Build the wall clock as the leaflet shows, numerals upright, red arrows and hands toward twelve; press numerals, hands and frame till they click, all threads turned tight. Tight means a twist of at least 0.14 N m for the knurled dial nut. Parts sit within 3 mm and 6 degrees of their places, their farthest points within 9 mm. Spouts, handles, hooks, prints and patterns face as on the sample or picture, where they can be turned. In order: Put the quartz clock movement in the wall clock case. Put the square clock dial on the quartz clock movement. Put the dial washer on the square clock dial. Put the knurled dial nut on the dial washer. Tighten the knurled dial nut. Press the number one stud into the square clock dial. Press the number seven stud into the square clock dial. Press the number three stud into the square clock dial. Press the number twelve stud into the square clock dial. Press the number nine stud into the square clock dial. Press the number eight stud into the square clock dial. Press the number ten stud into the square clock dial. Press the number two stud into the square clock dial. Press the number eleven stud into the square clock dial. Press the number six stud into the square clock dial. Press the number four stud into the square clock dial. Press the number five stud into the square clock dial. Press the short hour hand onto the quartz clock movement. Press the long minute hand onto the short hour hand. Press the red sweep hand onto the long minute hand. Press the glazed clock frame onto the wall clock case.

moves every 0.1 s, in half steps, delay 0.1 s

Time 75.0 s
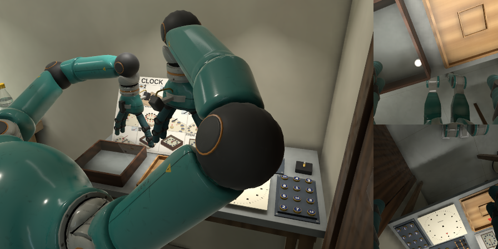C526 R499579394499600500421499562126t500425646i512574647m488574647e515539324 L457613470500600500579500439126t500575645i512426647m488426647e390571502

hold
R500494500e490488494 L500494500
R499480498e470466486 L500478500502500499500e505502502
R496462497502500499500e454442481 L499460498e509496500
R496448497e447430481 L497448499502500499500e507482496
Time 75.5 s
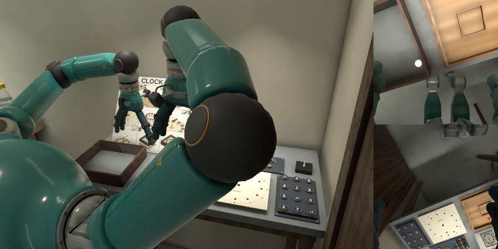C526 R499576394499600500421499562126t500425646i512574647m488574647e512536323 L457610470501600501579500439126t500575645i512426647m488426647e390571502

R496446497502500499500e447426485 L500444500e503470492
R499450498e451430488 L500448500e502468490
R500458500e461436491 L499456498500500500500e497466490
R500460500e477442494 L500460500e493464488
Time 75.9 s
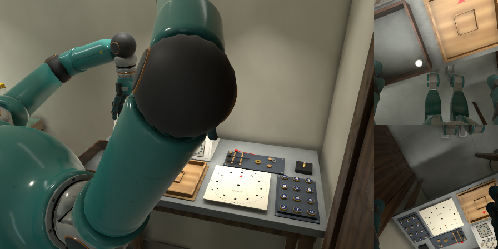C526 R498564393500600501421499562126t500425646i512574647m488574647e501521319 L456598469501600501579500438126t500575645i512426647m488426647e391565500

R500462500e487446498 L500462500e494464485
R502468504e494448501 L501470502e493468483
R505486506498500501500e497454506 L502490504498500501500e493482486
R505500506e499476507 L504506503496500502500e498500492
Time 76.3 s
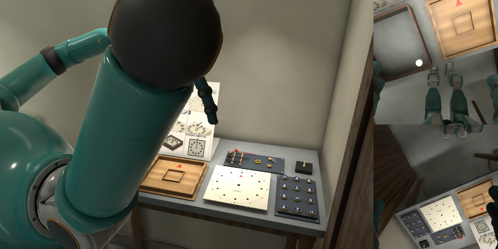C526 R498557394500600501421499562126t500425646i512574647m488574647e497509319 L456591470501600501579500439126t500575645i512426647m488426647e390558497

R502506504498500501500e503496505
hold
R499494498 L499492498
hold
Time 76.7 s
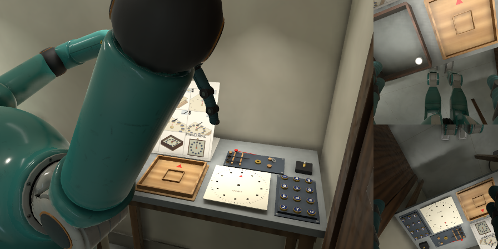C526 R499558394499600500421500562126t500425646i512574647m488574647e498506320 L457592470500600500579500439126t500575645i512426647m488426647e390558496

E495502
E474509
E442520
E409531
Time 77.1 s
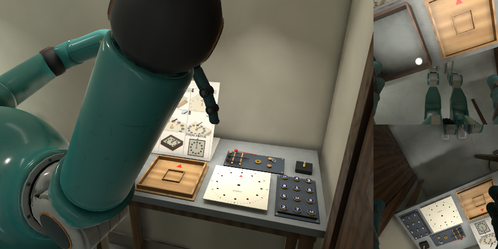C526 R499558394499600500421500562126t500425646i512574647m488574647e498506320 L457592470500600500579500439126t500575645i512426647m488426647e390558496

E386539
E380541
E391537
E420528
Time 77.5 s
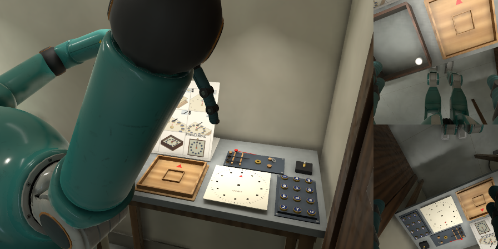C526 R499558394499600500421500562126t500425646i512574647m488574647e498506320 L457592470500600500579500439126t500575645i512426647m488426647e390558496

hold
hold
hold
hold
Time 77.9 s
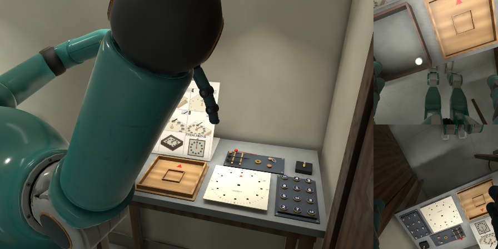C526 R499558394499600500421500562126t500425646i512574647m488574647e498506320 L457592470500600500579500439126t500575645i512426647m488426647e390558496

hold
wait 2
B501500503
B505501514
B511502530
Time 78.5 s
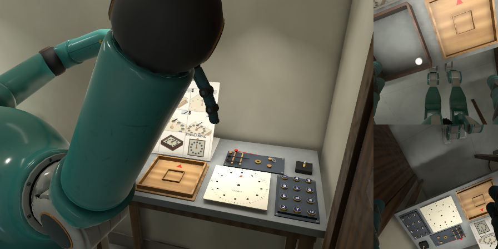C526 R499557395499600500421500561126t500425646i512574647m488574647e498506320 L456592470500600500579500439126t500575645i512426647m488426647e389558496

B517503546
B522504559
B525504567
B526504569
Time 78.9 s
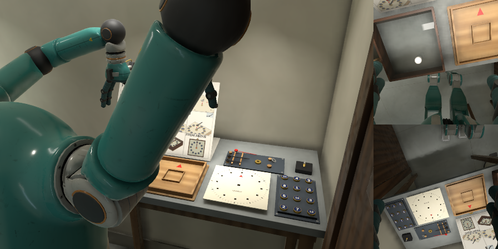C526 R498558415499600500413500549126t500425646i512574647m488574647e506506337 L445592483500600500587500451126t500575645i512426647m488426647e377558499

B525505567
B522504560
B518503550
B512502535
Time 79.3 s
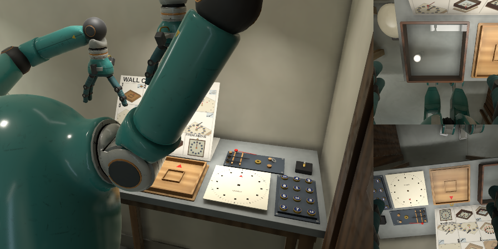C526 R492558441500600499405500532126t500425646i512574647m488574647e516506367 L427592498501600500595500469126t500575645i512426647m488426647e357558500

B506501518
hold
hold
hold
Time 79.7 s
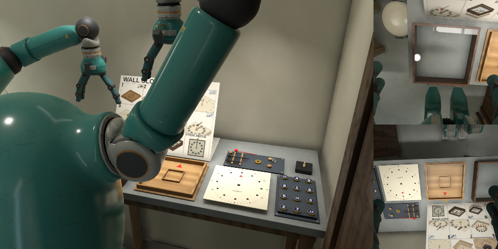C526 R490557447500600500404500527126t500425646i512574647m488574647e518506378 L422592500500600500596500474126t500575645i512426647m488426647e350558499

hold
hold
hold
hold
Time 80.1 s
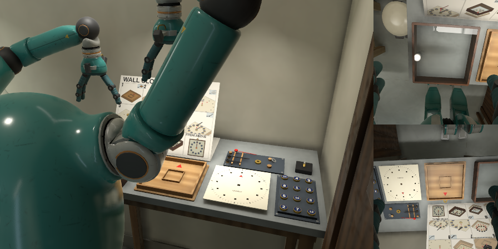C526 R490558447500600500404500527126t500425646i512574647m488574647e518506377 L422592500500600500596500473126t500575645i512426647m488426647e350558499

hold
R503500500
R509498502503500500500
R520496505504498501500
R530494506506498503500e509508487
R540492507509496502500e511508483
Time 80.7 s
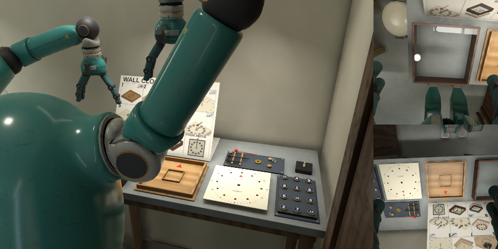C526 R492557447499600501404499527126t500425646i512574647m488574647e519507377 L422592500500600500596500473126t500575645i512426647m488426647e350558499

R546490507510496501500e516514480
R556492508511496502500e523518478 L500500500
R567496507511494502500e526524478
R574496505513492501500e529526475
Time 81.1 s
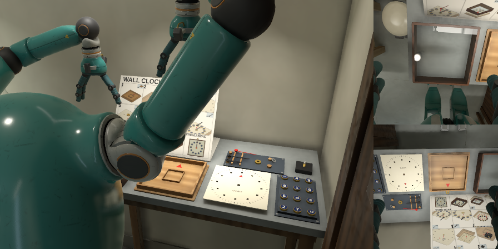C526 R502556449497600508403495524126t500425646i512574647m488574647e523510373 L422592500500600500596500473126t500575645i512426647m488426647e350558499

R579502505513492501500e533530476
R585504505516490501500e533534476
R588514505513488501500e536538479
R591524505511486500500e538544486
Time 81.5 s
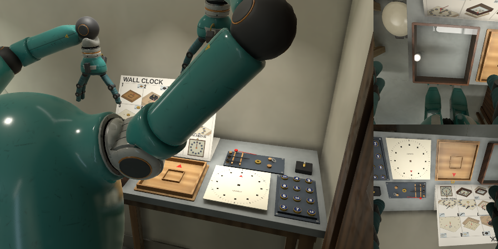C526 R519556450494598518402491517126t500425646i512574647m488574647e530516367 L422592500500600500596500473126t500575645i512426647m488426647e350558499

R592530503510486498500e539546487
R591544505508484497500
R585550508507480495500
R580562511504476496500e539552508
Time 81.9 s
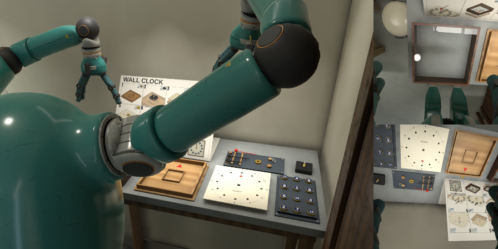C526 R538562451492597525401491505126t500425646i512574647m488574647e538526365 L422592500500600500596500473126t500575645i512426647m488426647e350558499

R574570514501474496500e540556515
R564578519500472494500e538554524
R556580522497470492500e532548527
R546582524495466490500e528544534
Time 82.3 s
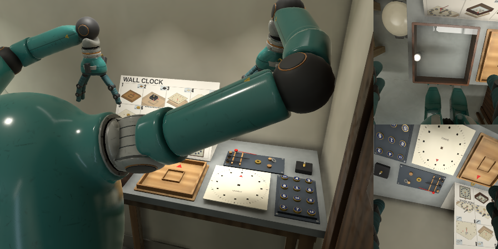C526 R554578454490596525401493485126t500425646i512574647m488574647e547538368 L422592500500600500596500473126t500575645i512426647m488426647e350558499

R538582527494464489500e524540539
R531580528492462488500e522538544
R525578529491460486500e517532546
R521572530489460485500e513524550
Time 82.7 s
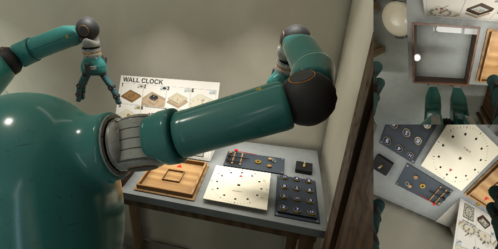C526 R563595459491598518409499459126t500425646i512574647m488574647e552547376 L422592500500600500596500473126t500575645i512426647m488426647e350558499

R514566532489460485500e509518552
R514560529488460484500e505512551
R514550526487460482500e502510548
R512542525487462482500e499506545
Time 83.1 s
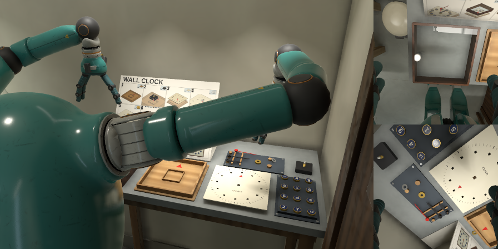C526 R567610466498600507425503433126t500425646i512574647m488574647e554551387 L422592500500600500596500473126t500575645i512426647m488426647e350558499

R509536522488464484500e497502541
R511526521488466484500e496498540
R513520518488470484500e493500534
R512516516489472485500e497498533
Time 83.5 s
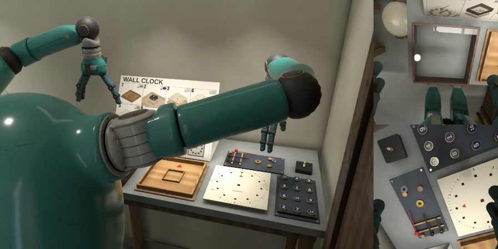C526 R569617470509600499447504415126t500425646i512574647m488574647e554552397 L422592500500600500596500473126t500575645i512426647m488426647e350558499

R511514515490476488500e497494527
R509504514493480490500e495490523
R506504508494486492500e496494516
R506502505495490493500e498496509
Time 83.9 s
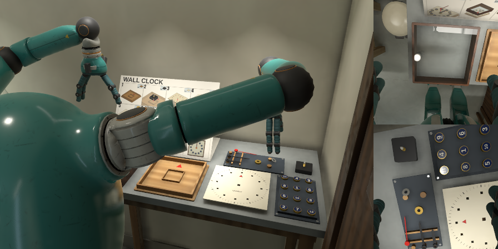C526 R572620474519598494464501407126t500425646i512574647m488574647e553551403 L422592500500600500596500473126t500575645i512426647m488426647e350558499

R504502504497494494500e499498507
hold
R500500500500498500500
hold
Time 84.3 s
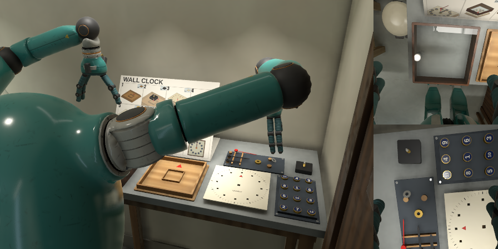C526 R573620474523597492469500405126t500425646i512574647m488574647e552550405 L422592500500600500596500473126t500575645i512426647m488426647e350558499

R500500500
Rt500501500i500499500m500499500
R501502501t500509500i500491500m500491500
R506504503t500512500i500488500m500488500
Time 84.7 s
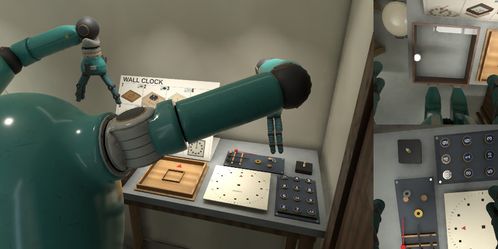C526 R573620474523597493470500405126t500426646i512573647m488573647e552550405 L422592500500600500596500473126t500575645i512426647m488426647e350558499

R510508504t500511500i500489500m500489500
R513512507t500508499i500490499m500490499
R519514509t500506500i500489500m500489500
R525516512t500506500i500489500m500489500
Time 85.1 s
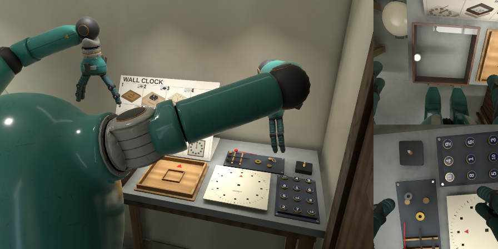C526 R575622475523597493470500405100t500440646i512557647m488557647e552551406 L422592500500600500596500473126t500575645i512426647m488426647e350558499

R527522514t500506500i500488500m500488500
R530526514499500499500t500507500i500490500m500490500
R535526516t500508500i500496500m500496500
R538528518t500509500i500497500m500497500
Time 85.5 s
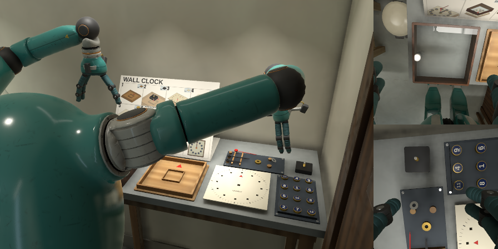C526 R582627478523597492470499405080t500447646i512544647m488544647e552554411 L422592500500600500596500473126t500575645i512426647m488426647e350558499

R536528520t500505500i500500499m500500499
R535528518t500507500i500490499m500490499
R532524516t500501500i500499500m500499500
R527520512i500499500m500499500
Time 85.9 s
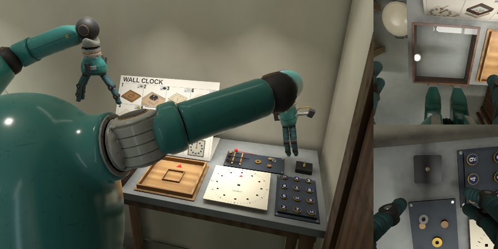C526 R589633482523597492470499405067t500455646i512540646m488540646e550559418 L422592500500600500596500473126t500575645i512426647m488426647e350558499

R522516512t500501500i500503501m500503501
R517514511i500502500m500502500
R513510507i500501500m500501500
R509506505
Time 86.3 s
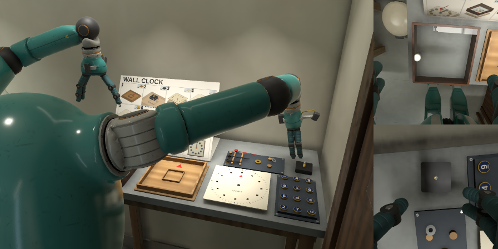C526 R594637484523597492470499405068t500456646i512542647m488542647e549563423 L422592500500600500596500473126t500575645i512426647m488426647e350558499

R506504503
hold
hold
R501502499
R508510494
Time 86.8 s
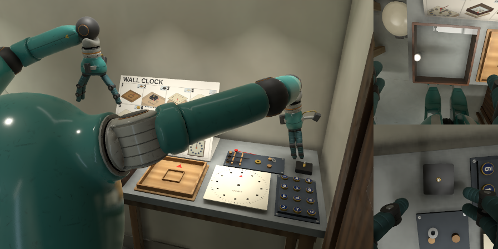C526 R595637485523597492470499405068t500457646i512542647m488542647e548564424 L422592500500600500596500473126t500575645i512426647m488426647e350558499

R517520491499504499500
R525534488499506499500
R529544486501506499500
R524546489
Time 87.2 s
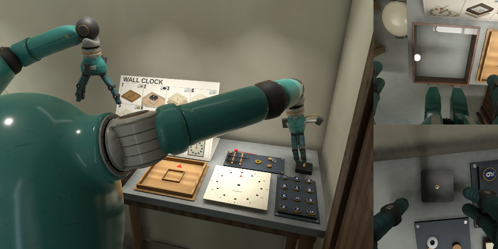C526 R598641483524597491468499405068t500457646i512542647m488542647e548567425 L422592500500600500596500473126t500575645i512426647m488426647e350558499

R513538495
R506532497
R501526499
R500516500
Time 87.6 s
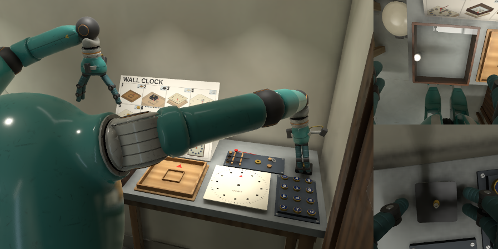C526 R601650481524597491466500406068t500457646i512542647m488542647e547572427 L422592500500600500596500473126t500575645i512426647m488426647e350558499

R500506500
hold
Rt500504500i500496500m500496500
Rt500505500i500495500m500495500
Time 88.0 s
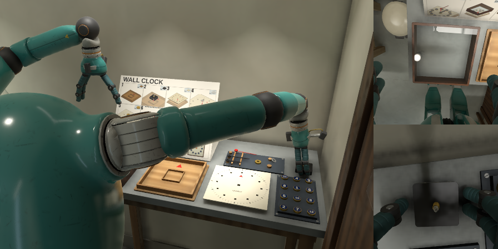C526 R601652481524597491466500406068t500457646i512542647m488542647e547574427 L422592500500600500596500473126t500575645i512426647m488426647e350558499

Rt500505500i500495500m500495500
Rt500505500i500495500m500495500
Rt500505500i500495500m500495500
Rt500505500i500495500m500495500
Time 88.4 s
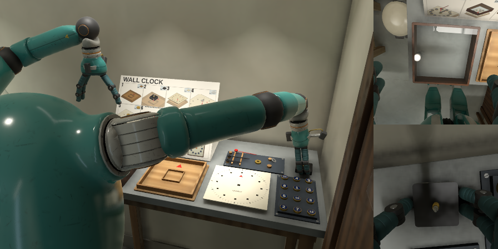C526 R601652481524597491466500406056t500463646i512536647m488536647e547574427 L422592500500600500596500473126t500575645i512426647m488426647e350558499

Rt500502500i500495500m500495500
Rt500504499i500498500m500498500
Rt500511498i500494499m500494499
Rt500517496i500489498m500489498
Rt500518495i500487497m500488497
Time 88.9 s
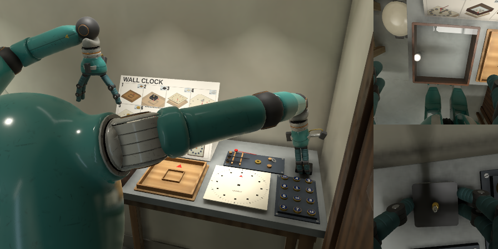C526 R601652481524597491466500406052t500465646i512534647m488534647e547574427 L422592500500600500596500473126t500575645i512426647m488426647e350558499

Rt500518495i500485497m500486497
Rt500517496
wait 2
R500484500 L500502497500496500500e497494497
R497466500 L503506494499492499500e496488496
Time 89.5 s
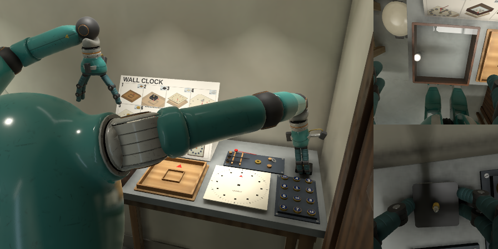C526 R601652481524597491466500406051t500466645i512534647m488534646e547574427 L422592500500600500596500474126t500575645i512426647m488426647e350558499

R483446498 L504510490499486499500e491478495
R462444494499498501500 L504516487499480499500e493480496
R432456494 L505518483499474499500e491480495
R406480493500498500500 L508522480496468499500e497490497
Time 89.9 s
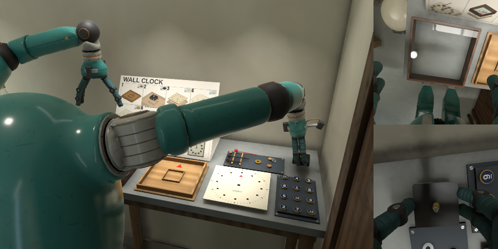C526 R596641481524597491467500406051t500466645i512534647m488534646e549566422 L423594498501600499599499486126t500575645i512426647m488426647e349555498

R392496490 L509526478494462497500
R392502490e505472474 L509530476494460497500
R391502492499498501500 L509530476496458499500
R389502490 L509532476496458499500
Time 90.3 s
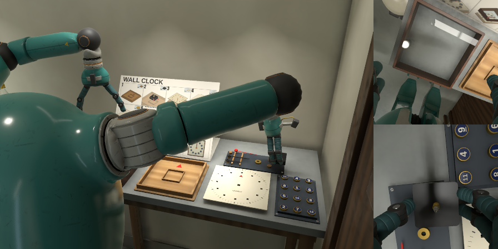C526 R573640479525597492468500405051t500466645i512534647m488534646e552558414 L425600493503600497599497514126t500575645i512426647m488426647e348554498

R389502490499498501500 L510532474494458500500
R391500492 L510530474494458500500
R394500492 L510530474494458500500
R392500490500498503500 L509530476493458499500
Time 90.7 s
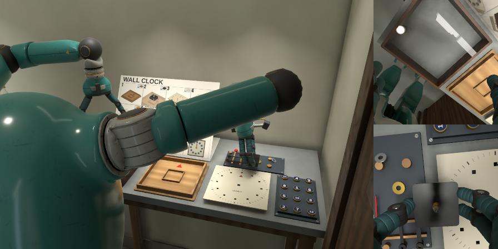C526 R550640477524597492469500405050t500466645i512534647m488534646e551556413 L427607488505600494590499544126t500575645i512426647m488426647e349556499

R392500490e488492527 L509530476493458499500
R394502492499498501500e485492537 L509532476494458500500e506524505
R394500492 L509532476493458502500
R392500490 L510530474493458502500
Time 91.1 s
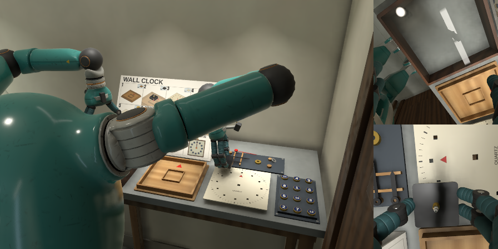C526 R527640475524597492471500404050t500466645i512534647m488534646e549555419 L429614482507599491572501570126t500575645i512426647m488426647e350560499

R394500492500498500500 L510530474493458502500
R394500492 L509530476493460502500
R394500492e459498563 L508526480493464502500
R395504490 L508522480493468502500
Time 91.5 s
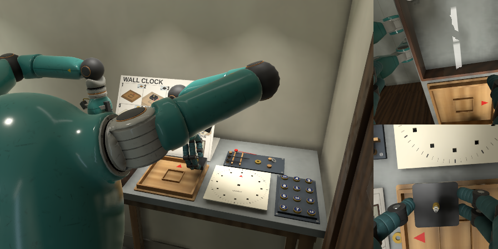C526 R503640473524597493472500404050t500466645i512534647m488534646e543556430 L431620477509599488548506588126t500575645i512426647m488426647e352564500

R412520492499498501500 L505518483494474500500
R430538493 L504518487496478502500
R462538497 L504510493499484501500
R489530500 L503506494499492501500
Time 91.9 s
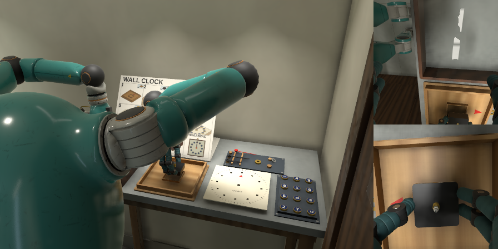C526 R486645471524597493473499404050t500466645i512534647m488534646e534558443 L432624473510599486530510595126t500575645i512426647m488426647e353566500

R500518500 L501502496500496500500
hold
R500500500 L500500500
hold
hold
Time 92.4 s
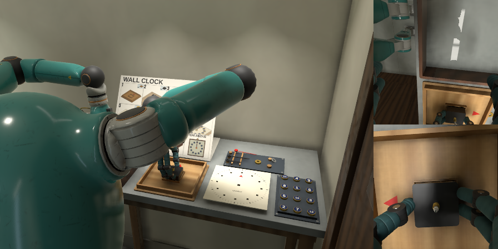C526 R485649471524597493472499404050t500466645i512534647m488534646e533561445 L433625473510599487528510596126t500575645i512426647m488426647e353566500

R500502500
R499504501
R499504501
R500504500
R500506500
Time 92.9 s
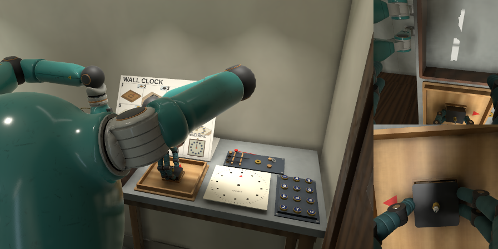C526 R485649472524597493472499404050t500466645i512534647m488534646e533562445 L433625473510599487528510596126t500575645i512426647m488426647e353566500

R500508500
R500508500
R500500500
hold
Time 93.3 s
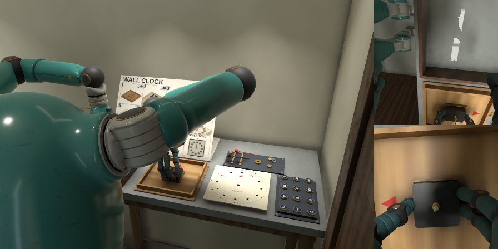C526 R485650472523597493473499404050t500466645i512534647m488534646e533562445 L433625473510599487528510596126t500575645i512426647m488426647e353566500

hold
hold
hold
hold
R499504501
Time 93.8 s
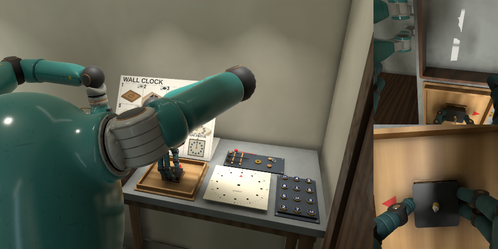C526 R485650472523597493472499404050t500466645i512534647m488534646e533562445 L433625473510599487528510596126t500575645i512426647m488426647e353566500

R497508500t500513498i500489498m500489499
Rt500504500i500496500m500496500
Rt500499500i500501500m500501500
Rt500498499i500502500m500503500
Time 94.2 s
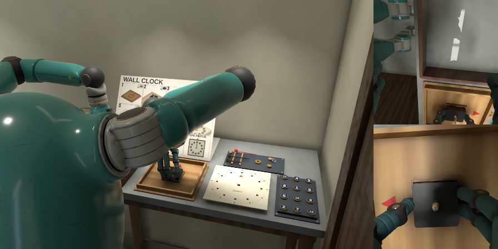C526 R485650472524597492473499404052t500465646i512534647m488534646e533562445 L433625473510599487528510596126t500575645i512426647m488426647e353566500

Rt500498500i500504500m500504501
R500504500t500497500i500504500m500504501
Rm500504501
Rm500502500
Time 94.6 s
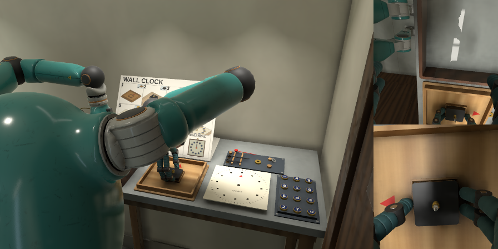C526 R485651472523597492472499404059t500462646i512538647m488539646e532563445 L433625473510599487528510596126t500575645i512426647m488426647e353566500

R500498500 L503500500
R500484500 L514502494
R503466500500496500500t500499500m500499500 L529504489
R518446495497482506500m500499500 L554508482
R538436489496464513500 L577512473
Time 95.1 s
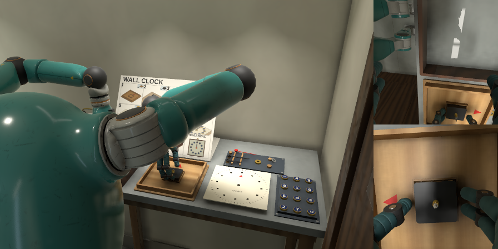C526 R485647472524597493474499404061t500461645i512539647m488540646e533561444 L436625472510599487528510596126t500575645i512426647m488426647e357567501

R571454476495448517500 L592516465
R596482469495442520500t500504500i500496500m500496500 L599516463
R610498466495440520500t500502500i500498500m500499500e565486370 L602516463499500499500
R613500466498438517500t500508499i500494499m500495500e548486371 L600516462
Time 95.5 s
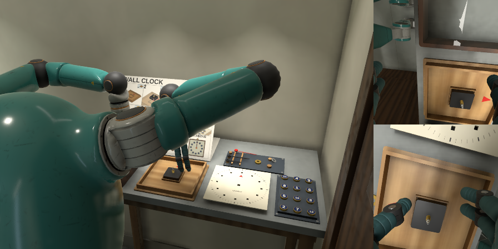C526 R499638467514599496507495400060t500461646i512538647m488538646e546555425 L454628465510599487528510596126t500575645i512426647m488426647e377569499

R610498466501438517500t500502500i500498500m500499500e534490374 L599516463
R610496466504438517500t500508499i500494499m500493499e522486379 L602512463
R612504464505438515500t500499500i500499500m500498500 L602518460
R612500467506438514500 L602516463
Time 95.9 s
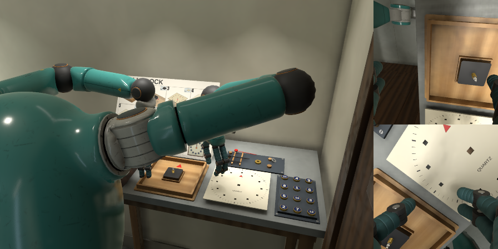C526 R522638460501600499550499413051t500466645i512534646m488535646e554552398 L476632457510599486528511595126t500575645i512426647m488426647e399571492

R609500467508438515500 L599516463
R609500467511438515500i500501500 L599516463
R602506469510442512500 L591520467499500499500
R587514474512448511500 L577526473
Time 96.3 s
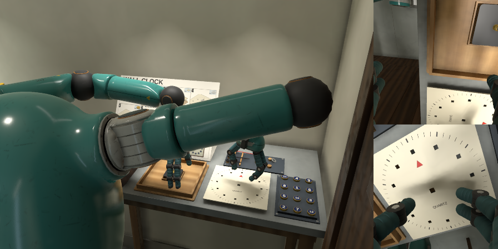C526 R546638453489599503582511443051t500465645i512533646m488534646e554551382 L497635449510599487528510595126t500575645i512426647m488426647e419573478

R553522484510460507500 L547528484
R522522493507472504500 L522526493
R503514500504484501500 L506518500
hold
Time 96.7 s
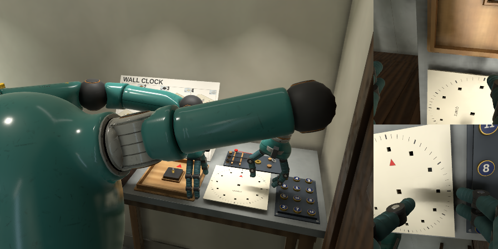C526 R558642449481598505594520471051t500465645i512534646m488534646e554552380 L508641444510599486528511595126t500575645i512426647m488426647e428577466

hold
hold
R500508500 L501508501
R500518500 L500516503
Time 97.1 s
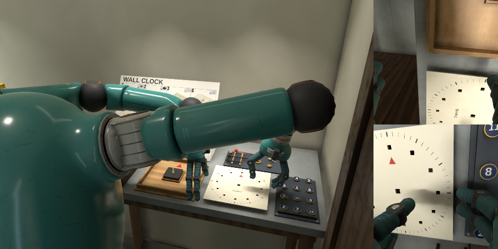C526 R558643449481598506594520473051t500465645i512534646m488534646e554552380 L508642444511598486528510595126t500575645i512426647m488426647e428577466

R500526500 L500524503503500500500
R500526500 L501526501
R500524500 L501524501
R499518501 L501518501
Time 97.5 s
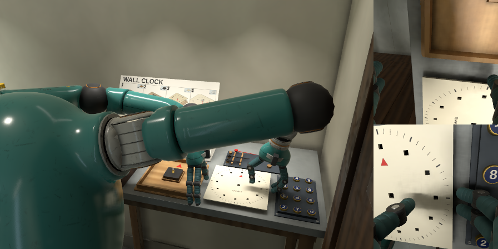C526 R558648449481598505594520473051t500465645i512534646m488534646e555553382 L509647445511599487528509596126t500575645i512426647m488426647e429579466

R494510500 L504510498
R490502502 L508504497
R490500505 L510500498
R490500505 L508500497
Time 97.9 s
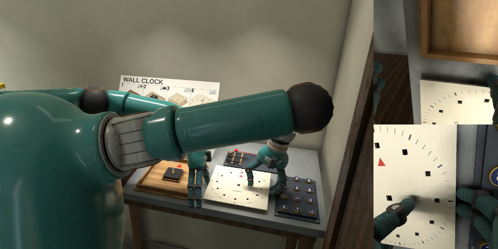C526 R557650449481598506594520473052t500465645i512534646m488534646e555554382 L510649445511599488528509596126t500575645i512426647m488426647e429581464

L506500497
hold
hold
R496484502i500497500m500497500 L503484500
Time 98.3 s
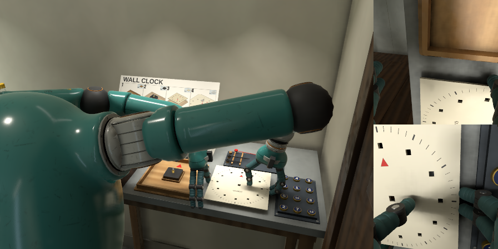C526 R556650449481598506594519473054t500465645i512536646m488536647e555554383 L510649445510599488527509596126t500575645i512426647m488426647e430581463

R493468502i500496500m500496500 L500468500
R473454508 L478454507
R447452516i500495500m500495499 L452450513
R419468526499498501500i500494500m500494499 L425466523
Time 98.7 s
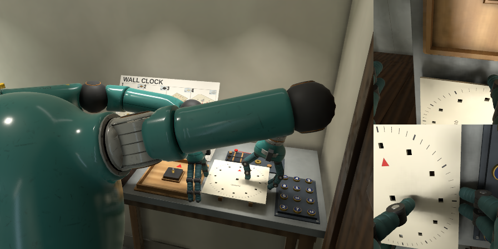C526 R553643450481598506594520473054t500465645i512537647m488537647e554552381 L507642446510599488527509596126t500575645i512426647m488426647e429578466

R401488531 L406488528
R392498534i500493500m500493500 L396498530
R390498534e500498544 L395498531
R388500533i500493499 L394500530
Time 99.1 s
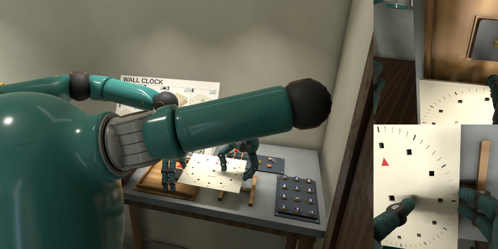C526 R533640457481598505594520474053t500465645i512535647m488535647e555552384 L487639452511599488527509596126t500575645i512426647m488426647e413575483

R392498534m500494499 L396500530
R395500531m500493499 L401500528
R401500531 L408500526
R422504523i500494499m500494499 L427504520t500499500
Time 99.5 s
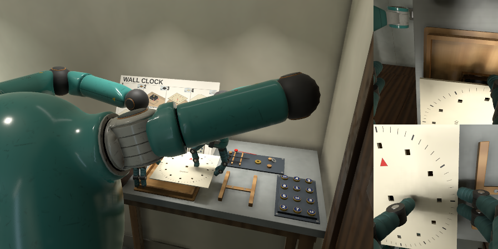C526 R512640464481598505595519474052t500465645i512534647m488534647e554553397 L466639459511599487526509596126t500575645i512426647m488426647e393574495

R444508516 L450508513
R469514510 L476516505
R485520505 L492520500
R493514502i500495499 L501514499
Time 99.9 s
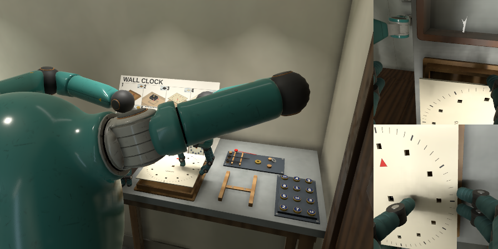C526 R502642467481598505595520474052t500465645i512534647m488534647e553555406 L456642461510599487526510596126t500575645i512426647m488426647e381575498

hold
Rm500494499
L503498497t500500501
hold
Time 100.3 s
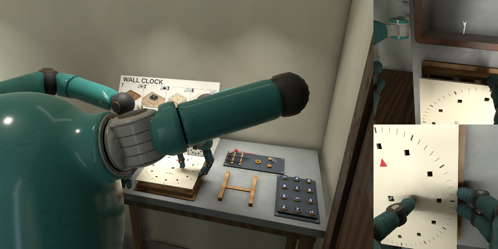C526 R502644467481598505594520474052t500465645i512534647m488534647e553556407 L456643462510599487526510596126t500575645i512426647m488426647e381576498

R497502500501502501500i500495499 L503500500
R496504499 L503502500500506497500
R494506500 L503506500
R496508502 L501508499
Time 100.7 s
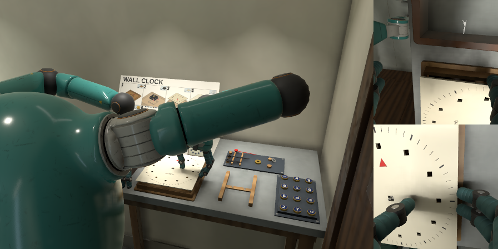C526 R502644466481598506594520473052t500465645i512534646m488534647e553556407 L456644462510599487527510596126t500575646i512426647m488426647e381576498

R496510502 L504508498t500500499
R496510502 L504510498
R496510502 L503510497
R496508502 L503508497
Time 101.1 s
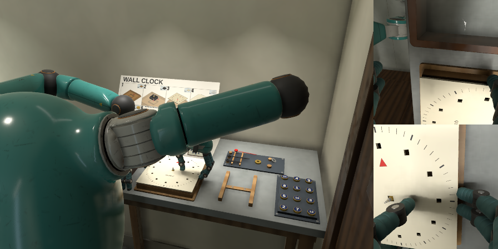C526 R502646467481598506594520473052t500465645i512534646m488534647e553557408 L456646462510599487527510596126t500575645i512426647m488426647e381577498

R496506502m500495499 L501506499
R497504500 L501504499
hold
R497502500
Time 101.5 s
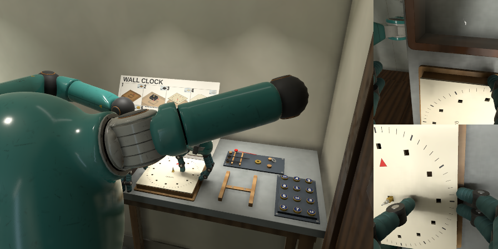C526 R502648466481598506594520473051t500465645i512533646m488533646e553558408 L456647462511599487528510596126t500575645i512426647m488426647e380578498

Lt500500501
Ri500496500
Lt500499501
R501500499 L497498500
R506498497i500497500 L493498502
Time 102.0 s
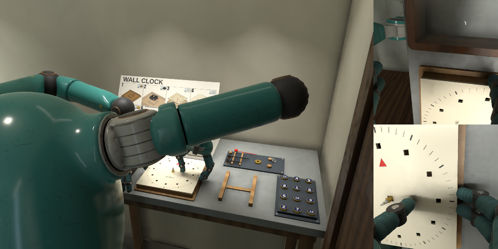C526 R502648466481598506594520473051t500465645i512533646m488533646e553558408 L456647462511599487528510596126t500576646i512426647m488426647e381579498

R507494498m500497500 L493494502
R504488498i500499500 L493488502
R503474500i500502500m500502500 L496474502
R504460498i500503500m500504500 L496460502
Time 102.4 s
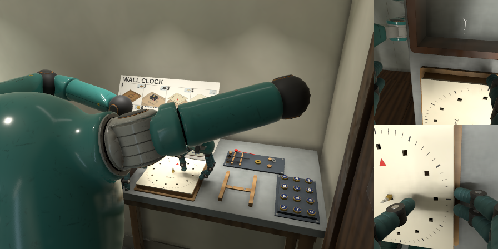C526 R503646466480598506594520473048t500465645i512531646m488530646e554557406 L454645462511598487529510595126t500575646i512426647m488426647e379578499

R508456497e498478485 L492456503
R515460495e499476480 L485460505t500500499
R521468495 L478468507
R524478492 L476478508
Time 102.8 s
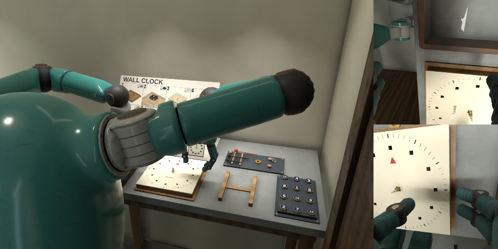C526 R506637466481598506594520473051t500465645i512533646m488534646e553553403 L452636463511599487529510595126t500574646i512426647m488426647e377573500

R515488495 L486488503
L494496500
hold
hold
Rm500501501
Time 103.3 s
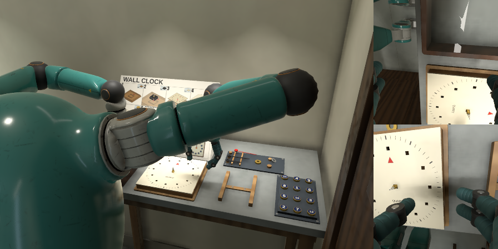C526 R508635465480598506594520473051t500465645i512533646m488534646e554552399 L449634464511598487529510595126t500575645i512426647m488426647e373571500

Rt500494502i500506502m500506502
Rt500483504i500518503m500519503
Rt500471503i500532502m500526502
Rt500468499i500532499m500532499
Rt500477496i500520497m500523497
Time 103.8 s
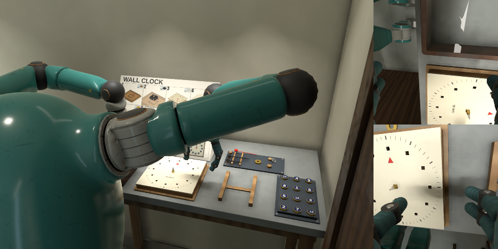C526 R508635465480598506594520473085t500449649i512551650m488551649e554552399 L449634464511598487529510595126t500575645i512426647m488426647e373571500

Rt500488497i500511497
Rt500495498
Rt500497499
Rt500499500m500501500
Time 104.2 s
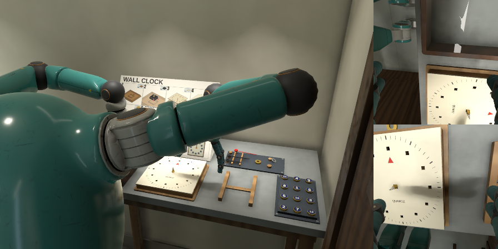C526 R508635465480598506594520473126t500426646i512573647m488573647e554552399 L449634464511598487529510595126t500575645i512426647m488426647e373571500

R501500499t500505500i500496500m500496500
R506500503t500513500i500488500m500488500
R513502507m500488500
R523502510t500510499i500490499m500489499
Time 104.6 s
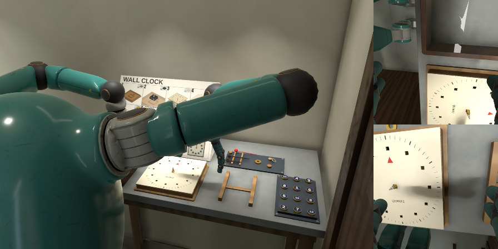C526 R509635465480598506594520473120t500431646i512568647m488568647e554552399 L449634464511598487529510595126t500575645i512426647m488426647e373571500

R533504514501498499500t500507500i500490500m500489500
R543504518501490496500t500506500i500489500m500489500
R552504521501484496500t500505500i500488500m500488500
R556504525503482494500t500506500i500489499m500488497
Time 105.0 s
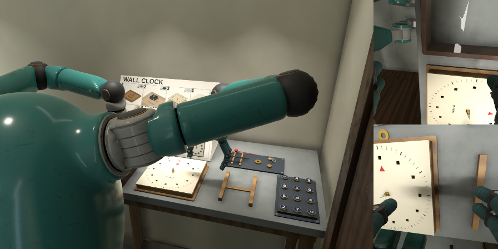C526 R516636468482598506595519476094t500442646i512554647m488553647e554552399 L449634464511598487529510595126t500575645i512426647m488426647e373571500

R561504526502482491500t500507500i500488493m500488492
R563506526502480491500t500508500i500488488m500487486
R563506526501480493500t500509498i500488486m500489487
R563504526501480493500t500509494i500489490m500490492
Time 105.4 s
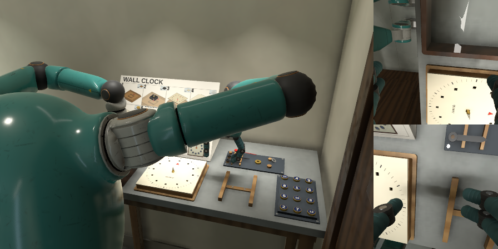C526 R529637473485599505598515490070t500450646i512538640m488537639e554554401 L449634464511598487529510595126t500575645i512426647m488426647e373571500

R562504527501480493500t500509491i500490495m500490497
R562506527501480493500t500510487i500490498m500494499
R562506527502482491500t500511489i500494499m500494499
R563504526502480491500t500509493i500496500
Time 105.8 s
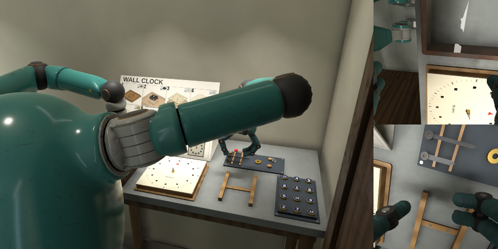C526 R542638479489599503599511505045t500463636i512525631m488525631e554556405 L449634464511599487529510595126t500575645i512426647m488426647e373571500

R562504524501480493500t500507497m500497500e494506527
R562506527501480493500t500506499e493508529
R562504527501480493500t500505500e491510533
R563506526500480494500t500504500 L500502500
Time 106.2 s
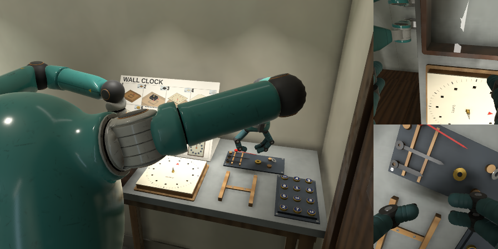C526 R556639484494600503598506520031t500473629i512521631m488521631e552558411 L449634464511599487529510595126t500575645i512426647m488426647e373571500

R563504526501480493500t500506499i500497499m500497499
R561510526500480492500t500501500i500499500m500499500
R559510527500480492500t500503499i500497499m500497499
R550522522500478492500t500499501i500501500m500501500
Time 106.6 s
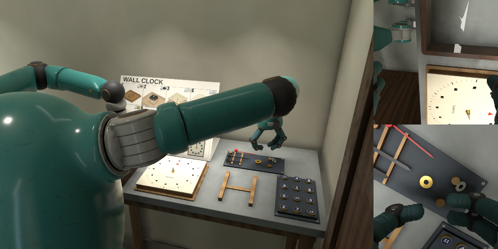C526 R569640490498600502594501534024t500479629i512520630m488520630e550562419 L449634464511599487529510595126t500575645i512426647m488426647e373571500

R536534514500478492500
R522538509498482493500
R510536504498488496500
R501526501500492497500
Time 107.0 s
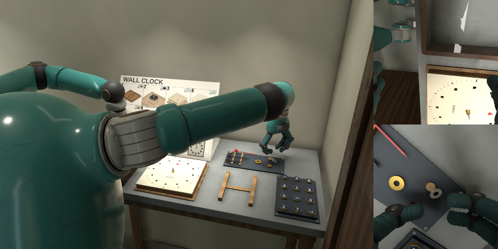C526 R578647493502600501588498548025t500478629i512520630m488520630e547568426 L449634464511599487529510595126t500575645i512426647m488426647e373571500

R500518500
R500508500501498499500
hold
hold
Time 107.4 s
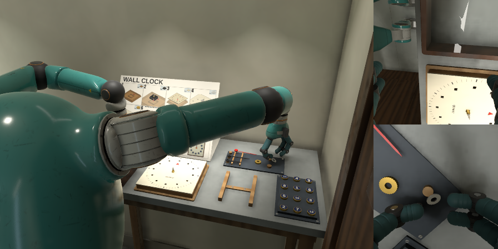C526 R578651493504600501586496552026t500478630i512521630m488521630e547570427 L449634464511598487529510595126t500575645i512426647m488426647e373571500

hold
R499502501500498500500
R499506501500496500500
R500510500
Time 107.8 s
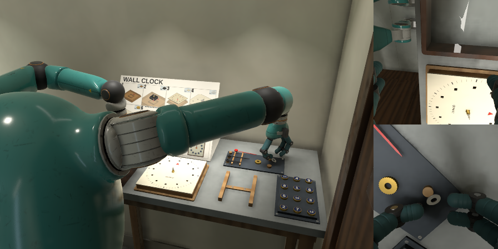C526 R578651493504600501585496553026t500478630i512521630m488521630e547570427 L449634464511598487529510595126t500575645i512426647m488426647e373571500

R501512499
R500512500
R500512500
R500510500
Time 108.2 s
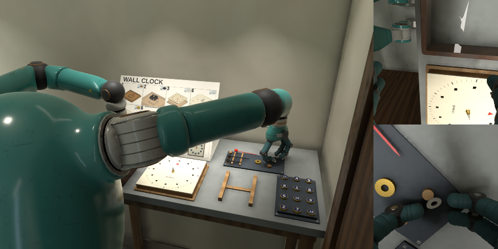C526 R578654493504600501585496553026t500478630i512521630m488521630e547572427 L449634464511598487529510595126t500575645i512426647m488426647e373571500

R500508500
R501506501
R501506501
R500506500
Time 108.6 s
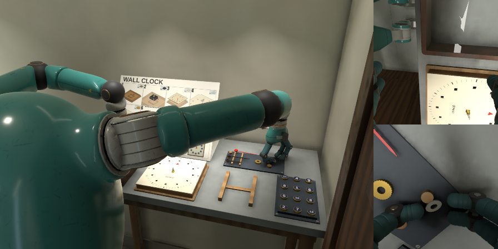C526 R578655493504600501585496553026t500478630i512521630m488521630e546573428 L449634464511598487529510595126t500575645i512426647m488426647e373571500

R499506499
R500506500
hold
R500500500
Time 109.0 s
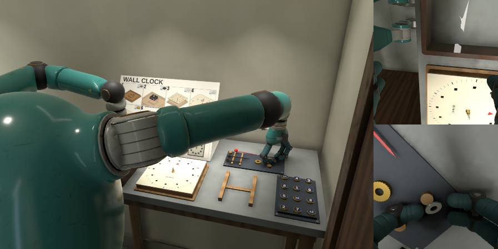C526 R578656493504600501585496553026t500478629i512521630m488521630e546573428 L449634464511599487529510595126t500575645i512426647m488426647e373571500

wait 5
R500502500
Rt500505500i500496500m500496500
Ri500495500m500495500
Rt500505500
R500502500t500503500i500495500m500495500
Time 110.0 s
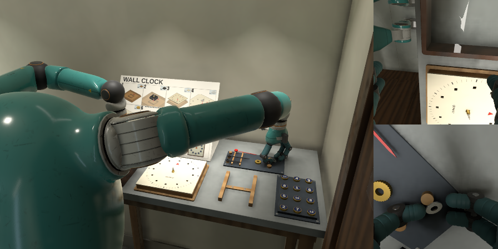C526 R578656493504600501585496553020t500481629i512518630m488518630e546573428 L449634464511598487529510595126t500575645i512426647m488426647e373571500

Ri500495500m500495500
Rt500502500i500495500m500495500
Rt500503500i500495500m500495500
Rt500503500i500495500m500501500
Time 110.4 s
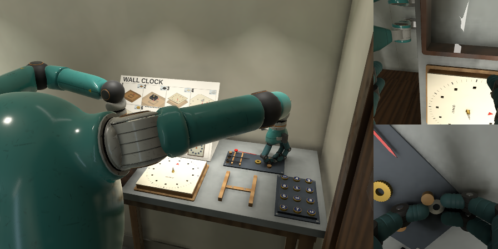C526 R578656493504600501585496553011t500484629i512512630m488513630e546574428 L449634464511598487529510595126t500575645i512426647m488426647e373571500

Rt500500499i500499499m500499499
Rt500502498i500498498m500498498
Rm500497498
Rt500503499i500498499m500496499
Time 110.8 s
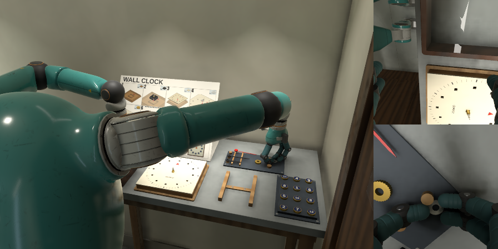C526 R578656493504600501585496553010t500485629i512511630m488512630e546574428 L449634464511598487529510595126t500575645i512426647m488426647e373571500

hold
hold
R500484500
R500466500
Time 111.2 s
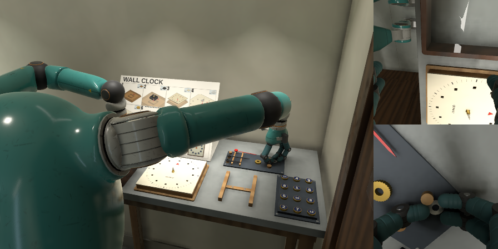C526 R578656493504600501585496553010t500485629i512511630m488512631e546574428 L449634464511598487529510595126t500575645i512426647m488426647e373571500

R493438499
R480424495
R447440487
R414468478
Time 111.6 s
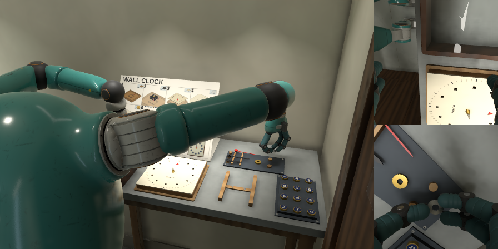C526 R575643493504600502585496553010t500485629i512511630m488512631e548567424 L449634464511598487529510595126t500575645i512426647m488426647e373571500

R396488475
R390496475499500501500
R390502475
R390502475e501480487
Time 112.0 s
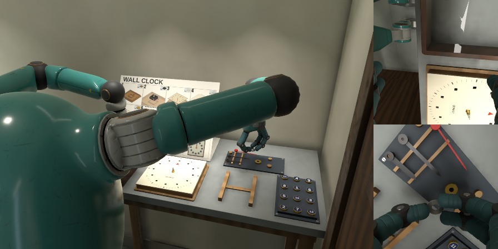C526 R553640487504600502585496553010t500485629i512511630m488512631e551560415 L449634464511598486529510595126t500575645i512426647m488426647e373571500

R390500475
R393500475
R391502473
R390500475
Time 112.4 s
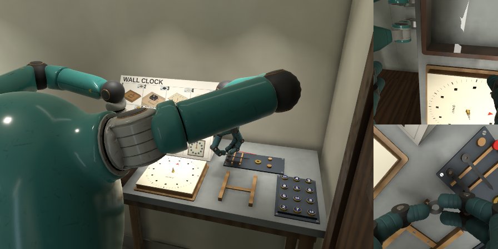C526 R529640482504600502585496553010t500485629i512511630m488512631e551556414 L449634464511598487529510595126t500575645i512426647m488426647e373571500

R393500475
R393500475e486494533
R393500475
R391502476
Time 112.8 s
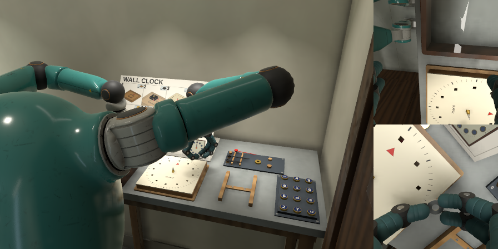C526 R506640477504600502585496553010t500485629i512511630m488512631e549556419 L449634464511599487529510595126t500575645i512426647m488426647e373571500

R401510477
R416516479
R449524488
R477528495
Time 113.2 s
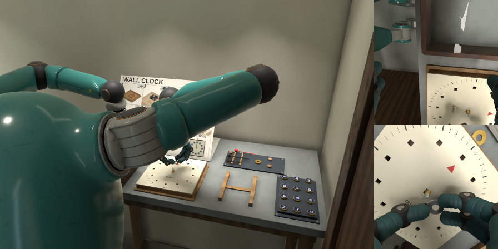C526 R486643472503600502585496553010t500485629i512511630m488512631e543558430 L449634464511599487529510595126t500575645i512426647m488426647e373571500

R496520499
hold
hold
hold
hold
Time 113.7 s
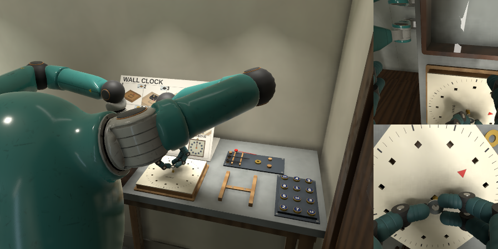C526 R485646472503600502585496553010t500485629i512511630m488512631e542560433 L449634464511599487529510595126t500575645i512426647m488426647e373571500

R500502500i500499500m500496498
R500504500
R500506500
R500508500
R500510500e496498504
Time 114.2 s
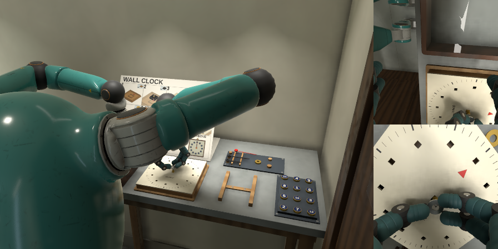C526 R485647472503600502585497553010t500485629i512511631m488512631e542561433 L449634464511598487529510595126t500575645i512426647m488426647e373571500

R500510500
R500510500
R500512500
R500510500
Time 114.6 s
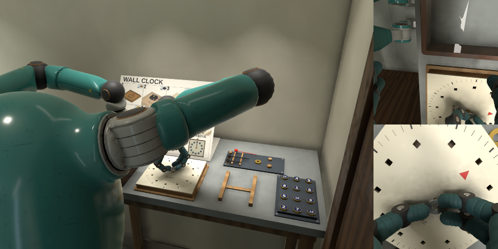C526 R485649472503600502585497553010t500485629i512511631m488512631e542561434 L449634464511598487529510595126t500575645i512426647m488426647e373571500

R500508500
R500508500
R500506500
hold
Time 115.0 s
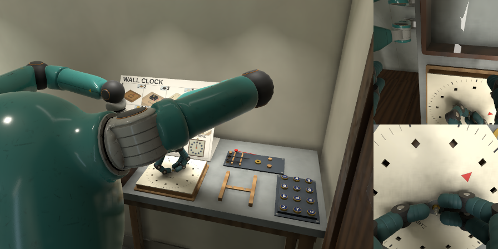C526 R485651472503600502585497553010t500485629i512511631m488512631e542562434 L449634464511598487529510595126t500575645i512426647m488426647e373571500

hold
hold
Rt500502500m500498499
Rt500500499i500499500m500499500
Rt500498500i500502500m500502500
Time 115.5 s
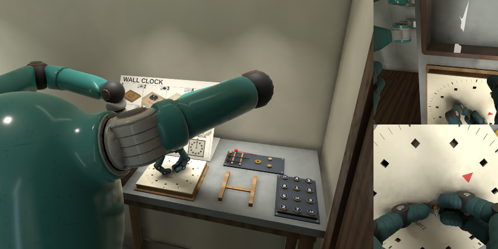C526 R485651472503600502585497553010t500485630i512510631m488512631e542562434 L449634464511598487529510595126t500575645i512426647m488426647e373571500

Rt500497500i500503500m500503500
Rt500495500i500506500m500506500
Ri500507500m500506500
Rt500498500
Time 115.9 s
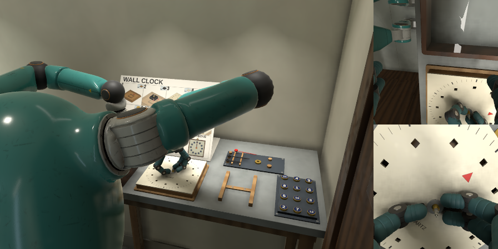C526 R485651472503600502585497553017t500481629i512514631m488516631e542562434 L449634464511598487529510595126t500575645i512426647m488426647e373571500

hold
hold
Ri500501500
R500494500
R500480500
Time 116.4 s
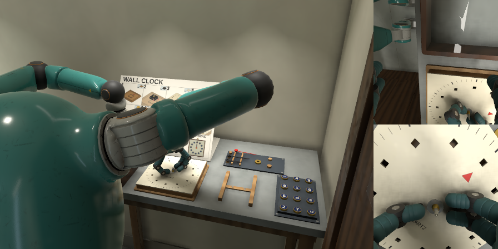C526 R485651472503600502585497553022t500480629i512519631m488519631e542562434 L449634464511598487529510595126t500575645i512426647m488426647e373571500

R507464501500512500500t500498500i500502500m500502499
R517452505500532500500
R540458510501552501500m500502500
R567474518500566503500
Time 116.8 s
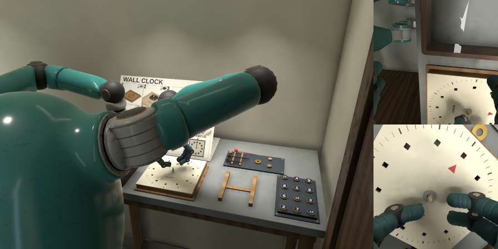C526 R488643472503600502592496539025t500478629i512520631m488520630e543559432 L449634464511598487529510595126t500575645i512426647m488426647e373571500

R589488522500574503500
R597496524500574503500e521492457
R597500524499574501500e516492465
R597500527500574500500
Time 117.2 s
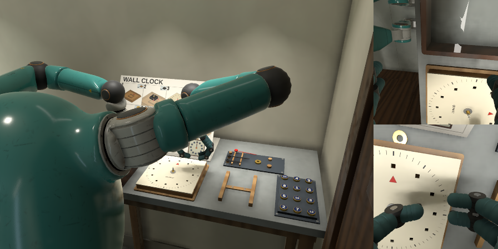C526 R506641477502600500599498487026t500478629i512521631m488521631e548556422 L450634464511598486529510595126t500575645i512426647m488426647e373571500

R599500526500574500500
R599500526500574500500
R600500527500574500500
R599500526500572500500
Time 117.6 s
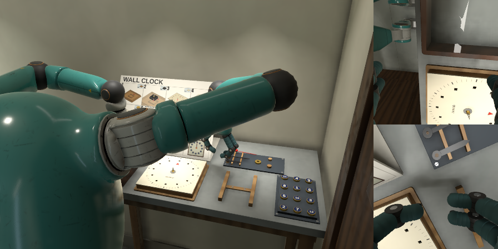C526 R528641483501600498577498436026t500478629i512521631m488521631e550557417 L449634464511599487529510595126t500575645i512426647m488426647e373571500

R597500524500572500500
R597500524500574500500
R594504524499574499500e492508523
R590508526499574499500
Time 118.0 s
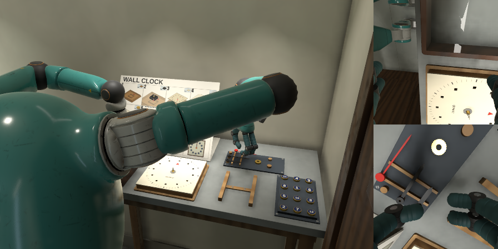C526 R549641488500600497532498405026t500478629i512521631m488521631e550559417 L449634464511599487529510595126t500575645i512426647m488426647e373571500

R573520521499570499500
R547540511499564499500
R524546506499550499500
R509540502500534497500
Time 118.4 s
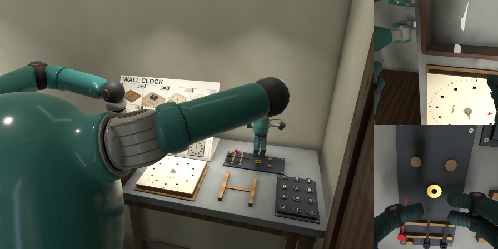C526 R562647491499600496482496402026t500478629i512521631m488521631e548563423 L449634464511599487529510595126t500575645i512426647m488426647e373571500

R501526501500520497500
hold
hold
hold
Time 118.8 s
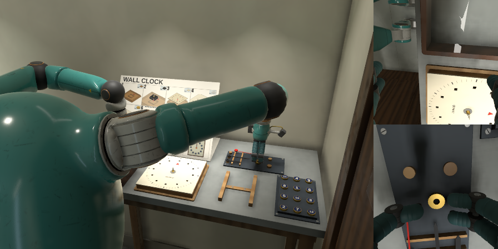C526 R563651491500600496470496405026t500478629i512521631m488521631e548566425 L449634464511599487529510595126t500575645i512426647m488426647e373571500

hold
R499502499
R499506499
R500510500
R500512500
R500512500
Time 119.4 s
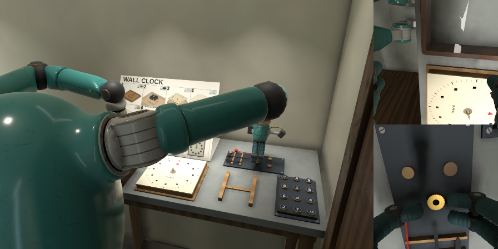C526 R563653491500600496470496405026t500478629i512521631m488521631e548567425 L449634464511598487529510595126t500575645i512426647m488426647e373571500

R500510500
R500508500
R500506500
R500506500
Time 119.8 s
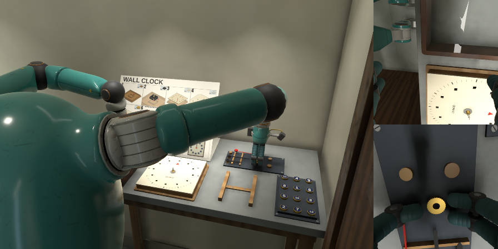C526 R562655491500600496470496405026t500478629i512521631m488521631e547568426 L449634464511598487529510595126t500575645i512426647m488426647e373571500

R500506500
R501506501
hold
R500502500
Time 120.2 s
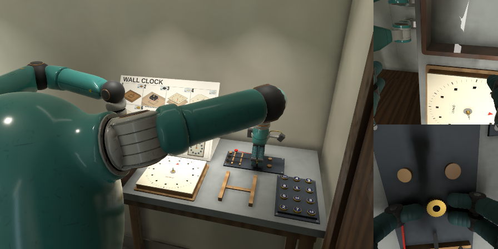C526 R563656491500600496470496405026t500478629i512521631m488521631e547569426 L449634464511598487529510595126t500575645i512426647m488426647e373571500

hold
Rt500500501
hold
R501500499
R501496499
R500494500t500505500i500495500m500495500
hold
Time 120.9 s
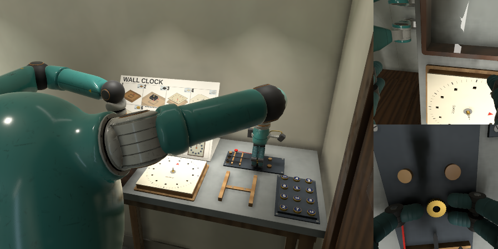C526 R563656491500600496470496405026t500478630i512521631m488521631e547569426 L449634464511598486529510595126t500575645i512426647m488426647e373571500

Ri500495500m500495500
R500500500t500503500i500495500m500495500
Rt500503500i500495500m500495500
Rt500503500i500495500m500495500
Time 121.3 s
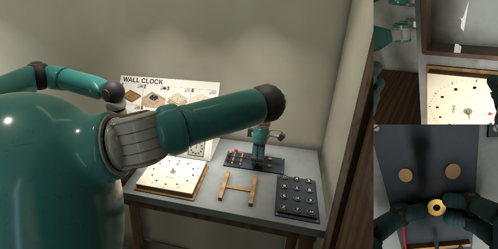C526 R563655491500600496470496405015t500483630i512514631m488515631e547568426 L449634464511598487529510595126t500575645i512426647m488426647e373571500

Rt500500499i500499499m500499499
Rt500504497i500496497m500496497
Rt500507495i500494496m500494496
Rt500508495
Rt500509495i500492496m500492496
hold
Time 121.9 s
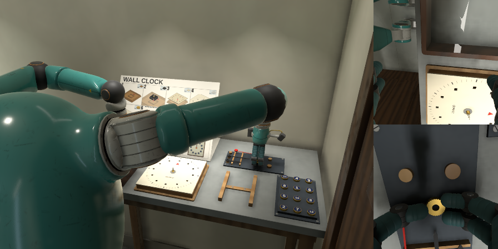C526 R563655491500600496470496405014t500483629i512514631m488514631e547568426 L449634464511598487529510595126t500575645i512426647m488426647e373571500

hold
R500484500500498500500
R500468500501492501500
R500456500501470501500
R496454499500444503500
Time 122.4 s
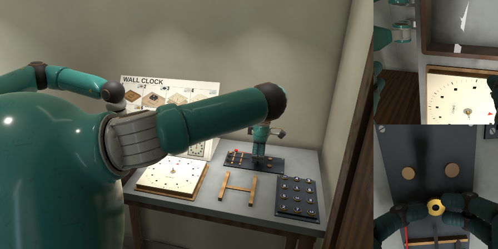C526 R563652491500600496473496404014t500483629i512514631m488514631e548567425 L449634464511598487529510595126t500575645i512426647m488426647e373571500

R489454498500428503500
R479460494501422501500e505474483
R464472489501420501500e506476481
R453482489503422503500e506482481
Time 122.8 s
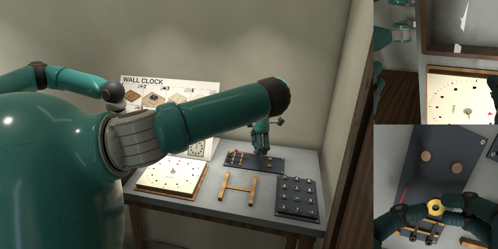C526 R560643491500600496521497402014t500483629i512514631m488514631e549562422 L449634464511598487529510595126t500575645i512426647m488426647e373571500

R446496485500422503500
R440498485501420501500
R438502484503420503500
R440500483503422503500
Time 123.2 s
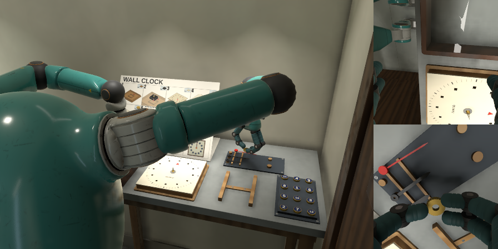C526 R549640488500600497572498431014t500483629i512514631m488514631e550559418 L449634464511598487529510595126t500575645i512426647m488426647e373571500

R440500483501422501500
R438500484501420501500
R437500486501420501500e499494501
R438500484501422501500e499492501
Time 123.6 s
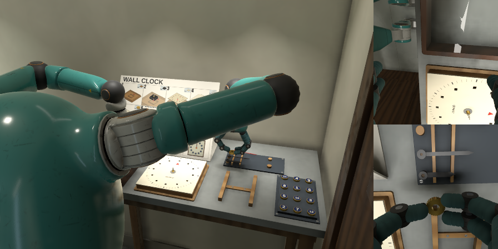C526 R536640484499600499598501482014t500483629i512514631m488514631e551559415 L449634464511598487529510595126t500575645i512426647m488426647e373571500

R438500484501422501500e499496501
R440500485501420501500e499500504
R438498484501420501500e497498506
R437502483501420501500e496502510
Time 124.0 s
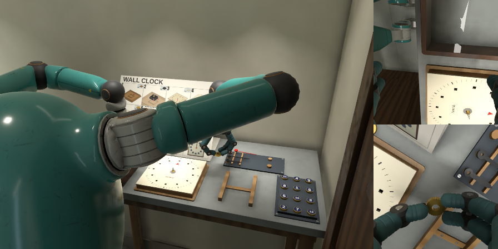C526 R523640481499600500592501540014t500483629i512514631m488514631e551558416 L450634464511599487529510595126t500575645i512426647m488426647e373570500

R440498485503420500500e495500512
R438502484503420500500e494502516
R438500484503422500500e494500516
R438500484503422500500
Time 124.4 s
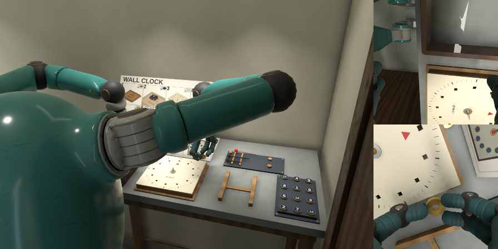C526 R509640478499600500553500585014t500483629i512514631m488514631e550558418 L449634464511598487529510595126t500575645i512426647m488426647e373571500

R438500484503420500500
R438502484503422500500
R437502483501422499500
R438506484501422499500e486502533
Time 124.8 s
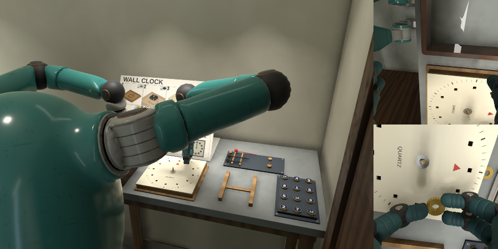C526 R496640474498600502497498600014t500483629i512514631m488514631e548559423 L449634464511598487529510595126t500575645i512426647m488426647e373570500

R451512488503426500500e484502529
R470518491503436500500
R487516496501454499500
R497520497500472500500
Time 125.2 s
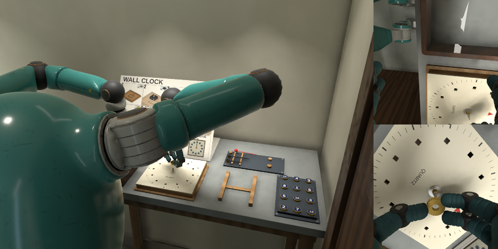C526 R485642472497600502446497584014t500483629i512514631m488514631e545560429 L449634464511599487529510595126t500575645i512426647m488426647e373570500

R499510501500488500500
hold
hold
R501500499500500500500
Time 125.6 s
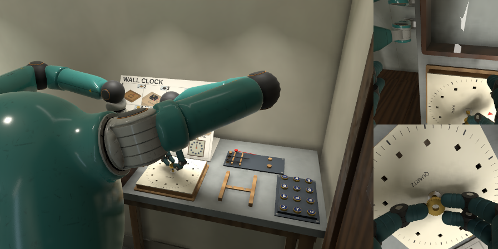C526 R485645472497600502435497576014t500483629i512514631m488514631e544562430 L449634464511598487529510595126t500575645i512426647m488426647e373571500

hold
hold
R500502500
R500504500
R500508500
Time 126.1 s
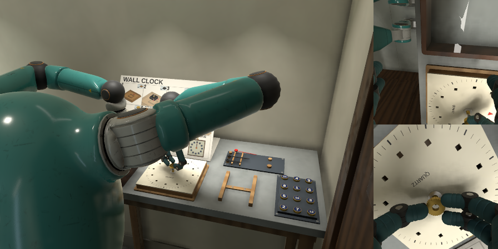C526 R485645471497600502435497576014t500483629i512514631m488514631e545562430 L449634464511598487529510595126t500575645i512426647m488426647e373571500

R500510500
R500510500
R500510500
R499510501
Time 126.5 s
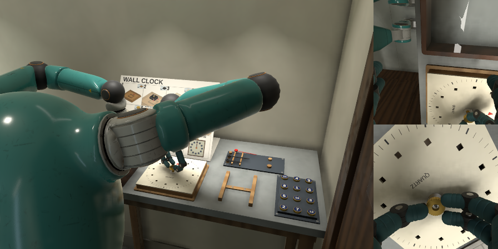C526 R485647471497600502435497576014t500483629i512514631m488514631e544563430 L449634464511598487529510595126t500575645i512426647m488426647e373571500

R499510501
R500508500
R500506500
R500504500t500508497
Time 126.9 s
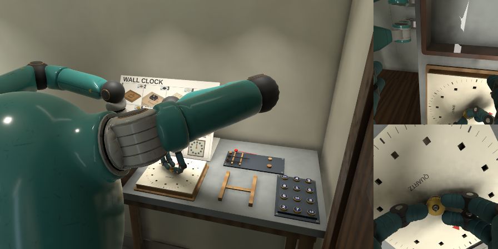C526 R485649471497600502435497576014t500483629i512514631m488514631e544564430 L449634464511598487529510595126t500575645i512426647m488426647e373571500

R500500500
hold
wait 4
R500500500500522500500
R500502500500548500500
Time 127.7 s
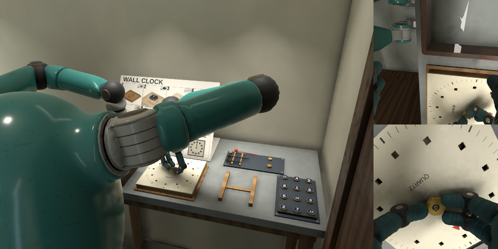C526 R485649471498600502435497576014t500483630i512514631m488514631e544564430 L449634464511598487529510595126t500575645i512426647m488426647e373571500

R500502500500574500500
R500502500501596501500
R500502500501606501500
R500502500500608500500e497502506
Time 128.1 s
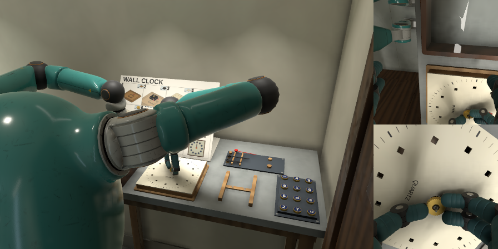C526 R485649471499600503481497598014t500483630i512514631m488514631e544565430 L449634464511598487529510595126t500575645i512426647m488426647e373571500

R500502500500608500500
R500502500500608500500
R501502499500608500500
R501502499500610500500
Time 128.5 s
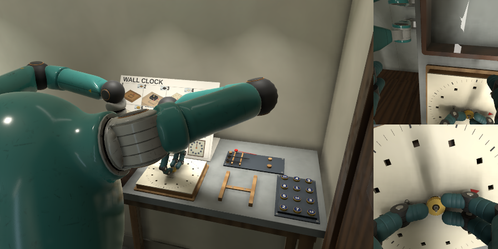C526 R485649472502600503556497583014t500483630i512514631m488514631e544566431 L449634464511598487529510595126t500575645i512426647m488426647e373571500

R501502499500608500500e496504504
R499502499500608500500
R499502499500606500500
R499502499501608501500
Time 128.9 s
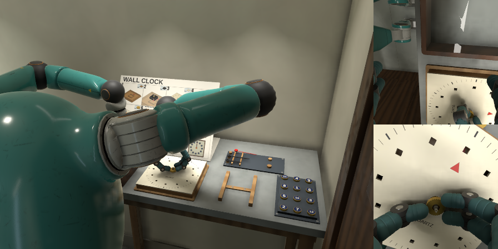C526 R485649472504600501598496517014t500483630i512514631m488514631e543568432 L449634464511599487529510595126t500575645i512426647m488426647e373570500

R499502499501608501500e500506500
R499502499500608500500
R499502499500608500500
R499502499499608501500
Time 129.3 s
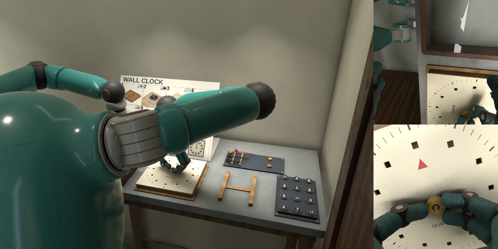C526 R485649472503600498581497442014t500483630i512514631m488514631e543570432 L449634464511598487529510595126t500575645i512426647m488426647e373570500

R499502499499608501500e501504499
R499502499500608500500
R499502499500608500500
R499502499500608500500
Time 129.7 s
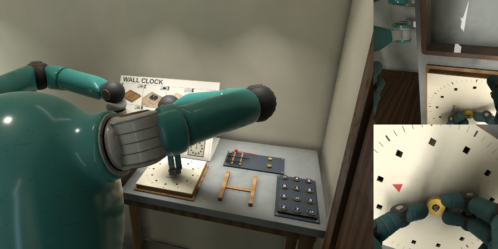C526 R485649471501600496515496401014t500483630i512514631m488514631e544571432 L450634464511598487529510595126t500575645i512426647m488426647e373571500

R497502500499608501500e504504496
R497502500499608501500
R497502500500608500500
R497502500500606500500
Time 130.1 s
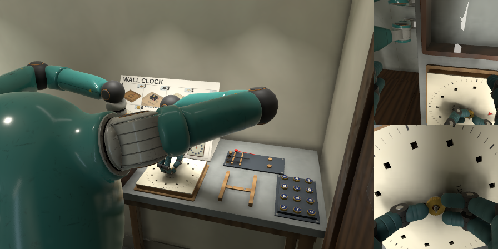C526 R485649471498600496440496420014t500483630i512514631m488514631e545572430 L449634464511598486529510595126t500575645i512426647m488426647e373571500

R497502500501608501500
R497502500501604501500e504502493
R499502501501586501500
R499502501499562501500
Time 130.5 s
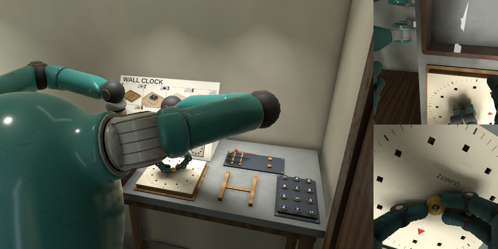C526 R485649471497600499401497486014t500483630i512514631m488514631e546573429 L450634464511599487529510595126t500575645i512426647m488426647e373571500

R499502501499534501500
hold
hold
R500500500500500500500
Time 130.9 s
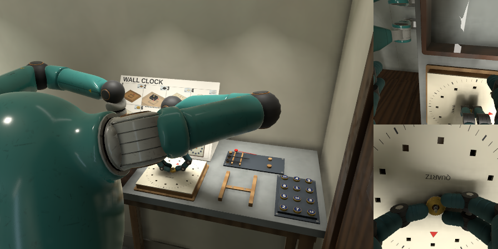C526 R485649471497600500401497516014t500483630i512514631m488514631e546574428 L449634464511599487529510595126t500575645i512426647m488426647e373571500

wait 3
Rt500507497i500493496m500493496
Rt500503498i500497498m500497498
R499502501t500499500i500501500m500501500
R499502501501498501500t500498500i500502500m500502500
Rt500496500i500504500m500504500
hold
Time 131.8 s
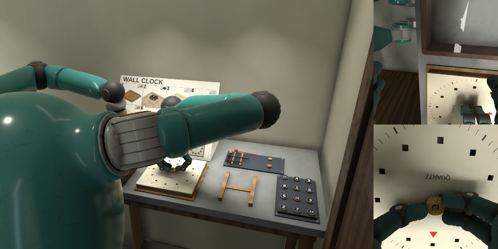C526 R485649471497600500401497515015t500482629i512514631m488515631e546574428 L449634464511599487529510595126t500575645i512426647m488426647e373571500

Rt500498500i500503500m500503500
Rt500501500
hold
R500500500500482500500
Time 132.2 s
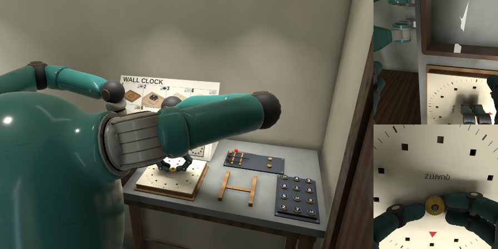C526 R485649472496600500401496515021t500480630i512518631m488518631e546574428 L449634464511598487529510595126t500575645i512426647m488426647e373571500

R500500500500456500500m500500499
R500500500499426499500i500500499
R500500500499402499500
R500500500500388500500e495492509
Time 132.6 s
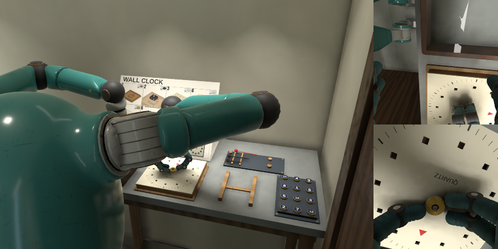C526 R485649471497600498403496475021t500481630i512518631m488518630e546574429 L449634464511599487529510595126t500575645i512426647m488426647e373571500

R500500500500384500500
R500500500500384500500
R499500499500384500500e495492509
R499500499500386500500
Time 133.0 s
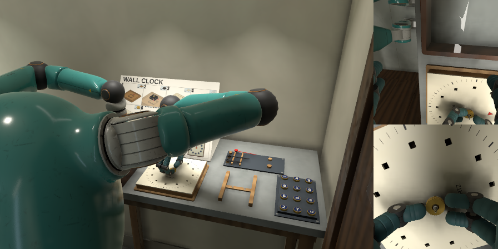C526 R485649471499600496455496411021t500481630i512518630m488518630e545573430 L449634464511598487529510595126t500575645i512426647m488426647e373571500

R500500500500384500500
R500502500500384500500
R500500500501384499500e499490504
R500500500501384499500
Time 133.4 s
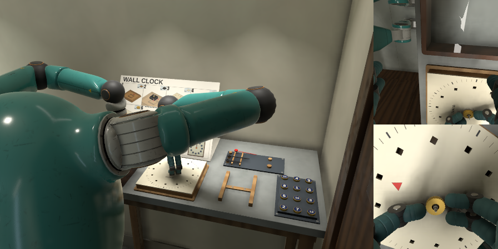C526 R485650471501600496538496407021t500481630i512518630m488518630e544572432 L449634464511598487529510595126t500575645i512426647m488426647e373571500

R500500500500384500500
R500500500500384500500e500490500
R501500499500384500500
R501500499500384500500
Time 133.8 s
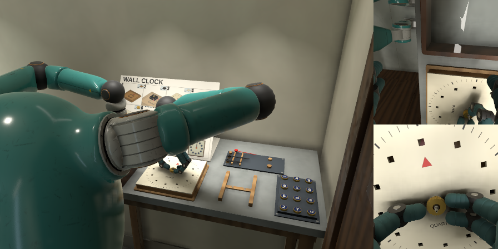C526 R485649471503600499595497468021t500481630i512518630m488518630e543570433 L449634464511598487529510595126t500575645i512426647m488426647e373571500

R500500500500384500500
R500500500500386500500e500488497
R500500500499386499500
R500500500500386500500
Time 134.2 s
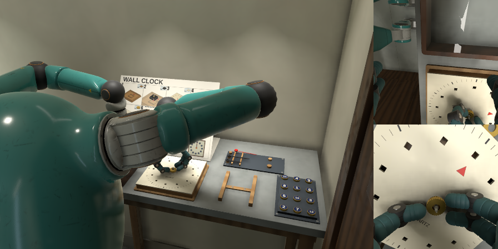C526 R485649471503600502586497550021t500481630i512518630m488518630e544568432 L449634464511599487529510595126t500575645i512426647m488426647e373571500

R500502500500382500500
R500500500500382500500e503488497
R500498500500384500500
R501498501500384500500
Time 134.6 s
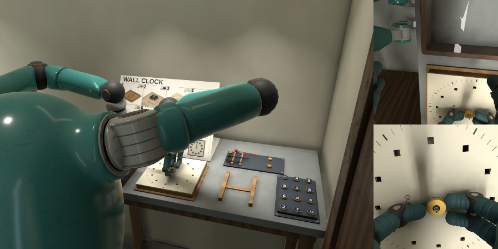C526 R485650471500600503518497598021t500481630i512518630m488518630e544566431 L450634464511598486529510595126t500575645i512426647m488426647e373571500

R500500503501384499500
R499500501501404499500e497492500
R500500500500428500500t500503500i500498500m500498500
R500498500500456500500t500505500i500495500m500495500
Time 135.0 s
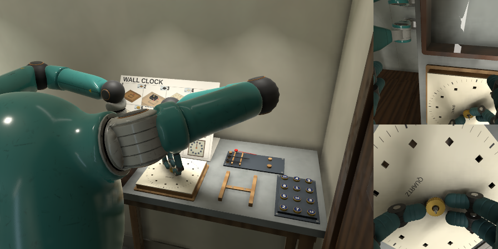C526 R485649472498600503446496584020t500481630i512518630m488518630e544565430 L449634464511599487529510595126t500575645i512426647m488426647e373571500

R500504497t500500499
Rt500499500i500495500m500495500
Rt500498500i500495500m500501500
Ri500495500m500501500
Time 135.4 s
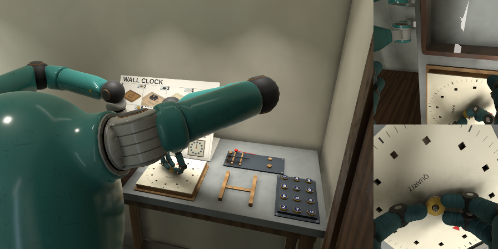C526 R485649472498600502436497576015t500482629i512513631m488514631e544564430 L449634464511598487529510595126t500575645i512426647m488426647e373570500

Rt500503499i500499499m500498499
Rt500506497i500497497m500495498
Rt500508496i500496496m500494497
Rt500505497i500496497m500495498
Rt500505498
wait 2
R500500500500522500500
R500500500500548500500t500506497
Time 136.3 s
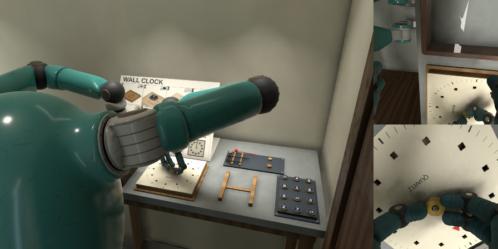C526 R485649471498600502437497578014t500482629i512513631m488514630e544564430 L449634464511598487529510595126t500575645i512426647m488426647e373570500

R500500500499574501500i500495497
R500500500499594501500m500494497
R500500500500606500500e499502504
R500502500500608500500
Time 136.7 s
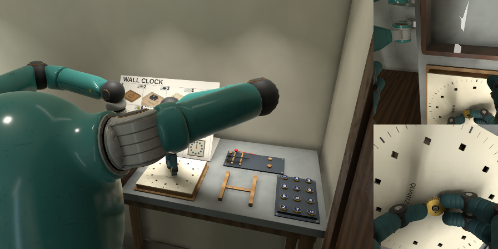C526 R485649472499600503491497600014t500482629i512513631m488515630e544566430 L449634464511598487529510595126t500575645i512426647m488426647e373570500

R500502500500608500500t500507497i500494497m500493497
R500500497500608500500t500508496i500494496
R500502497500608500500e499504504
R500502497500608500500
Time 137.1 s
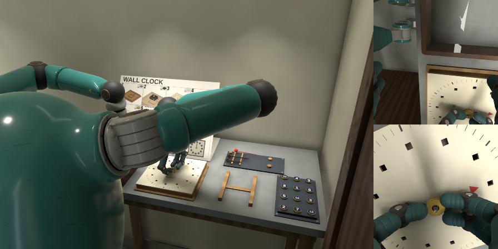C526 R485649472502600502564497576014t500482629i512513631m488515630e544567431 L449634464511598487529510595126t500575645i512426647m488426647e373571500

R500502497500608500500
R500502497500608500500
R499502499500608500500
R499502499501608501500e499504501
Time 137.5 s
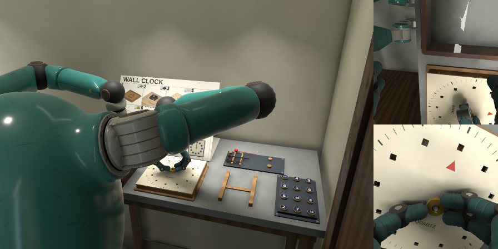C526 R485649472504600500600496507014t500483629i512513631m488515630e543569432 L449634464511598487529510595126t500575645i512426647m488426647e373571500

R499502499501608501500
R497502497500608500500
R497502497500608500500
R497502497500606500500
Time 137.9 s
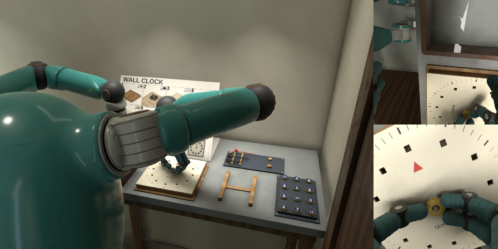C526 R485649472503600498575496434014t500483629i512513631m488515630e543570433 L450634464511598487529510595126t500575645i512426647m488426647e373571500

R497502497500608503500e500502497
R496502499500608503500
R497502500500606500500
R497502500500606500500
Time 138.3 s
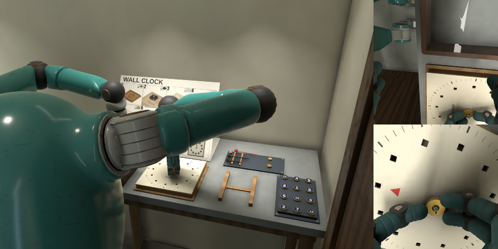C526 R485649471500600496505496400014t500483629i512513631m488515630e544571432 L450634464511599487529510595126t500575645i512426647m488426647e373570500

R497502500500608500500
R499502501501608501500
R499502501501608501500e503502494
R499502501500608500500
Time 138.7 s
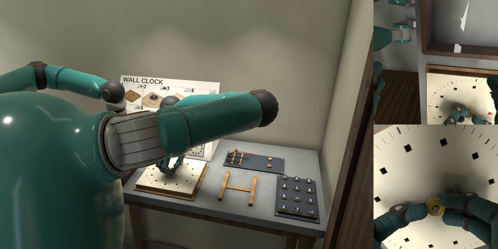C526 R485649471498600497433496426014t500483629i512513630m488515630e545573430 L449634464511598487529510595126t500575645i512426647m488426647e373571500

R497502503500608500500
R497502503500604500500
R500502503501586501500
R500502503501562501500e503500497
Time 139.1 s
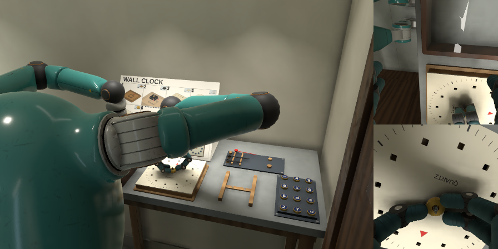C526 R484650471497600499400497493014t500482629i512513630m488515630e545574429 L449634464511599487529510595126t500575645i512426647m488426647e373571500

R500502503500534500500
hold
hold
hold
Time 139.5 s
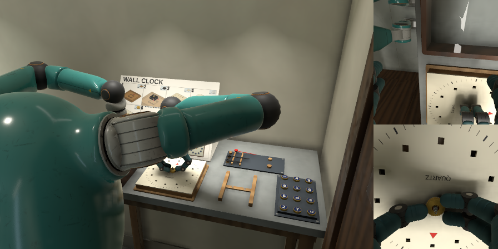C526 R484650471497600500401497515014t500482629i512513630m488515630e546574429 L449634464511599487529510595126t500575645i512426647m488426647e373571500

R500500500500500500500
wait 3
Rt500506497i500494497m500494497
Rt500503499i500498499m500497499
Rt500499500i500501500m500501500
Rt500498500i500502500m500502500
Rt500497500i500503500m500503500
Rt500498500i500504500
hold
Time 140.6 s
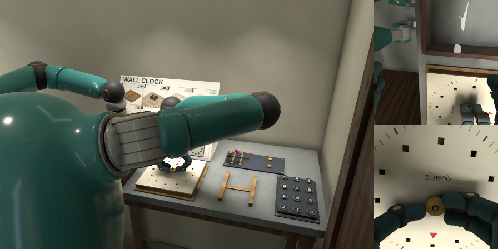C526 R484649471497600500401497515018t500480629i512515631m488517631e546574429 L449634464511598487529510595126t500575645i512426647m488426647e373571500

Rt500501500
R500500500500498500500
R500500500500480500500i500501500
R500502503500456500500
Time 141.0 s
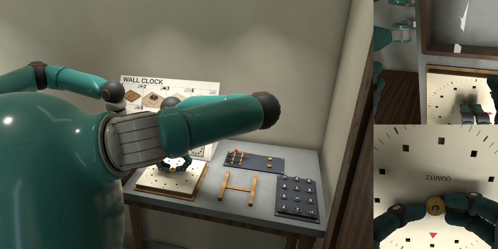C526 R484649471497600500401497513020t500481629i512517631m488518631e546574429 L449634464511598487529510595126t500575645i512426647m488426647e373571500

R500502503500428500500
R499500501500402500500
R499500499500388500500e495490509
R500500500500384500500
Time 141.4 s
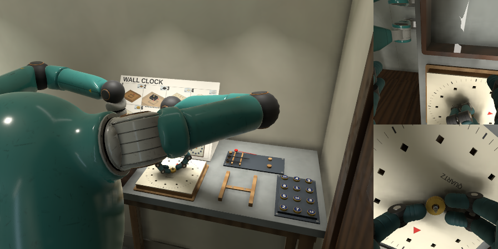C526 R484650471497600498411496455020t500481629i512518631m488518631e545574429 L449634464511598487529510595126t500575645i512426647m488426647e373571500

R500500500500384500500
R500500500499384499500
R500500500500384500500e493492510
R500500500500384500500
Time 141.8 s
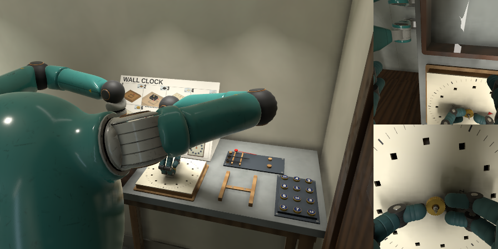C526 R484650471500600496475496403020t500481629i512518631m488518631e544573431 L449634464511599487529510595126t500575645i512426647m488426647e373571500

R500500500500384500500
R500500500500382500500
R500500500500384500500e497490503
R500500500501384499500
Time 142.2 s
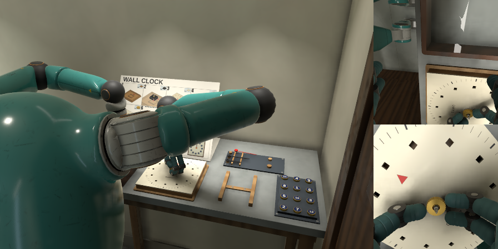C526 R485650471502600497557496418020t500481629i512518631m488518631e543572432 L449634464511598487529510595126t500575645i512426647m488426647e373571500

R500500500501384499500
R500502497500384500500
R501500499500386500500e501488499
R500500500499386499500
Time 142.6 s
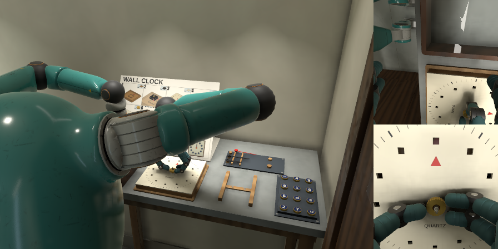C526 R484650471503600500599497489020t500481629i512518631m488518631e543570433 L449634464511598487529510595126t500575645i512426647m488426647e373571500

R500498500499384499500
R500498500500384500500
R500500500500382500500e503488494
R500502500500384500500
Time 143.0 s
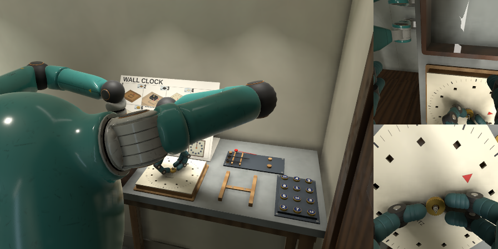C526 R485650471503600502573497568020t500481629i512518631m488518631e544568432 L449634464511598487529510595126t500575645i512426647m488426647e373571500

R501500501500384500500
R500500500500384500500
R500500500500384500500e499488499
R500500500499386499500
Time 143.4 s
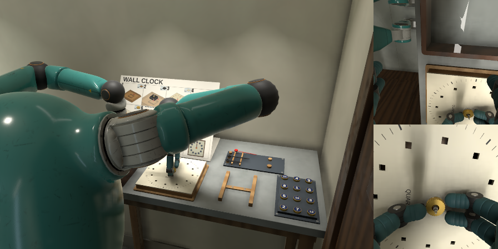C526 R484650471499600503496497600020t500481629i512518631m488518631e544567431 L449634464511598487529510595126t500575645i512426647m488426647e373571500

R501500501499404499500
R499500501500426500500t500502500i500497500m500497500
R500500500500458500500t500505500i500495500m500495500
R500500500500484500500t500500501i500495500m500495500
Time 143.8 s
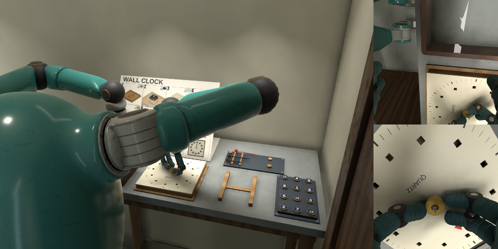C526 R485650472498600502438497578018t500481629i512517631m488516631e544565431 L449634464511598487529510595126t500575645i512426647m488426647e373571500

Rt500499500i500495500m500495500
Rt500500499i500499499m500499499
Rt500505497i500498498m500498498
Rt500508496i500496497m500496497
Rt500509496i500494497m500494497
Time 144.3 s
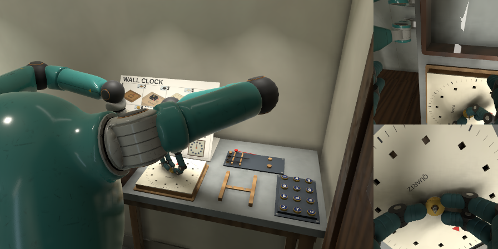C526 R485650472498600502435497576015t500482629i512514631m488514631e544565431 L449634464511598487529510595126t500575645i512426647m488426647e373571500

Rt500509496m500493497
Ri500493497
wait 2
R500500500500522500500
R500500500500548500500
R500500500500576500500e497500503
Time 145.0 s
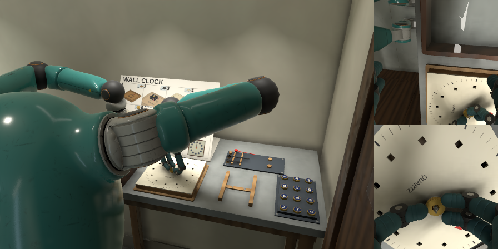C526 R485650472498600502444497583014t500483629i512514631m488514631e544565431 L449634464511598487529510595126t500575645i512426647m488426647e373571500

R500500500500596500500
R500500500500604500500
R500500500501606501500
R500500500501608501500e499504504
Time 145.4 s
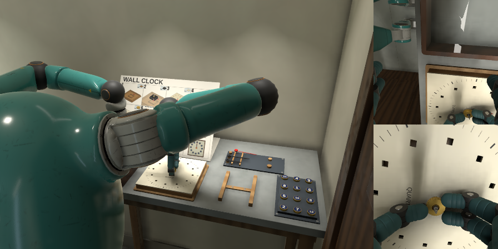C526 R485650472500600503510497599014t500483629i512514631m488514631e544566431 L449634464511598487529510595126t500575645i512426647m488426647e373571500

R500500500500608500500
R500500500500606500500
R499500499500608500500
R499502499500608500500
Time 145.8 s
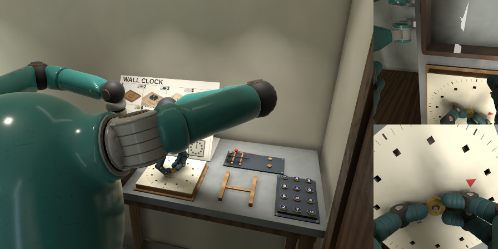C526 R485650472503600502578496562014t500483629i512514631m488514631e544568432 L449634464511598487529510595126t500575645i512426647m488426647e373571500

R499502499501608501500e497504503
R499500499501608501500
R499502499499608501500
R500502500499608501500
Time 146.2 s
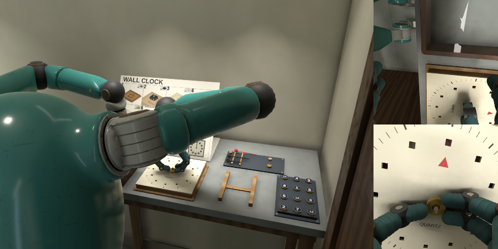C526 R485650471504600500599496488014t500483629i512514631m488514631e543569433 L449634464511599487529510595126t500575645i512426647m488426647e373571500

R500502500500608500500
R500502500500608500500e500504500
R499502499500608500500
R499502499500608500500
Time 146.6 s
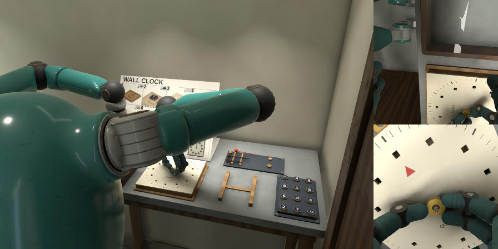C526 R485650471503600497560496420014t500483629i512514631m488514631e543571433 L449634464511598487529510595126t500575645i512426647m488426647e373571500

R499502499501606501500
R497502500501608501500e504504496
R497502500500608500500
R497502500500606500500
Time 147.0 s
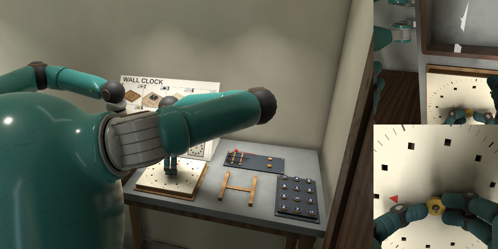C526 R485650471500600496485496401014t500483629i512514631m488514631e544572432 L450634464511598486529510595126t500575645i512426647m488426647e373571500

R499502501500608500500
R499502501500608500500
R499502501501608501500e504502493
R499502501501608501500
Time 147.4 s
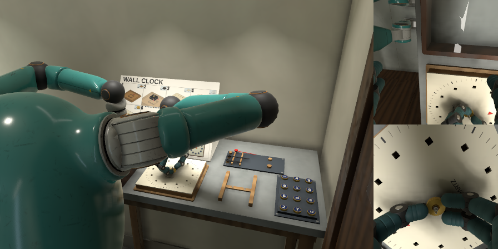C526 R485650471498600497419496441014t500483629i512514631m488514631e545574430 L449634464511598487529510595126t500575645i512426647m488426647e373571500

R499500501500604500500
R499500501500586500500
R499502501500562500500
R499500501500534500500
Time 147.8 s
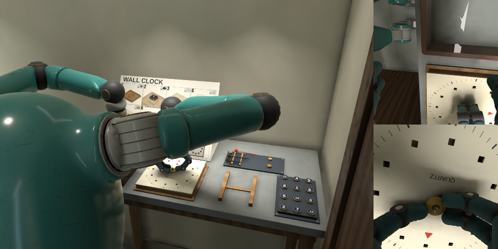C526 R484650471497600499400497506014t500483629i512514631m488514631e546575429 L449634464511598487529510595126t500575645i512426647m488426647e373571500

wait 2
Rt500506497i500494497m500494497
Rt500502499i500498499m500498499
Rt500499500i500501500m500501500
Rt500498500i500503500m500503500
Rt500497500i500504500m500504500
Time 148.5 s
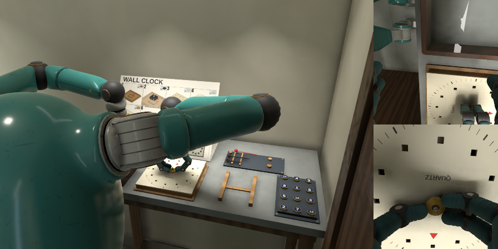C526 R484650471497600499401497515014t500482629i512514631m488514631e546575429 L449634464511599487529510595126t500575645i512426647m488426647e373571500

hold
Rt500498500
Rt500501500i500501500m500501500
R500502500500496500500t500501500
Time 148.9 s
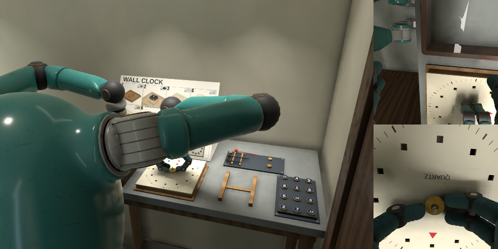C526 R484650472497600500401497515021t500479629i512518631m488518631e546575429 L449634464511598487529510595126t500575645i512426647m488426647e373571500

R500502500500476500500
R500500500500452500500e499492501
R500500500500420500500
R500500500500398500500
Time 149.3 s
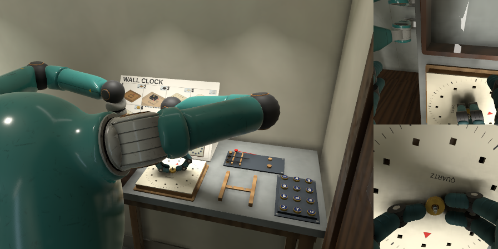C526 R484650472497600499401497490020t500480629i512518631m488518631e546575429 L449634464511599487529510595126t500575645i512426647m488426647e373571500

R499502499500386500500e495492509
R500500500500384500500
R500500500500384500500
R500500500500386500500
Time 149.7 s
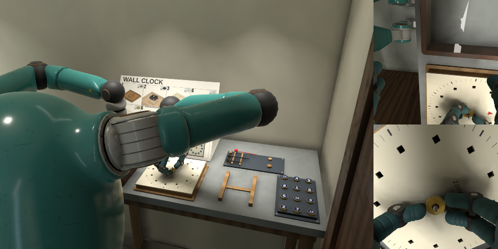C526 R484650471498600497441496419020t500481629i512518631m488518631e545573430 L449634464511599487529510595126t500575645i512426647m488426647e373571500

R500500500501386499500e495492509
R500500500501384499500
R500498500500384500500
R500500500499384499500
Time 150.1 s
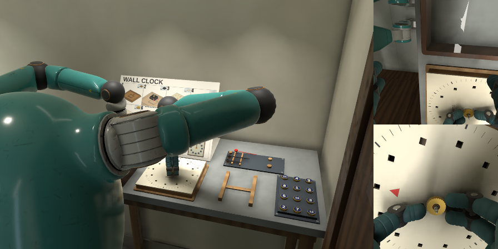C526 R484650471501600497522497402020t500481629i512518631m488518631e544572432 L449634464511598487529510595126t500575645i512426647m488426647e373571500

R500500500499384499500e497490506
R500500500500386500500
R500500500500384500500
R500502497500384500500e500490500
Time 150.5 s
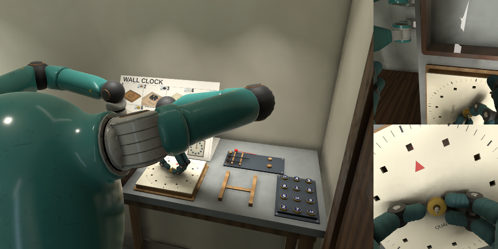C526 R484650472503600498588496452020t500481629i512518631m488518631e543571433 L449634464511598487529510595126t500575645i512426647m488426647e373571500

R501500499500384500500
R501498501500384500500
R500500500500384500500
R500500500500384500500e501488496
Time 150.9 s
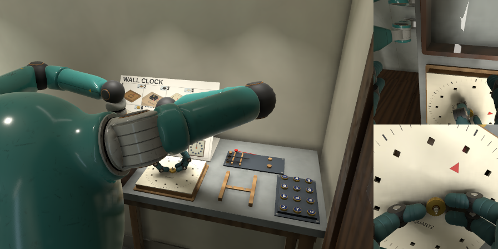C526 R484650472503600501593497535020t500481629i512518631m488518631e543569433 L449634464511598487529510595126t500575645i512426647m488426647e373571500

R500500500500384500500
R500500500500384500500
R500502500499384499500
R500500500500386500500e503488497
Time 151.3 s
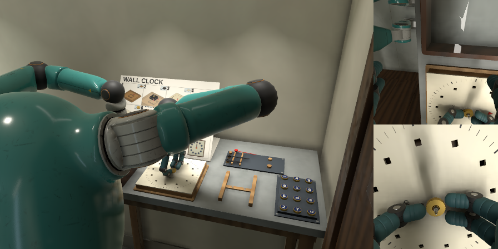C526 R484650471501600503534497594020t500481629i512518631m488518631e544567431 L449634464511598487529510595126t500575645i512426647m488426647e373571500

R500498500500386500500
R500500500500388500500
R500498503500408500500
R500500500500434500500t500504500i500495499m500495499
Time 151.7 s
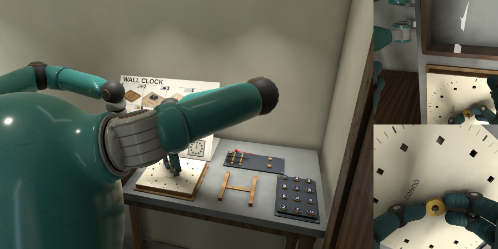C526 R484650472498600503455497589020t500481629i512518631m488518631e544566431 L449634464511598487529510595126t500575645i512426647m488426647e373571500

R500500500500464500500t500505500i500494499m500494499
R500500500500486500500t500499500
Rt500499500i500495500m500495500
Rt500501499i500499499m500499499
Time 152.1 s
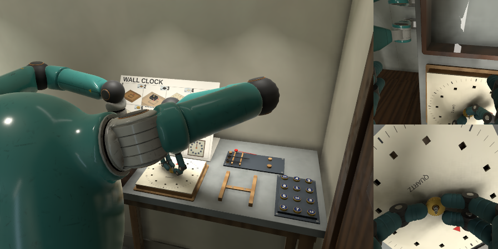C526 R484650471497600502435497576015t500482630i512513631m488514631e544565431 L449634464511599487529510595126t500575645i512426647m488426647e373571500

Rt500506497i500498498m500497498
Rt500509496i500496497m500496497
Rt500509496i500495497m500494497
Rt500509496i500493497m500493497
hold
Rm500492496
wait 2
R499502501500522500500e497494503
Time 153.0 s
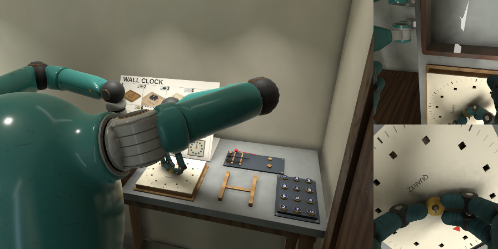C526 R484650471497600502435497576014t500483629i512513631m488514631e544565431 L449634464511598487529510595126t500575645i512426647m488426647e373571500

R500502500500548500500
R500502500500576500500
R499502499500596500500
R499502499500604500500
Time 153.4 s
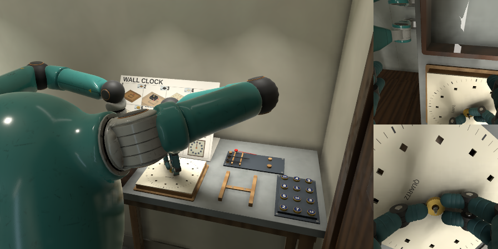C526 R485650472499600503472497596014t500483630i512513631m488514631e544565431 L449634464511598487529510595126t500575645i512426647m488426647e373571500

R499502499500606500500e497506506
R499502499500608500500
R499502499500608500500
R499502499500608500500
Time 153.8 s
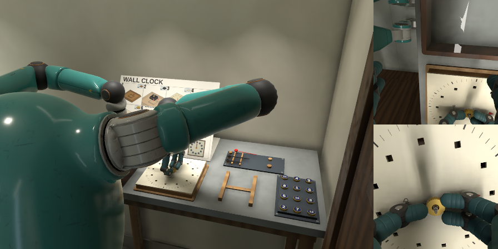C526 R485650472502600503548497588014t500483630i512513631m488514631e544567432 L449634464511598486529510595126t500575645i512426647m488426647e373571500

R499502499501608501500e496506504
R499502499501608501500
R499502499500608500500
R499502499499608501500
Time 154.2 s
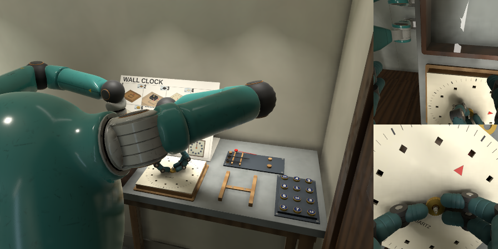C526 R485650472504600502596496527014t500483630i512513631m488514631e543568432 L449634464511599487529510595126t500575645i512426647m488426647e373571500

R499502499499608501500e497506503
R497502497500608500500
R497502497500608500500
R497502497500608500500
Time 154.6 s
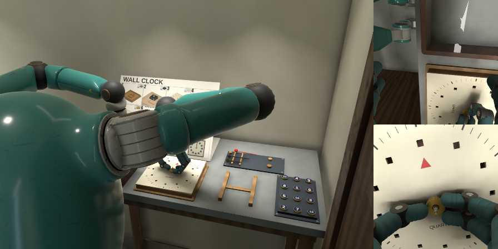C526 R485650472504600498586496450014t500483630i512514631m488514631e543570433 L450634464511599487529510595126t500575645i512426647m488426647e373570500

R497502497500608500500
R496502499501606501500e501504499
R497502500501608501500
R497502500499608501500
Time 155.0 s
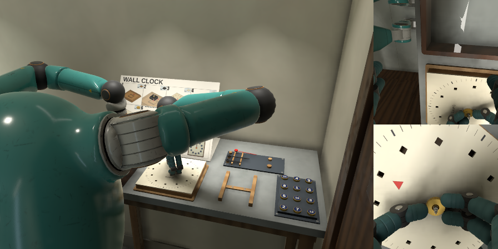C526 R485650471502600497525497403014t500483630i512513631m488514631e543572432 L450634464511598487529510595126t500575645i512426647m488426647e373571500

R497502500499608501500
R497502500500608500500
R497502500500608500500e504502496
R497502500501608501500
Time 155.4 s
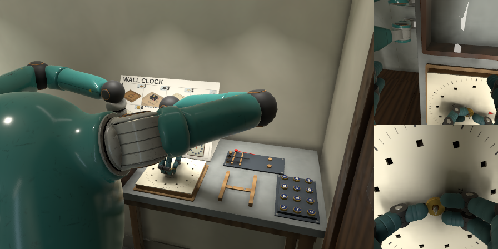C526 R484650471499600496449496414014t500483630i512513631m488514631e544574431 L450634464511599487529510595126t500575645i512426647m488426647e373571500

R497502500501608501500
R499502501500608500500
R499502501500604500500
R499502501500586500500e501502496
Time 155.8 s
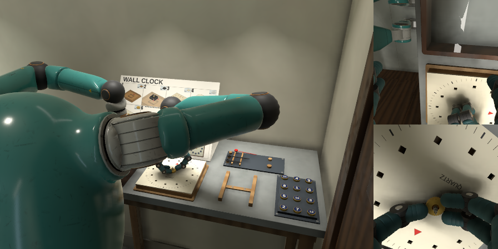C526 R484650471497600498403497477014t500483630i512513631m488514631e545575429 L449634464511599487529510595126t500575645i512426647m488426647e373571500

R499502501500562500500
R499502501500534500500
hold
hold
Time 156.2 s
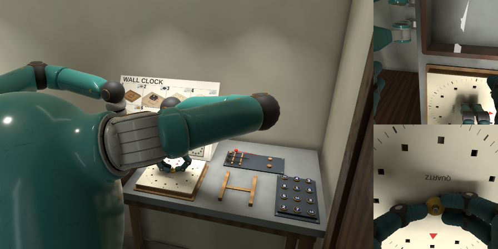C526 R484650472497600500401497515014t500483630i512513631m488514631e545575429 L449634464511599487529510595126t500575645i512426647m488426647e373571500

hold
R500500500500500500500
hold
Rt500508496i500492495m500492495
hold
Rt500505498i500495497m500495497
Rt500501500i500499500m500499500
Rt500499500i500501500m500501500
Rt500497500i500503500m500503500
Rt500496500i500504500m500504500
Rt500497500i500504500m500504500
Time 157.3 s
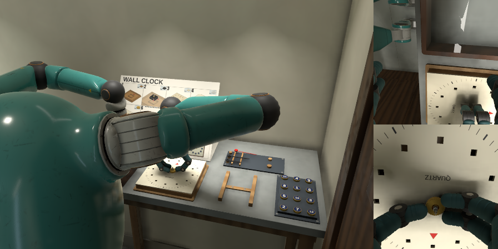C526 R484650472497600500401497515016t500482630i512514631m488515631e546575429 L449634464511599487529510595126t500575645i512426647m488426647e373571500

Rt500500499
Rt500501500
R500500500500492500500t500502500
R499502501500470500500m500500499 L503500503
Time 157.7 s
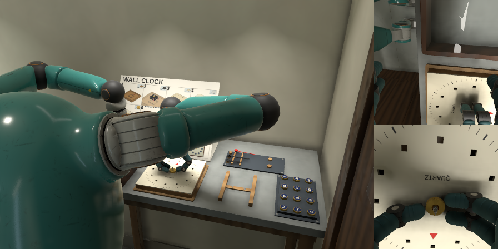C526 R484650472497600500401497515021t500480629i512518631m488518631e546575429 L449634464511598487529510595126t500575645i512426647m488426647e373571500

R499502501500444500500 L506502505499500499500
R500500500500416500500 L507502507497500497500
R499500499500398500500 L509502508497498494500
R499500499500390500500e495490509 L510502512497498494500
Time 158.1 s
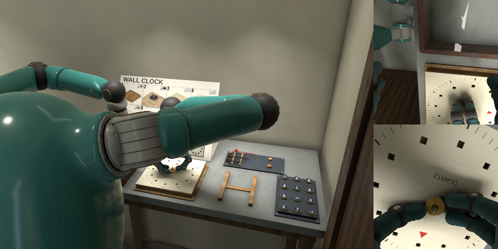C526 R484650472497600499403497477020t500481630i512518631m488518630e545575429 L450634465512598486529511595126t500575645i512426647m488426647e373571500

R500500500500390500500 L513504515497498494500
R499500501500390500500 L516504518495498493500
R500502500499388499500 L519506520494498492500
R500500500499388499500e495490509 L521506522494498492500
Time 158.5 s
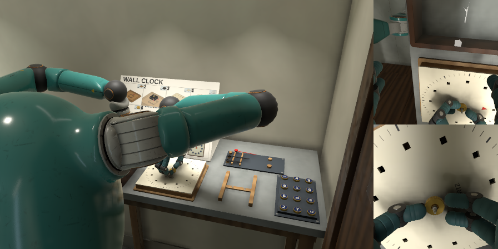C526 R484650471498600497450496413020t500481630i512518631m488518630e544574431 L453635467516597483528512595126t500575645i512426647m488426647e372573500

R500500500500388500500 L522506523494498492500
R500500500500390500500 L525506523494498489500
R499502499500390500500 L525508523493498490500
R500500500500390500500e497488506 L524506525494498492500
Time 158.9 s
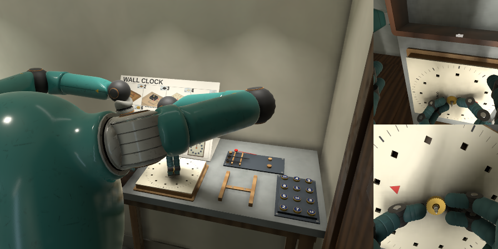C526 R484650471501600496530496405020t500481630i512518631m488518630e543572432 L458636472523595479528515595126t500575645i512426647m488426647e371577500

R501500499500390500500 L521508522495498493500
R500500500500390500500 L518510519495498493500
R500500500500390500500 L518508516495498493500
R500500500500390500500e500490500 L513510512495498493500
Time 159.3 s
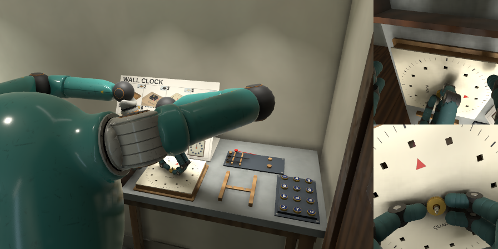C526 R484650471503600499590496456020t500481630i512518631m488518630e543571433 L463638477528593475527517595126t500575645i512426647m488426647e371581500

R501500499501390499500 L507512510494498492500
R500498500501390499500 L503512506495498493500
R500500500499388499500 L503510503497500494500
R501500501499388499500e501488496 L500508500498500496500
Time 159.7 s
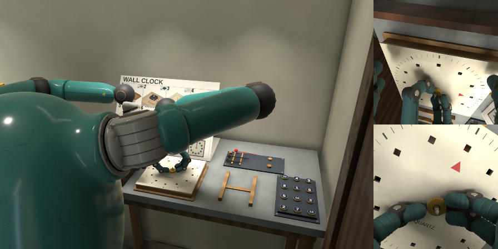C526 R484650471503600502594496535020t500481630i512518631m488518630e543569433 L465640479533590472527520594126t500575645i512426647m488426647e370584499

R501500501500390500500 L500508500
R500498500500390500500 L500508500
R499502499499390499500e503492497 L499512499
R500500500500390500500 L500508500
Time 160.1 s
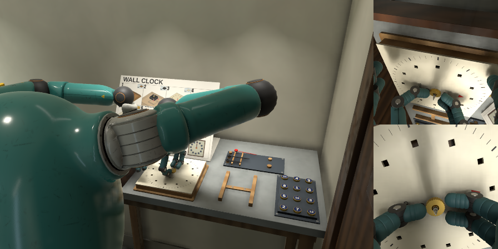C526 R484650471501600503538497592020t500481630i512518631m488518630e544567431 L466642479535589471527520594126t500575645i512426647m488426647e369586499

R501500501500398500500 L500506500
R500502500500418500500 L500506500
R500500500499444499500t500502500i500494500m500495500
R500500500499474499500t500500499 Lt500500501
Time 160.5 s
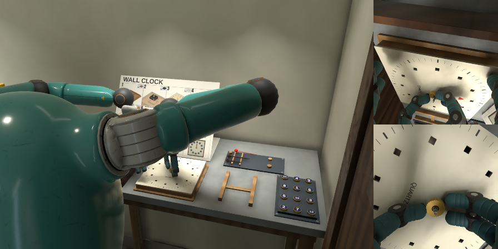C526 R484650472499600503467496594020t500481630i512518631m488518630e544566431 L466643479535589472527519594126t500575645i512426647m488426647e369586499

Rt500499500m500495500
R501500501t500499500i500494499m500495500
Ri500494499m500501500 Lt500501500
Rt500502499i500498499m500498499
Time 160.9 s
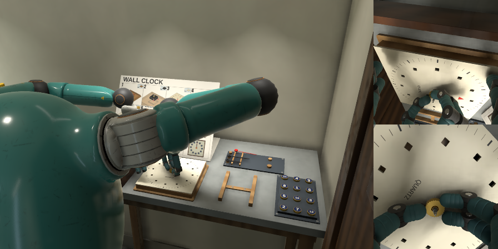C526 R484650472499600503456497590015t500480630i512511631m488513631e544566431 L466643479536589472527518594126t500574646i512426647m488426647e369586499

Rt500511494i500493495m500492495
Rt500515492i500490493m500489494
Rt500515492i500488493m500488494 Lt500502499
Rt500516491i500487492m500487493
Ri500487491m500486492 L499506501
Rt500516490i500486491 Lt500501499
Ri500486490m500485491
R500502500500504500500t500517489i500485490e499494501
R500502500500516500500m500484491
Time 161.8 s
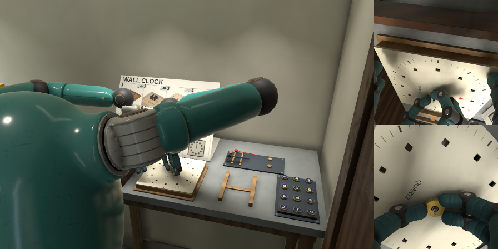C526 R484650472499600503457497590013t500482629i512511631m488514631e544566431 L466643479536589472528518594126t500575645i512426647m488426647e369586499

R500502500501540501500t500519487i500483488m500483489
R500502500501572501500t500520486m500482488
R500502500499596501500i500482487m500481488
R500502500499608501500e499504504
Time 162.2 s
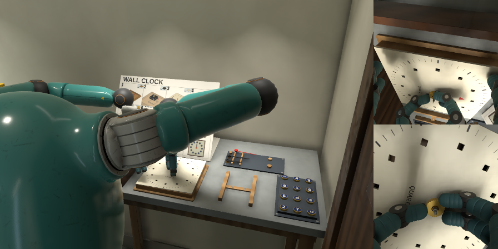C526 R484650472500600504494496600013t500482629i512512631m488514631e544566431 L466643479536589472528518594126t500575645i512426647m488426647e369586499

R500502500500610500500t500520486
R500502497500608500500
R500502497501608501500
R500502497501608501500
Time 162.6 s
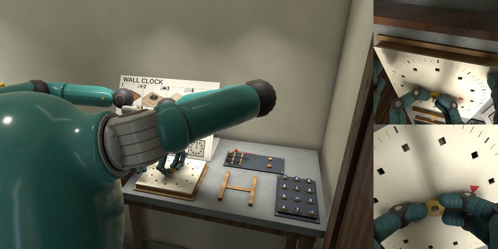C526 R484650472502600502568497574013t500482629i512512631m488514631e543568432 L466643479536589472528518594126t500575645i512426647m488426647e369586499

R499502499500608500500e497506506
R497502497500608500500
R497502497500610500500
R497502497500608503500
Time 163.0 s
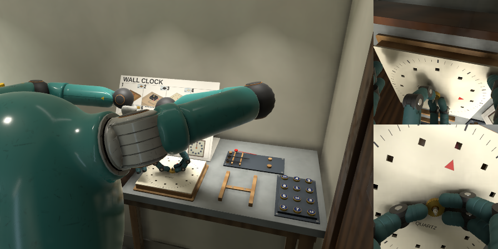C526 R485650472504600500600496503013t500483629i512512631m488514631e543569433 L466643479536589472528518594126t500575645i512426647m488426647e369586499

R497502497501604501500e499506501
R496502499500596500500
R496502499500582500500
R496502499501562501500
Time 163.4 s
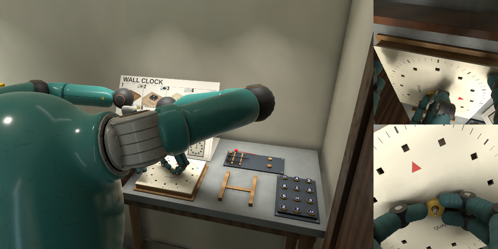C526 R485650471504600498576496435013t500483629i512512631m488514631e543571433 L466643479536589472528518594126t500575645i512426647m488426647e369586499

R496502499501546501500
R494502500499534501500
R494502500499528501500 Lt500500501
R494502500500526500500
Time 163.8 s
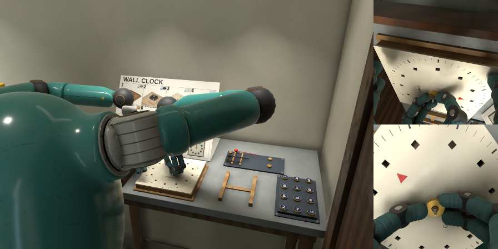C526 R485650471502600497551496414013t500483629i512512631m488514631e543572432 L466643479536589472528518594126t500576645i512426647m488426647e369586499

R494502500500526500500
R494502500500526500500
R496502502501526501500e499496501
R496502502501526501500 Lt500500499
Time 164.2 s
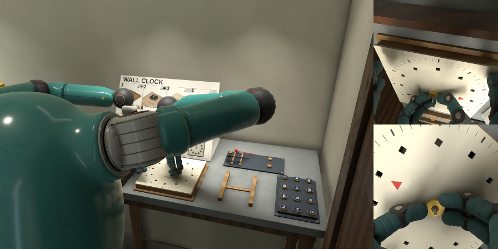C526 R485650471502600496533496406013t500482629i512512631m488514631e543573432 L466643479536589472528518594126t500575646i512426647m488426647e369586499

R496502502500528500500
R496502502500528500500 Lt500499499
R496502502500524500500
R496502502501516501500
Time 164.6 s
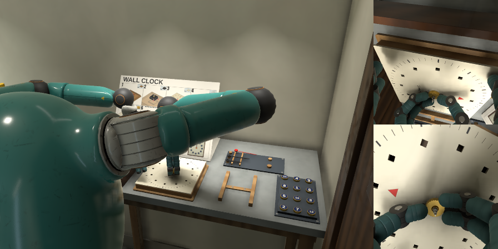C526 R485650471502600496513496401013t500482629i512511631m488514631e543572432 L466643479536589472528518594126t500576645i512426647m488426647e369586499

R496502502500512500500
R496502502500510500500 Lt500499501
R496502502500508500500
R496502502501508501500
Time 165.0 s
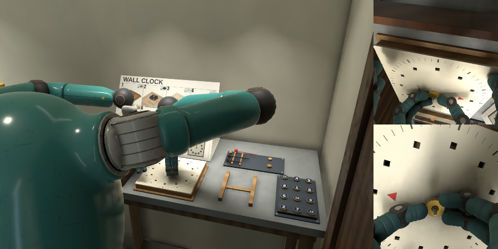C526 R485650471501600496504496400013t500482629i512511631m488514631e544573432 L466643479536589472528518594126t500576645i512426647m488426647e369586499

R496502502500508503500
R496502502499508501500
R496502502500510500500
R496502502500510500500
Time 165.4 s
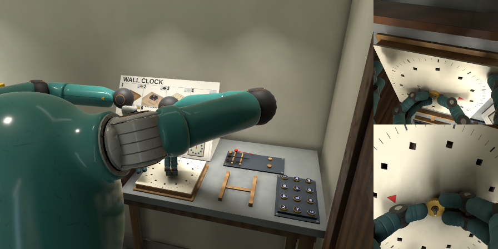C526 R485650471501600496498496400013t500482629i512511631m488514631e544573432 L466643479536589472528518594126t500576645i512426647m488426647e369586499

R496502502500508500500 Lt500498501
R496502502500508500500
R496502502501508501500
R497502503501510501500
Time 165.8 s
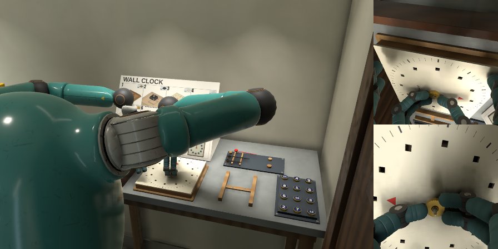C526 R485650471501600496491496400013t500482629i512511631m488514631e544573432 L466643479536589472528518594126t500575645i512426647m488426647e369586499

R497502503500510500500
R497502503500508500500
R497502503500508500500
R497502503500510500500
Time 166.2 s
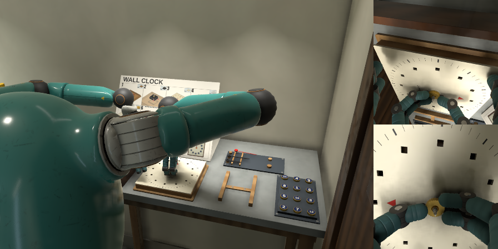C526 R485650471500600496485496401013t500482629i512511631m488514631e544573431 L466643479536589472528518594126t500575645i512426647m488426647e369586499

R497502503500510500500
R497502503501510501500
R497502503501510501500
R500500500500498500500 L500500500500500500500
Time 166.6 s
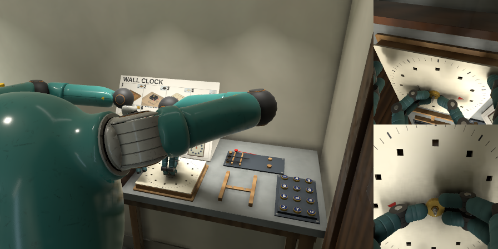C526 R485650471500600496478497403013t500482629i512511631m488514631e544573431 L466643479536589472528518594126t500575645i512426647m488426647e369586499

hold
hold
Rt500520487i500481486 Lt500500501
Lt500501500
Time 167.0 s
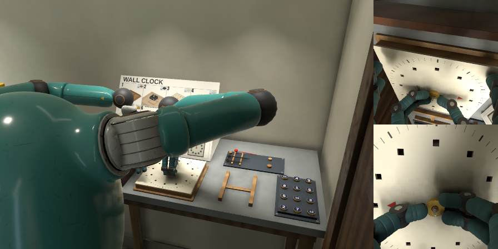C526 R485650471500600496479496402013t500482629i512511631m488514631e544573431 L466643479536589473528518594126t500574646i512426647m488426647e369586499

R499500501500502500500
R499500501500506500500 L500504500497500500500
R499500501500512500500 L499506499496500502500
hold
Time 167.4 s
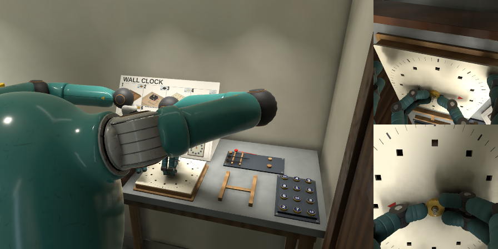C526 R485650471500600497477497403013t500482629i512511631m488514631e544573431 L466643479536589472528519594126t500575646i512426647m488426647e369586499

Lt500499500
hold
hold
R500500500500496500500
R499500501500492500500t500515491i500485490m500485491 Lt500498500
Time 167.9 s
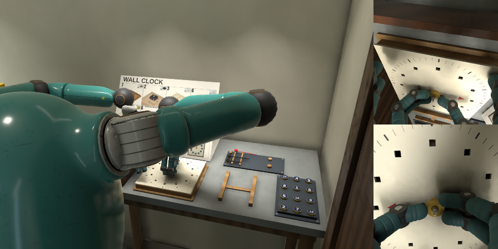C526 R485650471500600497474497403013t500482629i512511631m488514631e544573431 L466643479536589472528519594126t500576645i512426647m488426647e369586499

Rt500506497i500495497m500495497
Rt500499500i500501500m500501500
Rt500498500i500502500m500502500
Rt500496500i500504500m500504500 Lt500497501
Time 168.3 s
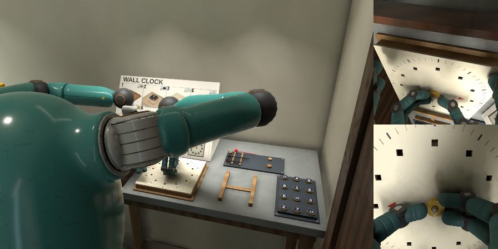C526 R485650471500600497478497403014t500482629i512512631m488514631e544573431 L466643479536589472528519594126t500576644i512426647m488426647e369586499

R500500500t500495500i500505500m500504500 Lt500497502
Rt500498500i500506500 L499506499
Rt500501500
R501498501i500502499
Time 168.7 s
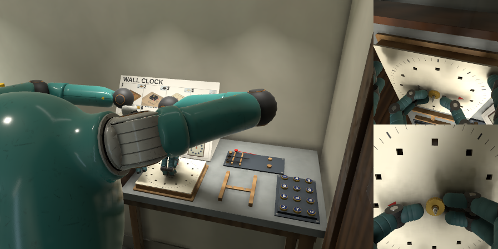C526 R484650471500600497478497403023t500478629i512517631m488518631e544573431 L466643479536589472528518594126t500576645i512426647m488426647e369586499

R503486500499498499500 L500496500
R510472498499496499500t500501500 L500484500499502501500t500494501i500504500m500504500
R538468491499492501500 L496472502506510497500t500488500i500512500m500512500
R569472484499488501500 L487468502511520494500i500512500m500512500
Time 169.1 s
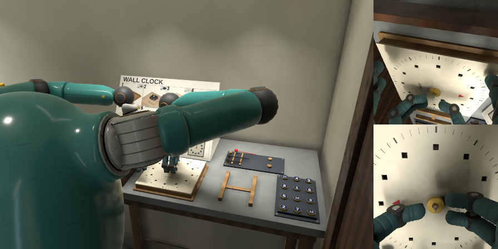C526 R486646471501600496480496402021t500480629i512518631m488518631e545572431 L466641479535589472529518594125t500571646i512429647m488429647e369586499

R593484479497488500500 L471470508517532491500t500491499i500511500m500511500
R604494479497488500500 L452474513521540489500t500494500i500511500m500511500
R608500477497486500500 L439482520524544489500t500494500i500511500m500511500
R608502477499486499500e520472428 L430490520525546490500t500495500i500511500m500511500
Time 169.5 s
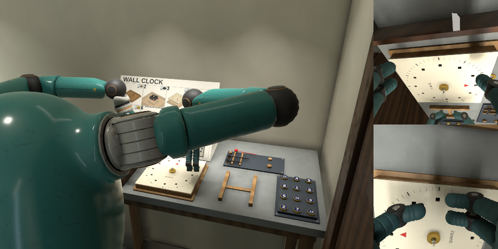C526 R507643467500600494489494401021t500480629i512518631m488518631e552566416 L458635481535590475552503585098t500559646i512444647m488444647e363581500

R608502477499486499500 L429492521524548492500t500494500i500511500m500511500
R611500477497486500500 L429490521524548492500t500493500i500511500m500511500
R609500476496486499500 L429490521524548492500t500492500i500510500m500510500
R608500477497488497500 L430492520524548492500t500491500i500505500m500505500
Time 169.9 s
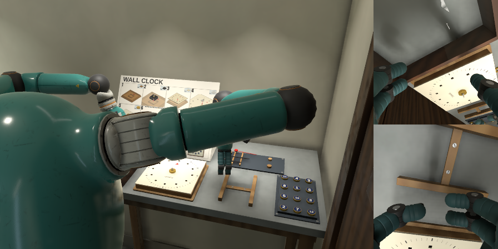C526 R530643461501600493499493400021t500480629i512518631m488518631e555561401 L443632486534592480578485561078t500552646i512457647m488457647e349579499

R608500477497488500500 L430492520525548493500t500491500i500503500m500503500
R608500477497486500500 L429492521524548495500t500491500
R608500477497486500500 L429490521522548496500t500494499i500508499m500508499
R608500477499486499500 L429490521522548496500t500499500i500501500m500501500e437476474
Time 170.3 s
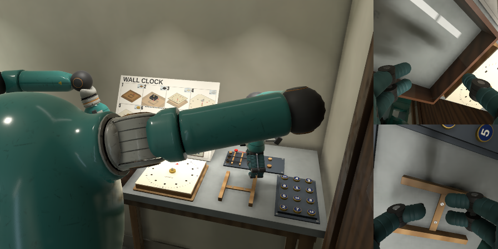C526 R554643456502600491509490401021t500480629i512518631m488518631e556559392 L427630491532594485592473526063t500541646i512462647m488462647e335576496

R608502477499486499500 L431492518522548496500t500492499i500505499m500505499e439476471
R605502477497486500500 L436492520520546496500t500499500i500497500m500497500e445480471
R595514479497486500500 L444494516518540498500
R577528484499488499500 L455496513514532499500
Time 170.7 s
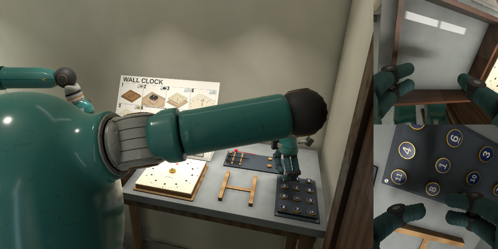C526 R577644451502599489518489402021t500480629i512518631m488518631e556559390 L413628496530595490594468490056t500537645i512464646m488464646e322571490

R546532491499490499500 L471496508508522500500
R517530496499494499500 L480498506506514500500
R503520500
hold
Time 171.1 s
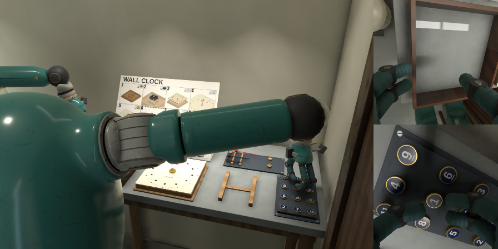C526 R585650449503599488524488404021t500480629i512518631m488518631e556563392 L407628497530595492591469473059t500539646i512462646m488462646e316569486

hold
hold
R499504501500498500500
R500510503
R501514501
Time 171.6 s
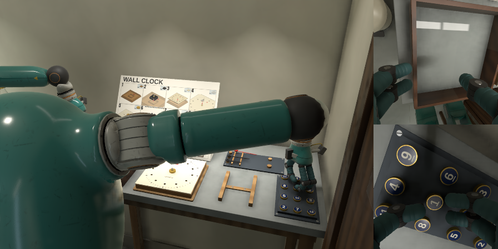C526 R585651449503599488525488404021t500480629i512518631m488518631e556563393 L407628497530595492591469474059t500539646i512462646m488462646e316569486

R500512500
R500510500
R500506500
R500504500
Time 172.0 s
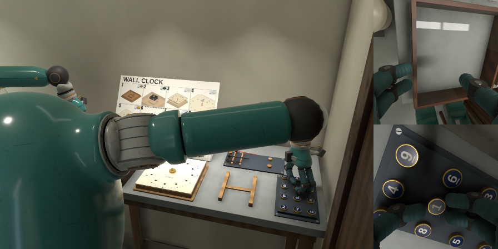C526 R585653450503599488525488404021t500480629i512518631m488518631e557564393 L407628497529595492591469474059t500539646i512462646m488462646e316569486

hold
Rt500505500i500495500m500495500
hold
Ri500495500m500495500
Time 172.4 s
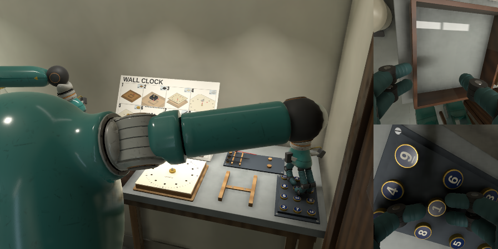C526 R585654450503599488525488404019t500481629i512518631m488518631e557565394 L407628497530595492591469474059t500539646i512462646m488462646e316569486

Rt500501500i500495500
Rt500500499i500499499m500498498
Rt500503497i500497497m500496497
Rt500507496i500495496m500494496
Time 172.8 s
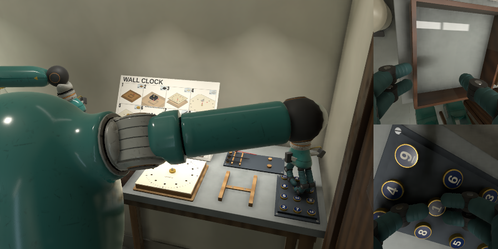C526 R585654450503599488525488404014t500483630i512514631m488515631e557565393 L407628497530595492591469474059t500539646i512462646m488462646e316569486

hold
R500492500t500508496i500494497m500493497
R500478500
R492458503
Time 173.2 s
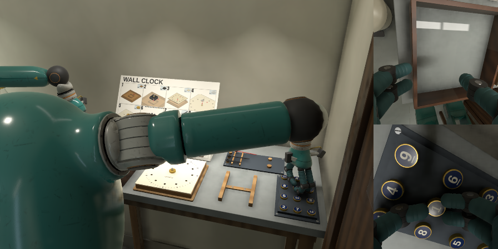C526 R585653450503599488525487404013t500484629i512514630m488514631e557564393 L407628497529595492591469474059t500539646i512462646m488462646e316569486

R479438508i500493497m500492496
R454442517e497470492
R425470529e497480506
R405492538
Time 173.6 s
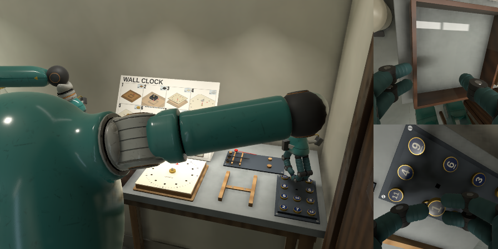C526 R580643452503599488525488404013t500484629i512514631m488514631e556559391 L407628497529595492591469474059t500539646i512462646m488462646e316569486

R401500539
R401498539
R398500540 L500498500
R398500540
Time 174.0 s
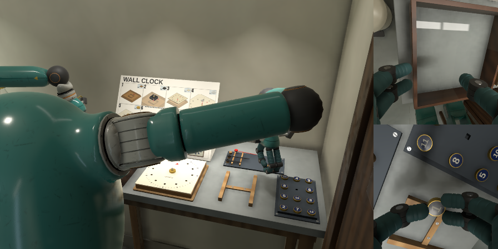C526 R559641460504599488525488404013t500484629i512514631m488514631e556559395 L407628497529595492591469474059t500539646i512462646m488462646e316569486

R398500540
R400502538
R398500540e486512563
R401500539e483508563
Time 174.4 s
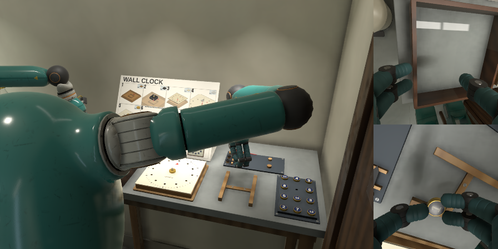C526 R537641468503599488525488404013t500484629i512514631m488514631e555563406 L407628497529595492591469474059t500539646i512462646m488462646e316569486

R400500541
R398502540
R400500538
R407506536
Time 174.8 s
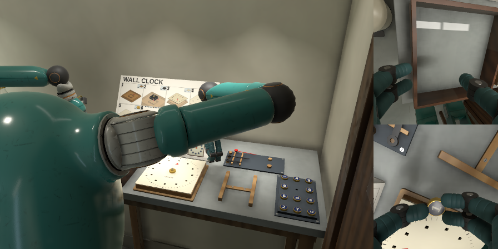C526 R516641477504599488525488404013t500484629i512514631m488514631e550566420 L407628497529595492591469474059t500539646i512462646m488462646e316569486

R421518530
R444528522
R475532510
R493524502
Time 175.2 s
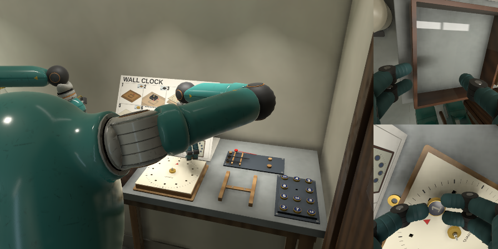C526 R499645484503599488525488404013t500484629i512514631m488514631e543570433 L407628497529595492591469474059t500539646i512462646m488462646e316569486

R500512500
hold
hold
hold
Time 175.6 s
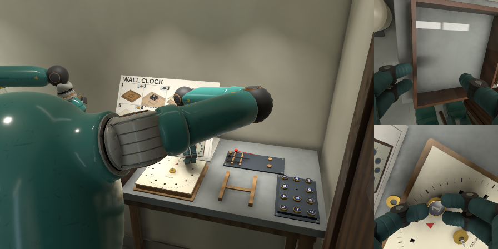C526 R498648484503599488525488404013t500484629i512514631m488514631e542572434 L407628497530595492591469474059t500539646i512462646m488462646e316569486

R500500500501500501500
R500500500504502501500
R500502500
R501504499
R501506501
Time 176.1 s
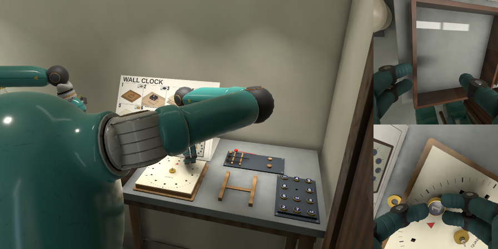C526 R498648484503600490524490403013t500484629i512514631m488514631e543572433 L407628497530595492591469474059t500539646i512462646m488462646e316569486

R501506501
R500506500
R500506500
hold
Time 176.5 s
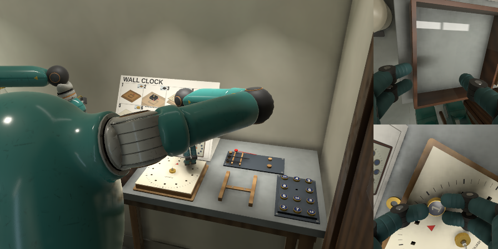C526 R498649484502599490524490403013t500484629i512514631m488514631e543573433 L407628497530595492591469474059t500539646i512462646m488462646e316569486

hold
L500500500
R500500500
hold
R500504500t500513493i500489494m500488494
R500508500t500519487i500483489m500483489
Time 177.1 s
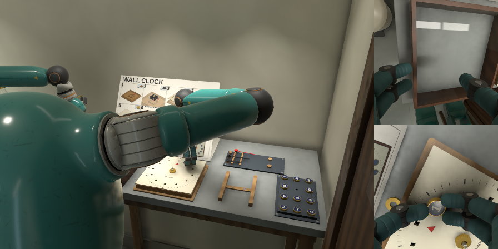C526 R498650484503599490524490403013t500484629i512514631m488514631e543573433 L407628497530595492591469474059t500539646i512462646m488462646e316569486

R501514499t500520486m500482489
R501520499t500521486i500482489m500481489
R503522497
R503522497
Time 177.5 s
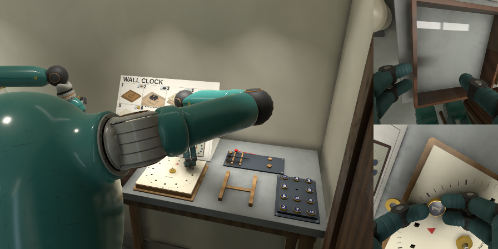C526 R498651484503600491524491403013t500484629i512514630m488515631e543574433 L406628497530595492591469474059t500539646i512462646m488462646e316569486

hold
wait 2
R501508499
R501498499t500516490i500486492m500485492
R500496500t500506497i500495498m500495498
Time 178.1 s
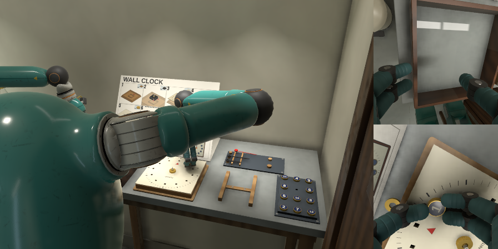C526 R498651484502600491524490403013t500484629i512514631m488515631e543574433 L407628497530595491591469474059t500539646i512462646m488462646e316569486

Rt500499500i500501500m500501500
Rt500498500i500502500m500502500
Rt500496500i500504500m500504500
Rt500497500i500504500
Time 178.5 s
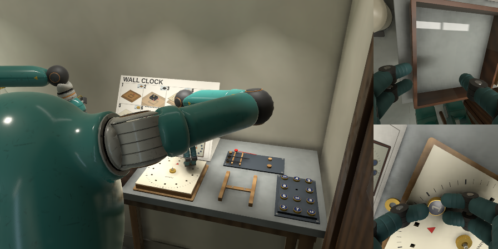C526 R498650484503600490524490403014t500483629i512514631m488515631e543574433 L407627497530595492591469474059t500539646i512462646m488462646e316569486

hold
Rm500501499
R501498499
R501486499500494500500
R507474495501486501500
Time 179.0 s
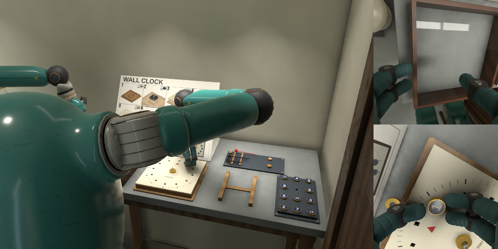C526 R498650484503599490524490403021t500480629i512518631m488518631e543574433 L407628497530595492591469474059t500539646i512462646m488462646e316569486

R527468479501470501500e520470469
R551472460501454501500
R571482446503444503500
R584494439503440503500
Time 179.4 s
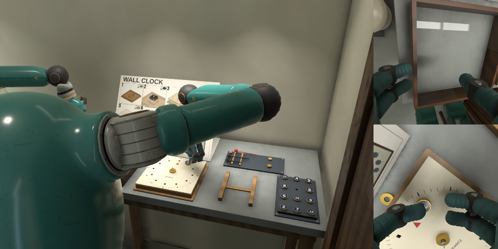C526 R503644480504600492544491411021t500480629i512518631m488518630e547568427 L407628497530595492591469474059t500539646i512462646m488462646e316569486

R589500433501440501500
R589502433501440501500
R588500434501440501500
R588500434501438499500
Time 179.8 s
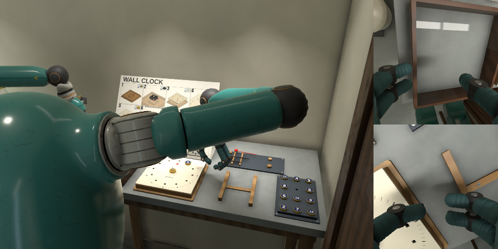C526 R522643466504600496578494438021t500480629i512518631m488518630e554563406 L407628497530595492591469474059t500539646i512462646m488462646e316569486

R589500435501438499500
R588502434501440499500
R589500435501440499500
R588500434500438497500
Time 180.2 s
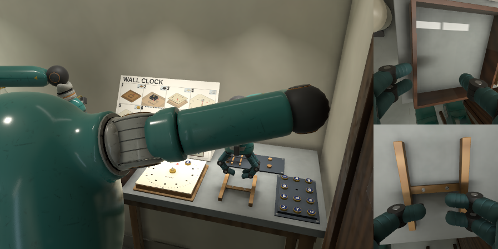C526 R541643452505600500597495477021t500480629i512518631m488518630e555555385 L407628497530595492591469474059t500539646i512462646m488462646e316569486

R588500434500438497500
R588500434500440497500
R588500434501440496500
R587504436500440494500
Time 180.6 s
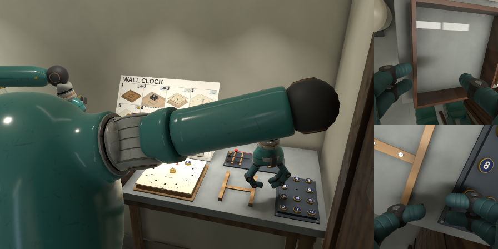C526 R560643438506600503597493522021t500480629i512518631m488518630e552547371 L407628497530595492591469474059t500539646i512462646m488462646e316569486

R576514445500440494500e490492472
R559526457500444494500
R534532475500458494500
R511532488498474496500
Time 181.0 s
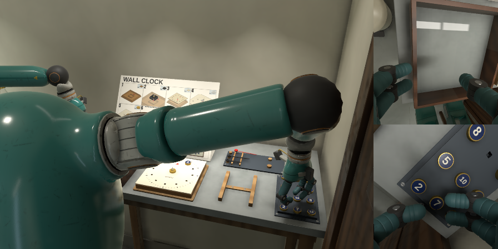C526 R576646426508600506579490560021t500480629i512518631m488518630e549545365 L407627497530595492591469474059t500539646i512462646m488462646e316569486

R501520499499486499500
hold
hold
hold
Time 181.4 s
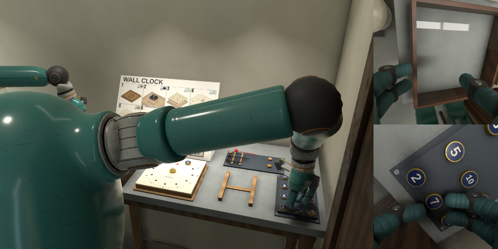C526 R578650424508599506571490570021t500480629i512518631m488518630e550546366 L407628497530595492591469474059t500539646i512462646m488462646e316569486

R499504501
R499510501
R499514501
R500514500
R500510500
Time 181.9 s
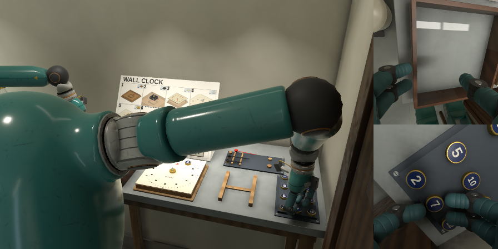C526 R578652425508599506571490570021t500480629i512518631m488518630e550546367 L407628497530595492591469474059t500539646i512462646m488462646e316569486

R500506500501500499500
hold
hold
hold
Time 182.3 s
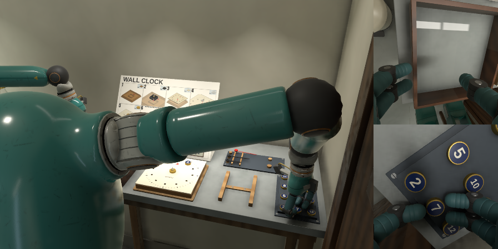C526 R578653425509599507571489570021t500480629i512518631m488518630e551547367 L407628497530595492591469474059t500539646i512462646m488462646e316569486

Rt500505500i500495499m500495500
hold
Rt500505500i500495500m500495500
R500500500t500498500i500495500m500495500
Rt500500499i500499499m500499499
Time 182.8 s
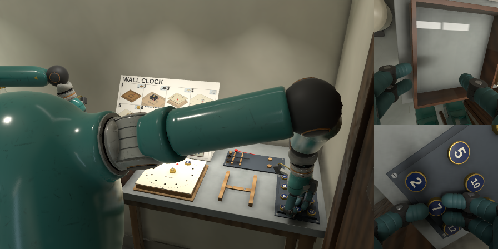C526 R578653424509599507571489570014t500484630i512514631m488515631e551547367 L407628497530595492591469474059t500539646i512462646m488462646e316569486

R500502500t500504497i500497498m500497498
Rt500508496i500496497m500496497
Rt500508496i500495497m500495497
R500492500t500509496i500494497m500493497
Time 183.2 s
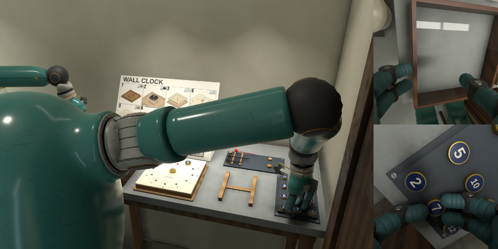C526 R578653425509599507571489570014t500483629i512514630m488514630e551547367 L407628497530595492591469474059t500539646i512462646m488462646e316569486

R500476500i500493497
R492456503
R473438508
R447446516
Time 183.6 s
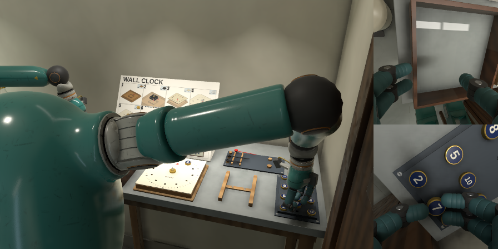C526 R576647425509599507571489570013t500484629i512514631m488514631e549545365 L407628497529595492591469474059t500539646i512462646m488462646e316569486

R418472527
R398492534
R392500534
R392502534500500503500
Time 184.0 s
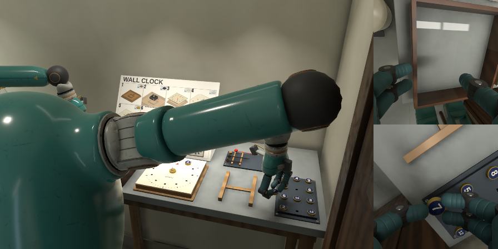C526 R558641431509599507571489570013t500484629i512514631m488514631e548542363 L407628497529595492591469474059t500539646i512462646m488462646e316569486

R391502536
R394500535
R392500534
R391500536
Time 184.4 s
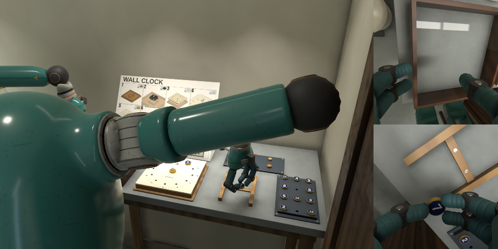C526 R535641439508599507571489570013t500484629i512514631m488514631e551546370 L407628497529595492591469474059t500539646i512462646m488462646e316569486

R394500535
R392500534e515546598
R392500534e503544615
R394500535
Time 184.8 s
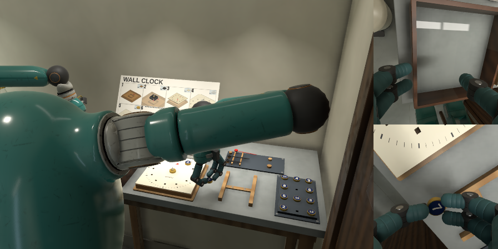C526 R512641446508599508571489570013t500484629i512514631m488514631e556556388 L407627497529595492591469474059t500539646i512462646m488462646e316569486

R391504533
R393496537
R392500534
R399506532
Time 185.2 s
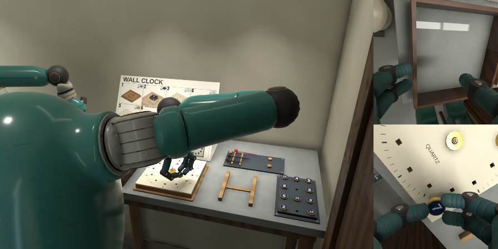C526 R488641454508599507571489570013t500484629i512514631m488514631e552567415 L407628497529595492591469474059t500539646i512462646m488462646e316569486

R411518529
R436528520e452532570
R468532508
R492524503
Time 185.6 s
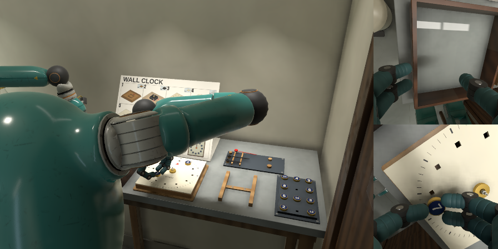C526 R472645459508599507571489570013t500484629i512514631m488514631e540575437 L407628497529595492591469474059t500539646i512462646m488462646e316569486

R500512500
hold
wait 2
R500502500
R496502502t500507496i500492495m500492495
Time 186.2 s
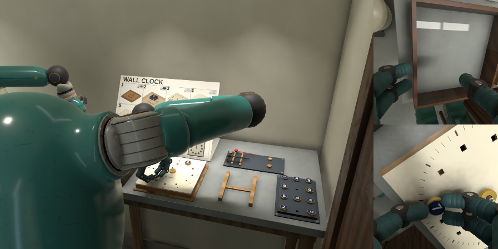C526 R471647459508599507571489569013t500484629i512514631m488514631e539578438 L407628497530595492591469474059t500539646i512462646m488462646e316569486

R494502503
R497504503
R500506500
R501506499
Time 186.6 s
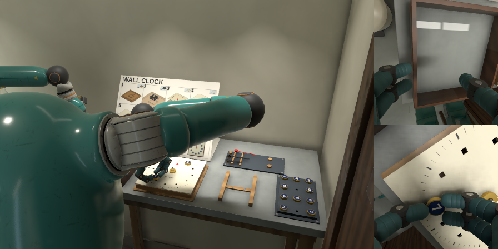C526 R471648460508599507571489569013t500483629i512514631m488514631e539578438 L407628497530595492591469474059t500539646i512462646m488462646e316569486

R500504500
R500506500
hold
hold
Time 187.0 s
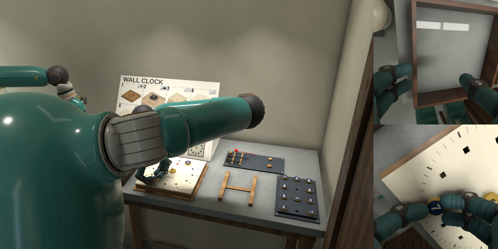C526 R471649459508599507571489570013t500483629i512513630m488514630e539579438 L407628497530595492591469474059t500539646i512462646m488462646e316569486

hold
R500506500t500513493i500489494m500489494
R500512500t500520487i500484490m500483490
R501518499i500483490
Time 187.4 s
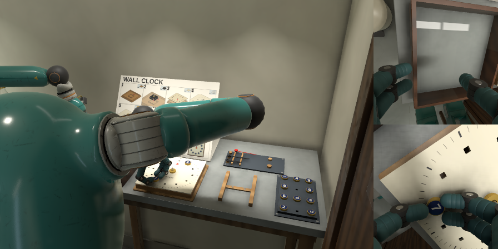C526 R471650459507599507571490570013t500484629i512513630m488514630e539579438 L407628497530595492591469474059t500539646i512462646m488462646e316569486

R501524499t500520487i500483489m500482489
R503524497t500520487i500482490
hold
hold
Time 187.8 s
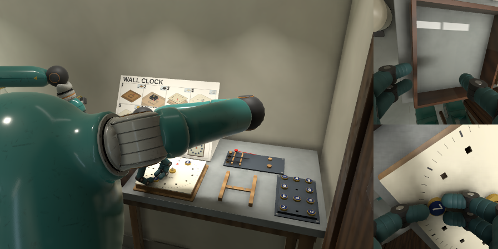C526 R471650459507599508571489570013t500484628i512515630m488515630e539580438 L407628497530595492591469474059t500539646i512462646m488462646e316569486

hold
R501510499
R501500501t500515492i500486493m500485493
R500498500t500505497i500495498m500495498
Rt500499500i500501500m500501500
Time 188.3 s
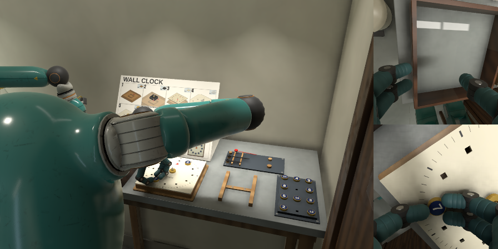C526 R471650459507599507571490570013t500484628i512514631m488515631e539580438 L407628497529595491591469474059t500539646i512462646m488462646e316569486

Rt500498499i500502499m500502499
Rt500497499i500503499m500503499
Rt500498500i500504500m500503500
Rt500498501
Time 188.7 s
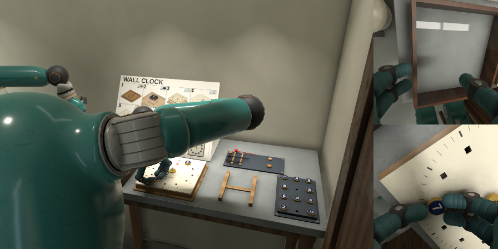C526 R471650459508599507571489569016t500483628i512516630m488516630e538580438 L407628497530595492591469474059t500539646i512462646m488462646e316569486

hold
R500498500t500499501
R503486500
R508474500500502500500t500500501
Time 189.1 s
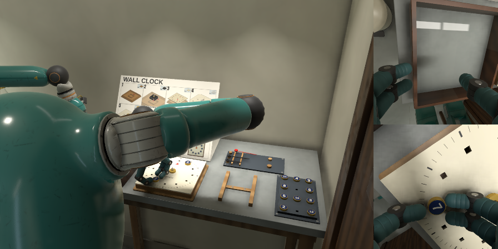C526 R471650459508599507571490570021t500481629i512518630m488518631e538580438 L407628497530595492591469474059t500539646i512462646m488462646e316569486

R534468493
R563470488499504499500
R588482481499504499500
R601496479500504500500
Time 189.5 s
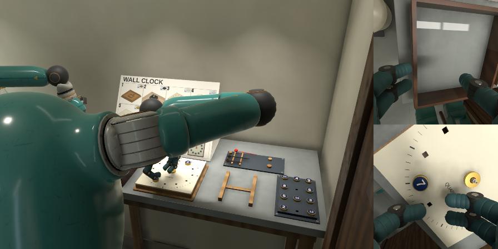C526 R480643458508599507573489568020t500481629i512518630m488518631e544574432 L407628497530595492591469474059t500539646i512462646m488462646e316569486

R608502477500504500500
R608500477500504500500e535452383
R605500477500504500500e522448390
R605500477500504500500
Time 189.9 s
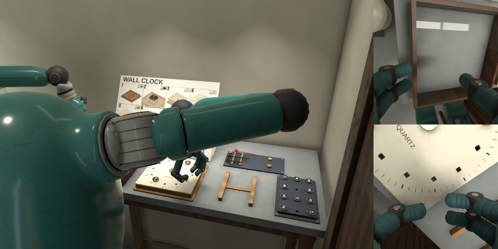C526 R503643453508599507575489566020t500481629i512518630m488518631e554565407 L407627497530595492591469474059t500539646i512462646m488462646e316569486

R607504479500504500500
R607498481500504500500
R607500479499504499500
R605500477499504499500
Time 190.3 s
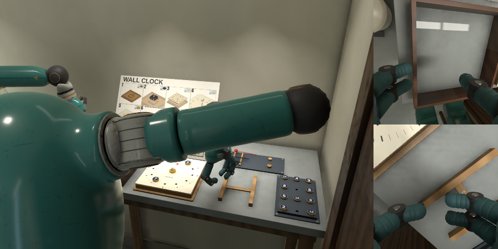C526 R526643448508599506576490564020t500481629i512518630m488518631e555556387 L407628497530595492591469474059t500539646i512462646m488462646e316569486

R605500477501504499500
R605500477501504499500
R605500477500504500500
R604500479500504500500
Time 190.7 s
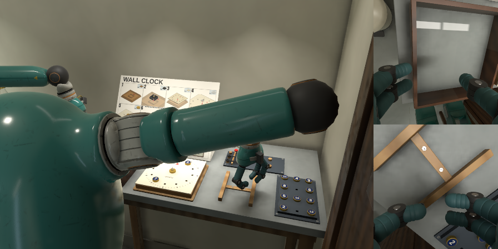C526 R549643443509599506578489561020t500481629i512518630m488518631e553550375 L407628497530595492591469474059t500539646i512462646m488462646e316569486

R607500479500504500500
R608500477499504499500
R607500479
R604504479501504499500
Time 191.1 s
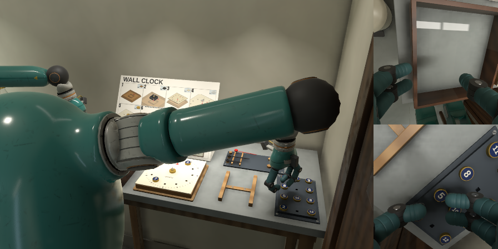C526 R572643438509599505580490559020t500481629i512518630m488518631e552548371 L407628497530595492591469474059t500539646i512462646m488462646e316569486

R590516482501504499500
R574526484
R544532491499502499500
R514530497
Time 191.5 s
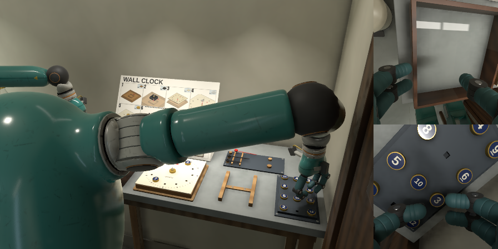C526 R590647434509599505581489557020t500481629i512518630m488518631e553550374 L407628497530595492591469474059t500539646i512462646m488462646e316569486

R500520500
hold
hold
hold
R500504500
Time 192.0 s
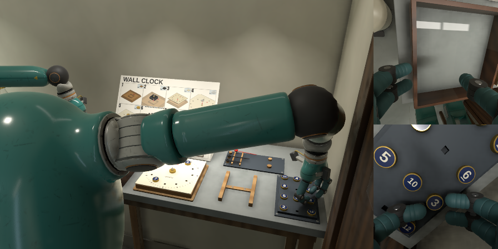C526 R590651434510599505582489557020t500481629i512518630m488518631e554552375 L407628497530595492591469474059t500539646i512462646m488462646e316569486

R500510500
R500512500
R500512500
R500510500
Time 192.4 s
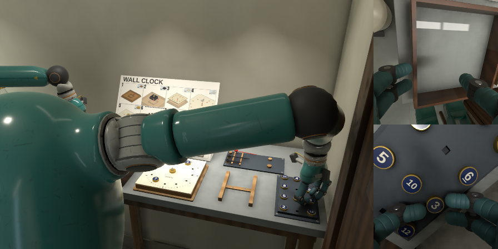C526 R590652434510599505582489557020t500481629i512518630m488518631e554553376 L407628497530595492591469474059t500539646i512462646m488462646e316569486

R500508500500502500500
hold
hold
Rt500504500i500496500m500496500
Rt500505500i500495500m500495500
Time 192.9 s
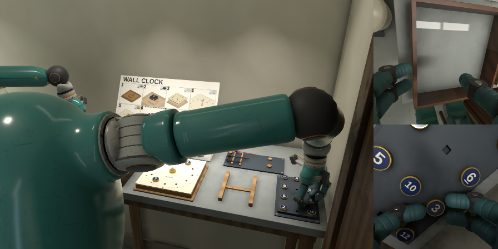C526 R590654434510599505582489556020t500481629i512518630m488518631e554554377 L407628497530595492591469474059t500539646i512462646m488462646e316569486

Ri500495500m500495500
Rt500499500i500495500m500495500
Ri500500501m500499500
Rt500503498i500498499m500497498
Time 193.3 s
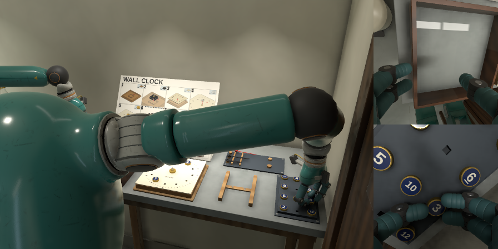C526 R590654434510599505582489556014t500483630i512513631m488514631e554554376 L407628497530595492591469474059t500539646i512462646m488462646e316569486

Rt500507496i500496497m500496497
Rt500509495i500494496m500494496
R500498500
R500486500i500493496m500492496
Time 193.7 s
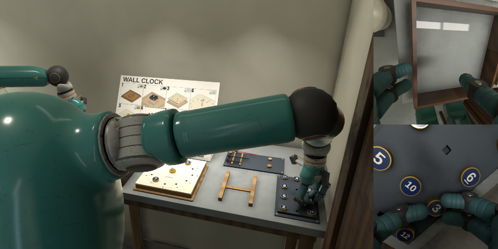C526 R590654434510599505582489556013t500483629i512513631m488514631e554554377 L407628497530595492591469474059t500539646i512462646m488462646e316569486

R497468500
R486448503
R468438511t500509496
R437454524
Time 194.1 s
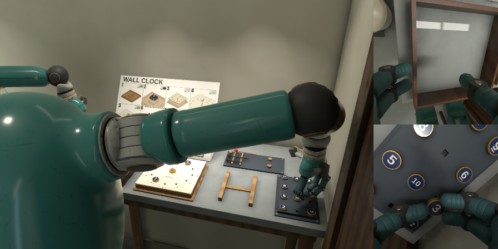C526 R588646435510599505582489556013t500483629i512513631m488514631e553551374 L407628497529595492591469474059t500539646i512462646m488462646e316569486

R411482532
R401496537
R398500537
R398500537
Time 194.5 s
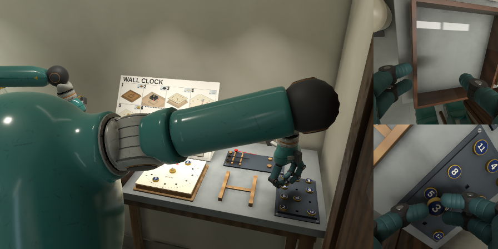C526 R570641442510599505582489556013t500484630i512513631m488514631e552548373 L407628497529595492591469474059t500539646i512462646m488462646e316569486

R398500537
R397500538
R398502537e510518542
R398502537
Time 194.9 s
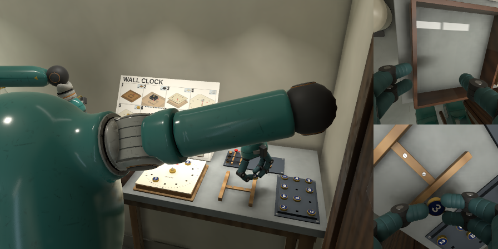C526 R547641450510599505582489556013t500484630i512513631m488514631e554552378 L407628497529595492591469474059t500539646i512462646m488462646e316569486

R400498538501500501500
R398502534
R395500537
R398500537
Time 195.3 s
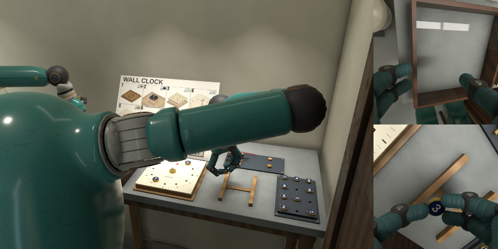C526 R525641458510599506582489556013t500484630i512513631m488514631e556557391 L407628497529595492591469474059t500539646i512462646m488462646e316569486

R401502537e486530595
R411512532499502501500
R427524526
R458530516
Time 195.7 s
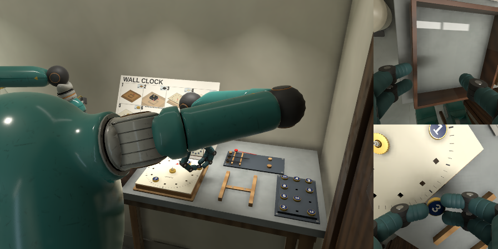C526 R505643465509599505583489555013t500484630i512513631m488514631e553564410 L407628497529595492591469474059t500539646i512462646m488462646e316569486

R485530505
R497518500
hold
hold
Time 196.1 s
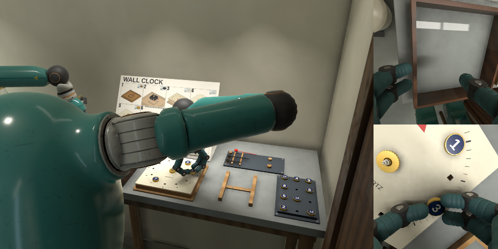C526 R501648466509599505583489555013t500484630i512513631m488514631e552569417 L407628497529595492591469474059t500539646i512462646m488462646e316569486

hold
R501502501
R501502501499502504500
R500504500
R500504500
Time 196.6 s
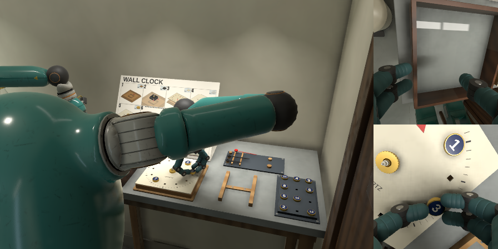C526 R502648467507600505583491554013t500484630i512513631m488514631e552569416 L407628497530595492591469474059t500539646i512462646m488462646e316569486

R500506500
R500506500
R500506500
R500506500
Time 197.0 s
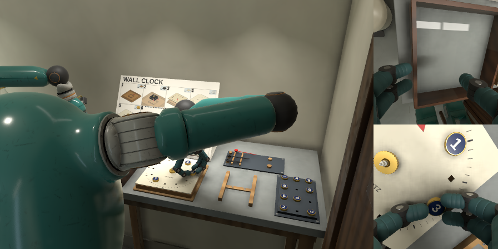C526 R501649466507600505583491554013t500484630i512513631m488514631e552570416 L407628497530595492591469474059t500539646i512462646m488462646e316569486

hold
hold
hold
R500504500t500514492i500489495m500488493
R500510500t500520486i500484491m500482489
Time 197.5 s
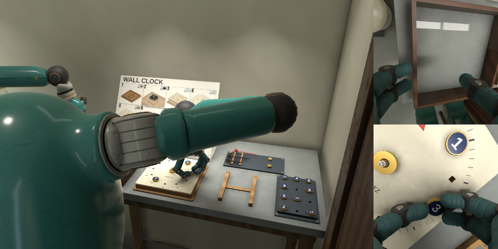C526 R501650466507600505583491554013t500484630i512513631m488514631e552570416 L407628497530595492591469474059t500539646i512462646m488462646e316569486

R501518499t500521485i500483490m500481488
R501524499i500482490
R503524497
Ri500482489m500481489
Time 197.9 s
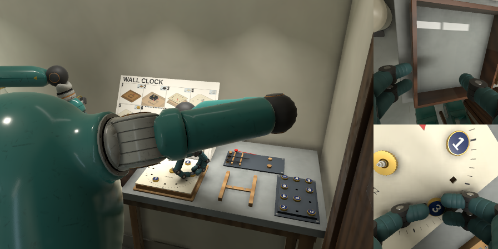C526 R501651466508600506583491554013t500484629i512514631m488515631e552571416 L406628497530595492591469474059t500539646i512462646m488462646e316569486

hold
hold
R501510499
R500500500t500517490i500486493m500485493
R500498500t500506497i500495498m500494498
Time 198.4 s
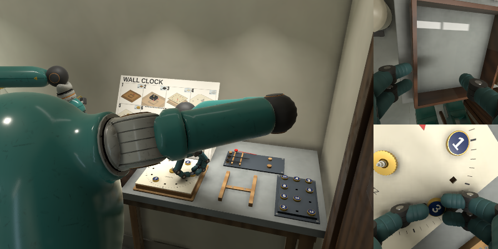C526 R501651467507600505583491554013t500484629i512514630m488515630e552571416 L406628497530595491591469474059t500539646i512462646m488462646e316569486

R500498500t500499500i500501500m500501500
Rt500498499i500502499m500502499
Rt500496499i500504499m500504499
Ri500503500m500503500
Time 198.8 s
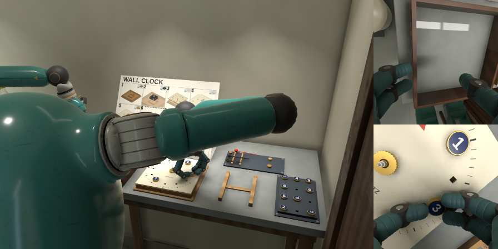C526 R501650467507600505583491554015t500483629i512514631m488515631e552571417 L407628497530595492591469474059t500539646i512462646m488462646e316569486

Rt500498500i500503500
Rt500500501
R500498500m500501500
R501486499
R508472497
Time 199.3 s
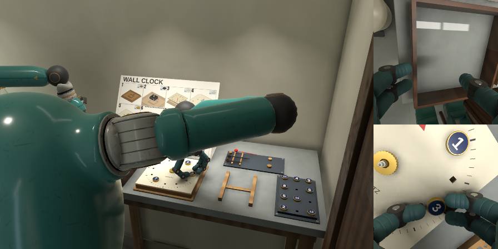C526 R501650467507600505583491554021t500480629i512518630m488518631e552571416 L407628497530595492591469474059t500539646i512462646m488462646e316569486

R531468485
R555470472
R576484459
R590494452
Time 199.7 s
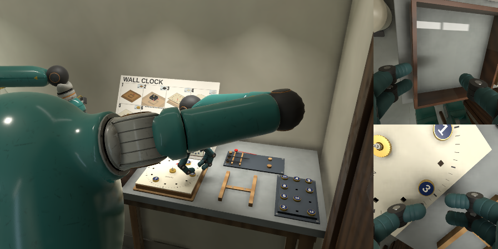C526 R508644464507600505583491554021t500480630i512518630m488518631e554565409 L407628497530595492591469474059t500539646i512462646m488462646e316569486

R594500451500498500500
R594500451
R594502451
R594500451500500497500
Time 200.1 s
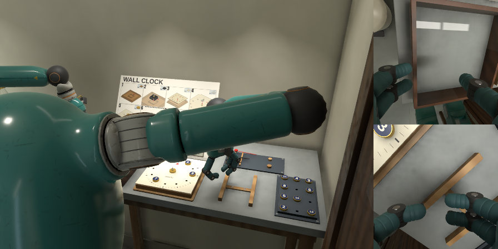C526 R527643453507600505583491555021t500480630i512518630m488518631e556557388 L407628497530595492591469474059t500539646i512462646m488462646e315569486

R594500451
R594500451
R594500451
R594500451
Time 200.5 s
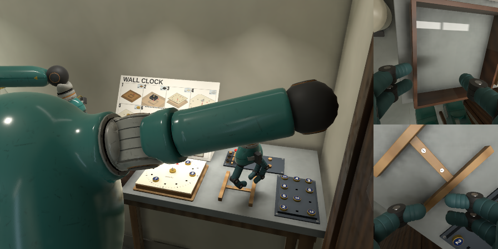C526 R548643442508600505583490555021t500480630i512518630m488518631e553549374 L407628497530595492591469474059t500539646i512462646m488462646e316569486

R593500452500498500500
R593500452
R594500451e493494478
R591504451500500497500
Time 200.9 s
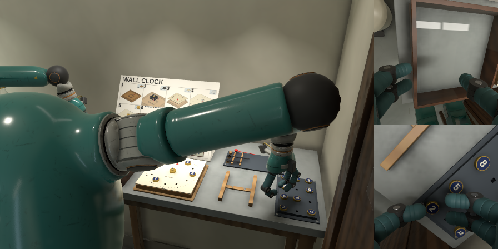C526 R568643432508600505583491556021t500480630i512518630m488518631e549544367 L407628497530595492591469474059t500539646i512462646m488462646e316569486

R580514460
R564530466499498499500
R535532483
R512530492501500499500
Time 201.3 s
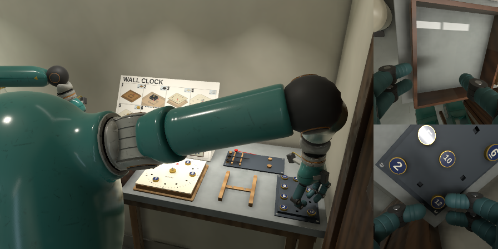C526 R585646423509600505582490556021t500480630i512518630m488519631e550545366 L407628497529595492591469474059t500539646i512462646m488462646e316569486

R501518499
hold
R499500501
hold
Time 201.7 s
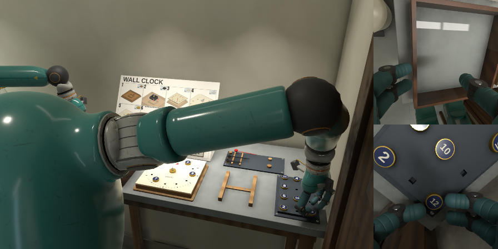C526 R587650422509599505582489556021t500480630i512518630m488519631e551546367 L407628497530595492591469474059t500539646i512462646m488462646e316569486

hold
R500506500
R500510500
R499514499
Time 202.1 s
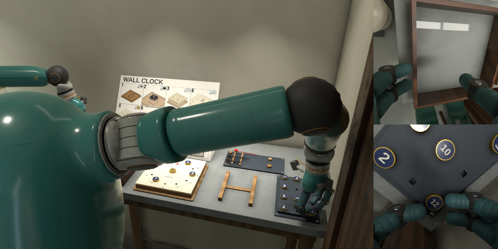C526 R587651422509599506582489556021t500480630i512518630m488519631e551547368 L407628497530595492591469474059t500539646i512462646m488462646e316569486

R499514499
R500510500
R500506500
hold
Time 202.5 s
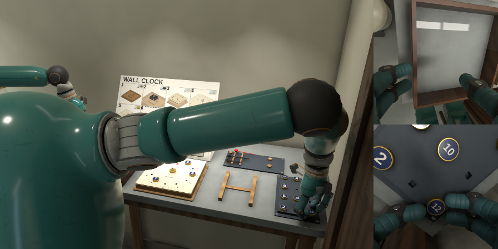C526 R587653422509599505582489556021t500480630i512518630m488519631e551547369 L407628497529595492591469474059t500539646i512462646m488462646e316569486

hold
Rt500505500i500496500m500496500
Rm500495500
Rt500505500i500496500m500495500
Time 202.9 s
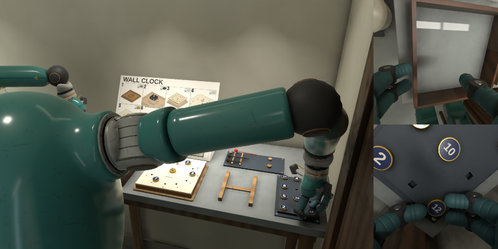C526 R587654422509599505582489556017t500483630i512516630m488517631e551548369 L407628497529595492591469474059t500539646i512462646m488462646e316569486

Rt500499500i500495500m500495500
Rt500500499i500499500m500499499
Rt500504497i500497498m500497498
Rt500508495i500496497m500495497
Ri500495497m500494497
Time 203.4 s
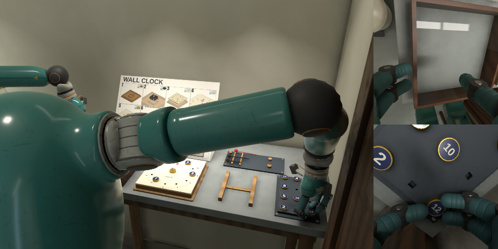C526 R587654422509599505582489556014t500483629i512514631m488515631e551548369 L407628497529595492591469474059t500539646i512462646m488462646e316569486

R500498500t500509496i500494497m500493497
R500486500
R499468501m500492496
R488448510i500493497
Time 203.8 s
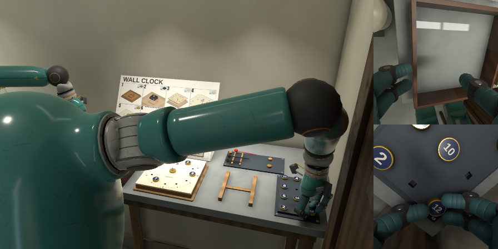C526 R587652422509599505582489556013t500484629i512514631m488515631e551547368 L407628497529595492591469474059t500539646i512462646m488462646e316569486

R471438520
R445456536
R423480554
R412498563
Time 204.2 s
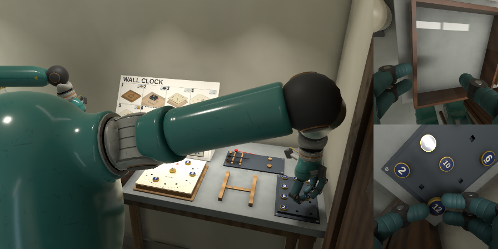C526 R580642426509599506582489556013t500484630i512514631m488515631e549543365 L407628497530595492591469474059t500539646i512462646m488462646e316569486

R411502562
R411500562
R411500562
R409500563
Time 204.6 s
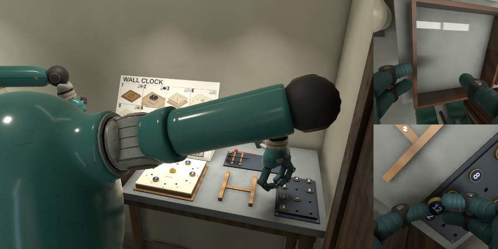C526 R561641440510599506582489556013t500484630i512514631m488515631e551547371 L407628497529595492591469474059t500539646i512462646m488462646e316569486

R411500562
R411500562
R409500560e510534577 Le501500501
R411500562e504530588
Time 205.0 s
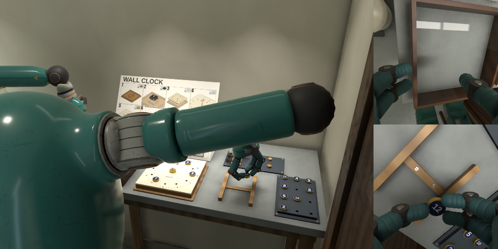C526 R542641453509599506582489556013t500484630i512514631m488515631e555554383 L407628497529595492591469474059t500539646i512462646m488462646e316569486

R411500562e499534589
R411500562e493538594
R412500560500502500500e484536597
R411500562e476534600
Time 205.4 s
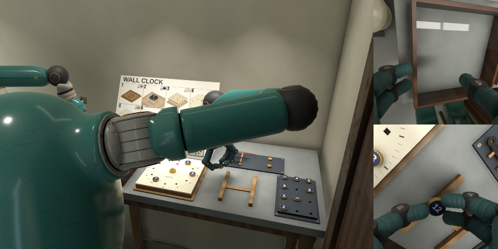C526 R522641466510599506582489556013t500484630i512514631m488515631e555562402 L407628497529595492591469474059t500539646i512462646m488462646e316569486

R411500562e469530599
R411502562e462528598
R412502560e454524591
R421510553
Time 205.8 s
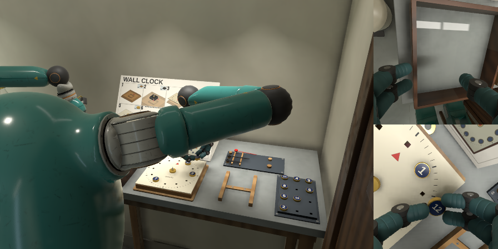C526 R503642480510599505583489555013t500484630i512514631m488515631e549568423 L407628497529595491591469474059t500539646i512462646m488462646e316569486

R437524542
R464534524
R488530510
R499518501
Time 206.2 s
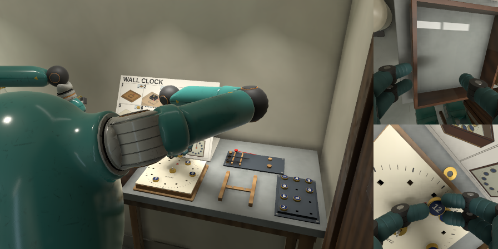C526 R490646489510599505583489555013t500484630i512514631m488515631e540574437 L407628497529595491591469474059t500539646i512462646m488462646e316569486

hold
hold
Rt500508496i500493496
hold
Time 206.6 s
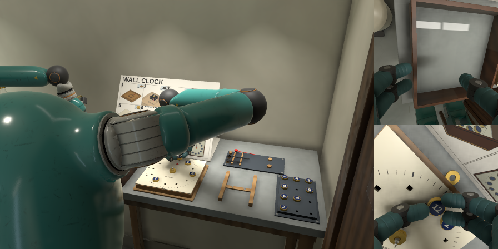C526 R489648489510599506583489555013t500484630i512514631m488515631e539575437 L407628497530595492591469474059t500539646i512462646m488462646e316569486

R500502500503500500500
hold
R500502500503502500500
R500504500
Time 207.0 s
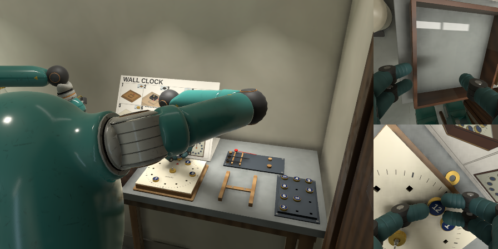C526 R489648489510599507583488555013t500484630i512514631m488515631e540575437 L407628497529595492591469474059t500539646i512462646m488462646e316569486

R500506500
R500506500
R500504500
R500506500
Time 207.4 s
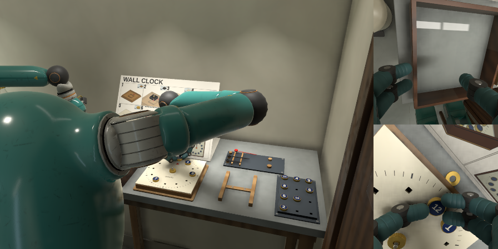C526 R489649489510599508583488554013t500484630i512514631m488515631e540576437 L407628497529595492591469474059t500539646i512462646m488462646e316569486

hold
hold
hold
R500504500t500513492i500488493m500488493
R500510500t500520487i500483489m500482489
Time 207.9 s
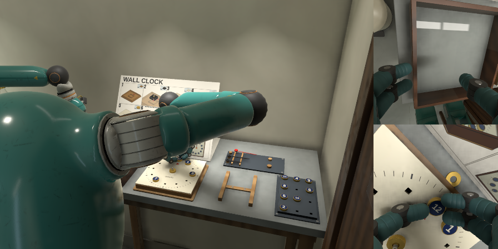C526 R489650489510599508583488554013t500484630i512514631m488515631e540576437 L407628497529595492591469474059t500539646i512462646m488462646e316569486

R501518499t500520486
R501524499t500521486i500482488m500481488
hold
Rt500521485i500482490m500481489
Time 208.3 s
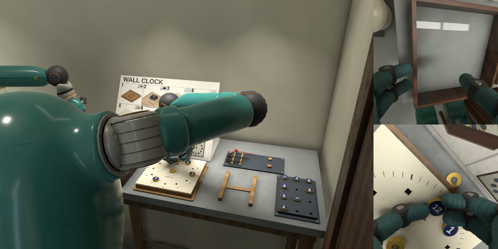C526 R489651489510599509583487554013t500484629i512514630m488515630e540577437 L407628497530595492591469474059t500539646i512462646m488462646e316569486

hold
hold
R501510499
R500498500t500516490i500486493m500485493
R500498500t500506497i500495498m500494498
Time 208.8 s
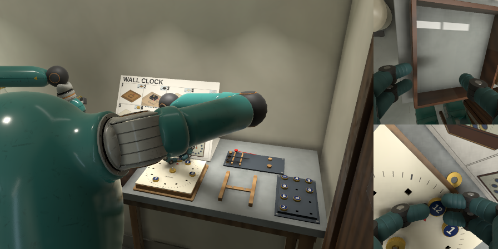C526 R489651489510599508583487554013t500484629i512514630m488515631e540577437 L407628497529595492591469474059t500539646i512462646m488462646e316569486

R500498500t500499500i500501500m500501500
Rt500498500i500502500m500502500
Rt500496499i500504499m500504499
Ri500503500
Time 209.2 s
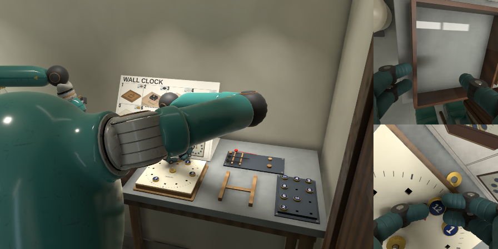C526 R489651489510599508583488554015t500484630i512515631m488516631e540577437 L407628497530595492591469474059t500539646i512462646m488462646e316569486

Rt500498500m500502500
Ri500501500
R500498500i500501500
R501486499
R508472497
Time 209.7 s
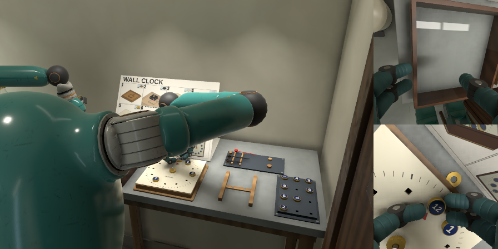C526 R489650489510599508583488554021t500480629i512518630m488519631e540576437 L407628497530595492591469474059t500539646i512462646m488462646e316569486

R535468491
R567472483
R591484475
R599494472500498500500
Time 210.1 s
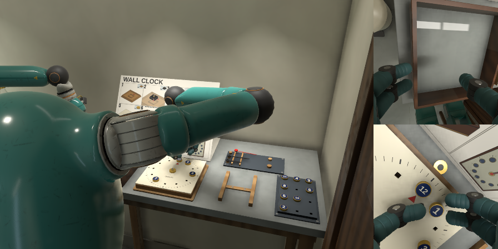C526 R497644487510599508583488554021t500480629i512518631m488519631e544572431 L407628497530595492591469474059t500539646i512462646m488462646e316569486

R604500470
R606500473
R606500473e524474430
R606500470497500500500e519474436
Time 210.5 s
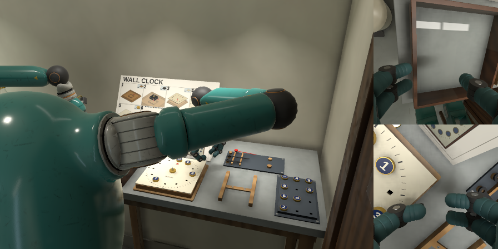C526 R519643481510599508583488555021t500480629i512518631m488519631e552568415 L407628497530595492591469474059t500539646i512462646m488462646e316569486

R606500470e513478441
R605500472e509482449
R606500473
R605502472
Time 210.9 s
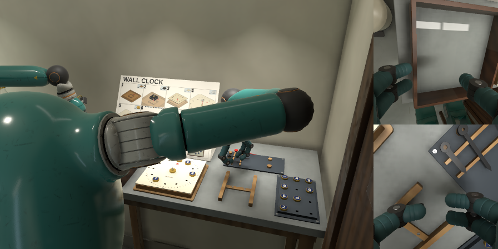C526 R542643475509599507583488555021t500480629i512518631m488519631e555563402 L407627497530595492591469474059t500539646i512462646m488462646e316569486

R605500472
R606500470
R606500470
R605500472
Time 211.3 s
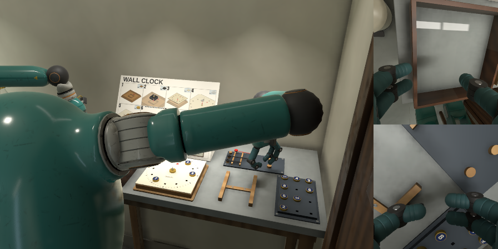C526 R565644469509599506583489555021t500480629i512518631m488519631e556561394 L407628497530595492591469474059t500539646i512462646m488462646e316569486

R604500473499498499500
R602504472
R591516475
R574528479
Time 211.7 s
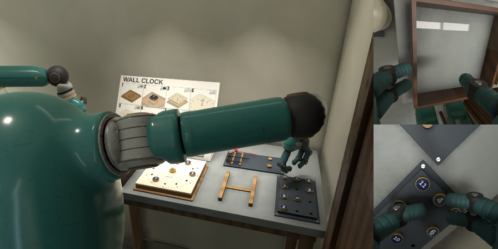C526 R587644462509599506582489556021t500480629i512518631m488519631e556562392 L407628497530595492591469474059t500539646i512462646m488462646e316569486

R543532488
R515530498
R503518500499500499500
hold
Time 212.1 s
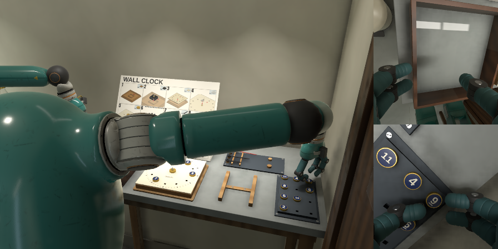C526 R598650459509599506582489556021t500480629i512518631m488519631e557566395 L407628497529595492591469474059t500539646i512462646m488462646e316569486

hold
R499506501
R499512501
R499514499e500500506
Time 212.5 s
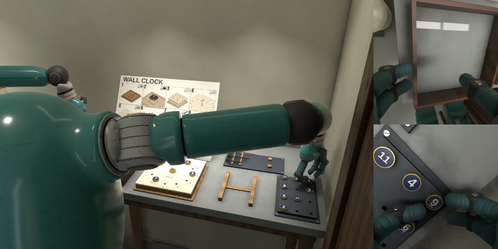C526 R598651459510599505582489556021t500480629i512518631m488519631e557567395 L407628497530595492591469474059t500539646i512462646m488462646e316569486

R501512499e499498504
R500508500
R500508500
hold
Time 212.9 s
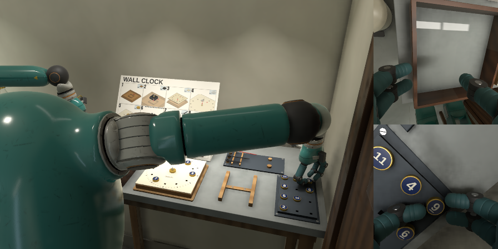C526 R598653459510599505582489556021t500480629i512518631m488519631e556567396 L407628497530595492591469474059t500539646i512462646m488462646e316568486

hold
Rt500504500i500496500m500496500
Rt500505500i500495500m500495500
Ri500495500m500495500
Rt500499500i500495500m500495500
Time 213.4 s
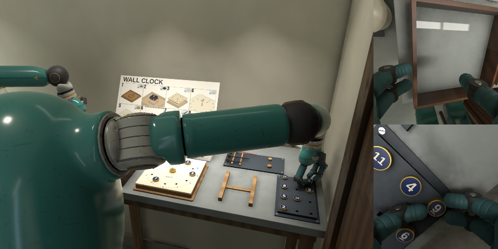C526 R598654459510599505582489556016t500483629i512516631m488516631e556568396 L407628497529595492591469474059t500539646i512462646m488462646e316569486

Ri500499500m500499500
Rt500502498i500498498m500497498
Rt500507496i500497497m500496497
Rt500509496i500495497m500494497
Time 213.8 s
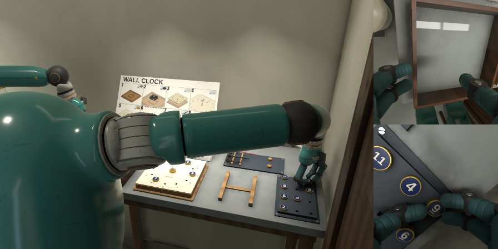C526 R598654459510599505582489556014t500482629i512513631m488514631e556568396 L407628497529595492591469474059t500539646i512462646m488462646e316569486

R500498500t500508496m500494496
R500484500t500509496i500493497m500493496
R497468500
R483446504t500508496m500492496
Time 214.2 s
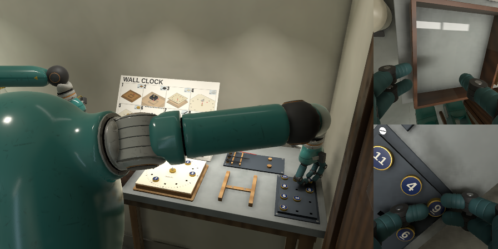C526 R598653459510599505582489556013t500484629i512514630m488514631e556567396 L407628497529595492591469474059t500539646i512462646m488462646e316569486

R463436504
R432454508
R406484514
R393498516
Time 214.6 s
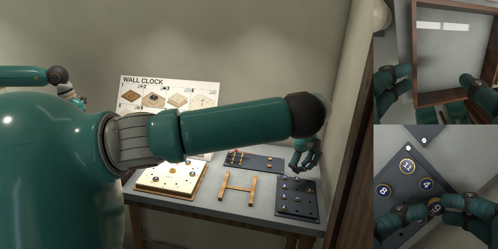C526 R590642460510599505582489556013t500484629i512513631m488514631e556561391 L407628497530595492591469474059t500539646i512462646m488462646e316569486

R392498514
R389500514
R392500514
R392500514
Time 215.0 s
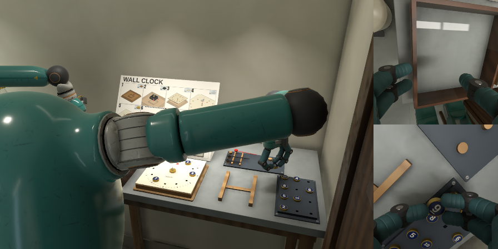C526 R566641464510599505582488556013t500484629i512513631m488514631e556559390 L407628497529595492591469474059t500539646i512462646m488462646e316569486

R390502516e500504527
R390502516e499506534
R390500516e497510541
R390496516
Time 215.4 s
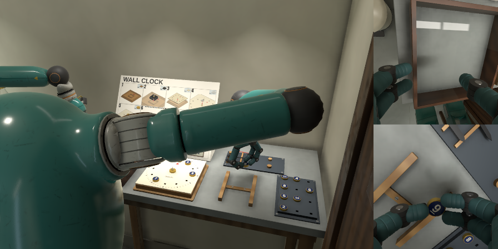C526 R543642467510599505582489556013t500484629i512513631m488514631e556560395 L407628497529595491591469474059t500539646i512462646m488462646e316569486

R392504514499502501500
R392502514
R392500514
R389500514
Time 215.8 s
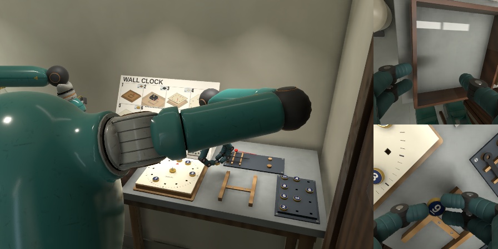C526 R519641470510599505582489555013t500484629i512513631m488514631e554564407 L407628497529595492591469474059t500539646i512462646m488462646e316569486

R390500516e469522583
R392500514e462520585
R392500514e455522587
R390500513e446524589
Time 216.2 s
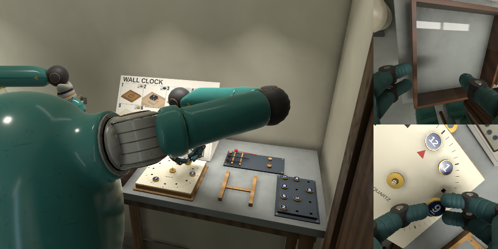C526 R496641474510599506582489555013t500484629i512513631m488514631e548569424 L407628497529595492591469474059t500539646i512462646m488462646e316569486

R394502514e440522583
R403512514e438524573
R420524510
R454530506
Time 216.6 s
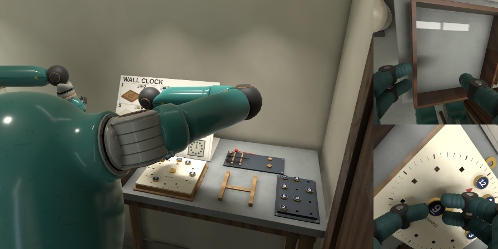C526 R473642476510599506582489555013t500484629i512513631m488514631e535574442 L407627497529595492591469474059t500539646i512462646m488462646e316569486

R483530504
hold
R501508499
hold
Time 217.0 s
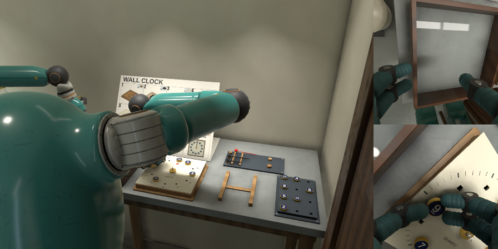C526 R467648477510599505583489555013t500484629i512513631m488514631e530579447 L407628497529595492591469474059t500539646i512462646m488462646e316569486

hold
hold
R500500500
R499502501501502501500
hold
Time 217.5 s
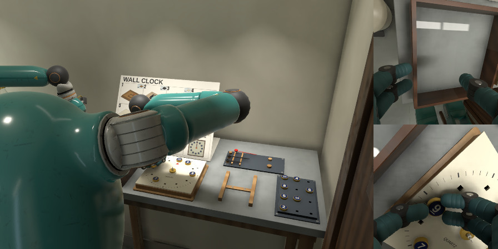C526 R467648477509599506583489555013t500484629i512513631m488514631e530579447 L407628497529595492591469474059t500539646i512462646m488462646e316569486

R500504500500500500500
R500506500
R500506500
R500506500
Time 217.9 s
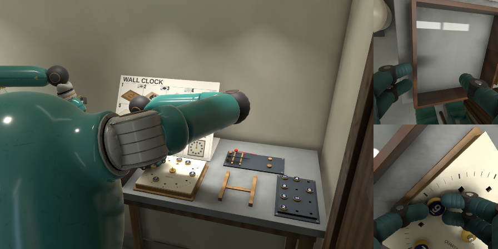C526 R467649477509599506583489555013t500484629i512513631m488514631e530579447 L407628497529595492591469474059t500539646i512462646m488462646e316569486

R500506500
hold
hold
hold
R500506500t500513492i500489494m500488493
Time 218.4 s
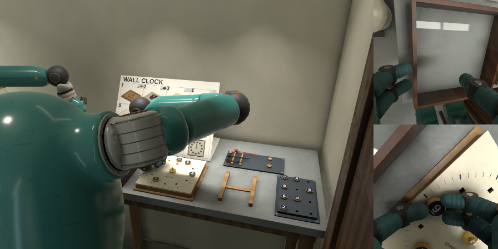C526 R467650477509599506583489555013t500484629i512513631m488514631e530580447 L407628497529595492591469474059t500539646i512462646m488462646e316569486

R500512500t500520487i500483490m500482489
R501516499t500520486
R501522499t500521486i500482489m500481488
R501524499
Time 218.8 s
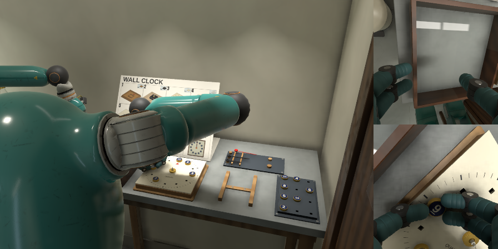C526 R467651477509599507583489555013t500484629i512514630m488515631e530580446 L407628497530595492591469474059t500539646i512462646m488462646e316569486

Rm500481489
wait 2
R501510499
R500500500t500516491i500486493m500485493
R500498500t500506497i500495498m500494498
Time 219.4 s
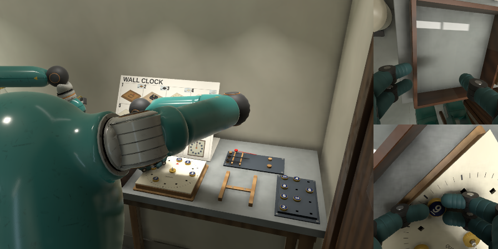C526 R467651477509599506583489555013t500484629i512514630m488515631e530580446 L407628497529595491591469474059t500539646i512462646m488462646e316569486

R500498500t500499500i500501500m500501500
Rt500498499i500502499m500502499
Rt500496499i500504499m500504499
Ri500503500m500503500
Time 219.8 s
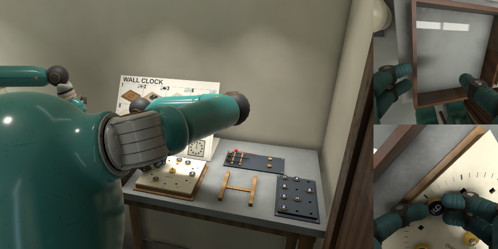C526 R467650477509599506583489555015t500483629i512514630m488515631e530580447 L407628497530595492591469474059t500539646i512462646m488462646e316569486

Rt500499500i500503500
Rt500500501i500502501
R500498500
R500486500
R507474498500502500500
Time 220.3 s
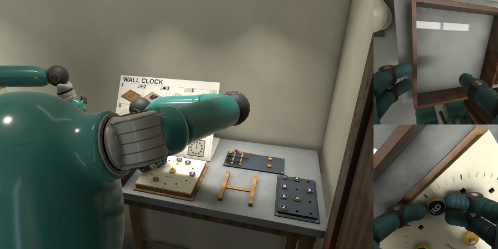C526 R467650477509599506583489555020t500481629i512518631m488518631e530580447 L407628497530595492591469474059t500539646i512462646m488462646e316569486

R534468493500508500500
R565470486500512500500
R591480481500512500500
R601494476499512501500
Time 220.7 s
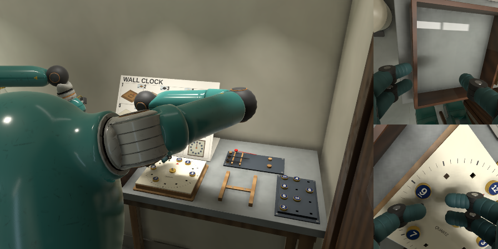C526 R474644476510599506586489551020t500481629i512518631m488518631e536576441 L407628497530595492591469474059t500539646i512462646m488462646e316569486

R605500474499514501500
R607502476500514500500e552470412
R607502476500512500500
R607500476499512499500
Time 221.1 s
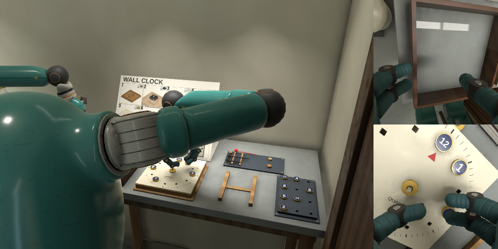C526 R496643471509599505590490542020t500481629i512518631m488518631e549570423 L407628497530595492591469474059t500539646i512462646m488462646e316569486

R607498476499512499500
R607500476500514500500
R607500476500514500500
R607500476501512499500
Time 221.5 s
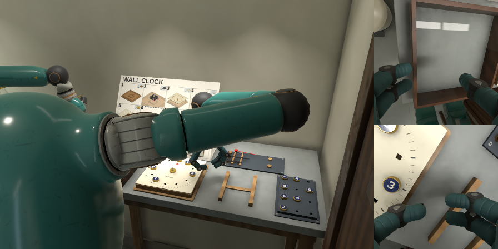C526 R519643465510599503594490533020t500481629i512518631m488518631e555564404 L407628497530595492591469474059t500539646i512462646m488462646e315569486

R607500476501512499500
R608500477499514499500
R605500477499514499500
R605502477500512500500
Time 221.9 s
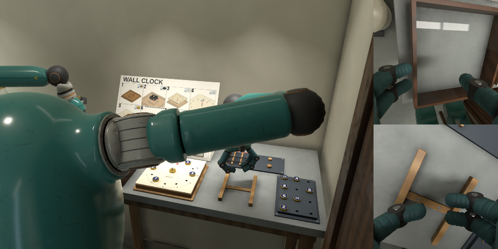C526 R543643460510599502596489524020t500481629i512518631m488518631e556559391 L407628497530595492591469474059t500539646i512462646m488462646e316569486

R608500474500512500500
R605502474501514499500
R590514479500514497500
R574526484499512499500
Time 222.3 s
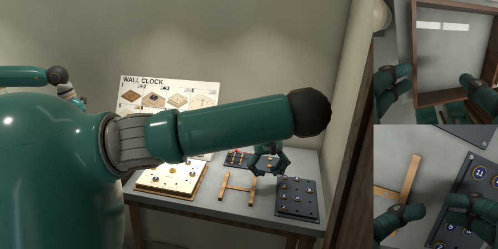C526 R565644455511599501598489515020t500481629i512518631m488518631e556557385 L407628497530595492591469474059t500539646i512462646m488462646e316569486

R544534491500508500500
R517532496501506499500e500506508
R501520499
hold
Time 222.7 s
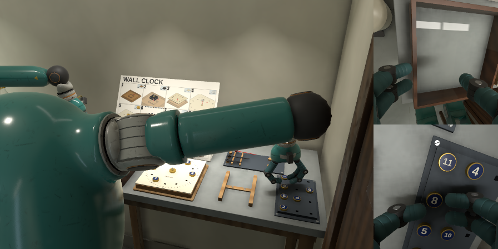C526 R576650452511599500599489508020t500481629i512518631m488518631e556559386 L407628497529595492591469474059t500539646i512462646m488462646e316569486

hold
hold
R500504500
R500510500
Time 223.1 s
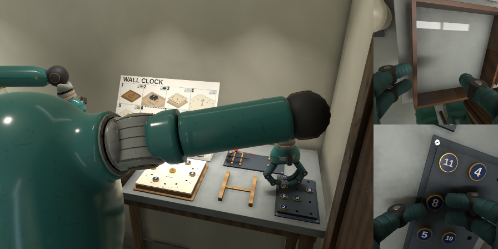C526 R576651452512599500599488508020t500481629i512518631m488518631e556559386 L407628497529595492591469474059t500539646i512462646m488462646e316569486

R500514500
R500512503
R500510503
R500508500
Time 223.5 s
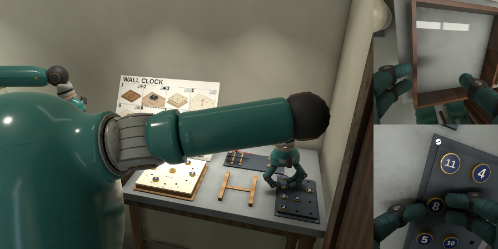C526 R576653452512599500599488508020t500481629i512518631m488518631e556560387 L407628497529595492591469474059t500539646i512462646m488462646e316569486

hold
hold
Rt500505500i500496500m500496500
Ri500495500m500495500
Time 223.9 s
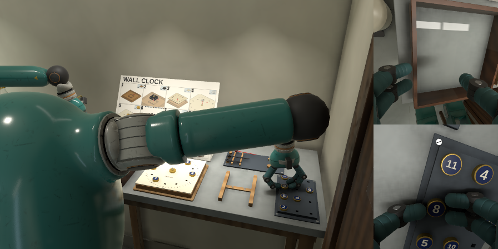C526 R576654452512599500599488508020t500481629i512518631m488518631e556560387 L407628497530595492591469474059t500539646i512462646m488462646e316569486

Rt500505500i500495500m500495500
Rt500498500i500495500m500499500
Rt500499500i500499500m500499499
Rt500502498i500498498m500496498
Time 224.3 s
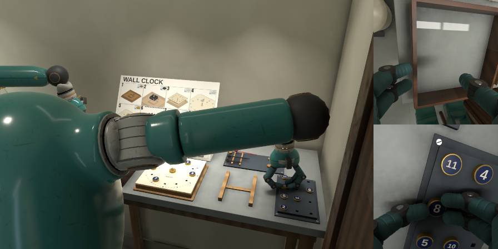C526 R576654452512599500599488508014t500483630i512513631m488515631e556560387 L407628497530595492591469474059t500539646i512462646m488462646e316569486

Rt500506497i500497498m500495498
Ri500496498m500495498
R500498500t500506497
R500484500m500494497
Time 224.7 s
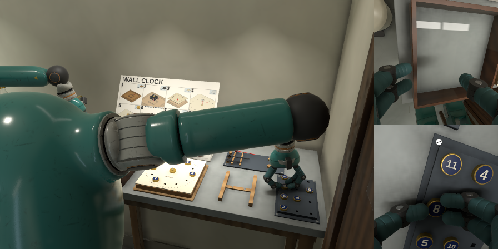C526 R576654452512599500599488508013t500484629i512513631m488515631e556560387 L407628497530595492591469474059t500539646i512462646m488462646e316569486

R497466500
R482446502i500495497
R462436506
R431456510
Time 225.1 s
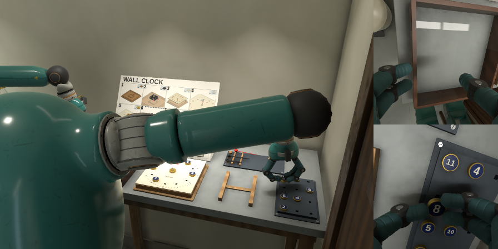C526 R573645453512599500599488508013t500484629i512513631m488515631e556557385 L407628497529595492591469474059t500539646i512462646m488462646e316569486

R403482514
R389498517
R389500517
R389500517
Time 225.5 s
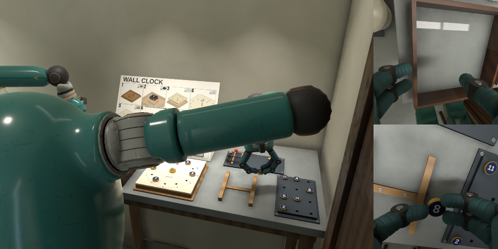C526 R553641456512599500599488508013t500484629i512513631m488515631e556556385 L407628497529595492591469474059t500539646i512462646m488462646e316569486

R389502514e502512542
R389502514
R390500516499502501500
R390502516
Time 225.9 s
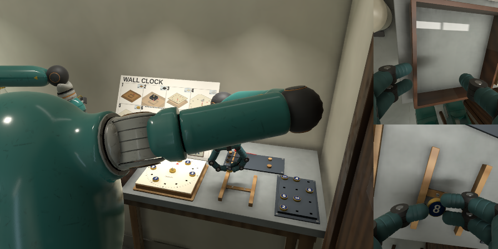C526 R529641459512599500599488508013t500484629i512513631m488515631e556559394 L407628497529595492591469474059t500539646i512462646m488462646e316569486

R390500516
R390500516e481528586
R390500516e473526592
R390500516e464528595
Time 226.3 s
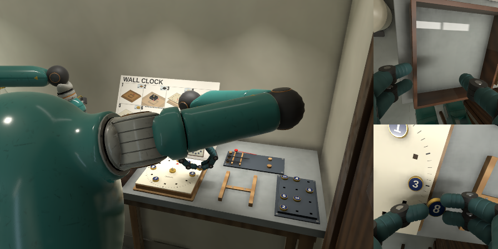C526 R505641463512599500599488507013t500484629i512513631m488515631e553566411 L407628497529595492591469474059t500539646i512462646m488462646e316569486

R390498516
R389502514
R390502516
R400512514
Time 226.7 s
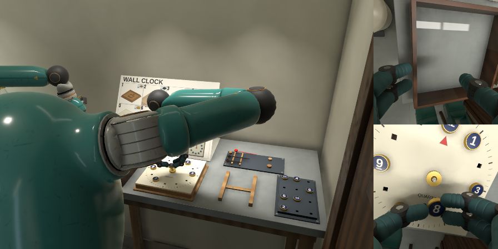C526 R481641466511599500599489507013t500484629i512513631m488515631e544572432 L407628497529595492591469474059t500539646i512462646m488462646e316569486

R418522512
R452530508
R482530502
R499520499
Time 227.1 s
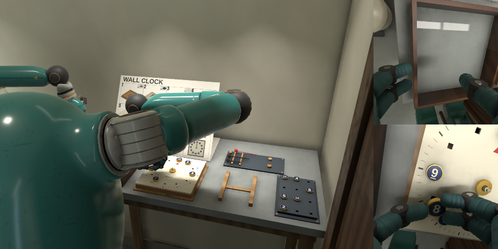C526 R466646468512599500599488507013t500484629i512513631m488515631e531579446 L407628497529595492591469474059t500539646i512462646m488462646e316569486

hold
hold
R500500500
hold
R499502501499500499500
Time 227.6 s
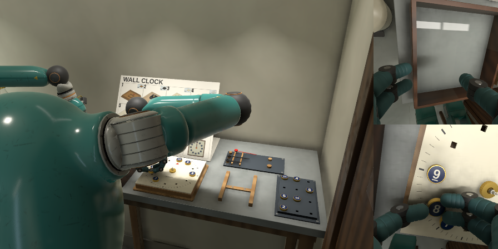C526 R467648468511599500599489507013t500484629i512513631m488515631e531580446 L407628497530595492591469474059t500539646i512462646m488462646e316569486

R499502501498498496500
R499504501
R499504501
R500506500
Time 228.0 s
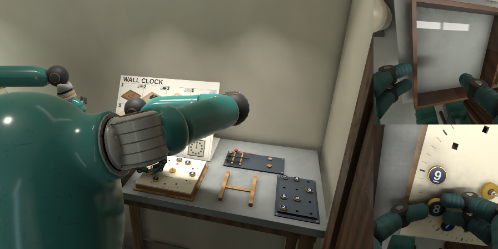C526 R466648468513599499599487508013t500484629i512513631m488515631e530580447 L407628497530595492591469474059t500539646i512462646m488462646e316569486

R500506500
R500506500
R500506500
R500500500t500506497i500494497
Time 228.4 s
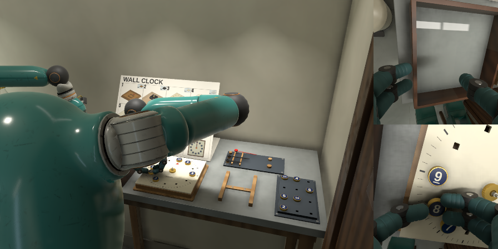C526 R466649468513599499599487508013t500484629i512513631m488515631e530581447 L407628497530595492591469474059t500539646i512462646m488462646e316569486

Rt500507497m500493497
hold
hold
Rm500493496
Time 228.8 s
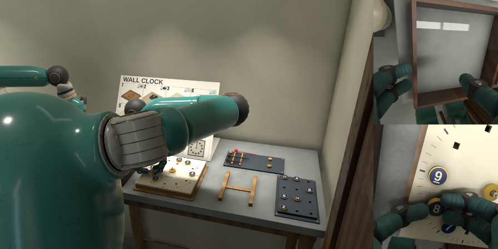C526 R466649468513599499599487508013t500484629i512513631m488515631e530581447 L407628497530595492591469474059t500539646i512462646m488462646e316569486

hold
hold
Rt500510495i500491495m500490495
R501502501t500512494i500490494m500489494
R501504501t500511494
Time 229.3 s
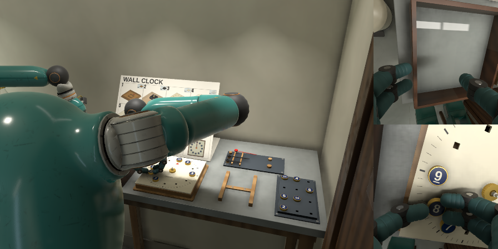C526 R466649468513599499599487508013t500484629i512513631m488515631e530581447 L407628497530595492591469474059t500539646i512462646m488462646e316569486

hold
R500504500t500513493i500489494m500488494
Rt500514492i500488493m500487493
Rt500516490i500487492m500486492
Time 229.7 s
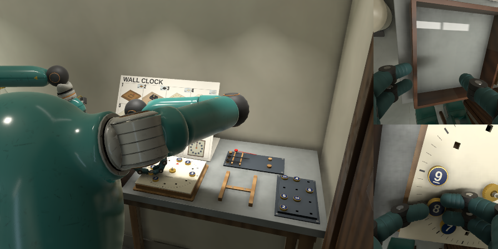C526 R466650468513599499599487508013t500484629i512513631m488515631e530581447 L407628497530595492591469474059t500539646i512462646m488462646e316569486

Rt500512493i500489494m500488494
Rt500511493i500490494m500489494
R501504501t500514492i500488493m500487493
R501508501t500515491m500486492
R500514500i500487492
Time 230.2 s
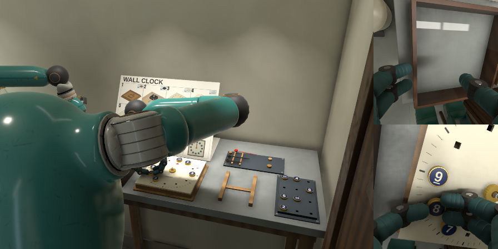C526 R466650468513599499599487508013t500484629i512513631m488515631e530582447 L407628497530595492591469474059t500539646i512462646m488462646e316569486

R501520499t500517489i500486491m500484491
R501524499t500518488i500484490m500483490
Rt500520486i500482489m500481489
R503520500497500500500t500520487
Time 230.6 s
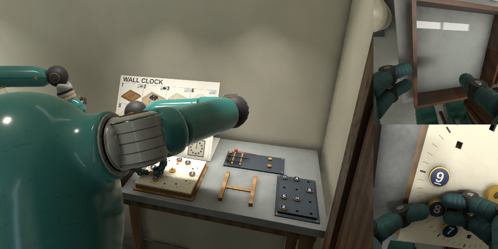C526 R466651468513599500599487508013t500484628i512514630m488516631e530582447 L407628497530595492591469474059t500539646i512462646m488462646e316569486

hold
Ri500482490
R503512500
R501500501t500519488m500481490
R501496501t500510495i500491496m500491496
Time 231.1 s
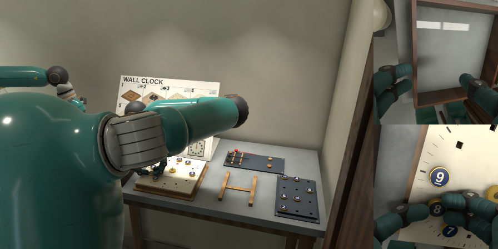C526 R466651468513599500599487508013t500484628i512514630m488515631e530582447 L407628497530595492591469474059t500539646i512462646m488462646e316569486

Rt500500499i500500499m500500499
Rt500498499i500502499m500502499
Rt500497499i500504499m500504499
Rm500503500
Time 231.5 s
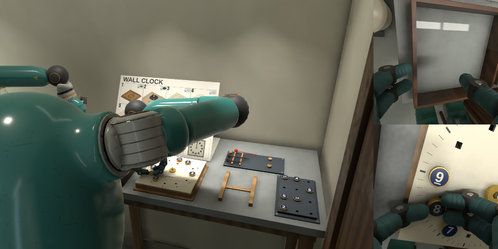C526 R466650468513599499599487508014t500484628i512514630m488516631e530582447 L407628497530595492591469474059t500539646i512462646m488462646e316569486

Rt500498500
Rt500499501i500502501
hold
R500492500
R501478499500504500500
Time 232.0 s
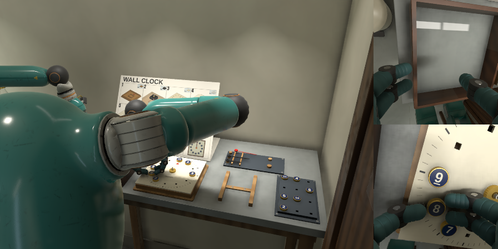C526 R466650468513599499599487508020t500481629i512518630m488518631e530582447 L407628497530595492591469474059t500539646i512462646m488462646e316569486

R520468494500510500500
R549466485501518501500
R576478480501522501500
R594490475500524503500
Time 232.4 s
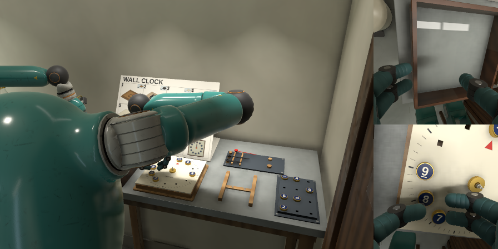C526 R471644467513599499599487501021t500481629i512518631m488518631e534578443 L407628497530595492591469474059t500539646i512462646m488462646e316569486

R601498473499524501500
R602500472500524500500
R602502472500524500500
R602502472500524500500e540462404
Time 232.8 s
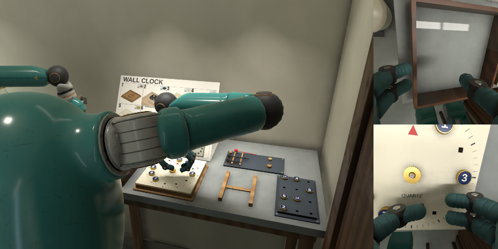C526 R492643462511599497598488483021t500481629i512518631m488518631e548573424 L407628497530595492591469474059t500539646i512462646m488462646e316569486

R602500475500526500500e531458404
R601500473500526500500e522462409
R601500473500524500500e515462413
R601502473500524500500
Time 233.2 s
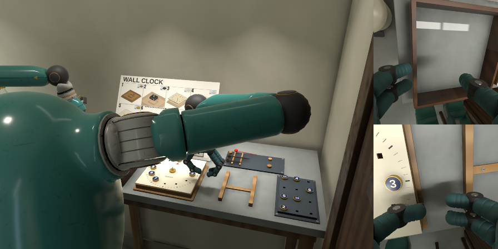C526 R515643456510599495593489465021t500481629i512518631m488518631e555564403 L407627497530595492591469474059t500539646i512462646m488462646e316568486

R604498473500524500500
R602500472501524499500
R602500472501524499500
R604500473500524500500
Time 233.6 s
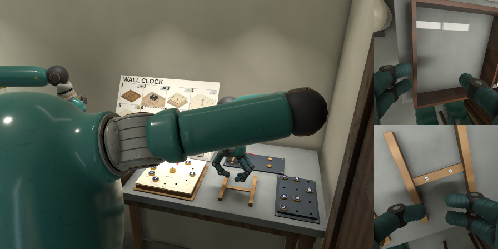C526 R536643450509599494585489449021t500481629i512518631m488518631e556558388 L407628497530595492591469474059t500539646i512462646m488462646e316569486

R604500473500524500500
R602502472500526500500
R601500473500524500500
R602500472499524499500
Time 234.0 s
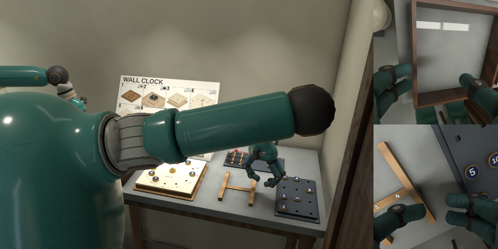C526 R559643444507599492574489434021t500481629i512518631m488518631e555553380 L407628497530595492591469474059t500539646i512462646m488462646e316569486

R592510476500524497500
R577524478500524497500
R550532487499520499500
R522532493500512500500
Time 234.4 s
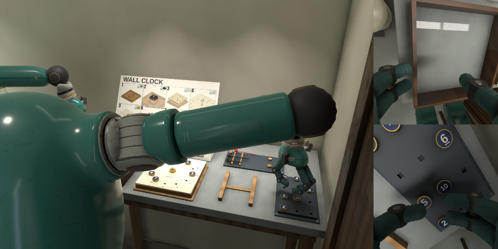C526 R578646438507599490561488422021t500481629i512518631m488518631e555554379 L407628497530595492591469474059t500539646i512462646m488462646e316569486

R506522500501506499500
R500510500
hold
hold
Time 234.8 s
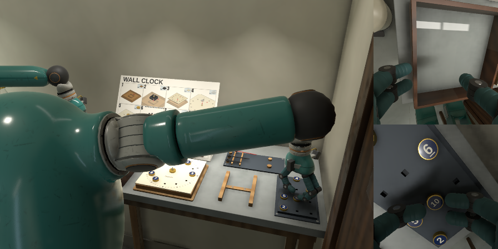C526 R581650437506599490556488418021t500481629i512518631m488518631e555556381 L407628497530595492591469474059t500539646i512462646m488462646e316569486

R500506500
R500512500
R500514500
R500512500
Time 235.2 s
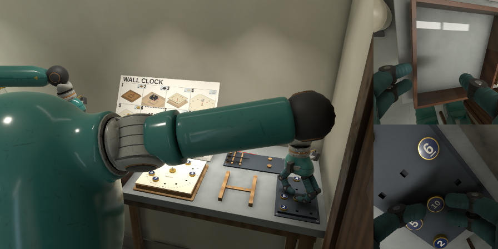C526 R581652437507599490556488418021t500481629i512518631m488518631e556557381 L407628497530595492591469474059t500539646i512462646m488462646e316569486

R500510500
R500508500
hold
hold
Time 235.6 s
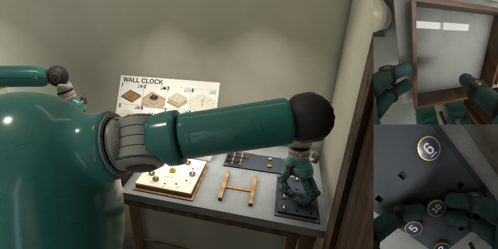C526 R581654437507599490556488418021t500481629i512518631m488518631e556558381 L407628497530595492591469474059t500539646i512462646m488462646e316569486

Rt500504501i500496500m500496500
Rt500505501i500495500m500495500
Ri500495500m500495500
Rt500501500i500495500m500498500
Rt500500499i500499499m500498499
Rt500503497i500497497m500496497
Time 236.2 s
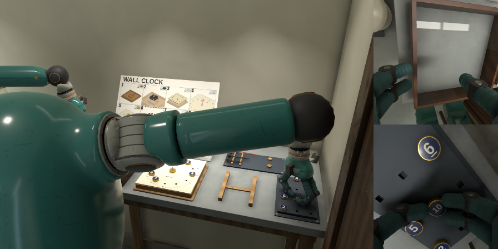C526 R581654437507599490556488418014t500484630i512514631m488515631e556558381 L407628497530595492591469474059t500539646i512462646m488462646e316569486

Rt500507495i500495496m500494496
Rt500506496i500495497m500494497
R500498500t500507497i500494497
R500484500m500493497
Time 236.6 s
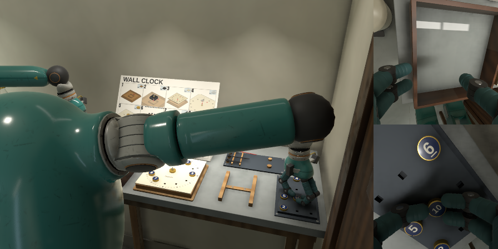C526 R581654437507599490556488418014t500484629i512514630m488515631e556558381 L407628497529595492591469474059t500539646i512462646m488462646e316569486

R499466501
R486446506t500507496
R468438514
R439456528499502501500
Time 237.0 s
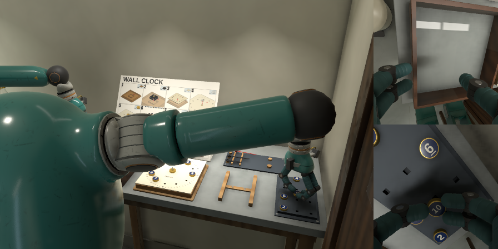C526 R580647438507599490556488418013t500484629i512514630m488515631e555555380 L407628497529595492591469474059t500539646i512462646m488462646e316569486

R412482539t500508496i500493497
R399498545
R400500544e503508535
R400500544e505514542
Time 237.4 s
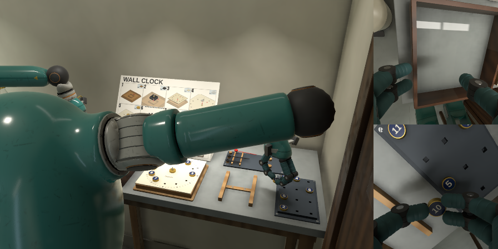C526 R563642445506599490556488418013t500484629i512514631m488515631e555555382 L407628497529595492591469474059t500539646i512462646m488462646e316569486

R400498547e505522548
R400502544e504528552
R400500544e500528562
R399500545e496528570
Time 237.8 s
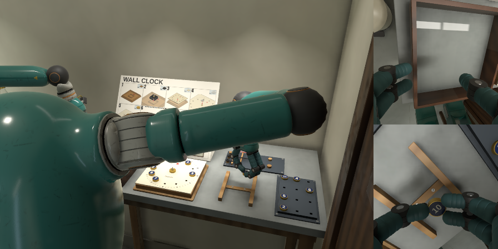C526 R542641455506599490556488418013t500484629i512514631m488515631e556559392 L407628497529595492591469474059t500539646i512462646m488462646e316569486

R399502545
R399498545
R401502542
R400500544
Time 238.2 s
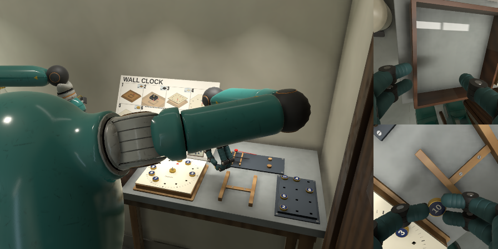C526 R520641465506599490556488418013t500484629i512514631m488515631e554566408 L407628497529595492591469474059t500539646i512462646m488462646e316569486

R399500545
R400500544e457520591
R400500544e450516590
R400500544e443518586
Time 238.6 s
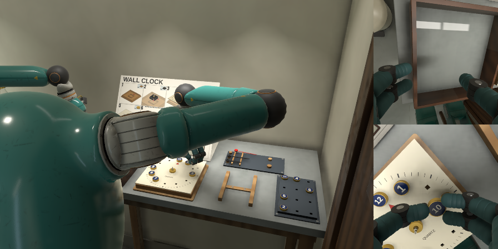C526 R498641474506599490556488418013t500484629i512514631m488515631e547572427 L407628497529595492591469474059t500539646i512462646m488462646e316569486

R403500544
R414514537500502500500
R428524531
R457530517
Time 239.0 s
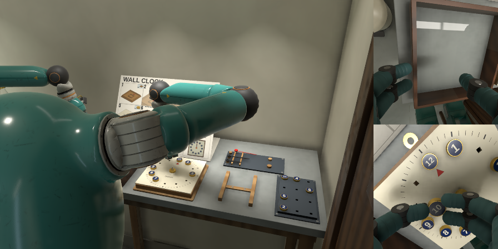C526 R478642483506599490555488417013t500484629i512514631m488515631e534576444 L407628497529595492591469474059t500539646i512462646m488462646e316569486

R485528508
R499520501
hold
hold
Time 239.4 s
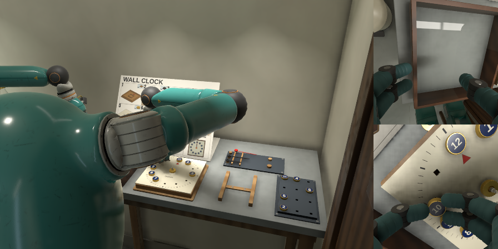C526 R472648485506599490555488417013t500484629i512514631m488515631e529580448 L407628497529595492591469474059t500539646i512462646m488462646e316569486

hold
hold
R501502501500498500500
R503504503
R501504501
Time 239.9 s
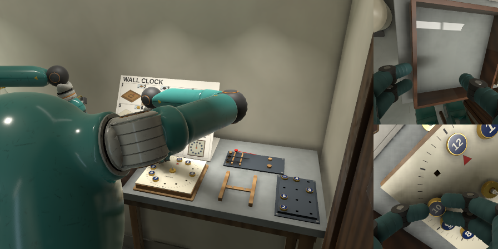C526 R472648486506599490556488418013t500484629i512514631m488515631e529580448 L407628497530595492591469474059t500539646i512462646m488462646e316569486

R500504500
R500504500
R500506500
R500506500
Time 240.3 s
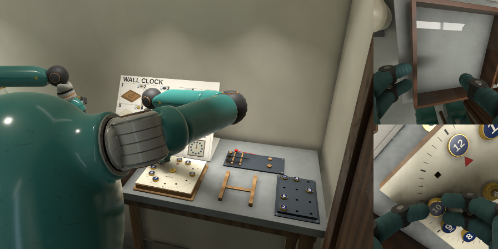C526 R472649486506599490556488418013t500484629i512514631m488515631e529580448 L407628497530595492591469474059t500539646i512462646m488462646e316569486

R500500500
hold
hold
hold
hold
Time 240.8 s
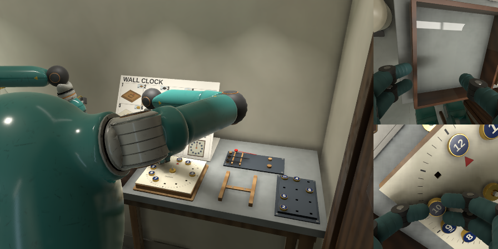C526 R472649486506599490556488418013t500484629i512514631m488515631e529580448 L407628497530595492591469474059t500539646i512462646m488462646e316569486

Rt500507496i500493496m500492496
Rt500508496i500492496
R500502500t500513492i500488493m500487493
Rt500515491i500487492m500486492
R500504500t500516491i500486492m500485492
R501506501
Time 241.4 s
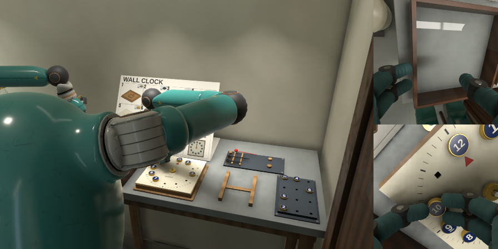C526 R472649486506599490556488418013t500484629i512514631m488515631e529580448 L407628497530595492591469474059t500539646i512462646m488462646e316569486

Rt500516490
hold
hold
R501506501t500518488i500484490m500483490
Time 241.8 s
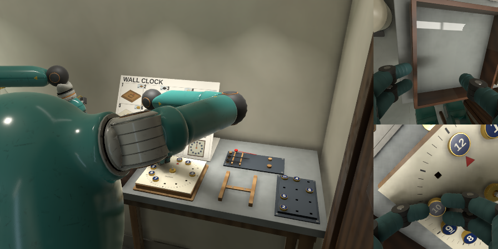C526 R472650486506599490556488418013t500484630i512514631m488515631e529581448 L407628497530595492591469474059t500539646i512462646m488462646e316569486

R501512501t500520486i500482489m500481489
R503516500
R503522500m500481488
R503522500t500520486
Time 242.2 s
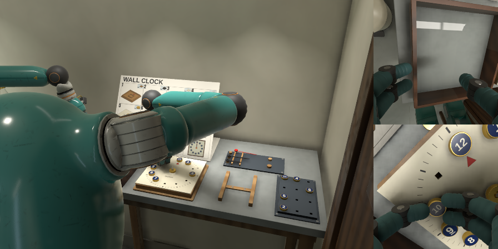C526 R472651486506599490556489418013t500485629i512514631m488515631e529581448 L407628497530595492591469474059t500539646i512462646m488462646e316569486

hold
R504520498
hold
R503518500
R503508500
R501498501t500516490i500485492m500485492
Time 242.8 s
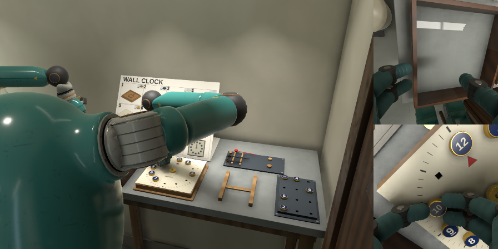C526 R472651486506599490556489418013t500485629i512514631m488515631e529581448 L407628497530595492591469474059t500539646i512462646m488462646e316569486

R501496501t500506497i500495498m500495498
Rt500499500i500501500m500501500
Rt500498500i500502500m500502500
Rt500496500i500504500m500504500
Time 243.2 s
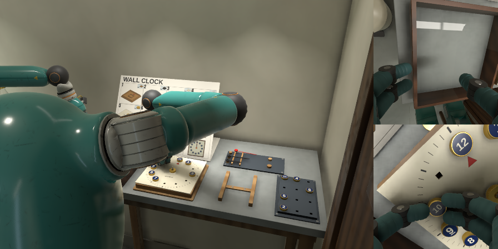C526 R472651486506599490556488418014t500484629i512515631m488516631e529581448 L407628497530595492591469474059t500539646i512462646m488462646e316569486

Ri500504500m500503500
hold
hold
R500498500m500500499
R501486499500496500500
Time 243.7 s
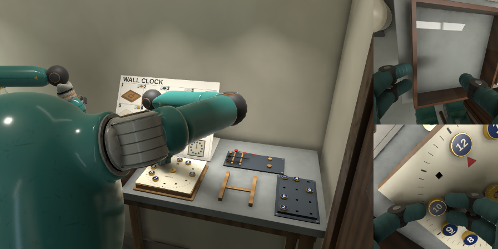C526 R472650486506599490556488418021t500481629i512519631m488519631e529581448 L407628497530595492591469474059t500539646i512462646m488462646e316569486

R507472495500494500500
R532468480500488500500
R559470465500482500500
R579484450500478500500
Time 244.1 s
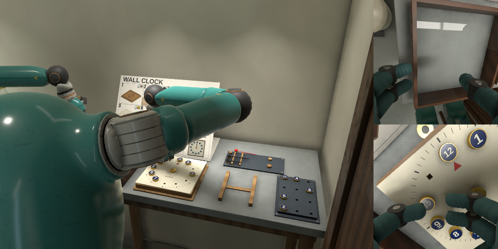C526 R477645483507599491561488422021t500480629i512519631m488519630e532578446 L407628497530595492591469474059t500539646i512462646m488462646e316569486

R588494445501478501500
R593500444500478500500
R595500444500478500500
R594502442499478501500
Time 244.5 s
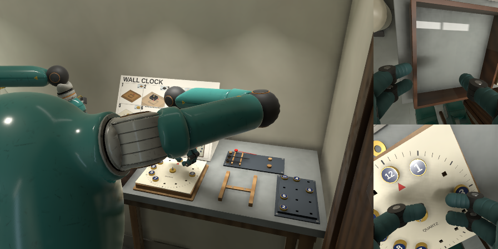C526 R496643472508599493573489433021t500480629i512519631m488519630e545573429 L407628497530595492591469474059t500539646i512462646m488462646e316569486

R594502442500478500500
R593500444500478500500e529458404
R594500442499478499500
R594500442499478499500
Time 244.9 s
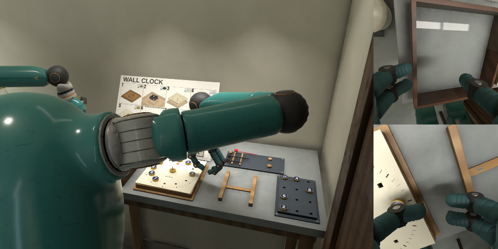C526 R516643459508599494583490446021t500480629i512519631m488519630e554566408 L407628497530595492591469474059t500539646i512462646m488462646e315569486

R593500444500478500500
R593500444500478500500
R593500444500478500500
R594500442500478500500
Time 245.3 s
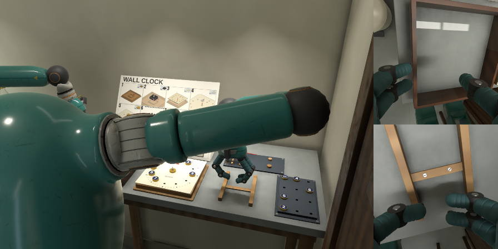C526 R536643447509599495591490460021t500480629i512519631m488519630e556557387 L407628497530595492591469474059t500539646i512462646m488462646e315569486

R597500442499478499500
R594500442499476499500
R591504445499476499500
R580514451501478499500
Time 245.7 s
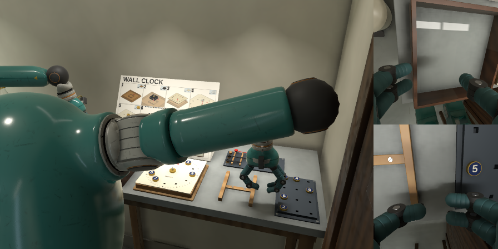C526 R557643435510599496596489476021t500480629i512519631m488519630e552548373 L407628497530595492591469474059t500539646i512462646m488462646e315569486

R568526459501480499500
R539532476499484499500
R514530491499488499500
R501520499
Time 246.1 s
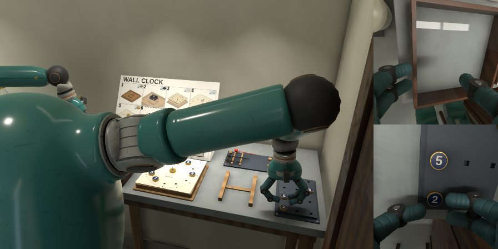C526 R568649427511599498599489489021t500480629i512519631m488519630e550546369 L407628497530595492591469474059t500539646i512462646m488462646e315569486

hold
hold
hold
R499506501
R499512501
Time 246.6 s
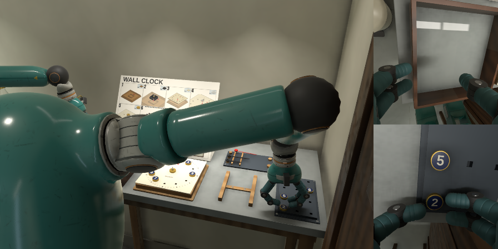C526 R569650427511599498599489490021t500480629i512519631m488519630e551547369 L407628497530595492591469474059t500539646i512462646m488462646e316569486

R500514500
R500512500
R500510500
R500508500
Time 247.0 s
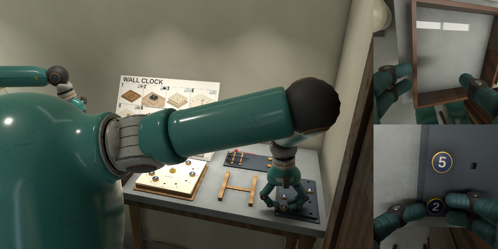C526 R568653427511599498599489490021t500480629i512519631m488519630e551548371 L407628497530595492591469474059t500539646i512462646m488462646e316569486

hold
hold
Rt500504500i500495499m500496500
Rt500505500m500495500
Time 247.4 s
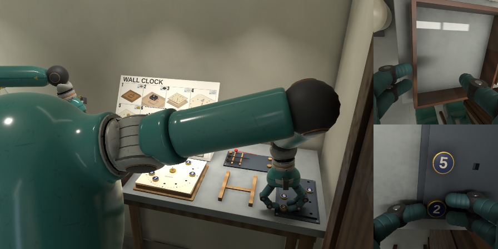C526 R568654427511599498599489490021t500481629i512519631m488519630e552548371 L407628497530595492591469474059t500539646i512462646m488462646e316569486

Ri500494499
Rt500499500i500495500m500495500
Ri500499500m500499500
Rt500502498i500498498m500498498
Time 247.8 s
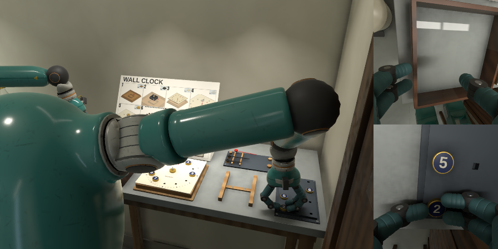C526 R568654427511599498599489490014t500483630i512513631m488514631e552548371 L407628497530595492591469474059t500539646i512462646m488462646e316569486

Rt500507496i500497497m500497497
Rt500509496i500495497m500495497
R500498500t500508496m500494497
R500484500t500508496i500494497m500493497
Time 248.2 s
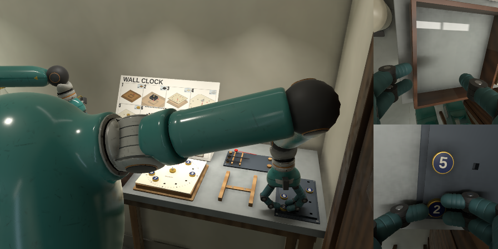C526 R568654427511599498599489490014t500484629i512514630m488515630e552548371 L407628497530595492591469474059t500539646i512462646m488462646e316569486

R499468501
R488448508
R472438518
R448454539
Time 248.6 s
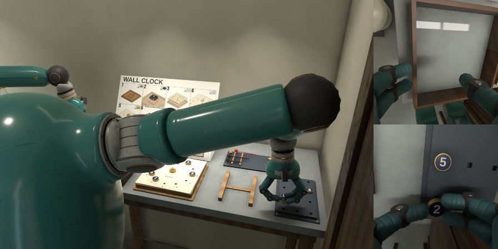C526 R567645429511599498599488490014t500484629i512514630m488515631e550546369 L407628497529595492591469474059t500539646i512462646m488462646e316569486

R426482557
R415496566
R412500566500502500500
R411500565
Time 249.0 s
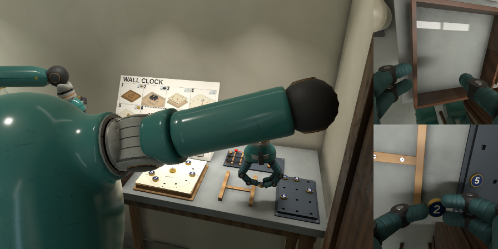C526 R551641441511599498599488490014t500484629i512514630m488515631e552548373 L407628497529595492591469474059t500539646i512462646m488462646e316569486

R413500564e516540574
R413500564e510536583
R413500564
R413504562
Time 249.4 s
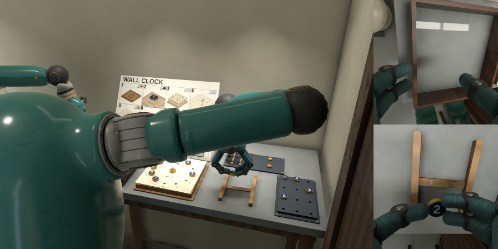C526 R532641455512599498599488489014t500484629i512514630m488515631e556557389 L407628497529595492591469474059t500539646i512462646m488462646e316569486

R413500564501502501500
R411500565
R415502563
R424512555
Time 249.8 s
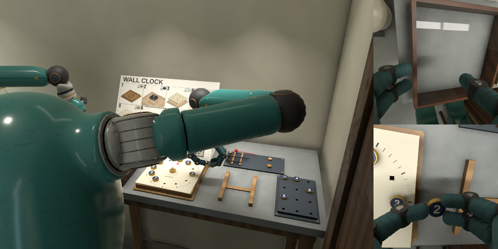C526 R513641468511599498599489488014t500484629i512514630m488515631e554567410 L407628497529595492591469474059t500539646i512462646m488462646e316569486

R438522546e468526574
R464530527
R486528509
R499520499500500500500
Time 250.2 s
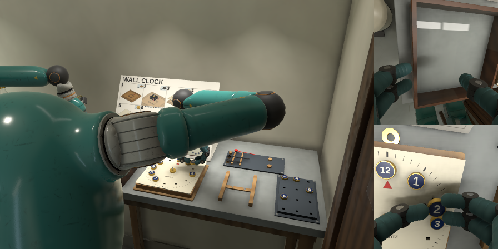C526 R502646477511599498599488488014t500484629i512514630m488515631e548573425 L407628497529595492591469474059t500539646i512462646m488462646e316569486

hold
hold
hold
R500500500500502500500
R500502500500506500500
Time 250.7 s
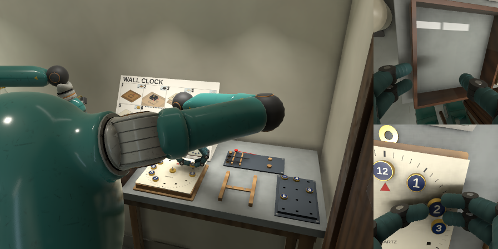C526 R502648476511599498599488488014t500484629i512514630m488515631e547574425 L407628497530595492591469474059t500539646i512462646m488462646e316569486

R500504500500506500500
R501504501
R500504500
R500506500
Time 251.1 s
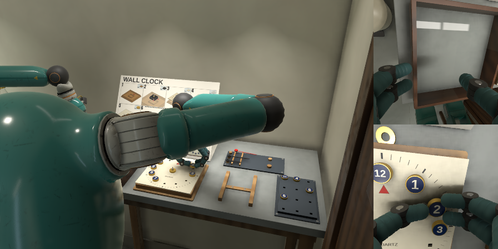C526 R502649476511599498598488485014t500484629i512514630m488515631e547575426 L407628497530595492591469474059t500539646i512462646m488462646e316569486

R500506500
R500506500
hold
R500500500
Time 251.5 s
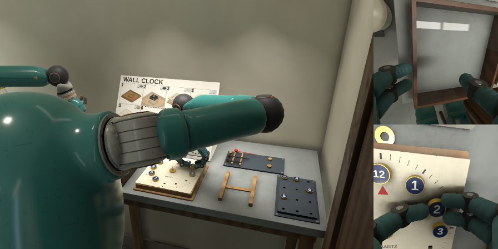C526 R502649476511599498598488485014t500484629i512514630m488515631e547575426 L407628497530595492591469474059t500539646i512462646m488462646e316569486

hold
hold
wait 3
Rt500509495i500492496m500491495
R500502500t500514492i500488494m500487493
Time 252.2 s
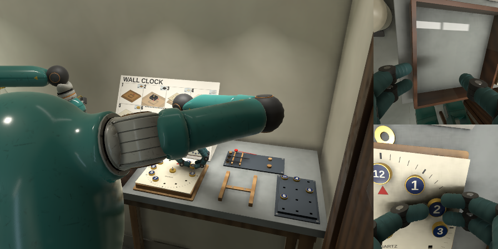C526 R502649476511599498598488485014t500484629i512514630m488515631e547575426 L407628497530595492591469474059t500539646i512462646m488462646e316569486

R500504500t500515491i500487493m500486492
R500506500t500516491
hold
R500508500
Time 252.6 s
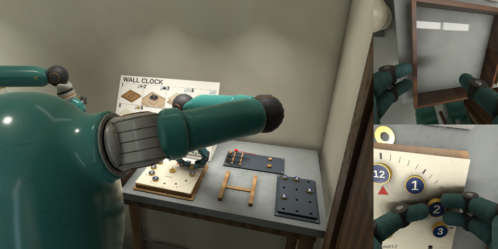C526 R502649476511599498598488485013t500484629i512514630m488515630e547575426 L407628497530595492591469474059t500539646i512462646m488462646e316569486

hold
R500500500
hold
hold
hold
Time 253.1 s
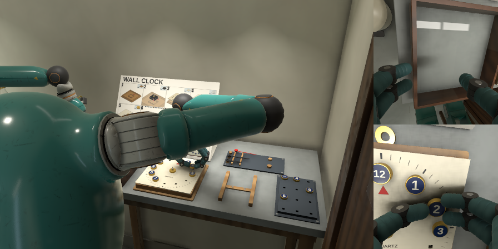C526 R502649476511599498598488485013t500484630i512514630m488515630e547575426 L407628497529595491591469474059t500539646i512462646m488462646e316569486

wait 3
R500496500
R500494500
R500494500
hold
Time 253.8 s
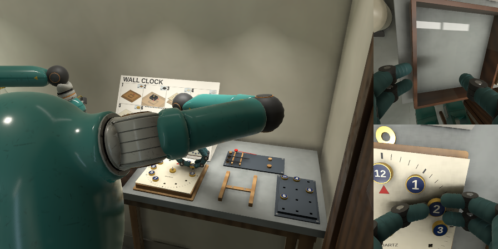C526 R502649476511599498598488485013t500484630i512514630m488515630e547575426 L407628497530595492591469474059t500539646i512462646m488462646e316569486

hold
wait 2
R501500501500502503500
hold
R500504500
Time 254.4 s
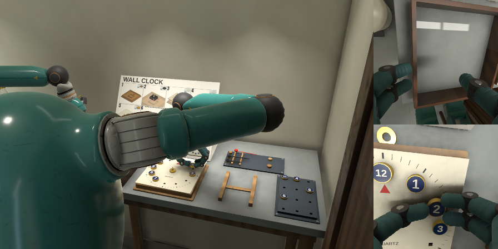C526 R502648477511599498598489485013t500484630i512514630m488515630e547575425 L407628497530595492591469474059t500539646i512462646m488462646e316569486

hold
R500506500
R500506500
R501506499
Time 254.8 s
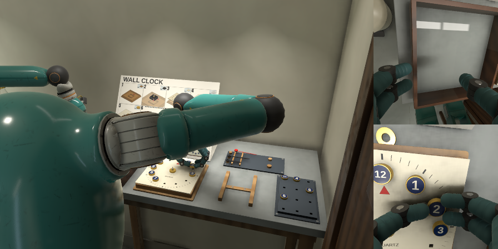C526 R502649477510599498598490484013t500484630i512514630m488515630e547575425 L407628497530595492591469474059t500539646i512462646m488462646e316569486

R500500500
hold
R500500500
hold
hold
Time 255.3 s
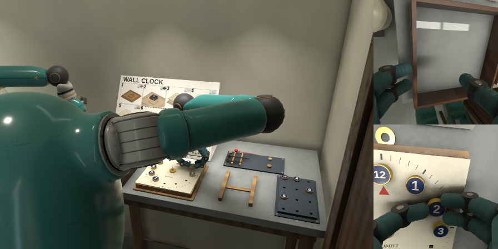C526 R502649477510599498598490485013t500484630i512514630m488515630e547575425 L407628497530595492591469474059t500539646i512462646m488462646e316569486

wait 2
R500502500t500516489m500486493
R501504499
R501506499
R500508500
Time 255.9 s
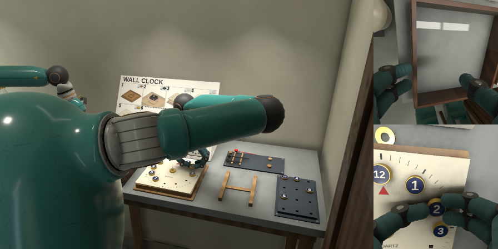C526 R502649476510599498598490484013t500484630i512514630m488515631e547575425 L407628497530595492591469474059t500539646i512462646m488462646e316569486

hold
hold
R500500500
hold
hold
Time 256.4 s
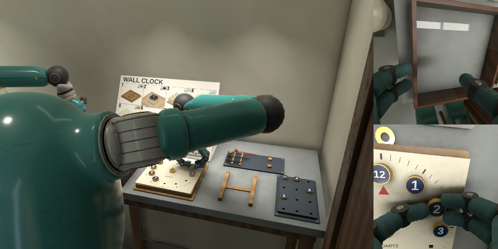C526 R502649476510599498598490484013t500484630i512514630m488515631e547575425 L407628497529595491591469474059t500539646i512462646m488462646e316569486

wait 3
R501510499t500520486i500484491m500483490
R501518499t500521485i500483490m500482489
R501526499i500482490m500481489
R503534497499500501500
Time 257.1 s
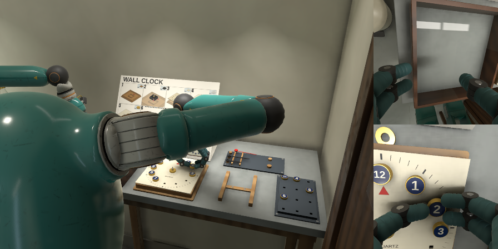C526 R502649477510599499598490484013t500484629i512514630m488515631e547575425 L407627497530595492591469474059t500539646i512462646m488462646e316569486

R503534497
Rt500516492
Rt500514495
hold
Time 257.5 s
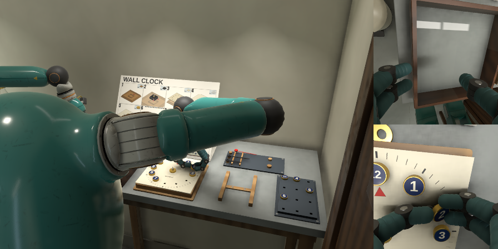C526 R502652476510599498598490484007t500489623i512511629m488517631e547577425 L406628497530595492591469474059t500539646i512462646m488462646e316569486

hold
R501510501
R500502503t500511496i500488494m500483492
R500502503t500504498i500496498m500494497
R500502503t500499499i500501500m500501500
Rt500498500i500503500m500502500
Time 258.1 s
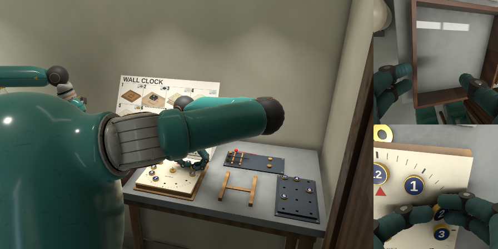C526 R502651476510599498598490485007t500489624i512510629m488516632e547576425 L407628497530595492591469474059t500539646i512462646m488462646e316569486

Rt500497501i500503500m500503500
Rt500498501m500502500
hold
Rt500499500i500501500
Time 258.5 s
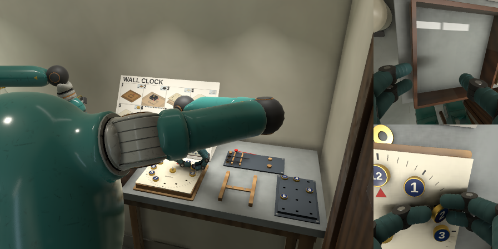C526 R502651477510599498598490484013t500486624i512513629m488519631e547576425 L407628497530595492591469474059t500539646i512462646m488462646e316569486

R500502500t500500499
Rt500501499
R500500500
R500496500
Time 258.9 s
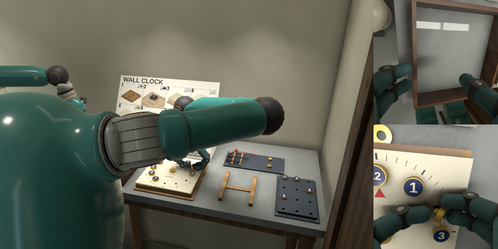C526 R502651476510600498598490485013t500486624i512514629m488520631e547576425 L407628497530595492591469474059t500539646i512462646m488462646e316569486

R500492500t500500506i500498501m500495499
Rt500500506i500497501
Rt500501505i500497501m500495500
Rt500503502i500496501m500495500
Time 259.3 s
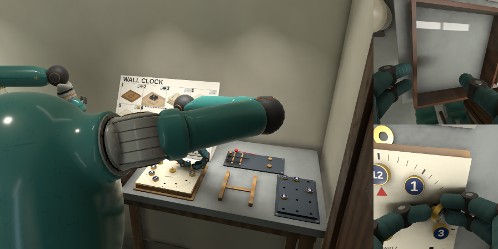C526 R502650477510600498598490485011t500487628i512513630m488517631e548576425 L407628497530595492591469474059t500539646i512462646m488462646e316569486

Rt500499500i500496500m500501500
Ri500495500
Ri500495500
Rt500503499i500498499m500497499
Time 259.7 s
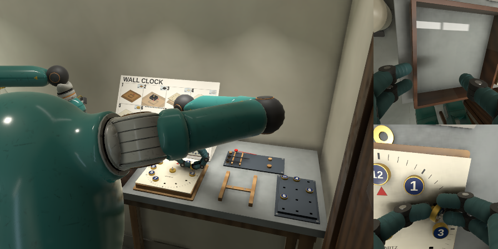C526 R502650476510600498598490485009t500486630i512508631m488516631e548576425 L407628497530595492591469474059t500539646i512462646m488462646e316569486

Rt500509495i500495496m500492496
Rt500512493i500493495m500489495
Rt500509495i500495497
Rt500508496i500496498m500488495
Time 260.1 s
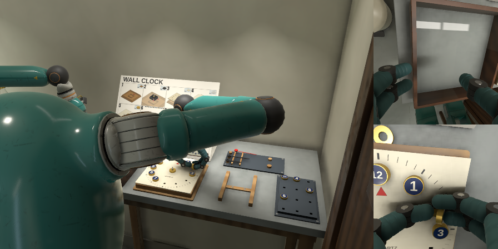C526 R502650476510600498598490485002t500490627i512503628m488516631e548576425 L407628497530595492591469474059t500539646i512462646m488462646e316569486

Rt500508496m500486494
Rt500509496i500497499m500486493
Rt500509495m500485492
Rt500510494i500496498m500484491
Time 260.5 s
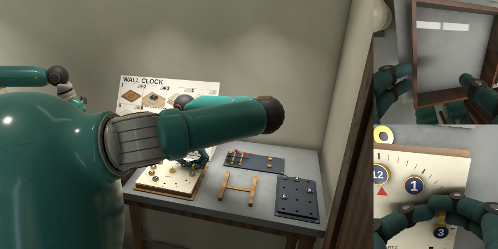C526 R502650477510600498598490485000t500491628i512500627m488516631e547576425 L407628497530595492591469474059t500539646i512462646m488462646e316569486

R501508499t500511494m500483491
R501512499i500496498
R501520499i500496497m500482490
R503526497
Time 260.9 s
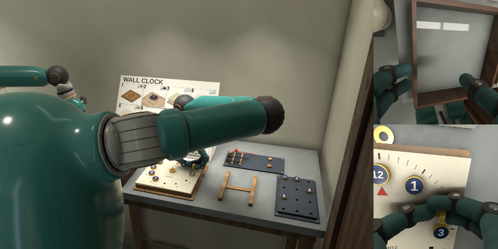C526 R502650477510600498598490485000t500491627i512500627m488516631e547576425 L407628497530595492591469474059t500539646i512462646m488462646e316569486

R501520499t500510495i500494497m500485493
hold
R500516497t500511494i500494497m500484493
hold
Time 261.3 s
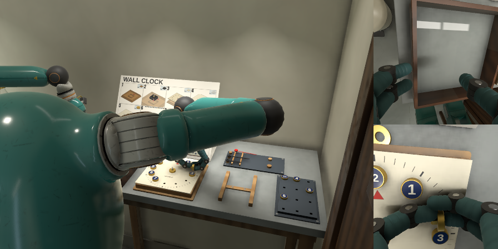C526 R502652477510600498598490484000t500494626i512499626m488513629e547577425 L407628497530595492591469474059t500539646i512462646m488462646e316569486

R500514497
R500508497t500512493i500493496m500483492
R499502499t500509495i500495497m500487494
R499502499t500503498i500498499m500495498
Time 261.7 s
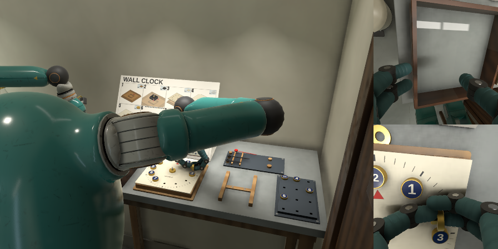C526 R502652477510600498598490485000t500494626i512499626m488513629e547577425 L407628497530595492591469474059t500539646i512462646m488462646e316569486

R499502499t500499499i500501500m500501500
Rt500498500i500502500m500502500
Rt500497500i500503500m500503500
Rt500496501i500504500m500504500
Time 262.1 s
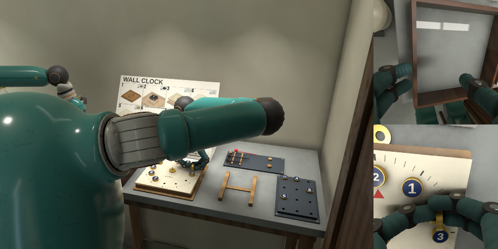C526 R502652477510600498598490484000t500492626i512500626m488515629e547577425 L407628497530595492591469474059t500539646i512462646m488462646e316569486

Rt500491502i500515503m500509501
Rt500492502i500515503m500506501
Rt500492503i500512503m500502501
Rt500493503m500497500
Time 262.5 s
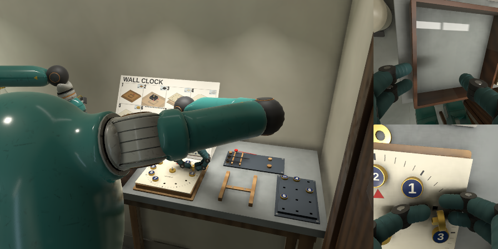C526 R502652476510600498598490485016t500485627i512514629m488521630e547577425 L407628497530595492591469474059t500539646i512462646m488462646e316569486

Rt500493503i500503501m500497500
Rt500493503
Rt500494504
R500498500
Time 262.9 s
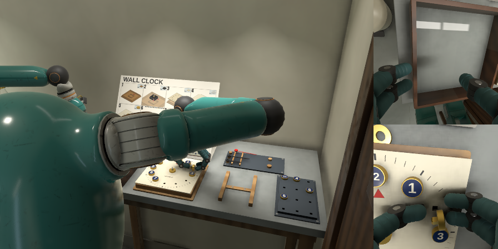C526 R502651476510600498598490484020t500481628i512517630m488519630e548577425 L407628497530595492591469474059t500539646i512462646m488462646e316569486

R499494499t500501503i500496500m500496500
Rt500505501
R500498500t500506499i500495500m500495500
Rt500506499i500495500m500495500
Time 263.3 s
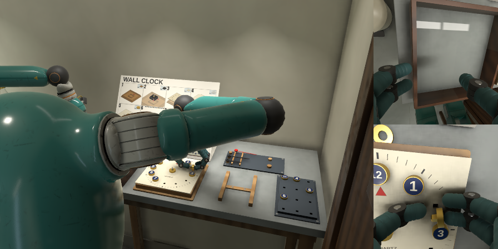C526 R502651476509600498598490485016t500482630i512515630m488515630e548576425 L407628497530595492591469474059t500539646i512462646m488462646e316569486

Ri500495500m500495500
Rt500503499i500495500m500495500
Rt500503500i500495500m500495500
Rt500504500i500495500m500495500
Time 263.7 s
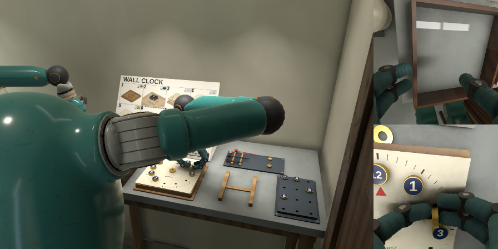C526 R502650476510600498598490485006t500487629i512509630m488510630e548576425 L407628497530595492591469474059t500539646i512462646m488462646e316569486

Rt500504500i500496500m500501500
Rt500503497i500498498m500497498
Rt500510492i500493495m500490494
Rt500517487i500488491m500483489
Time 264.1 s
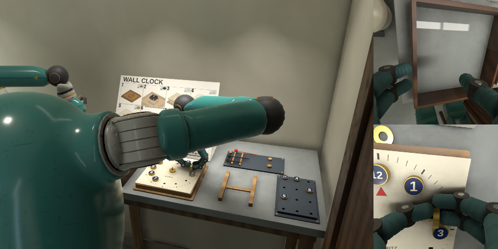C526 R502650476510600498598490485000t500490629i512504629m488509631e548576425 L407628497530595492591469474059t500539646i512462646m488462646e316569486

Rt500517487i500487491m500482488
Rt500517488i500490494m500481488
Rt500514491i500493496m500482490
Rt500510494i500496498m500485492
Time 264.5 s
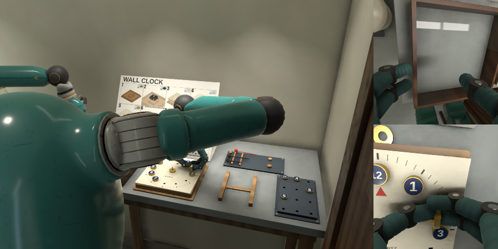C526 R502650476510600498598490485000t500492628i512499627m488510631e548576425 L407628497530595492591469474059t500539646i512462646m488462646e316569486

Rt500507496i500499499m500487493
hold
R500506500
R500510500
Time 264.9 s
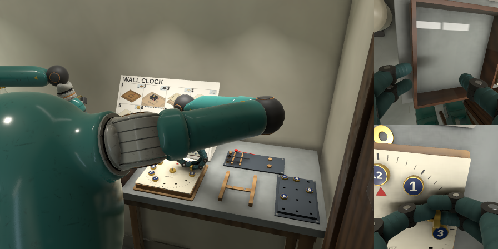C526 R502650476510600498598490485000t500491629i512499628m488509631e548576425 L407628497530595492591469474059t500539646i512462646m488462646e316569486

R501518499t500509495i500497498m500486492
R503524497t500511494i500495497m500484491
R501520496t500512493i500494496m500483490
Rt500513493i500492495m500483491
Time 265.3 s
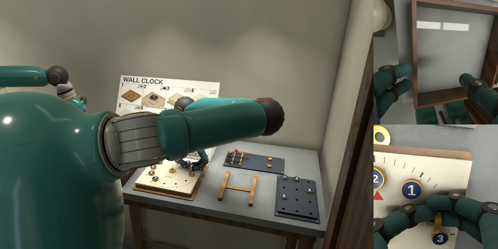C526 R502652477510600498598490484000t500493627i512499627m488508629e548577425 L407628497530595492591469474059t500539646i512462646m488462646e316569486

Rt500514492i500492495m500481490
Rt500516491i500491494m500480489
Rt500514492i500492495m500482490
R499508499t500511495i500495497m500484492
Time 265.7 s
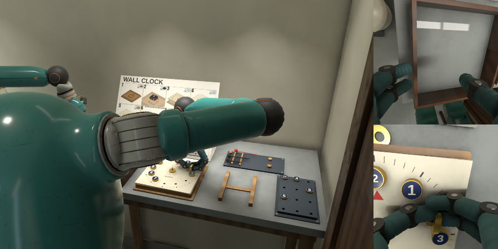C526 R502652477510600498598490485000t500494626i512497626m488508629e547577425 L407628497530595492591469474059t500539646i512462646m488462646e316569486

R500502500t500508497i500497499m500486494
R500498500t500507498i500498499m500487494
R500496500t500506498i500498499m500488494
R500494500t500503499i500501500m500490495
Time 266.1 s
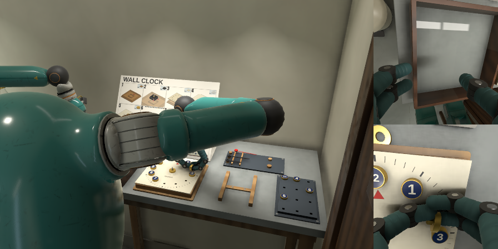C526 R502651477510600498598490485000t500493628i512498627m488508631e547577425 L407628497530595492591469474059t500539646i512462646m488462646e316569486

R500492500t500502499i500501500m500491495
Rt500501500i500501501
Rt500502499i500501500
hold
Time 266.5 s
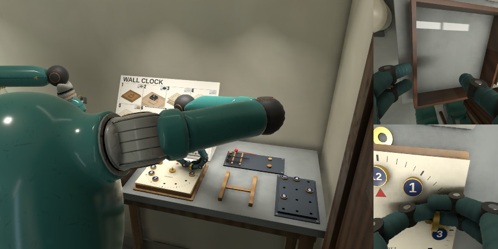C526 R502650477510600498598490485000t500491629i512500628m488508631e548576425 L407628497530595492591469474059t500539646i512462646m488462646e316569486

hold
R500494500
R503486500501502499500
R511478500501510493500
R524476498500518489500
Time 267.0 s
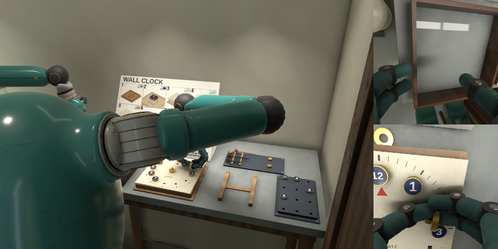C526 R502649477510599498598490484000t500491629i512500628m488508631e548575425 L407628497530595492591469474059t500539646i512462646m488462646e316569486

R541484494501520487500
R555492494502522486500
R566498490501522484500
R569500490502524483500
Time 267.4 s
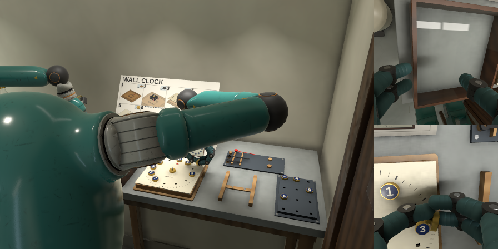C526 R511645476519598497594481470000t500491629i512500628m488508631e549573423 L407628497530595492591469474059t500539646i512462646m488462646e316569486

R569502490505524483500
R566502490505524483500
R567500489505524483500e508486480
R569500490505524483500
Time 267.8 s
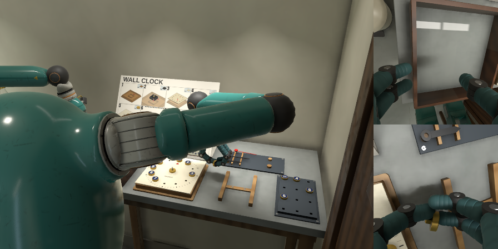C526 R526645473530595495584471454000t500491629i512501628m488508631e551571417 L407628497530595492591469474059t500539646i512462646m488462646e316569486

R569500490506524481500
R566506490508522483500
R560514490509524481500
R549526494509524481500
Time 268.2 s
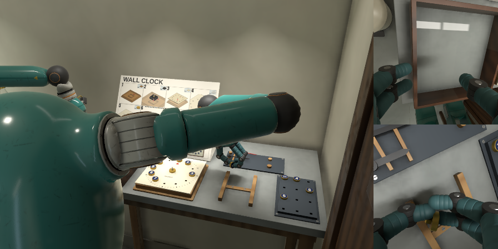C526 R541645471541591493570464439000t500491629i512501628m488508631e553569413 L407628497530595492591469474059t500539646i512462646m488462646e316569486

R530534497508520483500
R513536498507514487500
R503528500504508493500
R500518500
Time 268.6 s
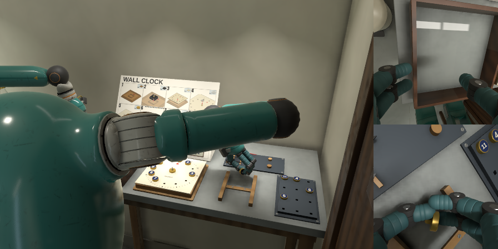C526 R548652470551586492555460427000t500491629i512501628m488508631e552573414 L407628497529595492591469474059t500539646i512462646m488462646e316569486

R499510501
R500508500
R500506500
hold
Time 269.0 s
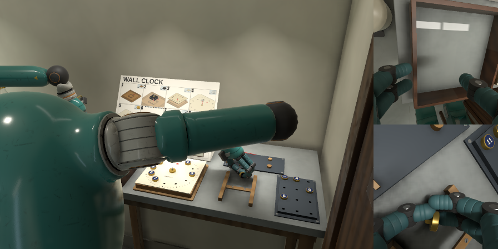C526 R548655470552585492554460426000t500491629i512501628m488508631e552575415 L407628497530595492591469474059t500539646i512462646m488462646e316569486

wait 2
Rt500502499m500495497
Rt500501500m500499500
Rt500498500i500502500m500501500
Rt500497500i500503500m500503500
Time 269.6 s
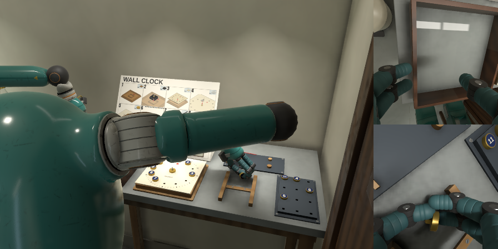C526 R548655470552585492554460426000t500490629i512501628m488508631e552575415 L407628497530595492591469474059t500539646i512462646m488462646e316569486

Rt500496500i500505500m500504499
Rt500492500i500511501m500507499
Rt500492501i500511502
Rt500492501i500509502m500503500
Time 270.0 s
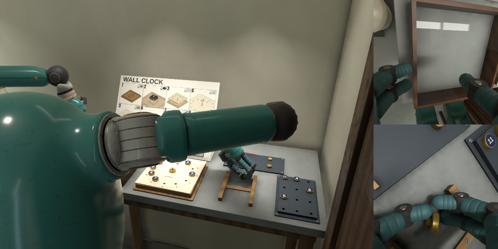C526 R548655470552585492554460426006t500486629i512506628m488512631e552575415 L407628497530595492591469474059t500539646i512462646m488462646e316569486

Rt500494500
hold
hold
R500502500t500497501
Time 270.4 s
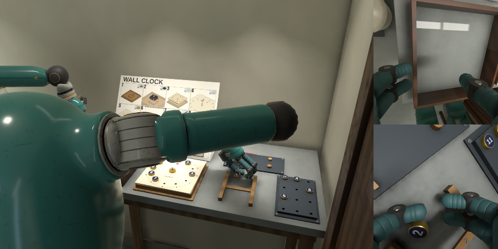C526 R548655470552585492554460426017t500481628i512514630m488516631e552575415 L407628497530595492591469474059t500539646i512462646m488462646e316569486

R500500500t500497502i500501500
hold
R499500501t500498502
Rt500499502
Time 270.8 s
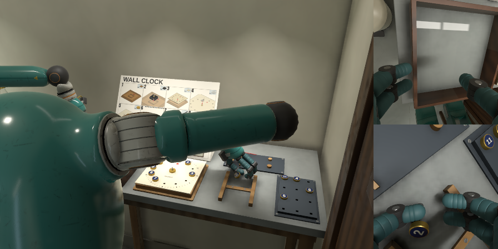C526 R548654470552585492554460426019t500480629i512515630m488516631e552575414 L407628497529595492591469474059t500539646i512462646m488462646e316569486

hold
Rt500500501
Rt500501500
hold
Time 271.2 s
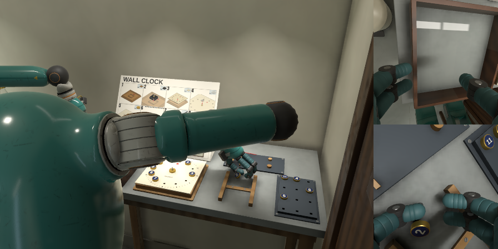C526 R548654470552585492554460426019t500480630i512515630m488516631e552575415 L407628497530595492591469474059t500539646i512462646m488462646e316569486

Rt500501500
Rt500501500
Rt500501500
R504494501t500501500
R506486505500500500500t500501500
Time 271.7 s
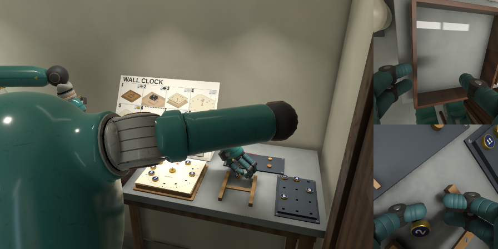C526 R548654470552585492554460426017t500481630i512515630m488516631e552575415 L407628497530595492591469474059t500539646i512462646m488462646e316569486

R505472507504506504500t500502500
R497464506507512510500
R487464502515526519500
R482472499521542530500
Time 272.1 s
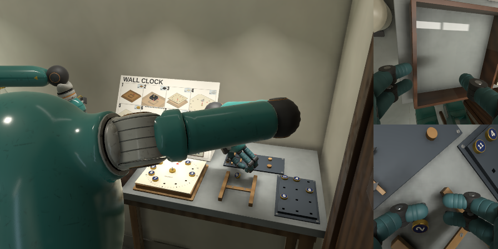C526 R548648472547588492551466421016t500483630i512515630m488516631e553572413 L407628497530595492591469474059t500539646i512462646m488462646e316569486

R477478498523552537500
R476480497520556540500
R477482498514554538500
R480484498510548534500
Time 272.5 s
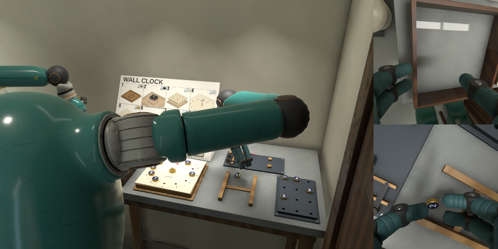C526 R543644471519598494522490403015t500483630i512515630m488516631e555568406 L407628497530595492591469474059t500539646i512462646m488462646e316569486

R484488499507536525500
R490492499504524517500
R494496500502514510500
hold
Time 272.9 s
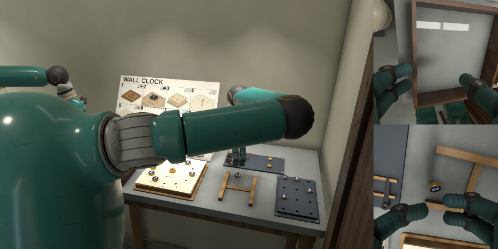C526 R539641471501600496498496400015t500483630i512515630m488516631e556567402 L407628497530595492591469474059t500539646i512462646m488462646e316569486

R500500500
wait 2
Rt500497504i500504504m500504504
Rt500482513i500518513m500518513
Rt500462518i500540518m500539518
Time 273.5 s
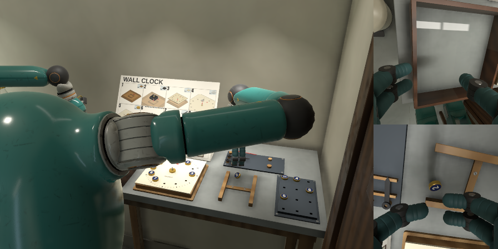C526 R539641471500600496497496400017t500482631i512516631m488516632e556567402 L407628497529595492591469474059t500539646i512462646m488462646e316569486

Rt500452511i500546512m500546512
Rt500461503i500539503m500539503
Rt500476497i500523498m500523497
hold
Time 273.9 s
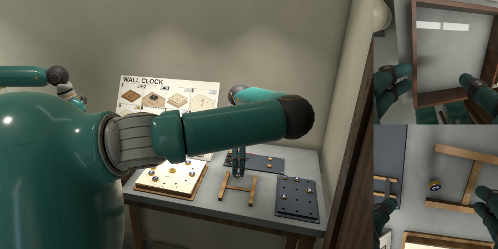C526 R539641471500600496497496400111t500435648i512563649m488563649e556567402 L407628497530595492591469474059t500539646i512462646m488462646e316569486

Rm500504499
Rt500501500i500499500m500499500
Rt500510500i500490500m500489500
Rt500512500i500489500m500488500
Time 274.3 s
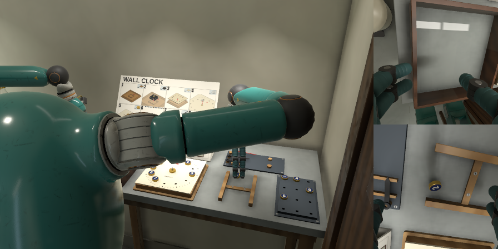C526 R539641471500600496497496400126t500425646i512573647m488573647e556567402 L407628497530595492591469474059t500539646i512462646m488462646e316569486

R501502499t500511499i500490499m500489499
R501504499t500508499i500490499m500489499
R500504500t500506500i500489500m500489500
R500504500t500506500i500488500m500488500e499494504
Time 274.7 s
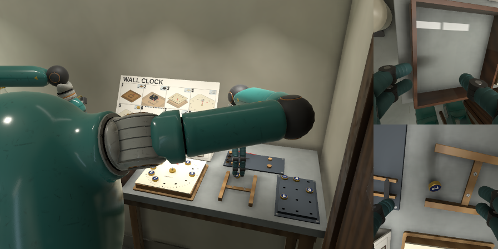C526 R539642471500600496497496400102t500439645i512559647m488558646e556567402 L407628497530595492591469474059t500539646i512462646m488462646e316569486

R500504500t500506500i500488500m500487500
R500504500t500507500i500488500m500488500
R500506500t500508500i500488500m500488500
R500508500t500509500i500488500m500488500
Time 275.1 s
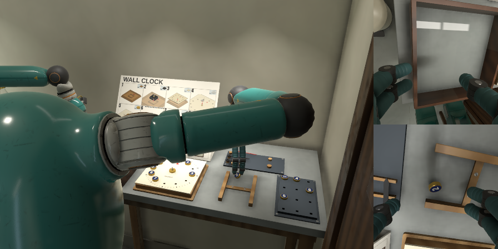C526 R539642471500600496497496400080t500447646i512545647m488543646e556566402 L407628497530595492591469474059t500539646i512462646m488462646e316569486

R500508500t500509500i500488500m500488500
R501508499t500509500i500488500m500488500
R501506499t500509500i500489500m500494500
R500506500t500511500i500495500m500495500
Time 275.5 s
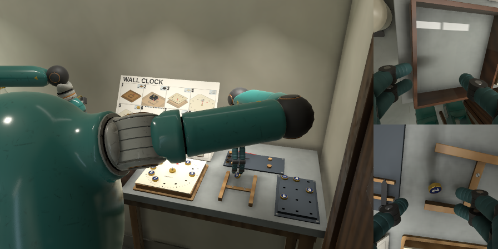C526 R539644471500600496497496400056t500457646i512531647m488529647e556567402 L407628497530595492591469474059t500539646i512462646m488462646e316569486

R499506501t500512500i500495500m500496500
R500506500t500512500m500497500
R500506500t500502499i500496499m500497499
R500506500t500501500i500499500m500499500
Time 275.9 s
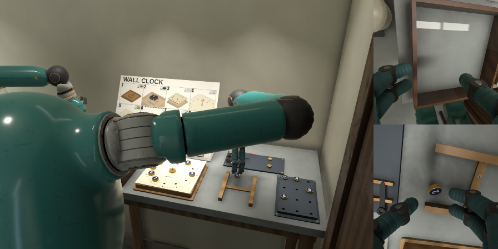C526 R539645471500600496497496400036t500471646i512524647m488524646e556567402 L407628497530595492591469474059t500539646i512462646m488462646e316569486

Rt500503500i500499500m500499500
R500504500t500509498i500496499m500496499
Rt500501500i500501500m500500501
R500504500t500501500
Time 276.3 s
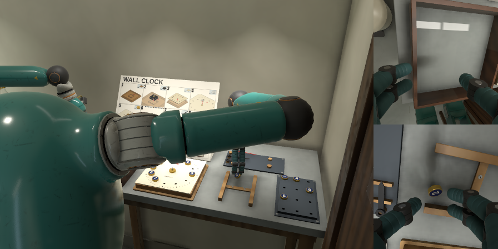C526 R539646471500600496497496400030t500475645i512522646m488522646e556568403 L407628497530595492591469474059t500539646i512462646m488462646e316569486

Rt500499501m500502501
Rm500501500
hold
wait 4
R499510499
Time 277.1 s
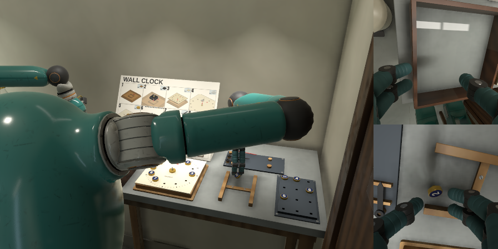C526 R539647471500600496497496400030t500476645i512523646m488523647e556568403 L407628497530595492591469474059t500539646i512462646m488462646e316569486

R499520499
R500524500500498500500
R501520501
R500516500
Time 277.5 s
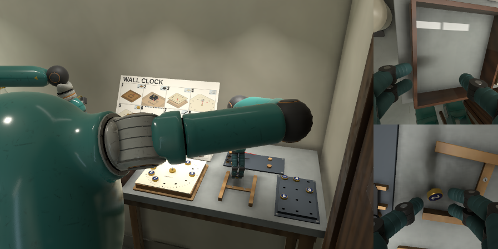C526 R539651471500600496498496400030t500476645i512523646m488523647e555570403 L407628497529595492591469474059t500539646i512462646m488462646e316569486

R500514500
hold
R500504500
Rt500504500i500496500m500495500
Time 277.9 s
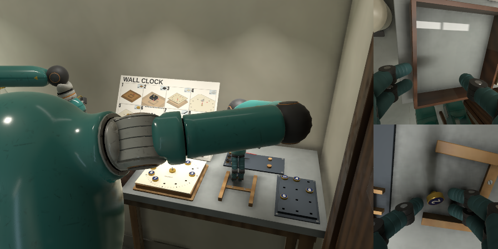C526 R539653471500600496498496400030t500476645i512523646m488523647e555571404 L407628497529595492591469474059t500539646i512462646m488462646e316569486

Rt500505500i500495500
Rt500505500m500494500
Rt500505500i500495500m500494500
R500500500t500505500i500495500m500494500
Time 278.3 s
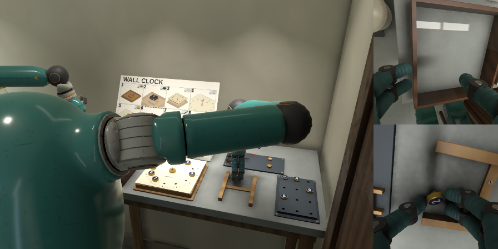C526 R539653471500600496498496400021t500480645i512519646m488518647e555571403 L407628497530595492591469474059t500539646i512462646m488462646e316569486

Rt500505500i500495500m500494500
Rt500500499i500501500m500494500
Rt500499500m500494500
Rm500494500
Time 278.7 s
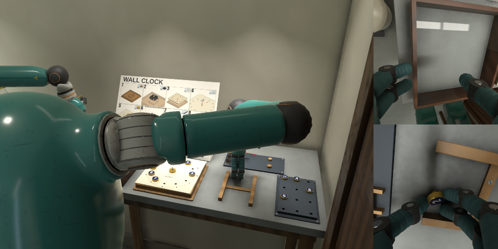C526 R539653471500600496498496400015t500482646i512518647m488511647e555571403 L407628497530595492591469474059t500539646i512462646m488462646e316569486

Ri500499500m500494500
Rt500504499i500496499m500498499
Rt500508497i500493498m500496497
Rt500510497i500491498m500495497
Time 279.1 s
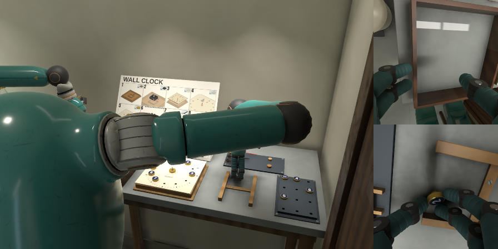C526 R539653470500600496498496400011t500483645i512517647m488505646e555571403 L407628497529595492591469474059t500539646i512462646m488462646e316569486

R500498500i500491497m500496498
R500494500t500507498
R500488500i500489497
R500484500
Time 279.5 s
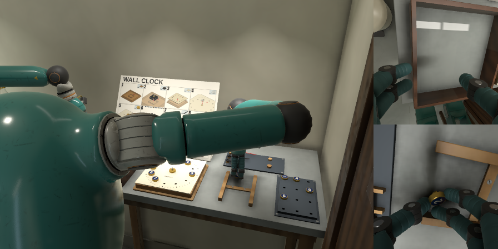C526 R539652470500600496498496400007t500486645i512518647m488501644e555571403 L407628497530595492591469474059t500539646i512462646m488462646e316569486

R500482500
R500482500
hold
R500496500
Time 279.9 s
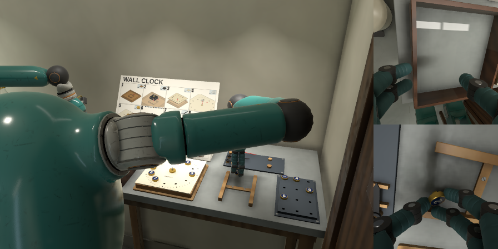C526 R539649471500600496498496400007t500485645i512518647m488501644e556569403 L407628497530595492591469474059t500539646i512462646m488462646e316569486

R500500500
hold
R500500500500502503500
R500498500500506508500
R501494499502512518500
R506492497503520532500
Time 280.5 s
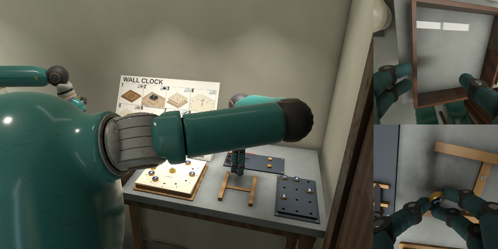C526 R539648471497600496496496400007t500485645i512518648m488501644e556569402 L407628497530595492591469474059t500539646i512462646m488462646e316569486

R511492497500528547500
R520496496497534557500
R521498498494534560500
R517502499494528554500
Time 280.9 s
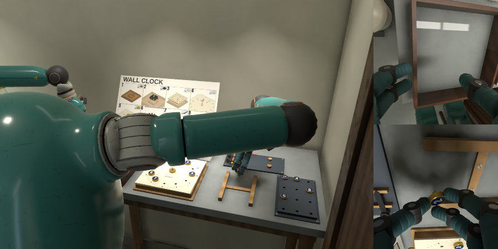C526 R541647470466594499478492403007t500485645i512517647m488501644e556570399 L407628497530595492591469474059t500539646i512462646m488462646e316569486

R513504501495522544500
R510510498495514526500i500489496
R507512498498506511500
R504516498499502504500
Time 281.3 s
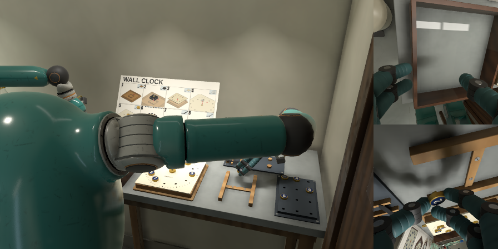C526 R543648470439579504467479408007t500485645i512517647m488501644e556577400 L407628497529595492591469474059t500539646i512462646m488462646e316569486

R503520500
R500522500
R500518500
R500512500
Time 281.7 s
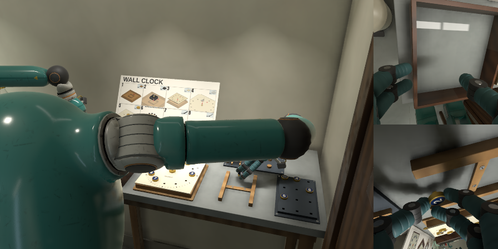C526 R544651469437578504466477409007t500485645i512517647m488501644e556580401 L407628497529595492591469474059t500539646i512462646m488462646e316569486

R500504500
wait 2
Rt500503499i500494498
Rt500499500i500499500
Rt500498500i500501500m500502500
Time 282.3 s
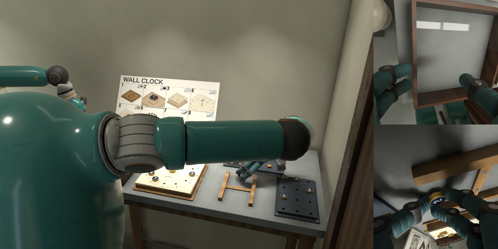C526 R544653469437578504466478409007t500485645i512517647m488501644e555580402 L407628497530595492591469474059t500539646i512462646m488462646e316569486

Rt500497500i500502500m500503500
Rt500496500i500503499m500505500
Rt500491500i500507499m500514501
Rt500487500i500508499m500518502
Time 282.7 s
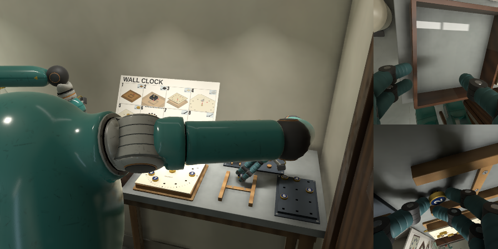C526 R544653469437578504466478409011t500484645i512520648m488504644e555580402 L407628497530595492591469474059t500539646i512462646m488462646e316569486

Rt500486501i500503500m500516502
Rt500488502m500510502
Rt500490502i500498500m500505501
R500496500
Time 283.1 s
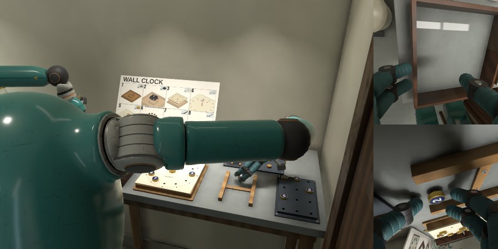C526 R544652469437578504466478409032t500475644i512526647m488521646e555580402 L407628497530595492591469474059t500539646i512462646m488462646e316569486

R500484500t500492502
R500474503500500492500m500501500
R499466501499498475500t500504500
R496466499500496456500t500508499
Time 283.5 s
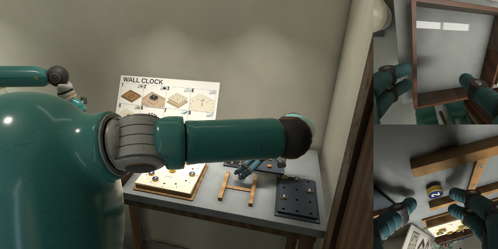C526 R544649470439579504466478409040t500467646i512525647m488523647e556578400 L407628497529595492591469474059t500539646i512462646m488462646e316569486

R494472497498494441500
R494478497496494436500
R496482502498494443500
R497486500498494455500
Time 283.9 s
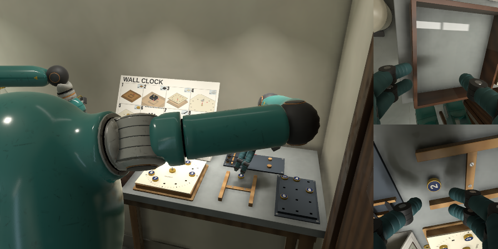C526 R544644469475597501464491407033t500474645i512525647m488524647e556567397 L407628497530595492591469474059t500539646i512462646m488462646e316569486

R499490501497496468500
R500494500498498482500
R500498500
hold
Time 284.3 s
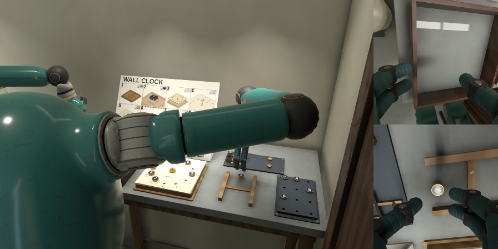C526 R544641470500600499466499406033t500474645i512525647m488524647e556565398 L407628497529595492591469474059t500539646i512462646m488462646e316569486

hold
Rm500501500
Rt500493503i500507502m500508502
Rt500477505i500523504m500523504
Rt500463503i500534502m500539502
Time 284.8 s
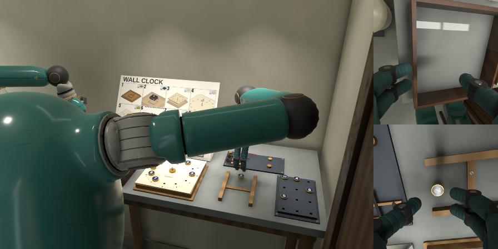C526 R544641470500600499466499406041t500471647i512528648m488528648e556565398 L407628497530595492591469474059t500539646i512462646m488462646e316569486

Rt500460497i500541497m500540498
Rm500529496
Rt500485496
hold
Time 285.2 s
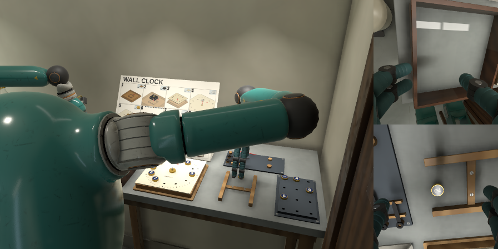C526 R544641470500600499466499406125t500429646i512570647m488571648e556565398 L407628497530595492591469474059t500539646i512462646m488462646e316569486

hold
hold
R500502500t500505500i500495500m500496500
R500504500t500512500i500488500m500488499
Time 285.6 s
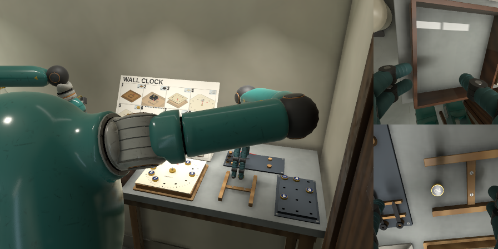C526 R544641470500600499466499406126t500425646i512573646m488574647e556565398 L407628497529595492591469474059t500539646i512462646m488462646e316569486

R500506500t500512500i500488500
R500508500t500510500i500489500m500490499
R500508500t500507500i500488500m500489500
R500508500500502500500t500505500i500488500m500488500
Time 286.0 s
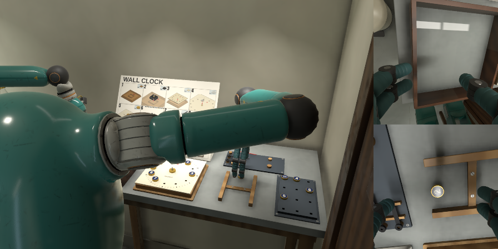C526 R544643469500600499466499406103t500439646i512558647m488560646e556565398 L407628497530595492591469474059t500539646i512462646m488462646e316569486

R500508500500506500500t500505499i500488500m500488500
R500506500499508501500t500506499i500488495m500488497
R500504500499510501500t500508499i500488490m500488492
R500504500499514501500t500509500i500487485m500487486
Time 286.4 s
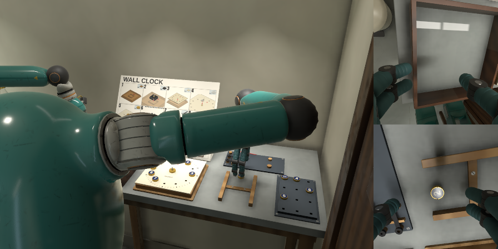C526 R544644469499600498462498408080t500446645i512542644m488544645e556566399 L407628497529595492591469474059t500539646i512462646m488462646e316569486

R500504500499514501500t500509497i500489488m500488487e499492504
R500504500499514501500t500510494i500490494m500489492
R500504500499516501500t500509491i500490498m500489497
R500508500497518503500t500513487i500494499m500494499
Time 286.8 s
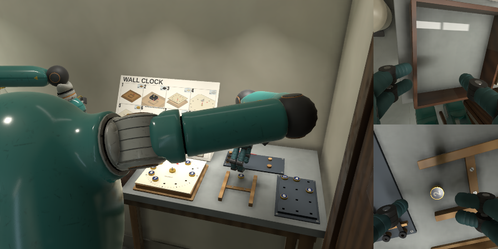C526 R544645469498600498452497412053t500459641i512528631m488529631e556565399 L407628497530595492591469474059t500539646i512462646m488462646e316569486

R500508500497518503500t500511490i500495500m500494500
R500506500497520503500t500509494i500496500m500495500
R500506500497520503500t500506498
R500506500499518501500t500505500
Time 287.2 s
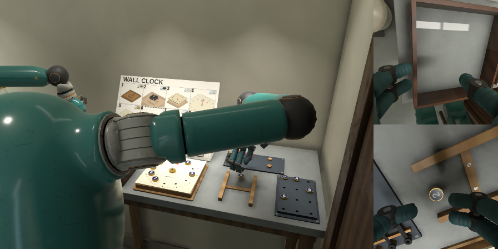C526 R544646469496600496440494420032t500472630i512521631m488521631e556566400 L407628497530595492591469474059t500539646i512462646m488462646e316569486

R500506500499518501500t500507500
R500506500497518503500t500504499i500499499m500499499
R500508500497518503500t500503500i500499500
R499508499496518502500t500500499
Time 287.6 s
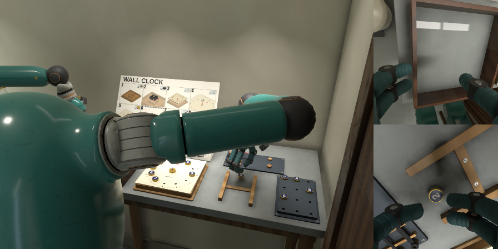C526 R544648469493600495430492429025t500478629i512520630m488519630e556567401 L407628497530595492591469474059t500539646i512462646m488462646e316569486

R501506499497516500500t500502499i500497499m500498499
R500504500499514501500t500501500i500499500m500499500
R500504500499514501500i500501500m500501501
R500504500499512501500
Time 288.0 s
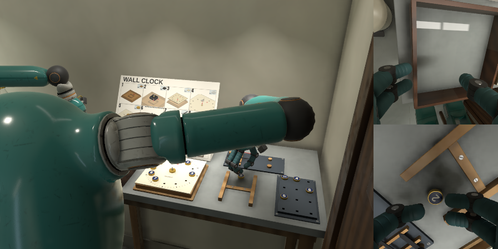C526 R544649469492599494422490438022t500479629i512518630m488518630e556568401 L407628497530595492591469474059t500539646i512462646m488462646e316569486

R501504499497510500500
R500504500497510500500
R500504500499508501500
R500504500499506501500
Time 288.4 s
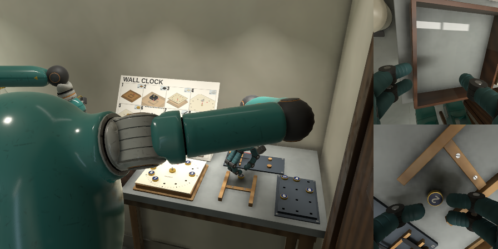C526 R544650469491599493417489445023t500479629i512520630m488520631e556568402 L407628497529595492591469474059t500539646i512462646m488462646e316569486

R500504500
R500506500
hold
R499504499
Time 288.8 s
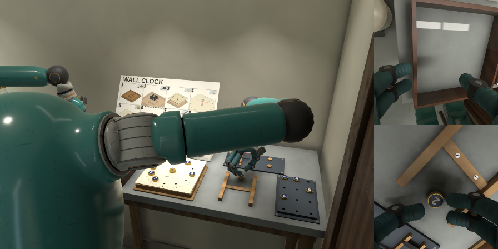C526 R544651469490599493416488446023t500479629i512520630m488520631e556569402 L407628497530595492591469474059t500539646i512462646m488462646e316569486

hold
hold
hold
R500508500
R500516500
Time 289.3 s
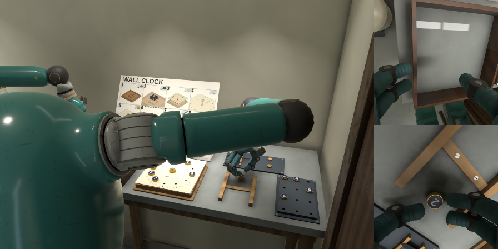C526 R544651469490599493416488446023t500479629i512520630m488520631e556569402 L407628497530595492591469474059t500539646i512462646m488462646e316569486

R500520500
R500516500
R500510500
hold
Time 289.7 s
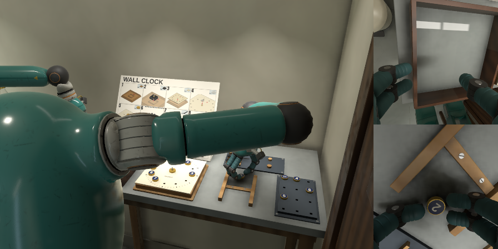C526 R543655469490599493417488446023t500479629i512520630m488520631e556571403 L407628497529595492591469474059t500539646i512462646m488462646e316569486

hold
Rt500504500i500496500m500496500
Rt500505500i500495500m500495500
Rm500495500
Rt500503500i500495500m500495500
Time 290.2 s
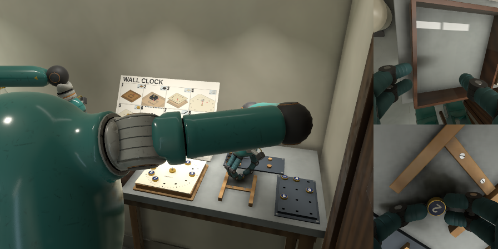C526 R543655469490599493417488446016t500483629i512516630m488516631e556571403 L407628497530595492591469474059t500539646i512462646m488462646e316569486

Rt500503500i500495500m500495500
Rt500499499i500499499m500499499
Rt500503498i500498498m500497498
Rt500506496i500495497m500495496
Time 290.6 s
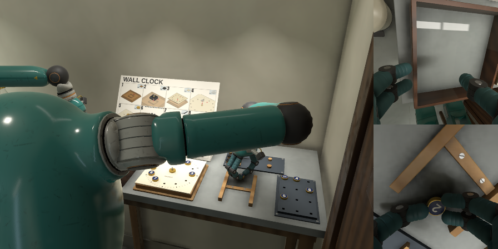C526 R543655469490599493417488446014t500483629i512514631m488514631e556571403 L407628497530595492591469474059t500539646i512462646m488462646e316569486

R500498500t500507496i500495497m500494496
R500486500t500508496i500493497m500493496
R500470500500502500500
R492450500500504500500
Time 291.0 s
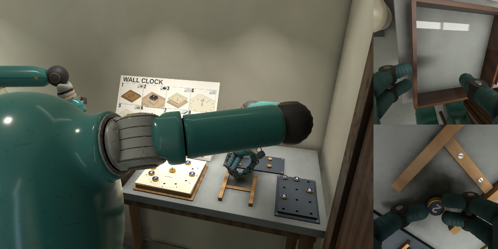C526 R543653469490599493416488446013t500484629i512514630m488514631e556570403 L407628497529595492591469474059t500539646i512462646m488462646e316569486

R478436504500504500500
R448448509500506500500
R420472513500508500500
R403490517500506500500
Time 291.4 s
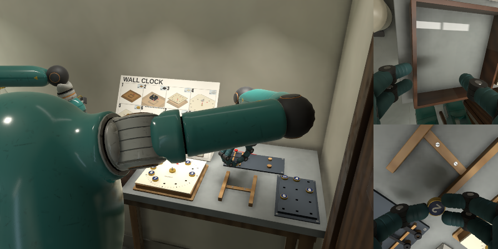C526 R536642470490599494414489450013t500484629i512514631m488514631e556566402 L407628497530595492591469474059t500539646i512462646m488462646e316569486

R399496518500506500500
R399500518499506501500
R402504515499506501500e485514552
R416514515500506500500
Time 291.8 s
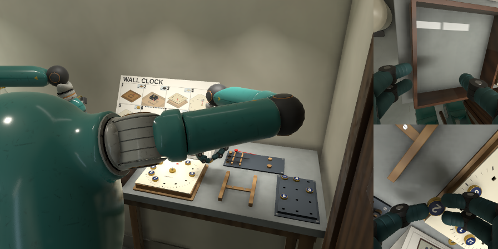C526 R514642474490599494412488454013t500484629i512514631m488514631e554569410 L407628497529595492591469474059t500539646i512462646m488462646e316569486

R433524511501506501500
R462530506
R486528501500502500500
R499518499
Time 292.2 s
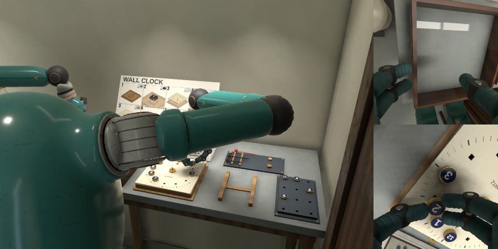C526 R502647476490599495411488457013t500484629i512514631m488514631e551573419 L407628497529595492591469474059t500539646i512462646m488462646e316569486

R500506500
hold
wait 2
R500502500500498500500
R499504501500496500500
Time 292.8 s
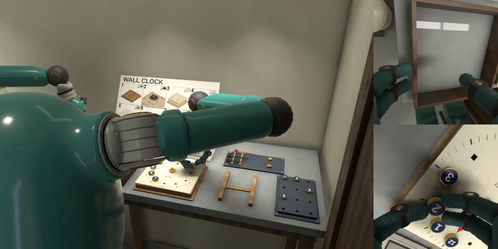C526 R502648476490599495410489457013t500484629i512514631m488514631e551574419 L407628497530595492591469474059t500539646i512462646m488462646e316569486

R499504501
R500504500
R500506500
R500506500
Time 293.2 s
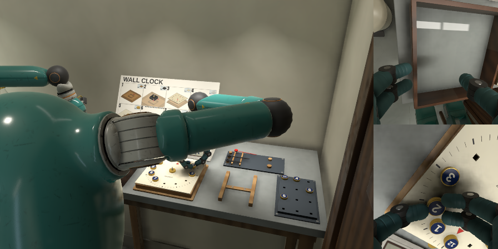C526 R502649476490599494411489456013t500484629i512514631m488514631e550575419 L407628497529595492591469474059t500539646i512462646m488462646e316569486

R500506500
R500506500
R500500500
hold
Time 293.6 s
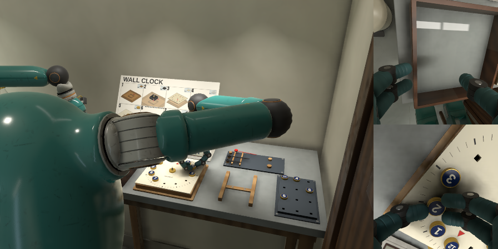C526 R502650476490599495411489456013t500484629i512514631m488514631e550575419 L407628497529595492591469474059t500539646i512462646m488462646e316569486

hold
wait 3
Rt500509495i500492496m500492496
Rt500514492i500488494m500488494
R500502500t500516491i500487493m500486493
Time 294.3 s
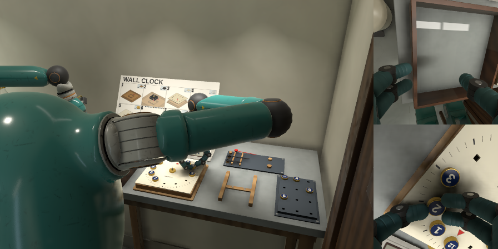C526 R502650476490599495411489456013t500484629i512514631m488514631e550575419 L407628497530595492591469474059t500539646i512462646m488462646e316569486

R500504500t500516490i500486492
R500506500
Rm500485492
hold
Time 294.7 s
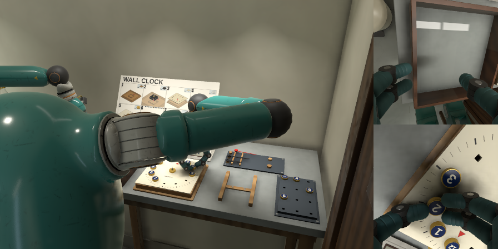C526 R502650476490599495411489456013t500484629i512514631m488514631e550576420 L407628497529595492591469474059t500539646i512462646m488462646e316569486

hold
R500504500t500518487i500484490m500483490
R500510500t500520486i500482489m500482489
R501518499t500521485m500481488
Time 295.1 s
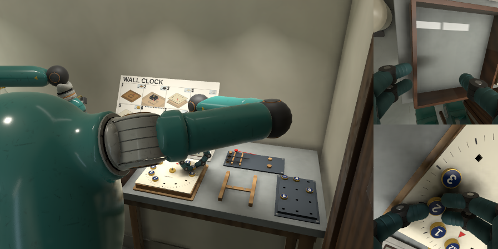C526 R502651476490599495411489456013t500484629i512514631m488514631e550576420 L407628497530595492591469474059t500539646i512462646m488462646e316569486

R501524499
R501524499
hold
hold
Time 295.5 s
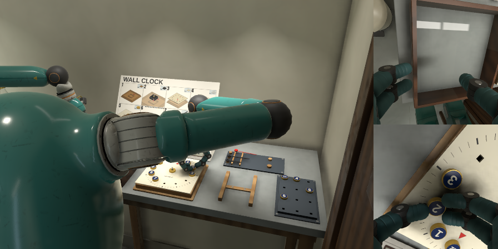C526 R502651476490599495411489455013t500484629i512515630m488514631e550576419 L406628497530595492591469474059t500539646i512462646m488462646e316569486

hold
R500510500
R500500500t500516490i500486493m500485492
R500498500t500506497i500495498m500495498
Rt500499500i500501500m500501500
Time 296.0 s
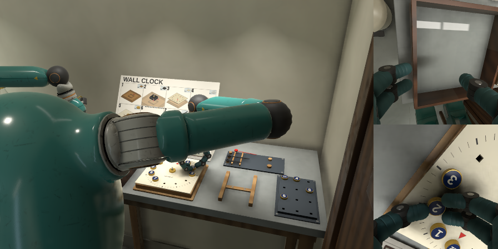C526 R502651476490599494411488455013t500484629i512514631m488514631e550576419 L407628497529595491591469474059t500539646i512462646m488462646e316569486

Rt500498500i500502500m500502500
Rt500496500i500504500m500504500
hold
Rm500503500
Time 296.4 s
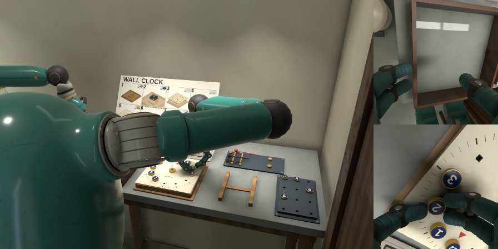C526 R502651476490599495411489456018t500481629i512517631m488516631e550576419 L407628497530595492591469474059t500539646i512462646m488462646e316569486

hold
R500498500500498500500
R500486500500496500500
R507474498500490500500
R535468494501474499500m500500499
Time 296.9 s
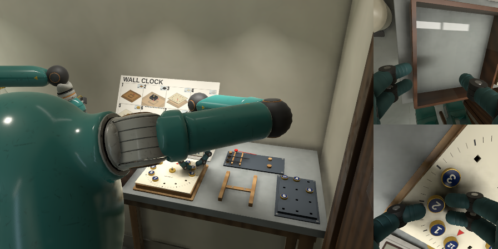C526 R502649476490599494412489454021t500480629i512518631m488519631e550575419 L407628497530595492591469474059t500539646i512462646m488462646e316569486

R568470492501460499500
R593480488501454499500
R604494484501452499500
R610500484501450499500
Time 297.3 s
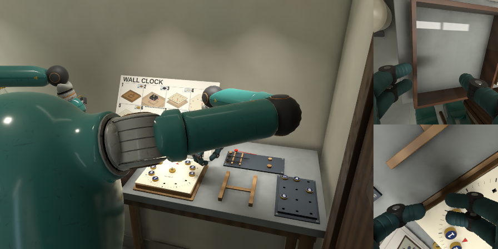C526 R517643474493599493429490430021t500480629i512518631m488518630e553571413 L407628497530595492591469474059t500539646i512462646m488462646e316569486

R611502486501450499500
R610502484500452497500
R610502484499452499500
R610500484499450499500
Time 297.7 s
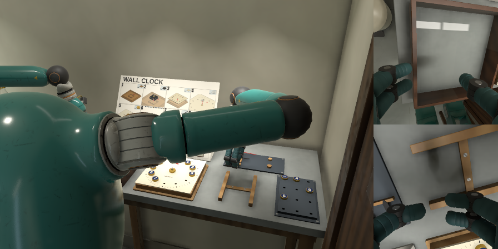C526 R541644470496600491458490410021t500480629i512518631m488518630e555568404 L407628497530595492591469474059t500539646i512462646m488462646e316569486

R610500484499450499500e502492486
R610500484499450499500e501494493
R608502486499452499500e500502500
R596514488499452499500e499510504
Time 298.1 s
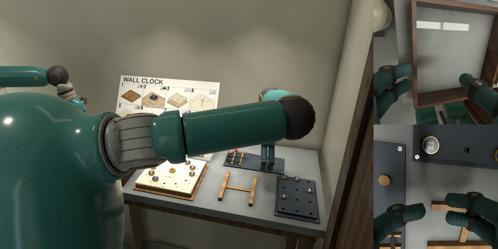C526 R565644467499599489493489401021t500480629i512518631m488518630e556567401 L407628497530595492591469474059t500539646i512462646m488462646e316569486

R577528490499454499500
R546534494499464499500
R518532498499476499500
R503518500
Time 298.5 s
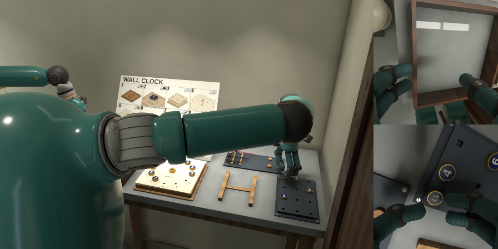C526 R579649465502599488522488403021t500480629i512518631m488518630e556570403 L407628497529595492591469474059t500539646i512462646m488462646e316569486

R499508499500496500500
R497502500
hold
hold
hold
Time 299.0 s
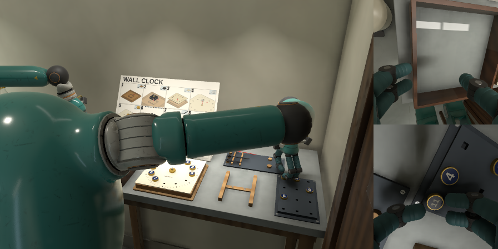C526 R579651465503599488525487404021t500480629i512518631m488518630e555571403 L407628497530595492591469474059t500539646i512462646m488462646e316569486

R500504500
R500508500
R500512500
R500512500
R500510500
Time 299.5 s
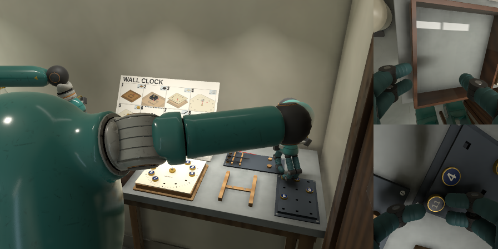C526 R579652465503599488525488404021t500480629i512518631m488518630e555572404 L407628497530595492591469474059t500539646i512462646m488462646e316569486

R500506500
R500504500
hold
Rt500505500i500495499m500495500
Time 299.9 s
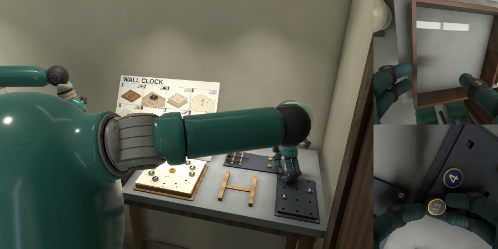C526 R579654465503599488525487404021t500480629i512518631m488518630e555573404 L407628497530595492591469474059t500539646i512462646m488462646e316569486

hold
Rt500505500i500495500
Rt500501500i500498500m500495500
Rt500500499i500499499m500499499
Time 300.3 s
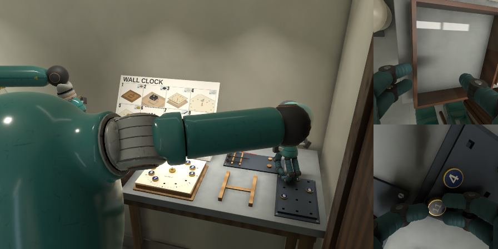C526 R579654465503599488525487404014t500484630i512515631m488515631e555573404 L407628497530595492591469474059t500539646i512462646m488462646e316569486

Rt500503497i500496498m500497498
Rt500506496i500495497m500495497
Rt500505498i500496498m500496498
R500492500t500505498i500495498m500495498
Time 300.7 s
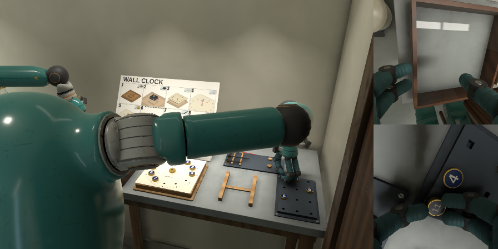C526 R579654465503599488525487404014t500484629i512515631m488514630e555573404 L407628497529595492591469474059t500539646i512462646m488462646e316569486

R500478500
R493458502
R480442504
R458444510500502500500
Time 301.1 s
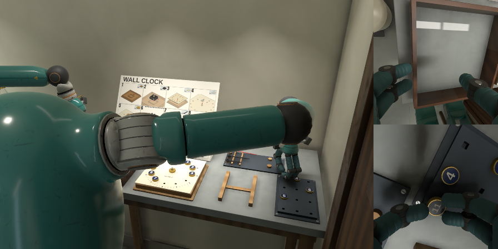C526 R579649465503599488525488404014t500484629i512514631m488514631e556570403 L407628497529595492591469474059t500539646i512462646m488462646e316569486

R426466519
R405490524
R398498528
R399500527
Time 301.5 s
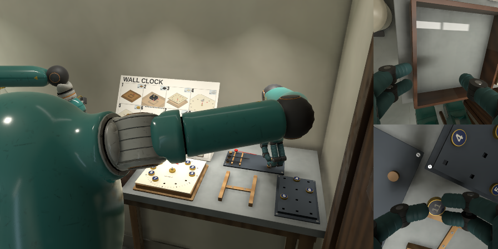C526 R564642469503599488524488404014t500484629i512514631m488514631e555567403 L407628497529595492591469474059t500539646i512462646m488462646e316569486

R398502525
R398500525500502500500e492504536
R396500527
R398500525
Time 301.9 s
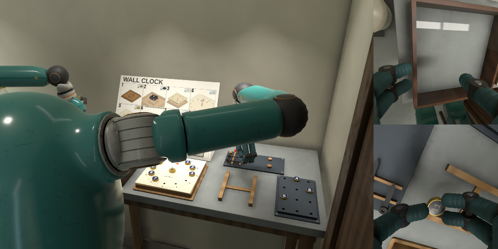C526 R543642474503599488523488404014t500484629i512514631m488514631e554568409 L407628497529595492591469474059t500539646i512462646m488462646e316569486

R398500525
R399500527500502503500
R398500528
R399500527
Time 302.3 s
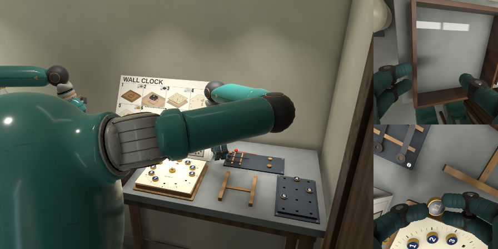C526 R520641480503599488523488403014t500484629i512514631m488514631e550572420 L407628497529595492591469474059t500539646i512462646m488462646e316569486

R399500524
R399500524e457510564
R398500525
R406506525500502500500
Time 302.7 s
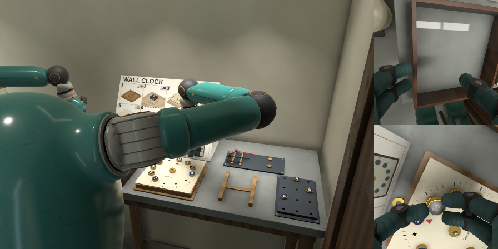C526 R498641485503599488522488403014t500484629i512514631m488514631e543575433 L407628497529595492591469474059t500539646i512462646m488462646e316569486

R420522519
R447528514
R475530507
R493524502
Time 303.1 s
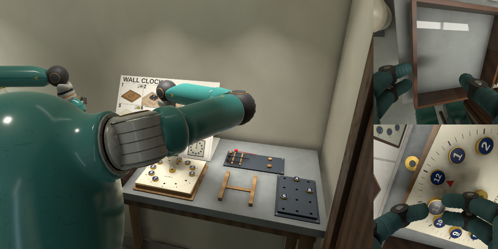C526 R481645490503599488522488403014t500484629i512514631m488514631e533579444 L407628497529595492591469474059t500539646i512462646m488462646e316569486

hold
hold
hold
hold
R500502500500502500500t500505498i500494497m500495497
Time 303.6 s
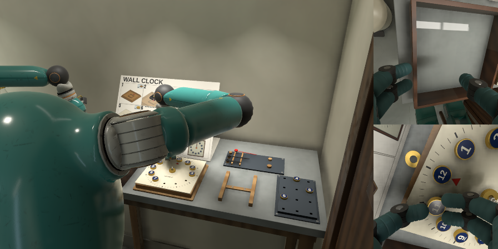C526 R480648490503599488522488403014t500484629i512514631m488514631e532581445 L407628497530595492591469474059t500539646i512462646m488462646e316569486

R500504500
R500506500499502499500
R500506500
R499504501
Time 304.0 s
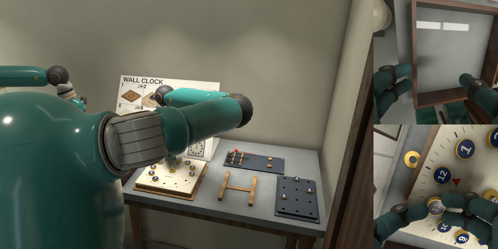C526 R480649490503599488520488403013t500483629i512514631m488514630e532581445 L407628497529595492591469474059t500539646i512462646m488462646e316569486

R499506499
R499506499
R500506500
hold
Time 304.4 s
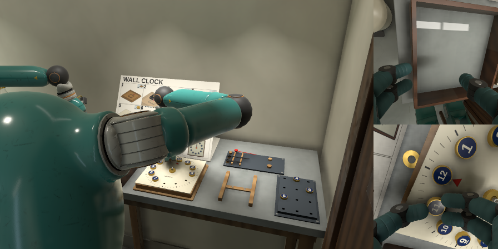C526 R480650490503599488520487403013t500483629i512514631m488514630e532582445 L407628497529595492591469474059t500539646i512462646m488462646e316569486

hold
hold
R500504500t500509496i500491495m500492496
R500510500t500514492i500487492m500488493
R501516499
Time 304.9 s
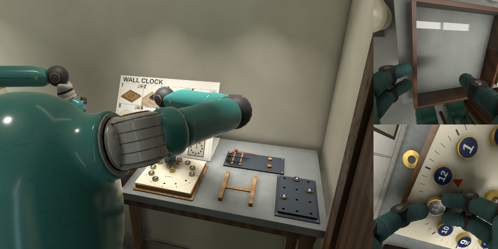C526 R480650490503599488520487403013t500483629i512514631m488514630e532582445 L407628497530595492591469474059t500539646i512462646m488462646e316569486

R501522499t500515491i500486491m500487492
R503522497t500517490i500484490m500485491
Rt500519487i500483490m500483491
R503520497t500520487i500482490m500482490
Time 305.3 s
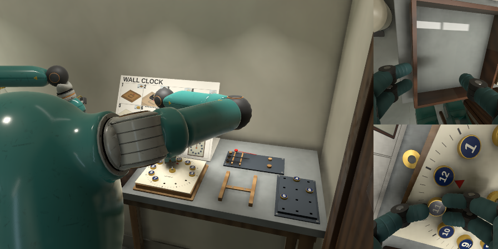C526 R480651490503599489520488403014t500484628i512515630m488514630e532583445 L407628497530595492591469474059t500539646i512462646m488462646e316569486

hold
R503518497
R501508499
R501498499t500515491i500486493m500486493
R501496499t500505497i500495498m500495498
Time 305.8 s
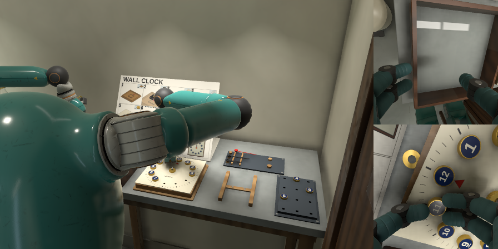C526 R480651490503599488520488403013t500484629i512515631m488514630e532583445 L407628497529595491591469474059t500539646i512462646m488462646e316569486

Rt500499500i500501500m500501500
R500496500t500498500i500502500m500502500
Rt500497500i500503500m500503500
Rm500503500
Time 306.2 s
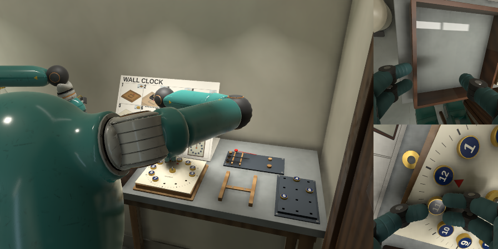C526 R480650490503599488520488403016t500483629i512516631m488515630e532582445 L407627497530595492591469474059t500539646i512462646m488462646e316569486

hold
Ri500501500
R500498500t500499501m500501500
R500486500501496501500
R507472498501490501500
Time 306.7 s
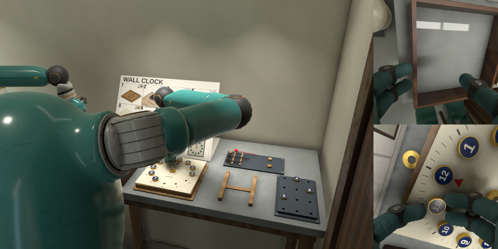C526 R480650490503599488521488403020t500481629i512518631m488518631e532582445 L407628497530595492591469474059t500539646i512462646m488462646e316569486

R533468487501476501500
R561472475500462503500
R584484468502456504500
R596496464503454503500
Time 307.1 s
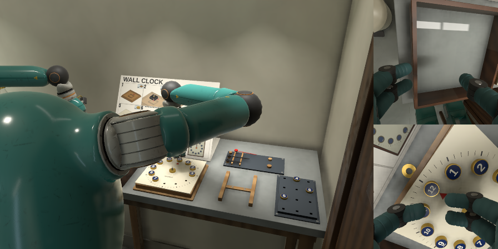C526 R489644487503599490541489409021t500480630i512518631m488518631e537578440 L407628497530595492591469474059t500539646i512462646m488462646e316569486

R600500462501454501500
R600500462501454501500
R600500462501454501500
R602502460501454501500e535468418
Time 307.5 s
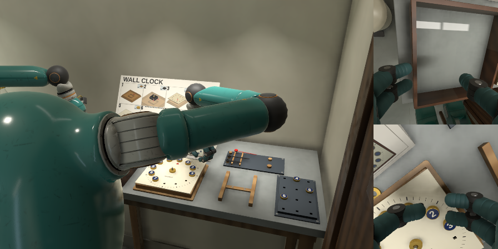C526 R511643479504600493569492428021t500480630i512518631m488518631e548574423 L407628497530595492591469474059t500539646i512462646m488462646e316569486

R600500462501454501500
R602500460503454500500
R602500460501454499500
R599502461501454499500
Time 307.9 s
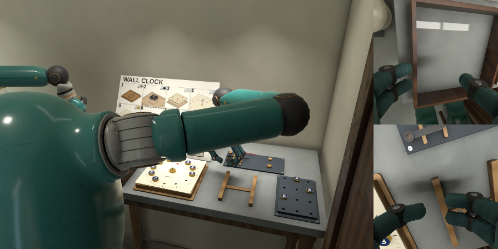C526 R533643470505600496589493454021t500480630i512518631m488518631e555567406 L407628497530595492591469474059t500539646i512462646m488462646e316569486

R600502462501452499500
R600500462501452499500
R600500462500454497500
R600500462500454497500
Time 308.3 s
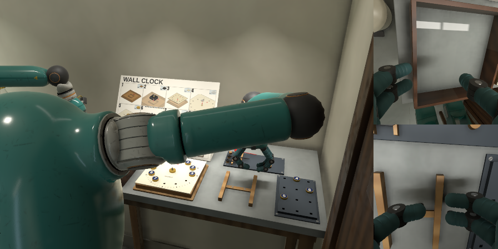C526 R555644462507600499599493487021t500480630i512518631m488518631e556562393 L407628497530595492591469474059t500539646i512462646m488462646e316569486

R600500462500454497500
R600500462500454497500
R600500462500452497500
R598502462500454497500
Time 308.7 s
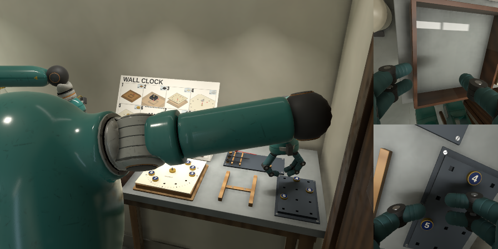C526 R576644453508600501597492521021t500480630i512518631m488518631e556558385 L407628497530595492591469474059t500539646i512462646m488462646e316569486

R585514467501454496500
R571528473501456496500
R540534486500468497500
R515530495500480497500
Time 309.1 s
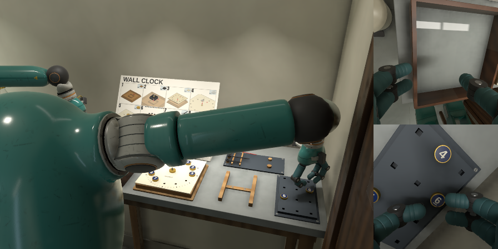C526 R593648447509600505586490550021t500480630i512518631m488518631e556559383 L407628497530595492591469474059t500539646i512462646m488462646e316569486

R500518500500488497500
hold
hold
hold
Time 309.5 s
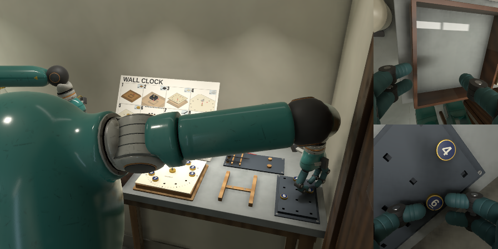C526 R594651447509599505582489556021t500480630i512518631m488518631e556561383 L407628497530595492591469474059t500539646i512462646m488462646e316569486

R500506500
R499510499
R499514499
R500512500
R500510500
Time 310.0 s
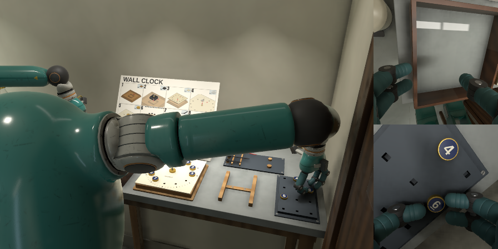C526 R594653446509599505582489556021t500480630i512518631m488518631e556562384 L407628497530595492591469474059t500539646i512462646m488462646e316569486

R500506500
R500504500
hold
Rt500505500i500495500m500496500
Rt500506500m500495500
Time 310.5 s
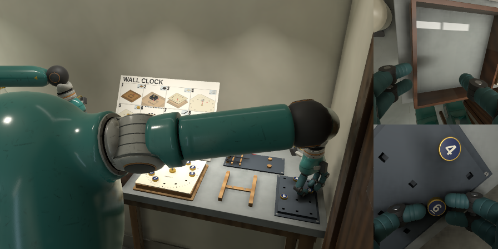C526 R594654446509599505582489556021t500480630i512518631m488518631e557562384 L407628497530595492591469474059t500539646i512462646m488462646e316569486

Ri500494500m500495500
Rt500499500i500499499m500495500
Rt500501498i500497498m500498498
Rt500505497i500495497m500496497
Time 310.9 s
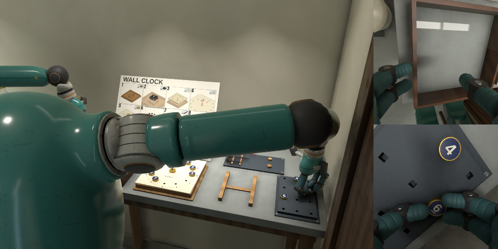C526 R594654446509599505582489556014t500484630i512514632m488515631e557562384 L407628497530595492591469474059t500539646i512462646m488462646e316569486

R500498500t500507496i500495497m500496497
R500486500t500505497i500496498m500496498
R499468501
R486448501500502500500i500495498
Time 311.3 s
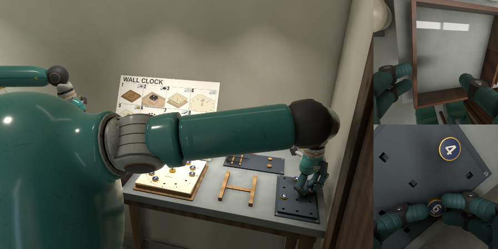C526 R594653446509599505582489556013t500484629i512514631m488514631e557562384 L407628497529595492591469474059t500539646i512462646m488462646e316569486

R468438503
R436454504
R410480507
R394496509
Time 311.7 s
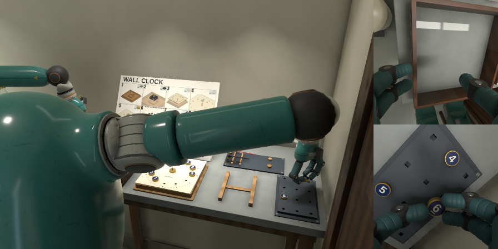C526 R587642447510599505582489556013t500484629i512514631m488514631e555555380 L407628497530595492591469474059t500539646i512462646m488462646e316569486

R391500509
R393502507
R394500509
R394500509500502503500
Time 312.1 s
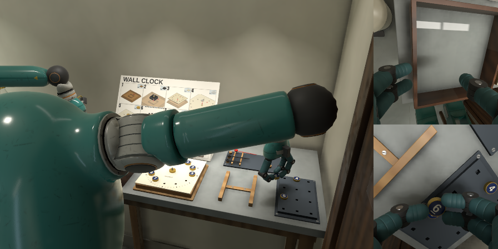C526 R564642449510599505582489556013t500484629i512514631m488514631e554552377 L407628497529595492591469474059t500539646i512462646m488462646e316569486

R393500507
R393500507e504510528
R394500509e506518538
R396500510e506526546
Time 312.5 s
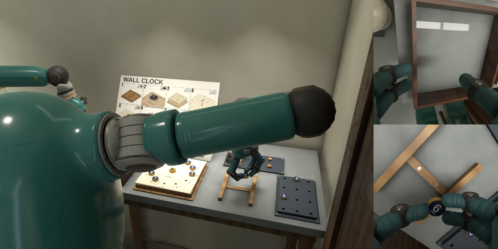C526 R541641451509599506583489555013t500484629i512514631m488514631e555554381 L407628497529595492591469474059t500539646i512462646m488462646e316569486

R393502507
R393502507500502500500
R394498509500502500500
R394500509
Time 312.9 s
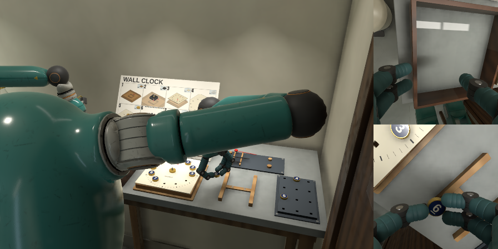C526 R518641453509599506583489555013t500484629i512514631m488514631e556561392 L407628497529595492591469474059t500539646i512462646m488462646e316569486

R393500507
R393500507
R396502507
R407512507499502501500e456544598
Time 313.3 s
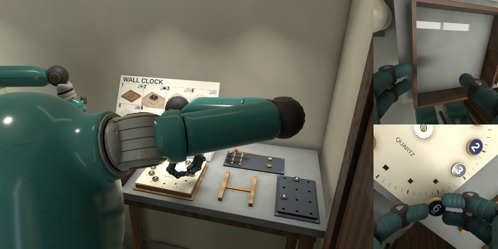C526 R495641454509599506583489554013t500484629i512514631m488514631e553572413 L407628497529595492591469474059t500539646i512462646m488462646e316569486

R424524506
R456530503
R484530499500500500500t500505498i500495497m500495497
R499518499
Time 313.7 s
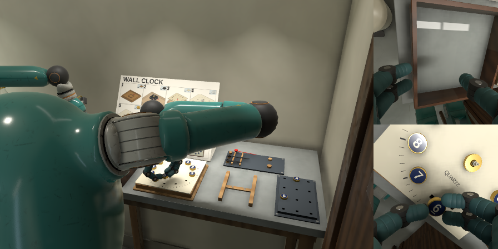C526 R479645455509599505584490554013t500484629i512514631m488514631e545581429 L407628497529595492591469474059t500539646i512462646m488462646e316569486

R501506501
hold
hold
hold
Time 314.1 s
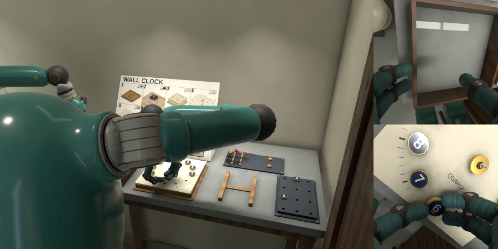C526 R478648455509599505584490554013t500484629i512514631m488514631e544583429 L407628497530595492591469474059t500539646i512462646m488462646e316569486

R501500499504502504500
R500502497507504507500
R499504499506504505500
R499506501
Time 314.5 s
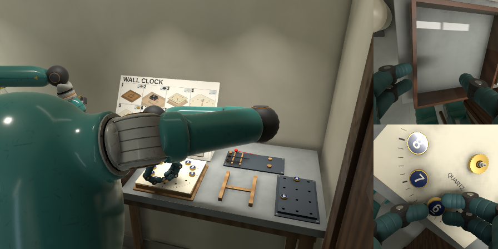C526 R478648455506599508585490552013t500484629i512514631m488514631e546583427 L407628497530595492591469474059t500539646i512462646m488462646e316569486

R501506501
R500506500
R500506500
R499506499
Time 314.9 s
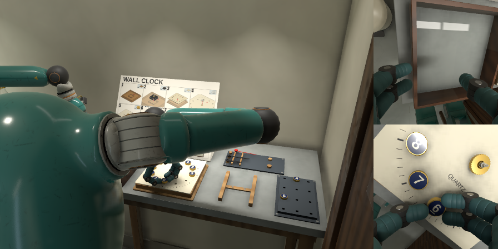C526 R478649455506599509585490551013t500484629i512514631m488514630e546584427 L407628497530595492591469474059t500539646i512462646m488462646e316569486

R500500500m500495497
hold
Rt500506497
hold
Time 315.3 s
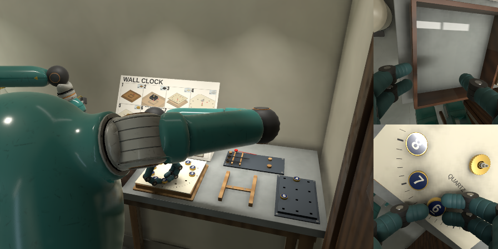C526 R478649455506599509585490551013t500484629i512514630m488514630e546584427 L407628497529595492591469474059t500539646i512462646m488462646e316569486

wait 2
Rt500508496i500493497m500493496
R499502499t500510495i500491496m500491495
R499504499
R499506499t500511494i500491495
R500508500t500512493i500489495m500489494
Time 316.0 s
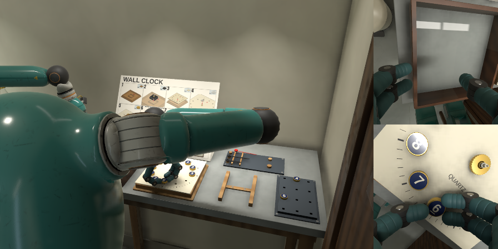C526 R478649455506599509585490551013t500484629i512514631m488514630e546584427 L407628497530595492591469474059t500539646i512462646m488462646e316569486

R500500500t500514492i500488494m500488493
Rt500515491i500487493m500487492
hold
hold
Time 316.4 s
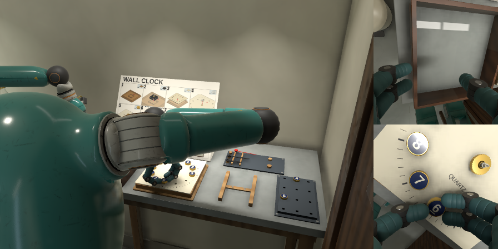C526 R478649455506599509585491551013t500484629i512514631m488514630e546584427 L407628497529595492591469474059t500539646i512462646m488462646e316569486

hold
hold
R500496500
R500492500
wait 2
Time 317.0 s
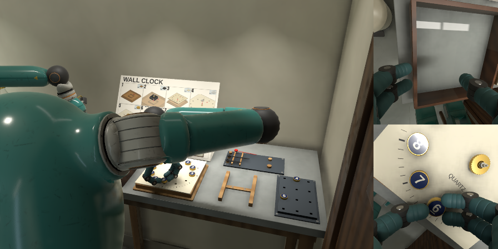C526 R478648455506599509585491551013t500484629i512514631m488514630e546583427 L407628497530595492591469474059t500539646i512462646m488462646e316569486

hold
R501500499502500504500
R501502499505500513500
R501504499505500513500
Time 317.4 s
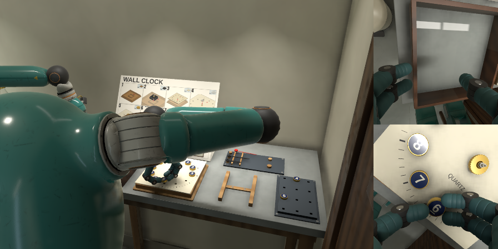C526 R478648455505599509585491551013t500484629i512514631m488514630e546583426 L407628497530595492591469474059t500539646i512462646m488462646e316569486

hold
R499504499501500501500
R499506501
R500506500
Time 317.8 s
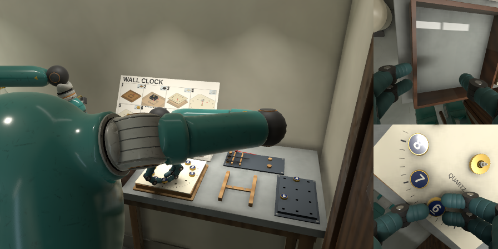C526 R478649455499599512586495551013t500484629i512514631m488514630e549583422 L407628497530595492591469474059t500539646i512462646m488462646e316569486

R500506500
R500506500
Rt500512493i500490495m500490495
Rt500510494i500491495m500491495
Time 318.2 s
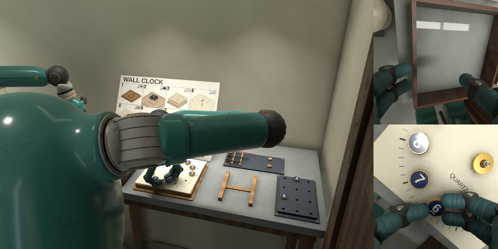C526 R478650455499599512586495551013t500484629i512514631m488514630e548584422 L407628497529595492591469474059t500539646i512462646m488462646e316569486

hold
hold
R500506500t500513492i500489494m500489494
R500512500t500514491i500488493m500488493
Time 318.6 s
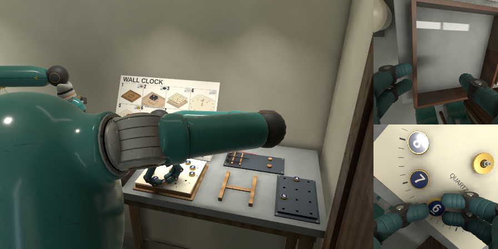C526 R478650455499599512586495551013t500484629i512514631m488514630e548584422 L407628497530595492591469474059t500539646i512462646m488462646e316569486

R501516499
R503522497t500516490i500486492m500486493
R503524497t500518489i500485492m500485492
Rt500520487i500483490m500483491
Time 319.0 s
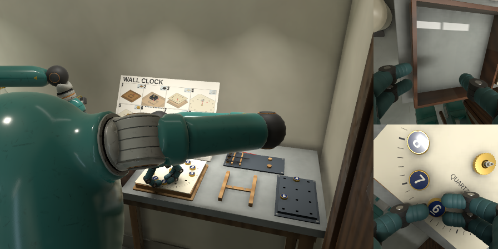C526 R478651455499599513586494551014t500484628i512514630m488515629e548584421 L407628497530595492591469474059t500539646i512462646m488462646e316569486

Rm500483492
hold
R503518497
R501508499
R501498499t500515491i500486493m500487494
R500496500t500505497i500495498m500495498
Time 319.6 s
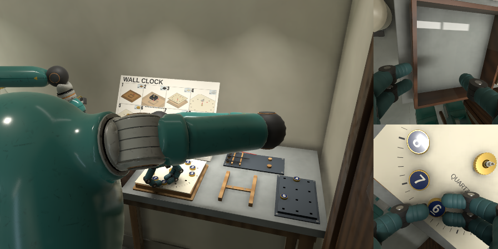C526 R478651455499599512586494551013t500484628i512514630m488515629e548585422 L407628497530595491591469474059t500539646i512462646m488462646e316569486

Rt500499499i500501499m500500499
Rt500498499i500502499m500502499
Rt500497500i500503500m500503500
Rt500498500i500502500m500502500
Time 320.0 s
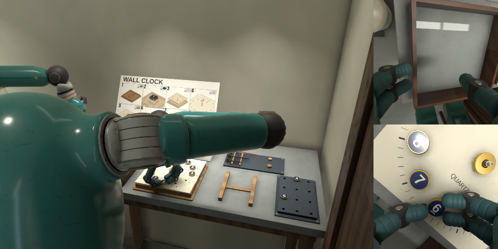C526 R478650455499599512586495551015t500483628i512515630m488515629e548584422 L407627497530595492591469474059t500539646i512462646m488462646e316569486

R501498499t500499501i500502501m500502501
R501486499500502500500t500499501i500502500
R507474501499506501500
R533468503497512500500i500501500m500501501
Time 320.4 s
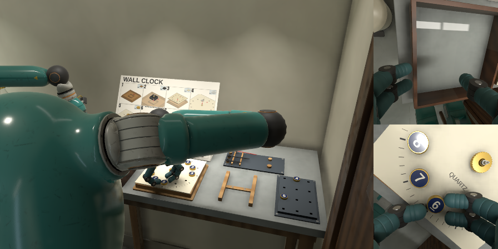C526 R478648455499599512586495550020t500481629i512518630m488517630e549583422 L407628497530595492591469474059t500539646i512462646m488462646e316569486

R564468504497516500500
R589480506497520500500
R602494507496520499500
R608500507496520499500
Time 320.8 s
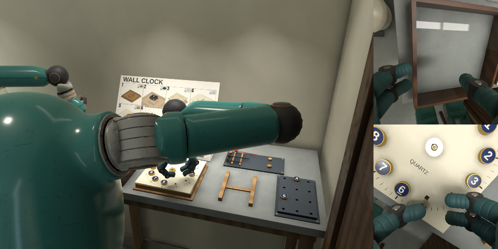C526 R493643456500600509592496539021t500480629i512518630m488518630e553575411 L407628497530595492591469474059t500539646i512462646m488462646e316569486

R609500508496522499500
R608502507497522497500
R608502507497520497500
R606500508497520497500
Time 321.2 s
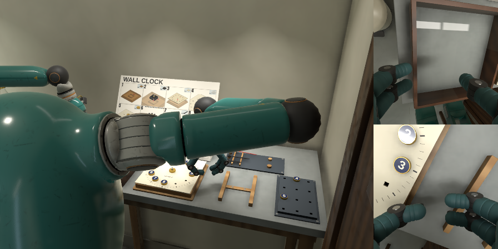C526 R517643458503600506597496524021t500480629i512518630m488518630e556566396 L407628497530595492591469474059t500539646i512462646m488462646e316569486

R608500507497520497500
R608500507497520497500e498478482
R608502507497522497500
R606500508498522496500
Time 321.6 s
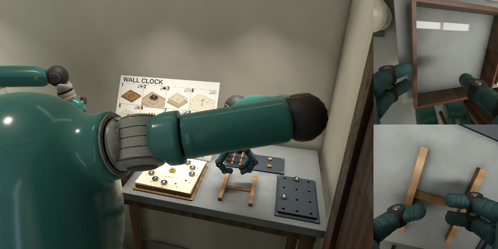C526 R541643459505600503599494509021t500480629i512518630m488518630e556561389 L407628497530595492591469474059t500539646i512462646m488462646e316569486

R608502507498520496500
R608500507497520497500
R606500508497520497500
R606500508498520496500
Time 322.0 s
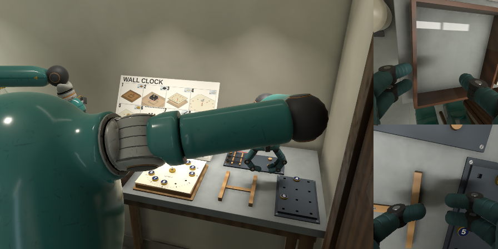C526 R564644460507600500600493494021t500480629i512518630m488518630e556561389 L407628497530595492591469474059t500539646i512462646m488462646e316569486

R605502507498520496500
R592514506498520496500
R575528504498520496500
R544534502498516496500
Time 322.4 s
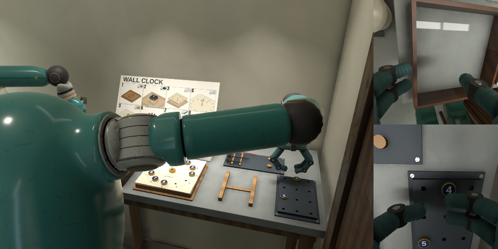C526 R585646462509600497597491479021t500480629i512518630m488518630e557566394 L407628497530595492591469474059t500539646i512462646m488462646e316569486

R517530502498510496500
R503518500500504497500
hold
R500502500
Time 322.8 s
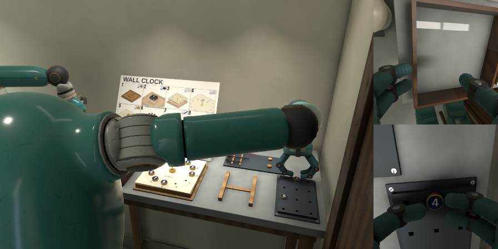C526 R589651462511599496596489473021t500480629i512518630m488518630e557570398 L407628497530595492591469474059t500539646i512462646m488462646e316569486

hold
hold
R500504500
R500508500
R499512501
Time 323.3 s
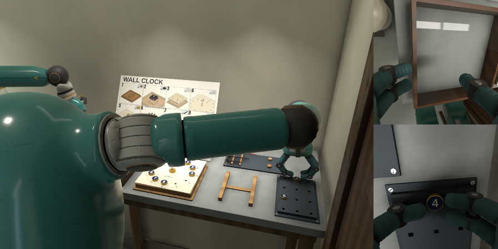C526 R589651462511599496596488473021t500480629i512518630m488518630e556570398 L407628497530595492591469474059t500539646i512462646m488462646e316569486

R499512501
R500510500
R501508499
hold
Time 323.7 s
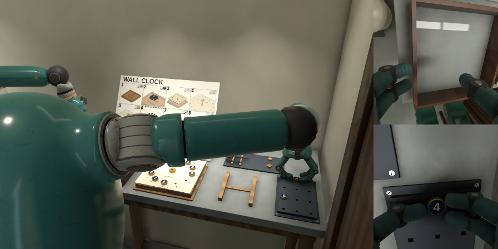C526 R588654462511599496596488473021t500480629i512518630m488518630e556572398 L407628497530595492591469474059t500539646i512462646m488462646e316569486

hold
R500500500t500505500i500496500m500496500
Ri500495500m500495500
Rt500505500m500495500
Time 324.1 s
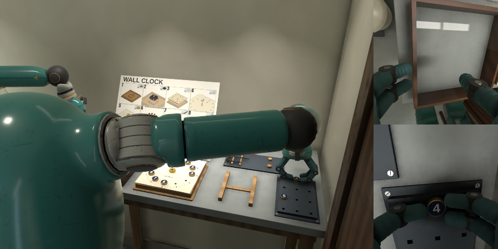C526 R588654462511599496596488473017t500483629i512516630m488516631e556572398 L407628497530595492591469474059t500539646i512462646m488462646e316569486

Rt500498500i500495500m500495500
Rt500500499i500499499m500499499
Rt500504497i500497498m500497498
Rt500508496i500496497m500495497
Rt500508496i500495497m500494497
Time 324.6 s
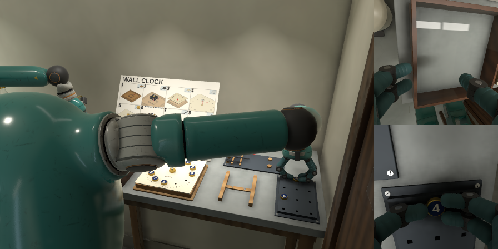C526 R589654462511599496596488473014t500483629i512514630m488514631e556572398 L407628497529595492591469474059t500539646i512462646m488462646e316569486

R500498500t500509496i500493497m500493497
R500486500
R497468500m500493496
R486448501m500492496
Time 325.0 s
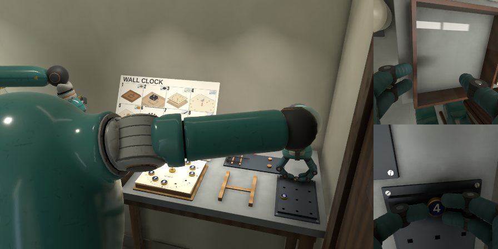C526 R588653462511599496596488473013t500484629i512514631m488514631e556571398 L407628497529595492591469474059t500539646i512462646m488462646e316569486

R467438500
R438454497
R409480495500502500500
R395498496
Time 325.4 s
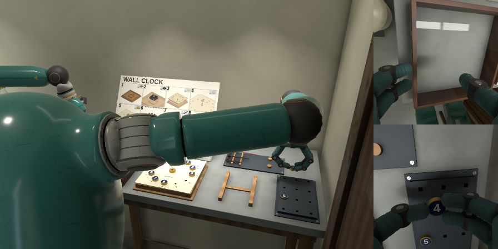C526 R581642462511599496596488473013t500484629i512514631m488514631e557565394 L407628497530595492591469474059t500539646i512462646m488462646e316569486

R391500497
R394500497e499486499
R392500496
R392500496
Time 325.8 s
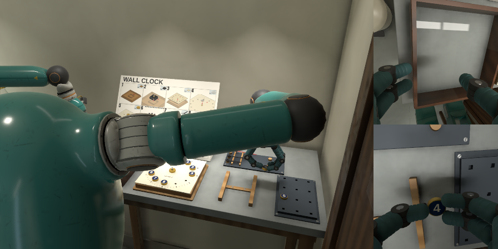C526 R558642461511599496595488472013t500484629i512514631m488514631e556562391 L407628497529595492591469474059t500539646i512462646m488462646e316569486

R392502496499502501500
R394500497
R392500496
R394500494
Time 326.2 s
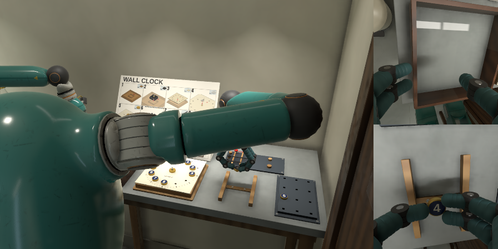C526 R535642460511599496595488472013t500484629i512514631m488514631e556564396 L407628497529595492591469474059t500539646i512462646m488462646e316569486

R395500496
R394500497499502501500
R397502497
R408512497e480530566
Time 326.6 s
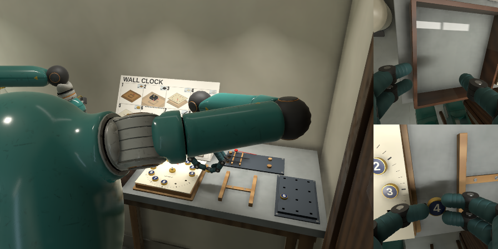C526 R512641459511599496595488471013t500484629i512514631m488514631e555570407 L407628497529595492591469474059t500539646i512462646m488462646e316569486

R425524496
R457530499501502501500
R484530499
R499518499500500500500
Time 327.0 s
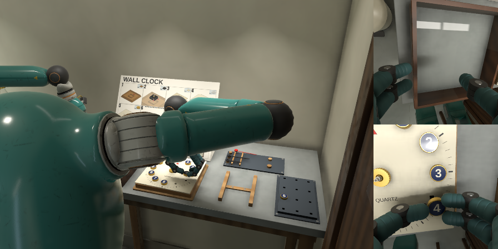C526 R496645459511599496595489470013t500484629i512514631m488514631e551577418 L407628497529595492591469474059t500539646i512462646m488462646e316569486

R500506500
hold
hold
hold
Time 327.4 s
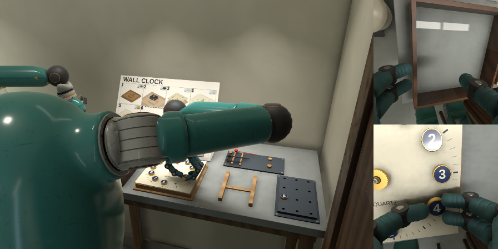C526 R496648459511599496595489470013t500484629i512514631m488514631e550578419 L407628497530595492591469474059t500539646i512462646m488462646e316569486

R500502500
hold
R499504501
R499506501
R500506500
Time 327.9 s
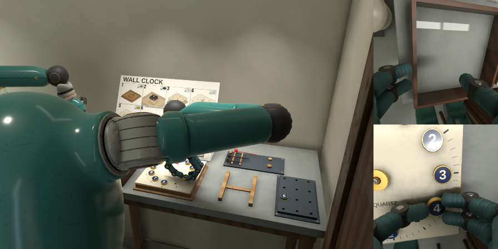C526 R496648459511599496595489470013t500484629i512514631m488514631e550578419 L407628497529595492591469474059t500539646i512462646m488462646e316569486

R500506500
R500506500
R500506500
R500504500t500507496i500492495m500492495
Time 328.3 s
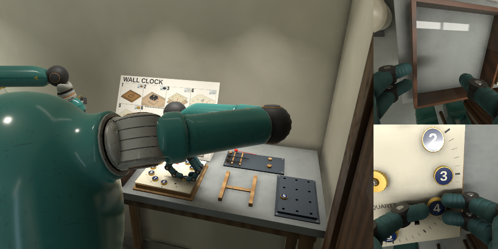C526 R496649459511599496595489470013t500484629i512514631m488514631e550579419 L407628497529595492591469474059t500539646i512462646m488462646e316569486

hold
hold
R500506500t500513493i500488494m500488493
R500512500t500520487i500483490m500483489
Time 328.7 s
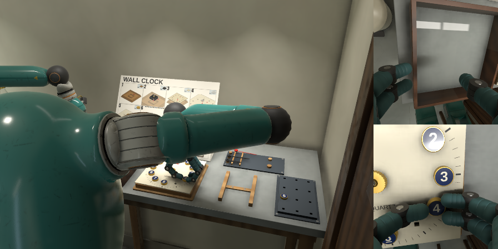C526 R496650459511599496595489470013t500484629i512514630m488514631e550579419 L407628497529595492591469474059t500539646i512462646m488462646e316569486

R500516500i500482489m500482488
R501524499t500521487
Rt500521486m500481490
R501522499m500481490
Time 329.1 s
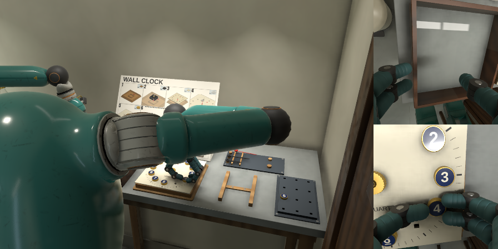C526 R496651459511599497595489470013t500484629i512515630m488515630e550580419 L407628497530595492591469474059t500539646i512462646m488462646e316569486

hold
hold
R501510499
R500500500t500516491i500486493m500485493
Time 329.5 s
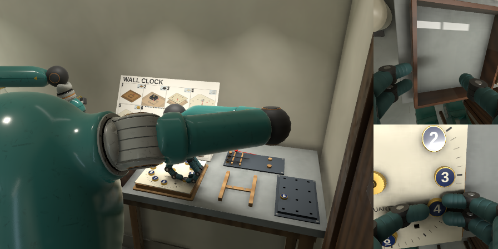C526 R496651459511599497595489470013t500484629i512515630m488515630e550580419 L406628497530595492591469474059t500539646i512462646m488462646e316569486

R500498500t500506497i500495498m500495498
Rt500499500i500501500m500501500
Rt500497499i500502499m500502499
Ri500503499m500503499
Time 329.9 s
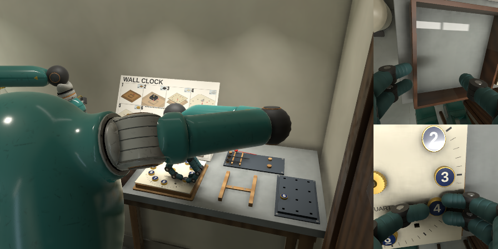C526 R496651459511599496595489470014t500484629i512515631m488515631e550580419 L407628497530595492591469474059t500539646i512462646m488462646e316569486

hold
Rt500499500i500502500m500502500
Rt500499501
R500498500i500501501
R503484500500502500500
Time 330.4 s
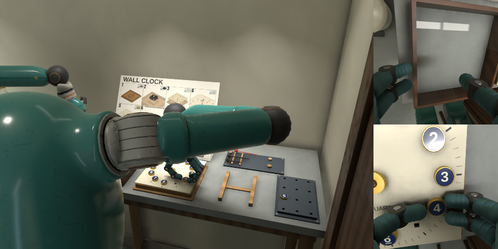C526 R496651459511599496595489470020t500481629i512518630m488518630e550580419 L407628497530595492591469474059t500539646i512462646m488462646e316569486

R510470498500504500500
R536466490500510500500
R567472483500514500500
R592484476500516500500
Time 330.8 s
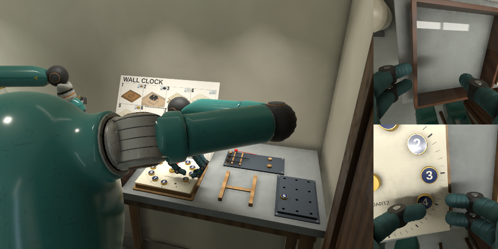C526 R501645458511599496593489465020t500481629i512518631m488518630e552576415 L407628497530595492591469474059t500539646i512462646m488462646e316569486

R604496473500518500500
R609500473500518500500
R608500474500518500500
R608500474500518500500
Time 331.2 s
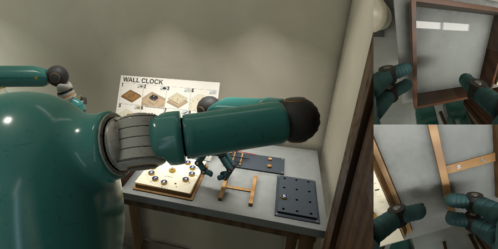C526 R523643452510599494588489454020t500481629i512518631m488518630e556566397 L407628497530595492591469474059t500539646i512462646m488462646e316569486

R608502472500518500500
R608502472500516500500
R609500473500516500500
R608500474500518500500
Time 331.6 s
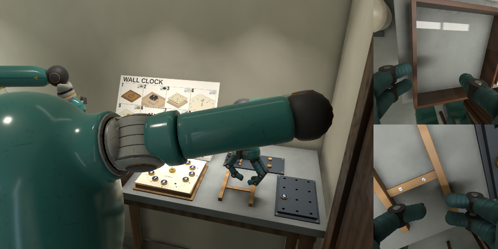C526 R547644446509599493581489443020t500481629i512518631m488518630e556557383 L407628497530595492591469474059t500539646i512462646m488462646e316569486

R605502474500518500500
R595514476499518499500
R578526480499516499500
R543534488500512500500
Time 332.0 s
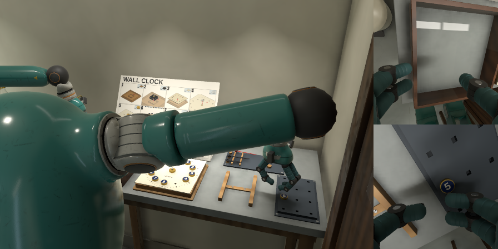C526 R568646441508599491573489432020t500481629i512518631m488518630e555554379 L407628497530595492591469474059t500539646i512462646m488462646e316569486

R515530498501508499500
R503520500
hold
hold
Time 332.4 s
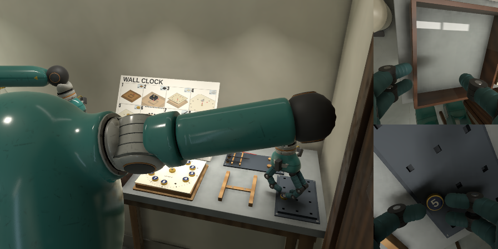C526 R572651440507599491569489429020t500481629i512518631m488518630e555557380 L407628497530595492591469474059t500539646i512462646m488462646e316569486

hold
R499504501
R499508501
R500512500
R501512499
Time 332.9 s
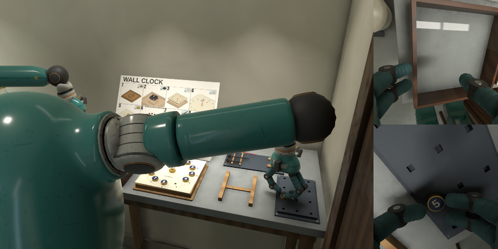C526 R572652440508599491569489429020t500481629i512518631m488518630e556557380 L407628497530595492591469474059t500539646i512462646m488462646e316569486

R501510499
R500508500
hold
hold
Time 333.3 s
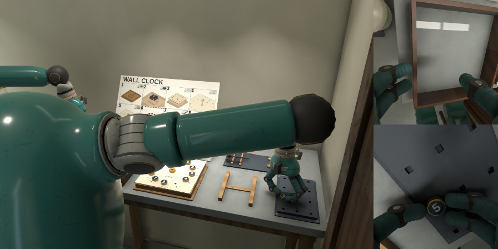C526 R572654440508599491569489429020t500481629i512518631m488518630e556558380 L407628497530595492591469474059t500539646i512462646m488462646e316569486

Rt500505500i500496500m500496500
Ri500495500
Rt500505500i500495500m500496500
Rt500499500i500495500m500500501
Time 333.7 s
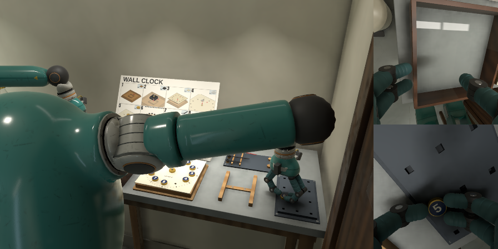C526 R572654440508599491569489429015t500484629i512516631m488516630e556559380 L407628497530595492591469474059t500539646i512462646m488462646e316569486

Rt500501498i500498498m500498499
Rt500505497i500496497m500496498
R500498500
R500484500t500504498
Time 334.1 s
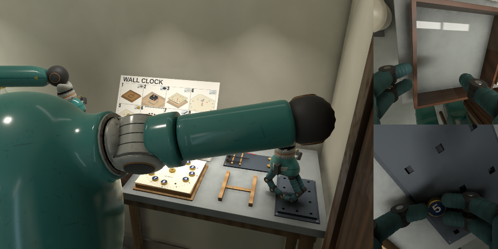C526 R572654440508599491569489429014t500484629i512515631m488515630e556559380 L407628497529595492591469474059t500539646i512462646m488462646e316569486

R497468500t500504498
R483448504
R461438507m500496498
R431454513
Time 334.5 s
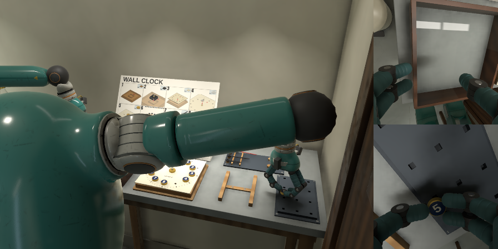C526 R571648440508599491569488429014t500484629i512515631m488515630e555555379 L407628497529595492591469474059t500539646i512462646m488462646e316569486

R406484517499502501500
R392498520t500505497i500495497
R390500521e505514530
R390500519500502500500m500495497
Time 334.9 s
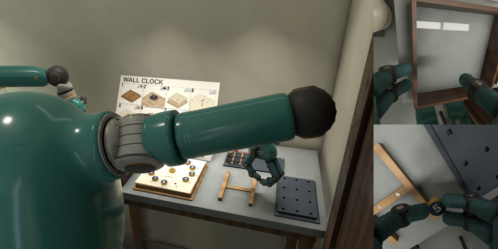C526 R552641444507599491569489428014t500484629i512515631m488515630e555554380 L407628497529595492591469474059t500539646i512462646m488462646e316569486

R389500520
R390502519
R390500519
R390500519t500506497i500494497
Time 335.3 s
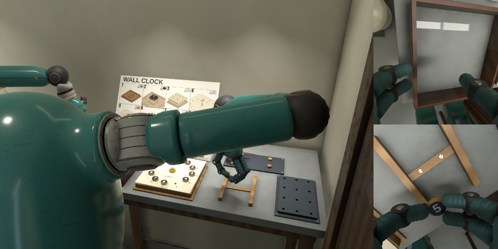C526 R528641448508599491568488428014t500484629i512515631m488515630e556560389 L407628497529595492591469474059t500539646i512462646m488462646e316569486

R390500521500502500500
R392500520e484544594
R393502519499502501500e474542599
R403512517e470544592
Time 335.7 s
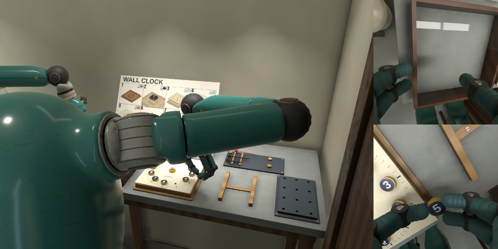C526 R505641452508599492568488427014t500484629i512515631m488515630e555570407 L407628497529595492591469474059t500539646i512462646m488462646e316569486

R420522513
R452530508m500494497
R483530504t500507496i500493496
R497520500
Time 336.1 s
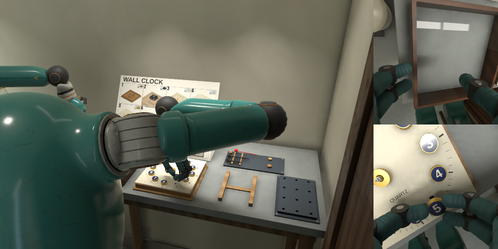C526 R488645455508599491567488427014t500484629i512515631m488515630e548579423 L407628497529595492591469474059t500539646i512462646m488462646e316569486

hold
hold
hold
R501502501500498500500
hold
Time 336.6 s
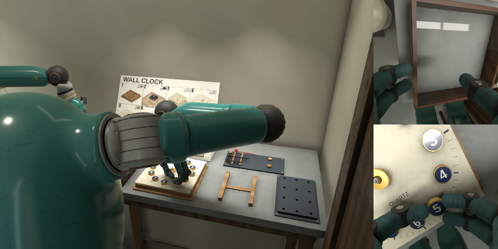C526 R487648455507599491567488427014t500484629i512515631m488515630e548581423 L407628497530595492591469474059t500539646i512462646m488462646e316569486

R500504500499498501500
R500506500
R500506500
R500506500
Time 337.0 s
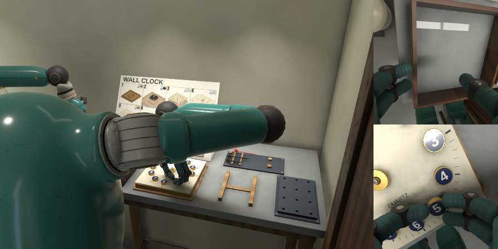C526 R488649455507599490568488428014t500484629i512515631m488515630e548581423 L407628497530595492591469474059t500539646i512462646m488462646e316569486

R499506501
R499506501
hold
hold
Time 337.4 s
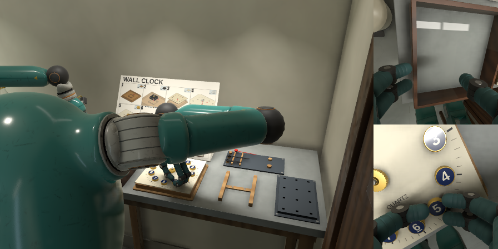C526 R487650455507599490568488428014t500484629i512515631m488515630e548582423 L407628497530595492591469474059t500539646i512462646m488462646e316569486

hold
R500504500t500512493i500489493m500490494
R500510500t500518488i500483490m500484491
R501516499t500519487i500483489m500484490
R501522499t500520487i500482489m500482490
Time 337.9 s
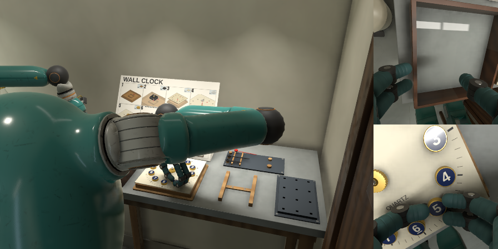C526 R487650455507599491568489428014t500484629i512515630m488515630e548583423 L407628497530595492591469474059t500539646i512462646m488462646e316569486

R503524497
R503522497t500520487m500482491
hold
hold
R501508499
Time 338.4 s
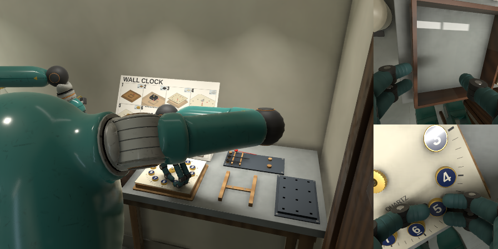C526 R487651455507599491568489428014t500485628i512516630m488516630e548583423 L406628497530595491591469474059t500539646i512462646m488462646e316569486

R500498500t500515491i500485493m500486494
R500496500t500505497i500495498m500495498
Rt500499499i500501499m500501499
Rt500498499i500502499m500502499
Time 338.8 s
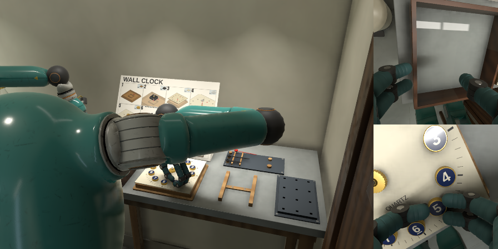C526 R487651455507599490568488428013t500484629i512515631m488515630e548583424 L407628497529595492591469474059t500539646i512462646m488462646e316569486

Rt500498500i500503500m500503500
Rt500498500i500502500m500502500
R500498500t500498501 L501502499t500504500i500496500m500496500
R500484500500502500500t500498501i500501500m500501500 L514502491499492501500t500513500i500487500m500487500
R506468503503508500500t500502502i500497501m500498501 L529504480496482504500t500520500i500480500m500480500
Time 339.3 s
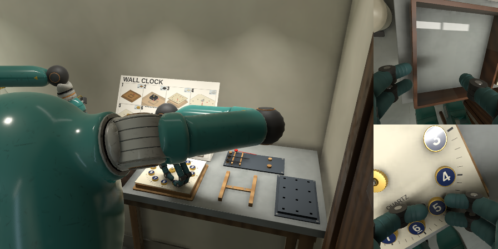C526 R487650455507599491568488428018t500482628i512518630m488517630e548583424 L407628497530595492591469474061t500539646i512462646m488462646e316569486

R528458517503522500500t500504499i500498499m500498499 L554506465495470509500t500521500i500478500m500478500
R551456533504536501500t500502500i500498500m500498500 L573508453493460510500t500515500
R576472548506544500500t500504498i500497499m500497499 L587508444492452512500
R589490557506542500500t500500501i500499501m500499501 L591510440492448512500
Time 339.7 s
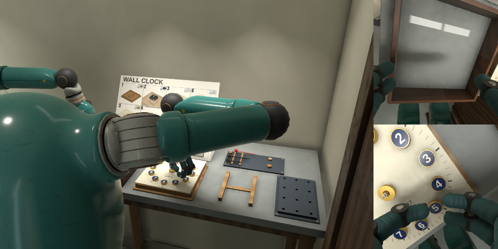C526 R493642459505600492556490418015t500484629i512516630m488516630e550577420 L417629490526596494596474494106t500562646i512439647m488439647e326571492

R595500563506542503500t500502499i500498499m500498500 L595510435495444512500
R593502561506542503500t500498501i500501501m500500501 L594510437495444512500e635504524
R596500561506542500500 L595510438495444512500e641500513
R595500563506540500500 L595508438496444510500
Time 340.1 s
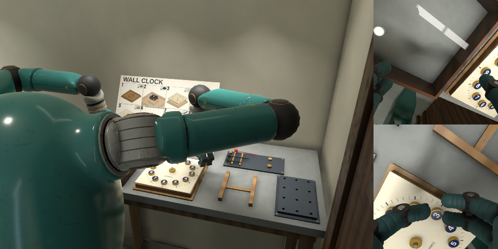C526 R512641472502600494528494404012t500485629i512514630m488514630e553574413 L437631477519598498593483533112t500565646i512436647m488436647e354574500

R595502563506540503500 L594510437498444509500
R590504561506542503500 L594510437498444509500
R577524549504544501500 L594510437499444507500
R558544537504542501500 L592510438500444506500
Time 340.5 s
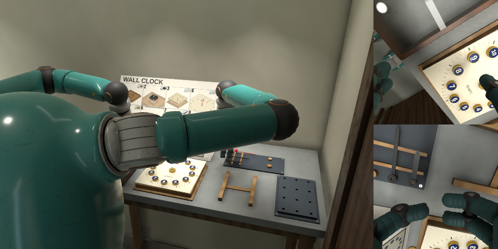C526 R533641485499600497497497400014t500484629i512515631m488515631e552575415 L457633463511599502573490568112t500565646i512436647m488436647e384575498

R531546520504530501500 L584516444500448506500
R510536507503518500500 L573522450500454506500
R500520500501508499500 L544526470502464504500
L519526488501474501500
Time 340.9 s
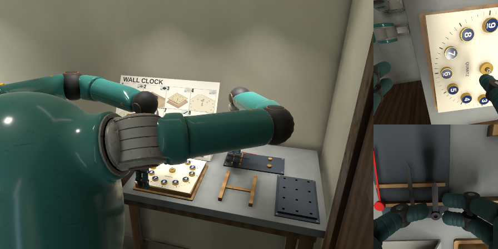C526 R541650490498600499474499403014t500484629i512515631m488515631e551579417 L475637451504600506542493590112t500565646i512436647m488436647e408576487

L504516498
L500506500500496500500
hold
hold
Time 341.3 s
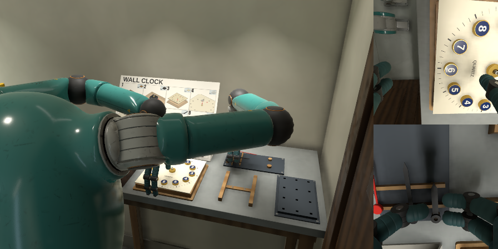C526 R541651490499600500473499404014t500484629i512515631m488515631e551580417 L477640450502600507531492595112t500565646i512436647m488436647e411578484

R501506501500500503500
R501510501502500504500
R500512500
R500510500501500501500e500498500
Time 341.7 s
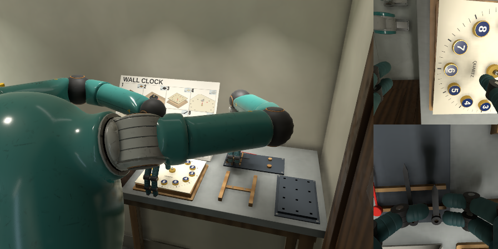C526 R541652490497600500473499404014t500484629i512515631m488515631e551580417 L477640450502600507531492595112t500565646i512436647m488436647e411578484

R500510500
R500508500
hold
hold
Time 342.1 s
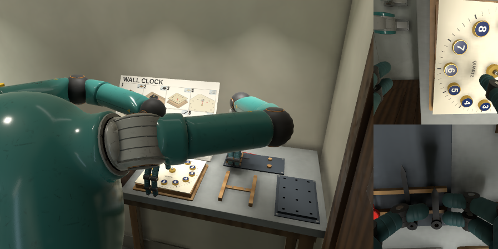C526 R541654490496600501473500404014t500484629i512515631m488515631e551580417 L477640450502600507531492595112t500565646i512436647m488436647e411578484

Rt500504500i500496500m500496500
Rt500505500i500495500m500495500
Rt500505500i500495500m500495500
Rt500504500i500495500m500495500
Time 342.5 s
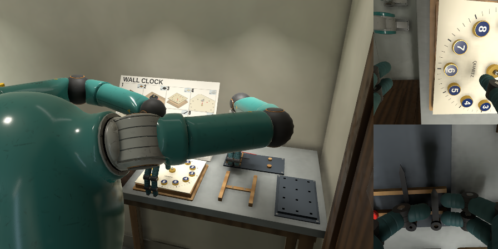C526 R541654490496600501473500404009t500487629i512513631m488512631e551580417 L477640450502600507531492595112t500565646i512436647m488436647e411578484

Rt500503500i500495500m500495500
Rt500503500i500495500m500495500
Rt500500499i500499499m500499499
Rt500502497i500498497m500498497 L500500500
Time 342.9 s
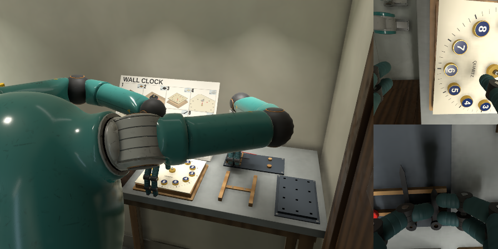C526 R541654490496600501473500404002t500489630i512508632m488508632e551580417 L477640450502600507531492595112t500565646i512436647m488436647e411578484

Rt500505496i500497497m500497497
hold
Rm500496498
hold
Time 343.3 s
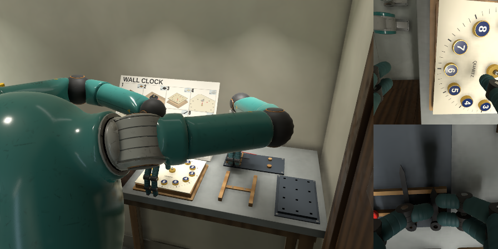C526 R541654490496600501473500404002t500489629i512508630m488508630e551580417 L477640450502600507531492595112t500565646i512436647m488436647e411578484

hold
R500488500500498500500
R500472500500492500500
R493454499501472499500
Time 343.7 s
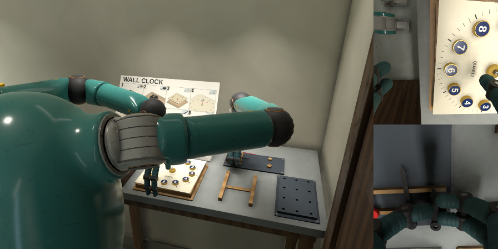C526 R541653490496600501474500403002t500489629i512508630m488508630e551580417 L477640450502600507531492595112t500565646i512436647m488436647e411578484

R481448497501452499500
R457458493500440497500
R432474491499432499500
R413488488499428499500
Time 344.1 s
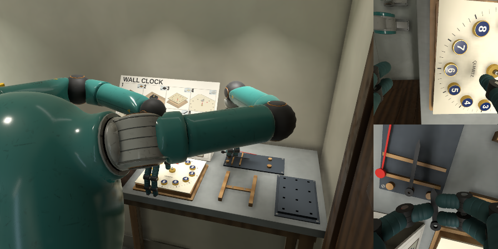C526 R534643489497600500511500401002t500489629i512508630m488508630e552576416 L477640450502600507531492595112t500565646i512436647m488436647e411578484

R406496487500430500500
R402500486500430500500
R402500486500430500500
R402500486500430500500
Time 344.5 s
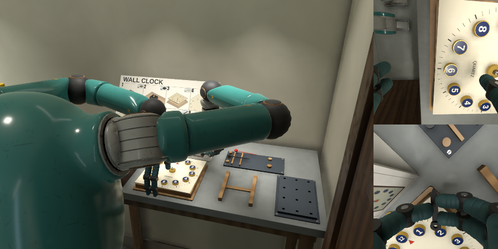C526 R514642486498600499560500420002t500489629i512508630m488508630e550577420 L477640450502600507531492595112t500565646i512436647m488436647e411578484

R406502487499432499500
R419508488497440500500e479506538
R440514491499448501500
R467514494500464500500
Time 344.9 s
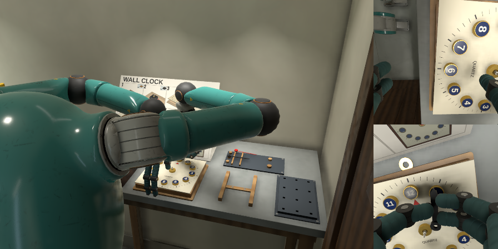C526 R495643484499600497590500456002t500489629i512508630m488508630e546579428 L477640450502600507531492595112t500565646i512436647m488436647e411578484

R487514499501478499500
R497508500501490499500
R500504500
hold
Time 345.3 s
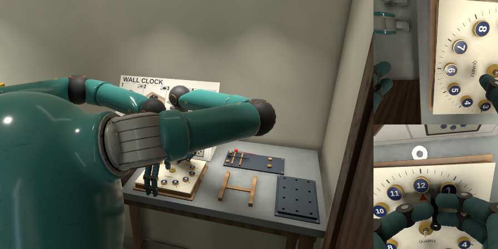C526 R492645483500600498595499470002t500489629i512508630m488508630e544580431 L477640450502600507531492595112t500565646i512436647m488436647e411578484

hold
R494500495
R487502488
R481502485499500501500
R480502484497500500500
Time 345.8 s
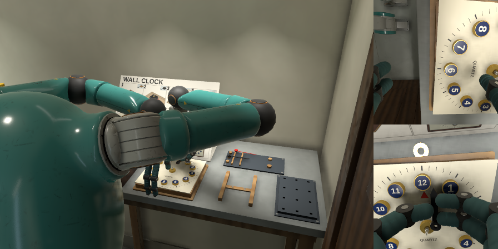C526 R491645482500600498595499470002t500489629i512508630m488508630e544580430 L477640450502600507531492595112t500565646i512436647m488436647e411578484

R481502485497502500500
R484504488
R491508492
R497512497501500501500
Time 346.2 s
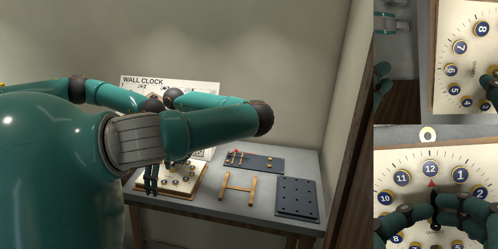C526 R487646479500600497595499469002t500489629i512508630m488508630e543581431 L477640450502600507531492595112t500565646i512436647m488436647e411578484

R499512499 L502502504
R500510500500500500500 L503504508
R500506500 L503508514
R501504501 L506508517
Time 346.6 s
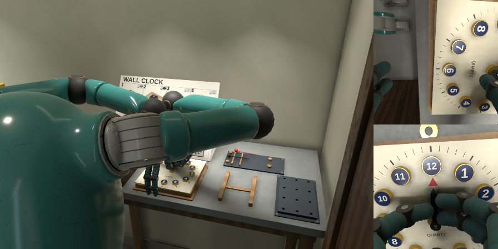C526 R486648478499600497595500469002t500489629i512508630m488508630e543583431 L478641450502600507531492595112t500565646i512436647m488436647e411578484

R500504500 L505508515
R500504500503500500500 L505506510501502499500
hold
R500502500 L499500501500500500500
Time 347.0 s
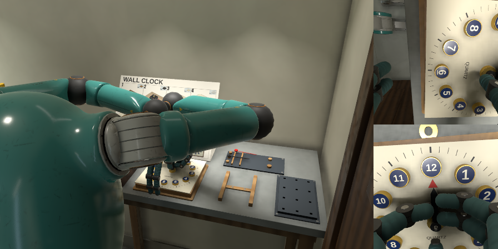C526 R486649479499600498595500469001t500489629i512508630m488508630e543583431 L479642453503600508532492595112t500565646i512436647m488436647e410579484

Rt500503498i500499500m500498500
L500500500
hold
L502506504
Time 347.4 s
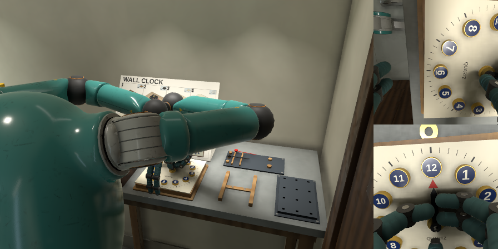C526 R486649479499600498595500469001t500490629i512508631m488508630e543583431 L479642454503600508531492595112t500565646i512436647m488436647e410579484

L503512508
L502512507
L501508501
L499508499
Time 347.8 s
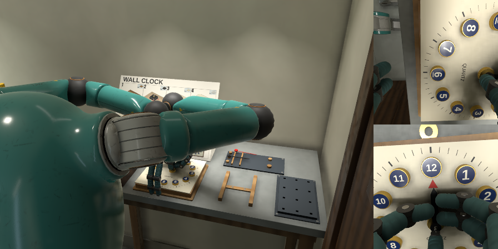C526 R486649479499600498595500469001t500490629i512508631m488508630e543583431 L479644455502600508532492595112t500565646i512436647m488436647e410580484

L499512499
L499514499t500499500
L499518499
L497520500
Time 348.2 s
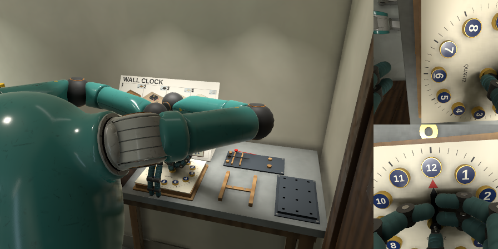C526 R486649479500600498595500469001t500490629i512508631m488508631e543583431 L479645454503600509531490594114t500567645i512436647m488436647e410580484

L497522500t500496501
Lt500495501
Lt500493502
hold
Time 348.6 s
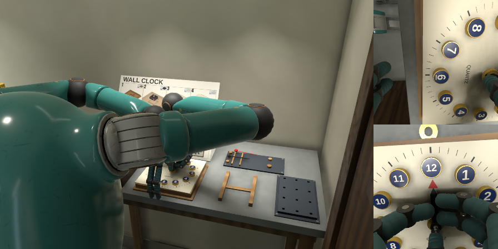C526 R487650479500600498595500469001t500490629i512508630m488508631e543583431 L479646454504599511531488594116t500569644i512436647m488436647e410580484

Lt500492503
L497512503t500491503
L499500504t500490503
R500500500t500502498m500498499 L502486504
Rt500501500m500499500 L503486503t500491502
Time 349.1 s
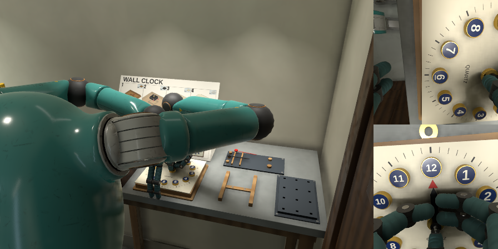C526 R486650479500600498595500469001t500490629i512508630m488508631e543583431 L479646454504599511531488594114t500567645i512436647m488436647e410580484

Rt500499500i500501500m500501500 Lt500496501
Rt500498500i500503500m500503500 Lt500503499
Rt500496500i500504500m500504500 Lt500505499
Rt500495500i500505500m500505500 Lt500505499
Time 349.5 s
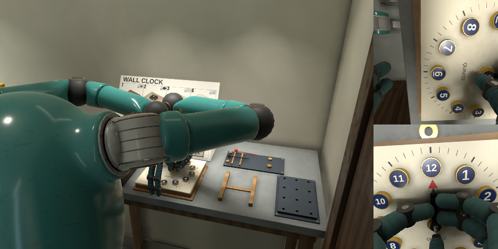C526 R487650479500600498595500469002t500489629i512509630m488509631e543583431 L479644455503600508532491594107t500560647i512436647m488436647e410580484

Rt500494500i500505500m500505500
Rt500497500
hold
hold
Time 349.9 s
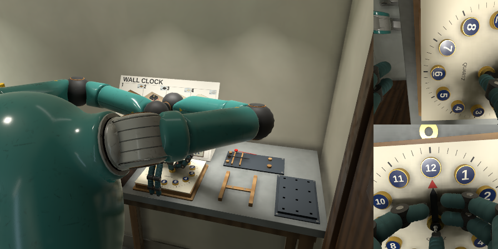C526 R486649479499600498595500469014t500484629i512514630m488514631e543583431 L479644455503600508532492595111t500565646i512436647m488436647e410580484

R500500500 L499500499
R500488500500504500500 L495492490
R504474501500510500500 L492486479
R524462506500526500500 L492482473
R549460512500544503500 L493484478
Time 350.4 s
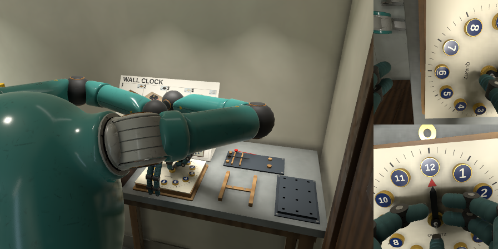C526 R487647479499600498594500466014t500483629i512515631m488515631e544582431 L478642452503600508531492595111t500565646i512436647m488436647e410579484

R573472518500554503500 L497490489
R592490525499556504500
R599500529497556503500
R600502527499556501500 L500500500
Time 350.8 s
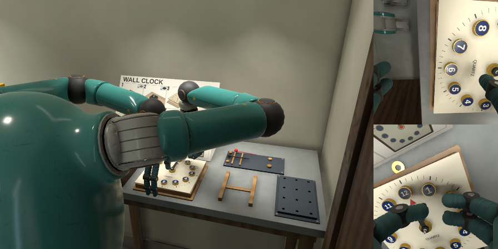C526 R501641483497600499576501435014t500483629i512515631m488515631e548577424 L477640449503600508532492595111t500565646i512436647m488436647e411578484

R599502526499554501500
R600500527499554501500
R599500526499554501500
R599500526497556503500
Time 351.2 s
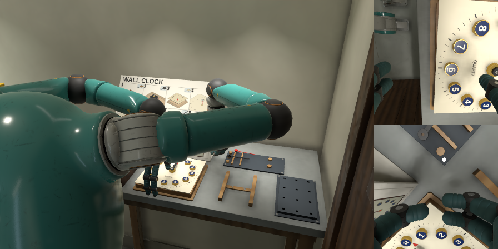C526 R523641488495600498543501410014t500483629i512515631m488515631e550576419 L477640449503600508532492595111t500565646i512436647m488436647e411578484

R600502527497556503500
R595508527497556503500
R572528520497554500500
R546546512497550500500
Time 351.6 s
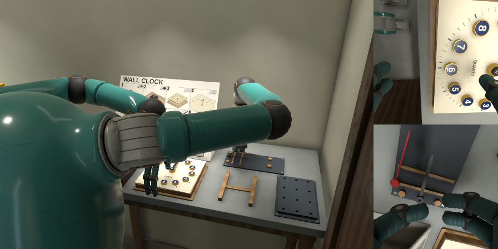C526 R544642494492600499502499400014t500483629i512515631m488515631e550577420 L477640449503600508532492595111t500565646i512436647m488436647e411578484

R524546506497538500500
R509534502499522501500
R500518500500510500500
hold
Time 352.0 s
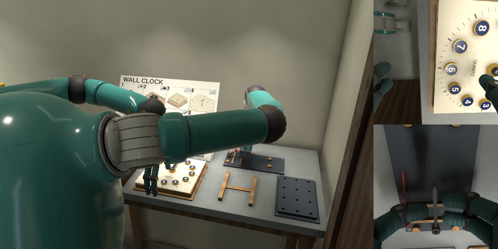C526 R551651496491600499474496403014t500483629i512515631m488515631e548581423 L477640449503600508532492595111t500565646i512436647m488436647e411578484

hold
hold
R500506500
R500510500
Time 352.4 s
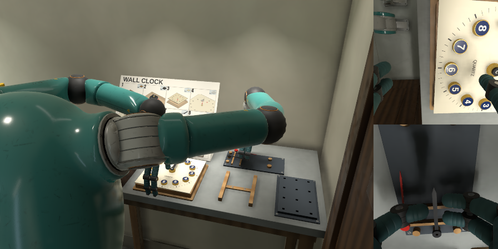C526 R550651496491600499473497404014t500483629i512515631m488515631e548582422 L477640449503600508532492595111t500565646i512436647m488436647e411578484

R499512501
R499510501
R500510500
R500508500
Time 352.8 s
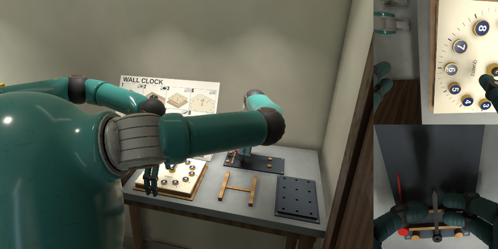C526 R550654496491600499473497404014t500483629i512515631m488515631e548583423 L477640449503600508532492595111t500565646i512436647m488436647e411578484

hold
R500502500
Rt500505500i500496500m500496500
Rt500506500i500495500m500495500
Ri500495500m500495500
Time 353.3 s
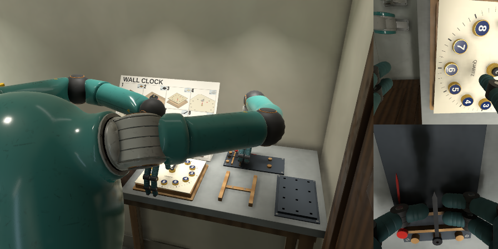C526 R550655496491600499473497404013t500484629i512514631m488514630e548583423 L477640449503600508532492595111t500565646i512436647m488436647e411578484

Rt500504500i500495500m500495500
Ri500495500m500495500
Rt500503500i500495500m500495500
Rt500501500i500496500
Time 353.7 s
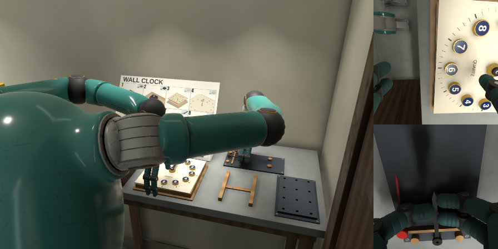C526 R550655496491600499473497404001t500490629i512508631m488508630e548583423 L477640449503600508532492595111t500565646i512436647m488436647e411578484

Rt500501499i500499499m500499499
Rt500503498i500498498m500498499
hold
Ri500497498m500497499
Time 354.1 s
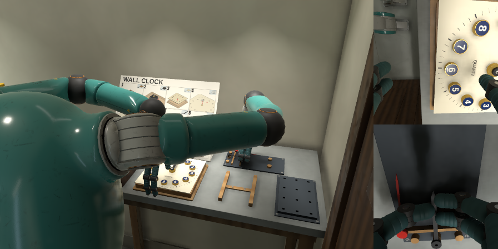C526 R550655496491600499473497404000t500490629i512507631m488506631e548583423 L477640449503600508532492595111t500565646i512436647m488436647e411578484

R500498500
R500486500500496500500
R499470499501490499500
R489450498503472497500
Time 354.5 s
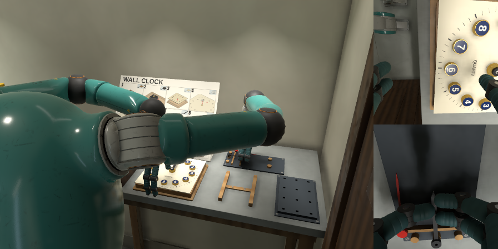C526 R550654496491600499474497404000t500490630i512507631m488506631e548583423 L477640449503600508532492595111t500565646i512436647m488436647e411578484

R472442496503450497500
R442456492504436496500
R413478488504432496500e505480491
R399494483504432496500
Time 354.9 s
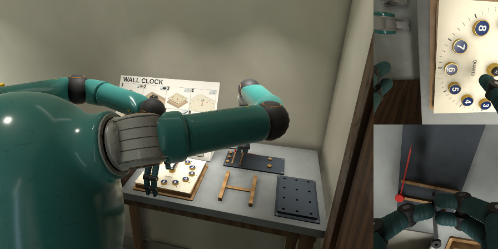C526 R544643495494600499506500400000t500490630i512507631m488506631e550578421 L477640449503600508532492595111t500565646i512436647m488436647e411578484

R395498482501432496500
R392500482501432496500
R395500484501432496500
R393502483500432497500
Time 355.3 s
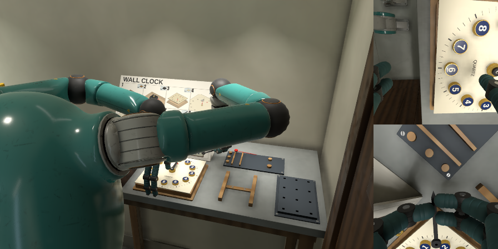C526 R522642491498600499554501416000t500490630i512507631m488506631e549576422 L477640449503600508532492595111t500565646i512436647m488436647e411578484

R399502483498434496500
R406506484498440496500
R423510489500448497500
R456516492499464499500
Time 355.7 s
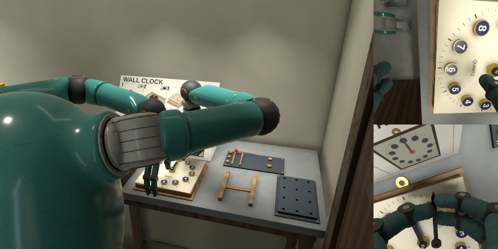C526 R500643488501600499587498451000t500490630i512506631m488506631e545579429 L477640449503600508532492595111t500565646i512436647m488436647e411578484

R483516498501476499500
R496512499500488500500
hold
hold
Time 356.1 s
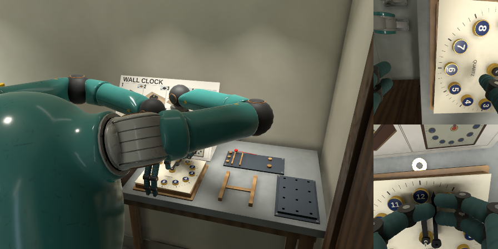C526 R494646487503600499595497470000t500490630i512506631m488506631e543581432 L477640449503600508532492595111t500565646i512436647m488436647e411578484

hold
R493500499
R483502495497500500500
R477502495496498502500
R480504498
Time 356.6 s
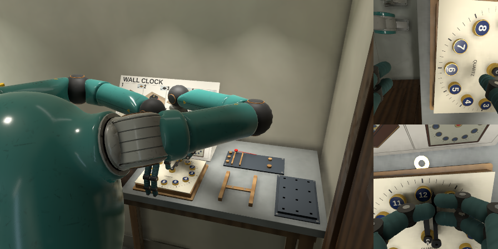C526 R492646486502600498595497470000t500490630i512506631m488506631e542581433 L477640449503600508532492595111t500565646i512436647m488436647e411578484

R487508499 L502502504
R496510499 L505502510
R499508499 L506504517
R500506500 L506506520
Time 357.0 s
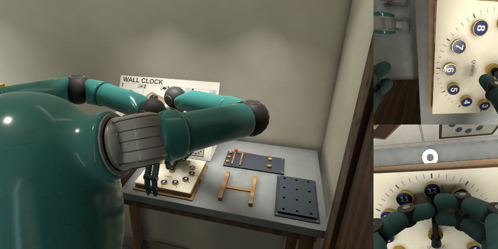C526 R489647486502600497595498470000t500490630i512506631m488506631e541582434 L478640450503600508532492595111t500565646i512436647m488436647e411578484

R500506500 L505506515
R500504500 L503504511
R500502500500500497500
hold
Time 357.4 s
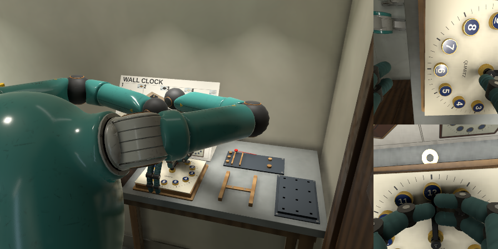C526 R489648486502600497595498470000t500490630i512506631m488506631e541583434 L479641454503600508532492595111t500565646i512436647m488436647e410578484

R500500500500500500500
hold
hold
L502504504
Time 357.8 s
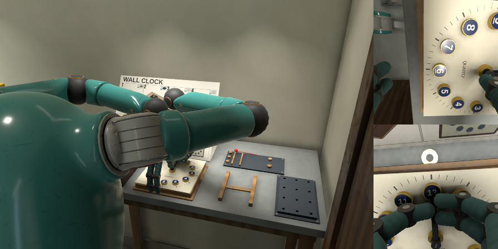C526 R489648486502600497595497470000t500490630i512506631m488506631e541583435 L479641454503600508532492595111t500565646i512436647m488436647e410578484

L503510508
L502512507
L500510503
L499510499
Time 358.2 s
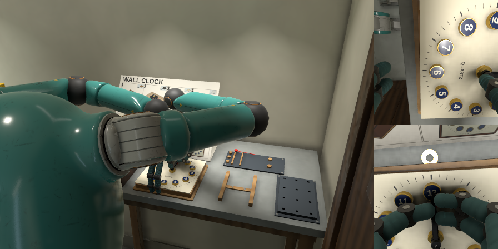C526 R489648486502600497595497470000t500490630i512506631m488506631e541583435 L479643455503600508532492595111t500565646i512436647m488436647e410579484

L499512499
L499516499
L499518499t500499500
R500502500i500498499m500497497 L497520500
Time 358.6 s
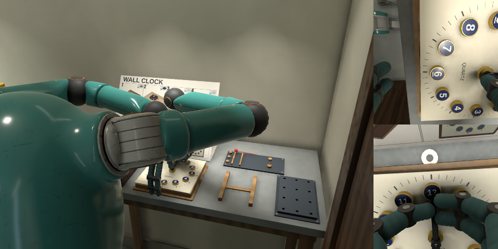C526 R489648486502600497595497470000t500490630i512506631m488506631e541583435 L479644455503600509532490594113t500567645i512436647m488436647e410579484

L497522500t500497501
hold
L497520503t500494502
hold
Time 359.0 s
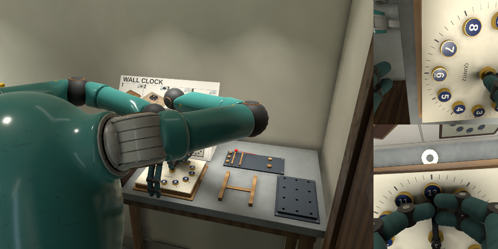C526 R489648486502600497595497470000t500490629i512506631m488506630e541583435 L479645454504599511531488594116t500570644i512436647m488436647e410580484

Lt500492503
Lt500491503
L497520503t500490503
L497522503t500490503
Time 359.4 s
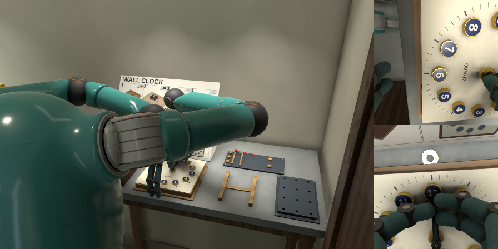C526 R489648486502600497595497470000t500490629i512506631m488506630e541583435 L479645454505599512531487594116t500569644i512436647m488436647e410580484

Lt500489503
L497522503t500488504
Lt500487504
hold
Lt500486504
L496526502t500486503
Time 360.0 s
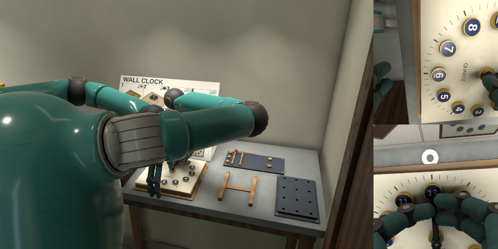C526 R489648486502600497595497470000t500490629i512506631m488506630e541583435 L479645454505599513531486594115t500568645i512436647m488436647e411579484

L494528500t500486503
Lt500485503
L496526502
Lt500484504
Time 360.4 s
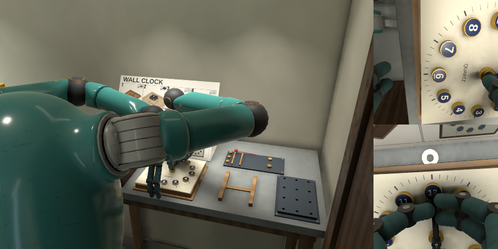C526 R489648486502600497595497470000t500490629i512506631m488506630e541583435 L479645454506599514531485594115t500568645i512436647m488436647e411580484

Lt500483504
L496522502
L499504501t500482503
Ri500499500m500498499 L502486504t500482503
Rt500501500m500499500 L501486501
Rt500499500i500501500m500501500 Lt500494501
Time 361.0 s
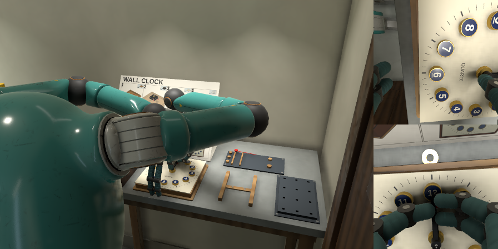C526 R489649486502600497595497470000t500490629i512507631m488506630e541583435 L479644455504599512531488594106t500559647i512436647m488436647e411579484

Rt500497500i500502500m500502500 L500498500t500509499
Rt500496500i500504500m500504500 Lt500513498
Rt500495500i500505500m500505500 Lt500511498
Rt500494500i500507500m500507500
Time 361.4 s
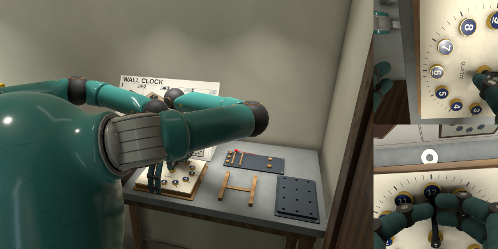C526 R489648486502600497595497470003t500488630i512508631m488508630e541583435 L479643455503600508532491594106t500559647i512436647m488436647e410579484

Rt500497500
hold
hold
R500500500 L500500497
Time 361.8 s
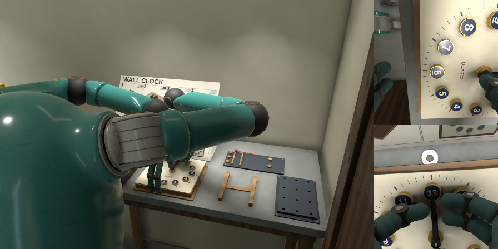C526 R489648486502600497595497470014t500483630i512515631m488515630e541583435 L479643455503600508532492595112t500565646i512436647m488436647e410579484

R500486500500504500500 L497496489
R507472501501512501500 L493490478
R534466504501530501500 L490488475
R565470506500548503500 L492490476
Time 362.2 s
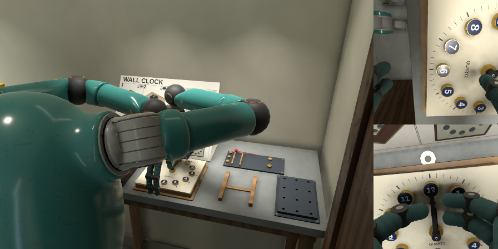C526 R490644486502600498593498464014t500484630i512515631m488515630e541581434 L478641452503600508532492595112t500565646i512436647m488436647e411578484

R591482510500556503500 L497494486
R605496513502556504500
R610502514502556504500
R610502517500556503500
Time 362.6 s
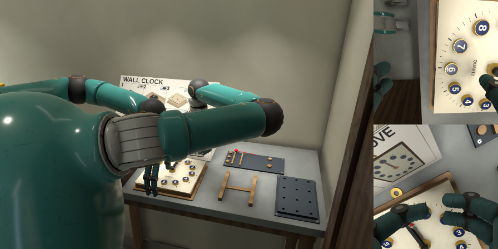C526 R510641488499600498571500430014t500484630i512515631m488515630e547578425 L477640449503600508532492595112t500565646i512436647m488436647e411578484

R608502521500558503500e510488480
R606502527499558504500
R606500532497560503500
R603502538497560503500
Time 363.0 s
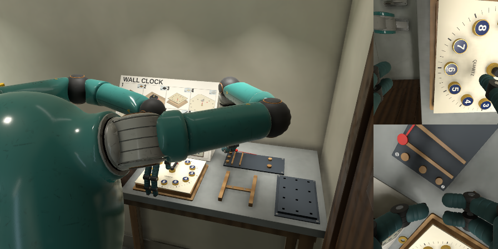C526 R534641493495600499535500406014t500484630i512515631m488515630e550576420 L477640449503600508532492595112t500565646i512436647m488436647e411578484

R604502541499560501500
R598508541497560503500
R574532532497560503500
R548554522497556503500
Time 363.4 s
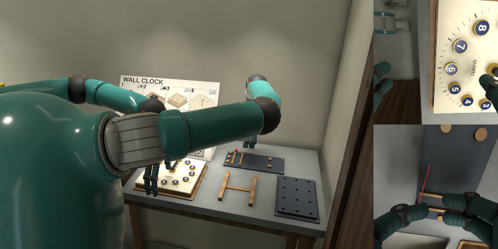C526 R555643502492600499491498400014t500484630i512515631m488515630e546577428 L477640449503600508532492595112t500565646i512436647m488436647e411578484

R526554510499540501500
R509538502500524500500
R500522500
hold
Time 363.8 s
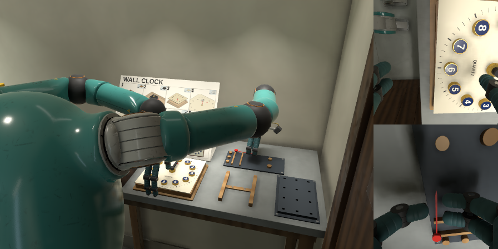C526 R559653503490600500465497406014t500484630i512515631m488515630e542583433 L477640449503600508532492595112t500565646i512436647m488436647e411578484

R499500501500500500500
R500500500
hold
R500500500499500499500
R500500500498502496500
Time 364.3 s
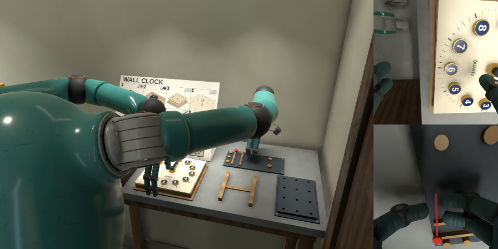C526 R559653503491600500465497406014t500484630i512515631m488515630e542583433 L477640449503600508532492595112t500565646i512436647m488436647e411578484

R497502500498504493500
R499504499498504493500
R499506499498502496500
R500510500
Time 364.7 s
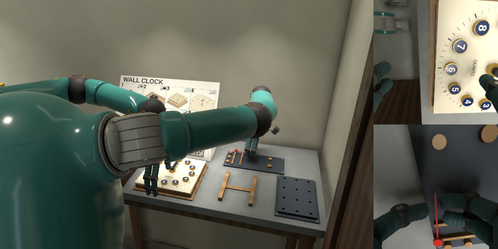C526 R559653503495600499463497407014t500484630i512515631m488515630e542583433 L477640449503600508532492595112t500565646i512436647m488436647e411578484

R499510501499500499500
R500506500
hold
Rt500506500i500495500m500496500
Rm500495500
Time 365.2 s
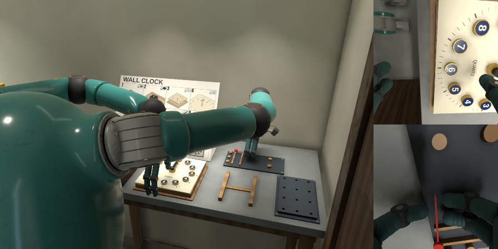C526 R559655503496600498462497407014t500484630i512515631m488515630e542584433 L477640449503600508532492595112t500565646i512436647m488436647e411578484

Rt500506500i500495500
Rt500504500i500494500m500495500
Rt500503500i500495500m500495500
Rt500503500i500495500m500495500
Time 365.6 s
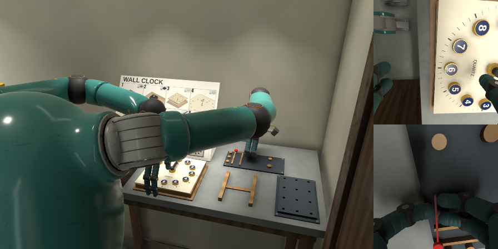C526 R559655503496600498462497407002t500490630i512509631m488510630e542584433 L477640449503600508532492595112t500565646i512436647m488436647e411578484

Rt500499499i500499499m500499500
Rt500501499i500498499m500499500
Rt500501499m500499499
hold
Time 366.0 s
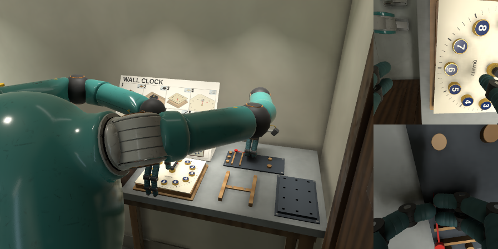C526 R559655503496600498462497407000t500491629i512506630m488506631e542584433 L477640449503600508532492595112t500565646i512436647m488436647e411578484

hold
R500486500500498500500
R499470499500492500500
R490450496501474499500
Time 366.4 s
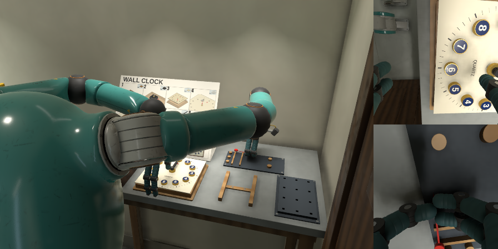C526 R559654503496600498463497407000t500492629i512505630m488506630e542583433 L477640449503600508532492595112t500565646i512436647m488436647e411578484

R474440490501454499500
R445454477501442499500
R419478467500436500500
R406496460500438500500
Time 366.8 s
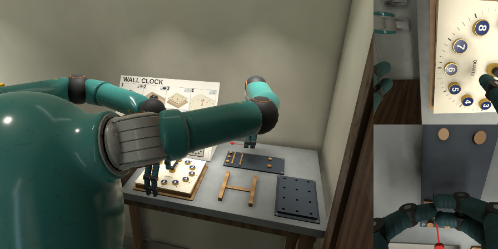C526 R553643501497600498492498400000t500492629i512505630m488506630e546577428 L477640449503600508532492595112t500565646i512436647m488436647e411578484

R402498462500440500500
R401500466500442500500
R398502472497440500500
R397502476497440500500
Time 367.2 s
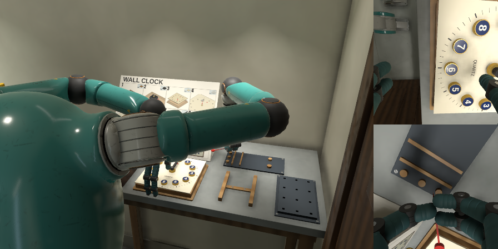C526 R532642493499600498536499407000t500492629i512505630m488506630e549576422 L477640449503600508532492595112t500565646i512436647m488436647e411578484

R395500482499440501500
R395500487500442500500
R399500491500442500500
R409506492499446501500
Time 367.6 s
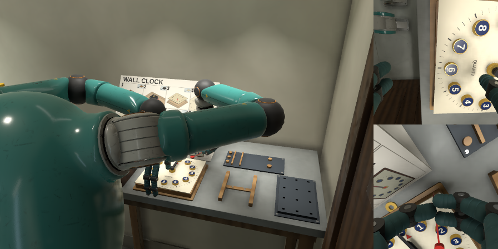C526 R510642489500600497573498431000t500492629i512505630m488506630e547578426 L477640449503600508532492595112t500565646i512436647m488436647e411578484

R425512493497454500500
R455518496497466500500
R482518499499478501500e492504512
R497512500500488500500
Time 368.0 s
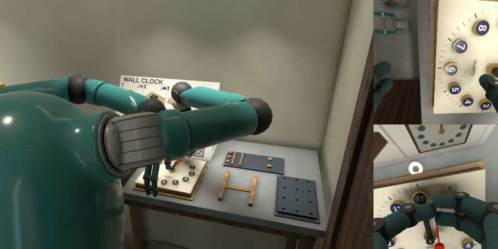C526 R494644488501600496592497460000t500492629i512505630m488506630e542581433 L477640449503600508532492595112t500565646i512436647m488436647e411578484

R500504500
hold
hold
R492500500
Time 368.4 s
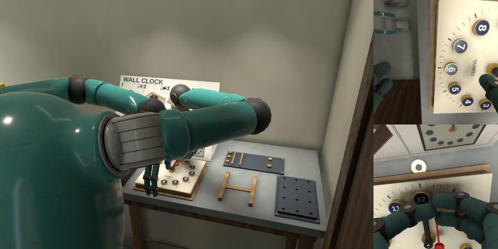C526 R494646487502600496594497465000t500492629i512505630m488506630e542580434 L477640449503600508532492595112t500565646i512436647m488436647e411578484

R482500499501500499500
R477502498 L500500506
R480504498503498500500 L503500511
R490506499 L508500518
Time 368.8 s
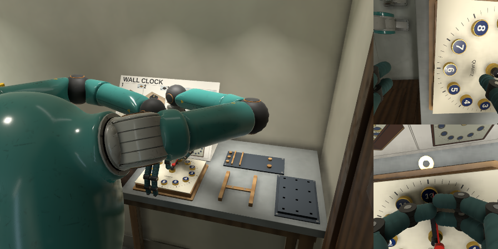C526 R490646487502600497594497466000t500492629i512505630m488506630e541581435 L477640450503600508532492595112t500565646i512436647m488436647e411578484

R497506500 L508498521
R500506500i500499499m500500501 L506498520500498500500
R500504500 L503500514
R500504500 L502500507
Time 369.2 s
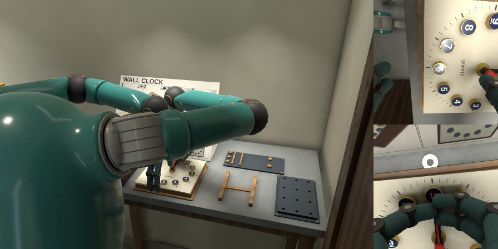C526 R489647487502600498594497466000t500492629i512505630m488506630e540582435 L479640454502600508531492595112t500565646i512436647m488436647e410577485

hold
hold
hold
L502506504
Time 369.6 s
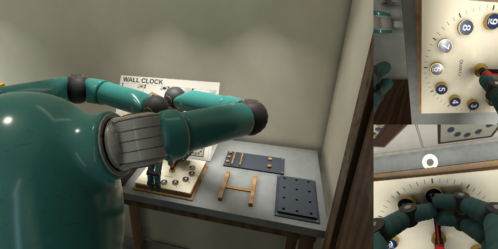C526 R489648487502600497594497466000t500492629i512505630m488506630e540582435 L479640455502600508531492595112t500565646i512436647m488436647e410577485

L503512508
L502512507
L500508503
L499510499
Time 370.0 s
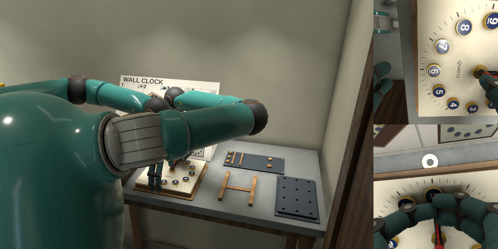C526 R489648487502600497594497466000t500492629i512505630m488506630e540582435 L479642456502600508531492595112t500565646i512436647m488436647e410578485

L499512499
L499516499
L499518499t500499500
L496520499t500498500
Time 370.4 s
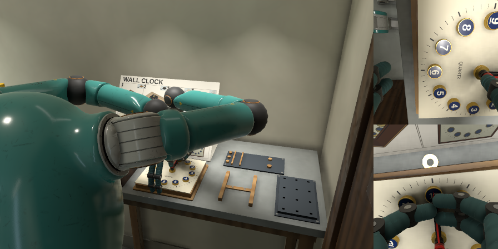C526 R489648487502600497594497466000t500492629i512505630m488506631e540582435 L479643455503599509531490595114t500567645i512436647m488436647e410579484

L497522500
Lt500495501
L497518503t500494502
hold
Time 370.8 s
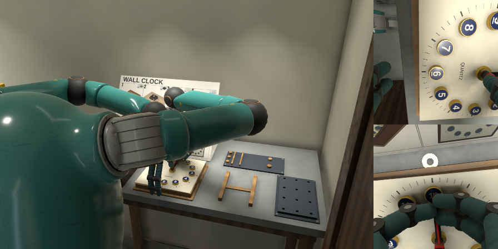C526 R489648487502600497594497466000t500492629i512505630m488506631e540582435 L479644455504599511531488594116t500569644i512436647m488436647e410579484

Lt500493503
L499514504t500492503
L500500506t500491503
R500502500 L502488504t500491503
Ri500499500 L501488501t500492503
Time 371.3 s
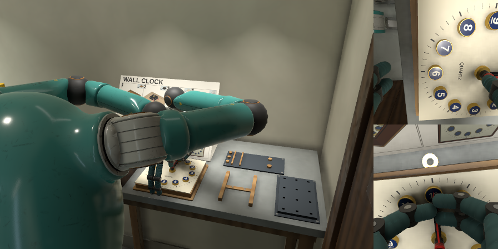C526 R489648487502600497594497466000t500492629i512505630m488506631e540582435 L479643456504599511531488594114t500567645i512436647m488436647e410579484

Rt500499500i500501500m500501500 L500492500
Rt500497500i500503500m500502500 Lt500502500
Rt500496500i500504500m500504500 Lt500505498
Rt500495500i500505500m500505500
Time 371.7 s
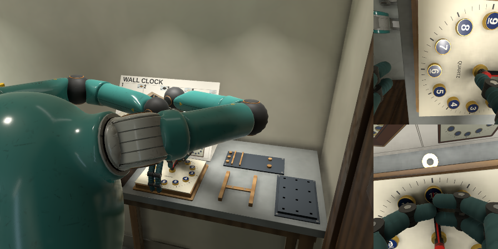C526 R489648487502600498594497466000t500491629i512506630m488507631e540582435 L479641456503600508531492595107t500560648i512436647m488436647e410578485

Rt500494500i500508500m500507500
hold
Lt500501500
hold
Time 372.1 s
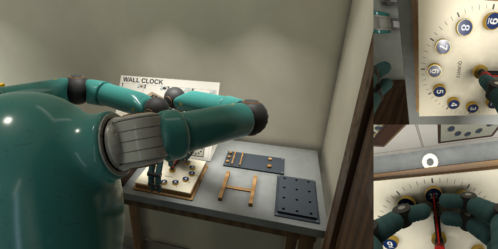C526 R489648487502600498594497466011t500485629i512513630m488513631e540582435 L479641456502600508531492595111t500564646i512436647m488436647e410578485

R500500500 L500498500500502500500
R500494500 L499486501499506499500
R500486500 L492474506499512499500t500495500i500504500m500504500
R497478500500500503500 L465472520498528496500t500488500i500512500m500512500
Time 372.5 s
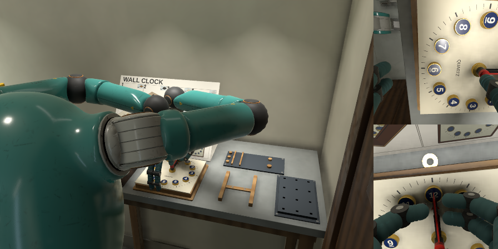C526 R489647487502600498594497466014t500484629i512515630m488515631e540582435 L479639456503600507534492594112t500565646i512436647m488436647e410578485

R490472499500500506500t500496501i500504500m500504500 L438478535498544493500t500488500
R476468500503498508500t500488501i500512500m500512500 L416488547498554493500i500512500m500512500
R463472499505496510500t500482504i500520505m500520505 L406494552498556493500t500495500i500512500m500512500
R449482496503498511500t500481510i500523514m500523514 L402500554500556492500t500496500i500512500m500512500
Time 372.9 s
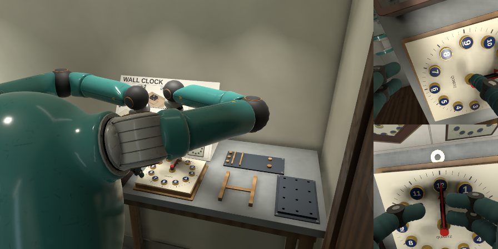C526 R486641487498600499594502467028t500477630i512522631m488522631e541580435 L465635464510599504562491578086t500553646i512450647m488450647e395575494

R440490497503498511500t500482514 L402500554502556491500t500494500i500510500m500510500
R436494496503496511500t500489510i500509508m500510508 L402500556502558491500t500492500i500505500m500505500
R436494496503496511500i500503503 L403500555502558491500t500491500i500503500m500503500
R436494496503498511500m500501501 L403502555504556490500t500502500i500501500m500501500
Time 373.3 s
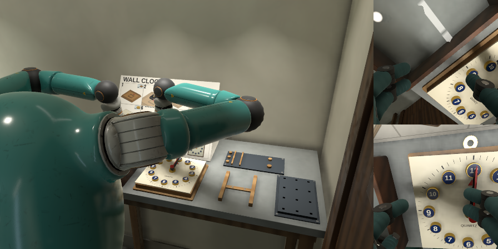C526 R473639486489599502595511469069t500457644i512542644m488543645e538581438 L445635476517599499588485546068t500546646i512461647m488461647e366576500

R438494497505498510500 L403500555507556490500t500493499i500509499m500509499
R438494497505498510500 L402500554508558488500t500497500i500501500m500501500e370482470
R438494497503498511500 L405500553508556488500t500495500
R440496497503498511500 L410502550508552488500t500498500
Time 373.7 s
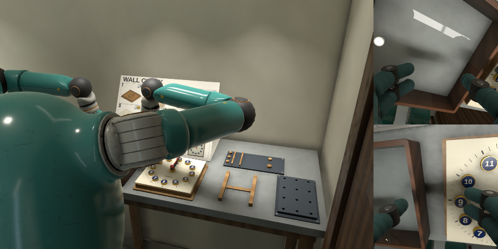C526 R459637486482598505594519471070t500456644i512543645m488543645e534583443 L424635488525597495597476506059t500541645i512465646m488465646e337574497

R449496496505498510500 L421500544508546488500
R459496497503498508500 L442500534507534493500
R467498497503498506500 L463500523504522496500
R479498499502498504500 L485500511503512497500
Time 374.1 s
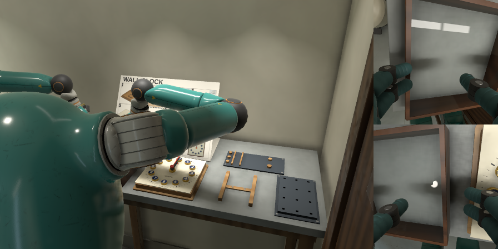C526 R448636485475597507593526473070t500456644i512543645m488543645e529586447 L409635496530595492592469477060t500539645i512462647m488462647e318571488

R484498499
hold
hold
hold
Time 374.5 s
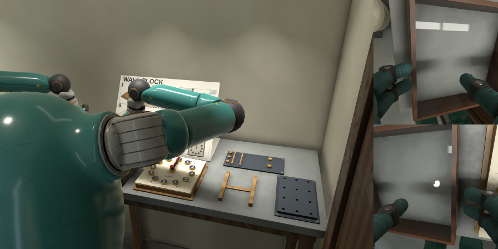C526 R445636485474596507593527474070t500456644i512543645m488543645e528586448 L408635497530595492591469473060t500539645i512462647m488462647e316571486

R497508500 L497508500
R494518500 L494518500
R492526500 L494526500
R492530500 L496530502
R494526500 L500526500
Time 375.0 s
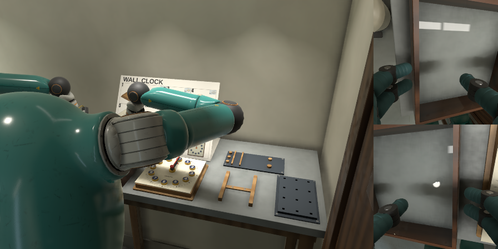C526 R444639485474596507593527474070t500456644i512543645m488543645e527588448 L407638497530595492591469473060t500539645i512462647m488462647e316573486

R497520500 L501520499
R494510503 L506510497
R489504503 L511504497
R486500503 L514500497
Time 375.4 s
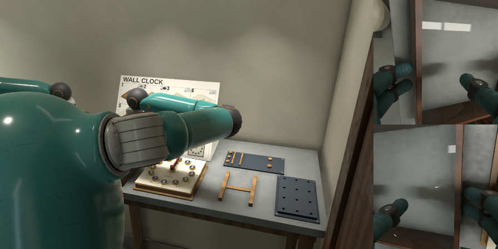C526 R443643485474596507593527474070t500456644i512543645m488543645e526591448 L407642497530595492591469473060t500539645i512462647m488462647e316575486

R487500502 L514500497
R490500502
R493500502i500496500m500496500
Ri500495500m500495500 Li500505500m500505500
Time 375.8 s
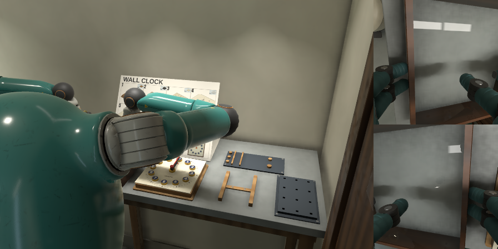C526 R441643485475596507593526474073t500456644i512547645m488547645e524591450 L409642496530595492591469473064t500539645i512458647m488458647e318576488

Ri500494500m500494500 Lm500506500
R496498502i500493500m500493500 L504498498i500506500
R496486502i500492500m500492500 L504488498i500507500m500507500
R497470500 L507472498
R506448497i500491500m500491500 L515448495i500508499m500508499e509472505
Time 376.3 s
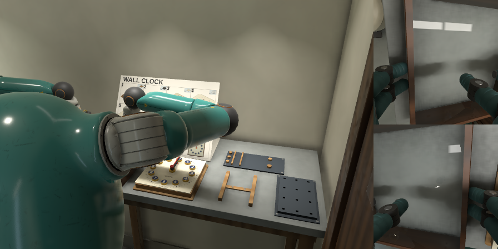C526 R441642486475597507593526474073t500456644i512546645m488546645e524591450 L409641496529595492591470473064t500539645i512458647m488458647e318575488

R521436492 L531434490i500509499m500509499e520468513
R550444484500502503500i500490500m500490500e547460470 L559444483499502499500i500510499m500510499e548482528
R575464474500502503500 L587464474i500510499m500510499e575498539
R591476472i500490500m500490500 L604476470i500510499m500511499
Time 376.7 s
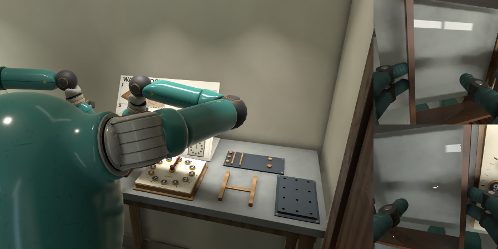C526 R449631483475596507592526472072t500456644i512545645m488545645e529584447 L417630494529595491591470473063t500539645i512459647m488459647e323570490

R594486469 L608484469500502497500i500511499
R594492469i500490499m500489499 L606492467i500511499m500511499
R592496471501500501500i500489499 L605496469500502497500i500511499m500512499
R592502471501502501500 L606502467i500511499
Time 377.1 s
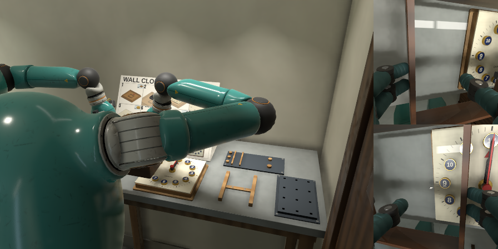C526 R470629477474596507592527472071t500456644i512545645m488545645e544579431 L438628488529595491591470472062t500539645i512460646m488460647e343572498

R591508469i500489499 L608506469500502497500i500512499m500512499
R588512472m500489499 L603510467
R581514474500500503500 L598512471i500512499m500512499
R563514479i500489499 L580514476i500512499m500513499
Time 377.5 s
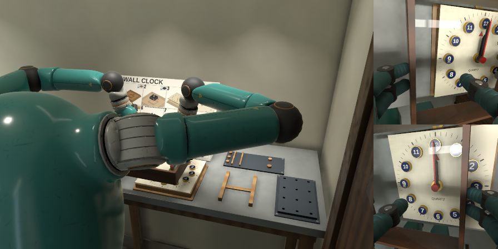C526 R491631471475596508592527471071t500456644i512544645m488544645e553574411 L458630482528596491591471471062t500539645i512461647m488461647e364574501

R543514485 L560512482501502496500i500512499
R518518492i500488499m500488499 L535514489i500512499
R501518499 L518516492i500512499
R494512500m500488500 L511510494
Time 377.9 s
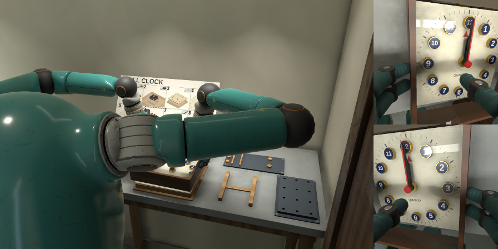C526 R500635467474596508592527471070t500456644i512544645m488544645e556571401 L467634479528596492591471470061t500539645i512462647m488461647e376577499

L510502495m500512498
hold
hold
Rm500488499
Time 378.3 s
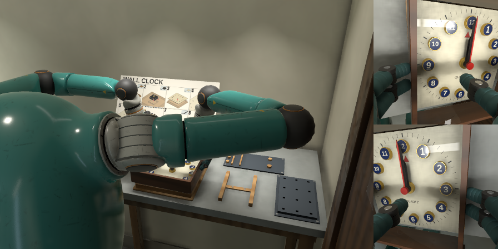C526 R500636467475596507592526471070t500456644i512544645m488544645e556572400 L467635479528596492591471470060t500539645i512462647m488462647e376578499

Ri500488499
R492500503 L510498495498500496500
R492502503501498501500i500487500 L511500494498498496500
R492506503 L511502494
R490506505 L508504494e506498500
R489506503i500487499m500487499 L508504494
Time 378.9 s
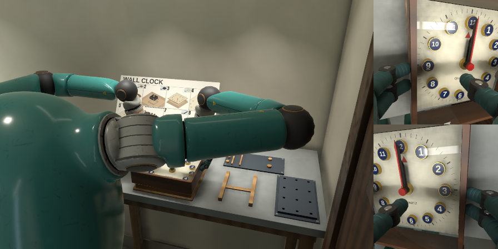C526 R501637467475597507592526471070t500456644i512544646m488544645e556572401 L467636479529595492591470472060t500539645i512462647m488462647e376578499

R490504502502498504500 L510502495
R490502502502496504500 L510498493i500511498
R490500502 L508498491498498496500
R490502502 L510500493
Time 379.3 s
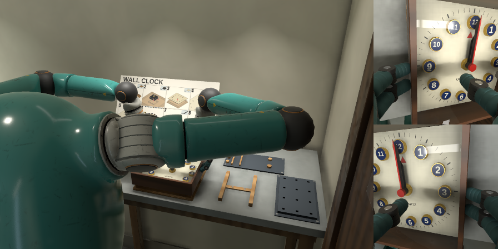C526 R501638468475596507592526472070t500456644i512543646m488543645e556573401 L467637479529596492591470472060t500539645i512462647m488462646e376578499

R490504502500498503500 L511502494
R490506502 L511504494
R490508502m500487498 L510506495
R489510503i500487498 L510508495
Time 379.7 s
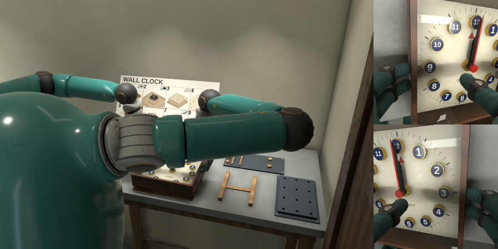C526 R501639467475597507593526473070t500456644i512543646m488543646e556574401 L467638478529595492591470473060t500539645i512462646m488462646e376579499

R489510503 L510508495i500510499
R489508500 L510508495
R489506500i500488499m500488499 L510506495m500512499
Rm500489499 L508502494500500497500
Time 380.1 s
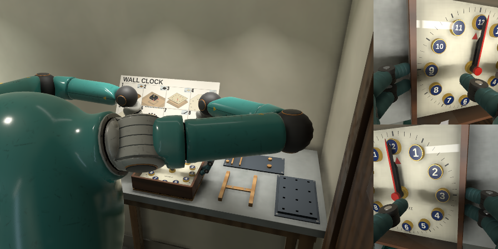C526 R501642467475597507593526473069t500456644i512542645m488542645e556575401 L467641479529595492591470473061t500539645i512462646m488462646e376580499

hold
Ri500489499 L510498495
Li500511500
R489500503
R490506502 L508504494
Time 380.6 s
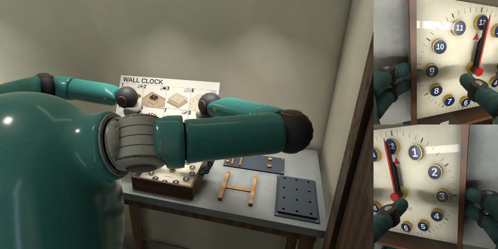C526 R501642467475597507593526473069t500456644i512542645m488542645e556575401 L467641478529596493592471473061t500539645i512462647m488462646e377580499

R490510502m500490499e500500503 L507510495i500511499
R489514500 L507514495
R489516500i500490500m500491500 L510516495
R489516500i500491500 L510514495
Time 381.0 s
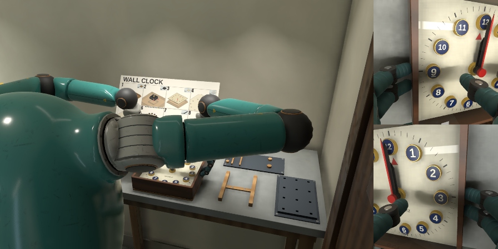C526 R501644467475597507593526473068t500456644i512541644m488541644e556575401 L467643478528596493592471473059t500539645i512463646m488463646e377581499

R490514502i500491501m500492501 L510514495i500509499
R490514502i500492501 L510514495m500510499
Li500508500m500509500
hold
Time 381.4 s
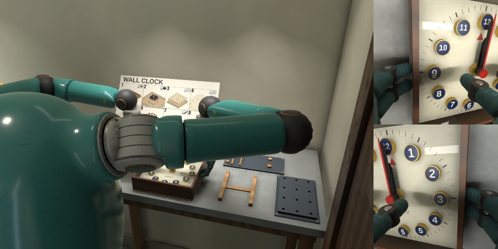C526 R501644467475596507593526473069t500456644i512542645m488542645e556575401 L467643478529595493591470473059t500540645i512464646m488464646e376582499

Rt500499501m500492500 Li500507500
L508510497i500507500m500508500
R499504499 L501504499t500499501
R507494495 L493494502i500507500
R510478495i500493500 L487478502i500506500m500507500
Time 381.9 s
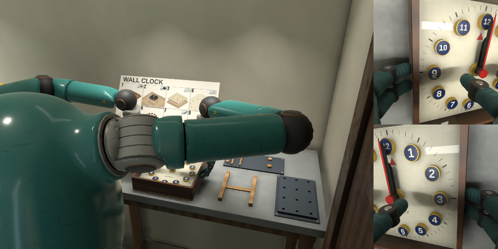C526 R502644467474596507592527473069t500455644i512541645m488541645e556575401 L467643478530595492591469473060t500540645i512464647m488464646e376582499

R513456495t500496501i500500501m500500502 L486456503t500501500i500499500m500501500
R521430492t500491501i500510502m500511503 L478430507t500512500i500487500m500488501
R531414490i500515501m500515501 L469414510t500515499i500480500m500480500
R536408490i500513500m500512499 L464410513i500483500m500482500
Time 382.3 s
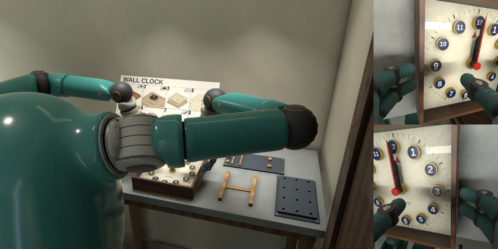C526 R505636466473596507592528473072t500451645i512540647m488540647e557570397 L463635479530595492591469473060t500542646i512464647m488466647e372577500

R535418489m500507499 L464418510m500489499
R527438492t500499500 L472438507t500502500
R518462495 L485462505
R510482498 L492482503m500499500
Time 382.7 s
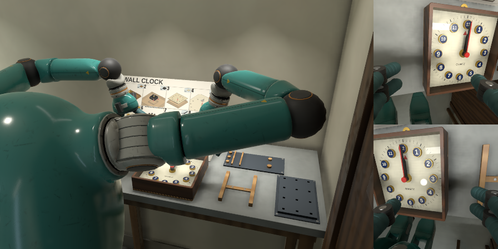C526 R512618464473596507592528473088t500447646i512552647m488552647e556560391 L456617481530595492591469473089t500554645i512448647m488448647e364568501

Lm500499500
L500502500
Li500499500
hold
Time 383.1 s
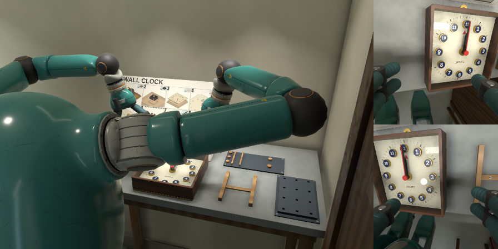C526 R513616464473596507592528473089t500446646i512552647m488552647e556559390 L455615482530595492591469473090t500554645i512448647m488447647e363566501

hold
hold
hold
hold
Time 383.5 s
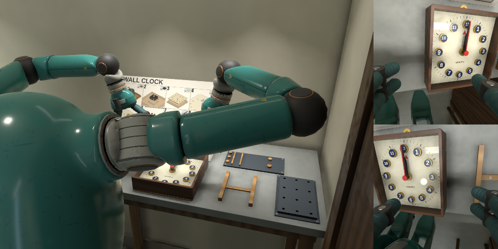C526 R513616464473596507592528473089t500446646i512552647m488552647e556559390 L455615482530595492591469473090t500554645i512447647m488447647e364566501

hold
hold
hold
hold
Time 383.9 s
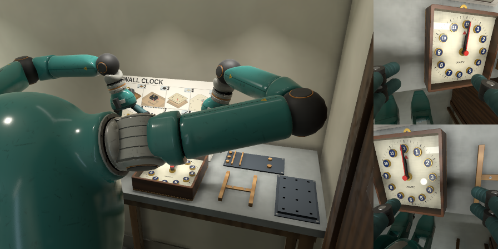C526 R513616464473596507592528473089t500446646i512552647m488552647e556559390 L455615482530595492591469473090t500554645i512447647m488447647e364566501

done
